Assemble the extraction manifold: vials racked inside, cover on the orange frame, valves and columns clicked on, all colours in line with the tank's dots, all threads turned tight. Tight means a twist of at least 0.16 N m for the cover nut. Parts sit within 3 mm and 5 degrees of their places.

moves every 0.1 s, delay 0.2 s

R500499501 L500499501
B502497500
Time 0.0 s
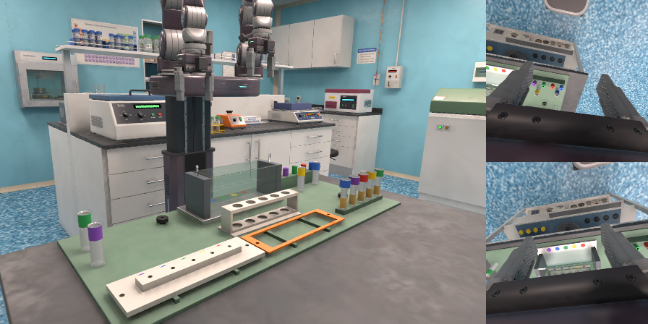C513 R463508499500600500573500568094e448391531 L514488556500600500574500567094e507383607

B506491500
B511482499
B516473499
B521465499
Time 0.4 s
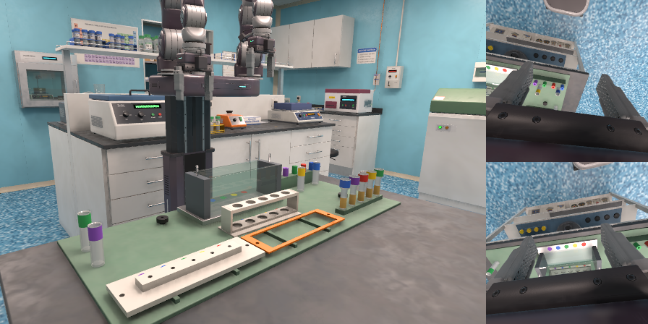C513 R463508497500600499573500568094e448391529 L513488555500600499574501567094e507383605

B525458498
B529452498
B531448498
L500500500 B533445498
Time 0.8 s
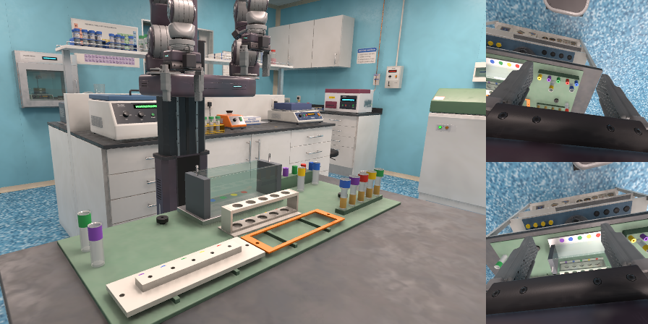C513 R456508478500600500574500568094e443391512 L507488535500600500574500567094e502384588

B534443498
B534443498
B533445498
B531448498
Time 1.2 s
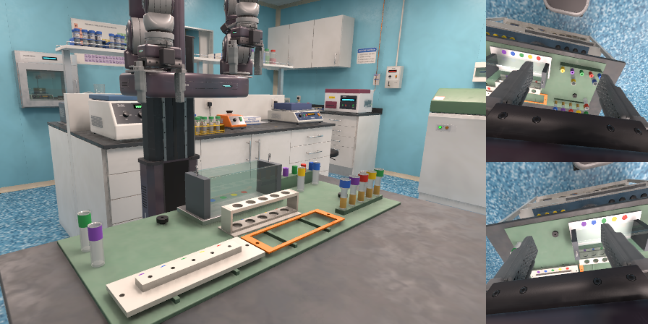C513 R448508451500600500574500567094e434391486 L499488507500600500575500566094e494383561

B528453498
B525459498
B521466498
B516474499
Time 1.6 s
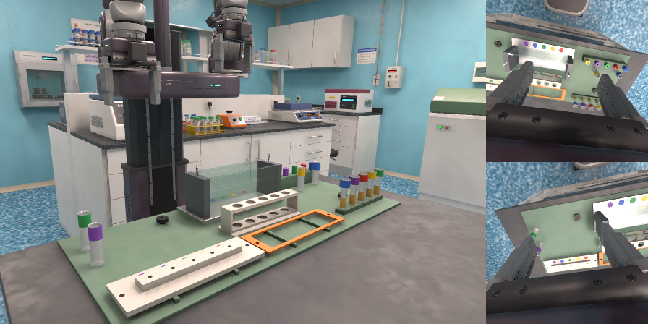C513 R439509425500600500574499567094e426391460 L491488481500600500575500566094e486383535

B510483499
B505492500
hold
hold
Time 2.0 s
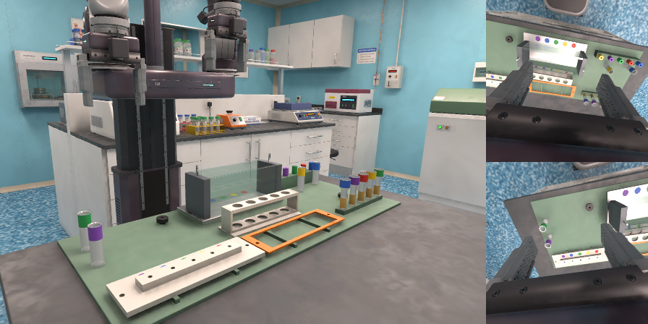C513 R435509414500600500575499566094e421391447 L487488470500600500575500566094e482383522

hold
hold
hold
hold
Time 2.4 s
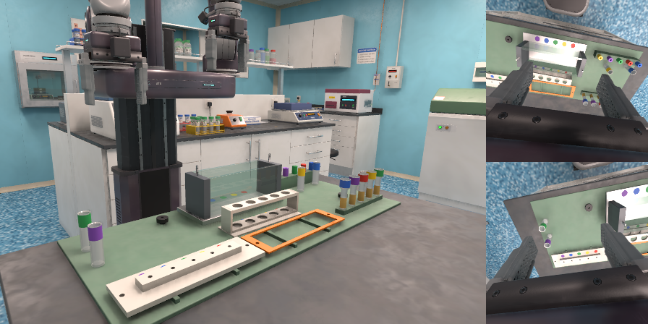C513 R436508415500600500575500567094e421391446 L488488471500600500575501566094e482383521

hold
hold
R512504504500494500460 L510509505500506500460
R525511506500486500460 L520522508500512500460
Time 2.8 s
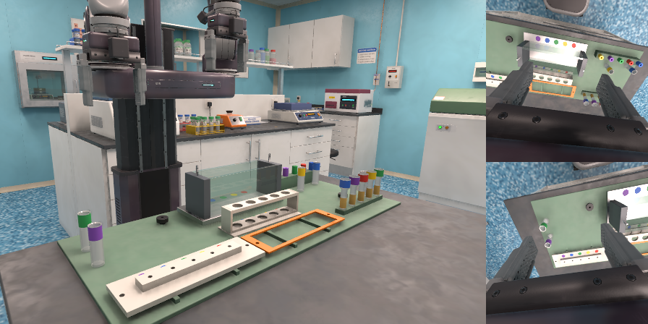C513 R436508414500600500575500567094e421391446 L487488470500600500575500566094e482384521

R540518508500477500469 L532534511500519500460
R553524510500470500500 L541543514500525500480
R559526512500467499500 L546548516500527500500
R561527513500466499500 L546549517499528499500
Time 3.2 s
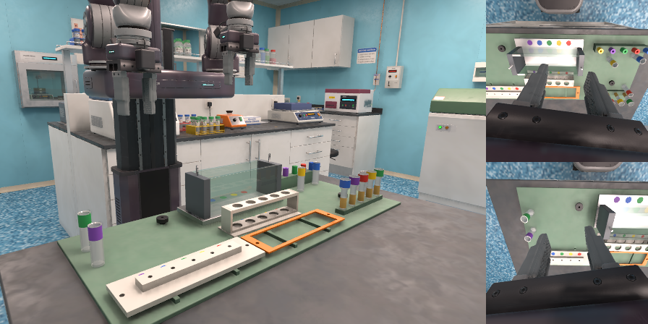C513 R449514417500600500555500583051e429394443 L498499473499600500588501547044e486386515

R560527514500466499500 L545549517499528499500
R559527514500466498500 L545548517499528498500
R559526513500465498500 L544548517499528498500
R559526513500465498500 L544548517500528498500
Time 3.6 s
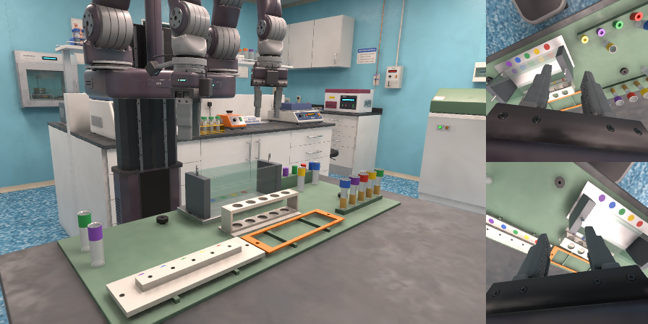C513 R475527421499600500507500600051e449406441 L518521479498600500600502507044e503397501

R559527513500466499500 L544548517500528498500
R557529512500467499500 L541547516500526499500
R546534510500473498500 L530540512499519498500
R532538507500481498500 L517530508499511498500
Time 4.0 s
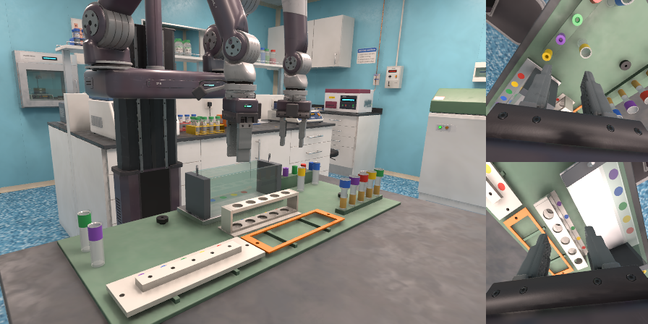C513 R501539426499600500457500590051e466421443 L538543485499600500594501466044e524415496

R515537504500489498500 L506516504500505498500
R504531502 L500504501500502499500
R499518500
hold
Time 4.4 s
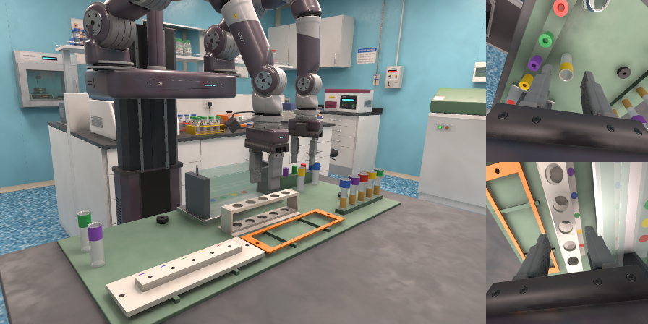C513 R514555428499600500436500577051e477439444 L545554487499600500588500452044e534428497

hold
hold
hold
R499499500
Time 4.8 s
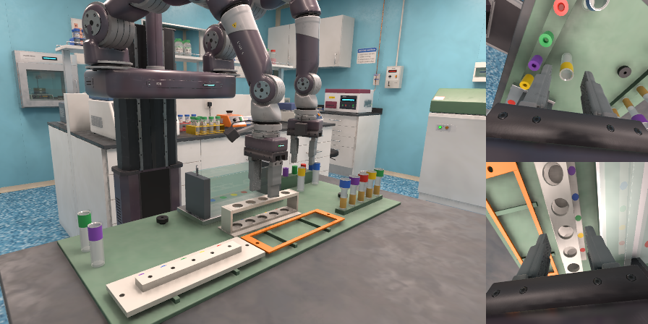C513 R514558428500600500436500577051e478443444 L545554487500600500588500452044e534428497

L498499500
R498498500 L497498500
hold
hold
hold
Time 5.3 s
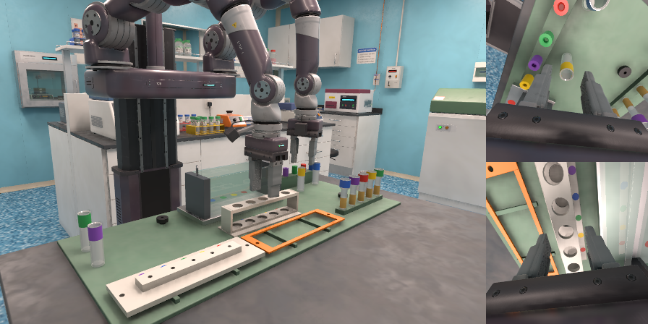C513 R514558428500600500436501577051e477443444 L545554487500600500588500452044e534428497

R498508499
R497515498501499500500
R497511498
R498503499500500500460
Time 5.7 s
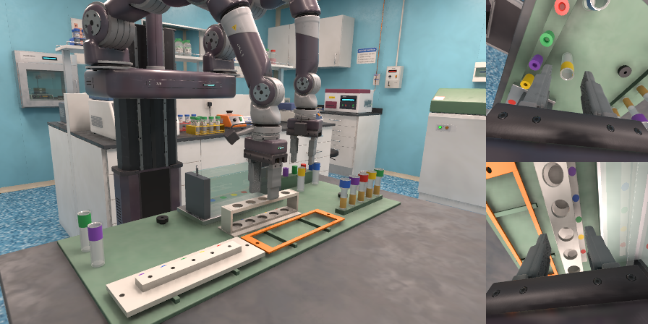C513 R513560428500600500436500577051e478444443 L545554487500600499588500452044e534428497

R499500500499500500460
R499499501500500500466
hold
hold
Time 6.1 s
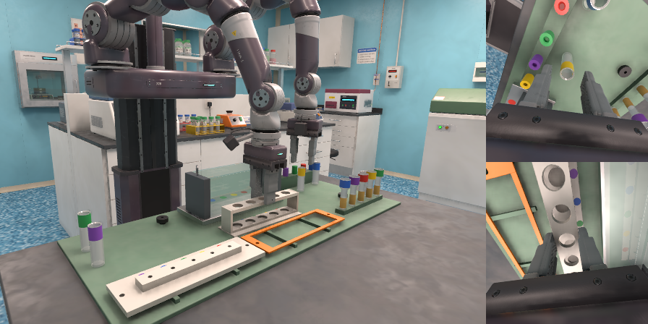C513 R513562427500600500435500576033e478447443 L545554487500600500588500452044e534428497

R499495500
R499487500
R499469500
R498453501
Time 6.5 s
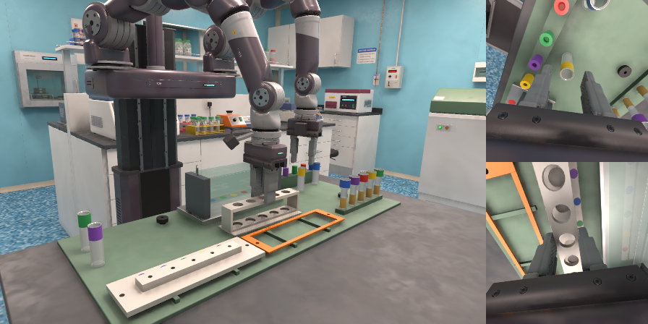C513 R513561427500600501435499576033e478446443 L545554487500600500588500452044e534428497

R497443502
R494441506500500500500
R487450516
R478461526500499501500
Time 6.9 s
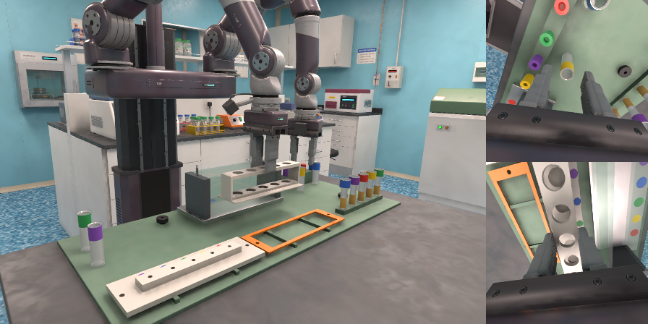C513 R513540428501600500435500576033e474431445 L545554487500600500588500452044e534428497

R470472535500498501500
R466483539
R472498531501499501500
R482511520501499501500
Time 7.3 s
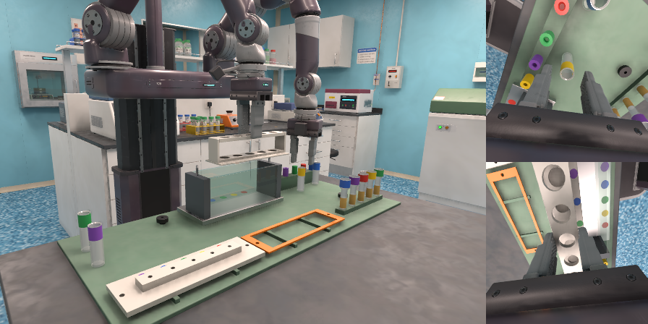C513 R503526440501600499434501575033e465413453 L545554487500600500588500452044e534428497

R491518509
R497518502
R498511500
hold
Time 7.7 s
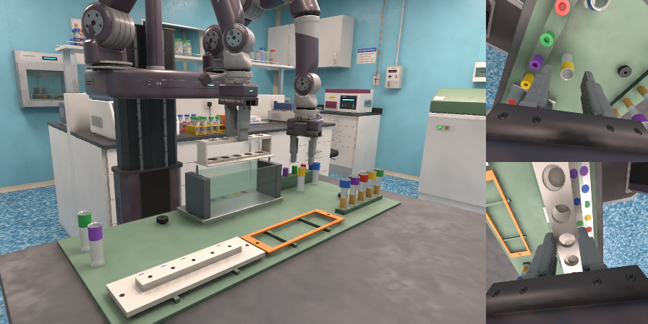C513 R497531448500600500434500575033e464412457 L545554487500600500588500452044e534428497

R498498501
hold
R499499500
R499502500
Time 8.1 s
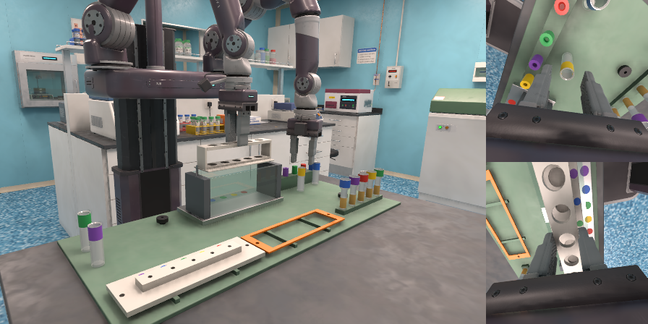C513 R497533448500600500434500575033e466414457 L545554487500600499588500452044e534428497

R499506500
R499509500
R499511500
R498516500
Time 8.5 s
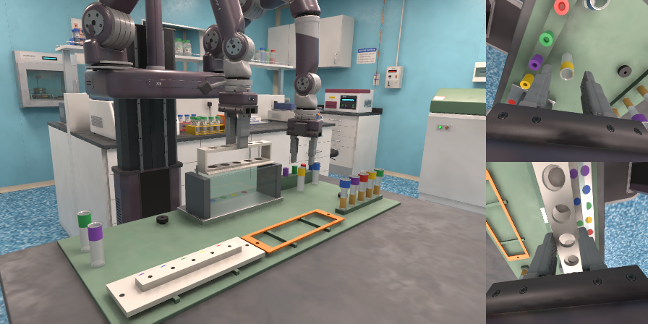C513 R497535448500600500434500575033e466415457 L545554487500600500588500452044e534428497

R498521500500500499500
R498524500
R499524500
R499522500499500499500
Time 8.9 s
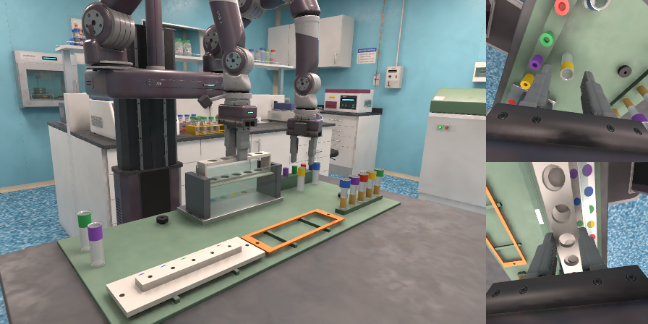C513 R497543448500600500434500575033e470421456 L545554487500600499588500452044e534428497

R499518500
R500512500499500498500
R500507500
R499504500499500499500
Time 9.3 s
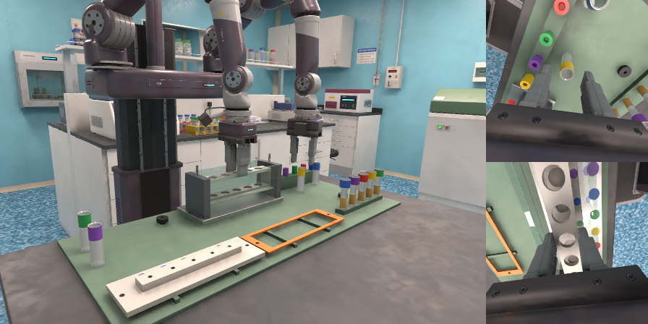C513 R497553447501600499434501575033e474429454 L545554487500600499588500452044e534428497

R499502499
R498500500
R498500502
R498501502500500500500
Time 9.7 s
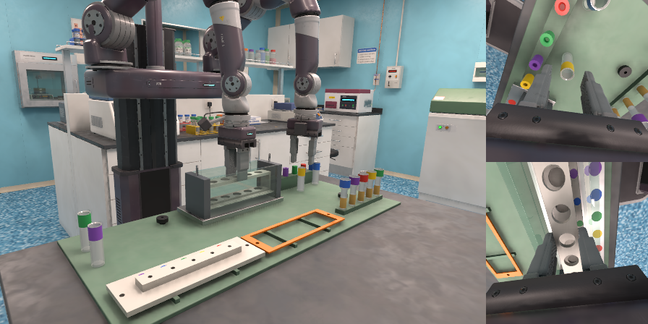C513 R497555447502600498433502575033e475432454 L545554487500600499588500452044e534428497

R498502501501500501500
R498505500501500501500
R499508499
R499510499
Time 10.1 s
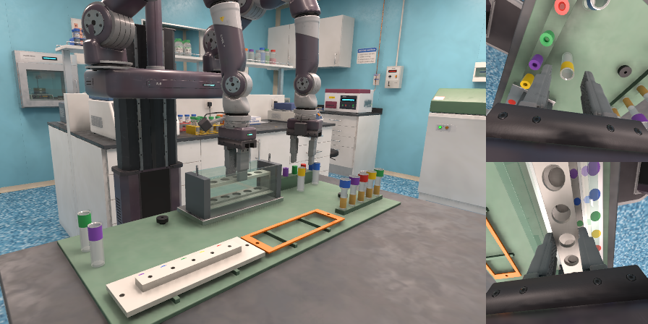C513 R497555448501600500433501574033e475432454 L545554487500600499588500452044e534428497

R499512499499500499500
R499513499
hold
hold
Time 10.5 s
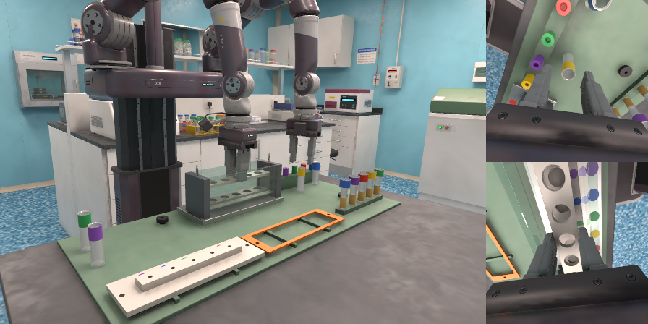C513 R497555448500600501433499575033e475433454 L544553487500600499588500452044e534428496

R499503499
R499494499
R499492499
hold
hold
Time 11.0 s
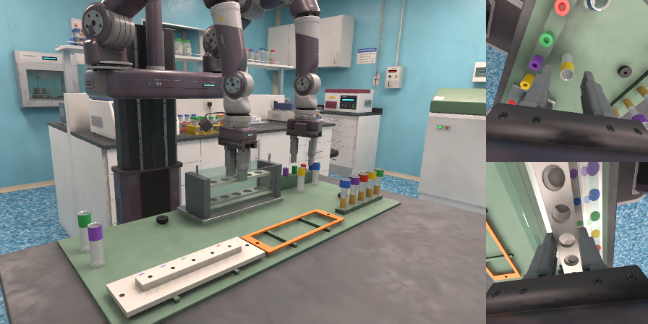C513 R497555448500600500433500574033e475432454 L545554487500600499588500452044e534428497

hold
hold
R498501501501501501500
R497502501502501502500
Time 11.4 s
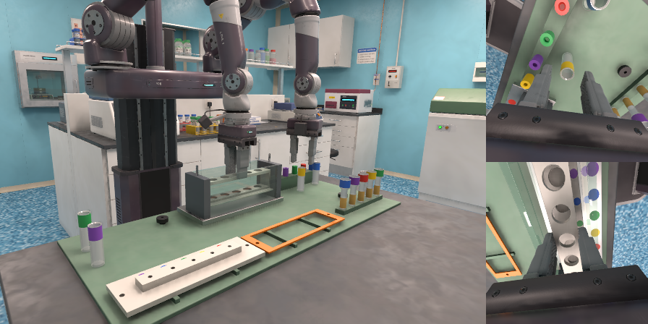C513 R497554448501600500433500574033e474431454 L545553487500600499588500452044e534428497

R497502501
R497502501
R498501500
R499500499
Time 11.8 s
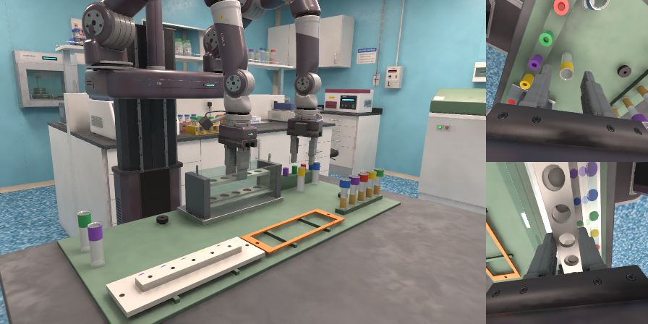C513 R497555448499600501433498575033e475432454 L545554487500600500588500452044e534428497

R500501499
R500502499499500499500
R499503500499500498500
R499504501
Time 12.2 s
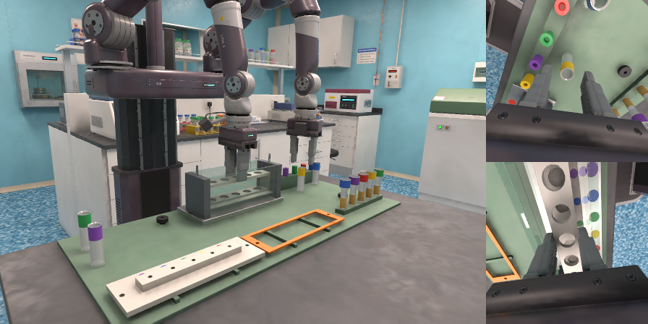C513 R497555448498600502434498575033e475433453 L545553487500600499588500452044e534428497

R498505500
R498505500
R499504501
hold
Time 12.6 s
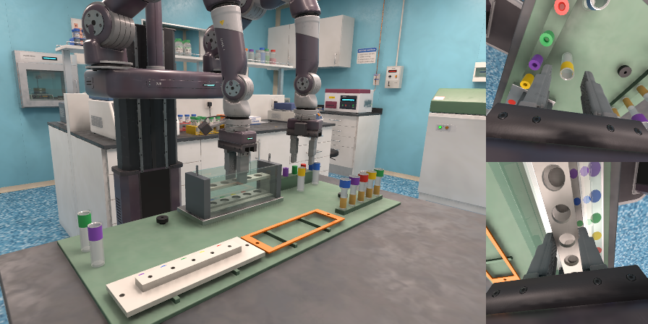C513 R497558448500600501434499575033e476434453 L545554487500600500588500452044e534428497

hold
L498511498
L498522497501500499500
L499518498
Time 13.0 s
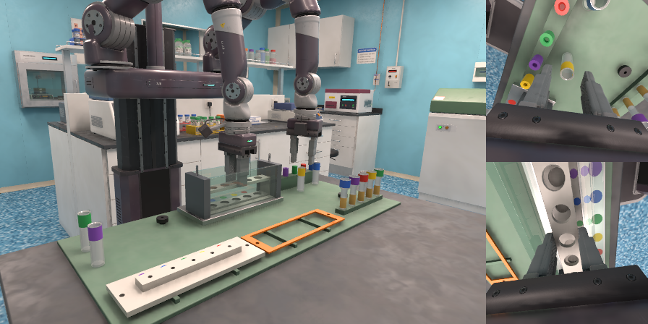C513 R497559448500600501434500575033e476435453 L545554487500600499588500452044e534428497

R498500500500500500510 L499508499500500499472
R498500500500500500503
hold
hold
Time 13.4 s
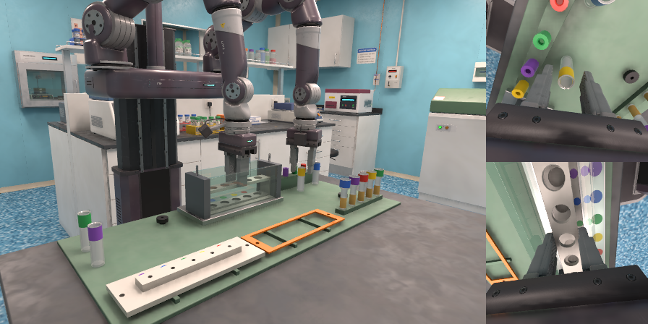C513 R497559448500600501434500575034e476435453 L545561486500600500588500452027e536435494

R498498500
R498488500 L499497500
R498477500 L497492500
R499465500500500499500 L490475495500502500500
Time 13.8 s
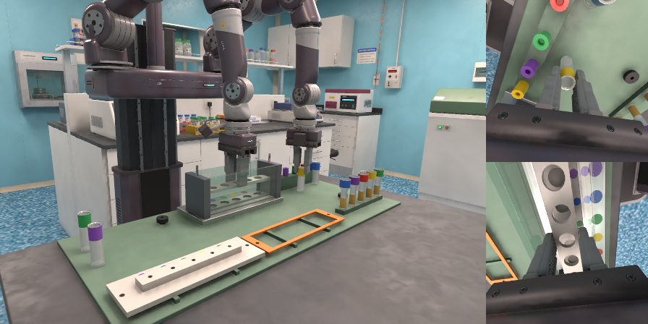C513 R497559448500600500434500575034e476435453 L545561486500600500588500452021e536435494

R499458499 L482458489500504500500
R489467490 L473450480500506500500
R483474477500500500507 L467448472501507500500
R473482463 L464449468501509501500
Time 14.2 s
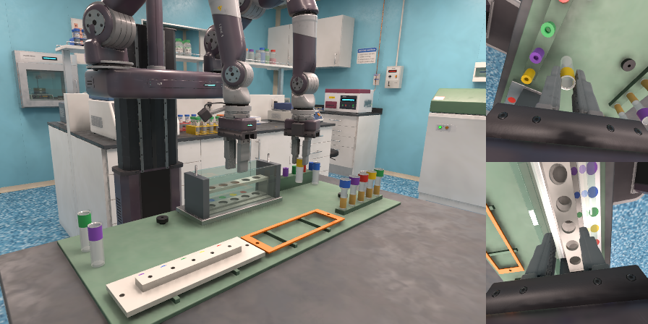C513 R496547448501600500434500575036e472425455 L541551484501600500586499449021e530425494

R465489453 L462452467500510502500
R460494449 L458467466500510502500
R459498449 L456487464500510501500
R459503449 L456512463500511501500
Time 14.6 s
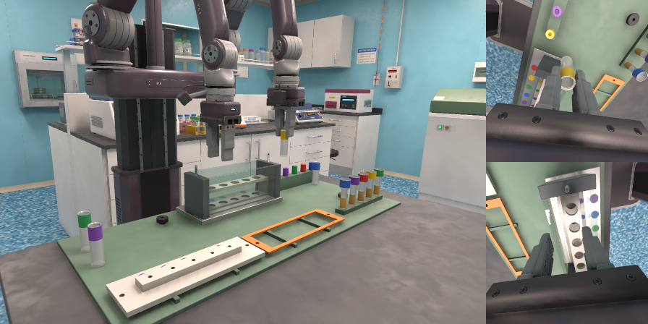C513 R485539433501600501433500575043e462417445 L526529471502600500579499439021e511407493

R460508448 L458531465500510501500
R460511448 L469536475499507501500
R460511449 L482532486499504501500
R461511450 L491519495499502501500
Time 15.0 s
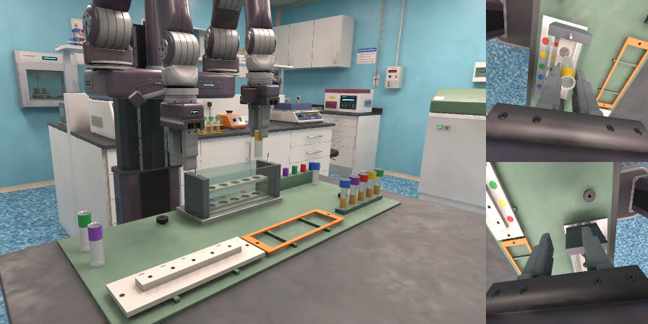C513 R468541411501600501433500575043e450419429 L507532457501600501569500427021e498411482

R461511451
R463512454
R467513459
R476514470
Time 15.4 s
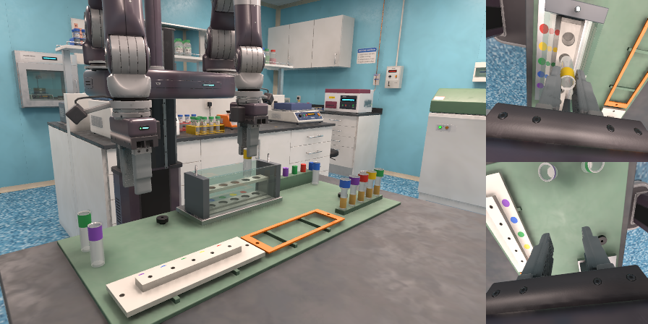C513 R450546388501600501434500575043e436426415 L502541452500600501566500425021e496418476

R486514483
R494508493
R498502499
R500499501 L500499502
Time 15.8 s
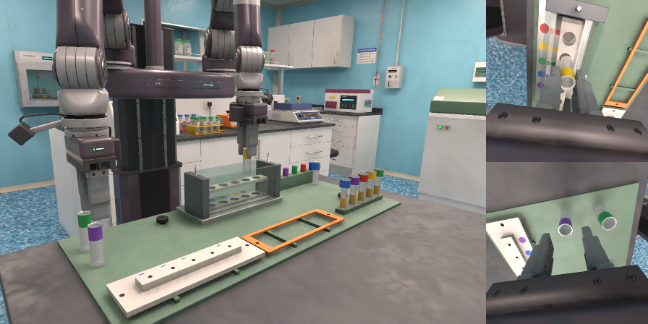C513 R439552375501600501434500575043e429434407 L502541452500600500566500425021e496418476

hold
hold
hold
L501500502
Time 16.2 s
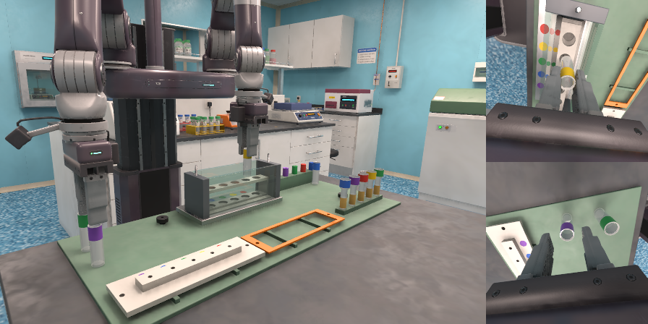C513 R439553375501600500434500575043e428435407 L502541453500600500566500425021e496418476

R501499502
R501499503
hold
hold
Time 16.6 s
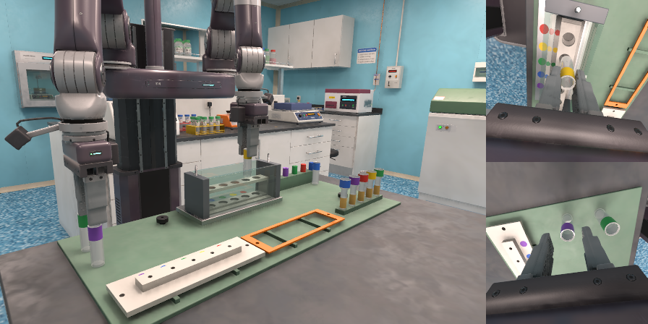C513 R439553374501600500434500575043e429435407 L502541453500600500566500425021e497419476

hold
L498499502499500500500
L497500503498500500500
L498502503
L499504502
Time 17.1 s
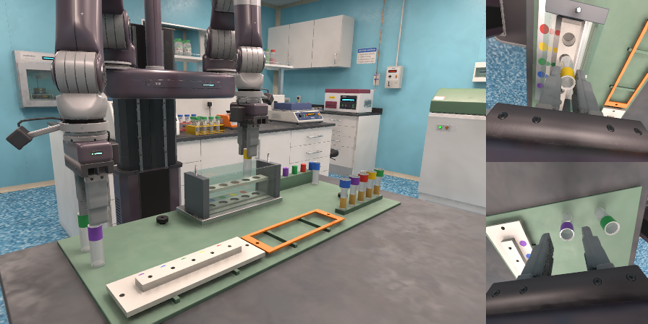C513 R439553375501600500434500575043e429435407 L502541453500600500566500425021e496418477

L500507501
L500511501
L500516501
L501520501
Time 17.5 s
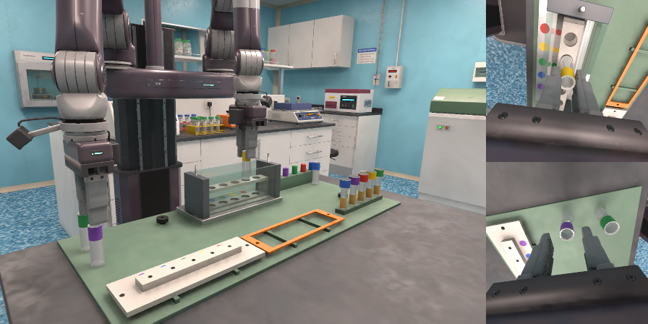C513 R439553375501600500434500575043e429435407 L501543453500600499566499425021e497420476

L501520501
L500518502
L500513502
L500508501
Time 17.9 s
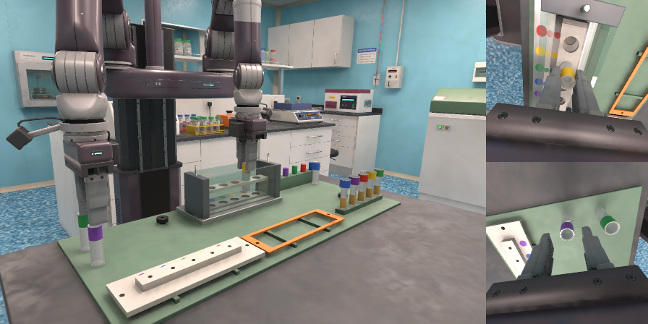C513 R439553375501600500434500575043e429435407 L501552453500600499566499425021e498427472

L500504502
hold
hold
hold
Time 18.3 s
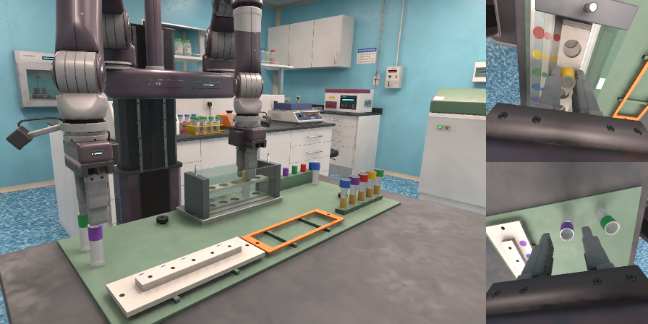C513 R439553375501600500434500575043e429435407 L501556453500600499566499425021e498431470

R500510501499500500500
R501520501
R501517502
R500508501499500500472 L500499501500500500510
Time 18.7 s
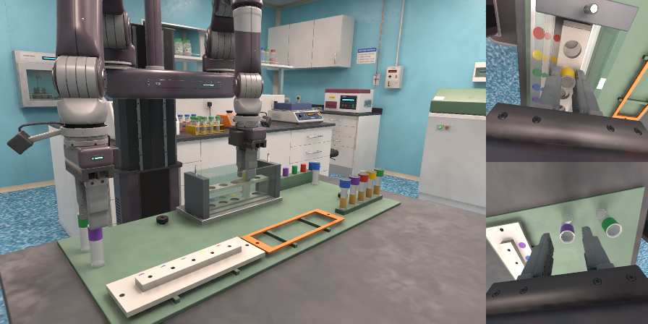C513 R439557375500600500434500575043e429436406 L501556453500600499566499425021e498431471

L500499501500500500508
hold
hold
L500497502
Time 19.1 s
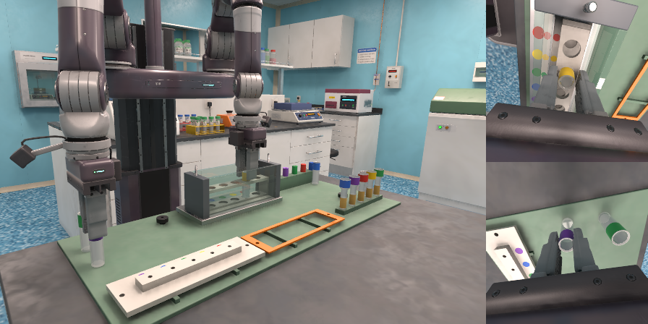C513 R439560375500600499434501575021e429441405 L501556453500600499566499425029e498431471

R500497501 L500483501
R501493503 L501467503500499500500
R507480512 L508464510500493500500
R515468523 L518468519500486500515
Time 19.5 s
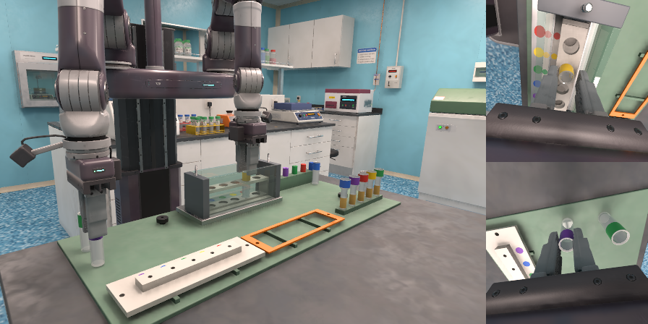C513 R439560375500600499434501575021e429440405 L502551453500600499566499425029e498429472

R523464537 L531477532500476500500
R530466546 L541487542500468501500
R533468549e523466529 L545497546501464501500e520495516
R533468550502500500500 L546504546501463500500
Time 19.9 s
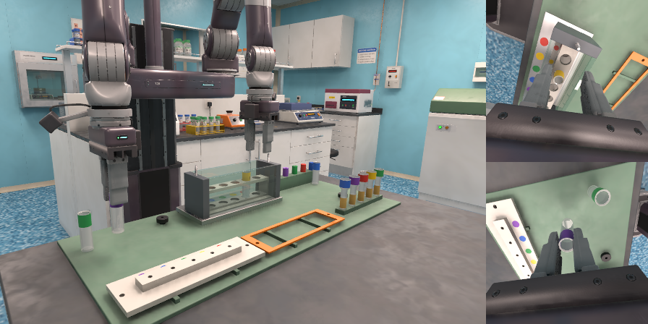C513 R447547386500600498434502575021e434428412 L512539462501600498584498446044e503416481

R532469549 L546509546500463500500
R532470550 L545511547500463500500
R532470550 L545512547501463500500
R532473551 L545513547501463500500
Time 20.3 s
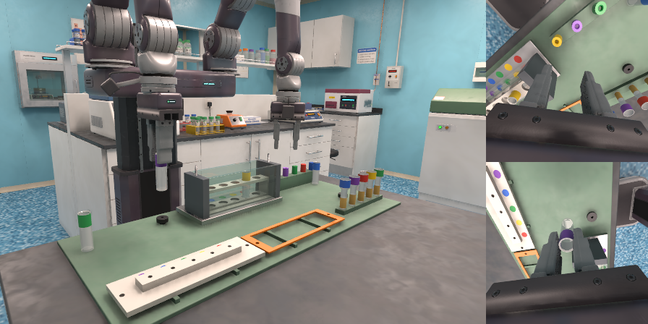C513 R462533407500600498434501575021e444414427 L533542481500600499600500498044e520416493

R532484550 L544514545501464499500
R530497546 L541514542501467499500
R521516533e510502513 L529516531501475499500e526517522
R512531520e525524502 L517517519501485499500e513509507
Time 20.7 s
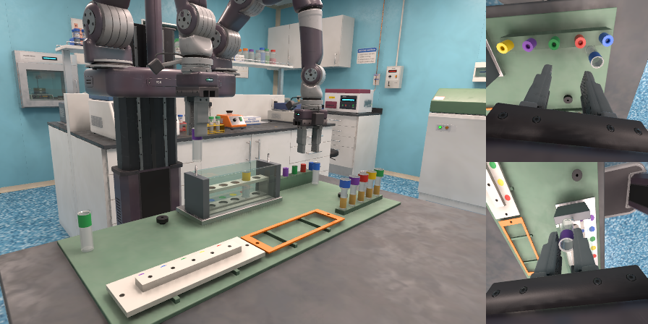C513 R477525428500600498434501575021e450405444 L553548499500600499587501550044e536422507

R505536509e516515497 L507510508501493499500e509511505
R500532502e518525493 Le503503501
R498519500
L499499501
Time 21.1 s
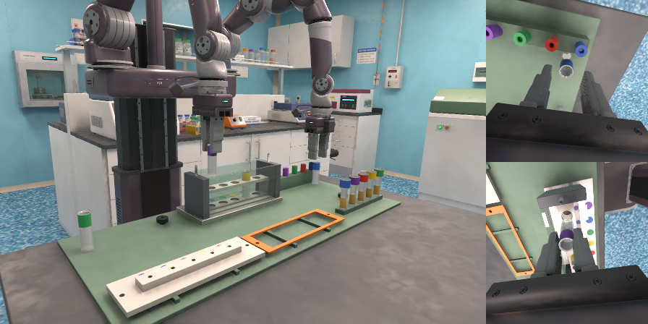C513 R482537436500600500434500575021e460413447 L561554505500600500575500566044e544428513

hold
hold
hold
hold
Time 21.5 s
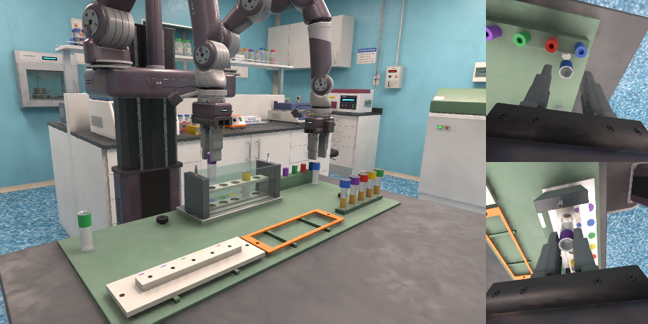C513 R482540436500600500434501575021e463417446 L561554506500600500575500566044e545429513

R498500499 L498498499
R497500499 L498498498
L498499499
L498499500
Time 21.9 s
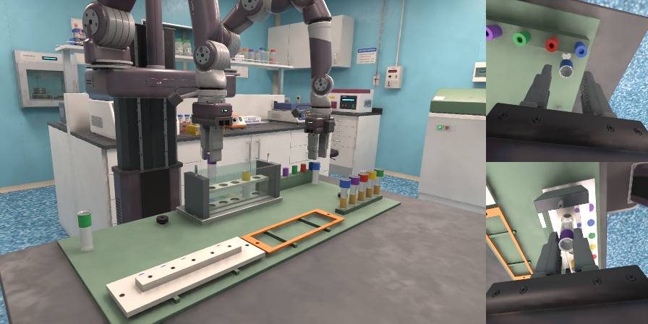C513 R482541435500600500434500575021e463417446 L561553505500600500575500566044e544428513

hold
hold
R499503500
R499507499
R498509499
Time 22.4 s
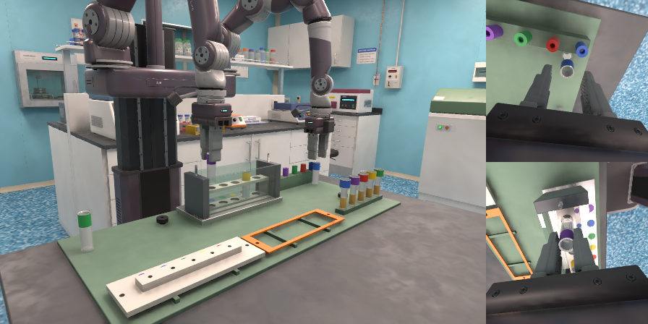C513 R482541435500600500434500575021e462417445 L560553505500600500575500566044e544428513

R498511500
R499516500500500499500
R500520500
R499520500
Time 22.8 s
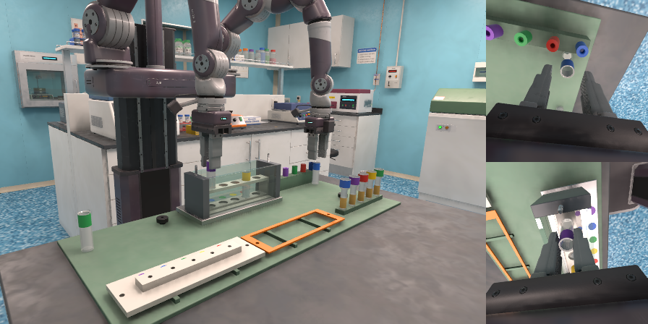C513 R482546435500600500434500575021e464421444 L560553505500600500575500566044e544428513

R499518501
R499513501
R498508500
R498504500
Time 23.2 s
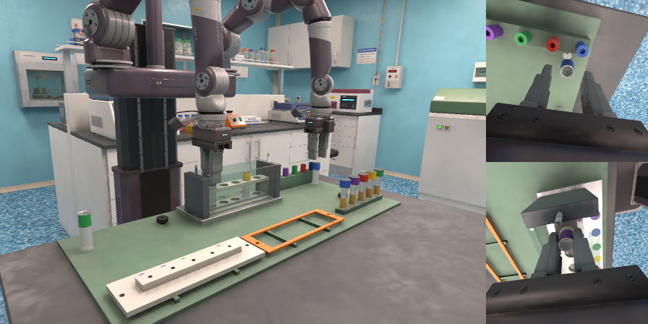C513 R482555435500600500434500575021e468429442 L561553505500600500575500566044e544428513

hold
hold
hold
L499512500
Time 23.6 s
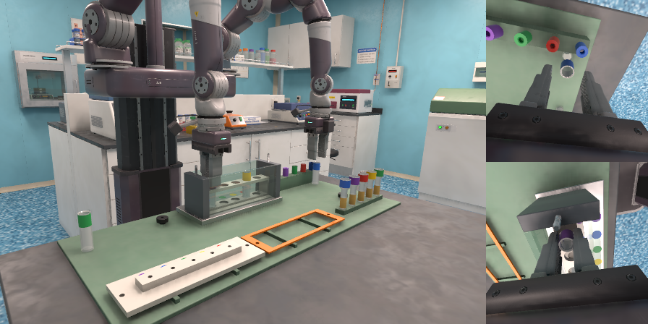C513 R482556435501600500434501575021e468431442 L560553505500600500575500566044e544428513

L499523500
L500518500500500500500
R499500500500500500510 L499508500500500500472
R499500500500500500508
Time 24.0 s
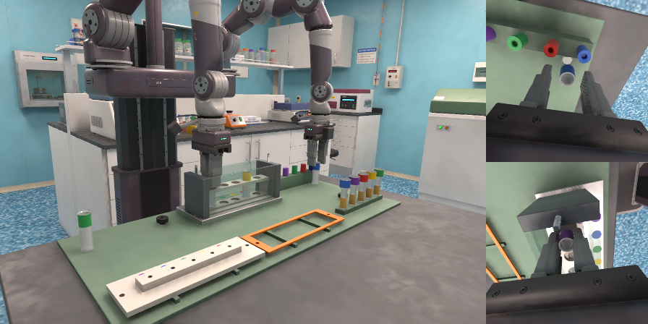C513 R482556435501600500434501575021e468431442 L560560505500600500575500566044e546433512

hold
hold
R498496500 L499498500
R499482500 L499492500
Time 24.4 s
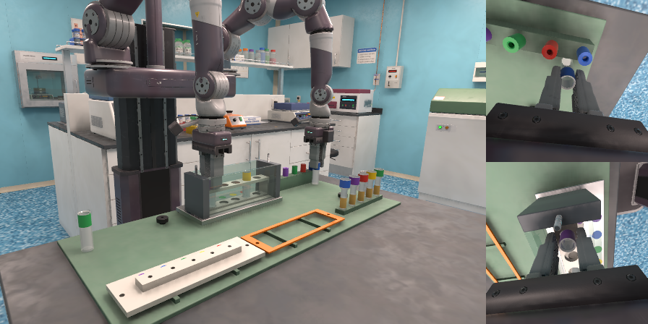C513 R482556435500600500434500575029e468431442 L561561505500600500575500566021e547435512

R498466499 L499484500
R492460494 L498475501
R483462487501500500515 L497469499500501500500
R469479474 L490460492500505500500
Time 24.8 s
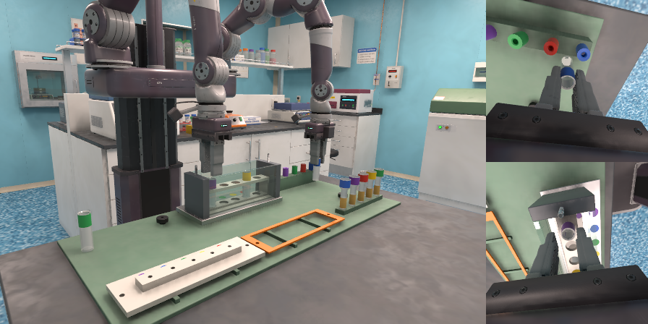C513 R482546434501600500433501575029e466424443 L561556505500600500575500566021e546432512

R456497461 L482454483500511500500
R449508453 L469461470500519501500
R446512452 L457472459500527501500
R446513453 L451477454500530501500
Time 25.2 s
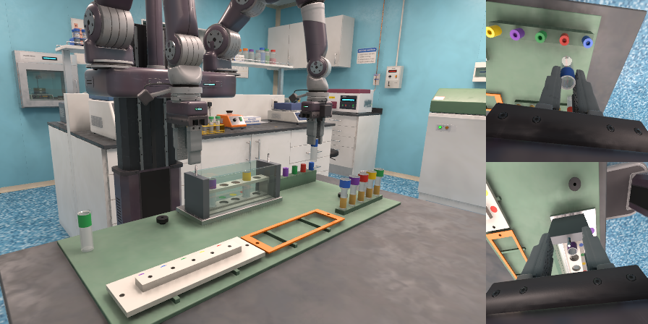C513 R467540422501600501433500575044e454416436 L555539500501600499582499557021e537417512

R445513453 L450478454500531501500
R445513454 L450479454500531501500
R448513456 L450481454499532501500
R459516465 L450488453499532502500
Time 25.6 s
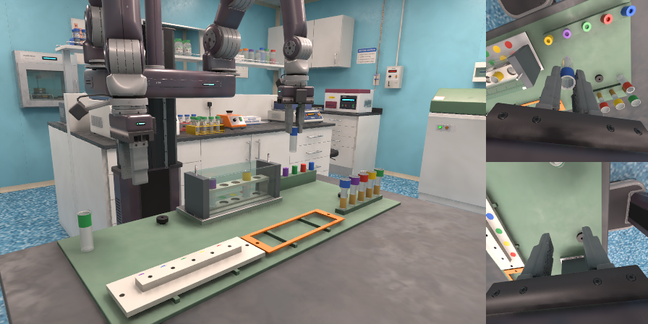C513 R444546401502600501433500575044e437421420 L534529481501600500599499515021e520407501

R472518477 L450497453499532502500
R486512489 L451508454499532502500
L452518455499531501500
R499499501 L453524456499530501500
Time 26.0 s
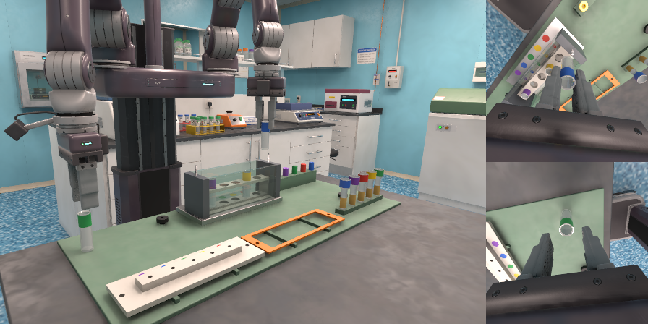C513 R428553388501600501433500575044e423429409 L511525462501600500595499467021e502404491

L455525459499529501500
L465525469499522501500
L478523481498513501500
L490514492498506501500
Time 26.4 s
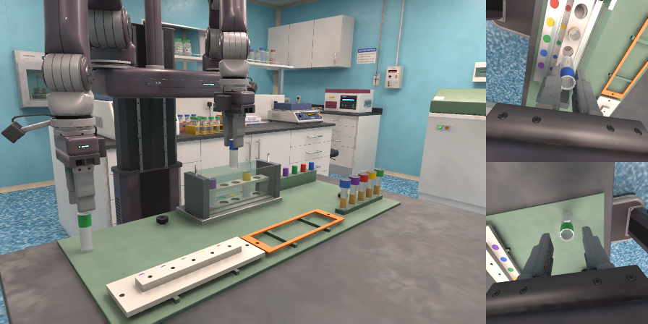C513 R428553387501600500433500575044e422430409 L491536444501600501572500431021e489415477

R501499502
L500500501
hold
hold
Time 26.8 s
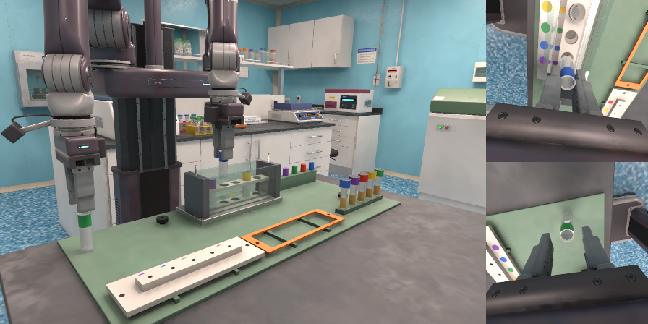C513 R428553387501600500433500575044e422430409 L487541440500600499566500425021e486421472

hold
R500499502 L500500502
R501498503 L501500503
hold
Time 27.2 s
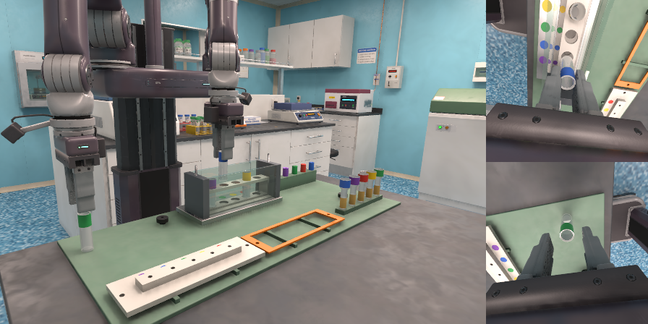C513 R428553387501600500434500575044e422430409 L486541440500600499566500425021e485421472

hold
hold
hold
R500499501 L500503501500501500500
L501507501
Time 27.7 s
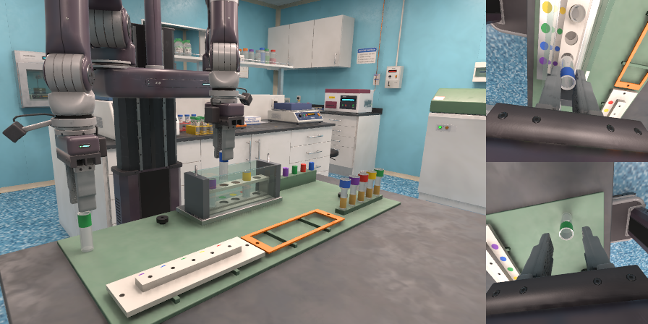C513 R428553388501600500433500575044e423430409 L487541441500600499566500425021e486421472

L501509502
L500511502
L500516502
L500520502
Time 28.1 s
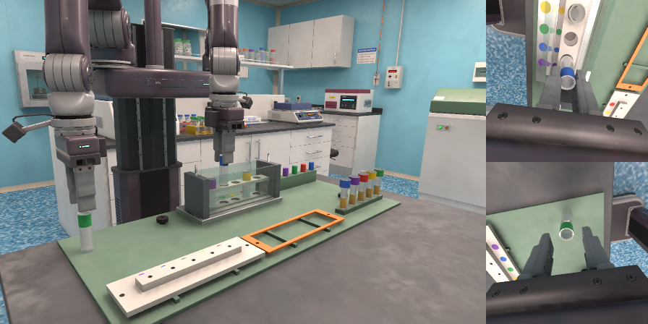C513 R428553388501600500433500575044e423430409 L487544441500600500566500424021e486424471

L500520502
L500518501
L500513501
L500508501
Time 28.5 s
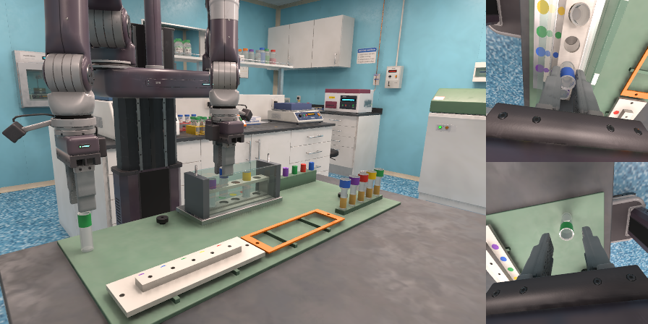C513 R428553388501600500433500575044e423430409 L487552441500600500566500424021e486431468

L499503502
hold
L500500502
hold
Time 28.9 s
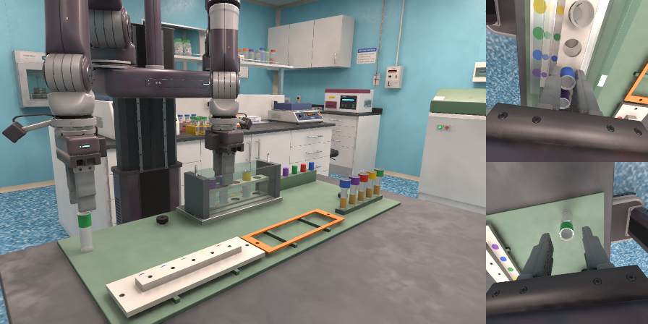C513 R428553388501600500433500575044e423430409 L487557441500600500566500425021e486434466

R500501501
R501511501500500501500
R501520501499500501500
R501517501
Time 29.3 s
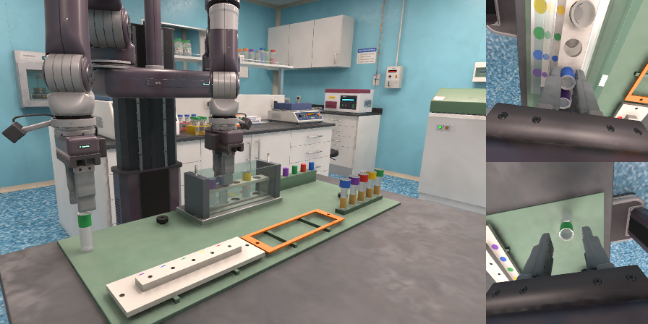C513 R428554388501600500433500575044e423430409 L487557441500600499566500424021e486434466

R500508501499500500472 L500500501500500500510
L500500501500500500508
hold
hold
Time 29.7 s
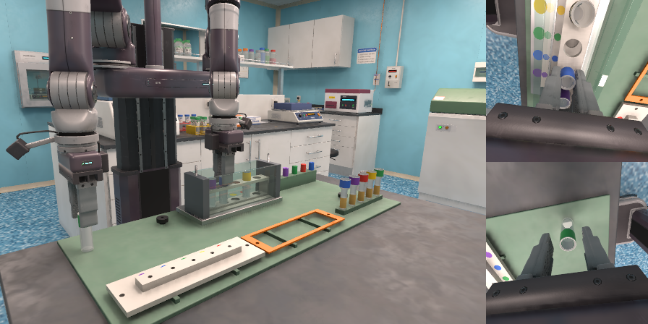C513 R428560387500600500433500575032e424436407 L487557441500600500566500424022e486434466

L500496501
R500497501 L500481501
R502493503 L502466503499499500500
R510479511 L513467507499495500500
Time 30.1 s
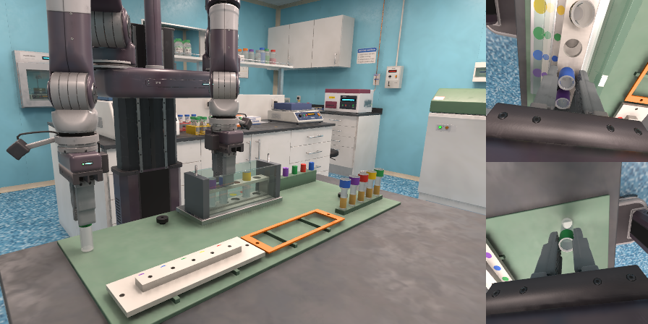C513 R428560388500600500434500575020e424436407 L487556441500600500566500424029e486434466

R520466520 L528476513500489500515
R532462531 L547488520501481500500
R542464539 L562497525501476500500
R545465542 L568502528500474500500
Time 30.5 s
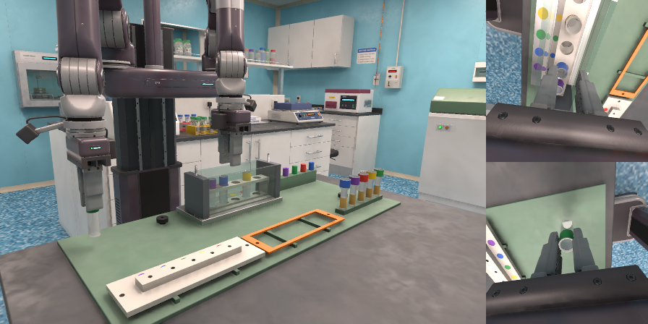C513 R432552391500600499434501575020e427428411 L493544443500600499572499430034e490423472

R545465542 L567502528500473499500
R544466542 L566502528500472499500
R543467543 L566503528501473499500
R545471544 L567504528501473499500
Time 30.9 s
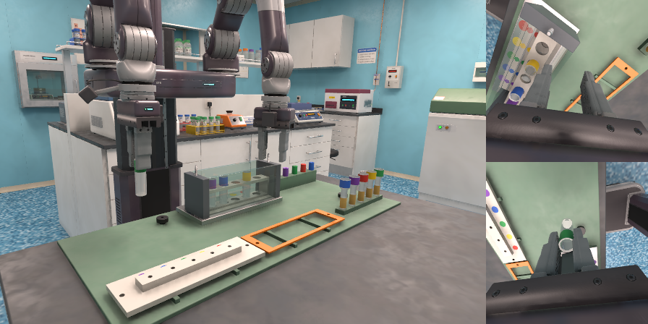C513 R452537408499600498434501575020e440414427 L522544452499600499593500462044e510423479

R548479545 L567505528500473499500
R549494546 L568505528500473499500
R549509546 L568505527501473498500
R547521544 L567506527501473499500
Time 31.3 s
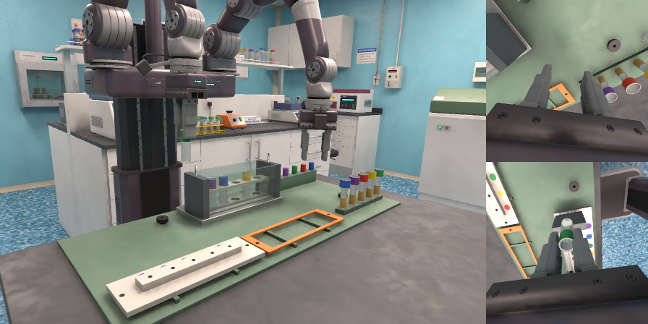C513 R472525426499600498434501575020e449405445 L551546463499600499600501502044e529428488

R541528540 L563507526500474499500
R527530528 L548512520500480498500
R514528515 L530515513501488498500
R504518505 L513510506501494499500
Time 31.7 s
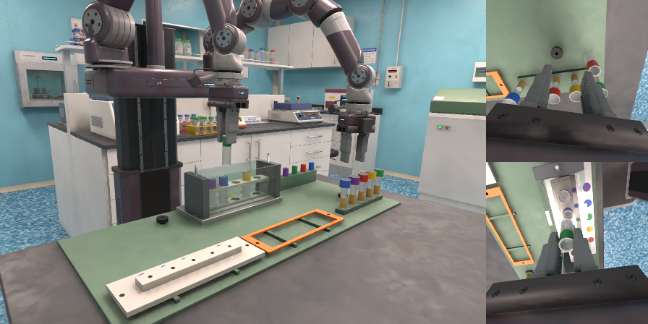C513 R493533444498600499434500575020e464413455 L581549473499600499591502541044e544438499

R499506501
hold
hold
hold
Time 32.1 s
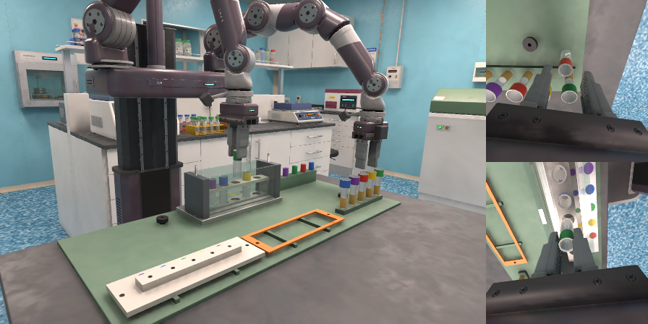C513 R497541448500600500434500575020e469420456 L590553476499600499585501552044e548446501

hold
R498503500501500500500
R496506500502500499500
R497509500
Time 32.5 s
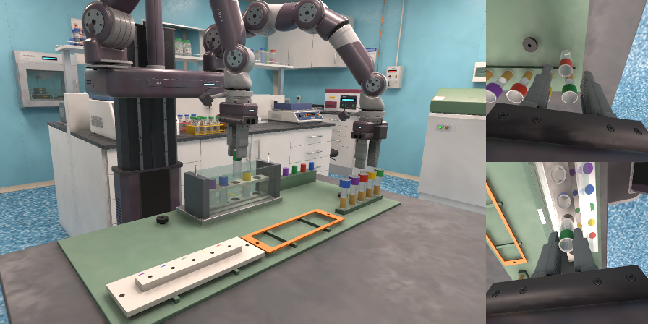C513 R497541448500600500434500575020e469420456 L590553476500600499586500552044e548446501

R498511500
R499516500
R499520500
R498520500
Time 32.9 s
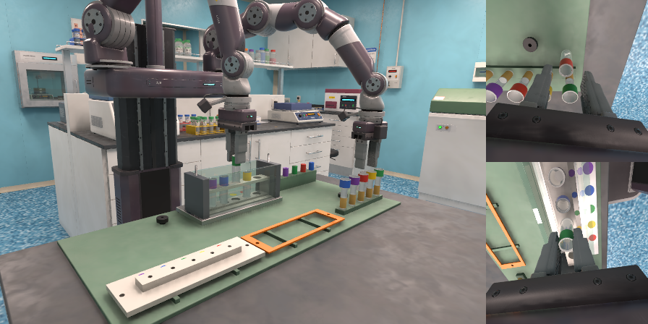C513 R496545448500600502434499575020e470423455 L589553476500600499586500552044e548446501

R498518500
R498513500
R499508500
R499504500
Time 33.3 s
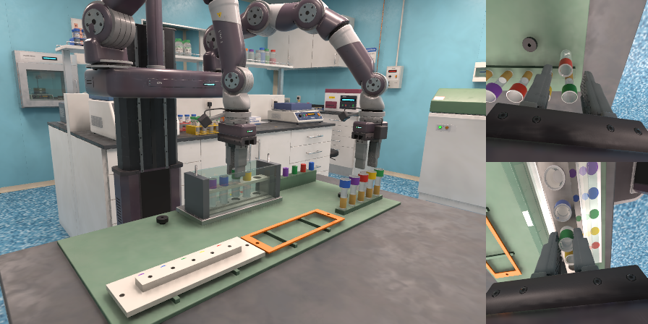C513 R497554448500600502433499575020e474431454 L590553476500600499586500552044e548446501

hold
hold
hold
L497512500
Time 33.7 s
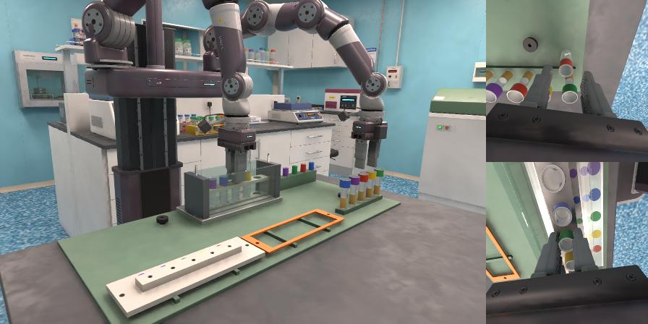C513 R497556448500600501434499575020e474433454 L589553476500600499586500552044e548446501

L496523500
L498518500500500499500
R499500500500500500510 L499507500500500499472
R499500500500500500508 L498501500
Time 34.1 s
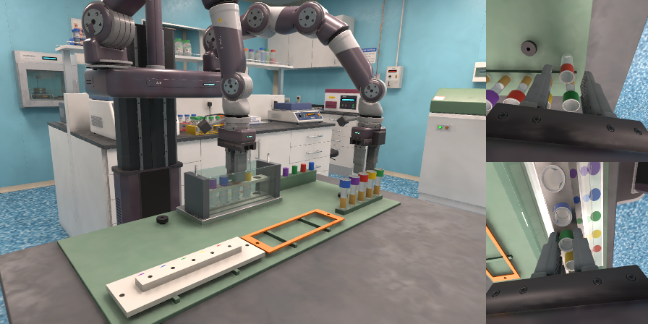C513 R497556448500600501434499575020e474433454 L589559476500600500586501552044e548450500

hold
hold
R498496501
R498481501 L499497500
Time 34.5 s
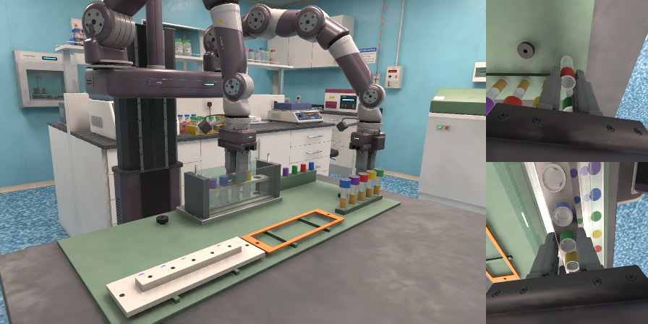C513 R497556448500600501434499575028e475433454 L589561476500600500586500552021e548452500

R498467498 L498492500
R494468486 L491475499500503500500
R490476470500500500517 L481459496500508500500
R485488452 L463458490500518500500
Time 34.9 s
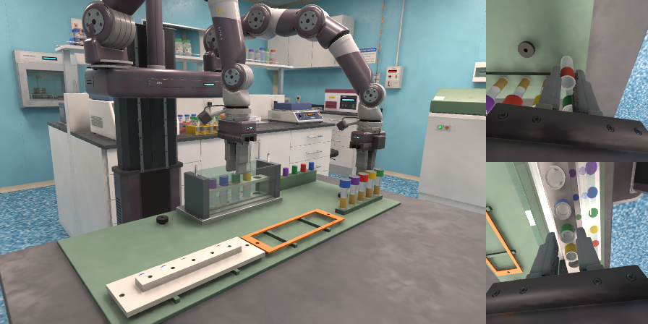C513 R497549448500600501434499575028e472427454 L589560476500600499586500552021e548451500

R481498438 L444466485501528501500
R479503431 L435471483501532501500
R479503431 L432473483501533501500
R480503432 L431474485500534501500
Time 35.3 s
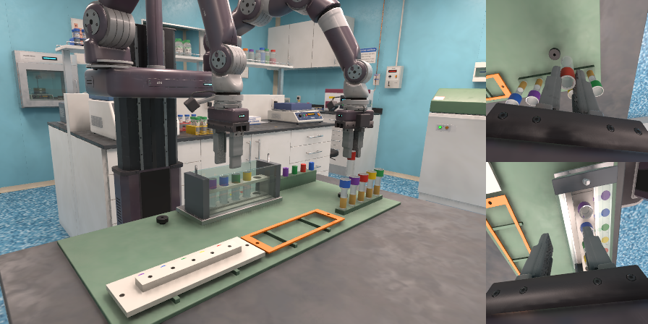C513 R491543429501600502433499575045e464423442 L574544473502600499596499528021e539431498

R480503433498500500500 L432474485500534502500
R480503433 L432474484501534502500
R480503432 L432476484501534501500
R480503431 L434482485500533501500
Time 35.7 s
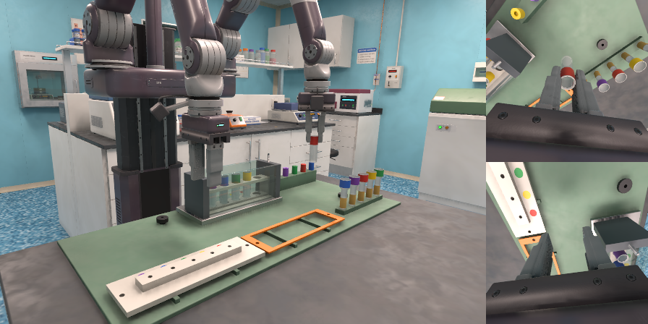C513 R482545399501600502433499575045e455429425 L544533466502600499598498478021e521414493

R481504434 L439491486500531502500
R485509449 L454511490500523502500
R490514467 L472529494500514502500
R496510484 L487537498500507501500
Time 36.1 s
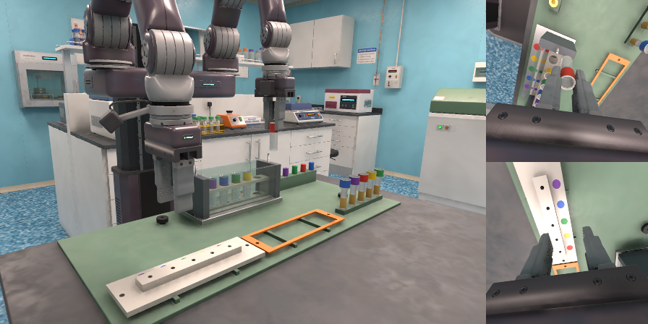C513 R473546369501600502433499575045e447440410 L516525461502600499576498434021e503406491

L496535501
L499521503
R499498502
R498498502499500500500
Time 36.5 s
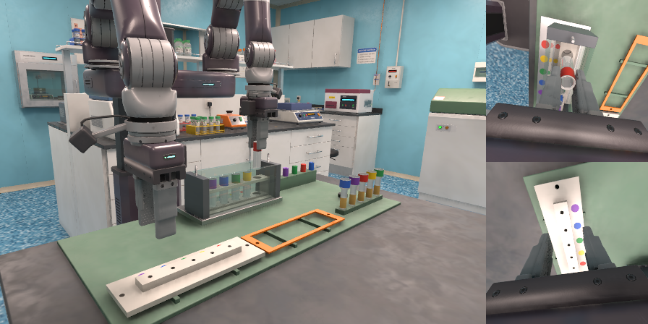C513 R470550360501600501433499575045e444448406 L508539459500600500566500425021e501416481

R499499501
L500500501
L501504501
L502507501499501500500
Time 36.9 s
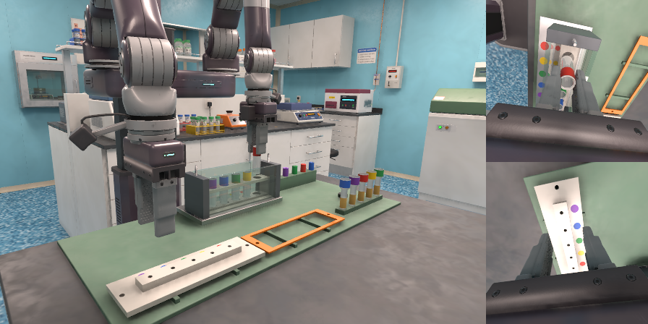C513 R470550360501600500433500575045e444448407 L508541459501600500566499425021e501417481

L501509501
L500511501
L500516501
L499520501
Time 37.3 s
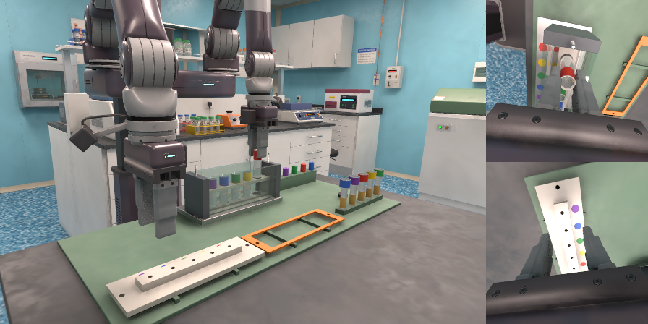C513 R470550360501600500433500575045e444448407 L509544459500600499566499425021e502420479

L500520501
L500518501
L500513501
L499508502
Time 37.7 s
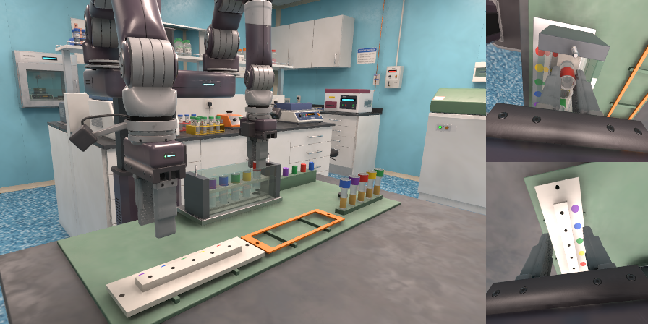C513 R470550360501600500433500575045e444448407 L509552459500600499566499424021e504427476

L499504502
hold
hold
hold
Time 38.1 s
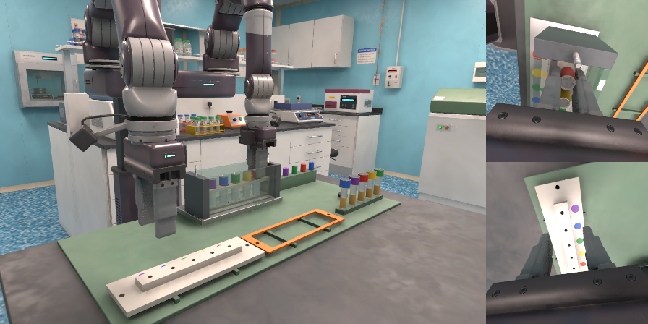C513 R470550360501600500433500575045e444448407 L508557459501600499566499425021e504431474

L500500501500500501510
L500500501500500500508
hold
hold
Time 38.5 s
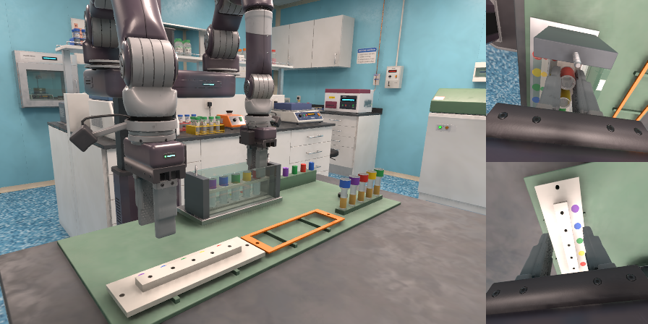C513 R470550360501600500433500575045e444448407 L509557459500600499566499425022e504431474

L500494502
L500485502
L500475501
L500469501
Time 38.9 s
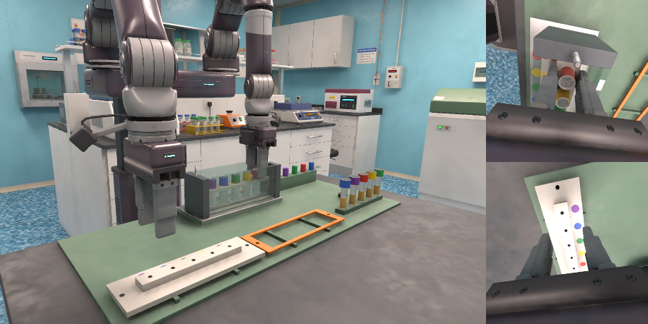C513 R470550360501600500433500575045e444448407 L509556459500600499566499424029e504431474

L505471496500500501540
L515477488500500501540
L528489476500500500540
L541504464500500500525
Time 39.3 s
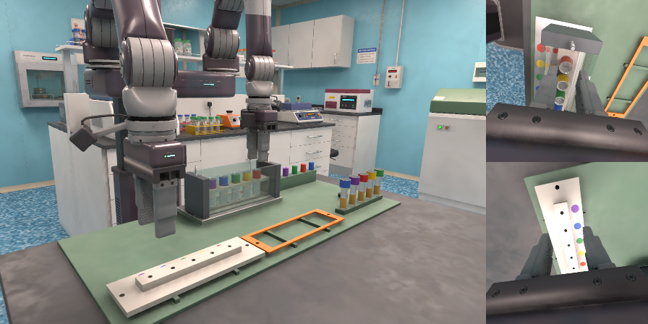C513 R470550360501600500433500575045e444448407 L509544458500600499565499424043e503420479

L547518459
L547528459500499500500
L543536462
L539543466
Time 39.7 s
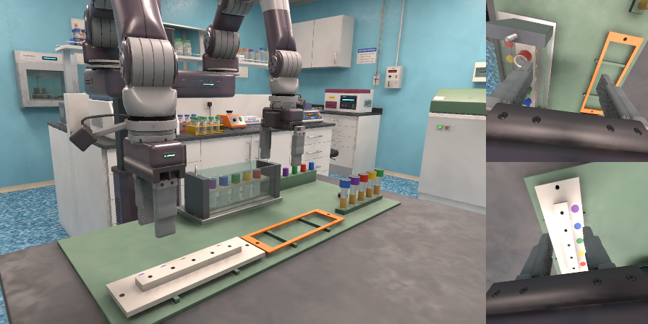C513 R470550360501600500433500575045e444448407 L525545443499600499565500424094e511428476

L532543473499500499500
L521537482
L511525491
L504511498
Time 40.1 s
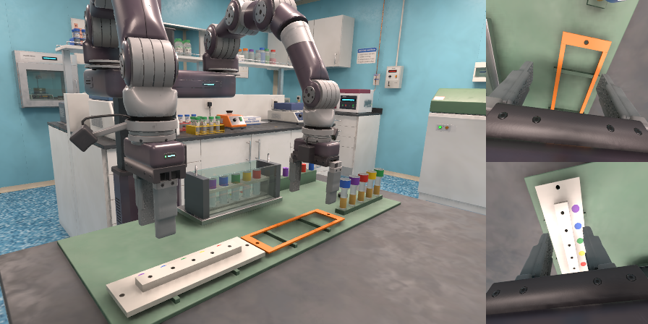C513 R470550360501600500433500575045e444448407 L541563427498600501566502425094e519456470

hold
hold
hold
L500507501
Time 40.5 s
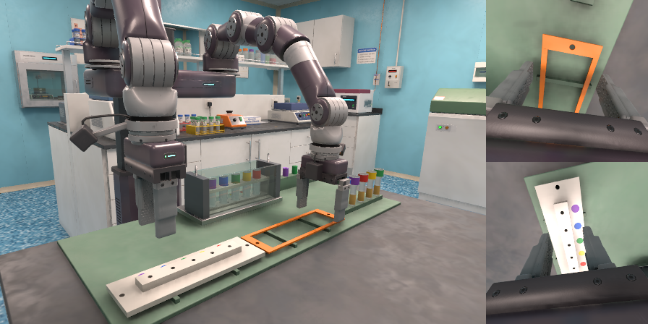C513 R470550360501600500433500575045e444448407 L544569424499600500566501425094e520465470

L500513501500500499500
L500509501
L500502501499500499460
L499499501499500499460
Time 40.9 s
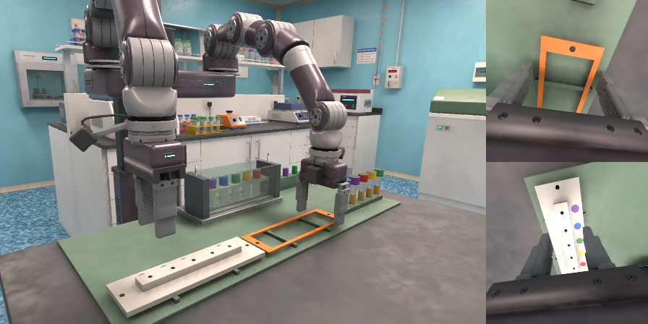C513 R470550360501600500433500575045e444448407 L544572424500600500566500425094e520468470

L499499502500500500460
L500499502500500500490
L500499501500500500490
L500498501500500500490
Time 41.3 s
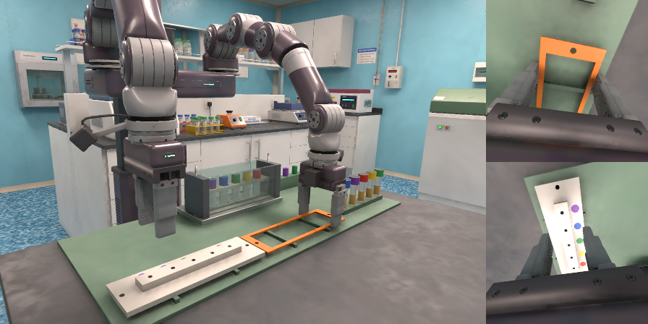C513 R470550360501600500433500575045e444448407 L544573424500600499566499425079e519469470

L498494503
L492479508
L485462515
L474451526
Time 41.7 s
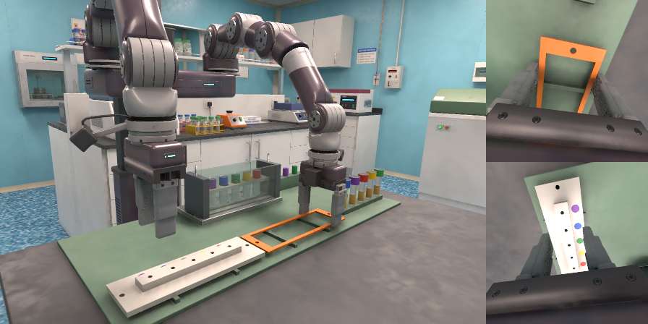C513 R470550360501600500433500575045e444448407 L544572424500600499566499425079e519468470

L464449535
L459451540
L457455542
L454465544
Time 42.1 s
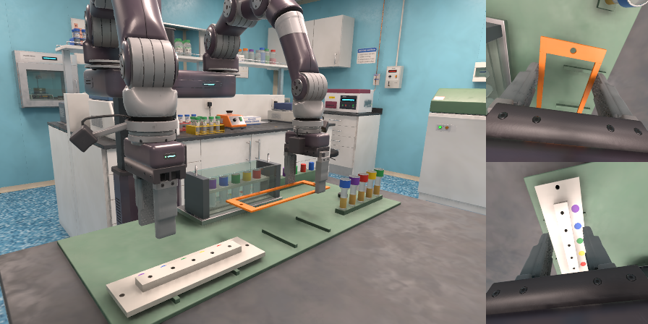C513 R470550360501600501433500575045e444448407 L534554434501600498566498425079e515440472

L454477545
L464493536
L477506524
L489507512
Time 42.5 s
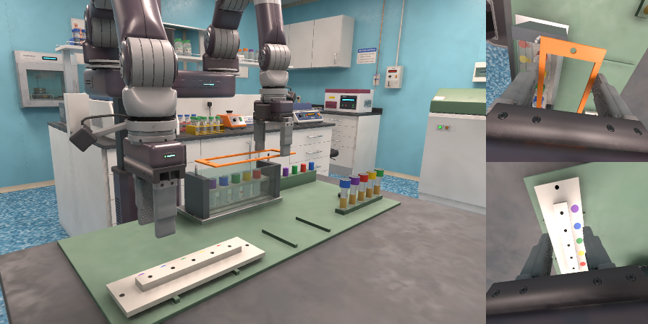C513 R470550360501600501433500575045e444448407 L515539454501600498566498425079e504418481

hold
L499500502
hold
hold
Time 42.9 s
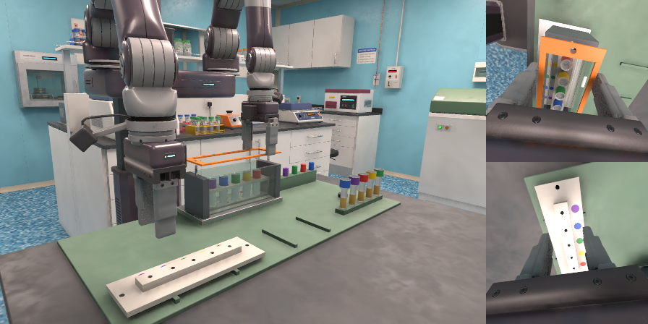C513 R470550360501600500433500575045e444448407 L509541460500600500566500425079e502417482

L500501501499500500500
L500504501
L500506502
L500507502
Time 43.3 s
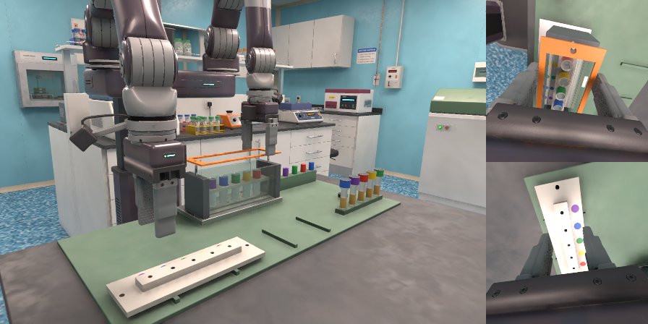C513 R470550360501600500433500575045e444448407 L509541460500600499566499425079e502418482

L500510501
L500512501
L500511502
L500508502
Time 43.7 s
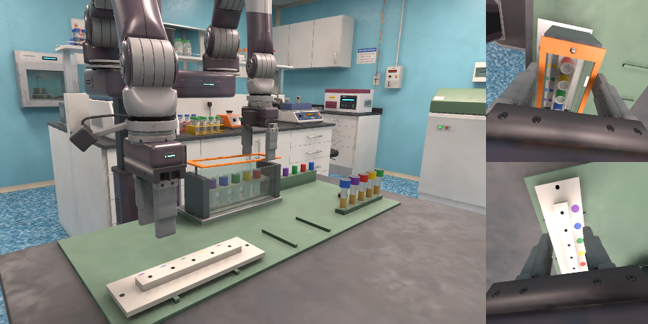C513 R470550360501600500433500575045e444448407 L509545460500600499566499425079e503421480

hold
L500505502
hold
hold
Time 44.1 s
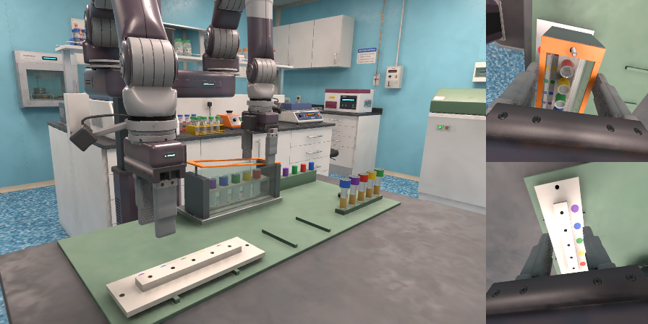C513 R470550360501600500433500575045e444448407 L509547460499600499566500425079e504423479

L500495501
L500486501499499499500
L499481502
L499483502
L499490502
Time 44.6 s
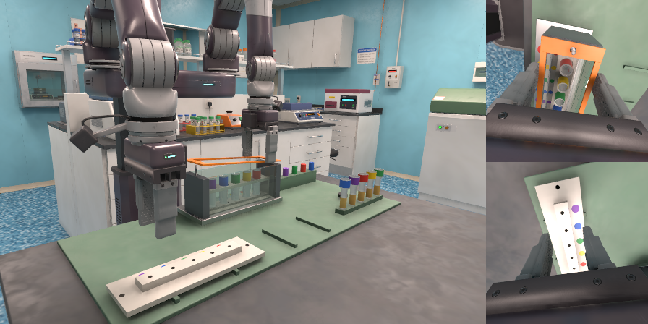C513 R470550360501600500433500575045e444448407 L509545460500600499566499425079e503421480

L500496501
hold
hold
L500503500502500499500
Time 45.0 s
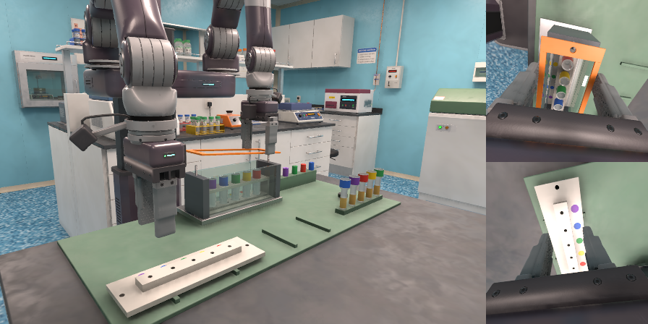C513 R470550360501600500433500575045e444448407 L509540460500600499567499425079e502417482

L500506500504500497500
L501507500
L500507501
L500510501
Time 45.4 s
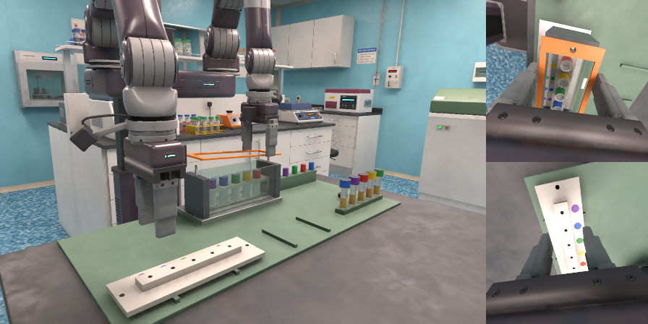C513 R470550360501600500433500575045e444448407 L509542460502600502567500425079e501418481

L500512502
L499510501
L499507501
hold
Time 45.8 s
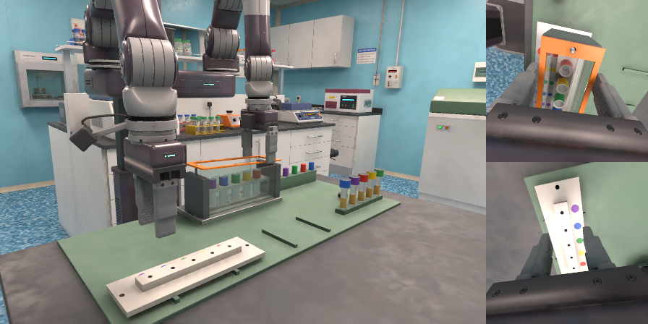C513 R470550360501600500433500575045e444448407 L510546460503600502566500425079e502422479

L500502501
hold
hold
L500499501500500500500
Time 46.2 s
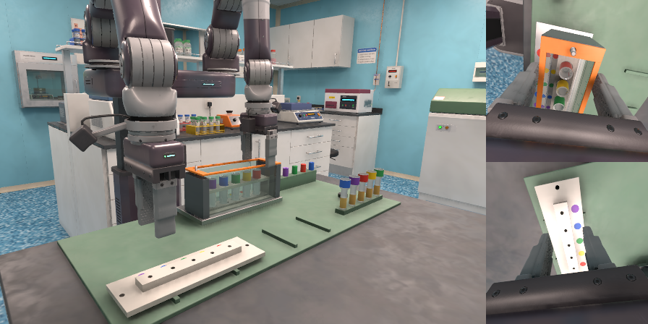C513 R470550360501600500433500575045e444448407 L509548460503600503566500425079e502424478

hold
hold
hold
L500499502500500500510
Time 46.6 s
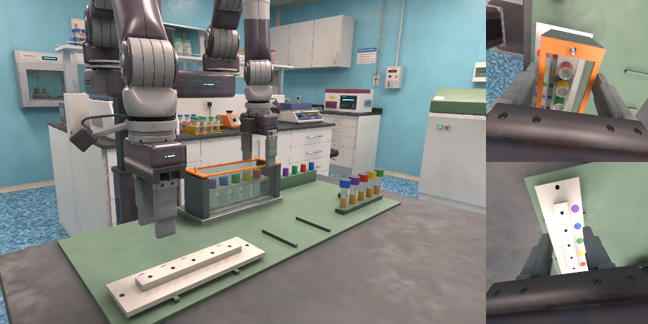C513 R470550360501600500433500575045e444448407 L509548460503600504566501425079e502424478

L500499502500500500509
hold
hold
R500499502
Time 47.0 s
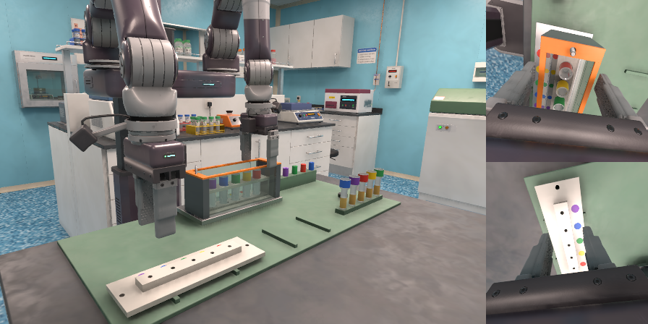C513 R470550360501600500433500575045e444448407 L510548460503600504566501425088e502424478

R506504506 L500497501499500500500
R513510511 L500493501499499500500
R520518517499501501500 L506484503499493500500
R526525521 L514475505499486500460
R522525518 L526479507498473500460
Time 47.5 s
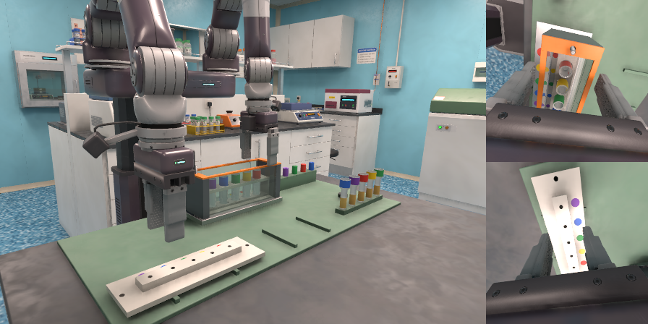C513 R474554362500600500434500575045e446450407 L510546460503600503568500427088e502423478

R513521512 L537488508498462500460
R506512505 L543496510499456500500
R502504502 L544502510499454500500
L543506510499453499500
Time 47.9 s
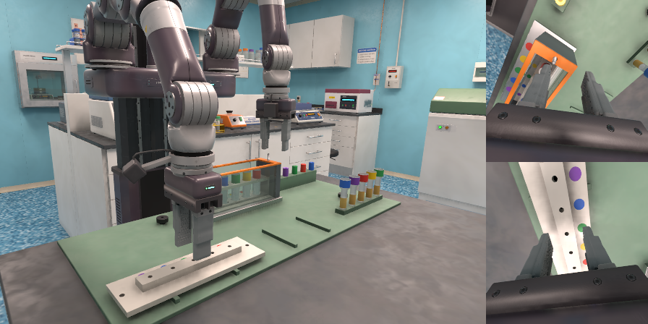C513 R482564369499600500434499575045e453459410 L523539462502600501593499464046e508417485

L544509510499453499500
L544511510499454499500
L544511510499454500500
L544511509499454500500
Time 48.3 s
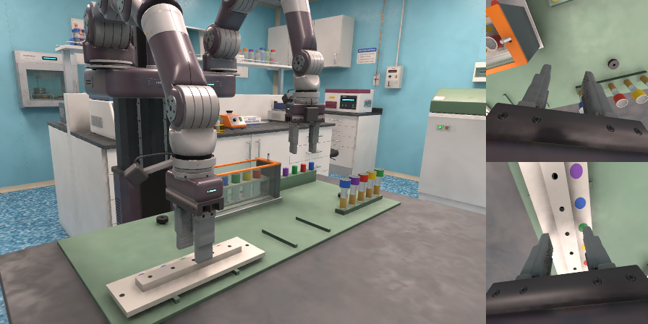C513 R482565369500600500434500575045e453460411 L543542465501600500594499534046e521421489

L544511509499454500500
L542514509499456499500
L537519509500460499500
L526529506500472500500
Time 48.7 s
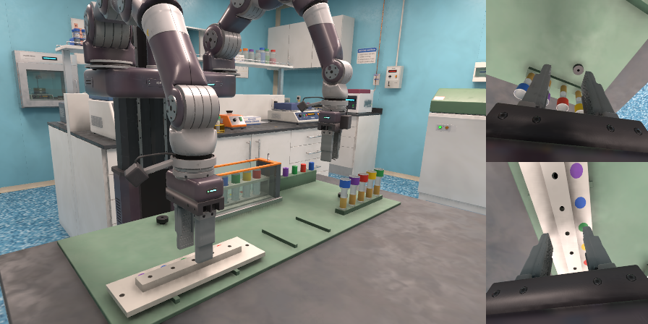C513 R483565369500600500434500575045e453460411 L562547467499600499550501587046e533430493

L514539503499485500500
L505540502500494499500
L501534501500498498500
L499521500
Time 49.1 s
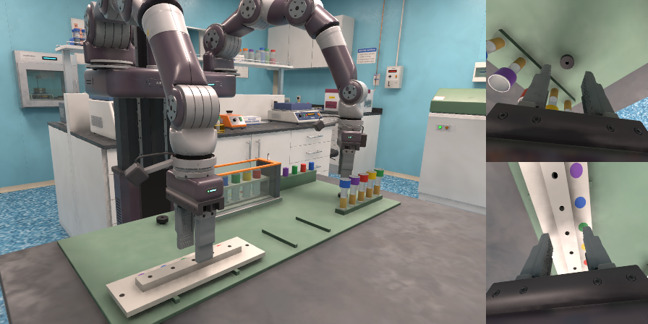C513 R483565369500600500434500575045e453460411 L572561469498600499516501599046e541445495

hold
hold
hold
R499510500500499499500
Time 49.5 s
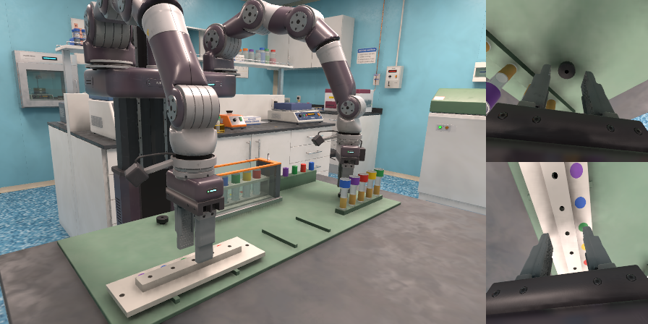C513 R483565369500600500434500575045e453460411 L572569469500600499515501599046e542453494

R498519500
R498514500
R499504501500500500460
R499500501500500499460
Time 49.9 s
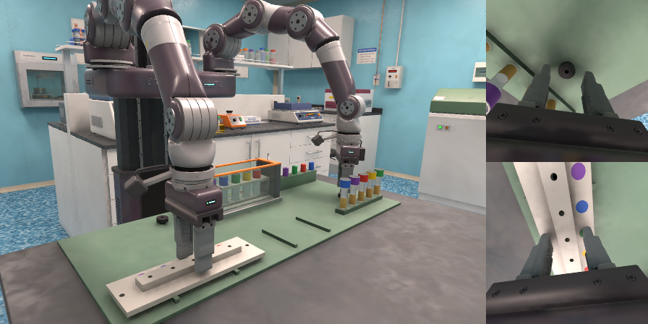C513 R482570368500600500433500575045e453464410 L572569469500600499515501599046e542453494

R499499501500500499469
hold
L499497500
R499498501 L499483500
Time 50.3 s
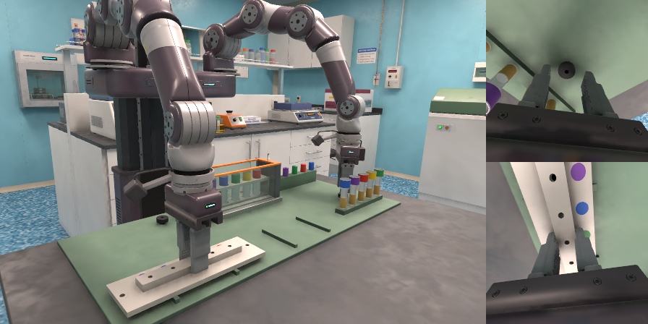C513 R482570368501600500433500574025e453466410 L572569469500600499515501599046e542453494

R499495503 L499467501500498500500
R500482512 L499456501500490501500
R502467524 L498456501500479501500
R506461541 L499471502500466501500
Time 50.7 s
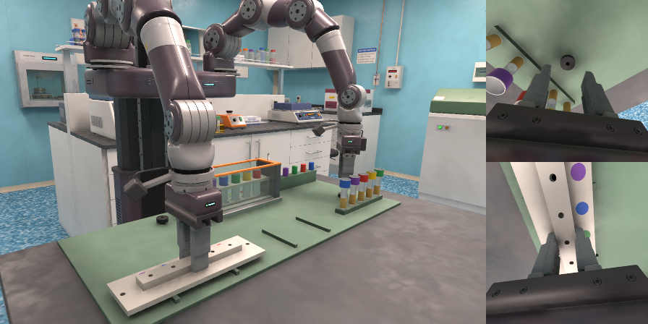C513 R482569369501600500433501575026e453465410 L572559469500600499512501599046e541447494

R508462554 L499489502501456501500
R508463559 L499498501501452501500
R508464560501500501500 L499500500500452500500
R508466560 L499502500500453500500
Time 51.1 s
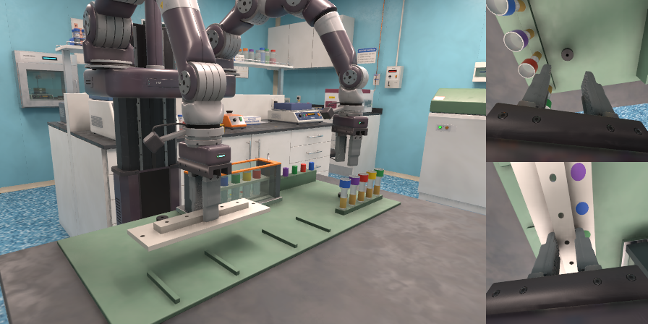C513 R485554388502600499434502575026e456443418 L572549469500600499458501591046e539436496

R508468561 L498507501500456500500
R508473564 L498522501500467500500
R509479566 L499536500500480500500
R510487566 L500539500500491499500
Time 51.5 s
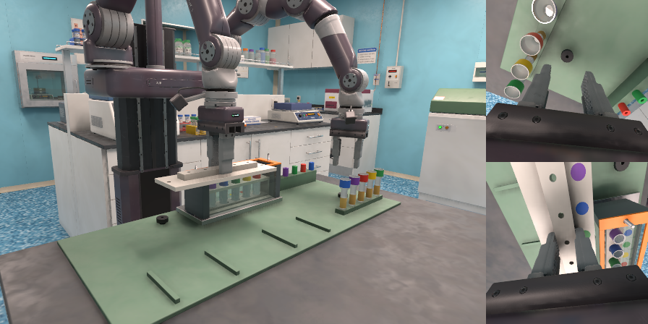C513 R490540414501600499434502575026e460424434 L572552469500600499410500544046e539438495

R509493564 L499533500500498499500
R506502551 L498519500
R503508534
R500506516
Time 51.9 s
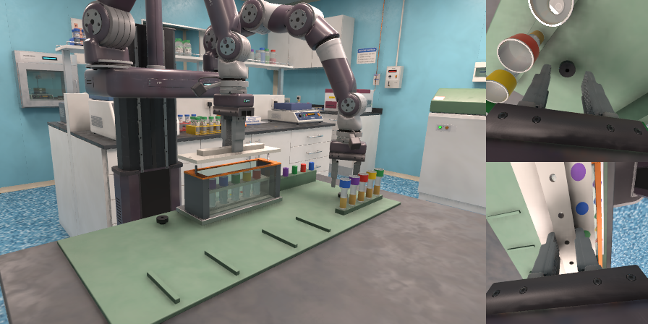C513 R495535442501600499434501575026e464416452 L572568469499600500405499532046e541452493

R499501504
L499499500
R499499501
hold
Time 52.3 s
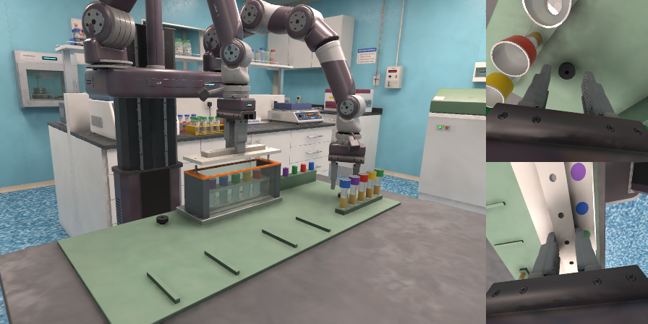C513 R496538448501600500434500575026e466418457 L572568469500600500405500532046e541453493

R500502501
R501505500
R500506499
R500506499
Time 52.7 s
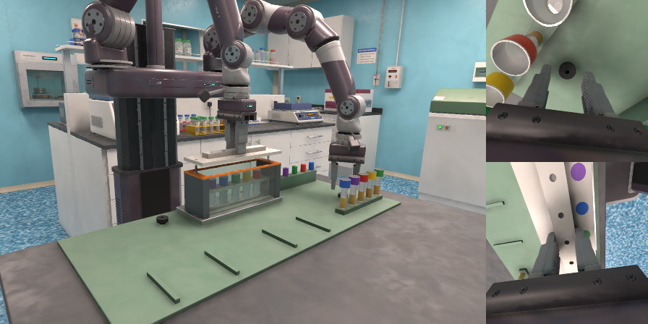C513 R496539448500600500434500575026e467418457 L572569469500600499405500532046e542453493

hold
R499500501500500500500
hold
hold
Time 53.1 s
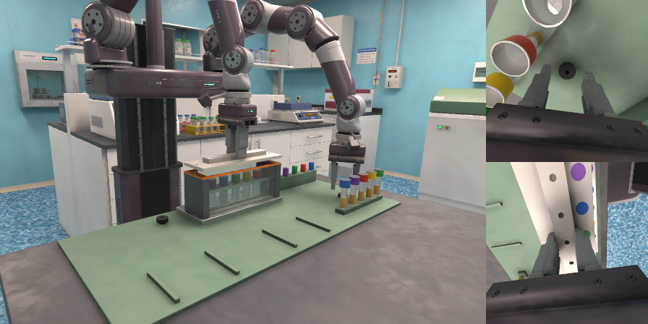C513 R497541448500600500433500575026e468421456 L572569469500600499405500532046e542453493

R499503501
R498507501
R499507501
R499505500
R499502500
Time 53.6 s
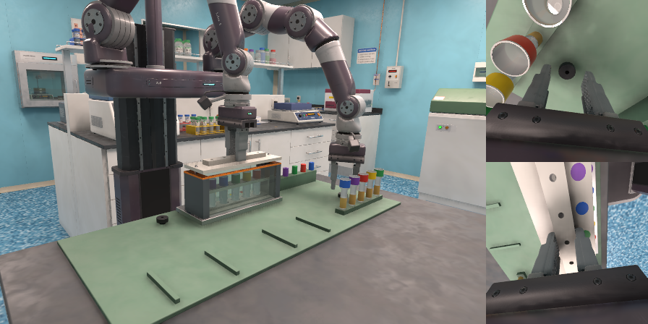C513 R496543448500600500433500575026e469422456 L572569469500600499405500532046e542453493

hold
hold
L498506500
L498513500
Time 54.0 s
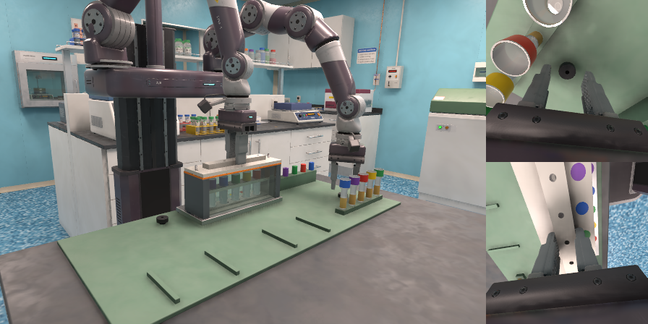C513 R496545448500600500433500575026e470424456 L572569469500600499405500532046e542453493

L498510500
R499500500500500499510 L499503500500500500460
R499500500500500499508 L499499500500500500460
L498499500500500499460
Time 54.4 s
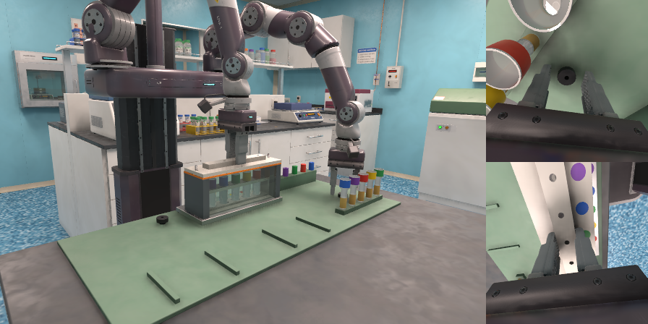C513 R496545448500600500433500575026e470424456 L572573469500600500405500533046e542457493

L498499500500500499490
R498498500 L499498500500500500490
R498492500 L499497500500500500490
R497485499 L497493500
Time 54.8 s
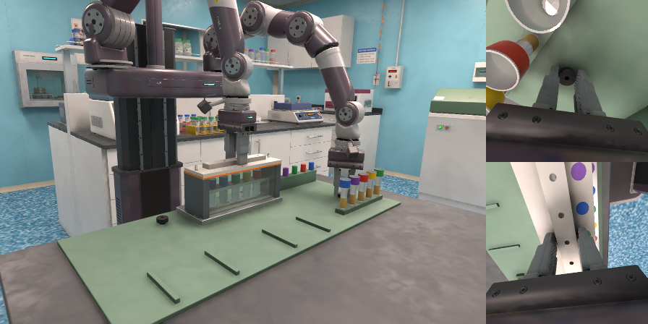C513 R497545448501600500433500575034e470424456 L572573469500600500405500533026e542457493

R489478494 L488479500500499500500
R478474487500500500512 L477466499500498500500
R463482476 L462461497500497500500
R451494466 L451460495501497501500
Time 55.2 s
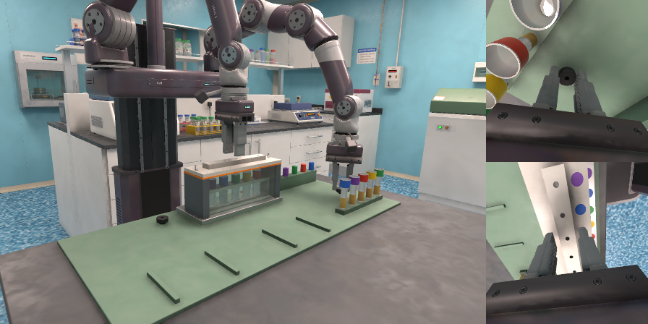C513 R494538446501600500433501575034e466418456 L569567469501600499405501531026e541452493

R446504463500500501500 L446461494501497501500
R448514464 L446462495501496501500
R456530470 L447463496500496502500
R465545477 L447463496500496502500
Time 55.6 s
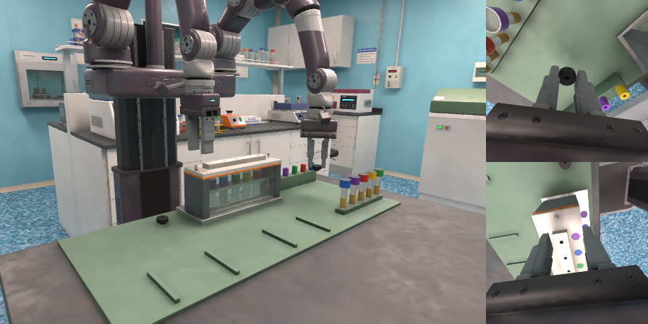C513 R473536432501600501433500575046e455413446 L548550467502600499404502527026e529432490

R472552482e498548468 L448464496501496502500e479480500
R477553486 L450468497501497502500
R484545491 L460480498500497501500
R491533496 L474493499
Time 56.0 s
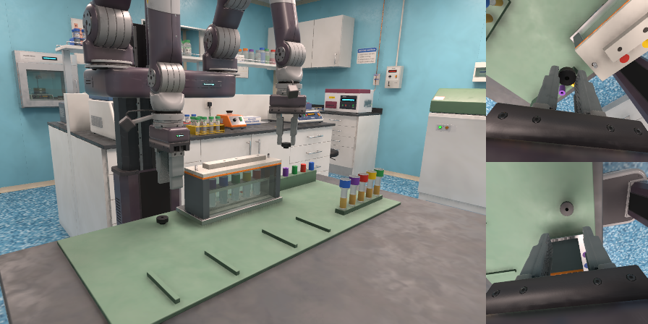C513 R459556422500600500433500575046e452427431 L526534466500600500402500521026e513415490

R497517499 L487499500
R500505501
L500500502500500500500
hold
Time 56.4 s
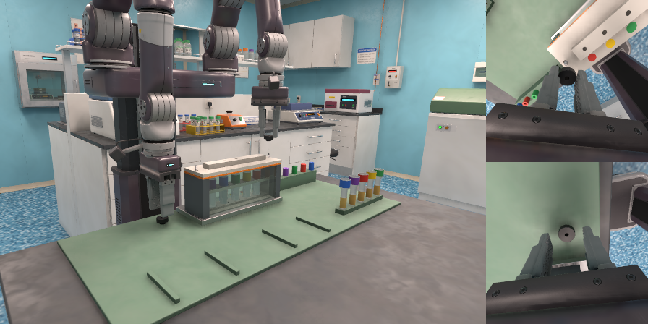C513 R455568420500600500433500575046e451441424 L516531466500600500402500519026e505409490

L499499501
hold
hold
L500509501
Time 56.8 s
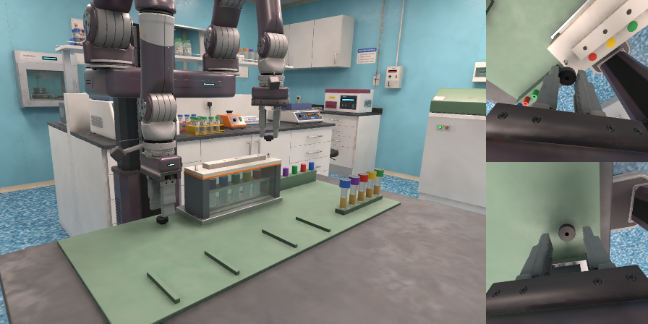C513 R455568420500600500433500575046e451442424 L516531466500600500402500519026e505409490

L501519502
L501519501
L500513501
L499509502
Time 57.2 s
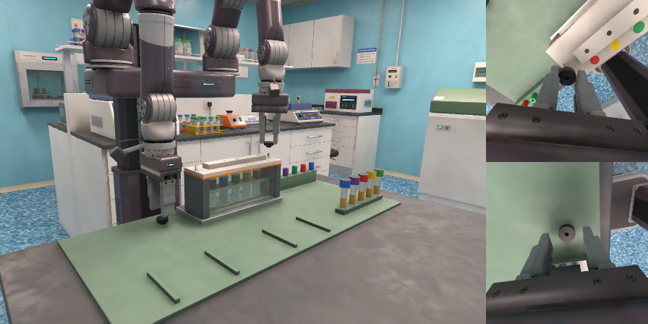C513 R455568420500600500433500575046e451442424 L517536466500600500402500519026e506413488

L499507502
L500506501
L500505500
hold
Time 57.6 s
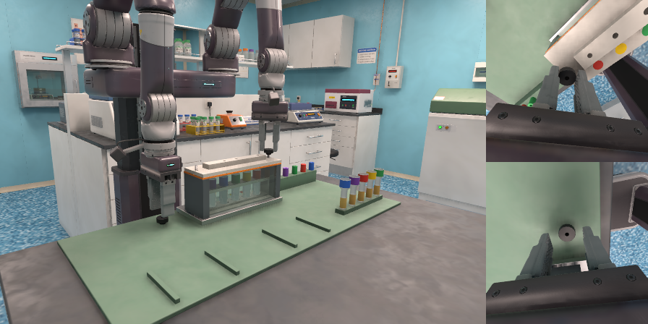C513 R455568420500600500433500575046e451442424 L517541466500600500402500519026e508417486

hold
R500507500
R500513500e505514494
R500510500e505510495
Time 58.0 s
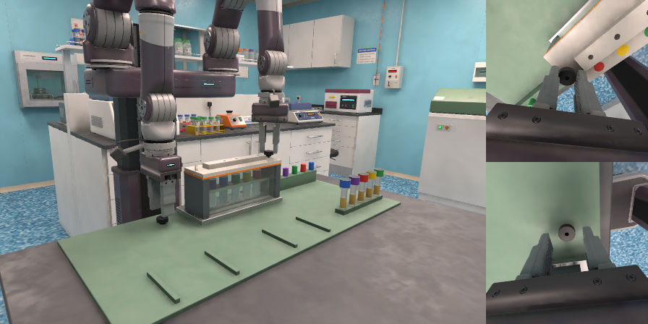C513 R456569420500600500433500575046e451442424 L517542466500600500402500519025e508418485

R499504501500500500460e502504498
R499500501500500500460e500501500
R500498501500500500472e500500501
R500499501e500500500
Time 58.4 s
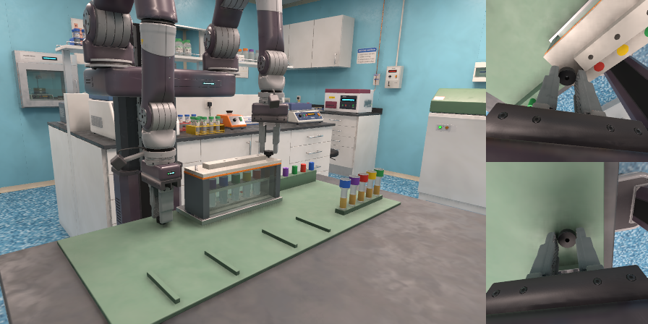C513 R455573420500600500433500575025e453446423 L517542466500600500402500519025e508418485

Re501500500
R499497501
R500492501500499500500
R503478502500495500500
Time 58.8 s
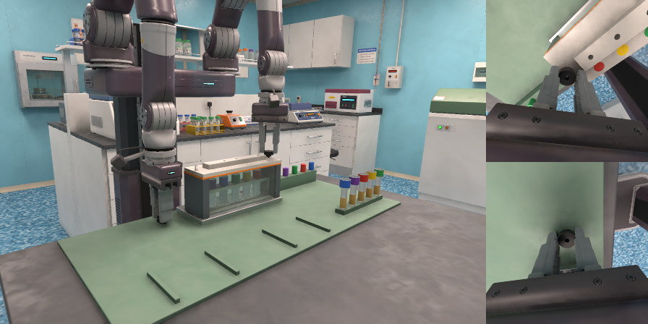C513 R456572420500600500433500575025e453446423 L517542466500600500402500519025e508418485

R506462503500490500500
R511450506500481500500
R516443508500473501500
R520442510500466501500
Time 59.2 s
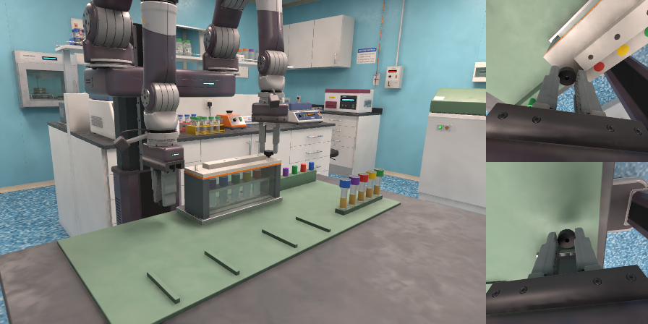C513 R458560421501600500425501566025e452436425 L517542466500600500402500519025e508418485

R522446512501462501500
R524456511501460500500
R523468511501461500500
R518485509501470500500
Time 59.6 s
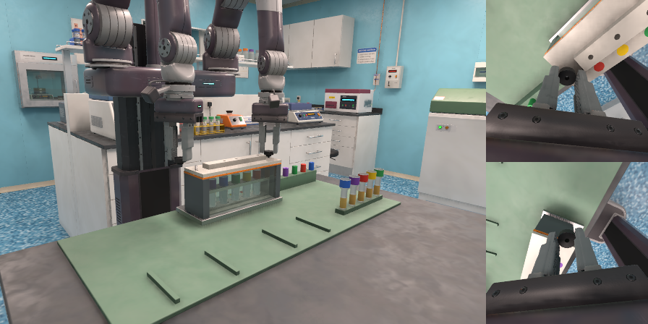C513 R467536425500600499402500520025e452414437 L517542466500600500402500519025e508418485

R511498506501481500500
R505502503501491500500
hold
R500499500
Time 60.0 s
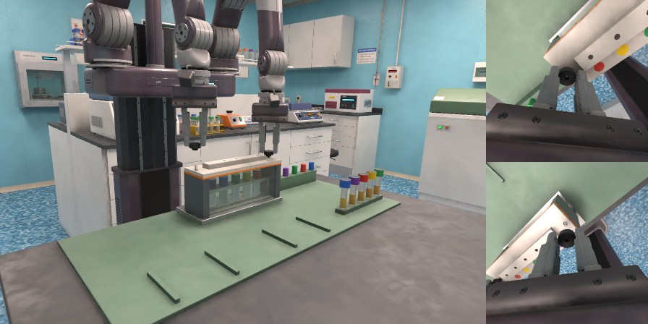C513 R474531428500600500402500481025e453409443 L517542466500600500402500519025e508418485

hold
R500500501
R500509501499500500500
R500518501
R499518501
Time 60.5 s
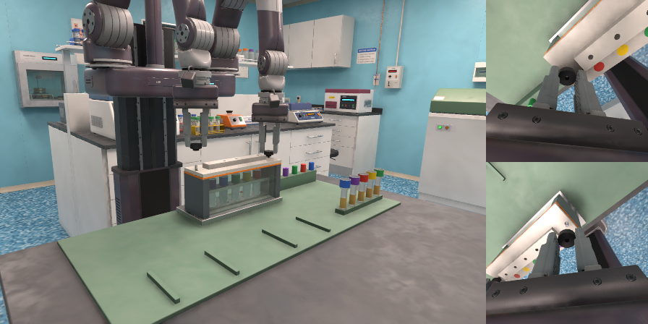C513 R474531428500600500402500480025e453409443 L517542466500600500402500519025e508418485

R499513500
R499509501
R499507501
R499506501
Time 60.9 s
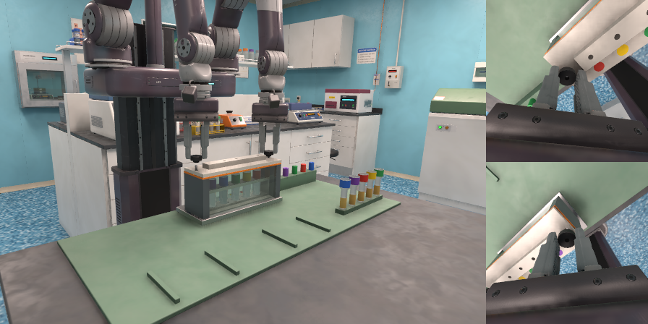C513 R474538428500600500402500480025e457415440 L517542466500600500402500519025e508418485

R500505500
hold
R500500501
hold
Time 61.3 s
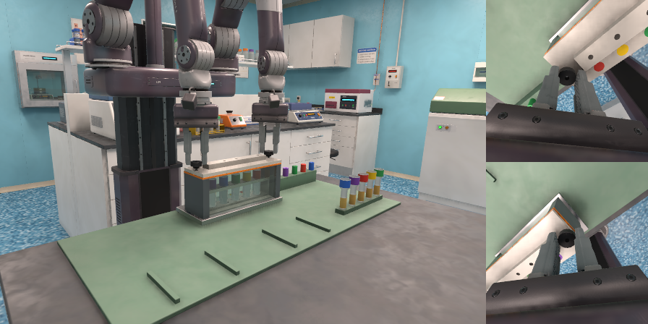C513 R474542428500600500402500480025e458418439 L517542466500600500402500519025e508418485

hold
R500500501500524499506 L499500501499524500506
R500499501500549499500 L499500501499548500500
R500499501500557499500 L499500501500557500500
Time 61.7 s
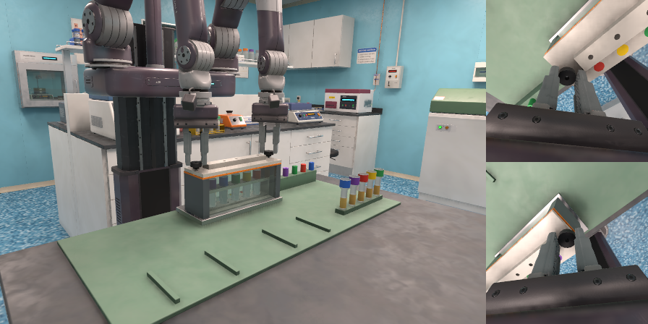C513 R474542428500600500402500480025e458418439 L517542466500600500402500519025e508418485

R500499501500557500500 L499500501500557500500
R500499501500558500500 L499500501499557500500
R500499501500558500500 L500500501500557500500
R500499501500558499500 L500500501500557500500
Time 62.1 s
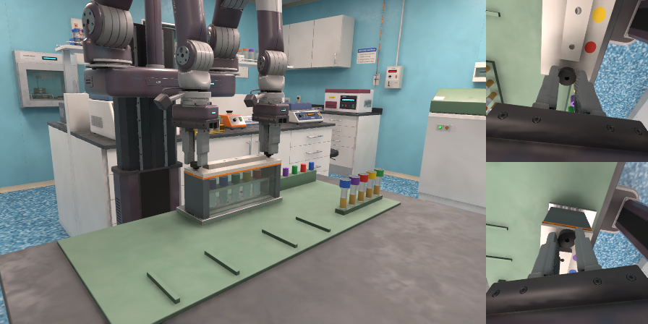C513 R474542428500600500417500556025e458418439 L517542466500600500445500584026e508418485

R500499501500558499500 L500500501500558500500
R500499501500557500500 L500500501500558500500
R500500501500557500500 L500500501500557500500
R500500500500557500500 L500500501500557500500
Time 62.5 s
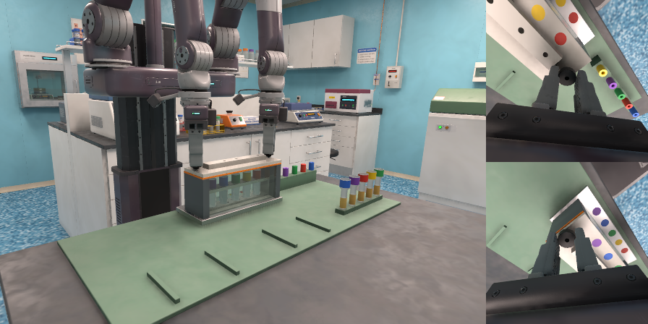C513 R474542428501600500491500600025e458418439 L517542466500600500529500596026e508418485

R500500500500558500500 L500500501499558500500
R500500500500558499500 L499500501499558500500
R500500500499557499500 L499500501500557499500
R500500500500557500500 L499500501500557499500
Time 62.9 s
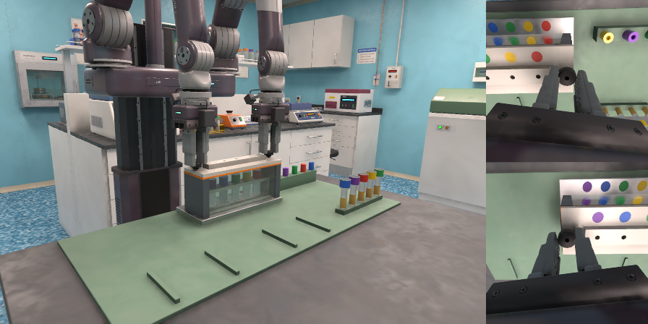C513 R474542428500600500571500570025e458418439 L517542466499600499592501538026e508418486

R500500500500558499500 L499500501500558500500
R500500500499557499500 L499500501500558500500
R500500500499557500500 L499500501500557499500
R500500500500557499500 L499500501500557499500
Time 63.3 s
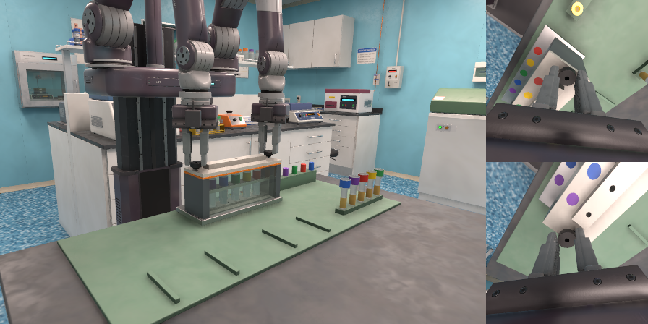C513 R474542428500600500599500490025e458418439 L517542466500600499588500453026e508418486

R500500500500558499500 L499500501500557500500
R500500500500558500500 L499500501500557500500
R500500500499557500500 L499500501500557500500
R500500500499557499500 L499500501500558500500
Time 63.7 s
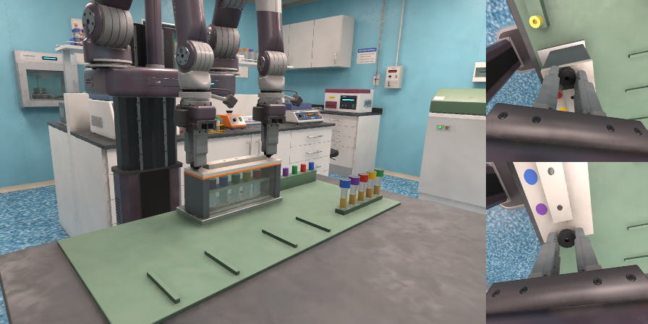C513 R474542428500600500556500417025e458418439 L517542466500600500520500402026e508418486

R500500500499553499500 L499500501500554500500
R500500500500533500500 L499500501500533500500
R500500501500512500500 L499500501500511500500e500502502
hold
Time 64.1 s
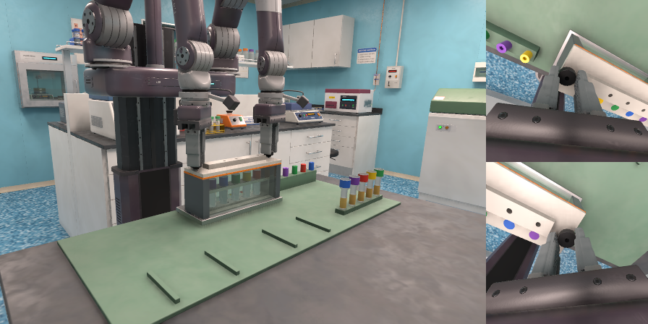C513 R474542428500600500474500403025e457418439 L517542466500600500439500421026e508418486

hold
R499499500500475500510 L499499501500475500510
R499498500500450500506 L499498501500451501506
R499497501500441500500 L499497501500443501500
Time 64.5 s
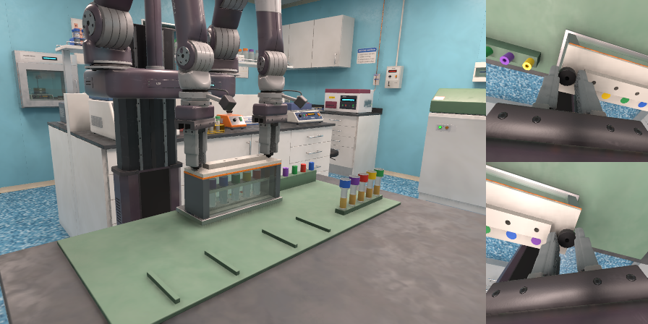C513 R474542428500600500464500407025e457418440 L517542466500600500432500427026e508418486

R499497501500441500500 L500497501500443500500
R499498501500442500500 L500498500500443500500
R499499501500442500500 L499499500500443500500
R499499501500442500500 L499499501500443500500
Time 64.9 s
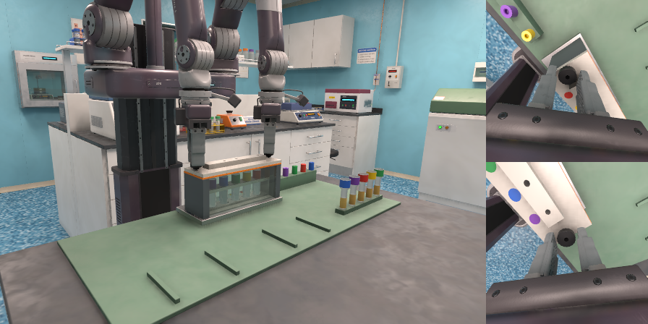C513 R474541428500600500544500410031e457417440 L517541466499600499505499400032e508418487

R499499501500442500500 L499499501500443500500
R499499501500442500500 L499499501501442501500
R499500501500442500500 L500499501501442501500
R499500501500442500500 L500499500500443500500
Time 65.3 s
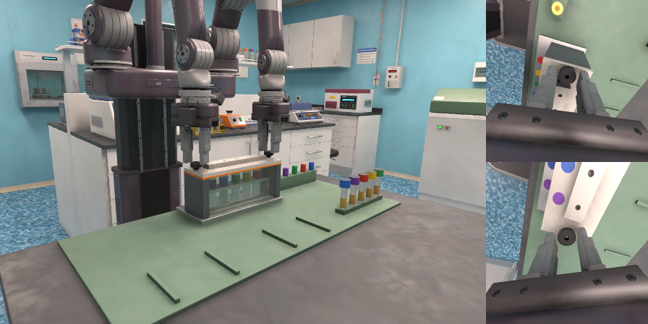C513 R474541428500600499597499478031e457417440 L517541466500600499580499440032e508417486

R499499501500441501500 L499500500500443500500
R499499501500442501500 L499500501500443500500
R500499501500442500500 L499499501500443500500
R500499500500442500500 L499499501500443501500
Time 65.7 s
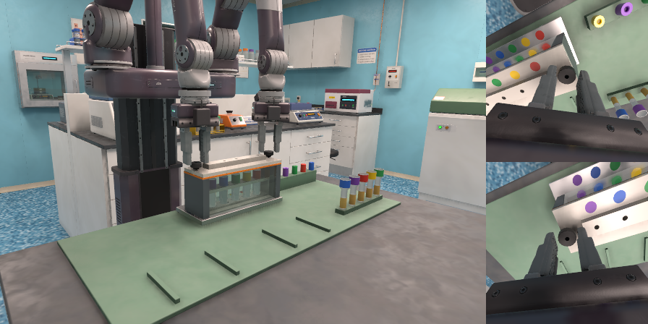C513 R474541428500600500578500562031e457417440 L517541466500600499597501524032e508417486

R499499500500442500500 L499499501500443501500
R499500501500442500500 L500499501501443500500
R500500501500442500500 L500499500501443500500
R500499500500441500500 L499500500500442500500
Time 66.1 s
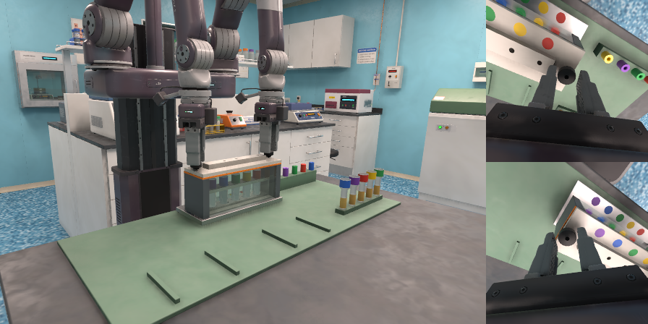C513 R474541428500600500501500600031e457417440 L517541466499600499544501590032e508417485

R499499500500441500500 L499500501500442500500
R499499501499442500500 L499499501500443500500
R499499501499442500500 L499499501500443500500
R499500501500442500500e498502501 L499500501500443500500e500500498
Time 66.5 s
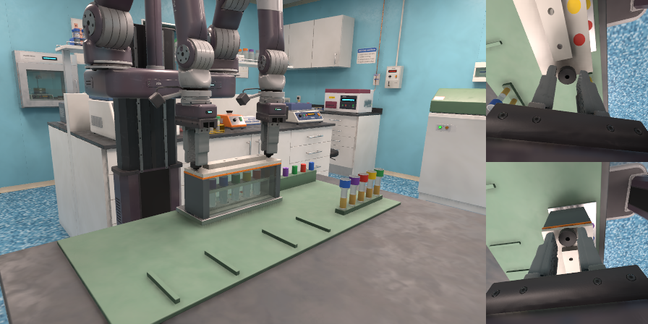C513 R474541428500600500423500563031e457417439 L517541466499600500459500591032e509417485

R499502501500442500500 L499501501500443500500
R500501501500442500500 L499501501500443500500
R499500501500446500490 L500500501500447500490
R499499501500466500500 L500500500500467500500
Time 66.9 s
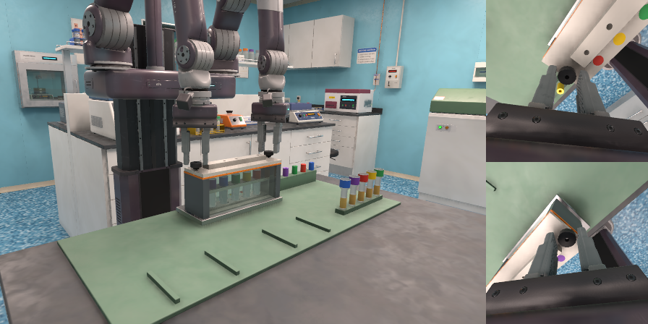C513 R474541428500600499402500479031e457418440 L517542466499600499404500527032e509417484

L499499500500489500500
hold
R499499500500505500500 L499499501500504500500
R499499500500525500500 L499499501500525500500
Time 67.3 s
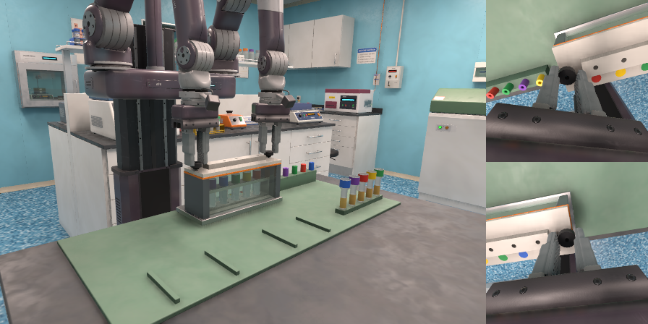C513 R474542428500600499426500433024e457418440 L517542466499600499403499475026e509417484

R499499500500547499500 L499499501500547500500
R499499500500557499500 L499499501499557500500
R499499500500558500500 L499499501499558500500
R499499501500558500500 L499499501500558499500
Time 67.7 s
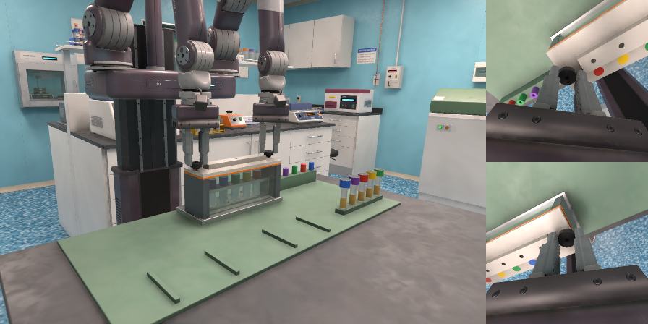C513 R474542428500600500406500465024e457418440 L517542466499600500401499513025e509417484

R499499501500559500500 L499500501500559499500
R499499501500559500500 L499500501500558500500
R499499501500558500500 L499500501500558500500
R499499500500558500500 L499500501500559500500
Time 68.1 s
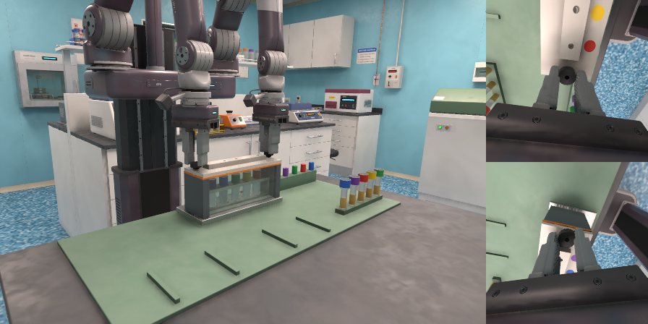C513 R474542428501600500414501551024e457418440 L517542466500600499448501586025e509417484

R499499500500559500500 L499500501500559500500
R499499500500559500500 L499500501499558500500
R500499500500558500500 L499500501500558500500
R500499500500559499500 L499499501500559500500
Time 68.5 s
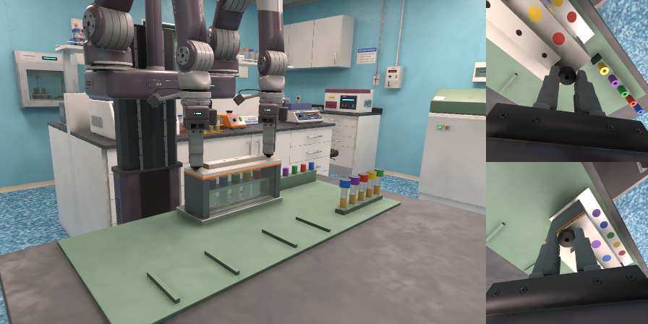C513 R474542428500600500487500599024e457418440 L517542466500600499535501594025e509418485

R499499500500559499500 L499500501500559500500
R499499500500558500500 L500500500500558499500
R499499500500558500500 L500500500499558499500
R499499500500559500500 L499500500499559499500
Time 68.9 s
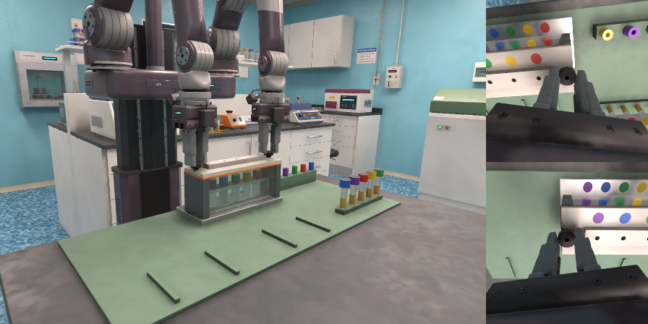C513 R474542428500600500569500572024e457418440 L517542466499600499595501532025e509418485

R499499500500559500500 L499499501499559499500
R499499500499559500500 L499499501500558499500
R499499500499559500500 L499499501500559499500
R499499500500558499500 L499499501499559500500
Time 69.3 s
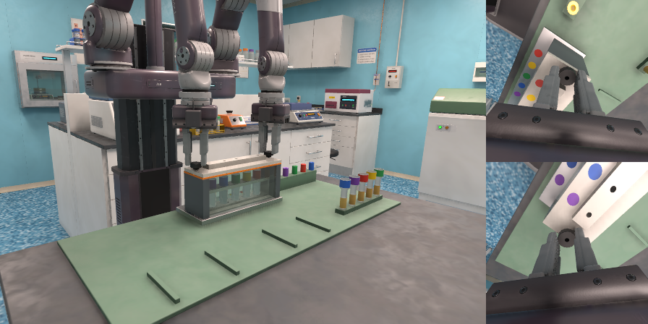C513 R474542428500600500600500491024e457418440 L517542466499600499584500446025e508418485

R499499500500558499500 L499499501499558500500
R499499500499559500500 L499499501499558499500
R499499500499559500500 L499499501499559499500
R499499500499558500500 L499499501500559500500
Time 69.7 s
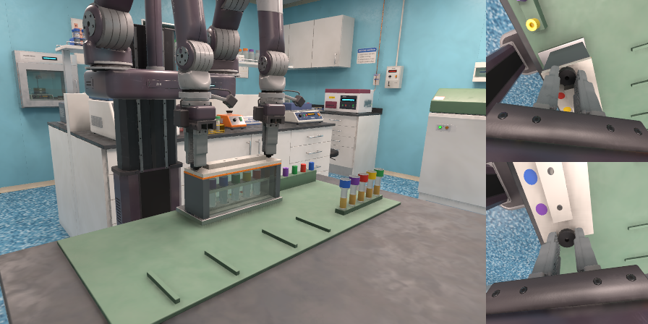C513 R474542428500600501555500417024e457418440 L517542466499600499510499401025e508418486

R499499500500554500500 L499499501500554500500
R499499500500534500500 L499499501499534500500
R499499500499512500500
hold
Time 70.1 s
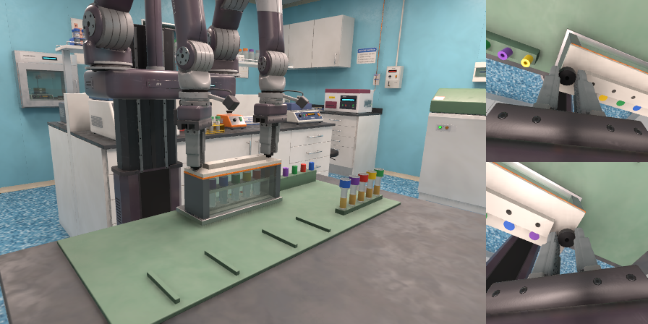C513 R474542428500600500472500404024e457418440 L517542466499600500430499428025e508418486

hold
L499499501501476500507
R499499500500495500510 L499498501501453500500
R499499501500475500507 L499497500500446500500
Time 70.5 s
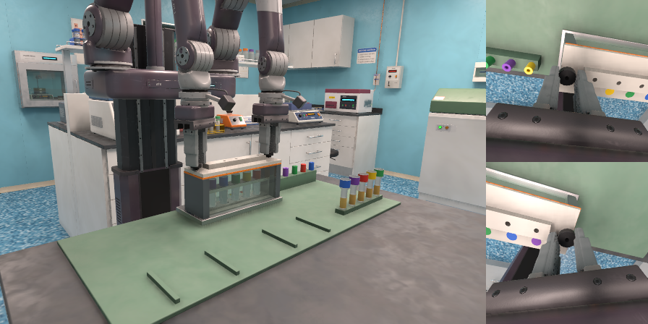C513 R474542428500600500462500408024e457418440 L517542466499600499423499436025e508418486

R499499501499453500500 L499497500500445499500
R500498501500443500500 L500498501501445499500
R500497501500442500500 L500499501501445500500
R499497501500442500500 L499499500500445500500
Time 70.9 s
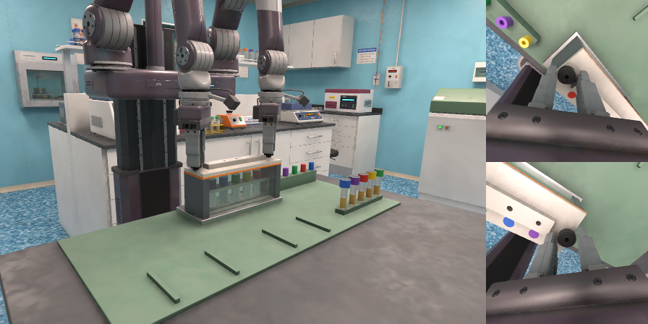C513 R474542428500600500498500400031e457418440 L517541466500600499490499400032e508418486

R499499501500442500500 L499499501500445500500
R499499501500441500500 L499499501500445500500
R499499501500441500500 L499500501500445500500
R499499501500442500500 L499500501500445500500
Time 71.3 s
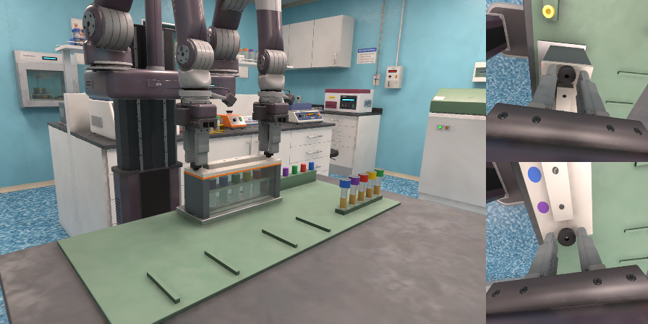C513 R474541428500600500577500436031e457417440 L517541466500600500568500426032e508418486

R499500501500442500500 L500499501500445500500
R500499501500442500500 L500499500500445500500
R500499500500442501500 L499499500500445500500
R499499500500442500500 L499499501500445500500
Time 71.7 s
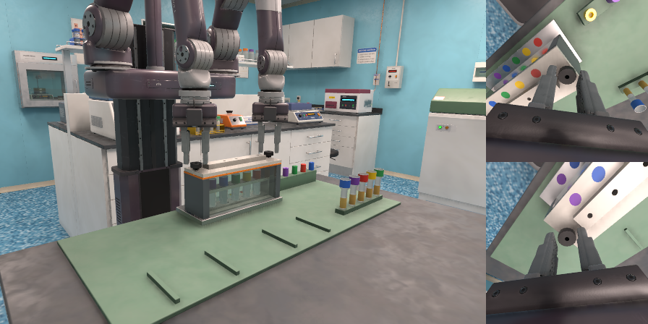C513 R474541428501600500598500520031e457417440 L517541466500600500600500502032e508418486

R499500501500441500500 L499499501500445500500
R499499501500442500500 L499499501500445500500
R499499501500442500500 L499499501500445500500
R499499501500442500500 L500499501500445500500
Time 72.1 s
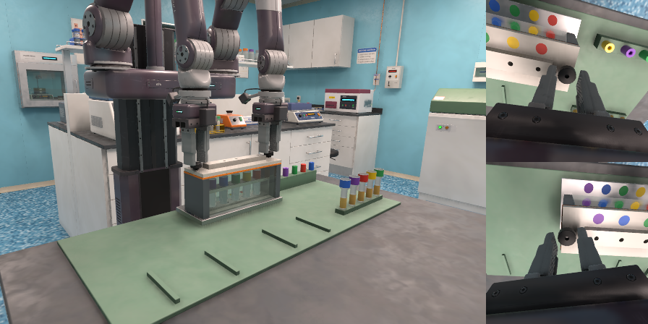C513 R474541428500600500546500589031e457417440 L517541466500600500565500576032e508418486

R499500501500441500500 L500500501500445500500
R499499501500441500500 L499500500500445499500
R499499501500442500500 L499499500500445499500
R499499501499442500500 L499499501499445500500
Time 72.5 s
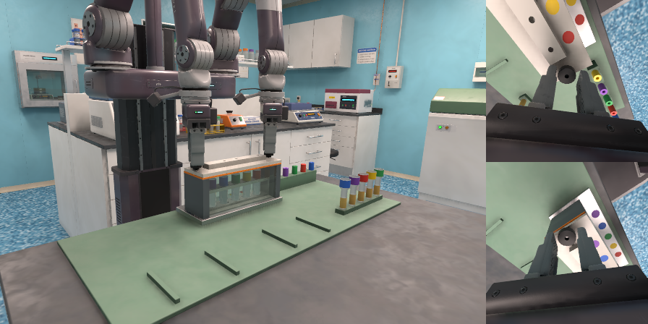C513 R474541428500600500459500591031e457417440 L517541466500600500487500599032e508418486

R499500501499442500500 L499499501499445500500
R500501501500442500500 L499500501500445500500
R500501500500442500500 L499501501500445500500
R499500500500442500500 L500501500500445500500
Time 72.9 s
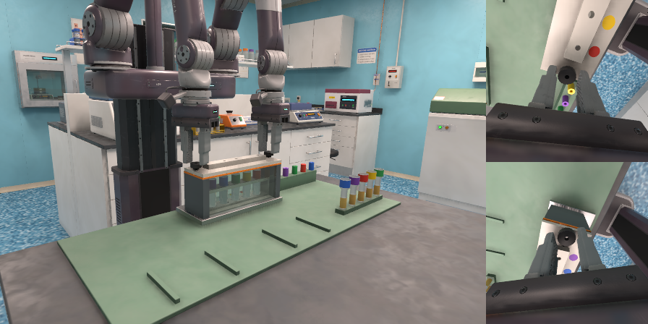C513 R474541428500600500403500526031e457417440 L517541466500600499417500556032e508418486

R499500501500446500490 L500500501500449500490
R500499501500466500500 L499499501500469500500
L499499501500490499500
hold
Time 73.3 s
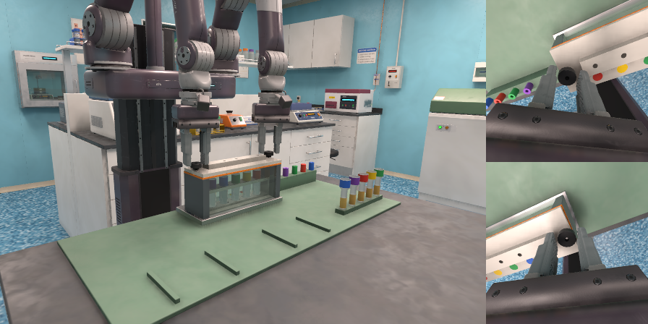C513 R474542428500600500418500443031e457418440 L517542466500600500403500477026e508418486

R499500501500500499500 L499499501500500500500
hold
R500500501500504500500 L499499501500504500500
R500500501500525500500 L499499501500525500500
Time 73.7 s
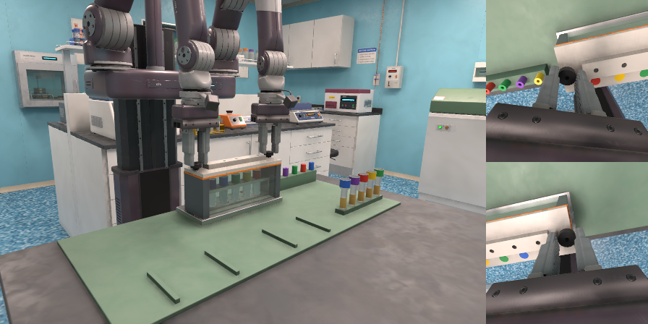C513 R474542428500600499424500435026e457418440 L517542466500600500405500468026e508418486

R500500501500547500500 L499499501500547500500
R500500501500557500500 L499499501500557500500
R500500501500559499500 L499500501500558501500
R500500501500559499500 L499500501500558501500
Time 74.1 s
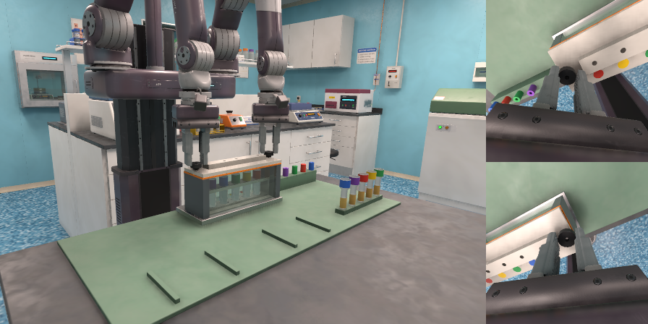C513 R474542428500600500406500466026e457418440 L517542466500600500400500505025e508418485

R500500501500559500500 L499500501500559500500
R500500501500560500500 L499500501500559500500
R500500501500559500500 L499500501500559500500
R500500501500559500500 L499500501500559500500
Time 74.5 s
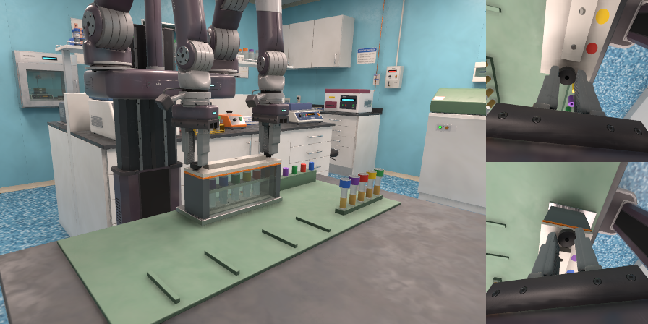C513 R474542428500600500415500552026e457418440 L517542466500600500441501581025e508418486

R500500501500559500500 L499500501500558500500
R500500501500558500500 L499500501500558500500
R500500501500558499500 L499500501501559500500
R500500501500559499500 L499500501501559500500
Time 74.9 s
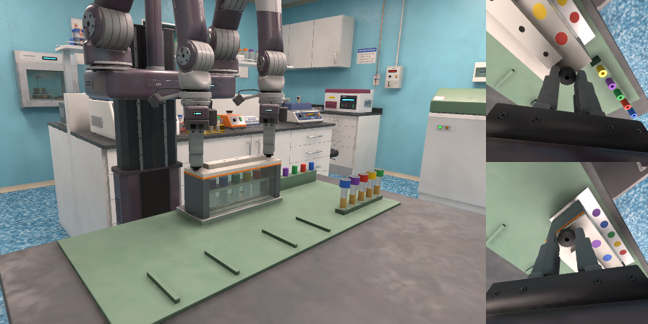C513 R474542428500600500488500599026e457418440 L517542466500600499527501596025e508418486

R500500501500559500500 L499500501500559500500
R500500501500559500500 L499500501500558500500
R500500501500558500500 L499500501500558500500
R500500501500558500500 L499500501500559500500
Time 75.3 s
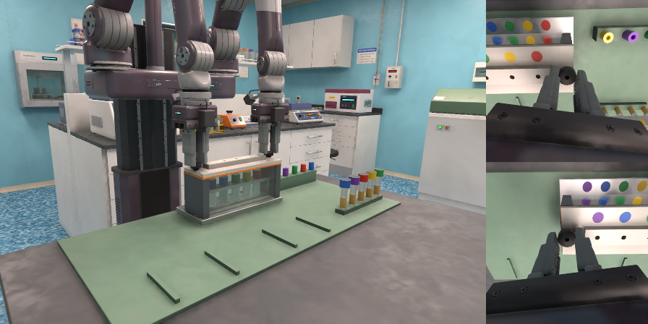C513 R474542428500600500570500571026e457418440 L517542466500600500592500539025e508418485

R500500501499558500500 L499500501500559500500
R500500501499559500500 L499500501500558500500
R500500501500559499500 L499500501501558500500
R500500501500558499500 L499500501501559500500
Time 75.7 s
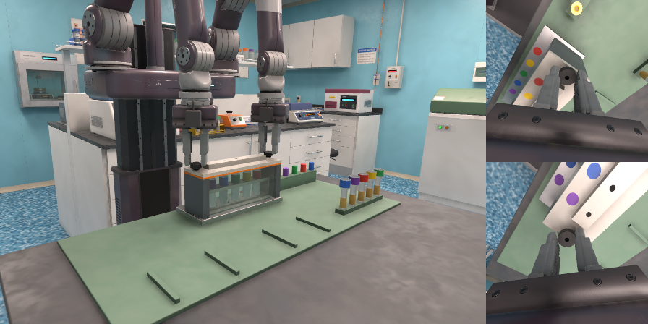C513 R474542428500600500599500490026e457418440 L517542466500600499588499452025e508418485

R500500501500558500500 L499500501500559500500
R500500501499559500500 L499500501500558500500
R500500501499558500500 L499500501500558500500
R500500501500558499500 L499500501500559501500
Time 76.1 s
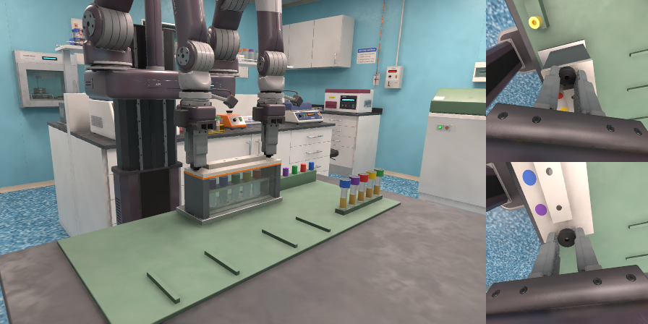C513 R474542428500600500554500416026e457418440 L517542466500600500518500402025e508418485

R499500501500555499500 L499500501500555501500
R499500501500534500500 L499500501500533500500
L499500501499511500500
hold
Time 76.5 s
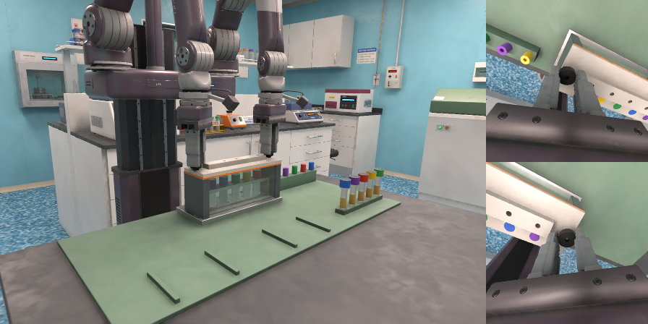C513 R474542428500600500470500405025e457418440 L517542466500600500436500423025e508418485

L499500501500500500500
hold
hold
R499499501500477500510
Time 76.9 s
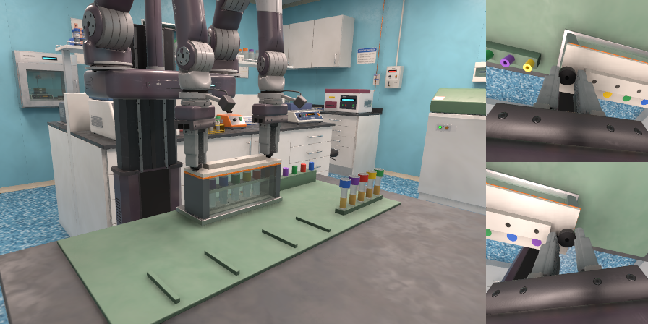C513 R474542428500600500461500408025e457418440 L517542466500600499428500430025e508418485

R499498501500454500506 L499499501500496500507
R499497501500446500500 L499499500500475500500
R499497501500445500500 L500498500500453500500
R500498501500445500500 L500497500500444500500
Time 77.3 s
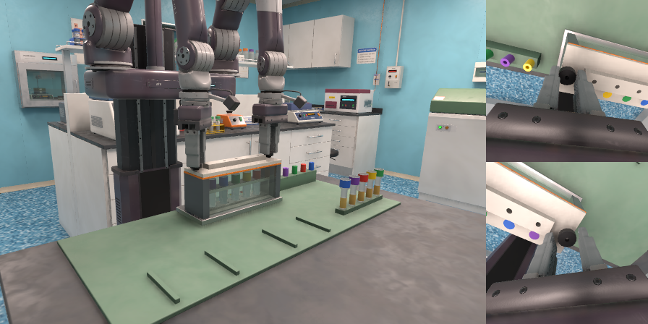C513 R474542428500600500494500400031e457418440 L517542466500600500430500429032e508418485

R500499501500446500500 L500497500500442500500
R499499501500446500500 L499498501500442500500
R499499500500446500500 L499499501500442500500
R500499500501446500500 L499499501500442500500
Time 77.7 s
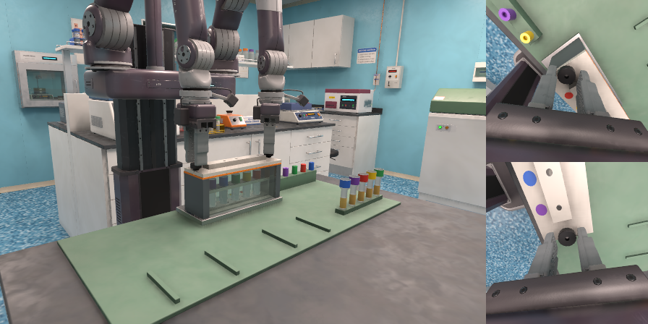C513 R474541428500600500570500429031e457417440 L517542466500600500502500400032e508418485

R500500501501446500500 L500499501500443500500
R499499501500445500500 L500499500500442500500
R499499501500445500500 L499499501500442500500
R499499501500446500500 L499499501500442500500
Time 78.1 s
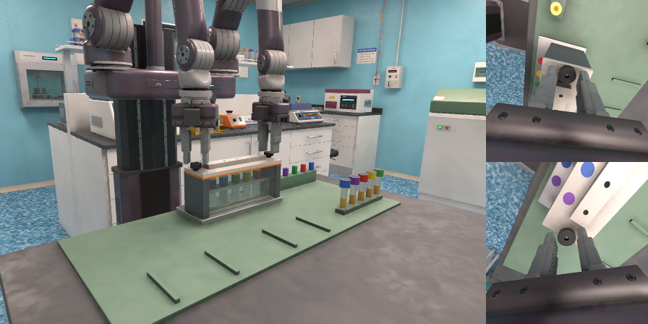C513 R474541428500600500600500503031e457417440 L517541466500600499578500438032e508417485

R499499500500446500500 L499499501500442501500
R500499500500446500500 L499500501500443501500
R500500501500446500500 L499500500500443500500
R499500501500446500500 L499499500500442500500
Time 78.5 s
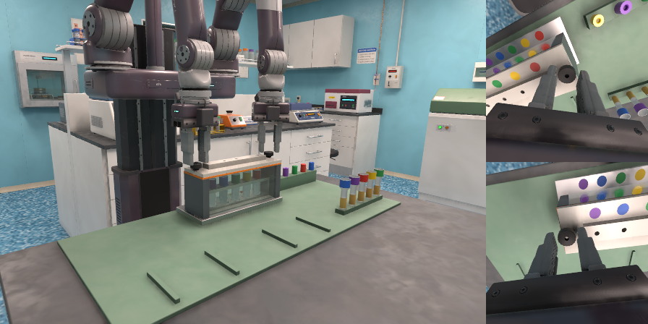C513 R474541428500600500564500576031e457417440 L517541466500600499598500522032e508417485

R499499501500445500500 L499499501500442500500
R499499501500445500500 L499499501500442500500
R499499501500446500500 L499500501500442501500
R499499501500446500500 L500500501500442501500
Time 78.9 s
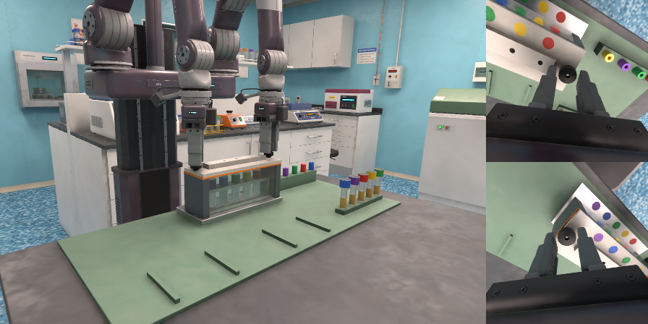C513 R474541428500600500487500599031e457417440 L517541466500600499545501589032e508417485

R499499501500446500500 L500499501500442500500
R499500501500446500500 L499499501500443500500
R499500501500445500500 L499499500500443500500
R499500500500446499500 L499500501500442500500
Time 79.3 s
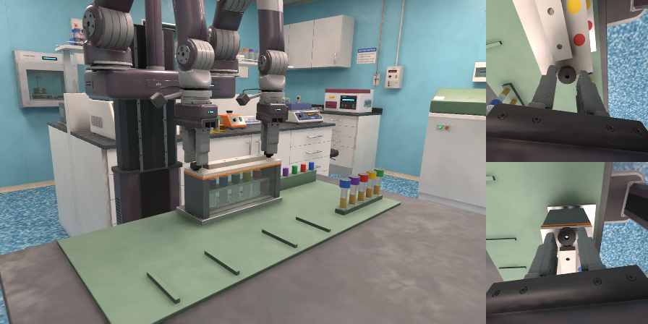C513 R474541428500600500418500557031e457417440 L517541466500600500459500591032e509417484

R499501500500446499500 L499501501500442500500
R500501501500446500500 L500501501501442500500
R500500501500449500490 L500500501501446500490
R499499501500469500500 L499500501500467500500
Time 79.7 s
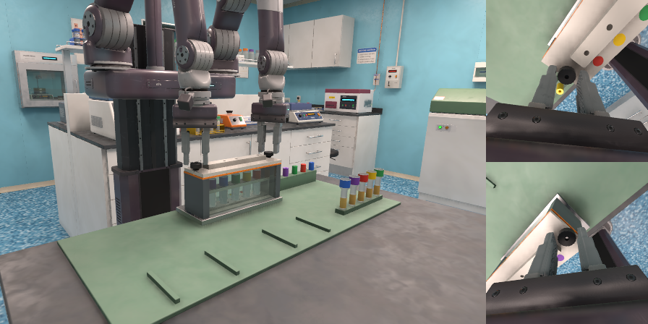C513 R474541428500600500403500477031e457418439 L517542466500600499403500526032e509417484

R499499501500490500500
hold
L499499501500500500500
hold
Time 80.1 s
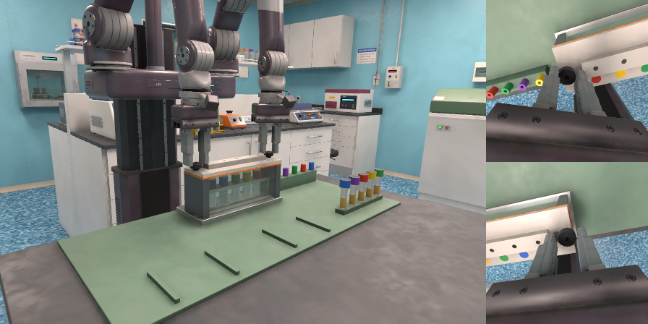C513 R474542428500600500425500434031e458418440 L517542466499600500403499475025e509418484

R500500501500504499500 L499499501500504500500
R500500501500525499500 L499499501500525500500
R500500501500547500500 L499499500500547500500
R500500501500556500500 L500499500499557500500
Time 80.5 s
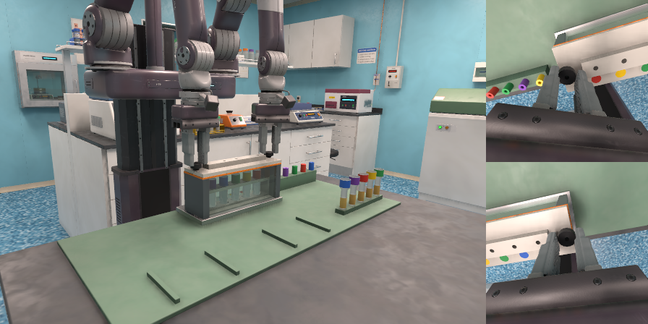C513 R474542428500600500423500436026e457418439 L517542466500600500403500477025e509417484

R500500501500558500500 L499500500499559500500
R500500501500559500500 L499500500499558500500
R500500501500559500500 L499499500500558500500
R500500501500559500500 L499499500500559500500
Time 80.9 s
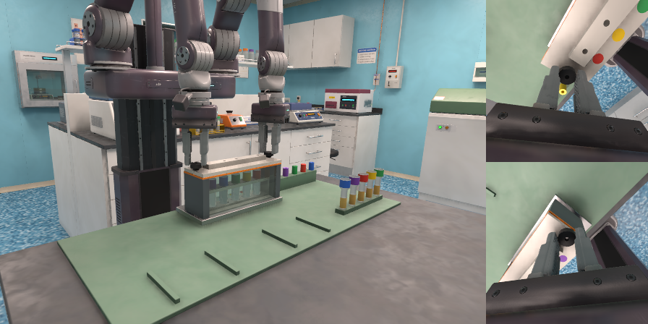C513 R474542428500600500400500510026e458418439 L517542466500600500416500554025e509418484

R500500501500559500500 L499500500500559500500
R500500501500559500500 L499500500500559500500
R500500501500558500500 L499500500500559500500
R499500501500558500500 L499500500500559500500
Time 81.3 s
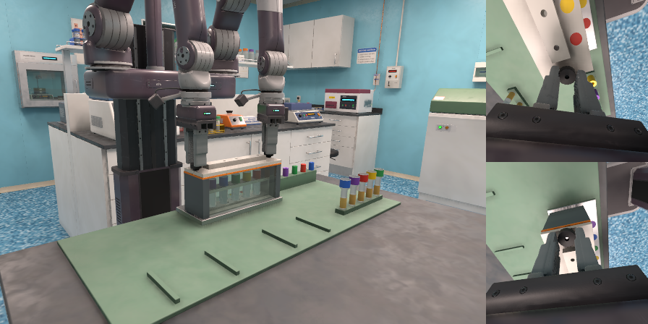C513 R474542428500600500446500584026e458418439 L517542466500600500489500599025e509418484

R499500501500559500500 L499500500500559500500
R499500501500559500500 L499500500500558500500
R499500501500558500500 L499500500500558500500
R499500501500558500500 L499500500500559500500
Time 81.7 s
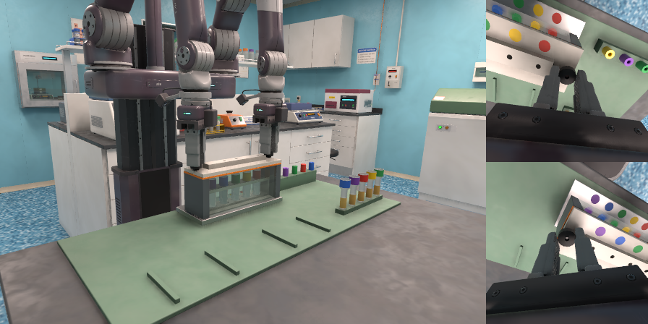C513 R474542428500600500532500595026e458418439 L517542466500600500571500571025e509418484

R500500501500559500500 L499500500500559500500
R500500501500559500500 L499500500500559500500
R500500501500558500500 L499500500499559500500
R500500501499558500500 L499500500499559500500
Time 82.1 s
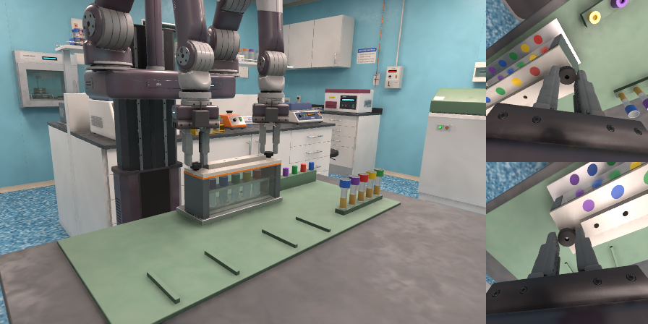C513 R474542428500600500594500534026e458418439 L517542466500600500599500489025e509418484

R500500501499559500500 L500500500500559500500
R500500501500559499500 L500500500500559500500
R500500501500559499500 L500500500500558500500
R500500501500558500500 L500500500499558500500
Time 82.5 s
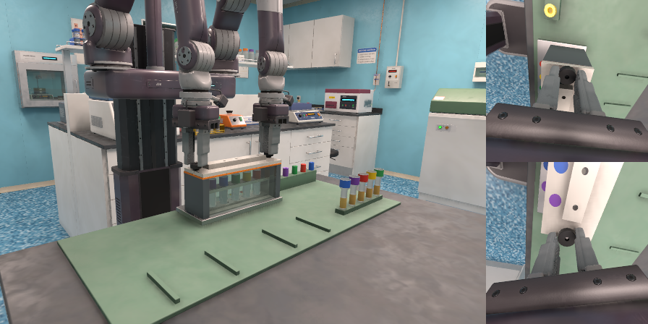C513 R474542428499600499585500448026e458418439 L517542466500600500553500415025e509418484

R500500501500558500500 L500500500499559500500
R500500501499558500500 L500500500499559500500
R500500501499554500500 L500500500499555500500
R500500501500534499500 L500500500499534500500
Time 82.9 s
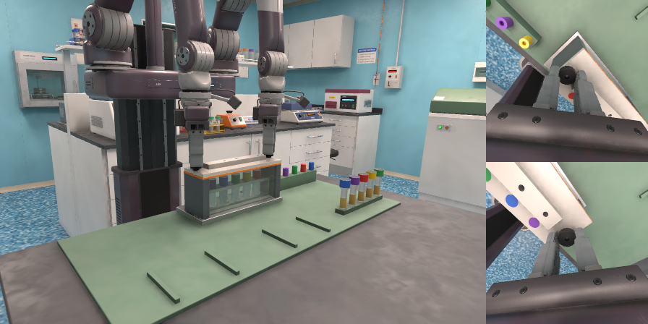C513 R474542428500600500513500401026e458418439 L517542466499600500467500405025e509418484

R500500501500512499500 L500499500499512500500
hold
hold
L499499500499476500507
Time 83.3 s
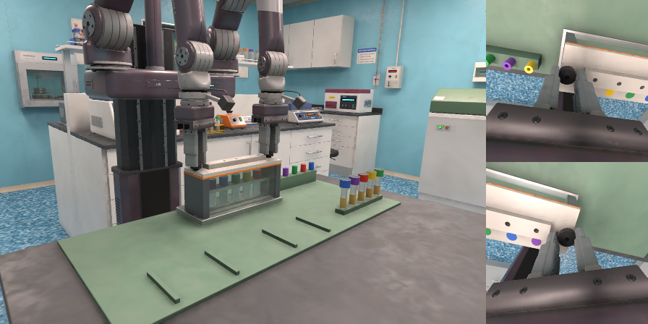C513 R474542428500600500461500408026e458418439 L517542466499600500424500435025e509418484

R500500501500495500510 L499498500500453499500
R500499501500475500506 L499497501500445500500
R499498501500453500500 L499497501499445500500
R499497501500443500500 L499498501499446500500
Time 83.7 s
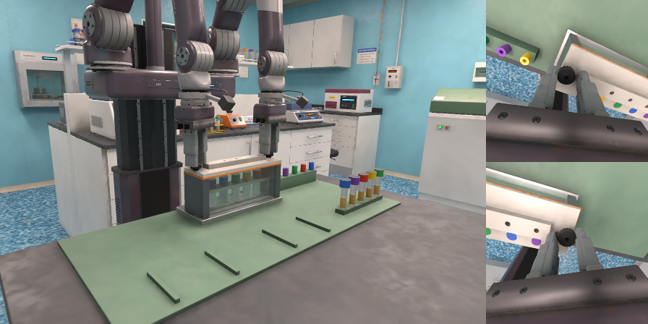C513 R474542428500600500463500407036e458418439 L517542466500600500451500413032e509418484

R499497501500442500500 L499499501500446500500
R499498501500441500500 L500499501500445500500
R499499500500441500500 L500499501500445501500
R500499500500442500500 L499500501500446501500
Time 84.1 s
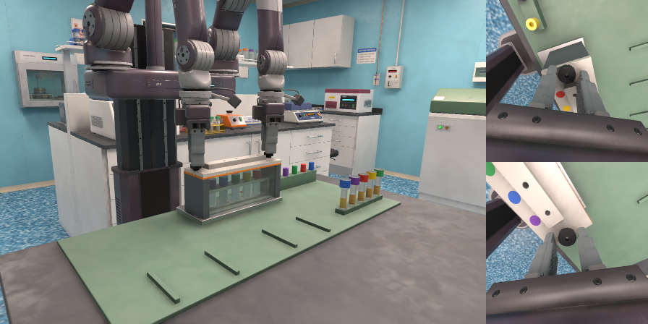C513 R474541428500600500540500409032e457417440 L517541466500600499532499405032e509417484

R500499501501442500500 L499500501500446501500
R499499501501441501500 L499499500500445500500
R499499501500441500500 L499499500500445500500
R499499501500442500500 L499499501500446501500
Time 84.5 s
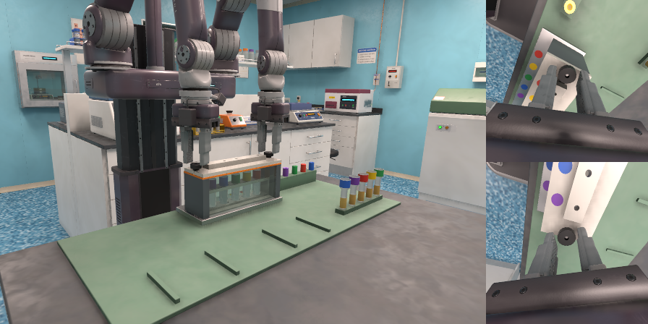C513 R474541428500600500597500475032e457417440 L517541466500600499592500460032e509417484

R499499501500442500500 L499499501500446501500
R500500501500441500500 L499500501500445501500
R500500500500441500500 L500500501500445500500
R499499500501442500500 L500499501500446500500
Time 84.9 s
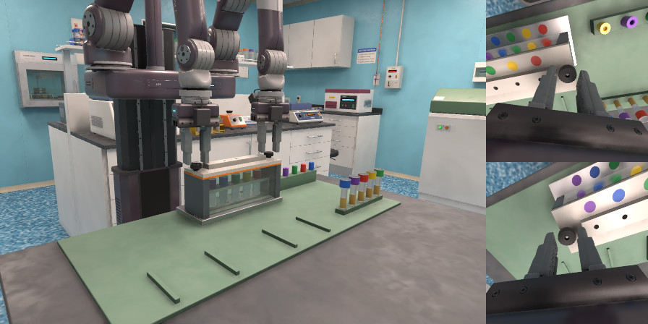C513 R474541428500600500580500560032e458417440 L517541466500600499591500541032e509417484

R499499501501442500500 L499499501500446501500
R499499501500442500500 L499499501500445501500
R499499501500441500500 L499499501500445500500
R499499501500442500500 L499499500500446500500
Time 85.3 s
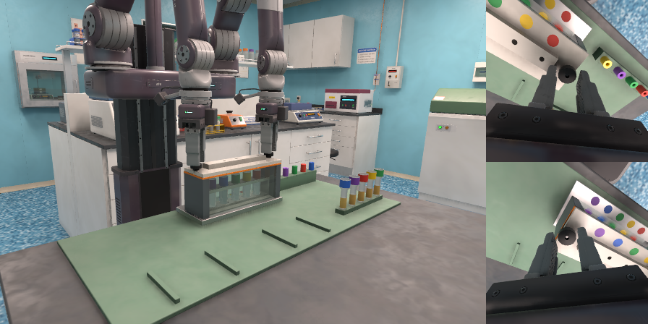C513 R474541428500600501503499600032e458417439 L517541466500600499531501595032e509417484

R499500501500442499500 L499499500500446500500
R500499500500441499500 L499500501500445500500
R500499500500442500500 L499500501499446500500
R499500501500442500500 L500500501499446500500
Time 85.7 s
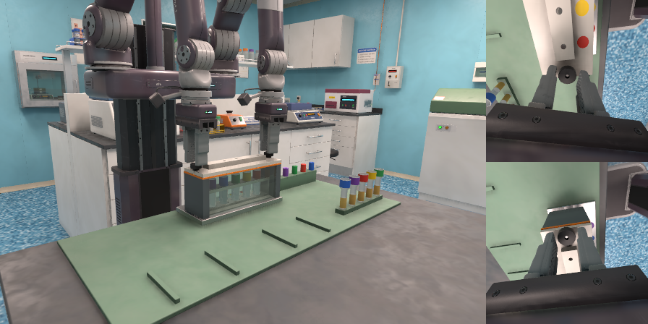C513 R474541428500600500424500565032e458417439 L517541466500600499449501586032e509417483

R499502501500441500500 L500501501500445500500
R499501501500441500500 L499501501500445501500
R500500501500446500490 L499500500500450501490
R499499501500467500500 L499499501500469500500
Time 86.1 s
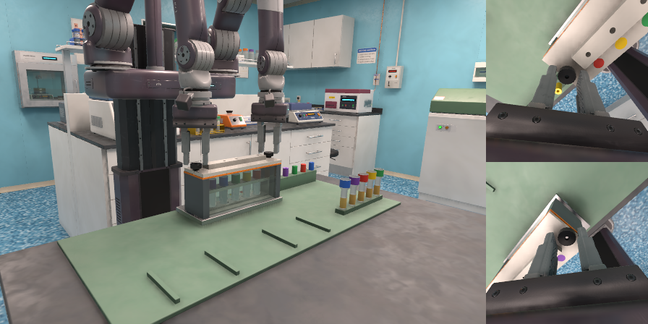C513 R474542428500600500402500481032e458418439 L517542466500600499402500520032e509417483

R499499501500489500500
L499499501500499500500
R499499501500504499500 L499499501500504500500
R499499501500525499500 L499499501500525500500
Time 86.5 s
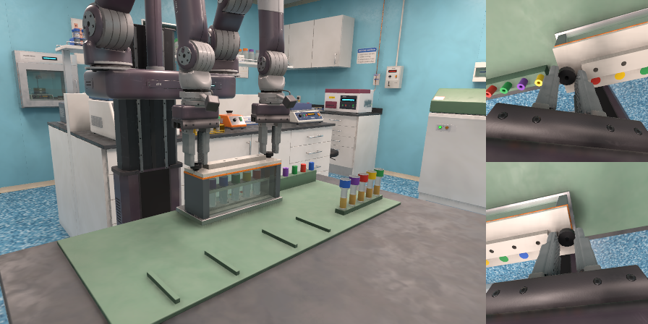C513 R474542428499600500425499434024e458418439 L517542466500600499404500472026e510417483

R499499501500548500500 L499499501500548499500
R499499501500557500500 L499499501500557499500
R499499501500559500500 L499499501500558500500
R500499501500559501500 L499499501500558500500
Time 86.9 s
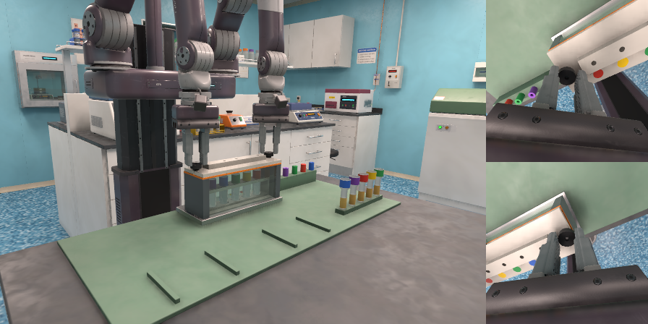C513 R474542428500600500406500466024e458418439 L517542466500600499400500509026e509417483

R500499501500559501500 L500499501500559500500
R500499501499558500500 L500499501500559499500
R500499501499558500500 L500499501500559499500
R500499501500559500500e501500500 L500499501500558500500e498502504
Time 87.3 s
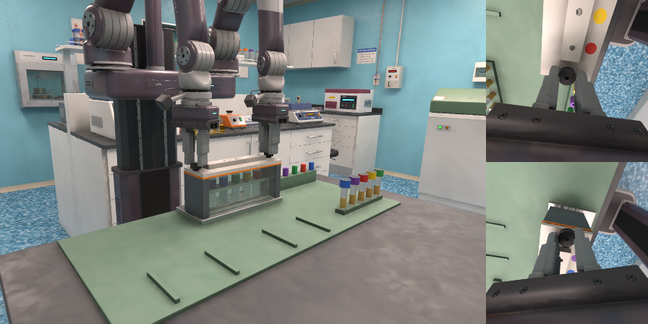C513 R474542428500600500415499553024e458418439 L517542466500600499445501583026e509417483

R500499501500559500500 L500499500500558500500
R500500501500558500500 L500499500499558499500
R500500501500558500500 L500499500499559499500
R500500501499559500500 L500499500500559499500
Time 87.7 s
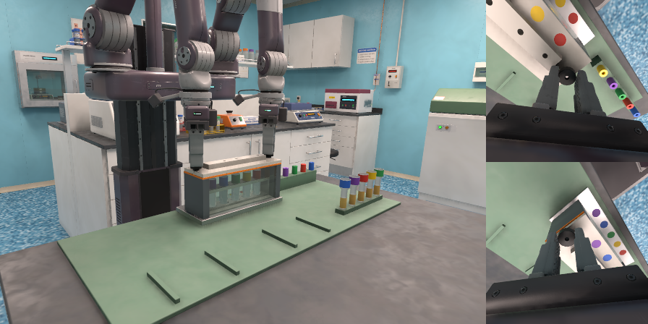C513 R474542428499600500488500599024e458418439 L517542466500600499530501595026e509418484

R500500501499559500500 L500499499500559499500
R500500501500559499500 L500499499500559500500
R500500501500559499500 L499500500500558500500
R500500501500558500500 L499500500499558499500
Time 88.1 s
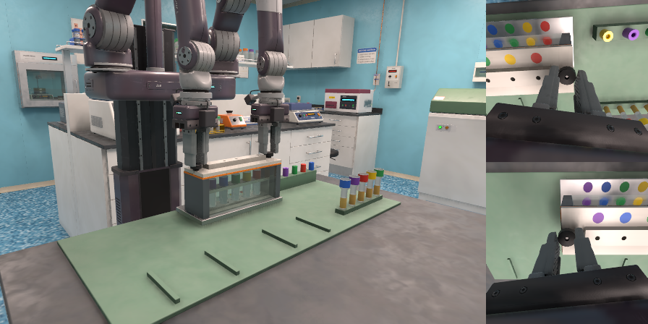C513 R474542428499600500570501571024e458418439 L517542466500600499594500535025e509418484

R500500501500558500500 L499500500499558499500
R500500501499558500500 L499500500500559499500
R500500501499558500500 L499500500500559499500
R500500501500559499500 L499500500500558500500
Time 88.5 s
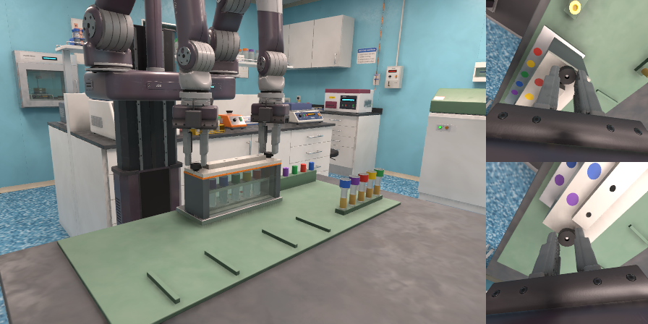C513 R474542428499600500599501489024e458418439 L517542466500600499586499449025e509418484

R499500501500559499500 L499500500500558500500
R499500501499558500500 L499500500499559499500
R499500501499558500500 L499500500499559499500
R499500501500559500500 L500499500499559500500
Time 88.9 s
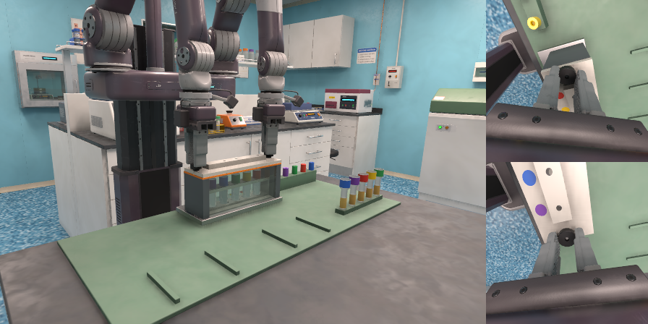C513 R474542428500600500554500416024e458418439 L517542466500600500514500401025e509418484

R499499501500555500500 L500499500500554500500
R499499501500484500500 L499499500500484499500
hold
hold
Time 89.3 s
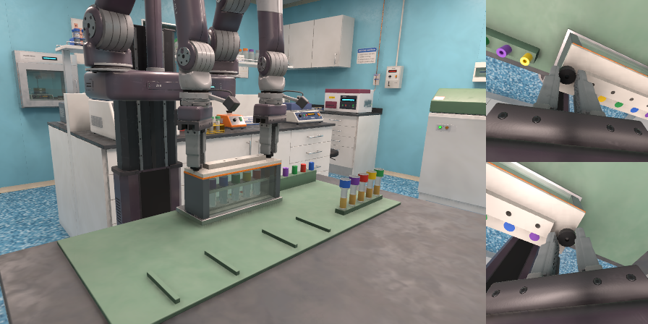C513 R474542428500600500471500404027e458418439 L517542466500600500434499425025e509418485

hold
hold
R499498500500479500507 L499498501500478500507
R499497500500458500500 L499497501500457500500
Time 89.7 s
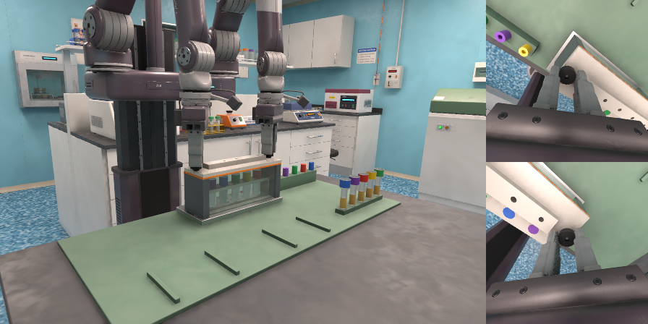C513 R474542428499600500504500400024e458418439 L517542466501600499461499408025e508418484

R499497500500451499500 L499497501500449501500
R499499501500450500500 L499499501500449501500
R500499501500450500500 L500500501500449500500
R500499501501454500500 L500500501500449500500
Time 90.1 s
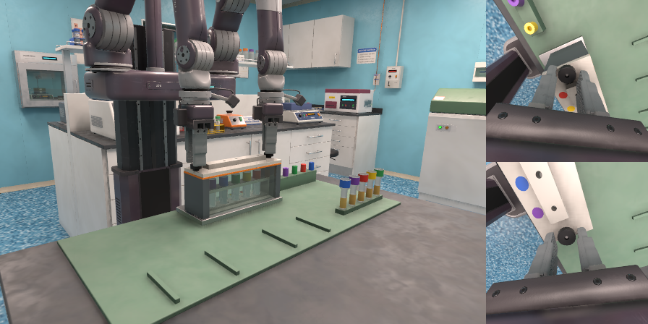C513 R474541428500600500559500420031e458417439 L517541466500600499522499403032e508417485

R499499501501472500500 L499499501500449500500
R499500501500490500500 L499499501500452500500
R499503501 L499502501500470500500
R499505501500500500468 L499505501500490501468
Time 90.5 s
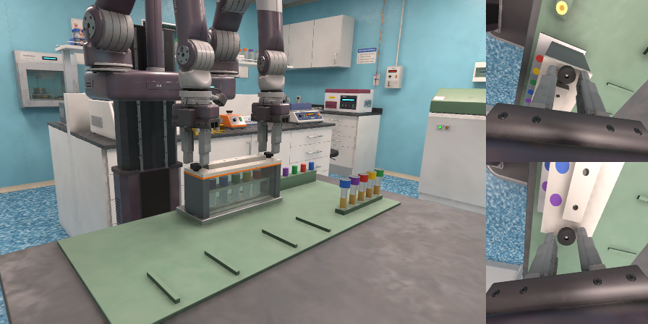C513 R474541428500600500592500462031e458417439 L517542466500600499584499446032e508417485

R499503500 L499504501
R500501500500501499500
hold
R500500500500502500500 L499502501501502500500
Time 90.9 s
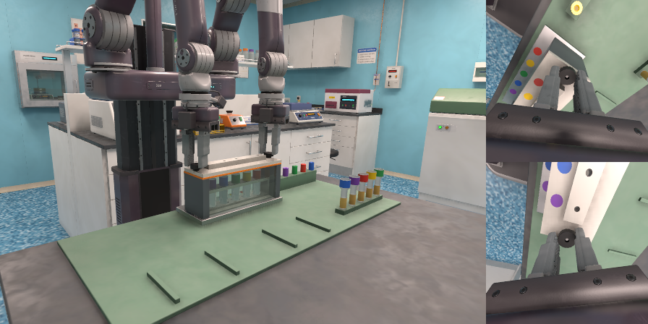C513 R474543428500600500593500462025e459419439 L517543466500600499592500462024e509418484

R500500500500509500500 L499502501501509500500
R500500500500517500500 L499502501500517500500
R500500500500520500500 L499502501500521500500
R500500501499521500500 L499502501500521500500
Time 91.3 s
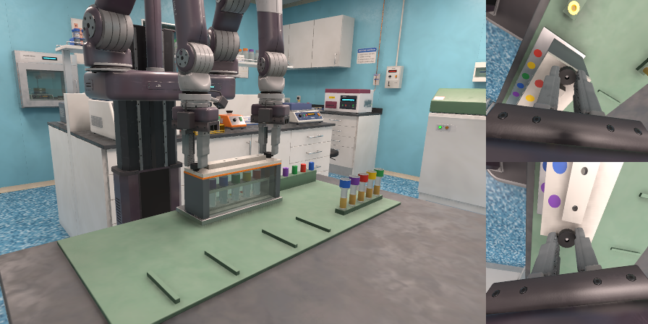C513 R474543428500600500589500454025e459419438 L517543466500600500589500454024e509418484

R500500501499521499500 L499502501500521500500
R500500501500521499500 L499502501500522500500
R500500500500522500500 L499502501500522500500
R500500500500521500500 L499502501500521500500
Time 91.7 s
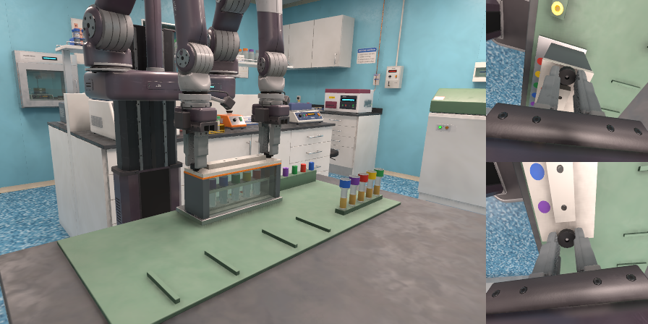C513 R474543428501600500571499429024e459419439 L517543466500600500570500429024e509418484

R500500500500516500500 L499502501500516500500
R500499500500495500500 L500499500500495500500
hold
hold
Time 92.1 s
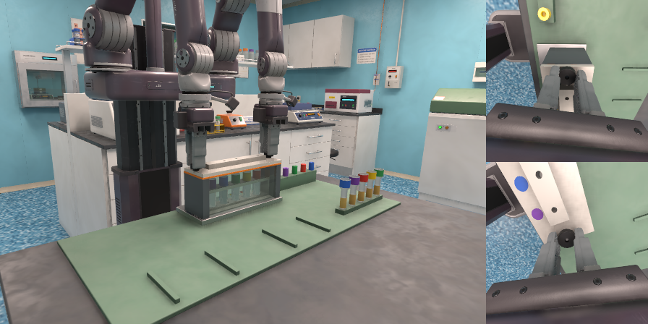C513 R474543428500600500553500415024e459419438 L517543466500600500553500415024e509419484

hold
hold
L499499500500509500500
L499499500500518500500
L500499500500521500500
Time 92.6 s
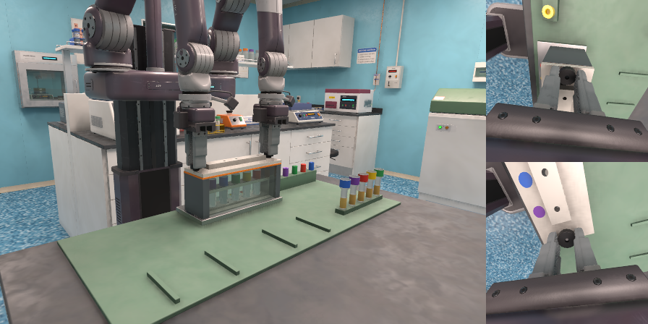C513 R474543428500600500559500419024e459419438 L517543466500600500558500418024e509418484

L500499500500519500500
L500499500500512500500
L500499500500505500500
hold
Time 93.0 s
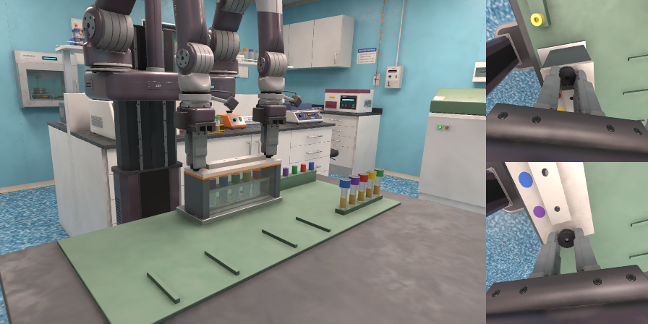C513 R474543428500600500559500420024e459419438 L517543466500600500534500406024e509419484

hold
L499499501500478500510
L499499501500454500508
L499500501500445500500
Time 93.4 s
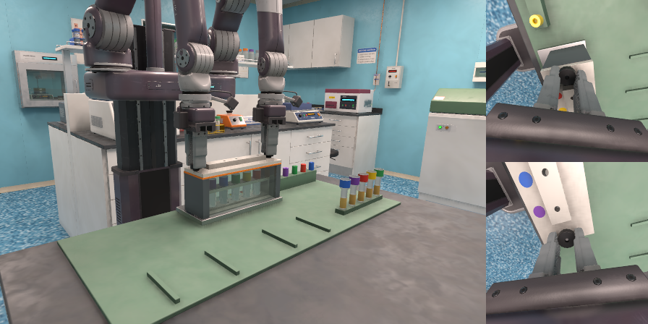C513 R474543428500600500559500420024e459419438 L517543466500600500536500407024e509419484

L499500501500449500500
L499501501500468500500
L499502501500489499468
hold
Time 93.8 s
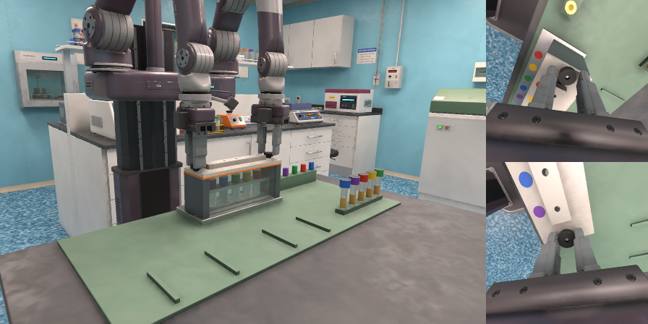C513 R474543428500600500560500420024e459419438 L517543466500600499590500457032e509419484

hold
hold
L499501501500502500500
L499501501500509500500
L499501501500518500500
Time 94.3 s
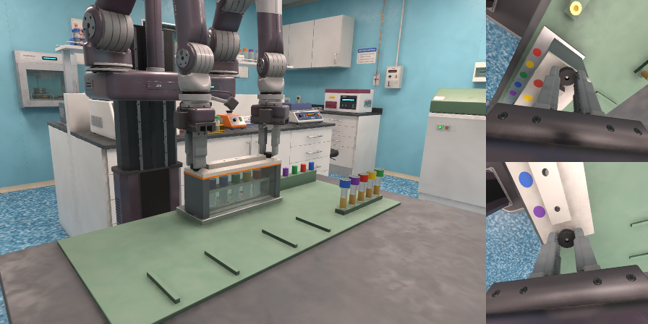C513 R474543428500600500560500420024e459419438 L517543466501600499592499461024e508419484

L499501501500522500500
L499501501500522500500
L499501501500523500500
L499499501500499500500
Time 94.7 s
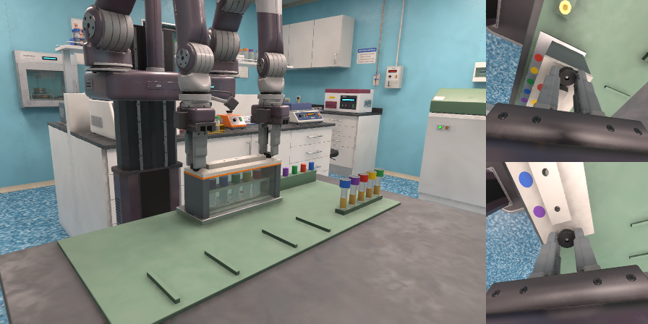C513 R474543428500600500560500420024e459419438 L517543466500600499580499441024e509419484

hold
hold
hold
hold
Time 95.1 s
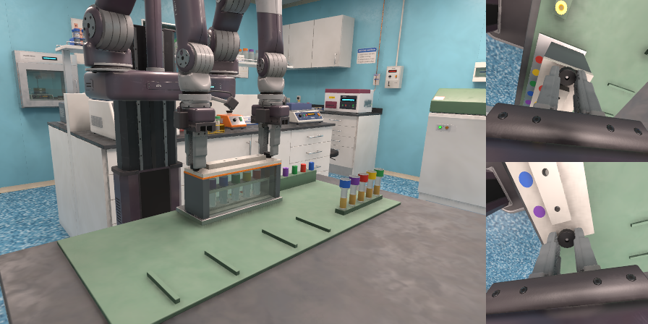C513 R474543428500600500560500420024e459419439 L517543466500600499578499438024e508419484

R499499501
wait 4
R499499501500500500510 L500499501500500500510
hold
hold
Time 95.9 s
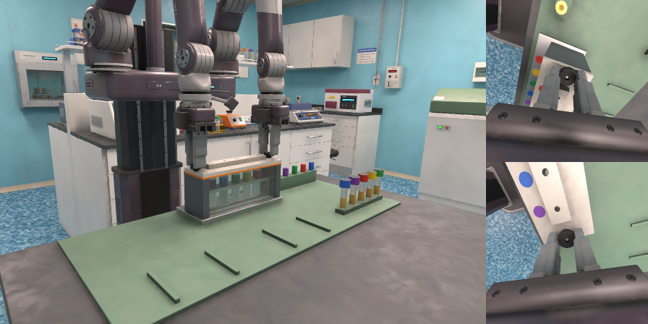C513 R474543428500600500560500420024e459419439 L517543466500600499579499438024e508419484

hold
hold
hold
hold
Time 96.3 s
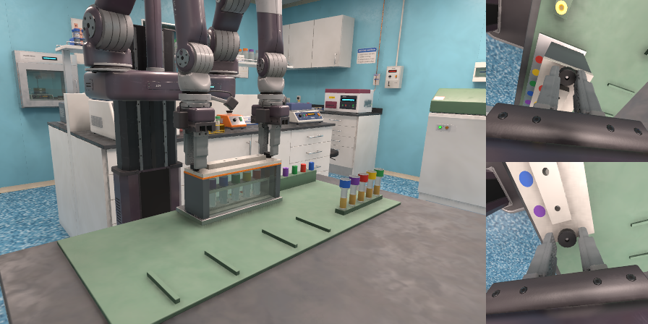C513 R474543428500600500560500420034e459418439 L517543466500600499579499438026e509419484

hold
R499497500 L499497500
R500493500 L499494500
R497487498500495500500 L501489505
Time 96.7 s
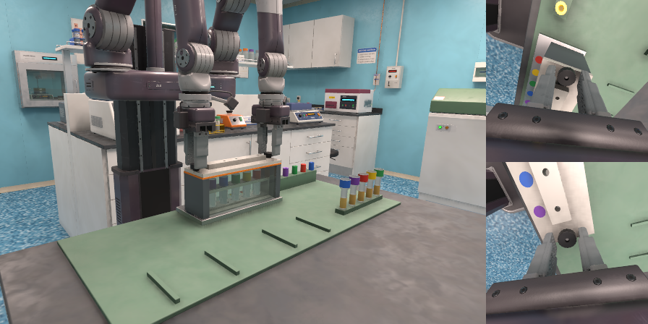C513 R474543428500600500560500420034e459418439 L517543466500600499579499438034e509419484

R491481494500487500500 L505484512500502500500
R484481487500476500500 L511492523500504500503
R477488480500464500500 L518509536500507500500
R473494475500458500500 L524523544501509500500
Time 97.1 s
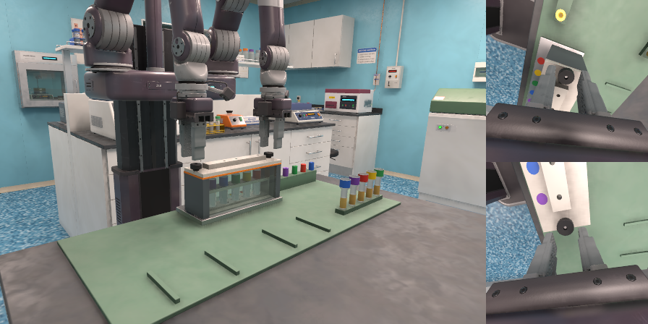C513 R472536425500600500571500429034e455414439 L519538469500600499577499436035e509415488

R472496474500456501500 L525531547501509500500
R472496474499455501500e490499490 L521532541500507500500e531529520
R472495475499455500500 L514528527500505500500
R471496475500456500500 L508518514
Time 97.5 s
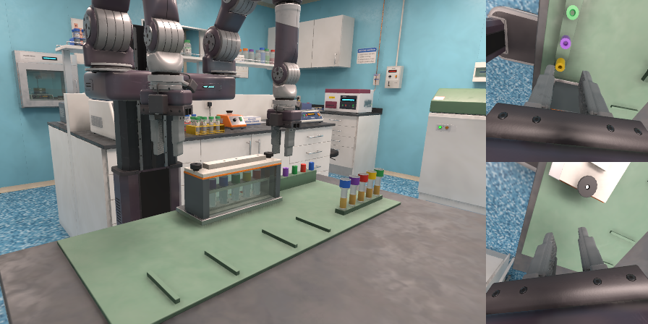C513 R460534415500600500599500485034e446411433 L530549488500600500569500427037e522421494

R471497475500457501500 L502506505
R475501479499464501500
R483508485499476500500
R491509492500487501500
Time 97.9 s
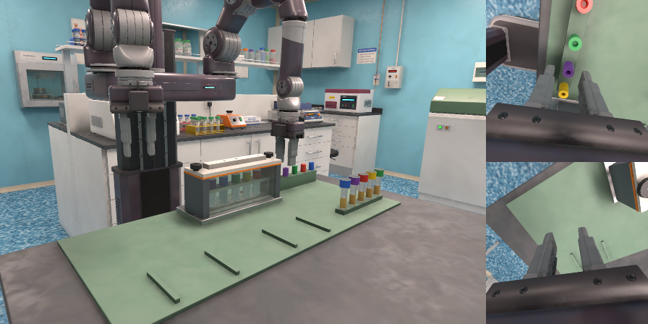C513 R448532404501600500588499548034e436410426 L533556493500600500566500425037e528429499

R497505498499495501500
hold
hold
R499499501500500500500
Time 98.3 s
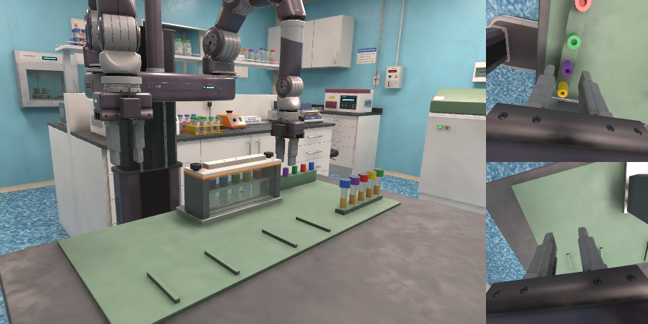C513 R445535401500600500578500563034e434413423 L533556493500600500567500425037e527429500

hold
hold
L500509500
L501518500
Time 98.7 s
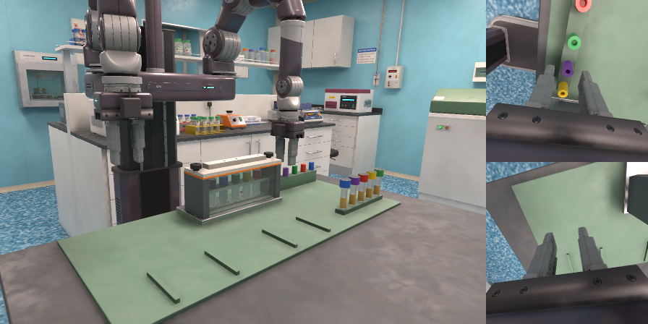C513 R444535401500600500578500563034e434413423 L533556493500600500567500425037e527429500

L501518501
L500514501
L499509501
L499505501500500499463
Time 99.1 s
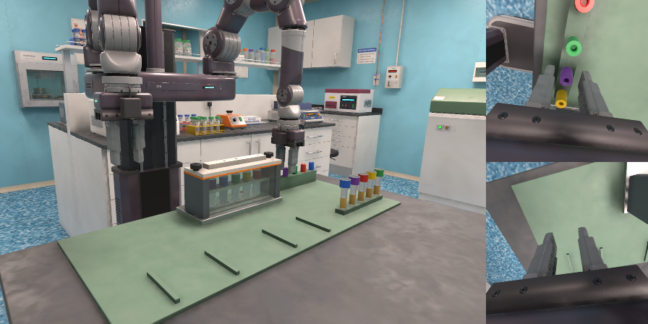C513 R445535401500600500578500563034e434413423 L534563493500600500567500425037e528435499

hold
R499499501
hold
L500498500
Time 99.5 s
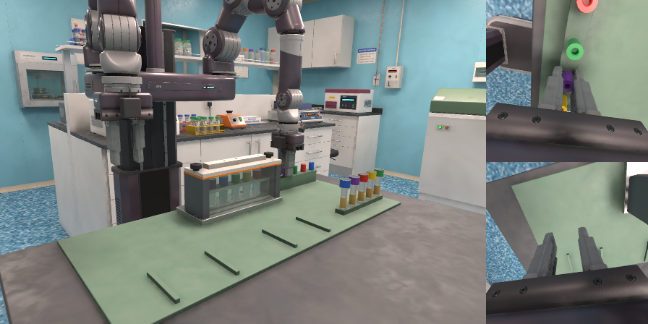C513 R444535401500600499578500563034e434413423 L533565493500600500567500425017e526438500

Re500500500 L499492501e504492497
Re500500501 L499484501e505484497
L500476501
L498470499
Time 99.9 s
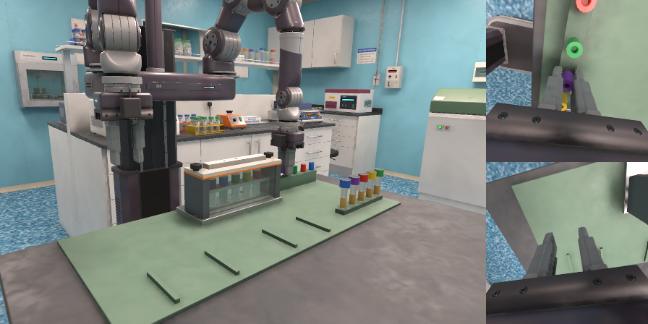C513 R445535401500600499578500563034e434413423 L533562493500600500567500425017e526437500

L491463490
L483458481
L474457472500501501500
L467460465
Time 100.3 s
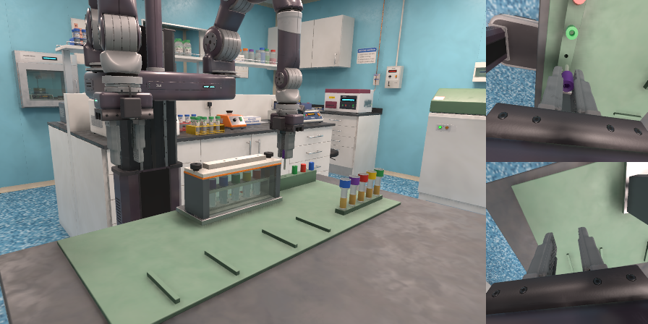C513 R445535401500600499578500563034e434413423 L531548490501600500567499425017e523424499

L463465460
L461471457
L459482454
L458491451
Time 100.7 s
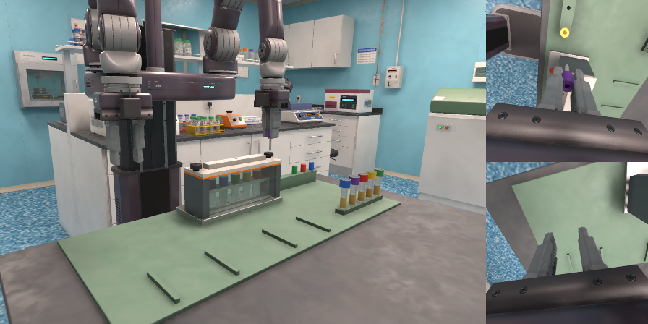C513 R444535401500600500578500563034e434413423 L517531474502600500566499425017e508409495

L457496450
L457499450
L457500451
L458501453
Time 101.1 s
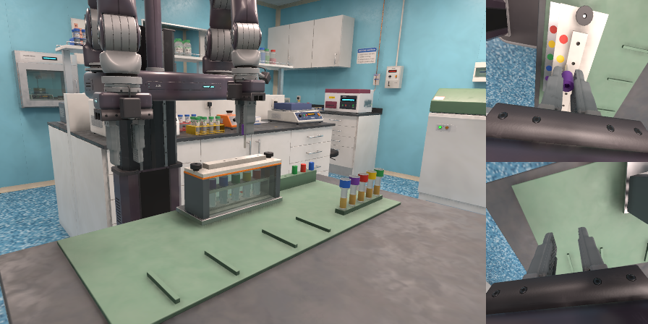C513 R444535401500600499578500563034e434413423 L498528454501600501566500425017e493408487

L467506465
L479511478
L490508490
hold
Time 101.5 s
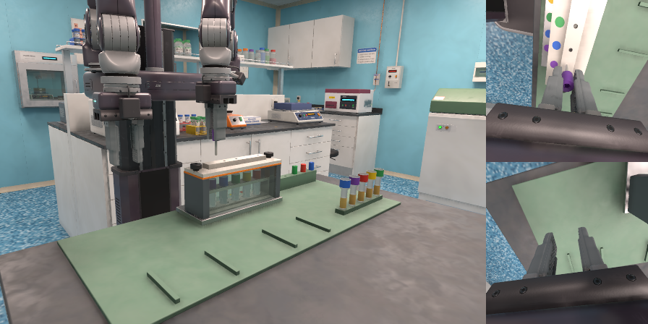C513 R444535401500600500578500563034e434413423 L481530436501600501566500425017e482415478

hold
hold
hold
hold
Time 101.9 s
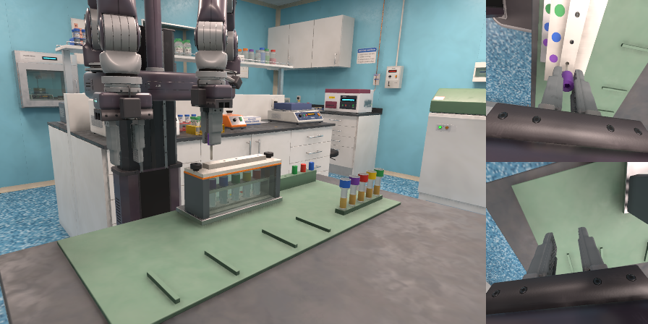C513 R444535401500600500578500563034e434413423 L480531435500600500566500425017e481417476

L500502501500501500500
L501505501
L501506501
L500506502
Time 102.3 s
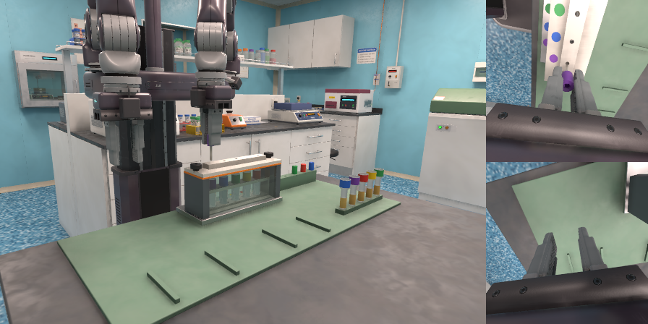C513 R444535401500600500578500563034e434413423 L480532435500600500565500424017e481418476

hold
hold
hold
hold
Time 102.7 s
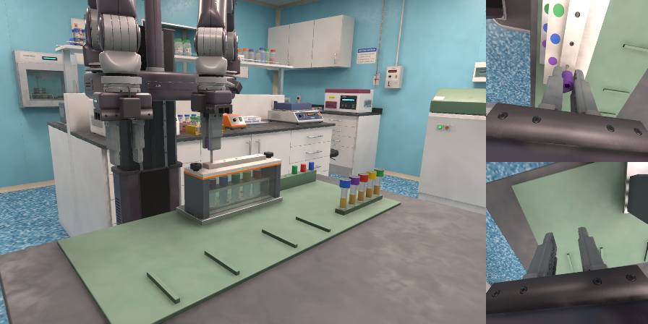C513 R444535401500600500578500563034e434413423 L480534435500600500565500424017e481420475

hold
hold
L500499502
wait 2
L501506502
L501513502500499501500
L501515501
L500515502
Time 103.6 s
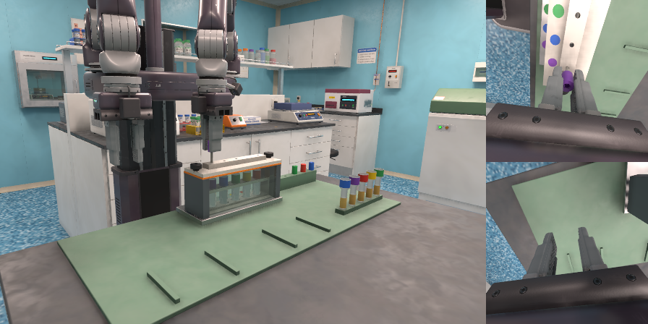C513 R444535401500600500578500563034e434413423 L480536435500600500565500424017e481420474

L500512502
L500510501
L500508501
L500510502
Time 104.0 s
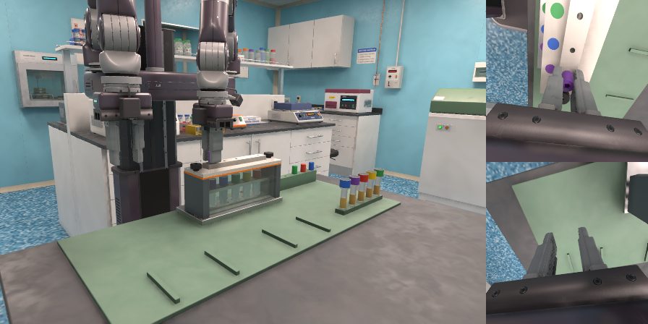C513 R444535401500600500578500563034e434413423 L480542435499600500566501425017e481425472

L500510502500500500500
L500508502
L500504502
L500499502
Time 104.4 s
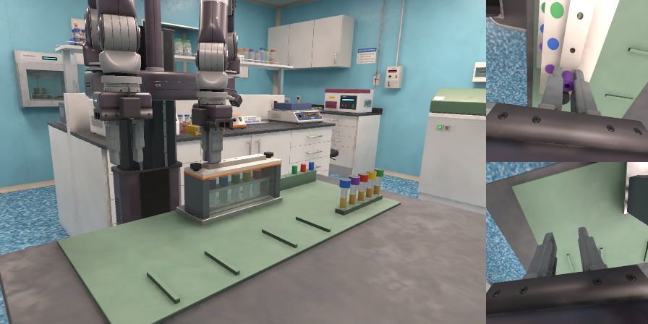C513 R444535401500600499578500563034e434413423 L480542435499600499566500425017e481425471

L500498502
hold
hold
hold
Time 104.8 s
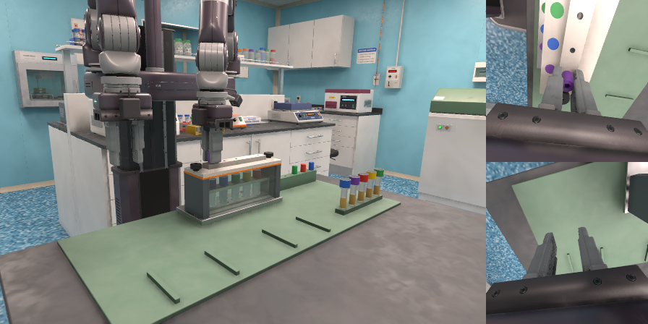C513 R444535401500600500578500563034e434413423 L480542435499600500566500425017e481425472

L500498502500500500511
hold
hold
hold
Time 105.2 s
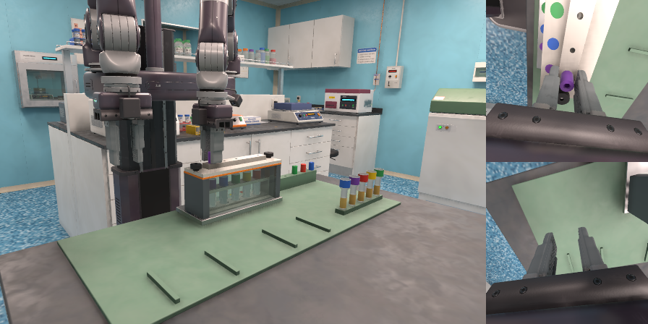C513 R444535401500600500578500563034e434413423 L480542435499600499566500425028e481425472

L500497501
L500486501
L502476503
L509476511
L518481521500500500508
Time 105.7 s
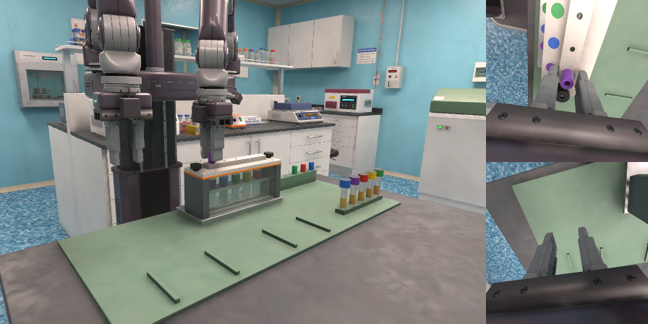C513 R444535401500600500578500563034e434413423 L480539435499600499566500425028e481423473

L529492534
L539503545
L544508550
L544508551
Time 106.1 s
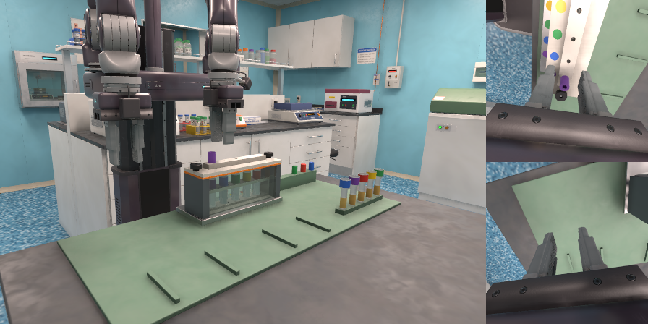C513 R444535401500600500578500563034e434413423 L488531443499600499566500425036e486415479

L544508551
L544509551
L543510551
L543512551
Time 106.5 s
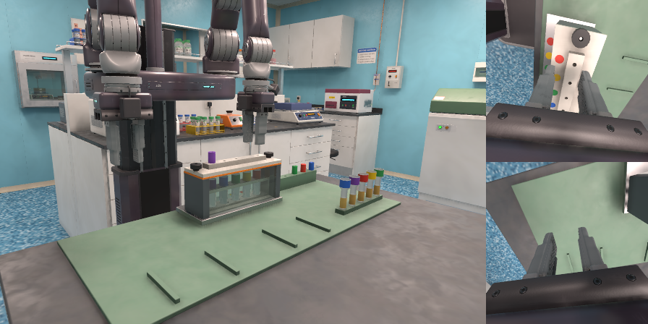C513 R444535401500600500578500563034e434413423 L509535463499600499566500425036e501412487

L544514550
L543516550
L542517550
L543517550501500498500
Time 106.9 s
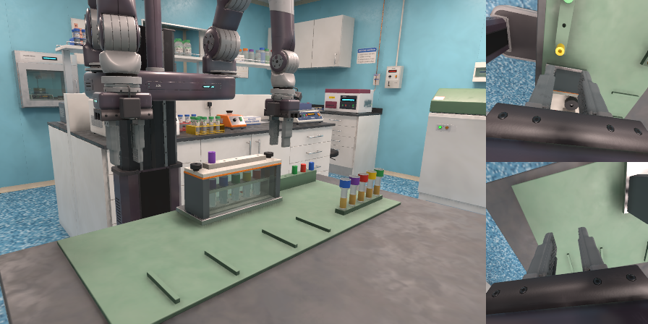C513 R444535401500600500578500563034e434413423 L529540484499600499566500425036e518415498

L543517550
L540518548
L531519537
L520519524
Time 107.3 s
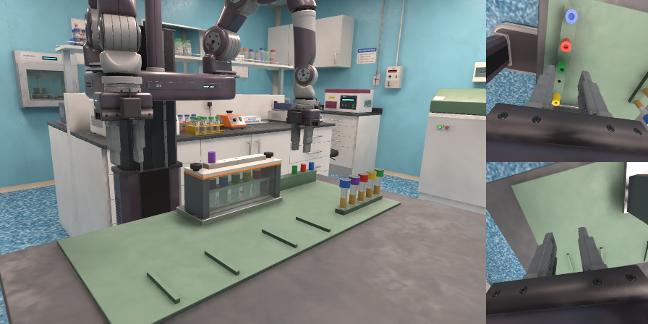C513 R445535401500600500578500563034e434413423 L548548504499600499566500425036e535423512

L509512512
hold
hold
hold
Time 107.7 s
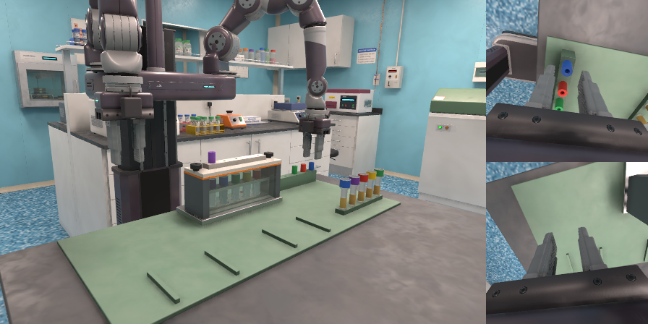C513 R445535401500600499578500563034e434413423 L559555514500600499566500425036e543430520

hold
hold
L500500500
hold
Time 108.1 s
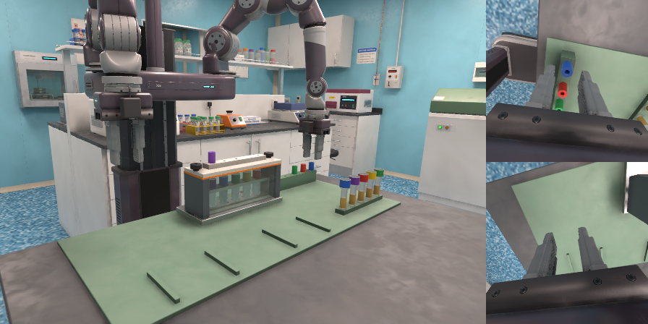C513 R445535401500600499578500563034e434413423 L559555514500600500566500425036e543430520

hold
hold
L498509500
L497519499
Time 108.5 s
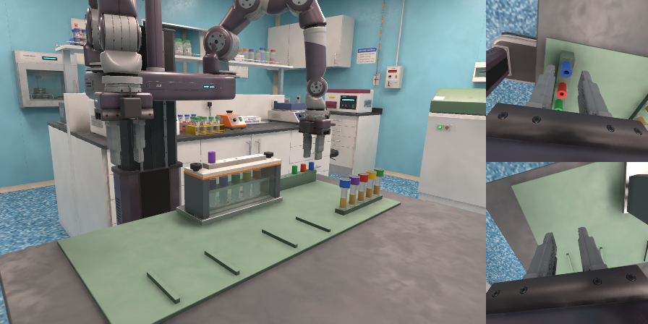C513 R445535401500600499578500563034e434413423 L559555514501600500566500425036e543430520

L498519500
L499514500
L499509500
L499504501500500500464
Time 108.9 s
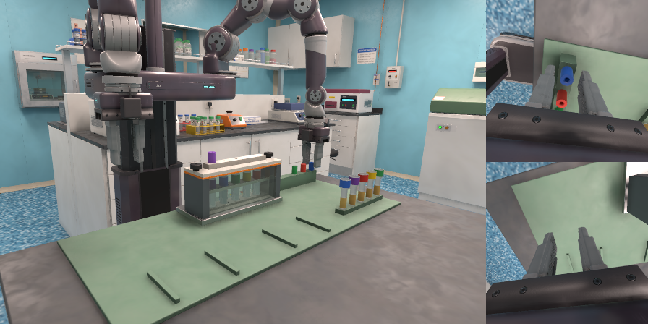C513 R445535401500600499578500563034e434413423 L558563514500600500566500425036e545436519

L499501501
hold
hold
L499498500
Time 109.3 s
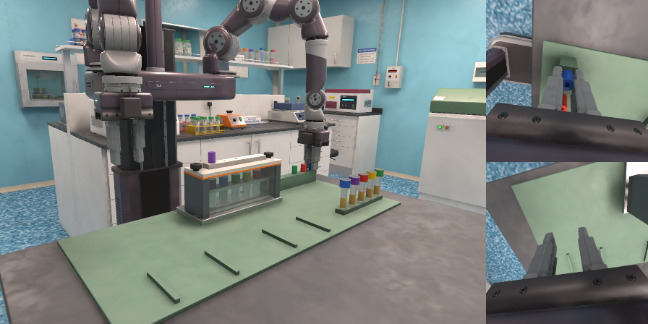C513 R445535401500600499578500563034e434413423 L558565514500600500566500425017e546439519

L499492500
L499484501
L499476501
L498470499
L491462491
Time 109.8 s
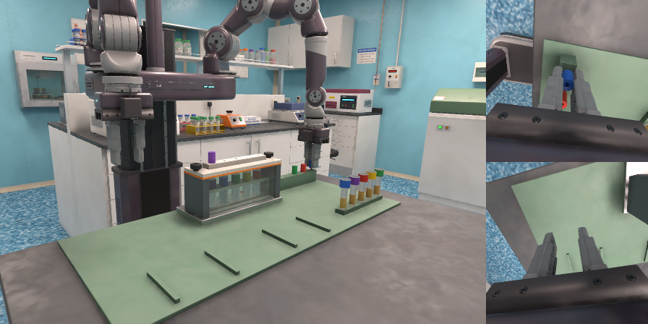C513 R445535401500600499578500563034e434413423 L558561514500600500566500425017e545436519

L481457480
L468464466
L459473455
L455478451
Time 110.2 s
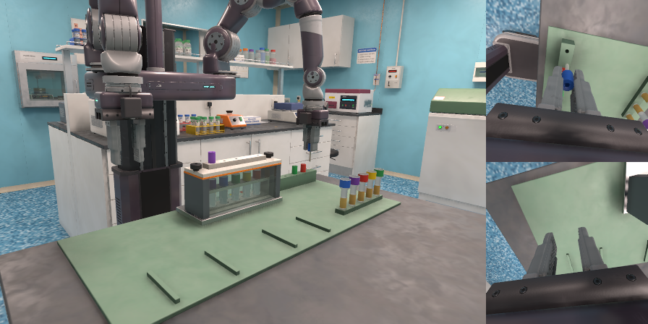C513 R445535401500600499578500563034e434413423 L554546510501600500566499425017e536421517

L454479450
L454480451
L454481451
L453484450
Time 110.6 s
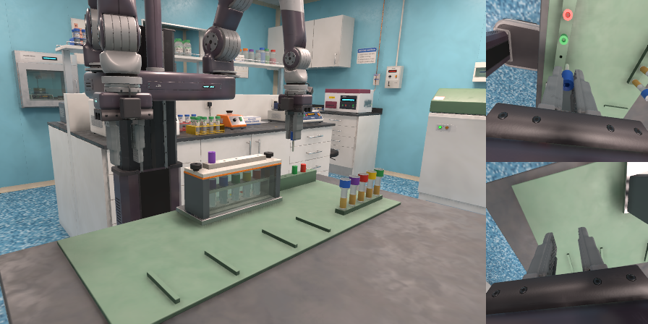C513 R445535401500600500578500563034e434413423 L535535490501600501566500425017e519411504

L453489449
L453494449
L452497448
L452499448
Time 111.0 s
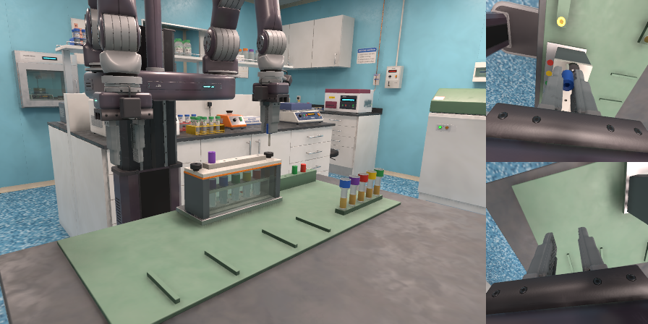C513 R444535401500600499578500563034e434413423 L515528469501600501566500425017e502407494

L455500451
L464506463
L476511476
L488508488
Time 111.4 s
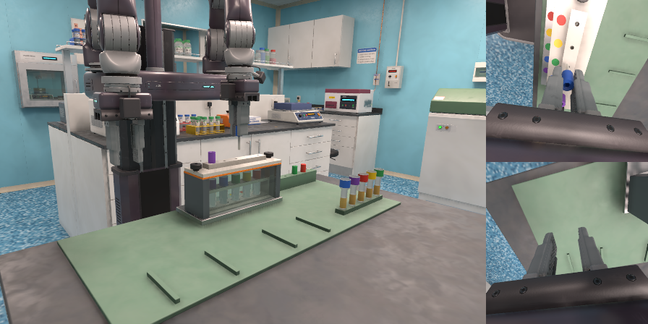C513 R444535401500600499578500563034e434413423 L494528447501600501566500425017e489411483

hold
hold
L500500502
hold
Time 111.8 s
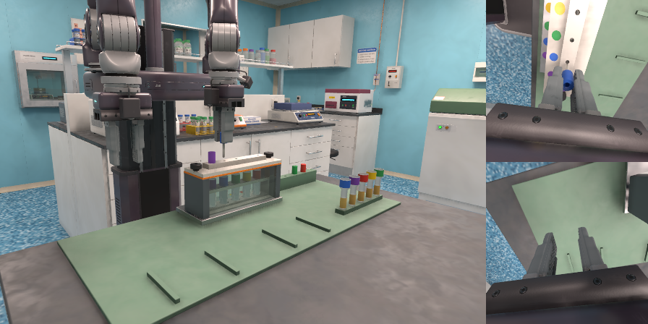C513 R444535401500600500578500563034e434413423 L487531440500600500566500425017e485415479

hold
L500502501
L501505502499499500500
L501506502
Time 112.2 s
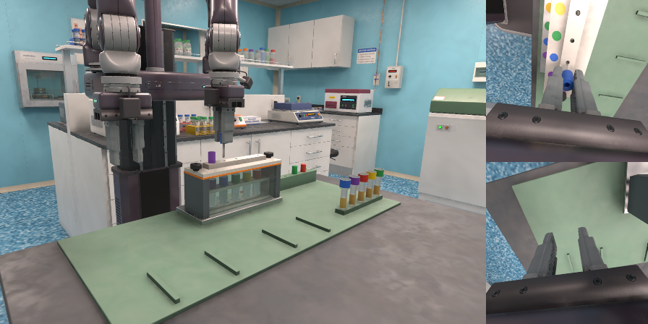C513 R444535401500600500578500563034e434413423 L487531441500600500566500425017e485415479

L501505502
L500503502
hold
hold
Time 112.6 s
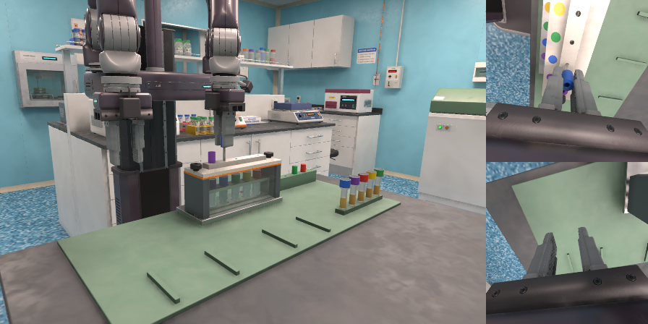C513 R444535401500600500578500563034e434413423 L487533441500600499567500425017e485417478

hold
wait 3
L501499502
hold
L500499502
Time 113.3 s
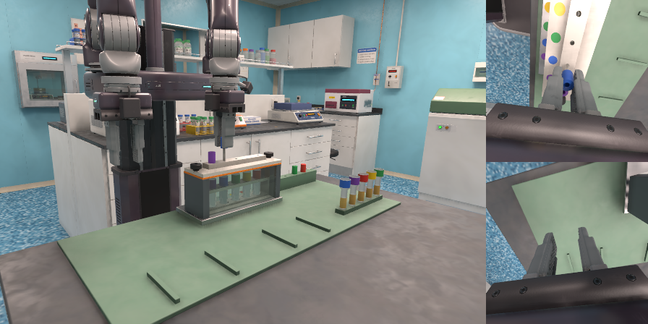C513 R444535401500600500578500563034e434413423 L487534441500600499567500425017e485417478

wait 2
L500506502
L500513501499501501500
L500515501
L500515502
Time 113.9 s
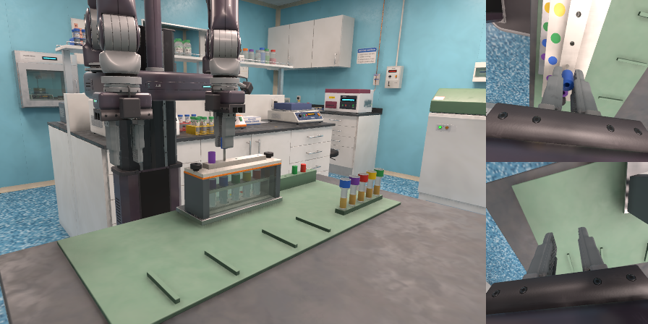C513 R444535401500600500578500563034e434413423 L487535441500600499567500425017e485418477

L500512502
L500510502500500500500
L500507502
L500509502
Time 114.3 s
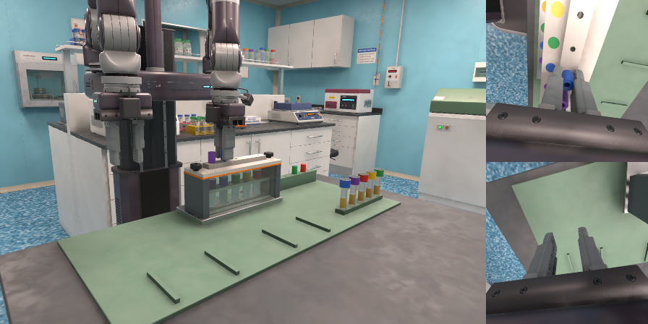C513 R444535401500600500578500563034e434413423 L487541441499600499566500425017e486423475

L500510502
L500508502
L500503502
L500498502
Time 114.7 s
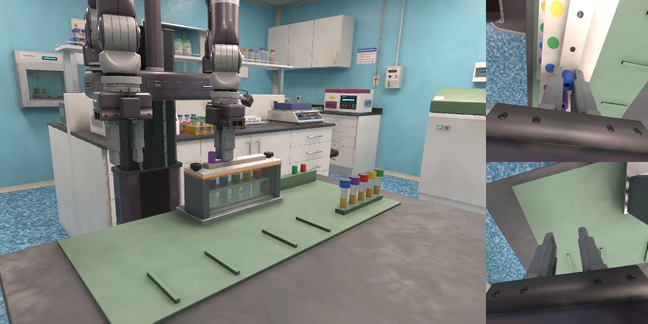C513 R444535401500600499578500563034e434413423 L487542441499600499566500425017e486423474

L500497502
hold
hold
hold
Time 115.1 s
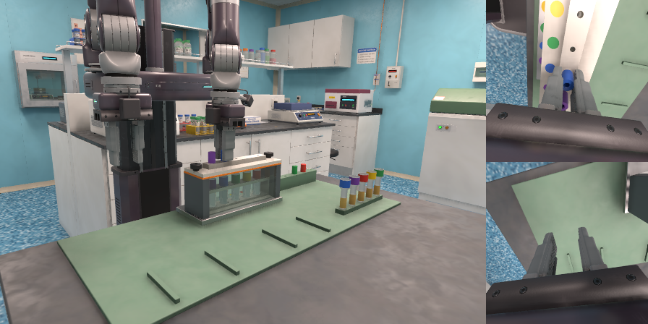C513 R444536401500600500578500563034e434413423 L487542441499600499566500425017e486423475

L500499502
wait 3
L500499502500500500511
hold
hold
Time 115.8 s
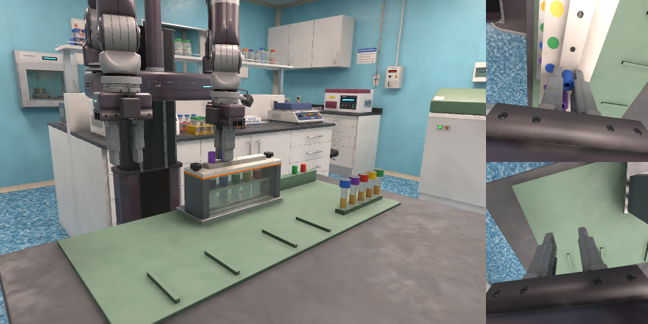C513 R444535401500600500578500563034e434413423 L487542441499600499566500425017e486423475

hold
L500498501
L500489501
L500477502
L506475510
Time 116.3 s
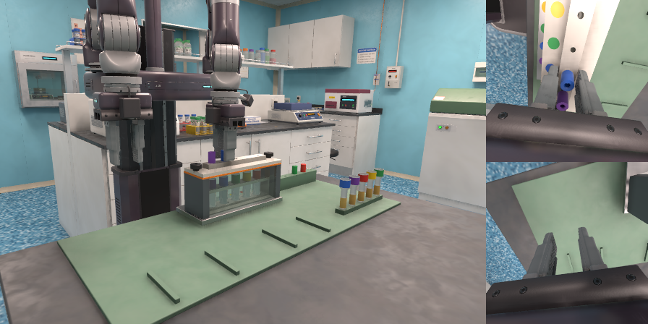C513 R444535401500600500578500563034e434413423 L487541441499600499566500425028e486423475

L515480519500500500508
L526491533
L537502545
L542509551
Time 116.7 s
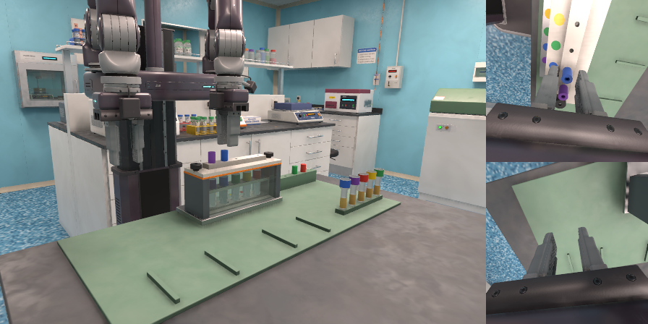C513 R444535401500600500578500563034e434413423 L490532444499600498566499425030e488415480

L542511552
L541511552501500499500
L541513552
L541517551
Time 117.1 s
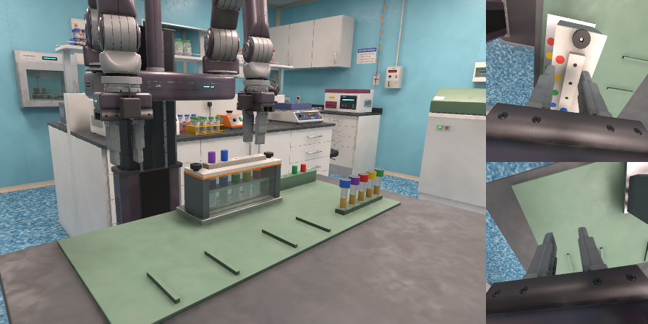C513 R445535401500600500578500563034e434413423 L508535464498600498566500425036e501413488

L540521550
L539525549
L537528548501500498500
L529528539
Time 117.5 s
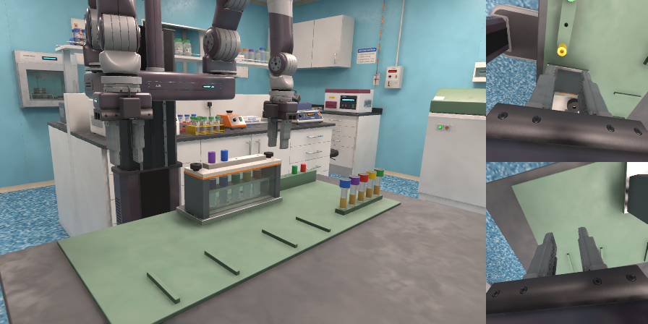C513 R444535401500600500578500563034e434413423 L527542484499600498566500425036e518417498

Re500500499 L518526527e521525513
L508517514e511517506
L501506506e504506502
Le501501500
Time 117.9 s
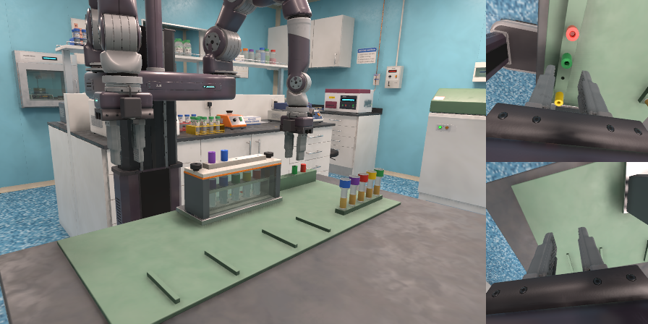C513 R445535401500600499578500563034e434413423 L541554499500600499566500425036e531428507

hold
hold
L499508500501500500500
L499516499
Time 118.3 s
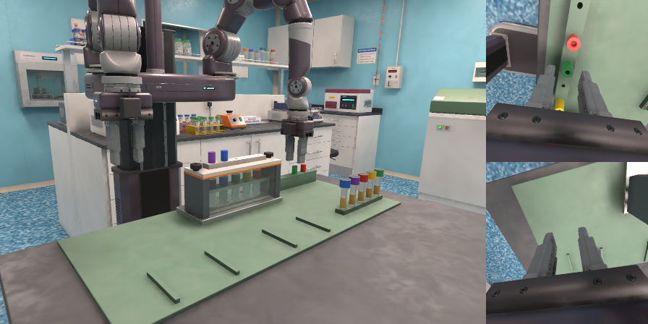C513 R444535401500600500578500563034e433413423 L542556500500600499566499425036e531430508

L500518499
L500515500
L499510501
L499505501500500499464
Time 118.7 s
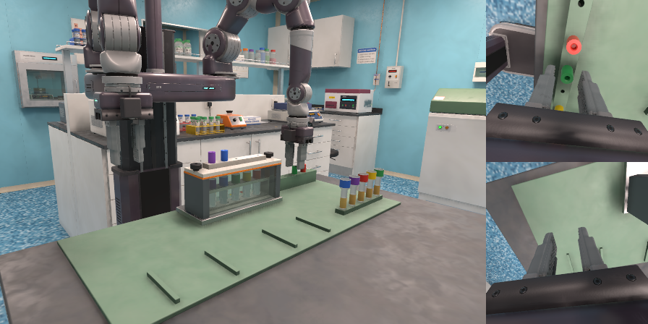C513 R445535401500600500578500563034e434413423 L542561500500600500566500425036e534435506

L499502501
hold
hold
L500499501
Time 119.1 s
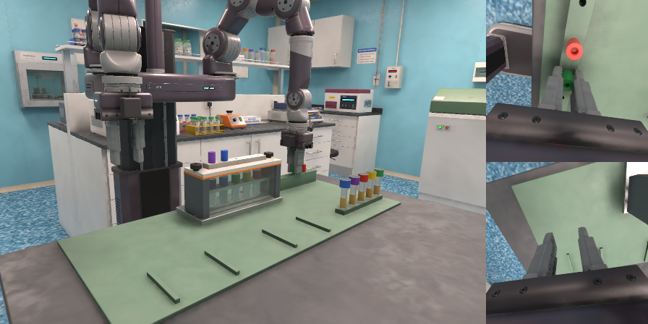C513 R445535401500600499578500563034e433413423 L542565500500600500566500425017e533438506

L500493501
L499486501
L499478501
L499471499
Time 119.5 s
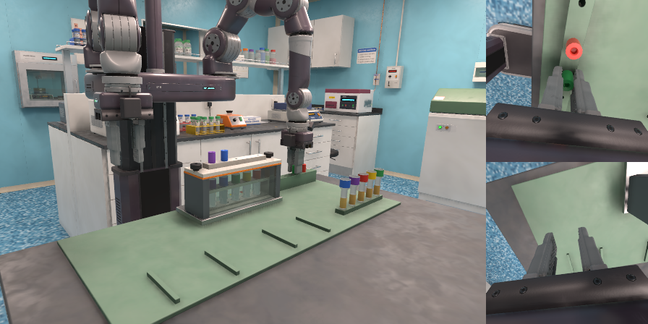C513 R445535401500600500578500563034e433413423 L542564500501600500566500425017e532437507

L492465491
L482461479
L472460467e467466484
Re502499498 L464463458e464469480
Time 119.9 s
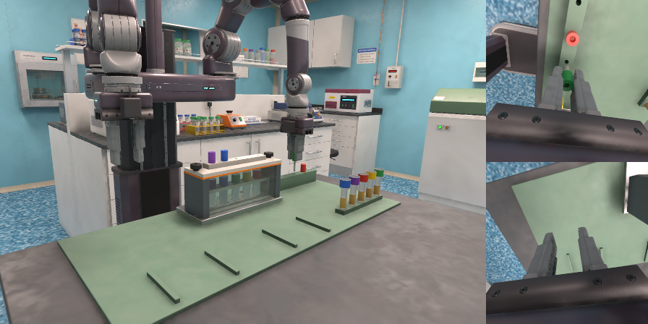C513 R445535401500600500578500563034e433413423 L540551498501600500566499425017e527426508

L461467453
L460469452
L458475450
L457485448
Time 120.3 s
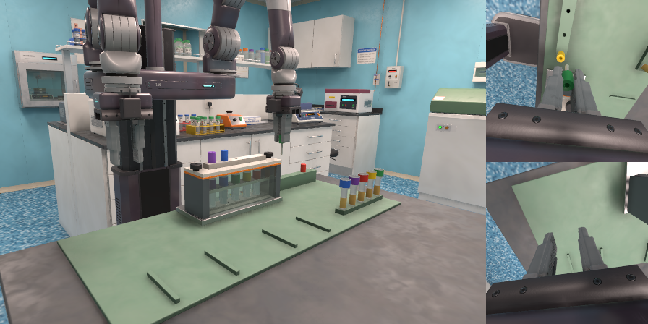C513 R444535401500600500578500563034e434413422 L526535482502600501566499425017e511412501

L456493447
L456497447499499502500
L464504457
L475511471
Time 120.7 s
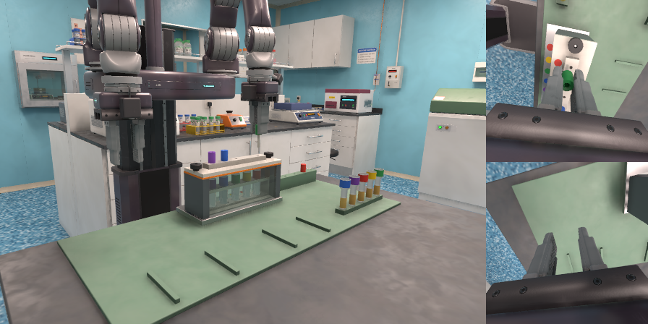C513 R444535401500600499578500563034e434413423 L507528460502600501566500425017e496410492

L486509485
hold
L499500502
hold
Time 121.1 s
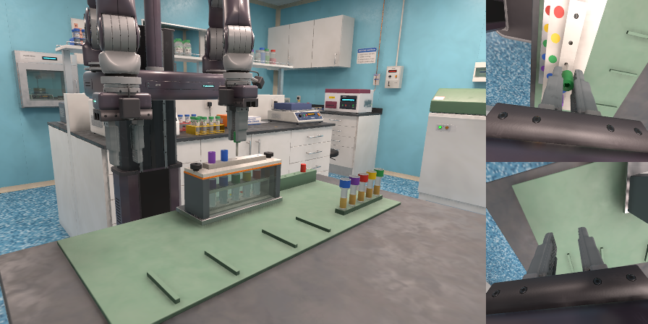C513 R444535401500600500578500563034e434413423 L495531446500600501567500425017e489415484

hold
L500501501
L500503502499501500500
L500505503
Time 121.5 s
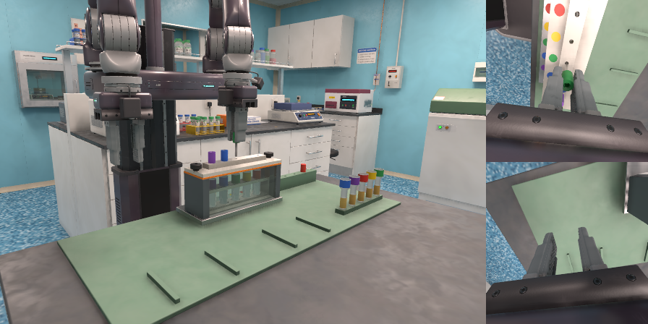C513 R444535401500600500578500563034e434413423 L494531447500600500567500425017e489415484

L500506503
L500504502
hold
hold
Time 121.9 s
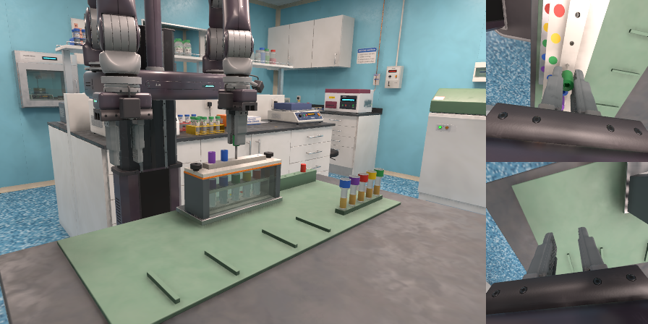C513 R444535401500600500578500563034e434413423 L494533447500600500566500425017e490416483

L500506501
L500512501
L500515501
L500514501
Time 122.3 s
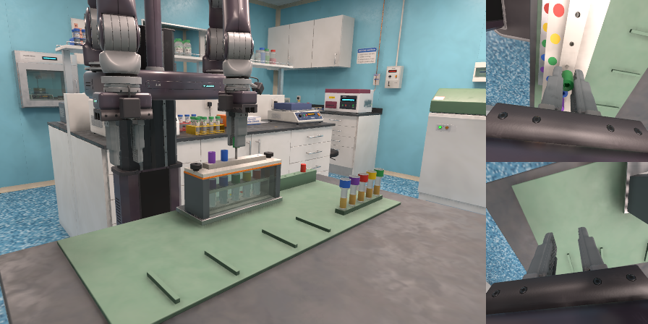C513 R444535401500600500578500563034e434413423 L494535447500600500566500425017e490418482

L500512502
L500510502
L500508501
L500510501
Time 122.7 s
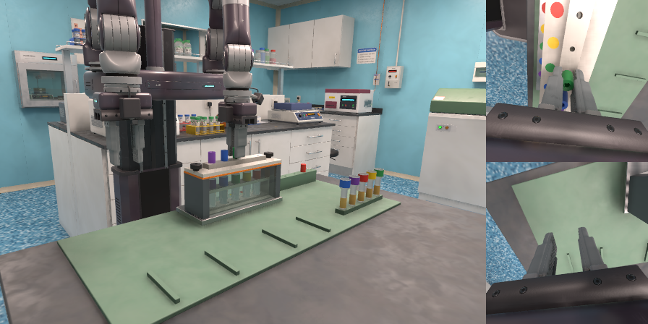C513 R444535401500600500578500563034e434413423 L494541447500600500566500425017e490422479

hold
hold
L500504501
L500499501
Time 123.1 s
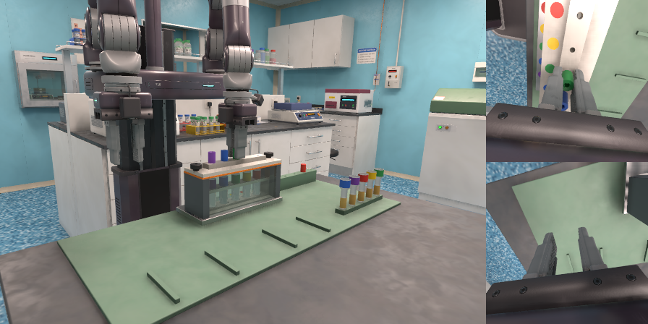C513 R444535402500600499578500563034e434413422 L495542447500600499566499425017e490423479

L500498501
hold
L499498501500500500500
hold
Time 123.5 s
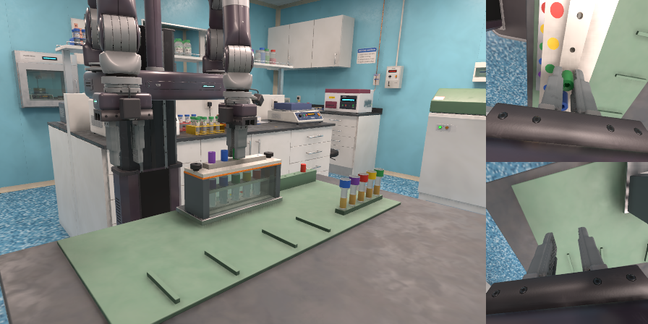C513 R444535401500600500578500563034e434413422 L495542447500600499566500425017e490422480

L500499501
hold
hold
hold
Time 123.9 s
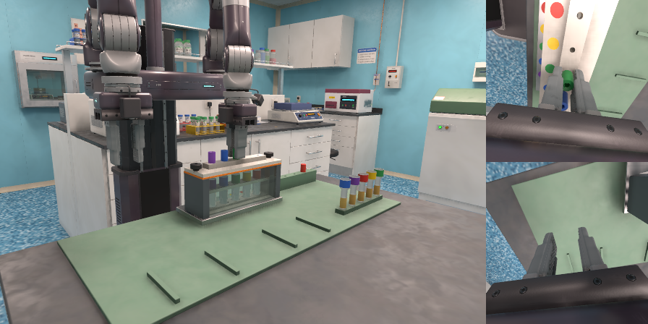C513 R444535401500600500578500563034e434413423 L495542447500600499566500425017e490422479

L500499501500500500511
hold
hold
hold
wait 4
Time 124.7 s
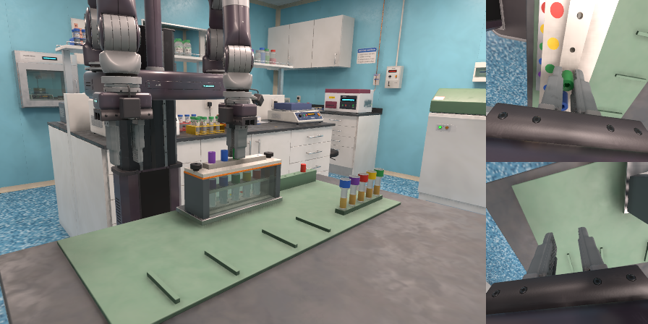C513 R444535401500600500578500563034e434413423 L495542447500600499566500425028e490422479

L500499502
L500489502
L500477502
L505475509
L512481519501500500508
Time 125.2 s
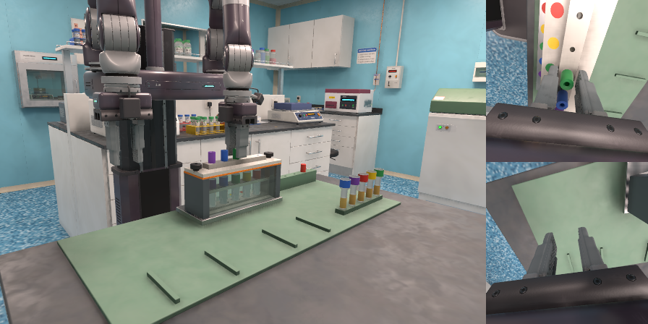C513 R444535401500600500578500563034e434413423 L495540447500600499566500425028e490421480

L522492533
L531502545
L536507551
L536510553
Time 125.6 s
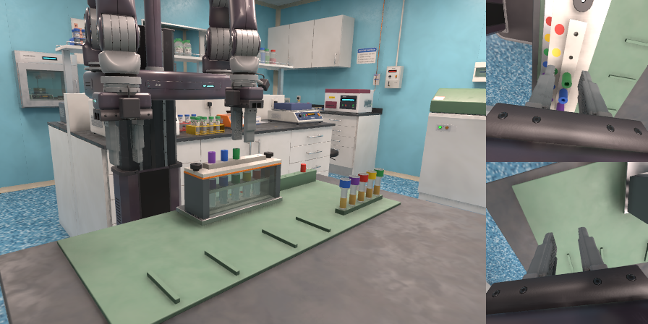C513 R444535401500600500578500563034e434413423 L500532454500600500566500425036e493413487

L534513552
L532517548
L524526536
L514536523
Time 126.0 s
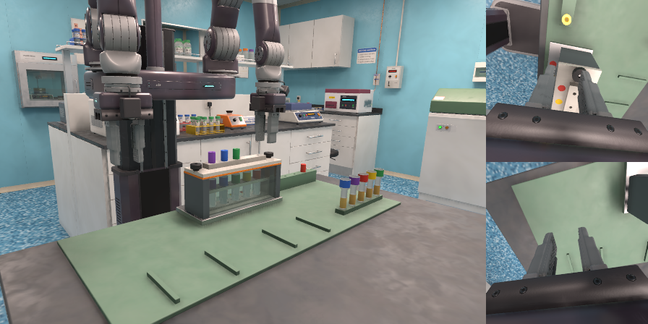C513 R445535401500600500578500563034e434413422 L517536475499600499566500425036e506413496

L506537511
Re500500499 L502532504e508531495
Re500500498 L500520502e501520499
hold
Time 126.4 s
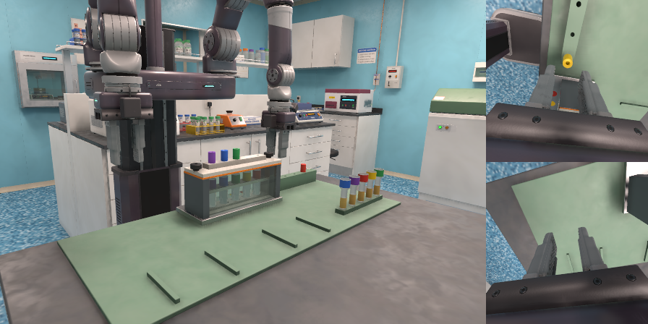C513 R445535401500600499578500563034e434413422 L525550486499600500566501425036e517424496

hold
L499500501
hold
L500508500
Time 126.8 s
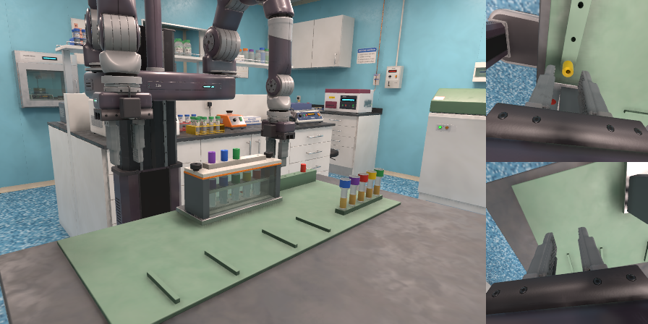C513 R444535401500600500578500563034e434412422 L525555486500600500566500425036e517429496

Re500500499 L500517499e501518499
Re500500498 L500519500e499520501
Re501500498 L500515501e500516501
Re501500498 L500510501e500510500
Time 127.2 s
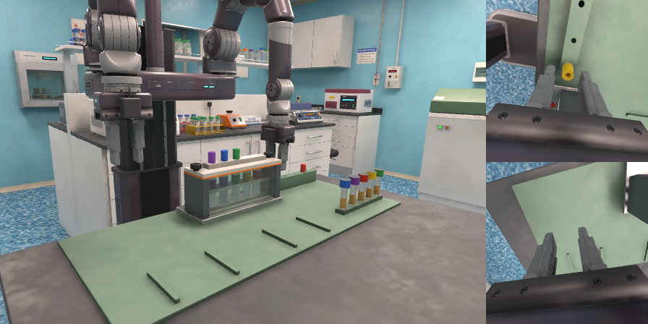C513 R445535401500600500578500563034e434412422 L525559485500600500566500425036e518433495

L499505501499500499464e499507501
L499502501e499503501
Re500500499 L499500501500500500500e499501501
hold
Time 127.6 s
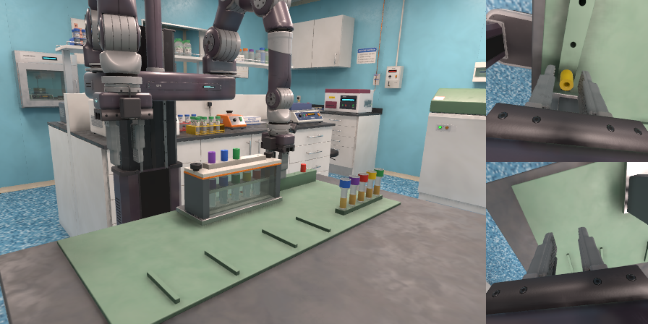C513 R444535401500600500578500563034e434412422 L525565485500600500566500425028e518439495

hold
L500494501
L500486501
L500477501
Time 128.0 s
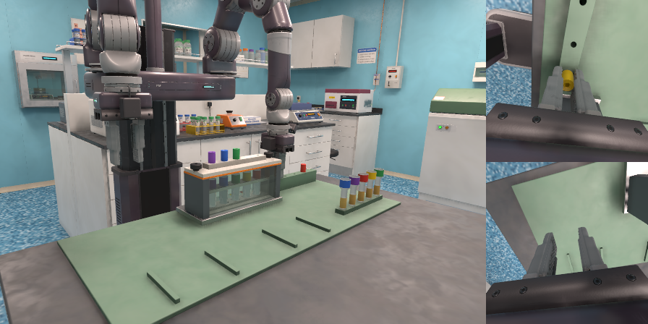C513 R444535401500600500578500563034e434412421 L525565485500600500566500425017e517439496

L499470500
L495458493
L489445484
L481442473
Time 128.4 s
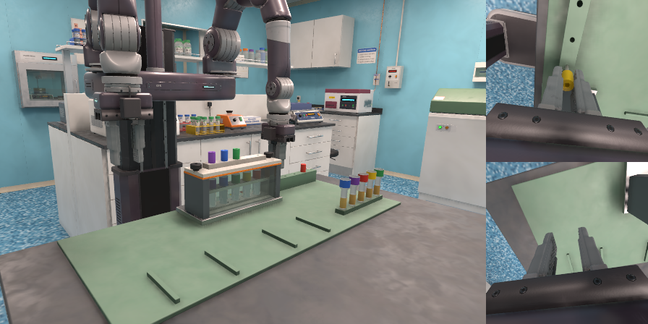C513 R444535401500600500578500563034e434412422 L525556485500600500566500425017e515430498

L474448462
L467465451
L463483444
L468499452
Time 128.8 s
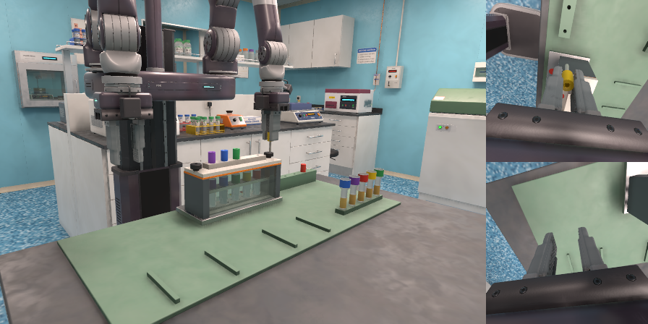C513 R444535401500600500578500563034e434412421 L517532474502600500566499425017e501412501

L477510466
L487509482
L494503495
hold
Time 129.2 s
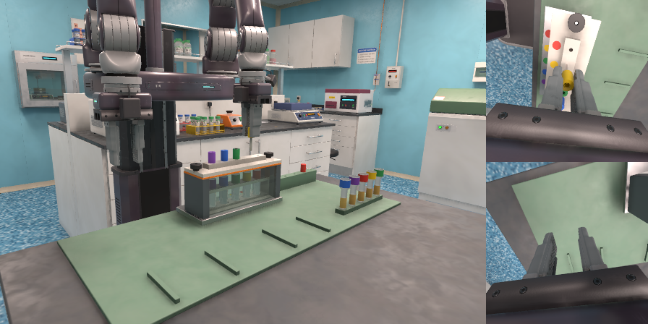C513 R444535401500600500578500563034e434412421 L503530454501600501566500425017e493415492

L500500502
hold
L500502501
L500504502
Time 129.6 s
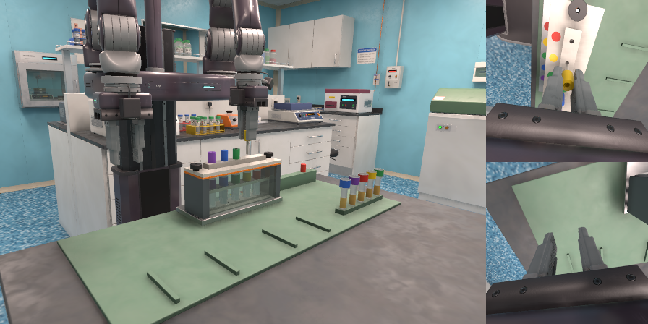C513 R444535401500600499578500563034e434412422 L501531453500600500566500425017e493416490

L500505502499500500500
L500505502
L500504502
hold
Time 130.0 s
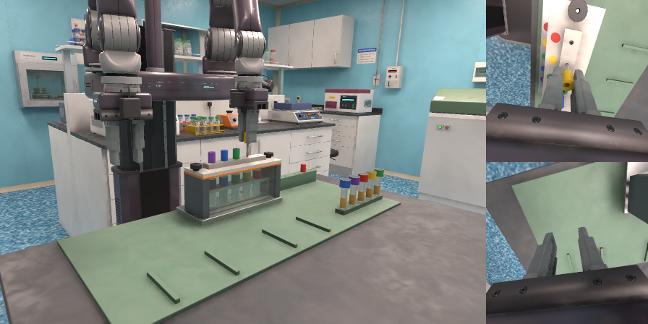C513 R444535401500600500578500563034e434412421 L502533453500600499566500425017e493417490

hold
L500505501
L500512501
L500515500
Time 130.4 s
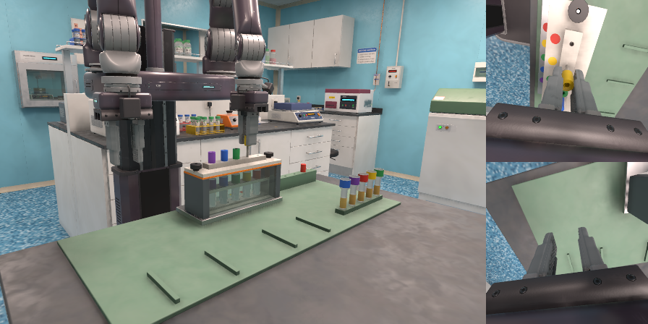C513 R444535401500600500578500563034e434412422 L502534453500600499566499425017e493417489

L500514501
L500512501
L500510501
L500507501
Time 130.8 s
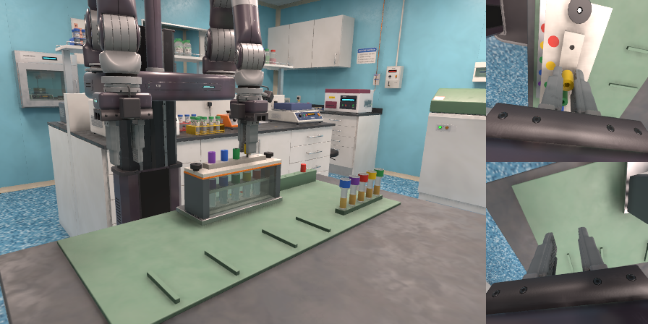C513 R444535401500600500578500563034e434412421 L502540453500600499566500425017e494422486

L500508501
L500509501
L500508501
L500503501500499501500
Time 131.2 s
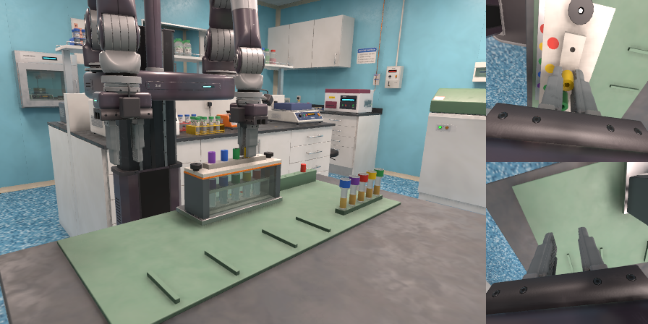C513 R444535401500600499578500563034e434412421 L502542453500600499566499425017e494423485

L500498501
L500497501
hold
hold
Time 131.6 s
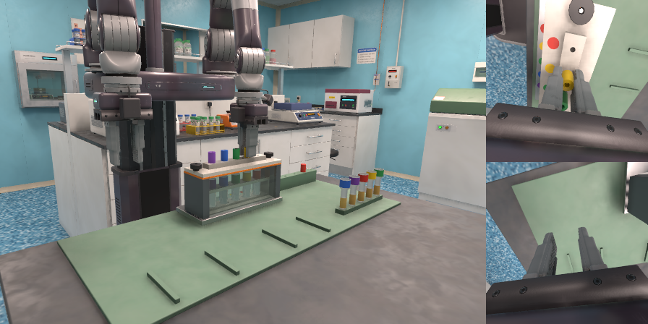C513 R444535401500600500578500563034e434412421 L502542453500600499566500425017e494423486

hold
L500499502500500500500
hold
hold
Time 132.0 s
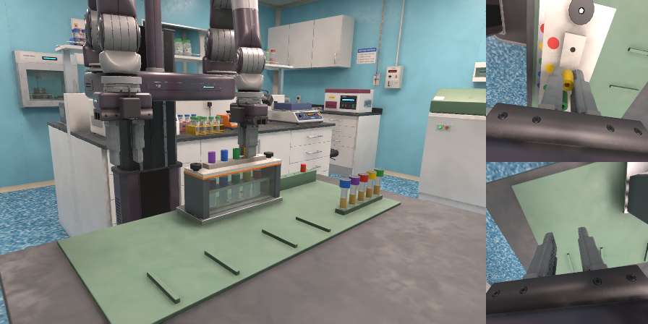C513 R444535401500600500578500563034e434412422 L502542453500600499566500425017e494423486

hold
L500499502500500500511
hold
hold
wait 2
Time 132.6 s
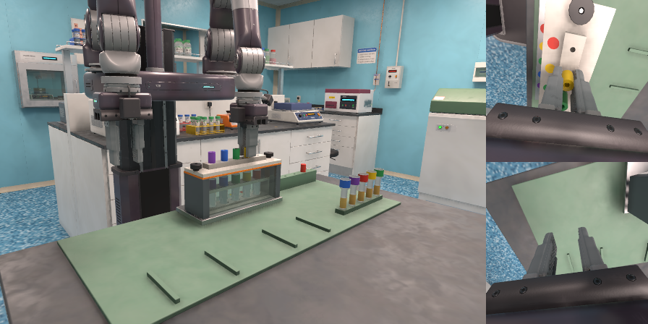C513 R444535401500600500578500563034e434412422 L502542453500600499566500425017e494423486

hold
L500499501
L500489500
L501477501
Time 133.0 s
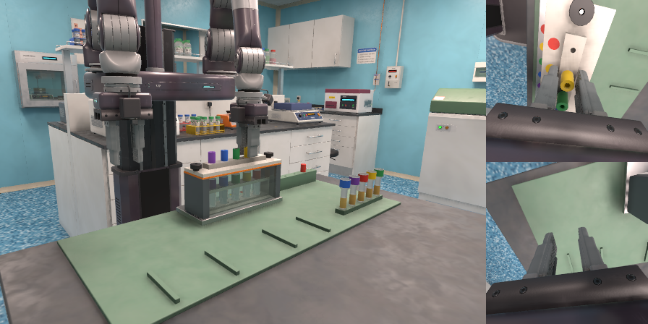C513 R444535401500600500578500563034e434412422 L502542453500600499566500425028e494423486

L507476510
L515483521500500500508
L527496535
L538509548
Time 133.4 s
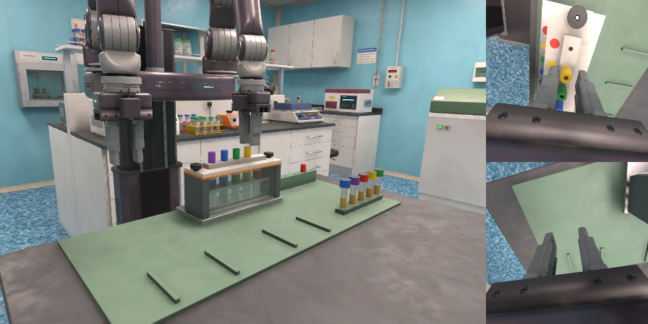C513 R444535401500600500578500563034e434412421 L504534456500600499566499425028e494417490

L543517554
L544520554
L543521555
L542522555501501499500
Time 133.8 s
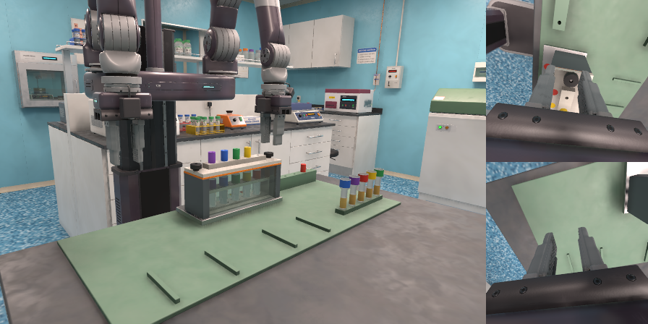C513 R444535401500600500578500563034e434412421 L521538475499600499566500425036e505416498

L542522554
L541523553
L533524544
L522524531
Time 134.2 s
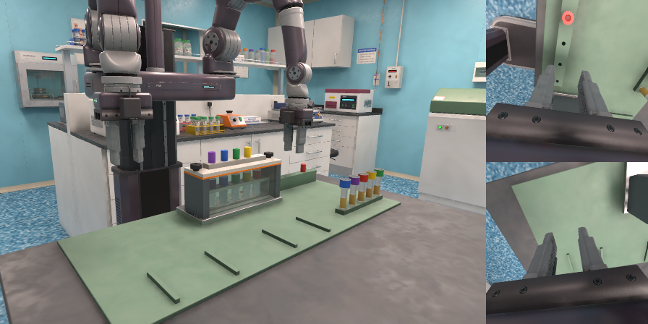C513 R444535401500600500578500563034e434412421 L541547496499600499566500425036e522423509

L511516516
L503506506
hold
L499499501
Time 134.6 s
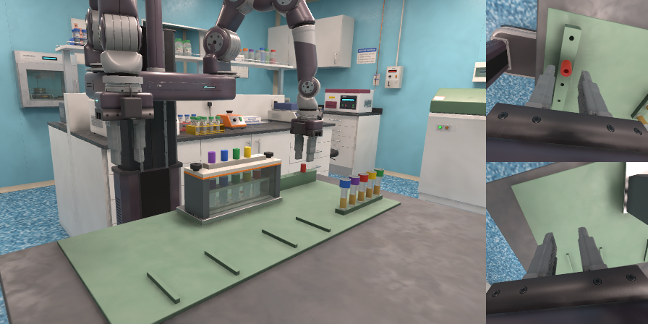C513 R445535401500600499578500563034e434412421 L550556507499600499566500425036e532432516

hold
hold
hold
L499500500
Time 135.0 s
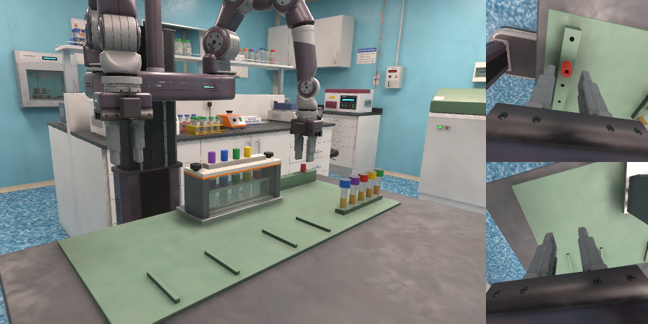C513 R444535401500600499578500563034e434412422 L550556507500600499566500425036e532432516

hold
hold
hold
L499508501
L499517501
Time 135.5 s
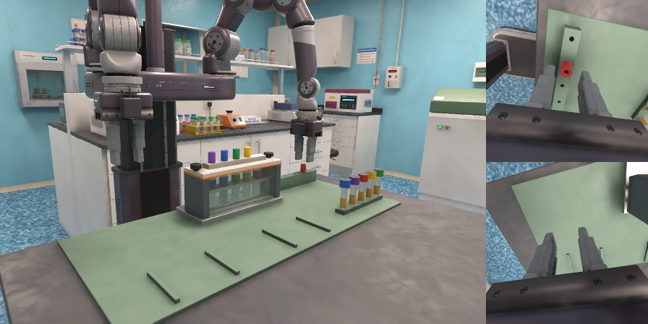C513 R445535401500600499578500563034e434412421 L550556507500600500566500425036e532432516

L499518501
L499514501
L499509500
L499504500500500500464
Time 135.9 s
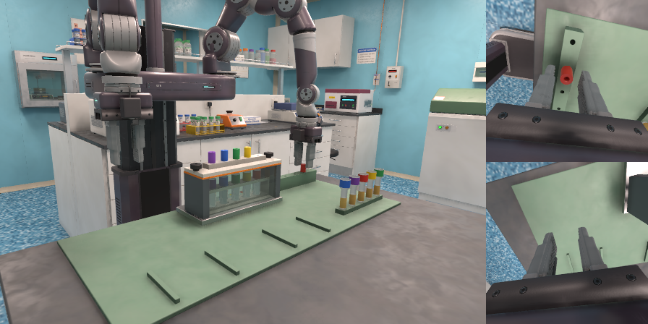C513 R445535401500600499578500563034e434412422 L550562507500600500566500425036e534437515

L499501501
hold
hold
L499498500
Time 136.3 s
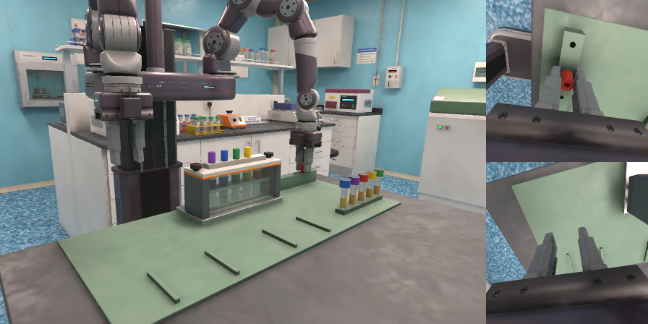C513 R445535401500600499578500563034e434412422 L550565507500600500566500425017e535440515

L499492500
L499484501
L499476501
L498471499
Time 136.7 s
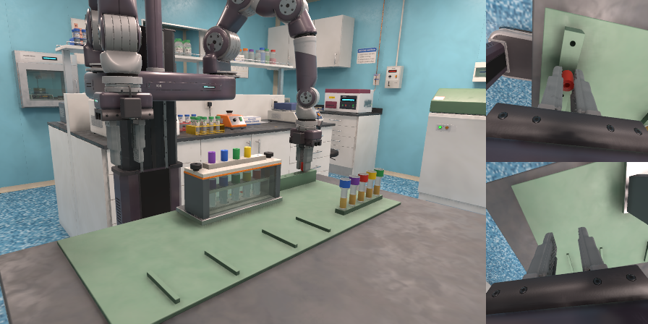C513 R445535401500600500578500563034e434412421 L550562507500600500566500425017e535439515

L492467490
L483465480
L474467468e469473484
L467470458e464477481
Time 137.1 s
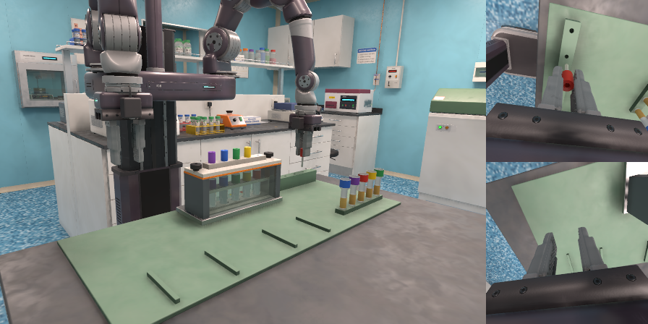C513 R445535401500600499578500563034e434412421 L548549504501600500566499425017e529428515

L463472455e464480481
Re501500500 L463473455e468481481
L463475455
L463478454
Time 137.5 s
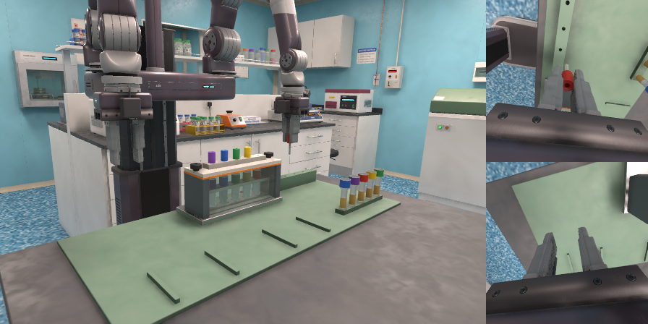C513 R444535401500600500578500563034e434412421 L533536487501600500566500425017e514417508

L462484453
L463491455
L472501466499500501500
L482509478
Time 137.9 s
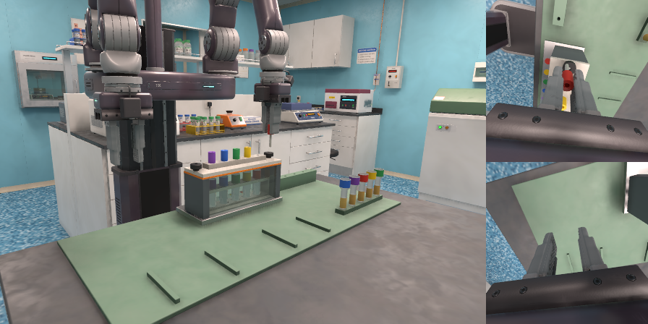C513 R444535401500600499578500563034e434412421 L516528467501600500566500425017e501411500

L491508490
hold
hold
hold
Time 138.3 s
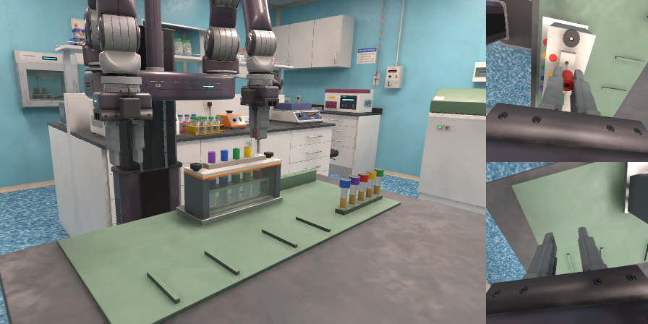C513 R444535401500600500578500563034e434412421 L509531459500600500566500425017e497414494

L500502502
L501504502499500500500
L501506502
L500506502
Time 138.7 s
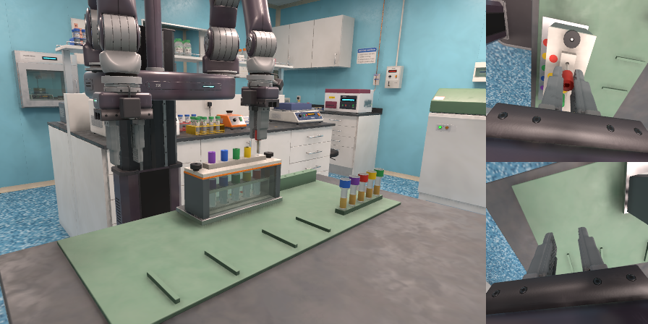C513 R444535401500600500578500563034e434412421 L509532459500600499566500425017e497414494

L499503501
hold
hold
hold
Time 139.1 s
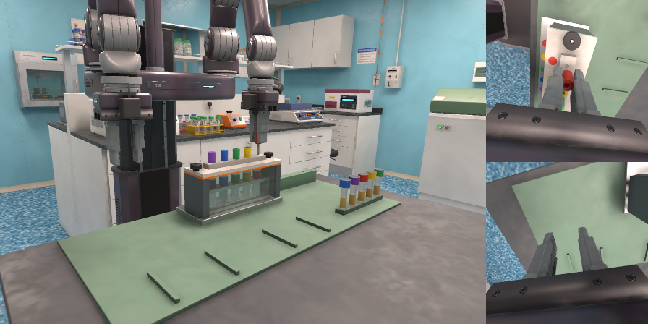C513 R444535401500600500578500563034e434412421 L509534459500600499566499425017e498416493

L500506501
L501513501
L501515501
L500515502
L500513502
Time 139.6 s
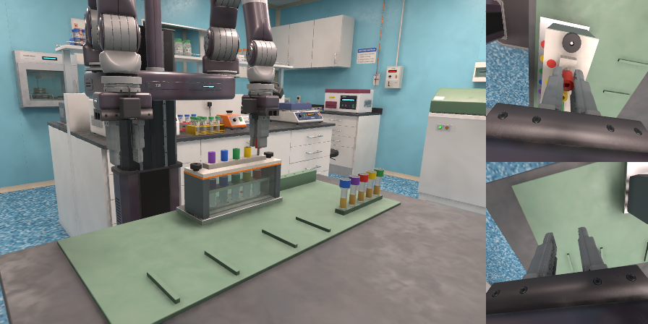C513 R444535401500600500578500563034e434412421 L509538459500600499566499425017e498418491

L500510501
L500507501500500500500
L500508502
L500509502
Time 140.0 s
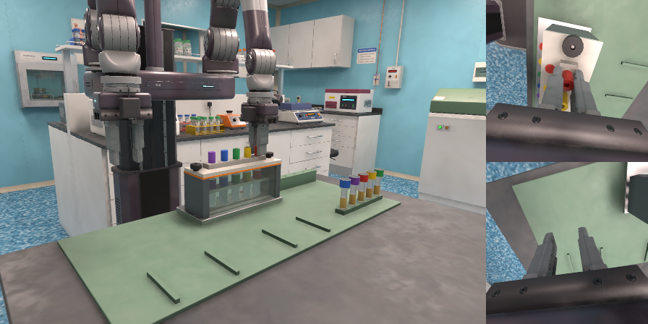C513 R444535401500600499578500563034e434412421 L509542459500600499566499425017e499422489

L500508502
L500503502
L500498502
L500497502
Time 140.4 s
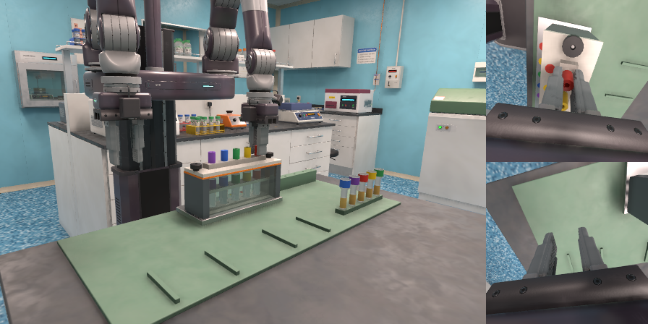C513 R444535401500600499578500563034e434412421 L509542459500600499566499425017e499422489

hold
hold
hold
L500499502
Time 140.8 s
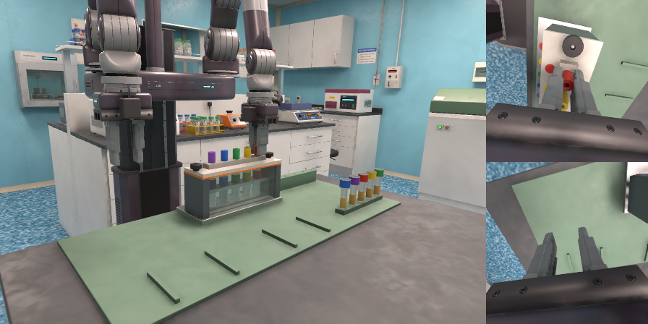C513 R444535401500600500578500563034e434412422 L509542459500600499566499425017e499422489

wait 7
L500499502500500500511
hold
hold
hold
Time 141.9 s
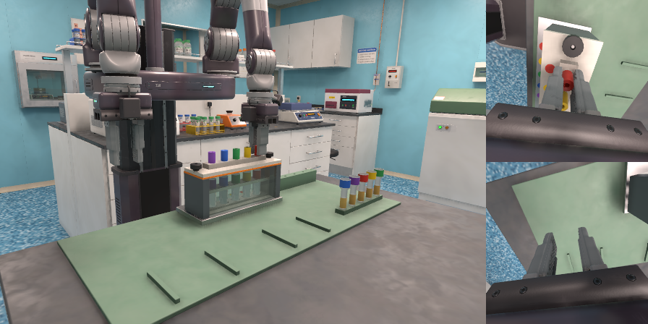C513 R444535401500600500578500563034e434412422 L509542459500600499566499425018e499422489

hold
L500489500
L500473501499500501516
L507470501
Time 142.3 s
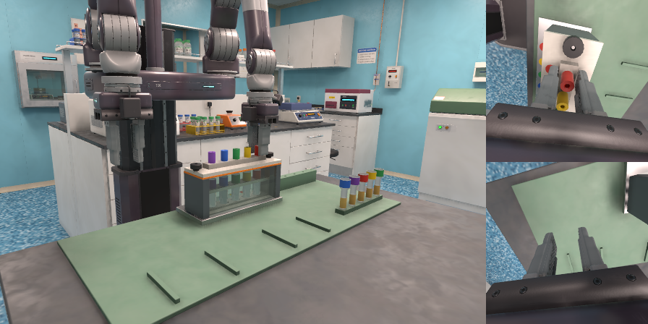C513 R444535401500600500578500563034e434412421 L509542460500600499566499425028e499422489

L517478499500500500500
L533492496
L549506494
L558514493
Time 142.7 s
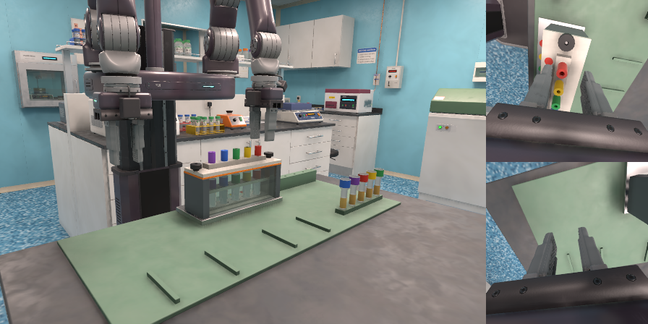C513 R444535401500600500578500563034e434412421 L512531459499600498566499425044e499415494

L561516493
L560517494
L560517494
L560517494500500498500
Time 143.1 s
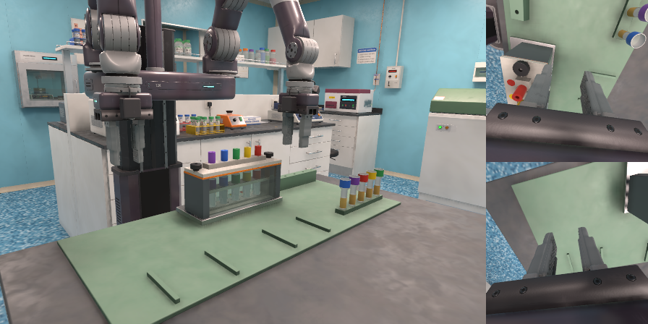C513 R445535401500600500578500563034e434412421 L536536454498600499566500425044e514423491

L559518493
L549520494
L533521497
L517515499
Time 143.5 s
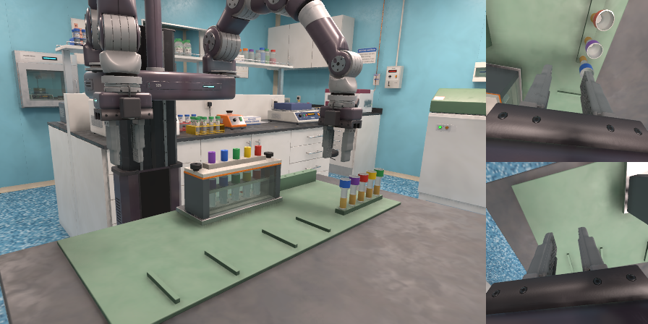C513 R444535401500600499578500563034e434412422 L562544450498600499566501425044e529439488

L506506500
hold
hold
hold
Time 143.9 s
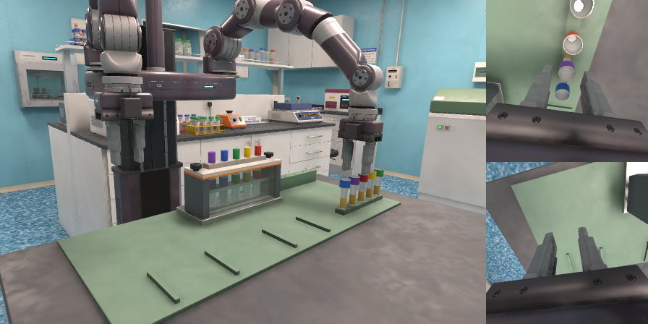C513 R445535401500600499578500563034e434412422 L572550448499600499566500425044e534450488

hold
L499512500501500500500
L498522500
L498518500
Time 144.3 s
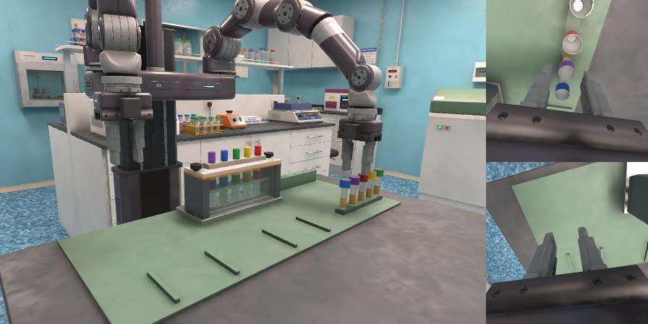C513 R445535401500600500578500563034e434412422 L572550448500600499566499425044e534450488

L499508500500500499460
L499502501500500499460
L499500501500500500460
L499499501500500500490
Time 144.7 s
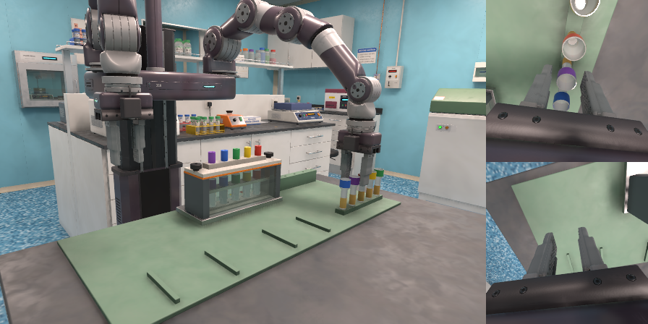C513 R445535401500600500578500563034e434412422 L571557448500600500566500425042e534456486

L499499501499500500490
L499494501499500500490
L500485501
L500464501
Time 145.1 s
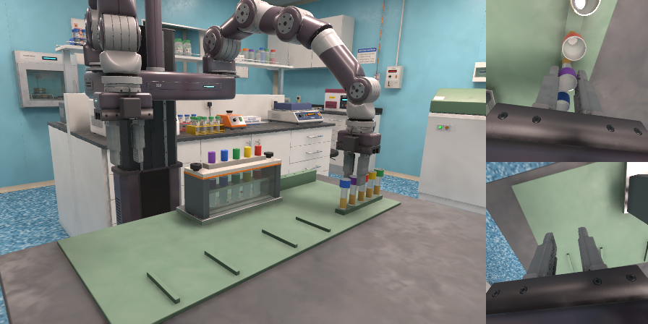C513 R445535401500600500578500563034e434412422 L571558448500600500566500425026e534456486

L496445500
L481442497
L463450494
L447464490
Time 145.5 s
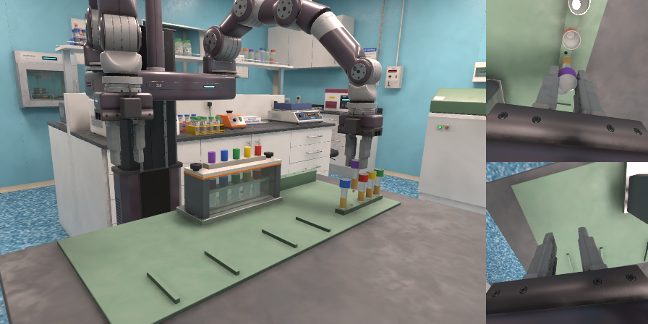C513 R445535401500600500578500563034e434412422 L571543447501600499566499425026e532444488

L435477488
L429483487
L428484487
L429484488
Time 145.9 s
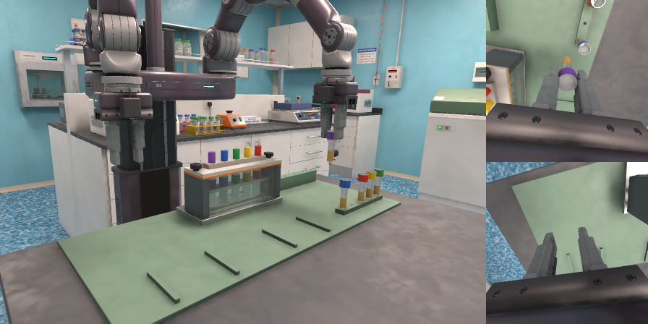C513 R444535401500600500578500563034e434412422 L550527444501600499566498425026e518425488

L429484488
L429485488
L429485488
L430485487
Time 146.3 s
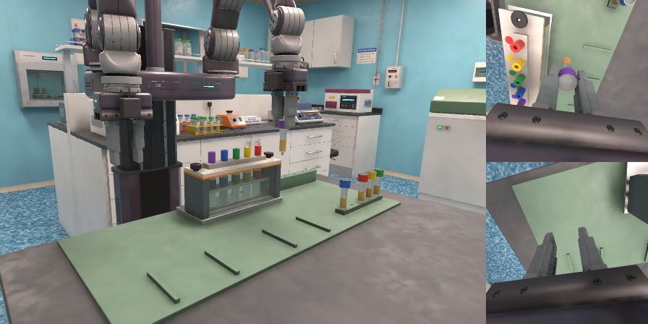C513 R444535401500600500578500563034e434412421 L519521440501600499566499425026e500415488

L433488488
L449498492
L468507496
L486507498
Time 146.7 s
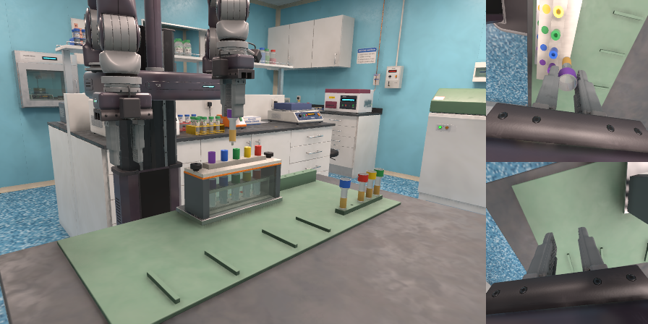C513 R444535401500600500578500563034e434412421 L488515435501600500566499425026e485411487

L496503501500500501500
hold
hold
hold
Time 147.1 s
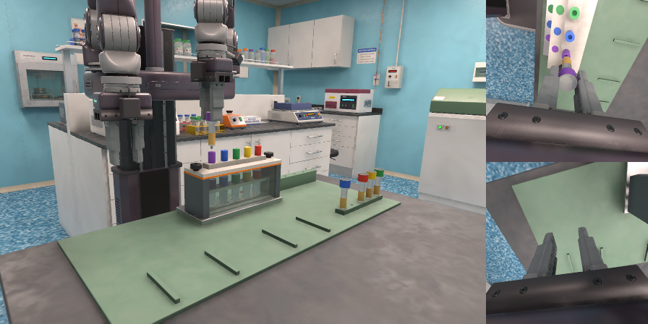C513 R444535401500600500578500563034e434412422 L480517434500600500566500425026e481413486

hold
L500499501
L500498501
hold
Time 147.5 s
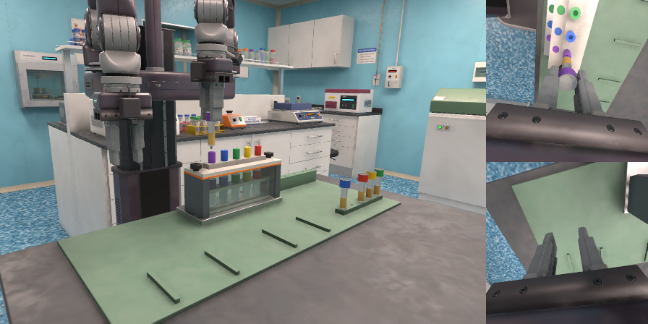C513 R444535401500600500578500563034e434412421 L480517434500600500566500425026e481413486

L500499502
hold
hold
L500502503500500499500
L500505503
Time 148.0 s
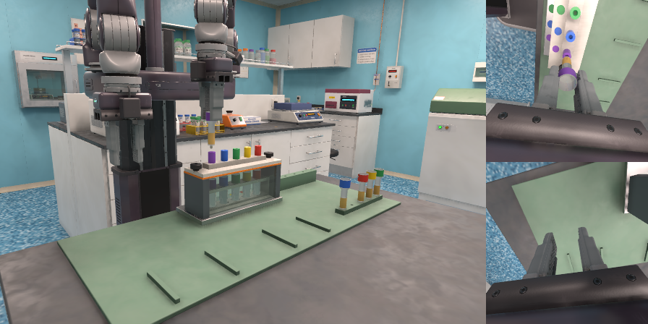C513 R444535401500600500578500563034e434412421 L480517434499600500566500425026e481413486

L500506503499500499500
L500507502
L500508502500500500500
L500509502
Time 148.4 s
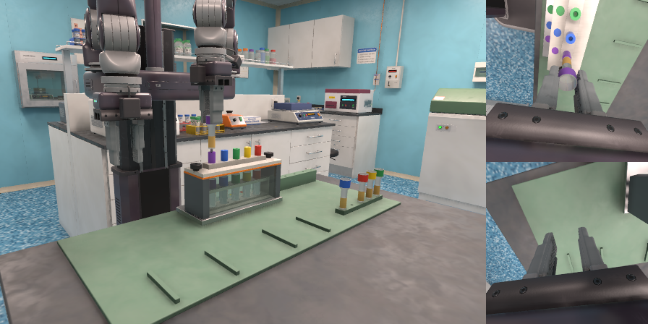C513 R444535401500600500578500563034e434412421 L480519435501600499566499425026e480414485

L500508502
hold
L500500502
L500498502
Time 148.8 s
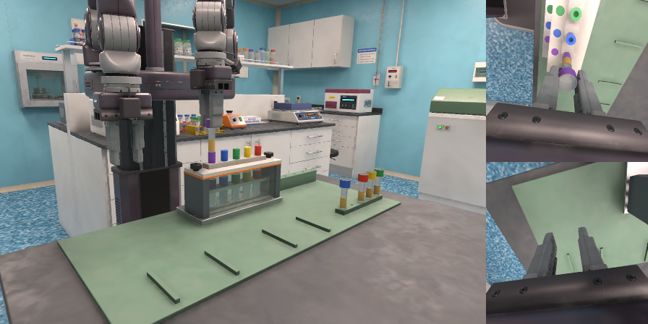C513 R444535401500600500578500563034e434412421 L480521435501600499566499425026e480415484

hold
hold
L500498502500500500510
hold
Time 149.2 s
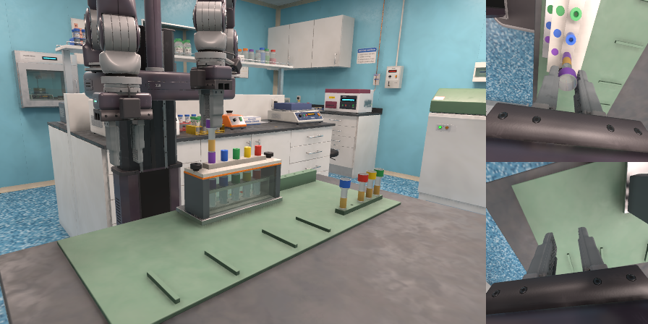C513 R444535401500600500578500563034e434412422 L480521435501600499566499425026e480415484

hold
hold
L500492501
L500480502
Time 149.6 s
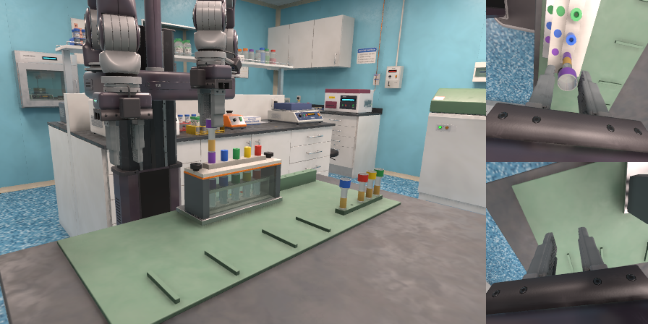C513 R444535401500600500578500563034e434412422 L480521435501600500566499425036e480415485

L506475503
L517479504
L534492505500500500508
L553511507
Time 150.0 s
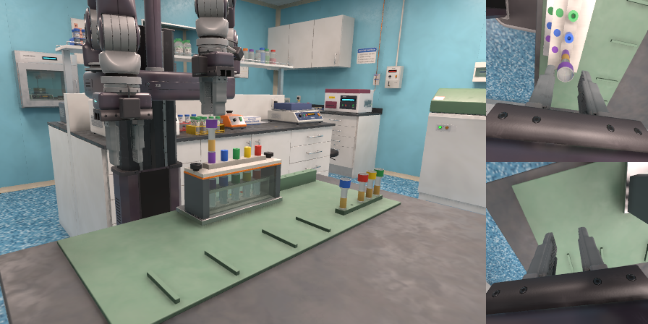C513 R444535401500600500578500563034e434412421 L482513435501600499566499425036e481411487

L563523509
L565528509
L565530510
L565530510
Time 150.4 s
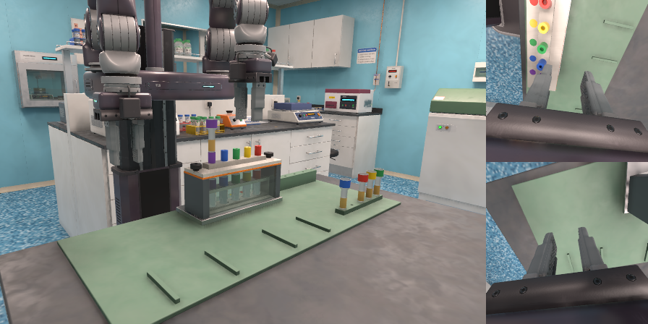C513 R444535401500600500578500563034e434412421 L505519436500600500566500425044e492413487

L564530510
L564530509
L565530509
L565531509500500499500
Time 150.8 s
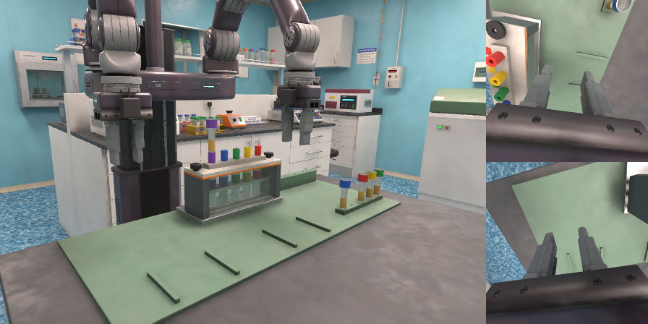C513 R444535401500600499578500563034e434412422 L533532439500600500566500425044e509424483

L556530508
L539529507499500499500
L522521504
L508509502
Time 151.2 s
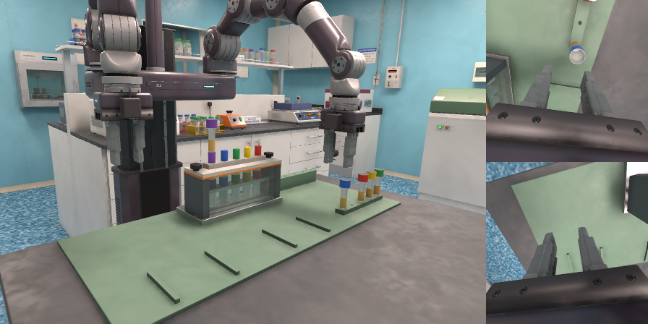C513 R445535401500600499578500563034e434412422 L559545440499600500566501424044e525442483

hold
hold
L499500500
L500508500
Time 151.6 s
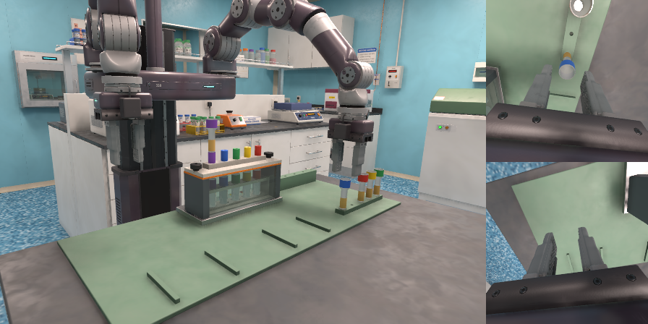C513 R444535401500600499578500563034e434412422 L563549441500600500566500424044e529448483

L499521500
L499523500
L499513500
L499504501499500499460
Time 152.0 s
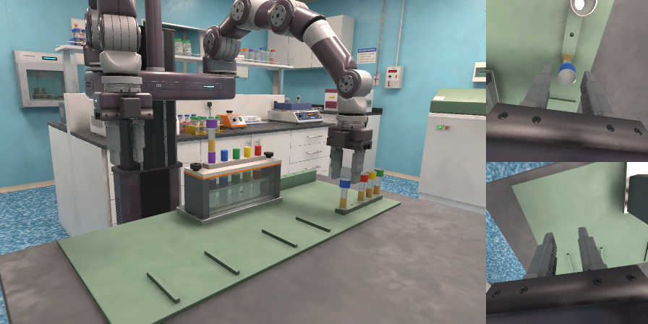C513 R445535401500600499578500563034e434412422 L563555441500600500566500424044e529452482

L499501501499500499460
L499499501500500500464
hold
L500496501
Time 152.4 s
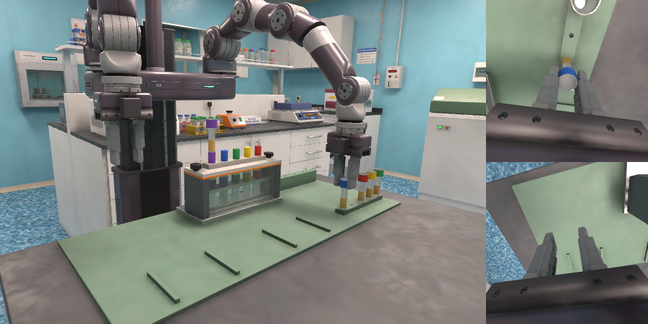C513 R444535401500600499578500563034e434412422 L563558440501600499566499425026e529455482

L500492501
L492482501
L478469500
L463464499
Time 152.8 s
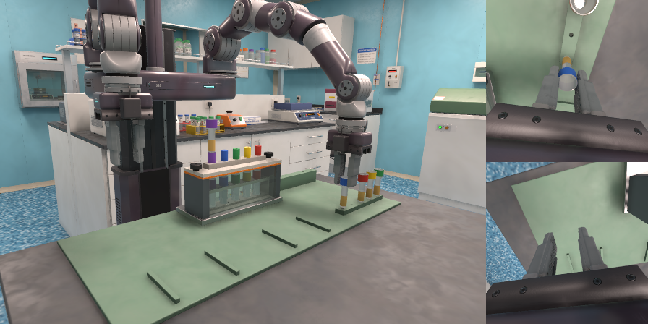C513 R445535401500600500578500563034e434412422 L563555440500600499566499425026e529454482

L449466499e469460501
L441469499e465465503
Re501501500 L439469498e464466502
L440470498
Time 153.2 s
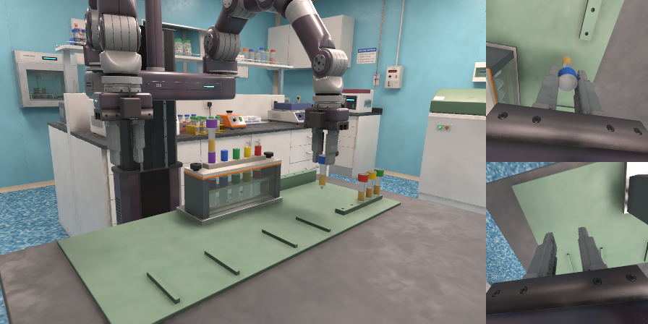C513 R444535401500600500578500563034e434412422 L545541440501600499566498425026e520437483

L440470499
L440470499
L439470499
L440471499
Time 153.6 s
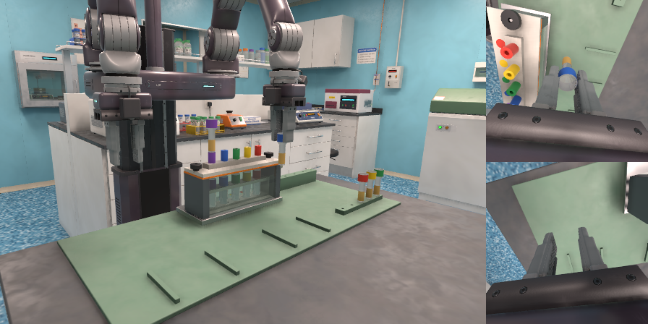C513 R444535401500600500578500563034e434412422 L519528440501600499566498425026e503422485

L441473499
L451483499500499501500
L467497500
L483505501
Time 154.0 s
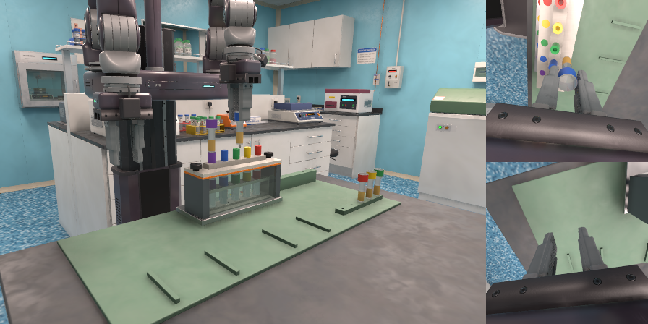C513 R444535401500600500578500563034e434412422 L493517440501600499566498425026e488411490

L494504501
hold
hold
hold
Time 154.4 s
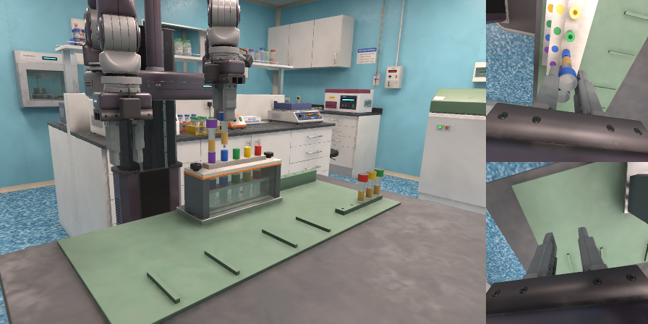C513 R444535401500600500578500563034e434412422 L487518440500600499566499425026e484411490

L499499502
hold
L500501502
L500503503500501500500
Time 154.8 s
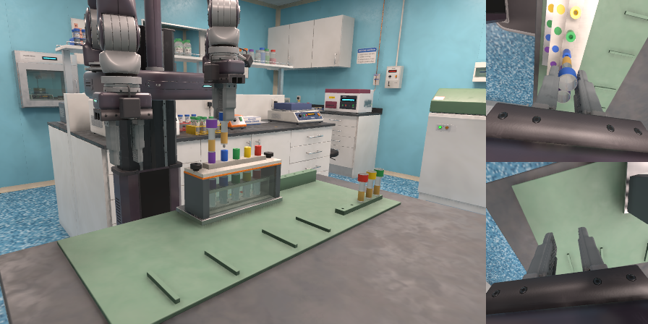C513 R444535401500600500578500563034e434412422 L487518440500600499566499425026e484411490

L500505503
L500506502
L500507501
L500509502
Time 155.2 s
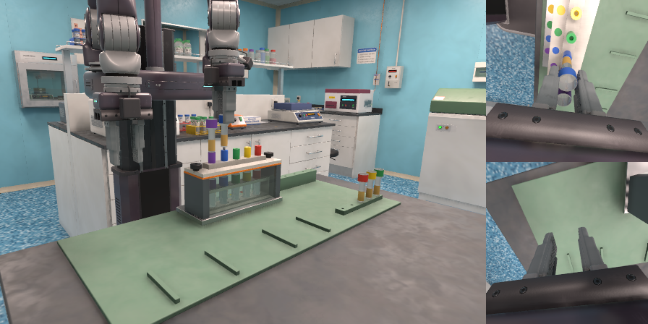C513 R444535401500600500578500563034e434412422 L487519441501600499566499425026e484412489

L500508502
hold
L500500502
L500498502
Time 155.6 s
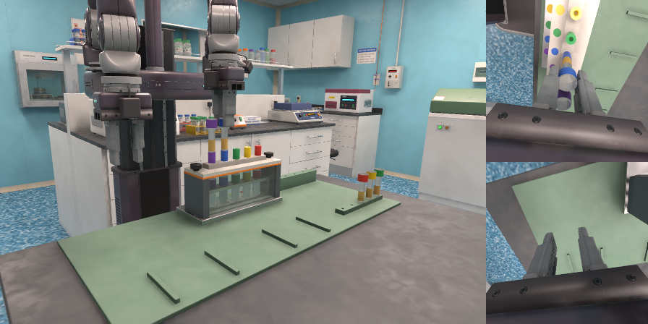C513 R444535401500600500578500563034e434412421 L487521441501600499566499425026e484413488

L500497502
hold
hold
L500499502
hold
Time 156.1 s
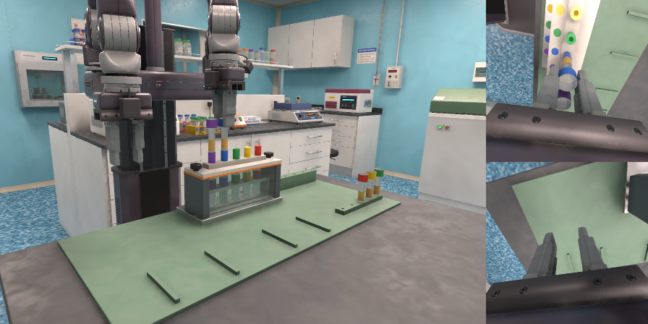C513 R444535401500600500578500563034e434412422 L487521441500600499566499425026e484413488

hold
hold
L500499502500500500510
hold
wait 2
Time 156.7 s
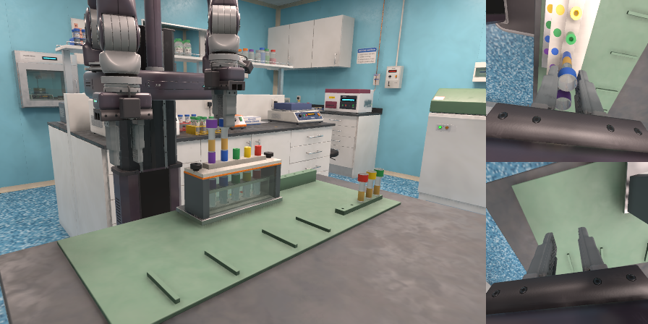C513 R444535401500600500578500563034e434412422 L487521441500600499566499425036e484413488

L500494501
L500482501
L504474503
L514477506
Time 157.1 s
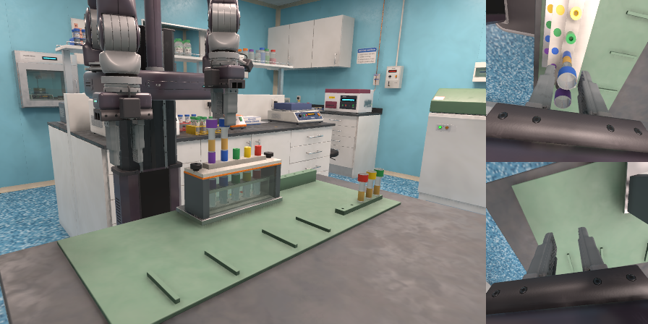C513 R444535401500600500578500563034e434412422 L487519441500600499566499425036e484412489

L528487510500500500508
L546503516
L559516519
L563521521
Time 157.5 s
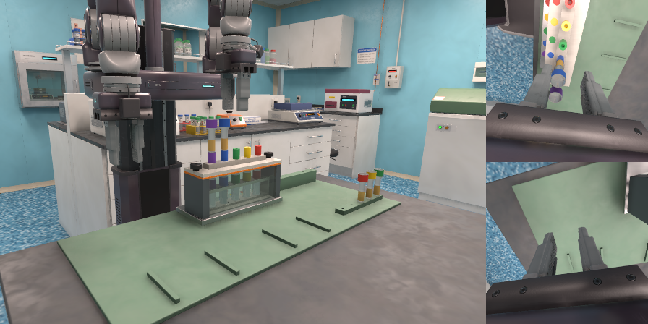C513 R444535401500600500578500563034e434412422 L496512443500600499566499424044e487407494

L563521522
L563521522
L563521522500500499500
L563521522
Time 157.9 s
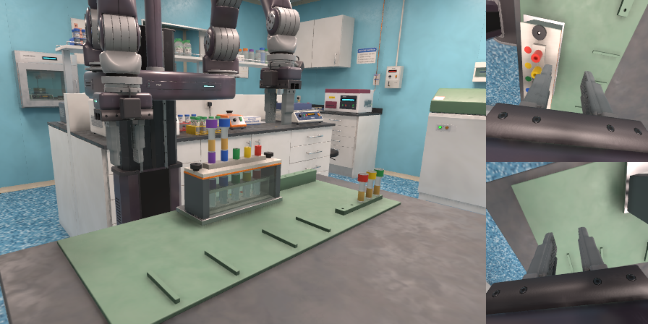C513 R445535401500600500578500563034e434412422 L524521450499600499566500425044e501412494

L564522521
L564522521
L564522521
L563521521
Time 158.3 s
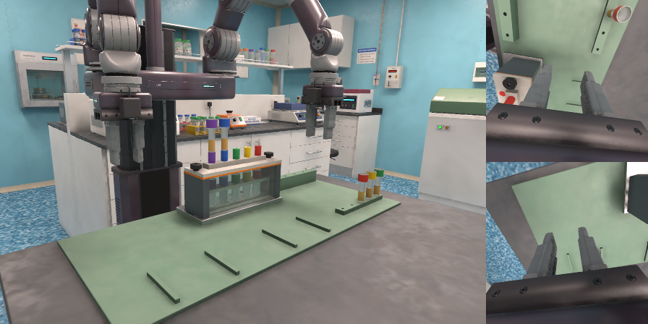C513 R444535401500600499578500563034e434412422 L552531458499600499565500424044e519422494

L563521521
L563522521
L557523519
L541524514
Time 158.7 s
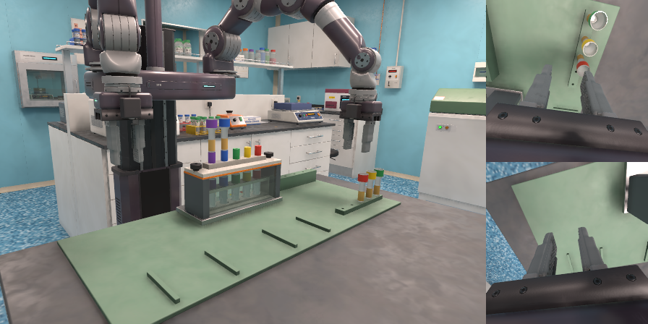C513 R445535401500600499578500563034e434412422 L580540465499600499565500424044e536436497

L524520508
L510511504
L502502501
L499499500500499499500
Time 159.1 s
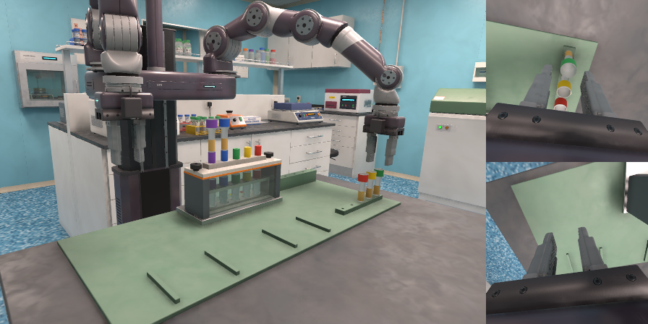C513 R445535401500600499578500563034e434412422 L596549470499600499565500424044e546454501

hold
hold
hold
hold
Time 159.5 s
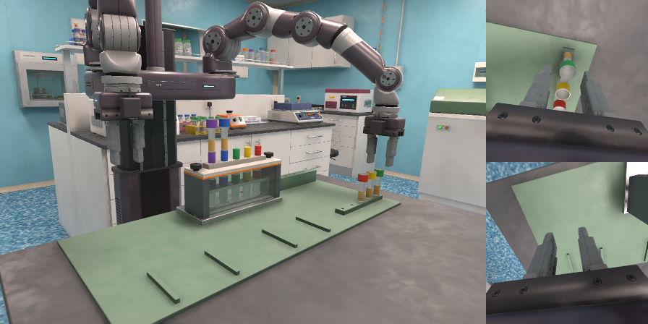C513 R444535401500600499578500563034e434412422 L597550470500600499566500425044e546455501

L499499500
L499499499
hold
hold
L499511501
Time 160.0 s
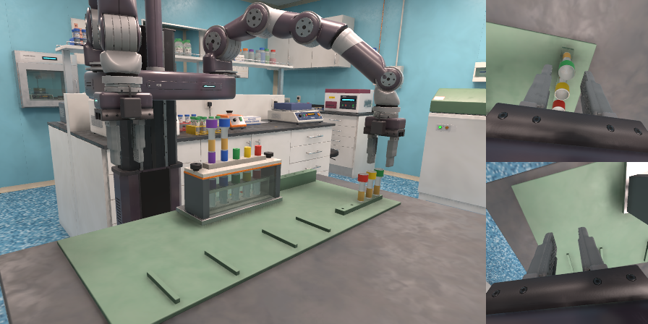C513 R445535401500600499578500563034e434412422 L597550469500600499566499425044e546456501

L498522501
L498518501
L499508500500500499460
L499502500500500499460
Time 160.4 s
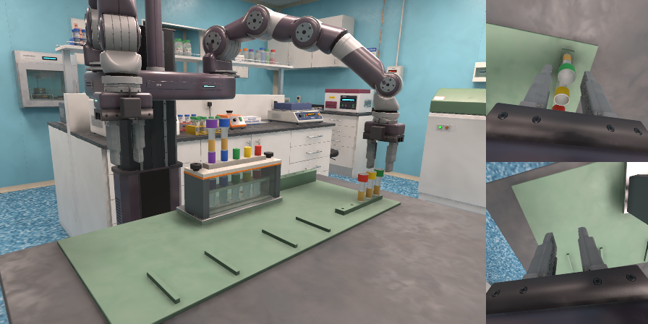C513 R445535401500600499578500563034e434412422 L597555469500600500566500425044e547460500

L498500501500500500461
hold
L499498501
L499494501
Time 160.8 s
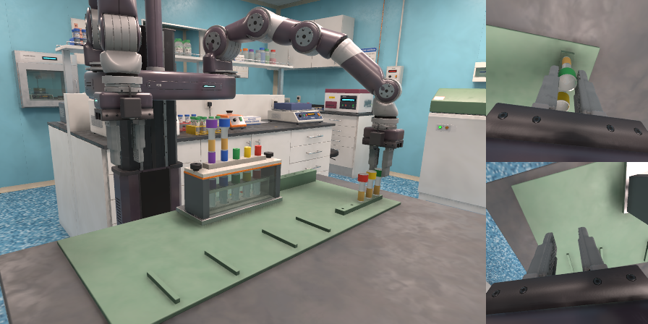C513 R445535401500600499578500563034e434412422 L597557469500600500566499425026e547462500

L499485501
Re501501501 L499465501e501467499
Re500501502 L496446500e498451499
L483443496
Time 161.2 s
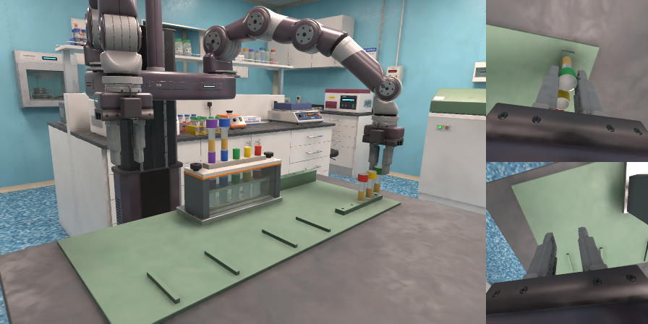C513 R445535401500600500578500563034e434412422 L597555469500600499566499425026e547459500

L466451492
L449465487
L437477484
L432484483
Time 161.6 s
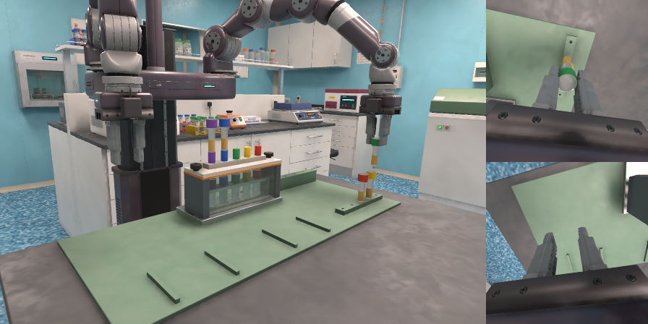C513 R445535401500600500578500563034e434412422 L590533468501600499566498425026e541436500

L431486483
L432486483
L432486483
L432486483
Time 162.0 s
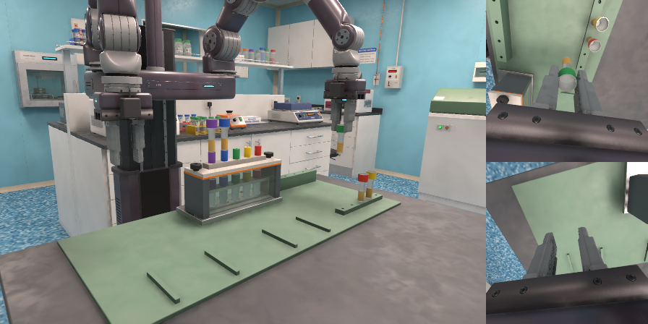C513 R444535401500600500578500563034e434412422 L561525462501600499566499425026e525419497

L431486483
L431486483
L432486483
L433487483
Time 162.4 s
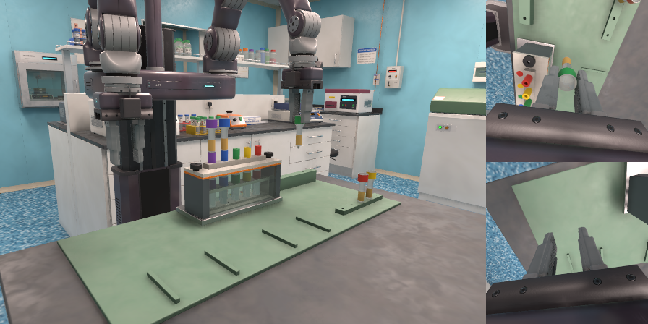C513 R444535401500600500578500563034e434412422 L531519455501600500566499425026e507409495

L436490484500501502500
L451500489
L470510493
L486509497
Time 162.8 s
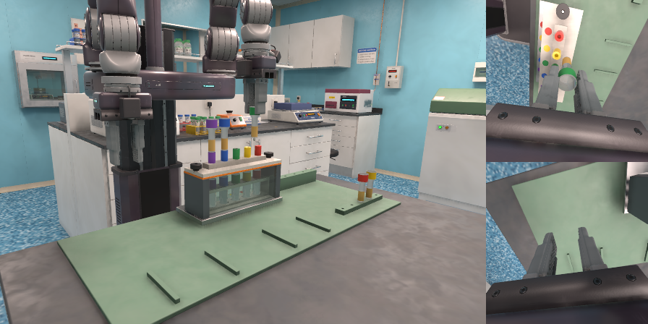C513 R444535401500600500578500563034e434412422 L502514449501600500566499425026e491404494

hold
hold
hold
hold
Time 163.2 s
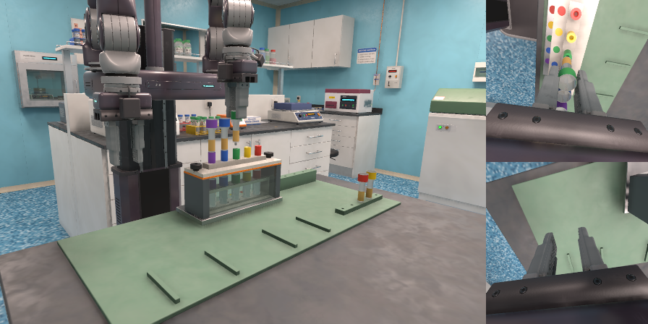C513 R444535401500600500578500563034e434412422 L494517447500600500566500425026e488406491

hold
L500502500499500499500
L501505500499499499500
L501507501
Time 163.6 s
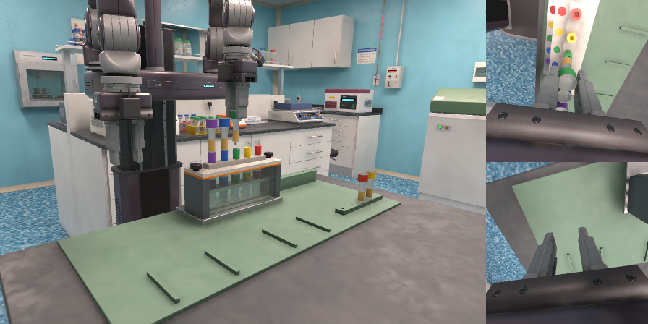C513 R444535401500600500578500563034e434412422 L494517447500600500566500424026e488406491

L500507502
L500507502
L500509502
L500508501
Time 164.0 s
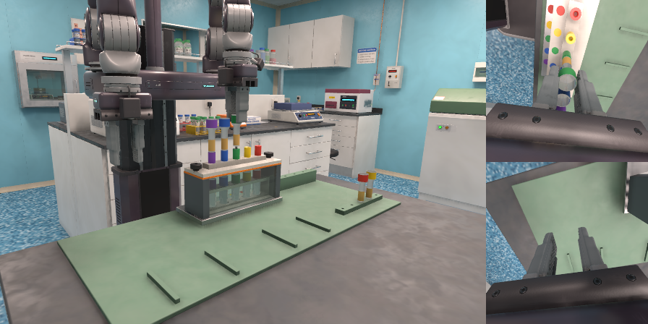C513 R444535401500600500578500563034e434412422 L494519447500600499566499425026e488407490

hold
L500501501
L500499502
L500498502
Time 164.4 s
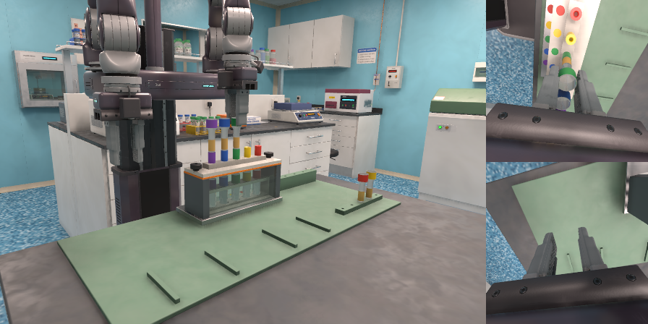C513 R444535401500600500578500563034e434413422 L494521447500600499566499425026e488408489

hold
hold
L500498501500500500510
hold
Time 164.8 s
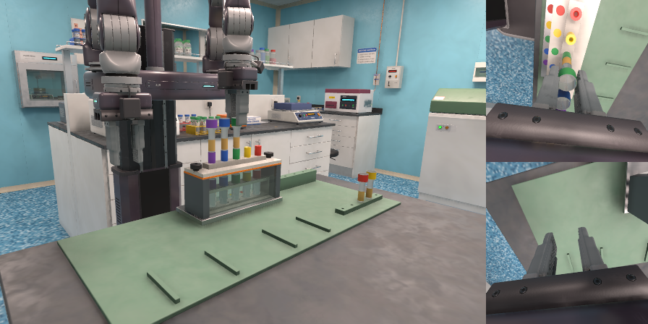C513 R444535401500600500578500563034e434412422 L494521447500600499566499425026e488408489

L500499502
hold
L500493502
L500481502
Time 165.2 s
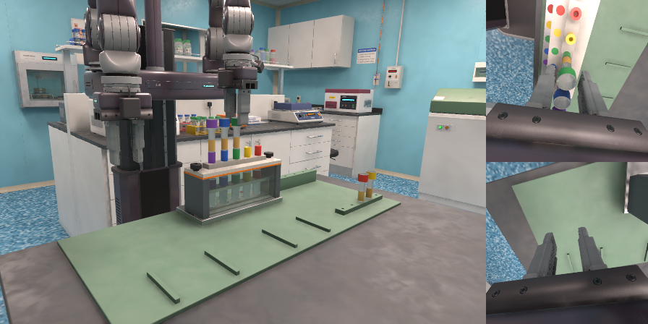C513 R444535401500600500578500563034e434412422 L494521447500600499566499425036e488408489

L505476503
L515479505
L532491508500500500508
L549507511
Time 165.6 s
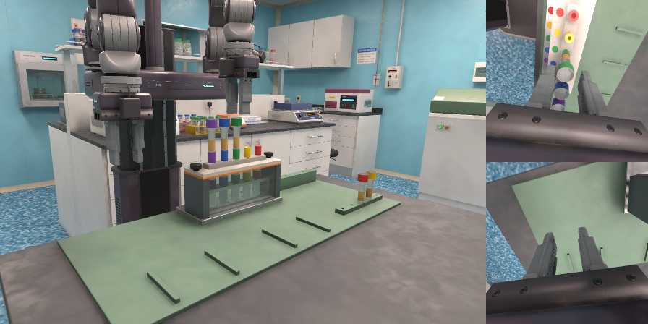C513 R444535401500600500578500563034e434412422 L496513447500600499566499425036e488404493

L560519513
L563524514
L563525515
L563525515
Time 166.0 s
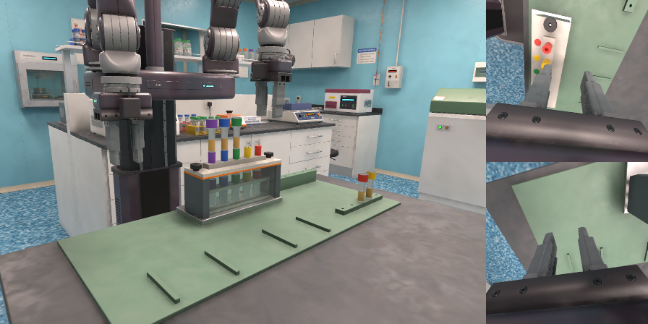C513 R444535401500600500578500563034e434412422 L518517451499600499566500425044e499406493

L563525515
L563525515
L562526515
L563526514
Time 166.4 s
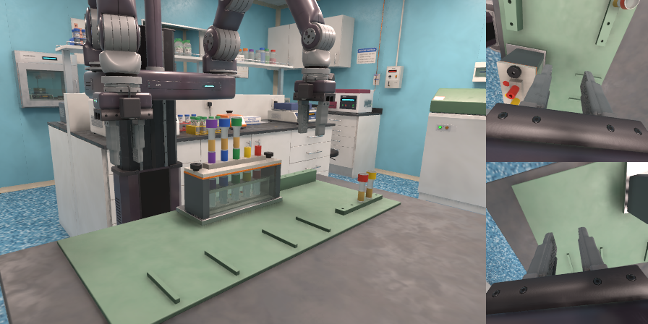C513 R444535401500600499578500563034e434412422 L546528455499600499566500425044e516417492

L563526514500501498500
L562526514
L553526512
L537526509
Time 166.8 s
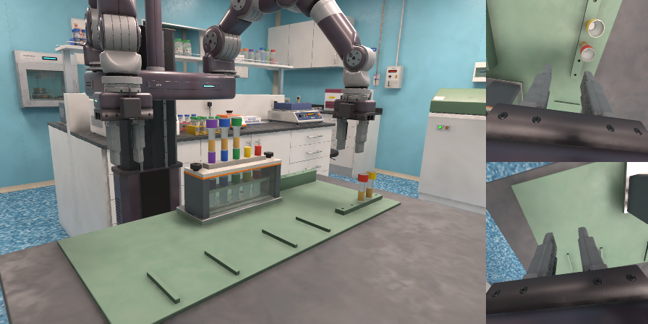C513 R445535401500600499578500563034e434412422 L574540460499600500565500424044e533433493

L520519506
L508508503
hold
hold
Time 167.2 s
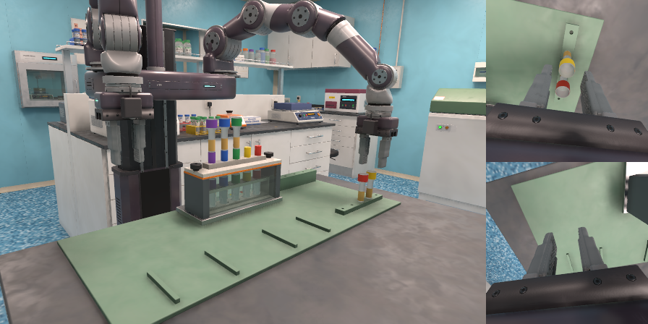C513 R445535401500600499578500563034e434412422 L588549462500600500565500424044e543450495

hold
L499514499
L498526499
L498521500
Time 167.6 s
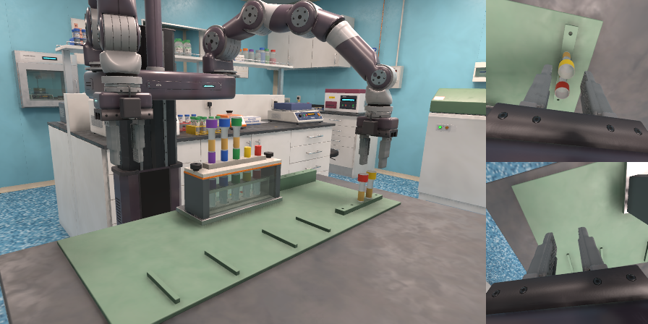C513 R444535401500600499578500563034e434412422 L589550462501600499565499424044e543450495

L499509501500500500460
L498502501500500500460
L498499501500500500471
hold
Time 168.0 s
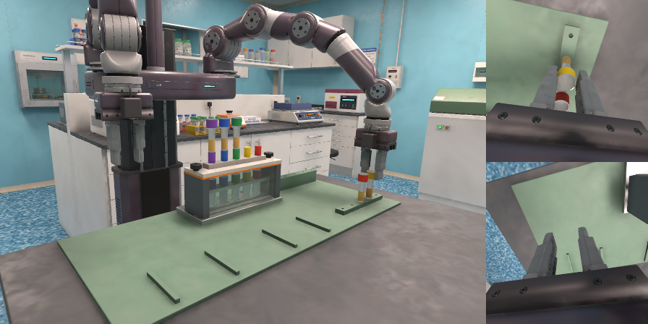C513 R445535401500600499578500563034e434412422 L588558462500600500565500424026e544457495

L499498501
L499494501
L499486501
L499465501
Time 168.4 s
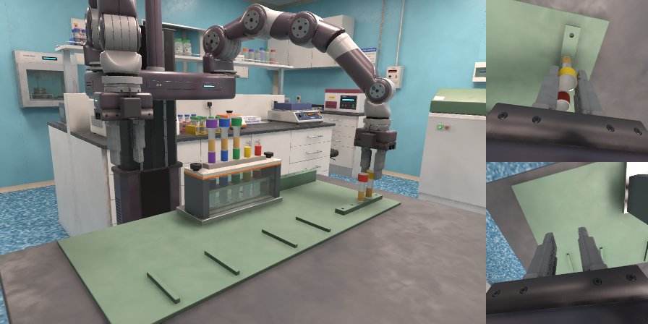C513 R445535401500600500578500563034e434412422 L588557462500600500565500424026e544457494

L496447500
L484443498
L468449496
L450463493500500501500
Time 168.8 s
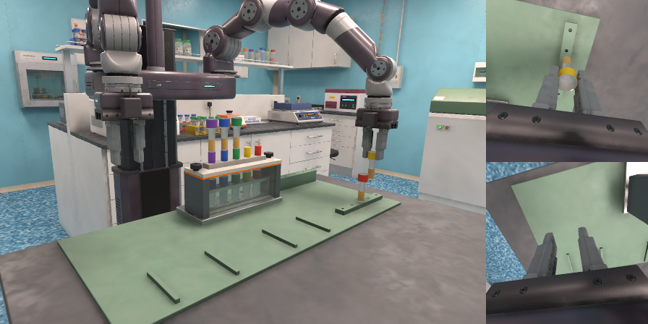C513 R445535401500600500578500563034e434412422 L587541462501600499566499424026e542445496

L437476491
L432482491
L431483491
L432484491
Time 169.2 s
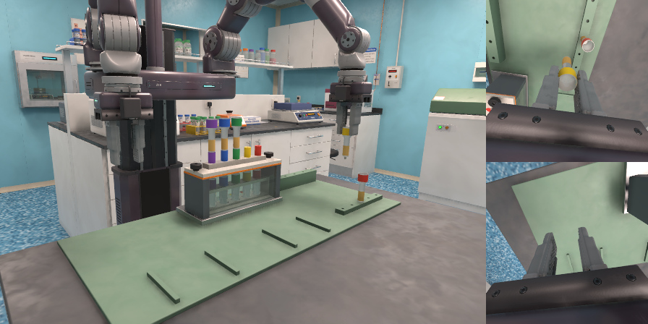C513 R444535401500600500578500563034e434412422 L564526459502600499566498425026e529424496

L432484491
L432484490
L431484491
L432485491
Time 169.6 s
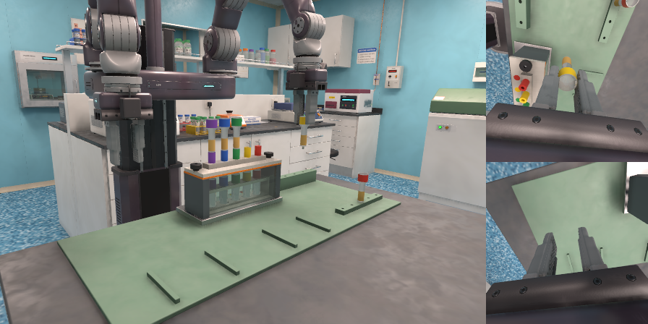C513 R444535401500600500578500563034e434412422 L535520456502600499566498425026e511411495

L436488492
L452499494
L470509497
L487508499500499501500
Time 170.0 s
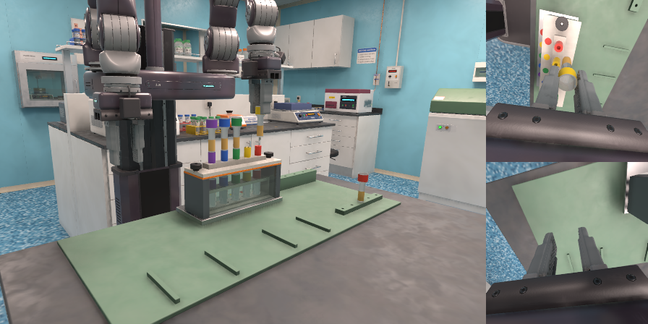C513 R444535401500600500578500563034e434412422 L507514453502600499566498425026e495404496

hold
L499500502
hold
hold
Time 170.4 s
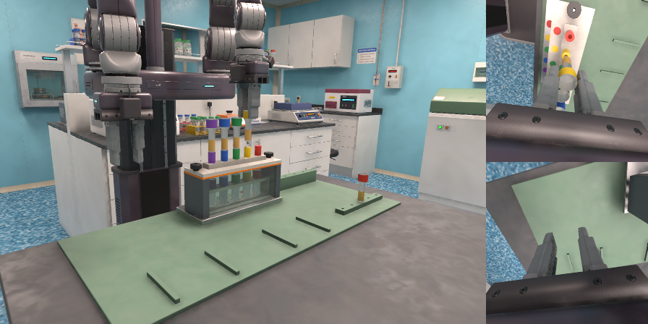C513 R445535401500600500578500563034e434412422 L502517452500600499566499425026e492405494

L499501502
L500504503499501500500
L500507502
L500507501
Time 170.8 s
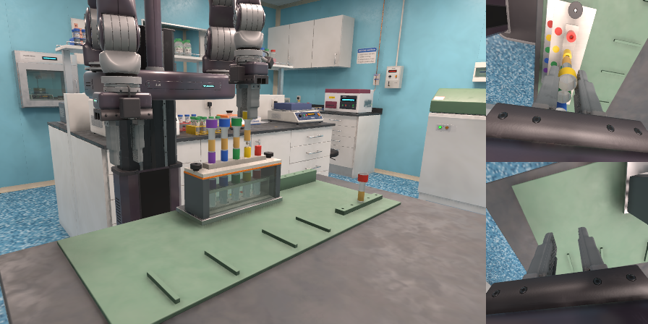C513 R444535401500600500578500563034e434412422 L501518453500600499566499425026e491405494

L499507502
L499509502
hold
hold
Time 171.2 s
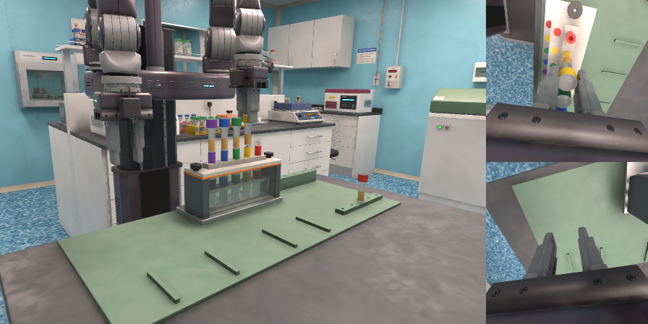C513 R444535401500600499578500563034e434412422 L501520453501600498566498425026e492406493

L500500502
L499498502
L499497502
hold
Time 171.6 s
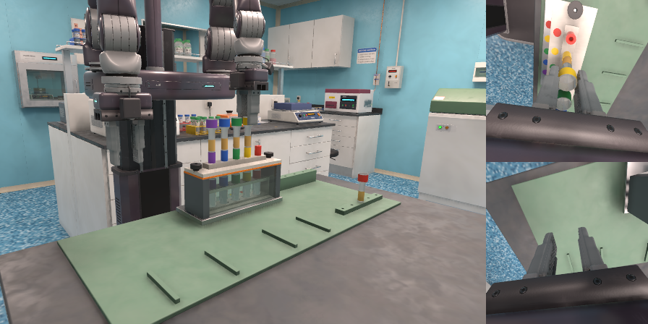C513 R445535401500600500578500563034e434413422 L501521453500600499566499425026e492407493

hold
L499499502
hold
hold
hold
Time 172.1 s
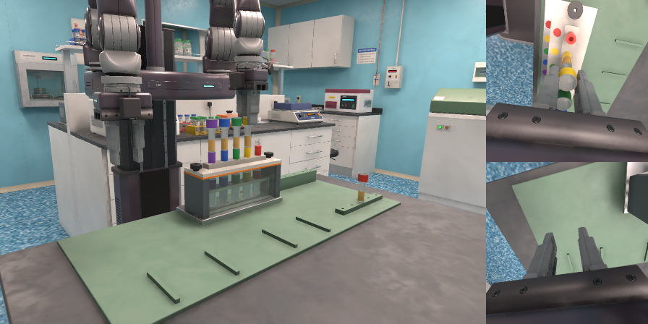C513 R444535401500600500578500563034e434412422 L501521453501600498566498425026e492407493

L500499501500500500500
hold
hold
hold
L500499501500500500510
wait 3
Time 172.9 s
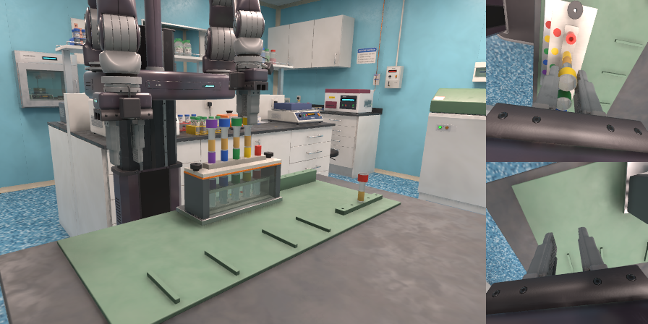C513 R444535401500600500578500563034e434412422 L501521453501600499566498425036e492407493

L500497502
L499485502500500501500
L502475502
L513476503
L526485504501500500508
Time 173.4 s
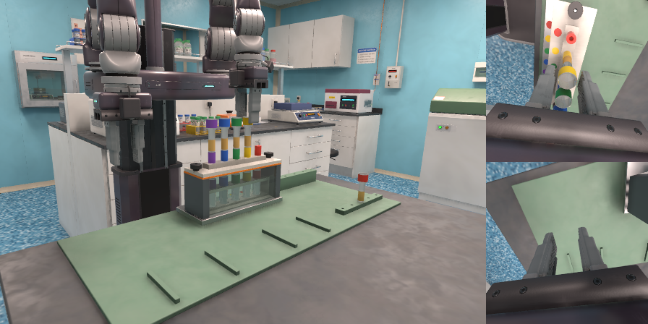C513 R444535401500600500578500563034e434412422 L501519453500600499566499425036e492405494

L543502504
L557518505
L563527506500499500500
L563530506
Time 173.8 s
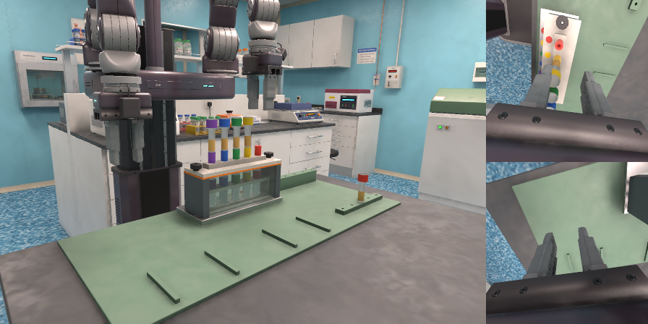C513 R444535401500600500578500563034e434412422 L512513454500600499565499424044e497403497

L561531507
L560531507
L561531507
L562532506
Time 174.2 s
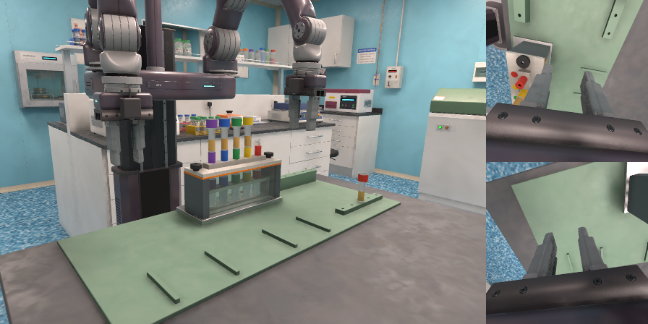C513 R445535401500600500578500563034e434412422 L540526454498600500566501425044e514416492

L561533506500500499500
L556532506
L542530505
L526525503
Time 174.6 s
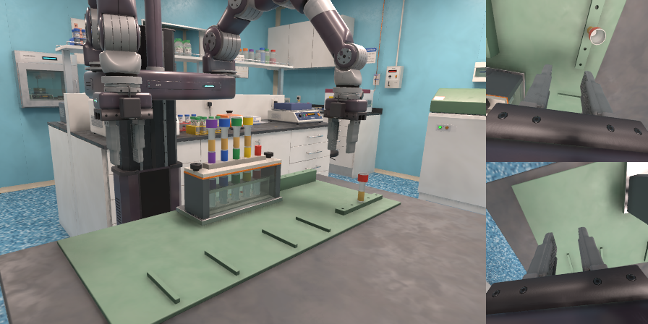C513 R444535401500600499578500563034e434412422 L566540455498600500566501425044e532434490

L511514502
L502504501
hold
hold
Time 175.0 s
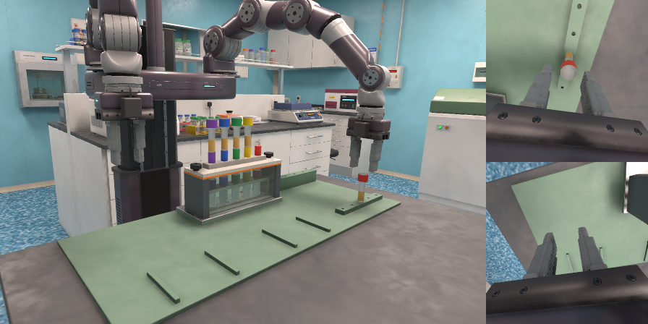C513 R445535401500600499578500563034e434412422 L580550456498600500566501425044e539449491

L500512499500500499500
L500522498500500498500
L500518498
L499508500500500499460
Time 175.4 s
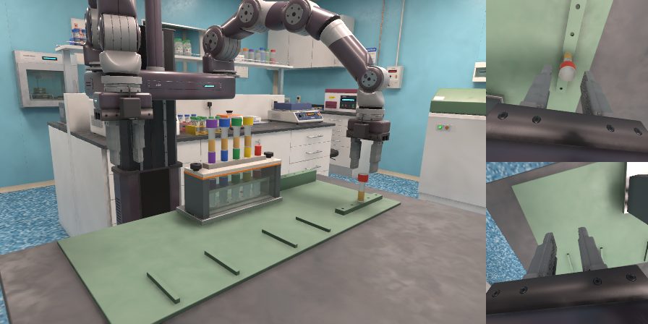C513 R444535401500600499578500563034e434412422 L580552455500600500566500425044e539451491

L499502501500500500460
L499500501500500500460
L499499501500500500490
L499498501500500500490
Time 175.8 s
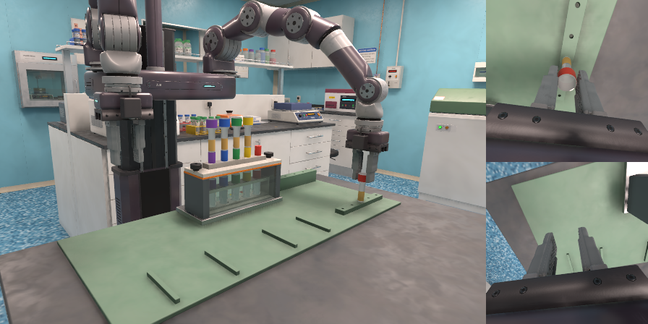C513 R445535401500600499578500563034e434412422 L580558455501600500566500425026e539455490

L499494501499500500490
L497488501
L486476501500500500500
L473466501
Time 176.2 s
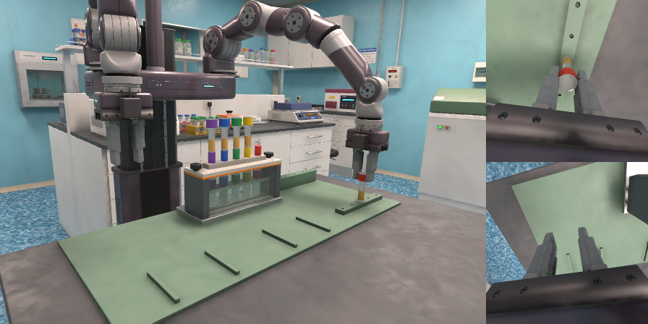C513 R445535401500600500578500563034e434412422 L580557455501600500566499425026e539454490

L458464501
L447467501
L443469502
L443470502
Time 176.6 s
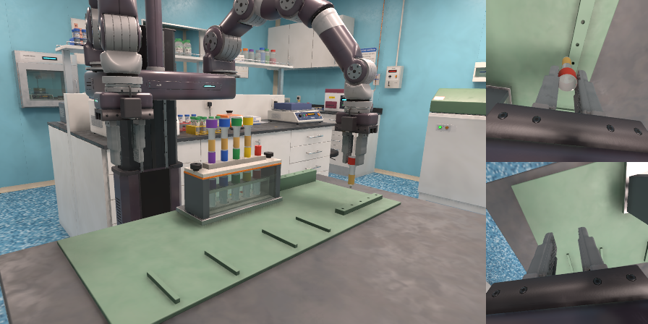C513 R445535401500600500578500563034e434412422 L569544455502600499566498425026e533438490

L443470502
L443470502
L442470502
L443470502
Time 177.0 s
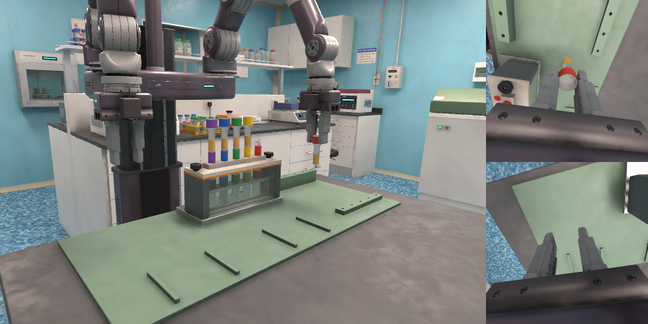C513 R444535401500600500578500563034e434412422 L545531457502600499566498425026e517419492

L444472502
L448477502
L462491502
L478503501
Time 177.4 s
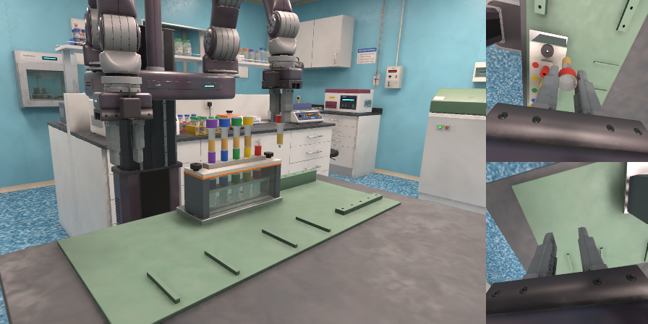C513 R444535401500600500578500563034e434412422 L520519458502600499566498425026e501406497

L491505500
L498502501
L499500502
hold
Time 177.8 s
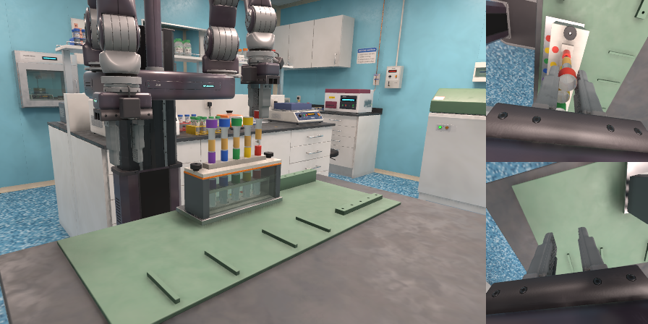C513 R444535401500600500578500563034e434412422 L509517459501600500566499425026e495404498

hold
hold
hold
L500499502
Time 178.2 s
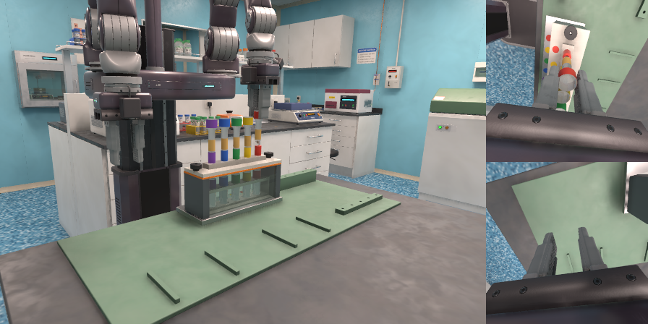C513 R444535401500600500578500563034e434412422 L509518459500600500566499425026e495404498

hold
hold
hold
L500501502
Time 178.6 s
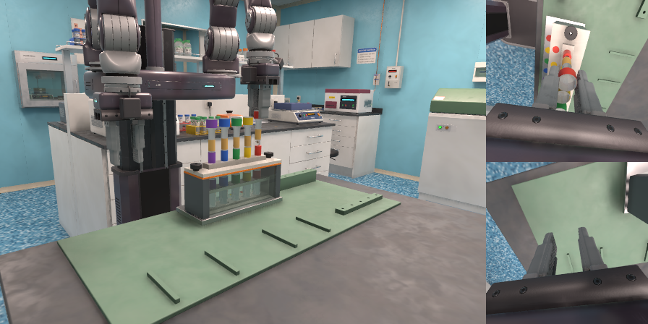C513 R444535401500600500578500563034e434412422 L509518459500600500566499425026e495404498

L501503502499500499500
L501505501
L500507501
L500508501
L500509502
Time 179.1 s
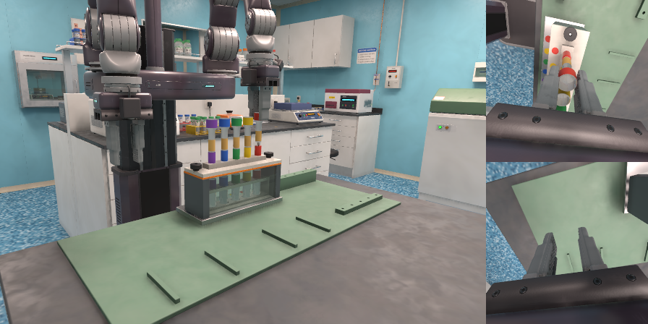C513 R444535401500600500578500563034e434412422 L509519459501600499566498425026e495404497

hold
hold
L500500501
L500498501
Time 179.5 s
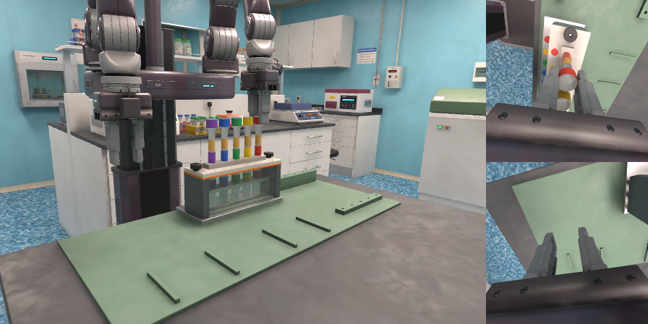C513 R444535401500600500578500563034e434413422 L509521459501600499566498425026e496406496

hold
hold
L500498501500500500510
hold
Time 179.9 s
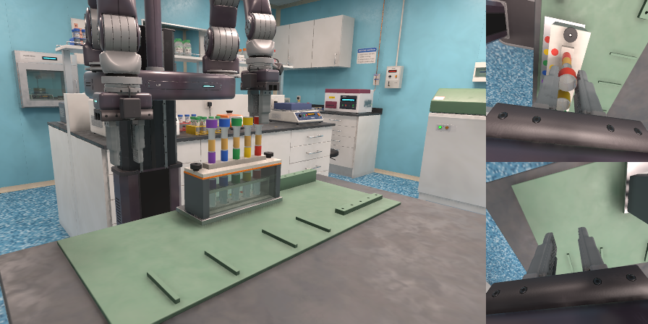C513 R445535401500600500578500563034e434412422 L509521459501600499566499425026e496406496

hold
hold
L500493502
L499483502
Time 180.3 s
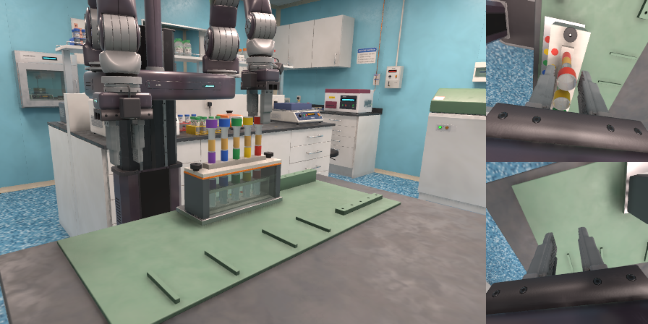C513 R444535401500600500578500563034e434412422 L509521459501600499566499425036e496405496

L505477506
L517477515
L531482526500500500524
L545490536
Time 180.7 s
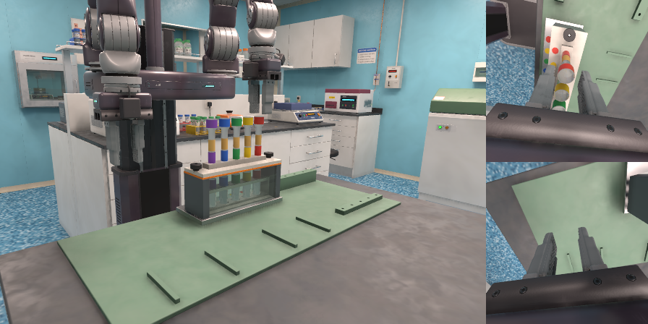C513 R444535401500600500578500563034e434412422 L511514461501600499566498425036e495402500

L553496542
L555499544501500500500
L547503538
L533510528
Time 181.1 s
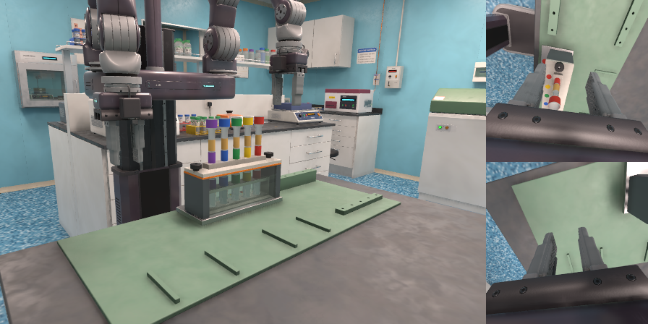C513 R444535401500600500578500563034e434412422 L531510475500600498566499425060e502398509

L519510517501500499500
L507505508
hold
hold
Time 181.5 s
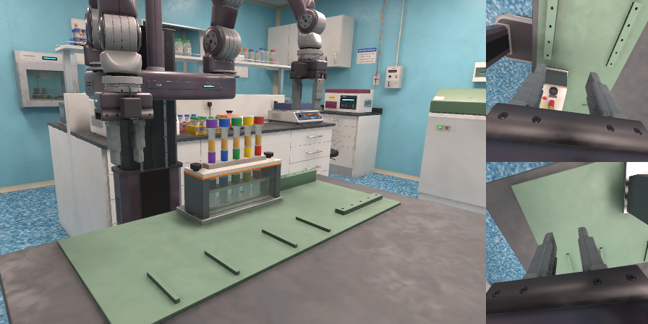C513 R445535401500600500578500563034e434412422 L545513485500600499566499425060e511401513

hold
hold
hold
hold
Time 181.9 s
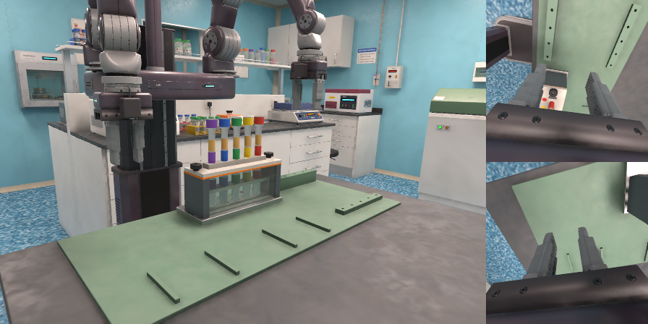C513 R444535401500600500578500563034e434412422 L545513485500600499566499425060e512401513

hold
hold
hold
hold
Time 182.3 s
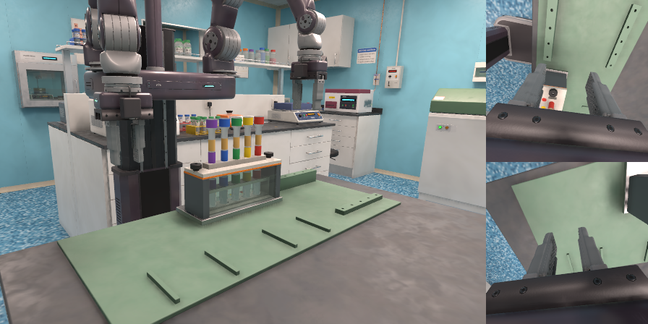C513 R445535401500600500578500563034e434412422 L545513485500600499566499425060e512401513

hold
hold
hold
hold
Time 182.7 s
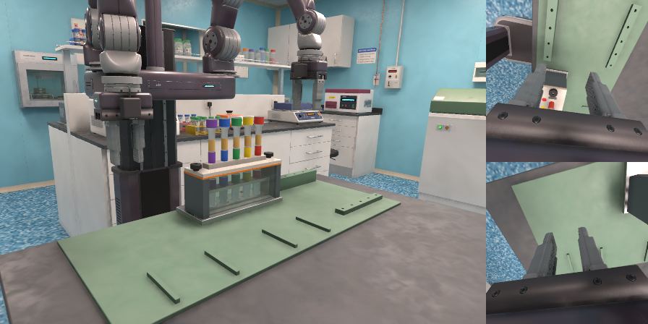C513 R444535401500600500578500563034e434412422 L545513485500600499566499425060e512401513

done
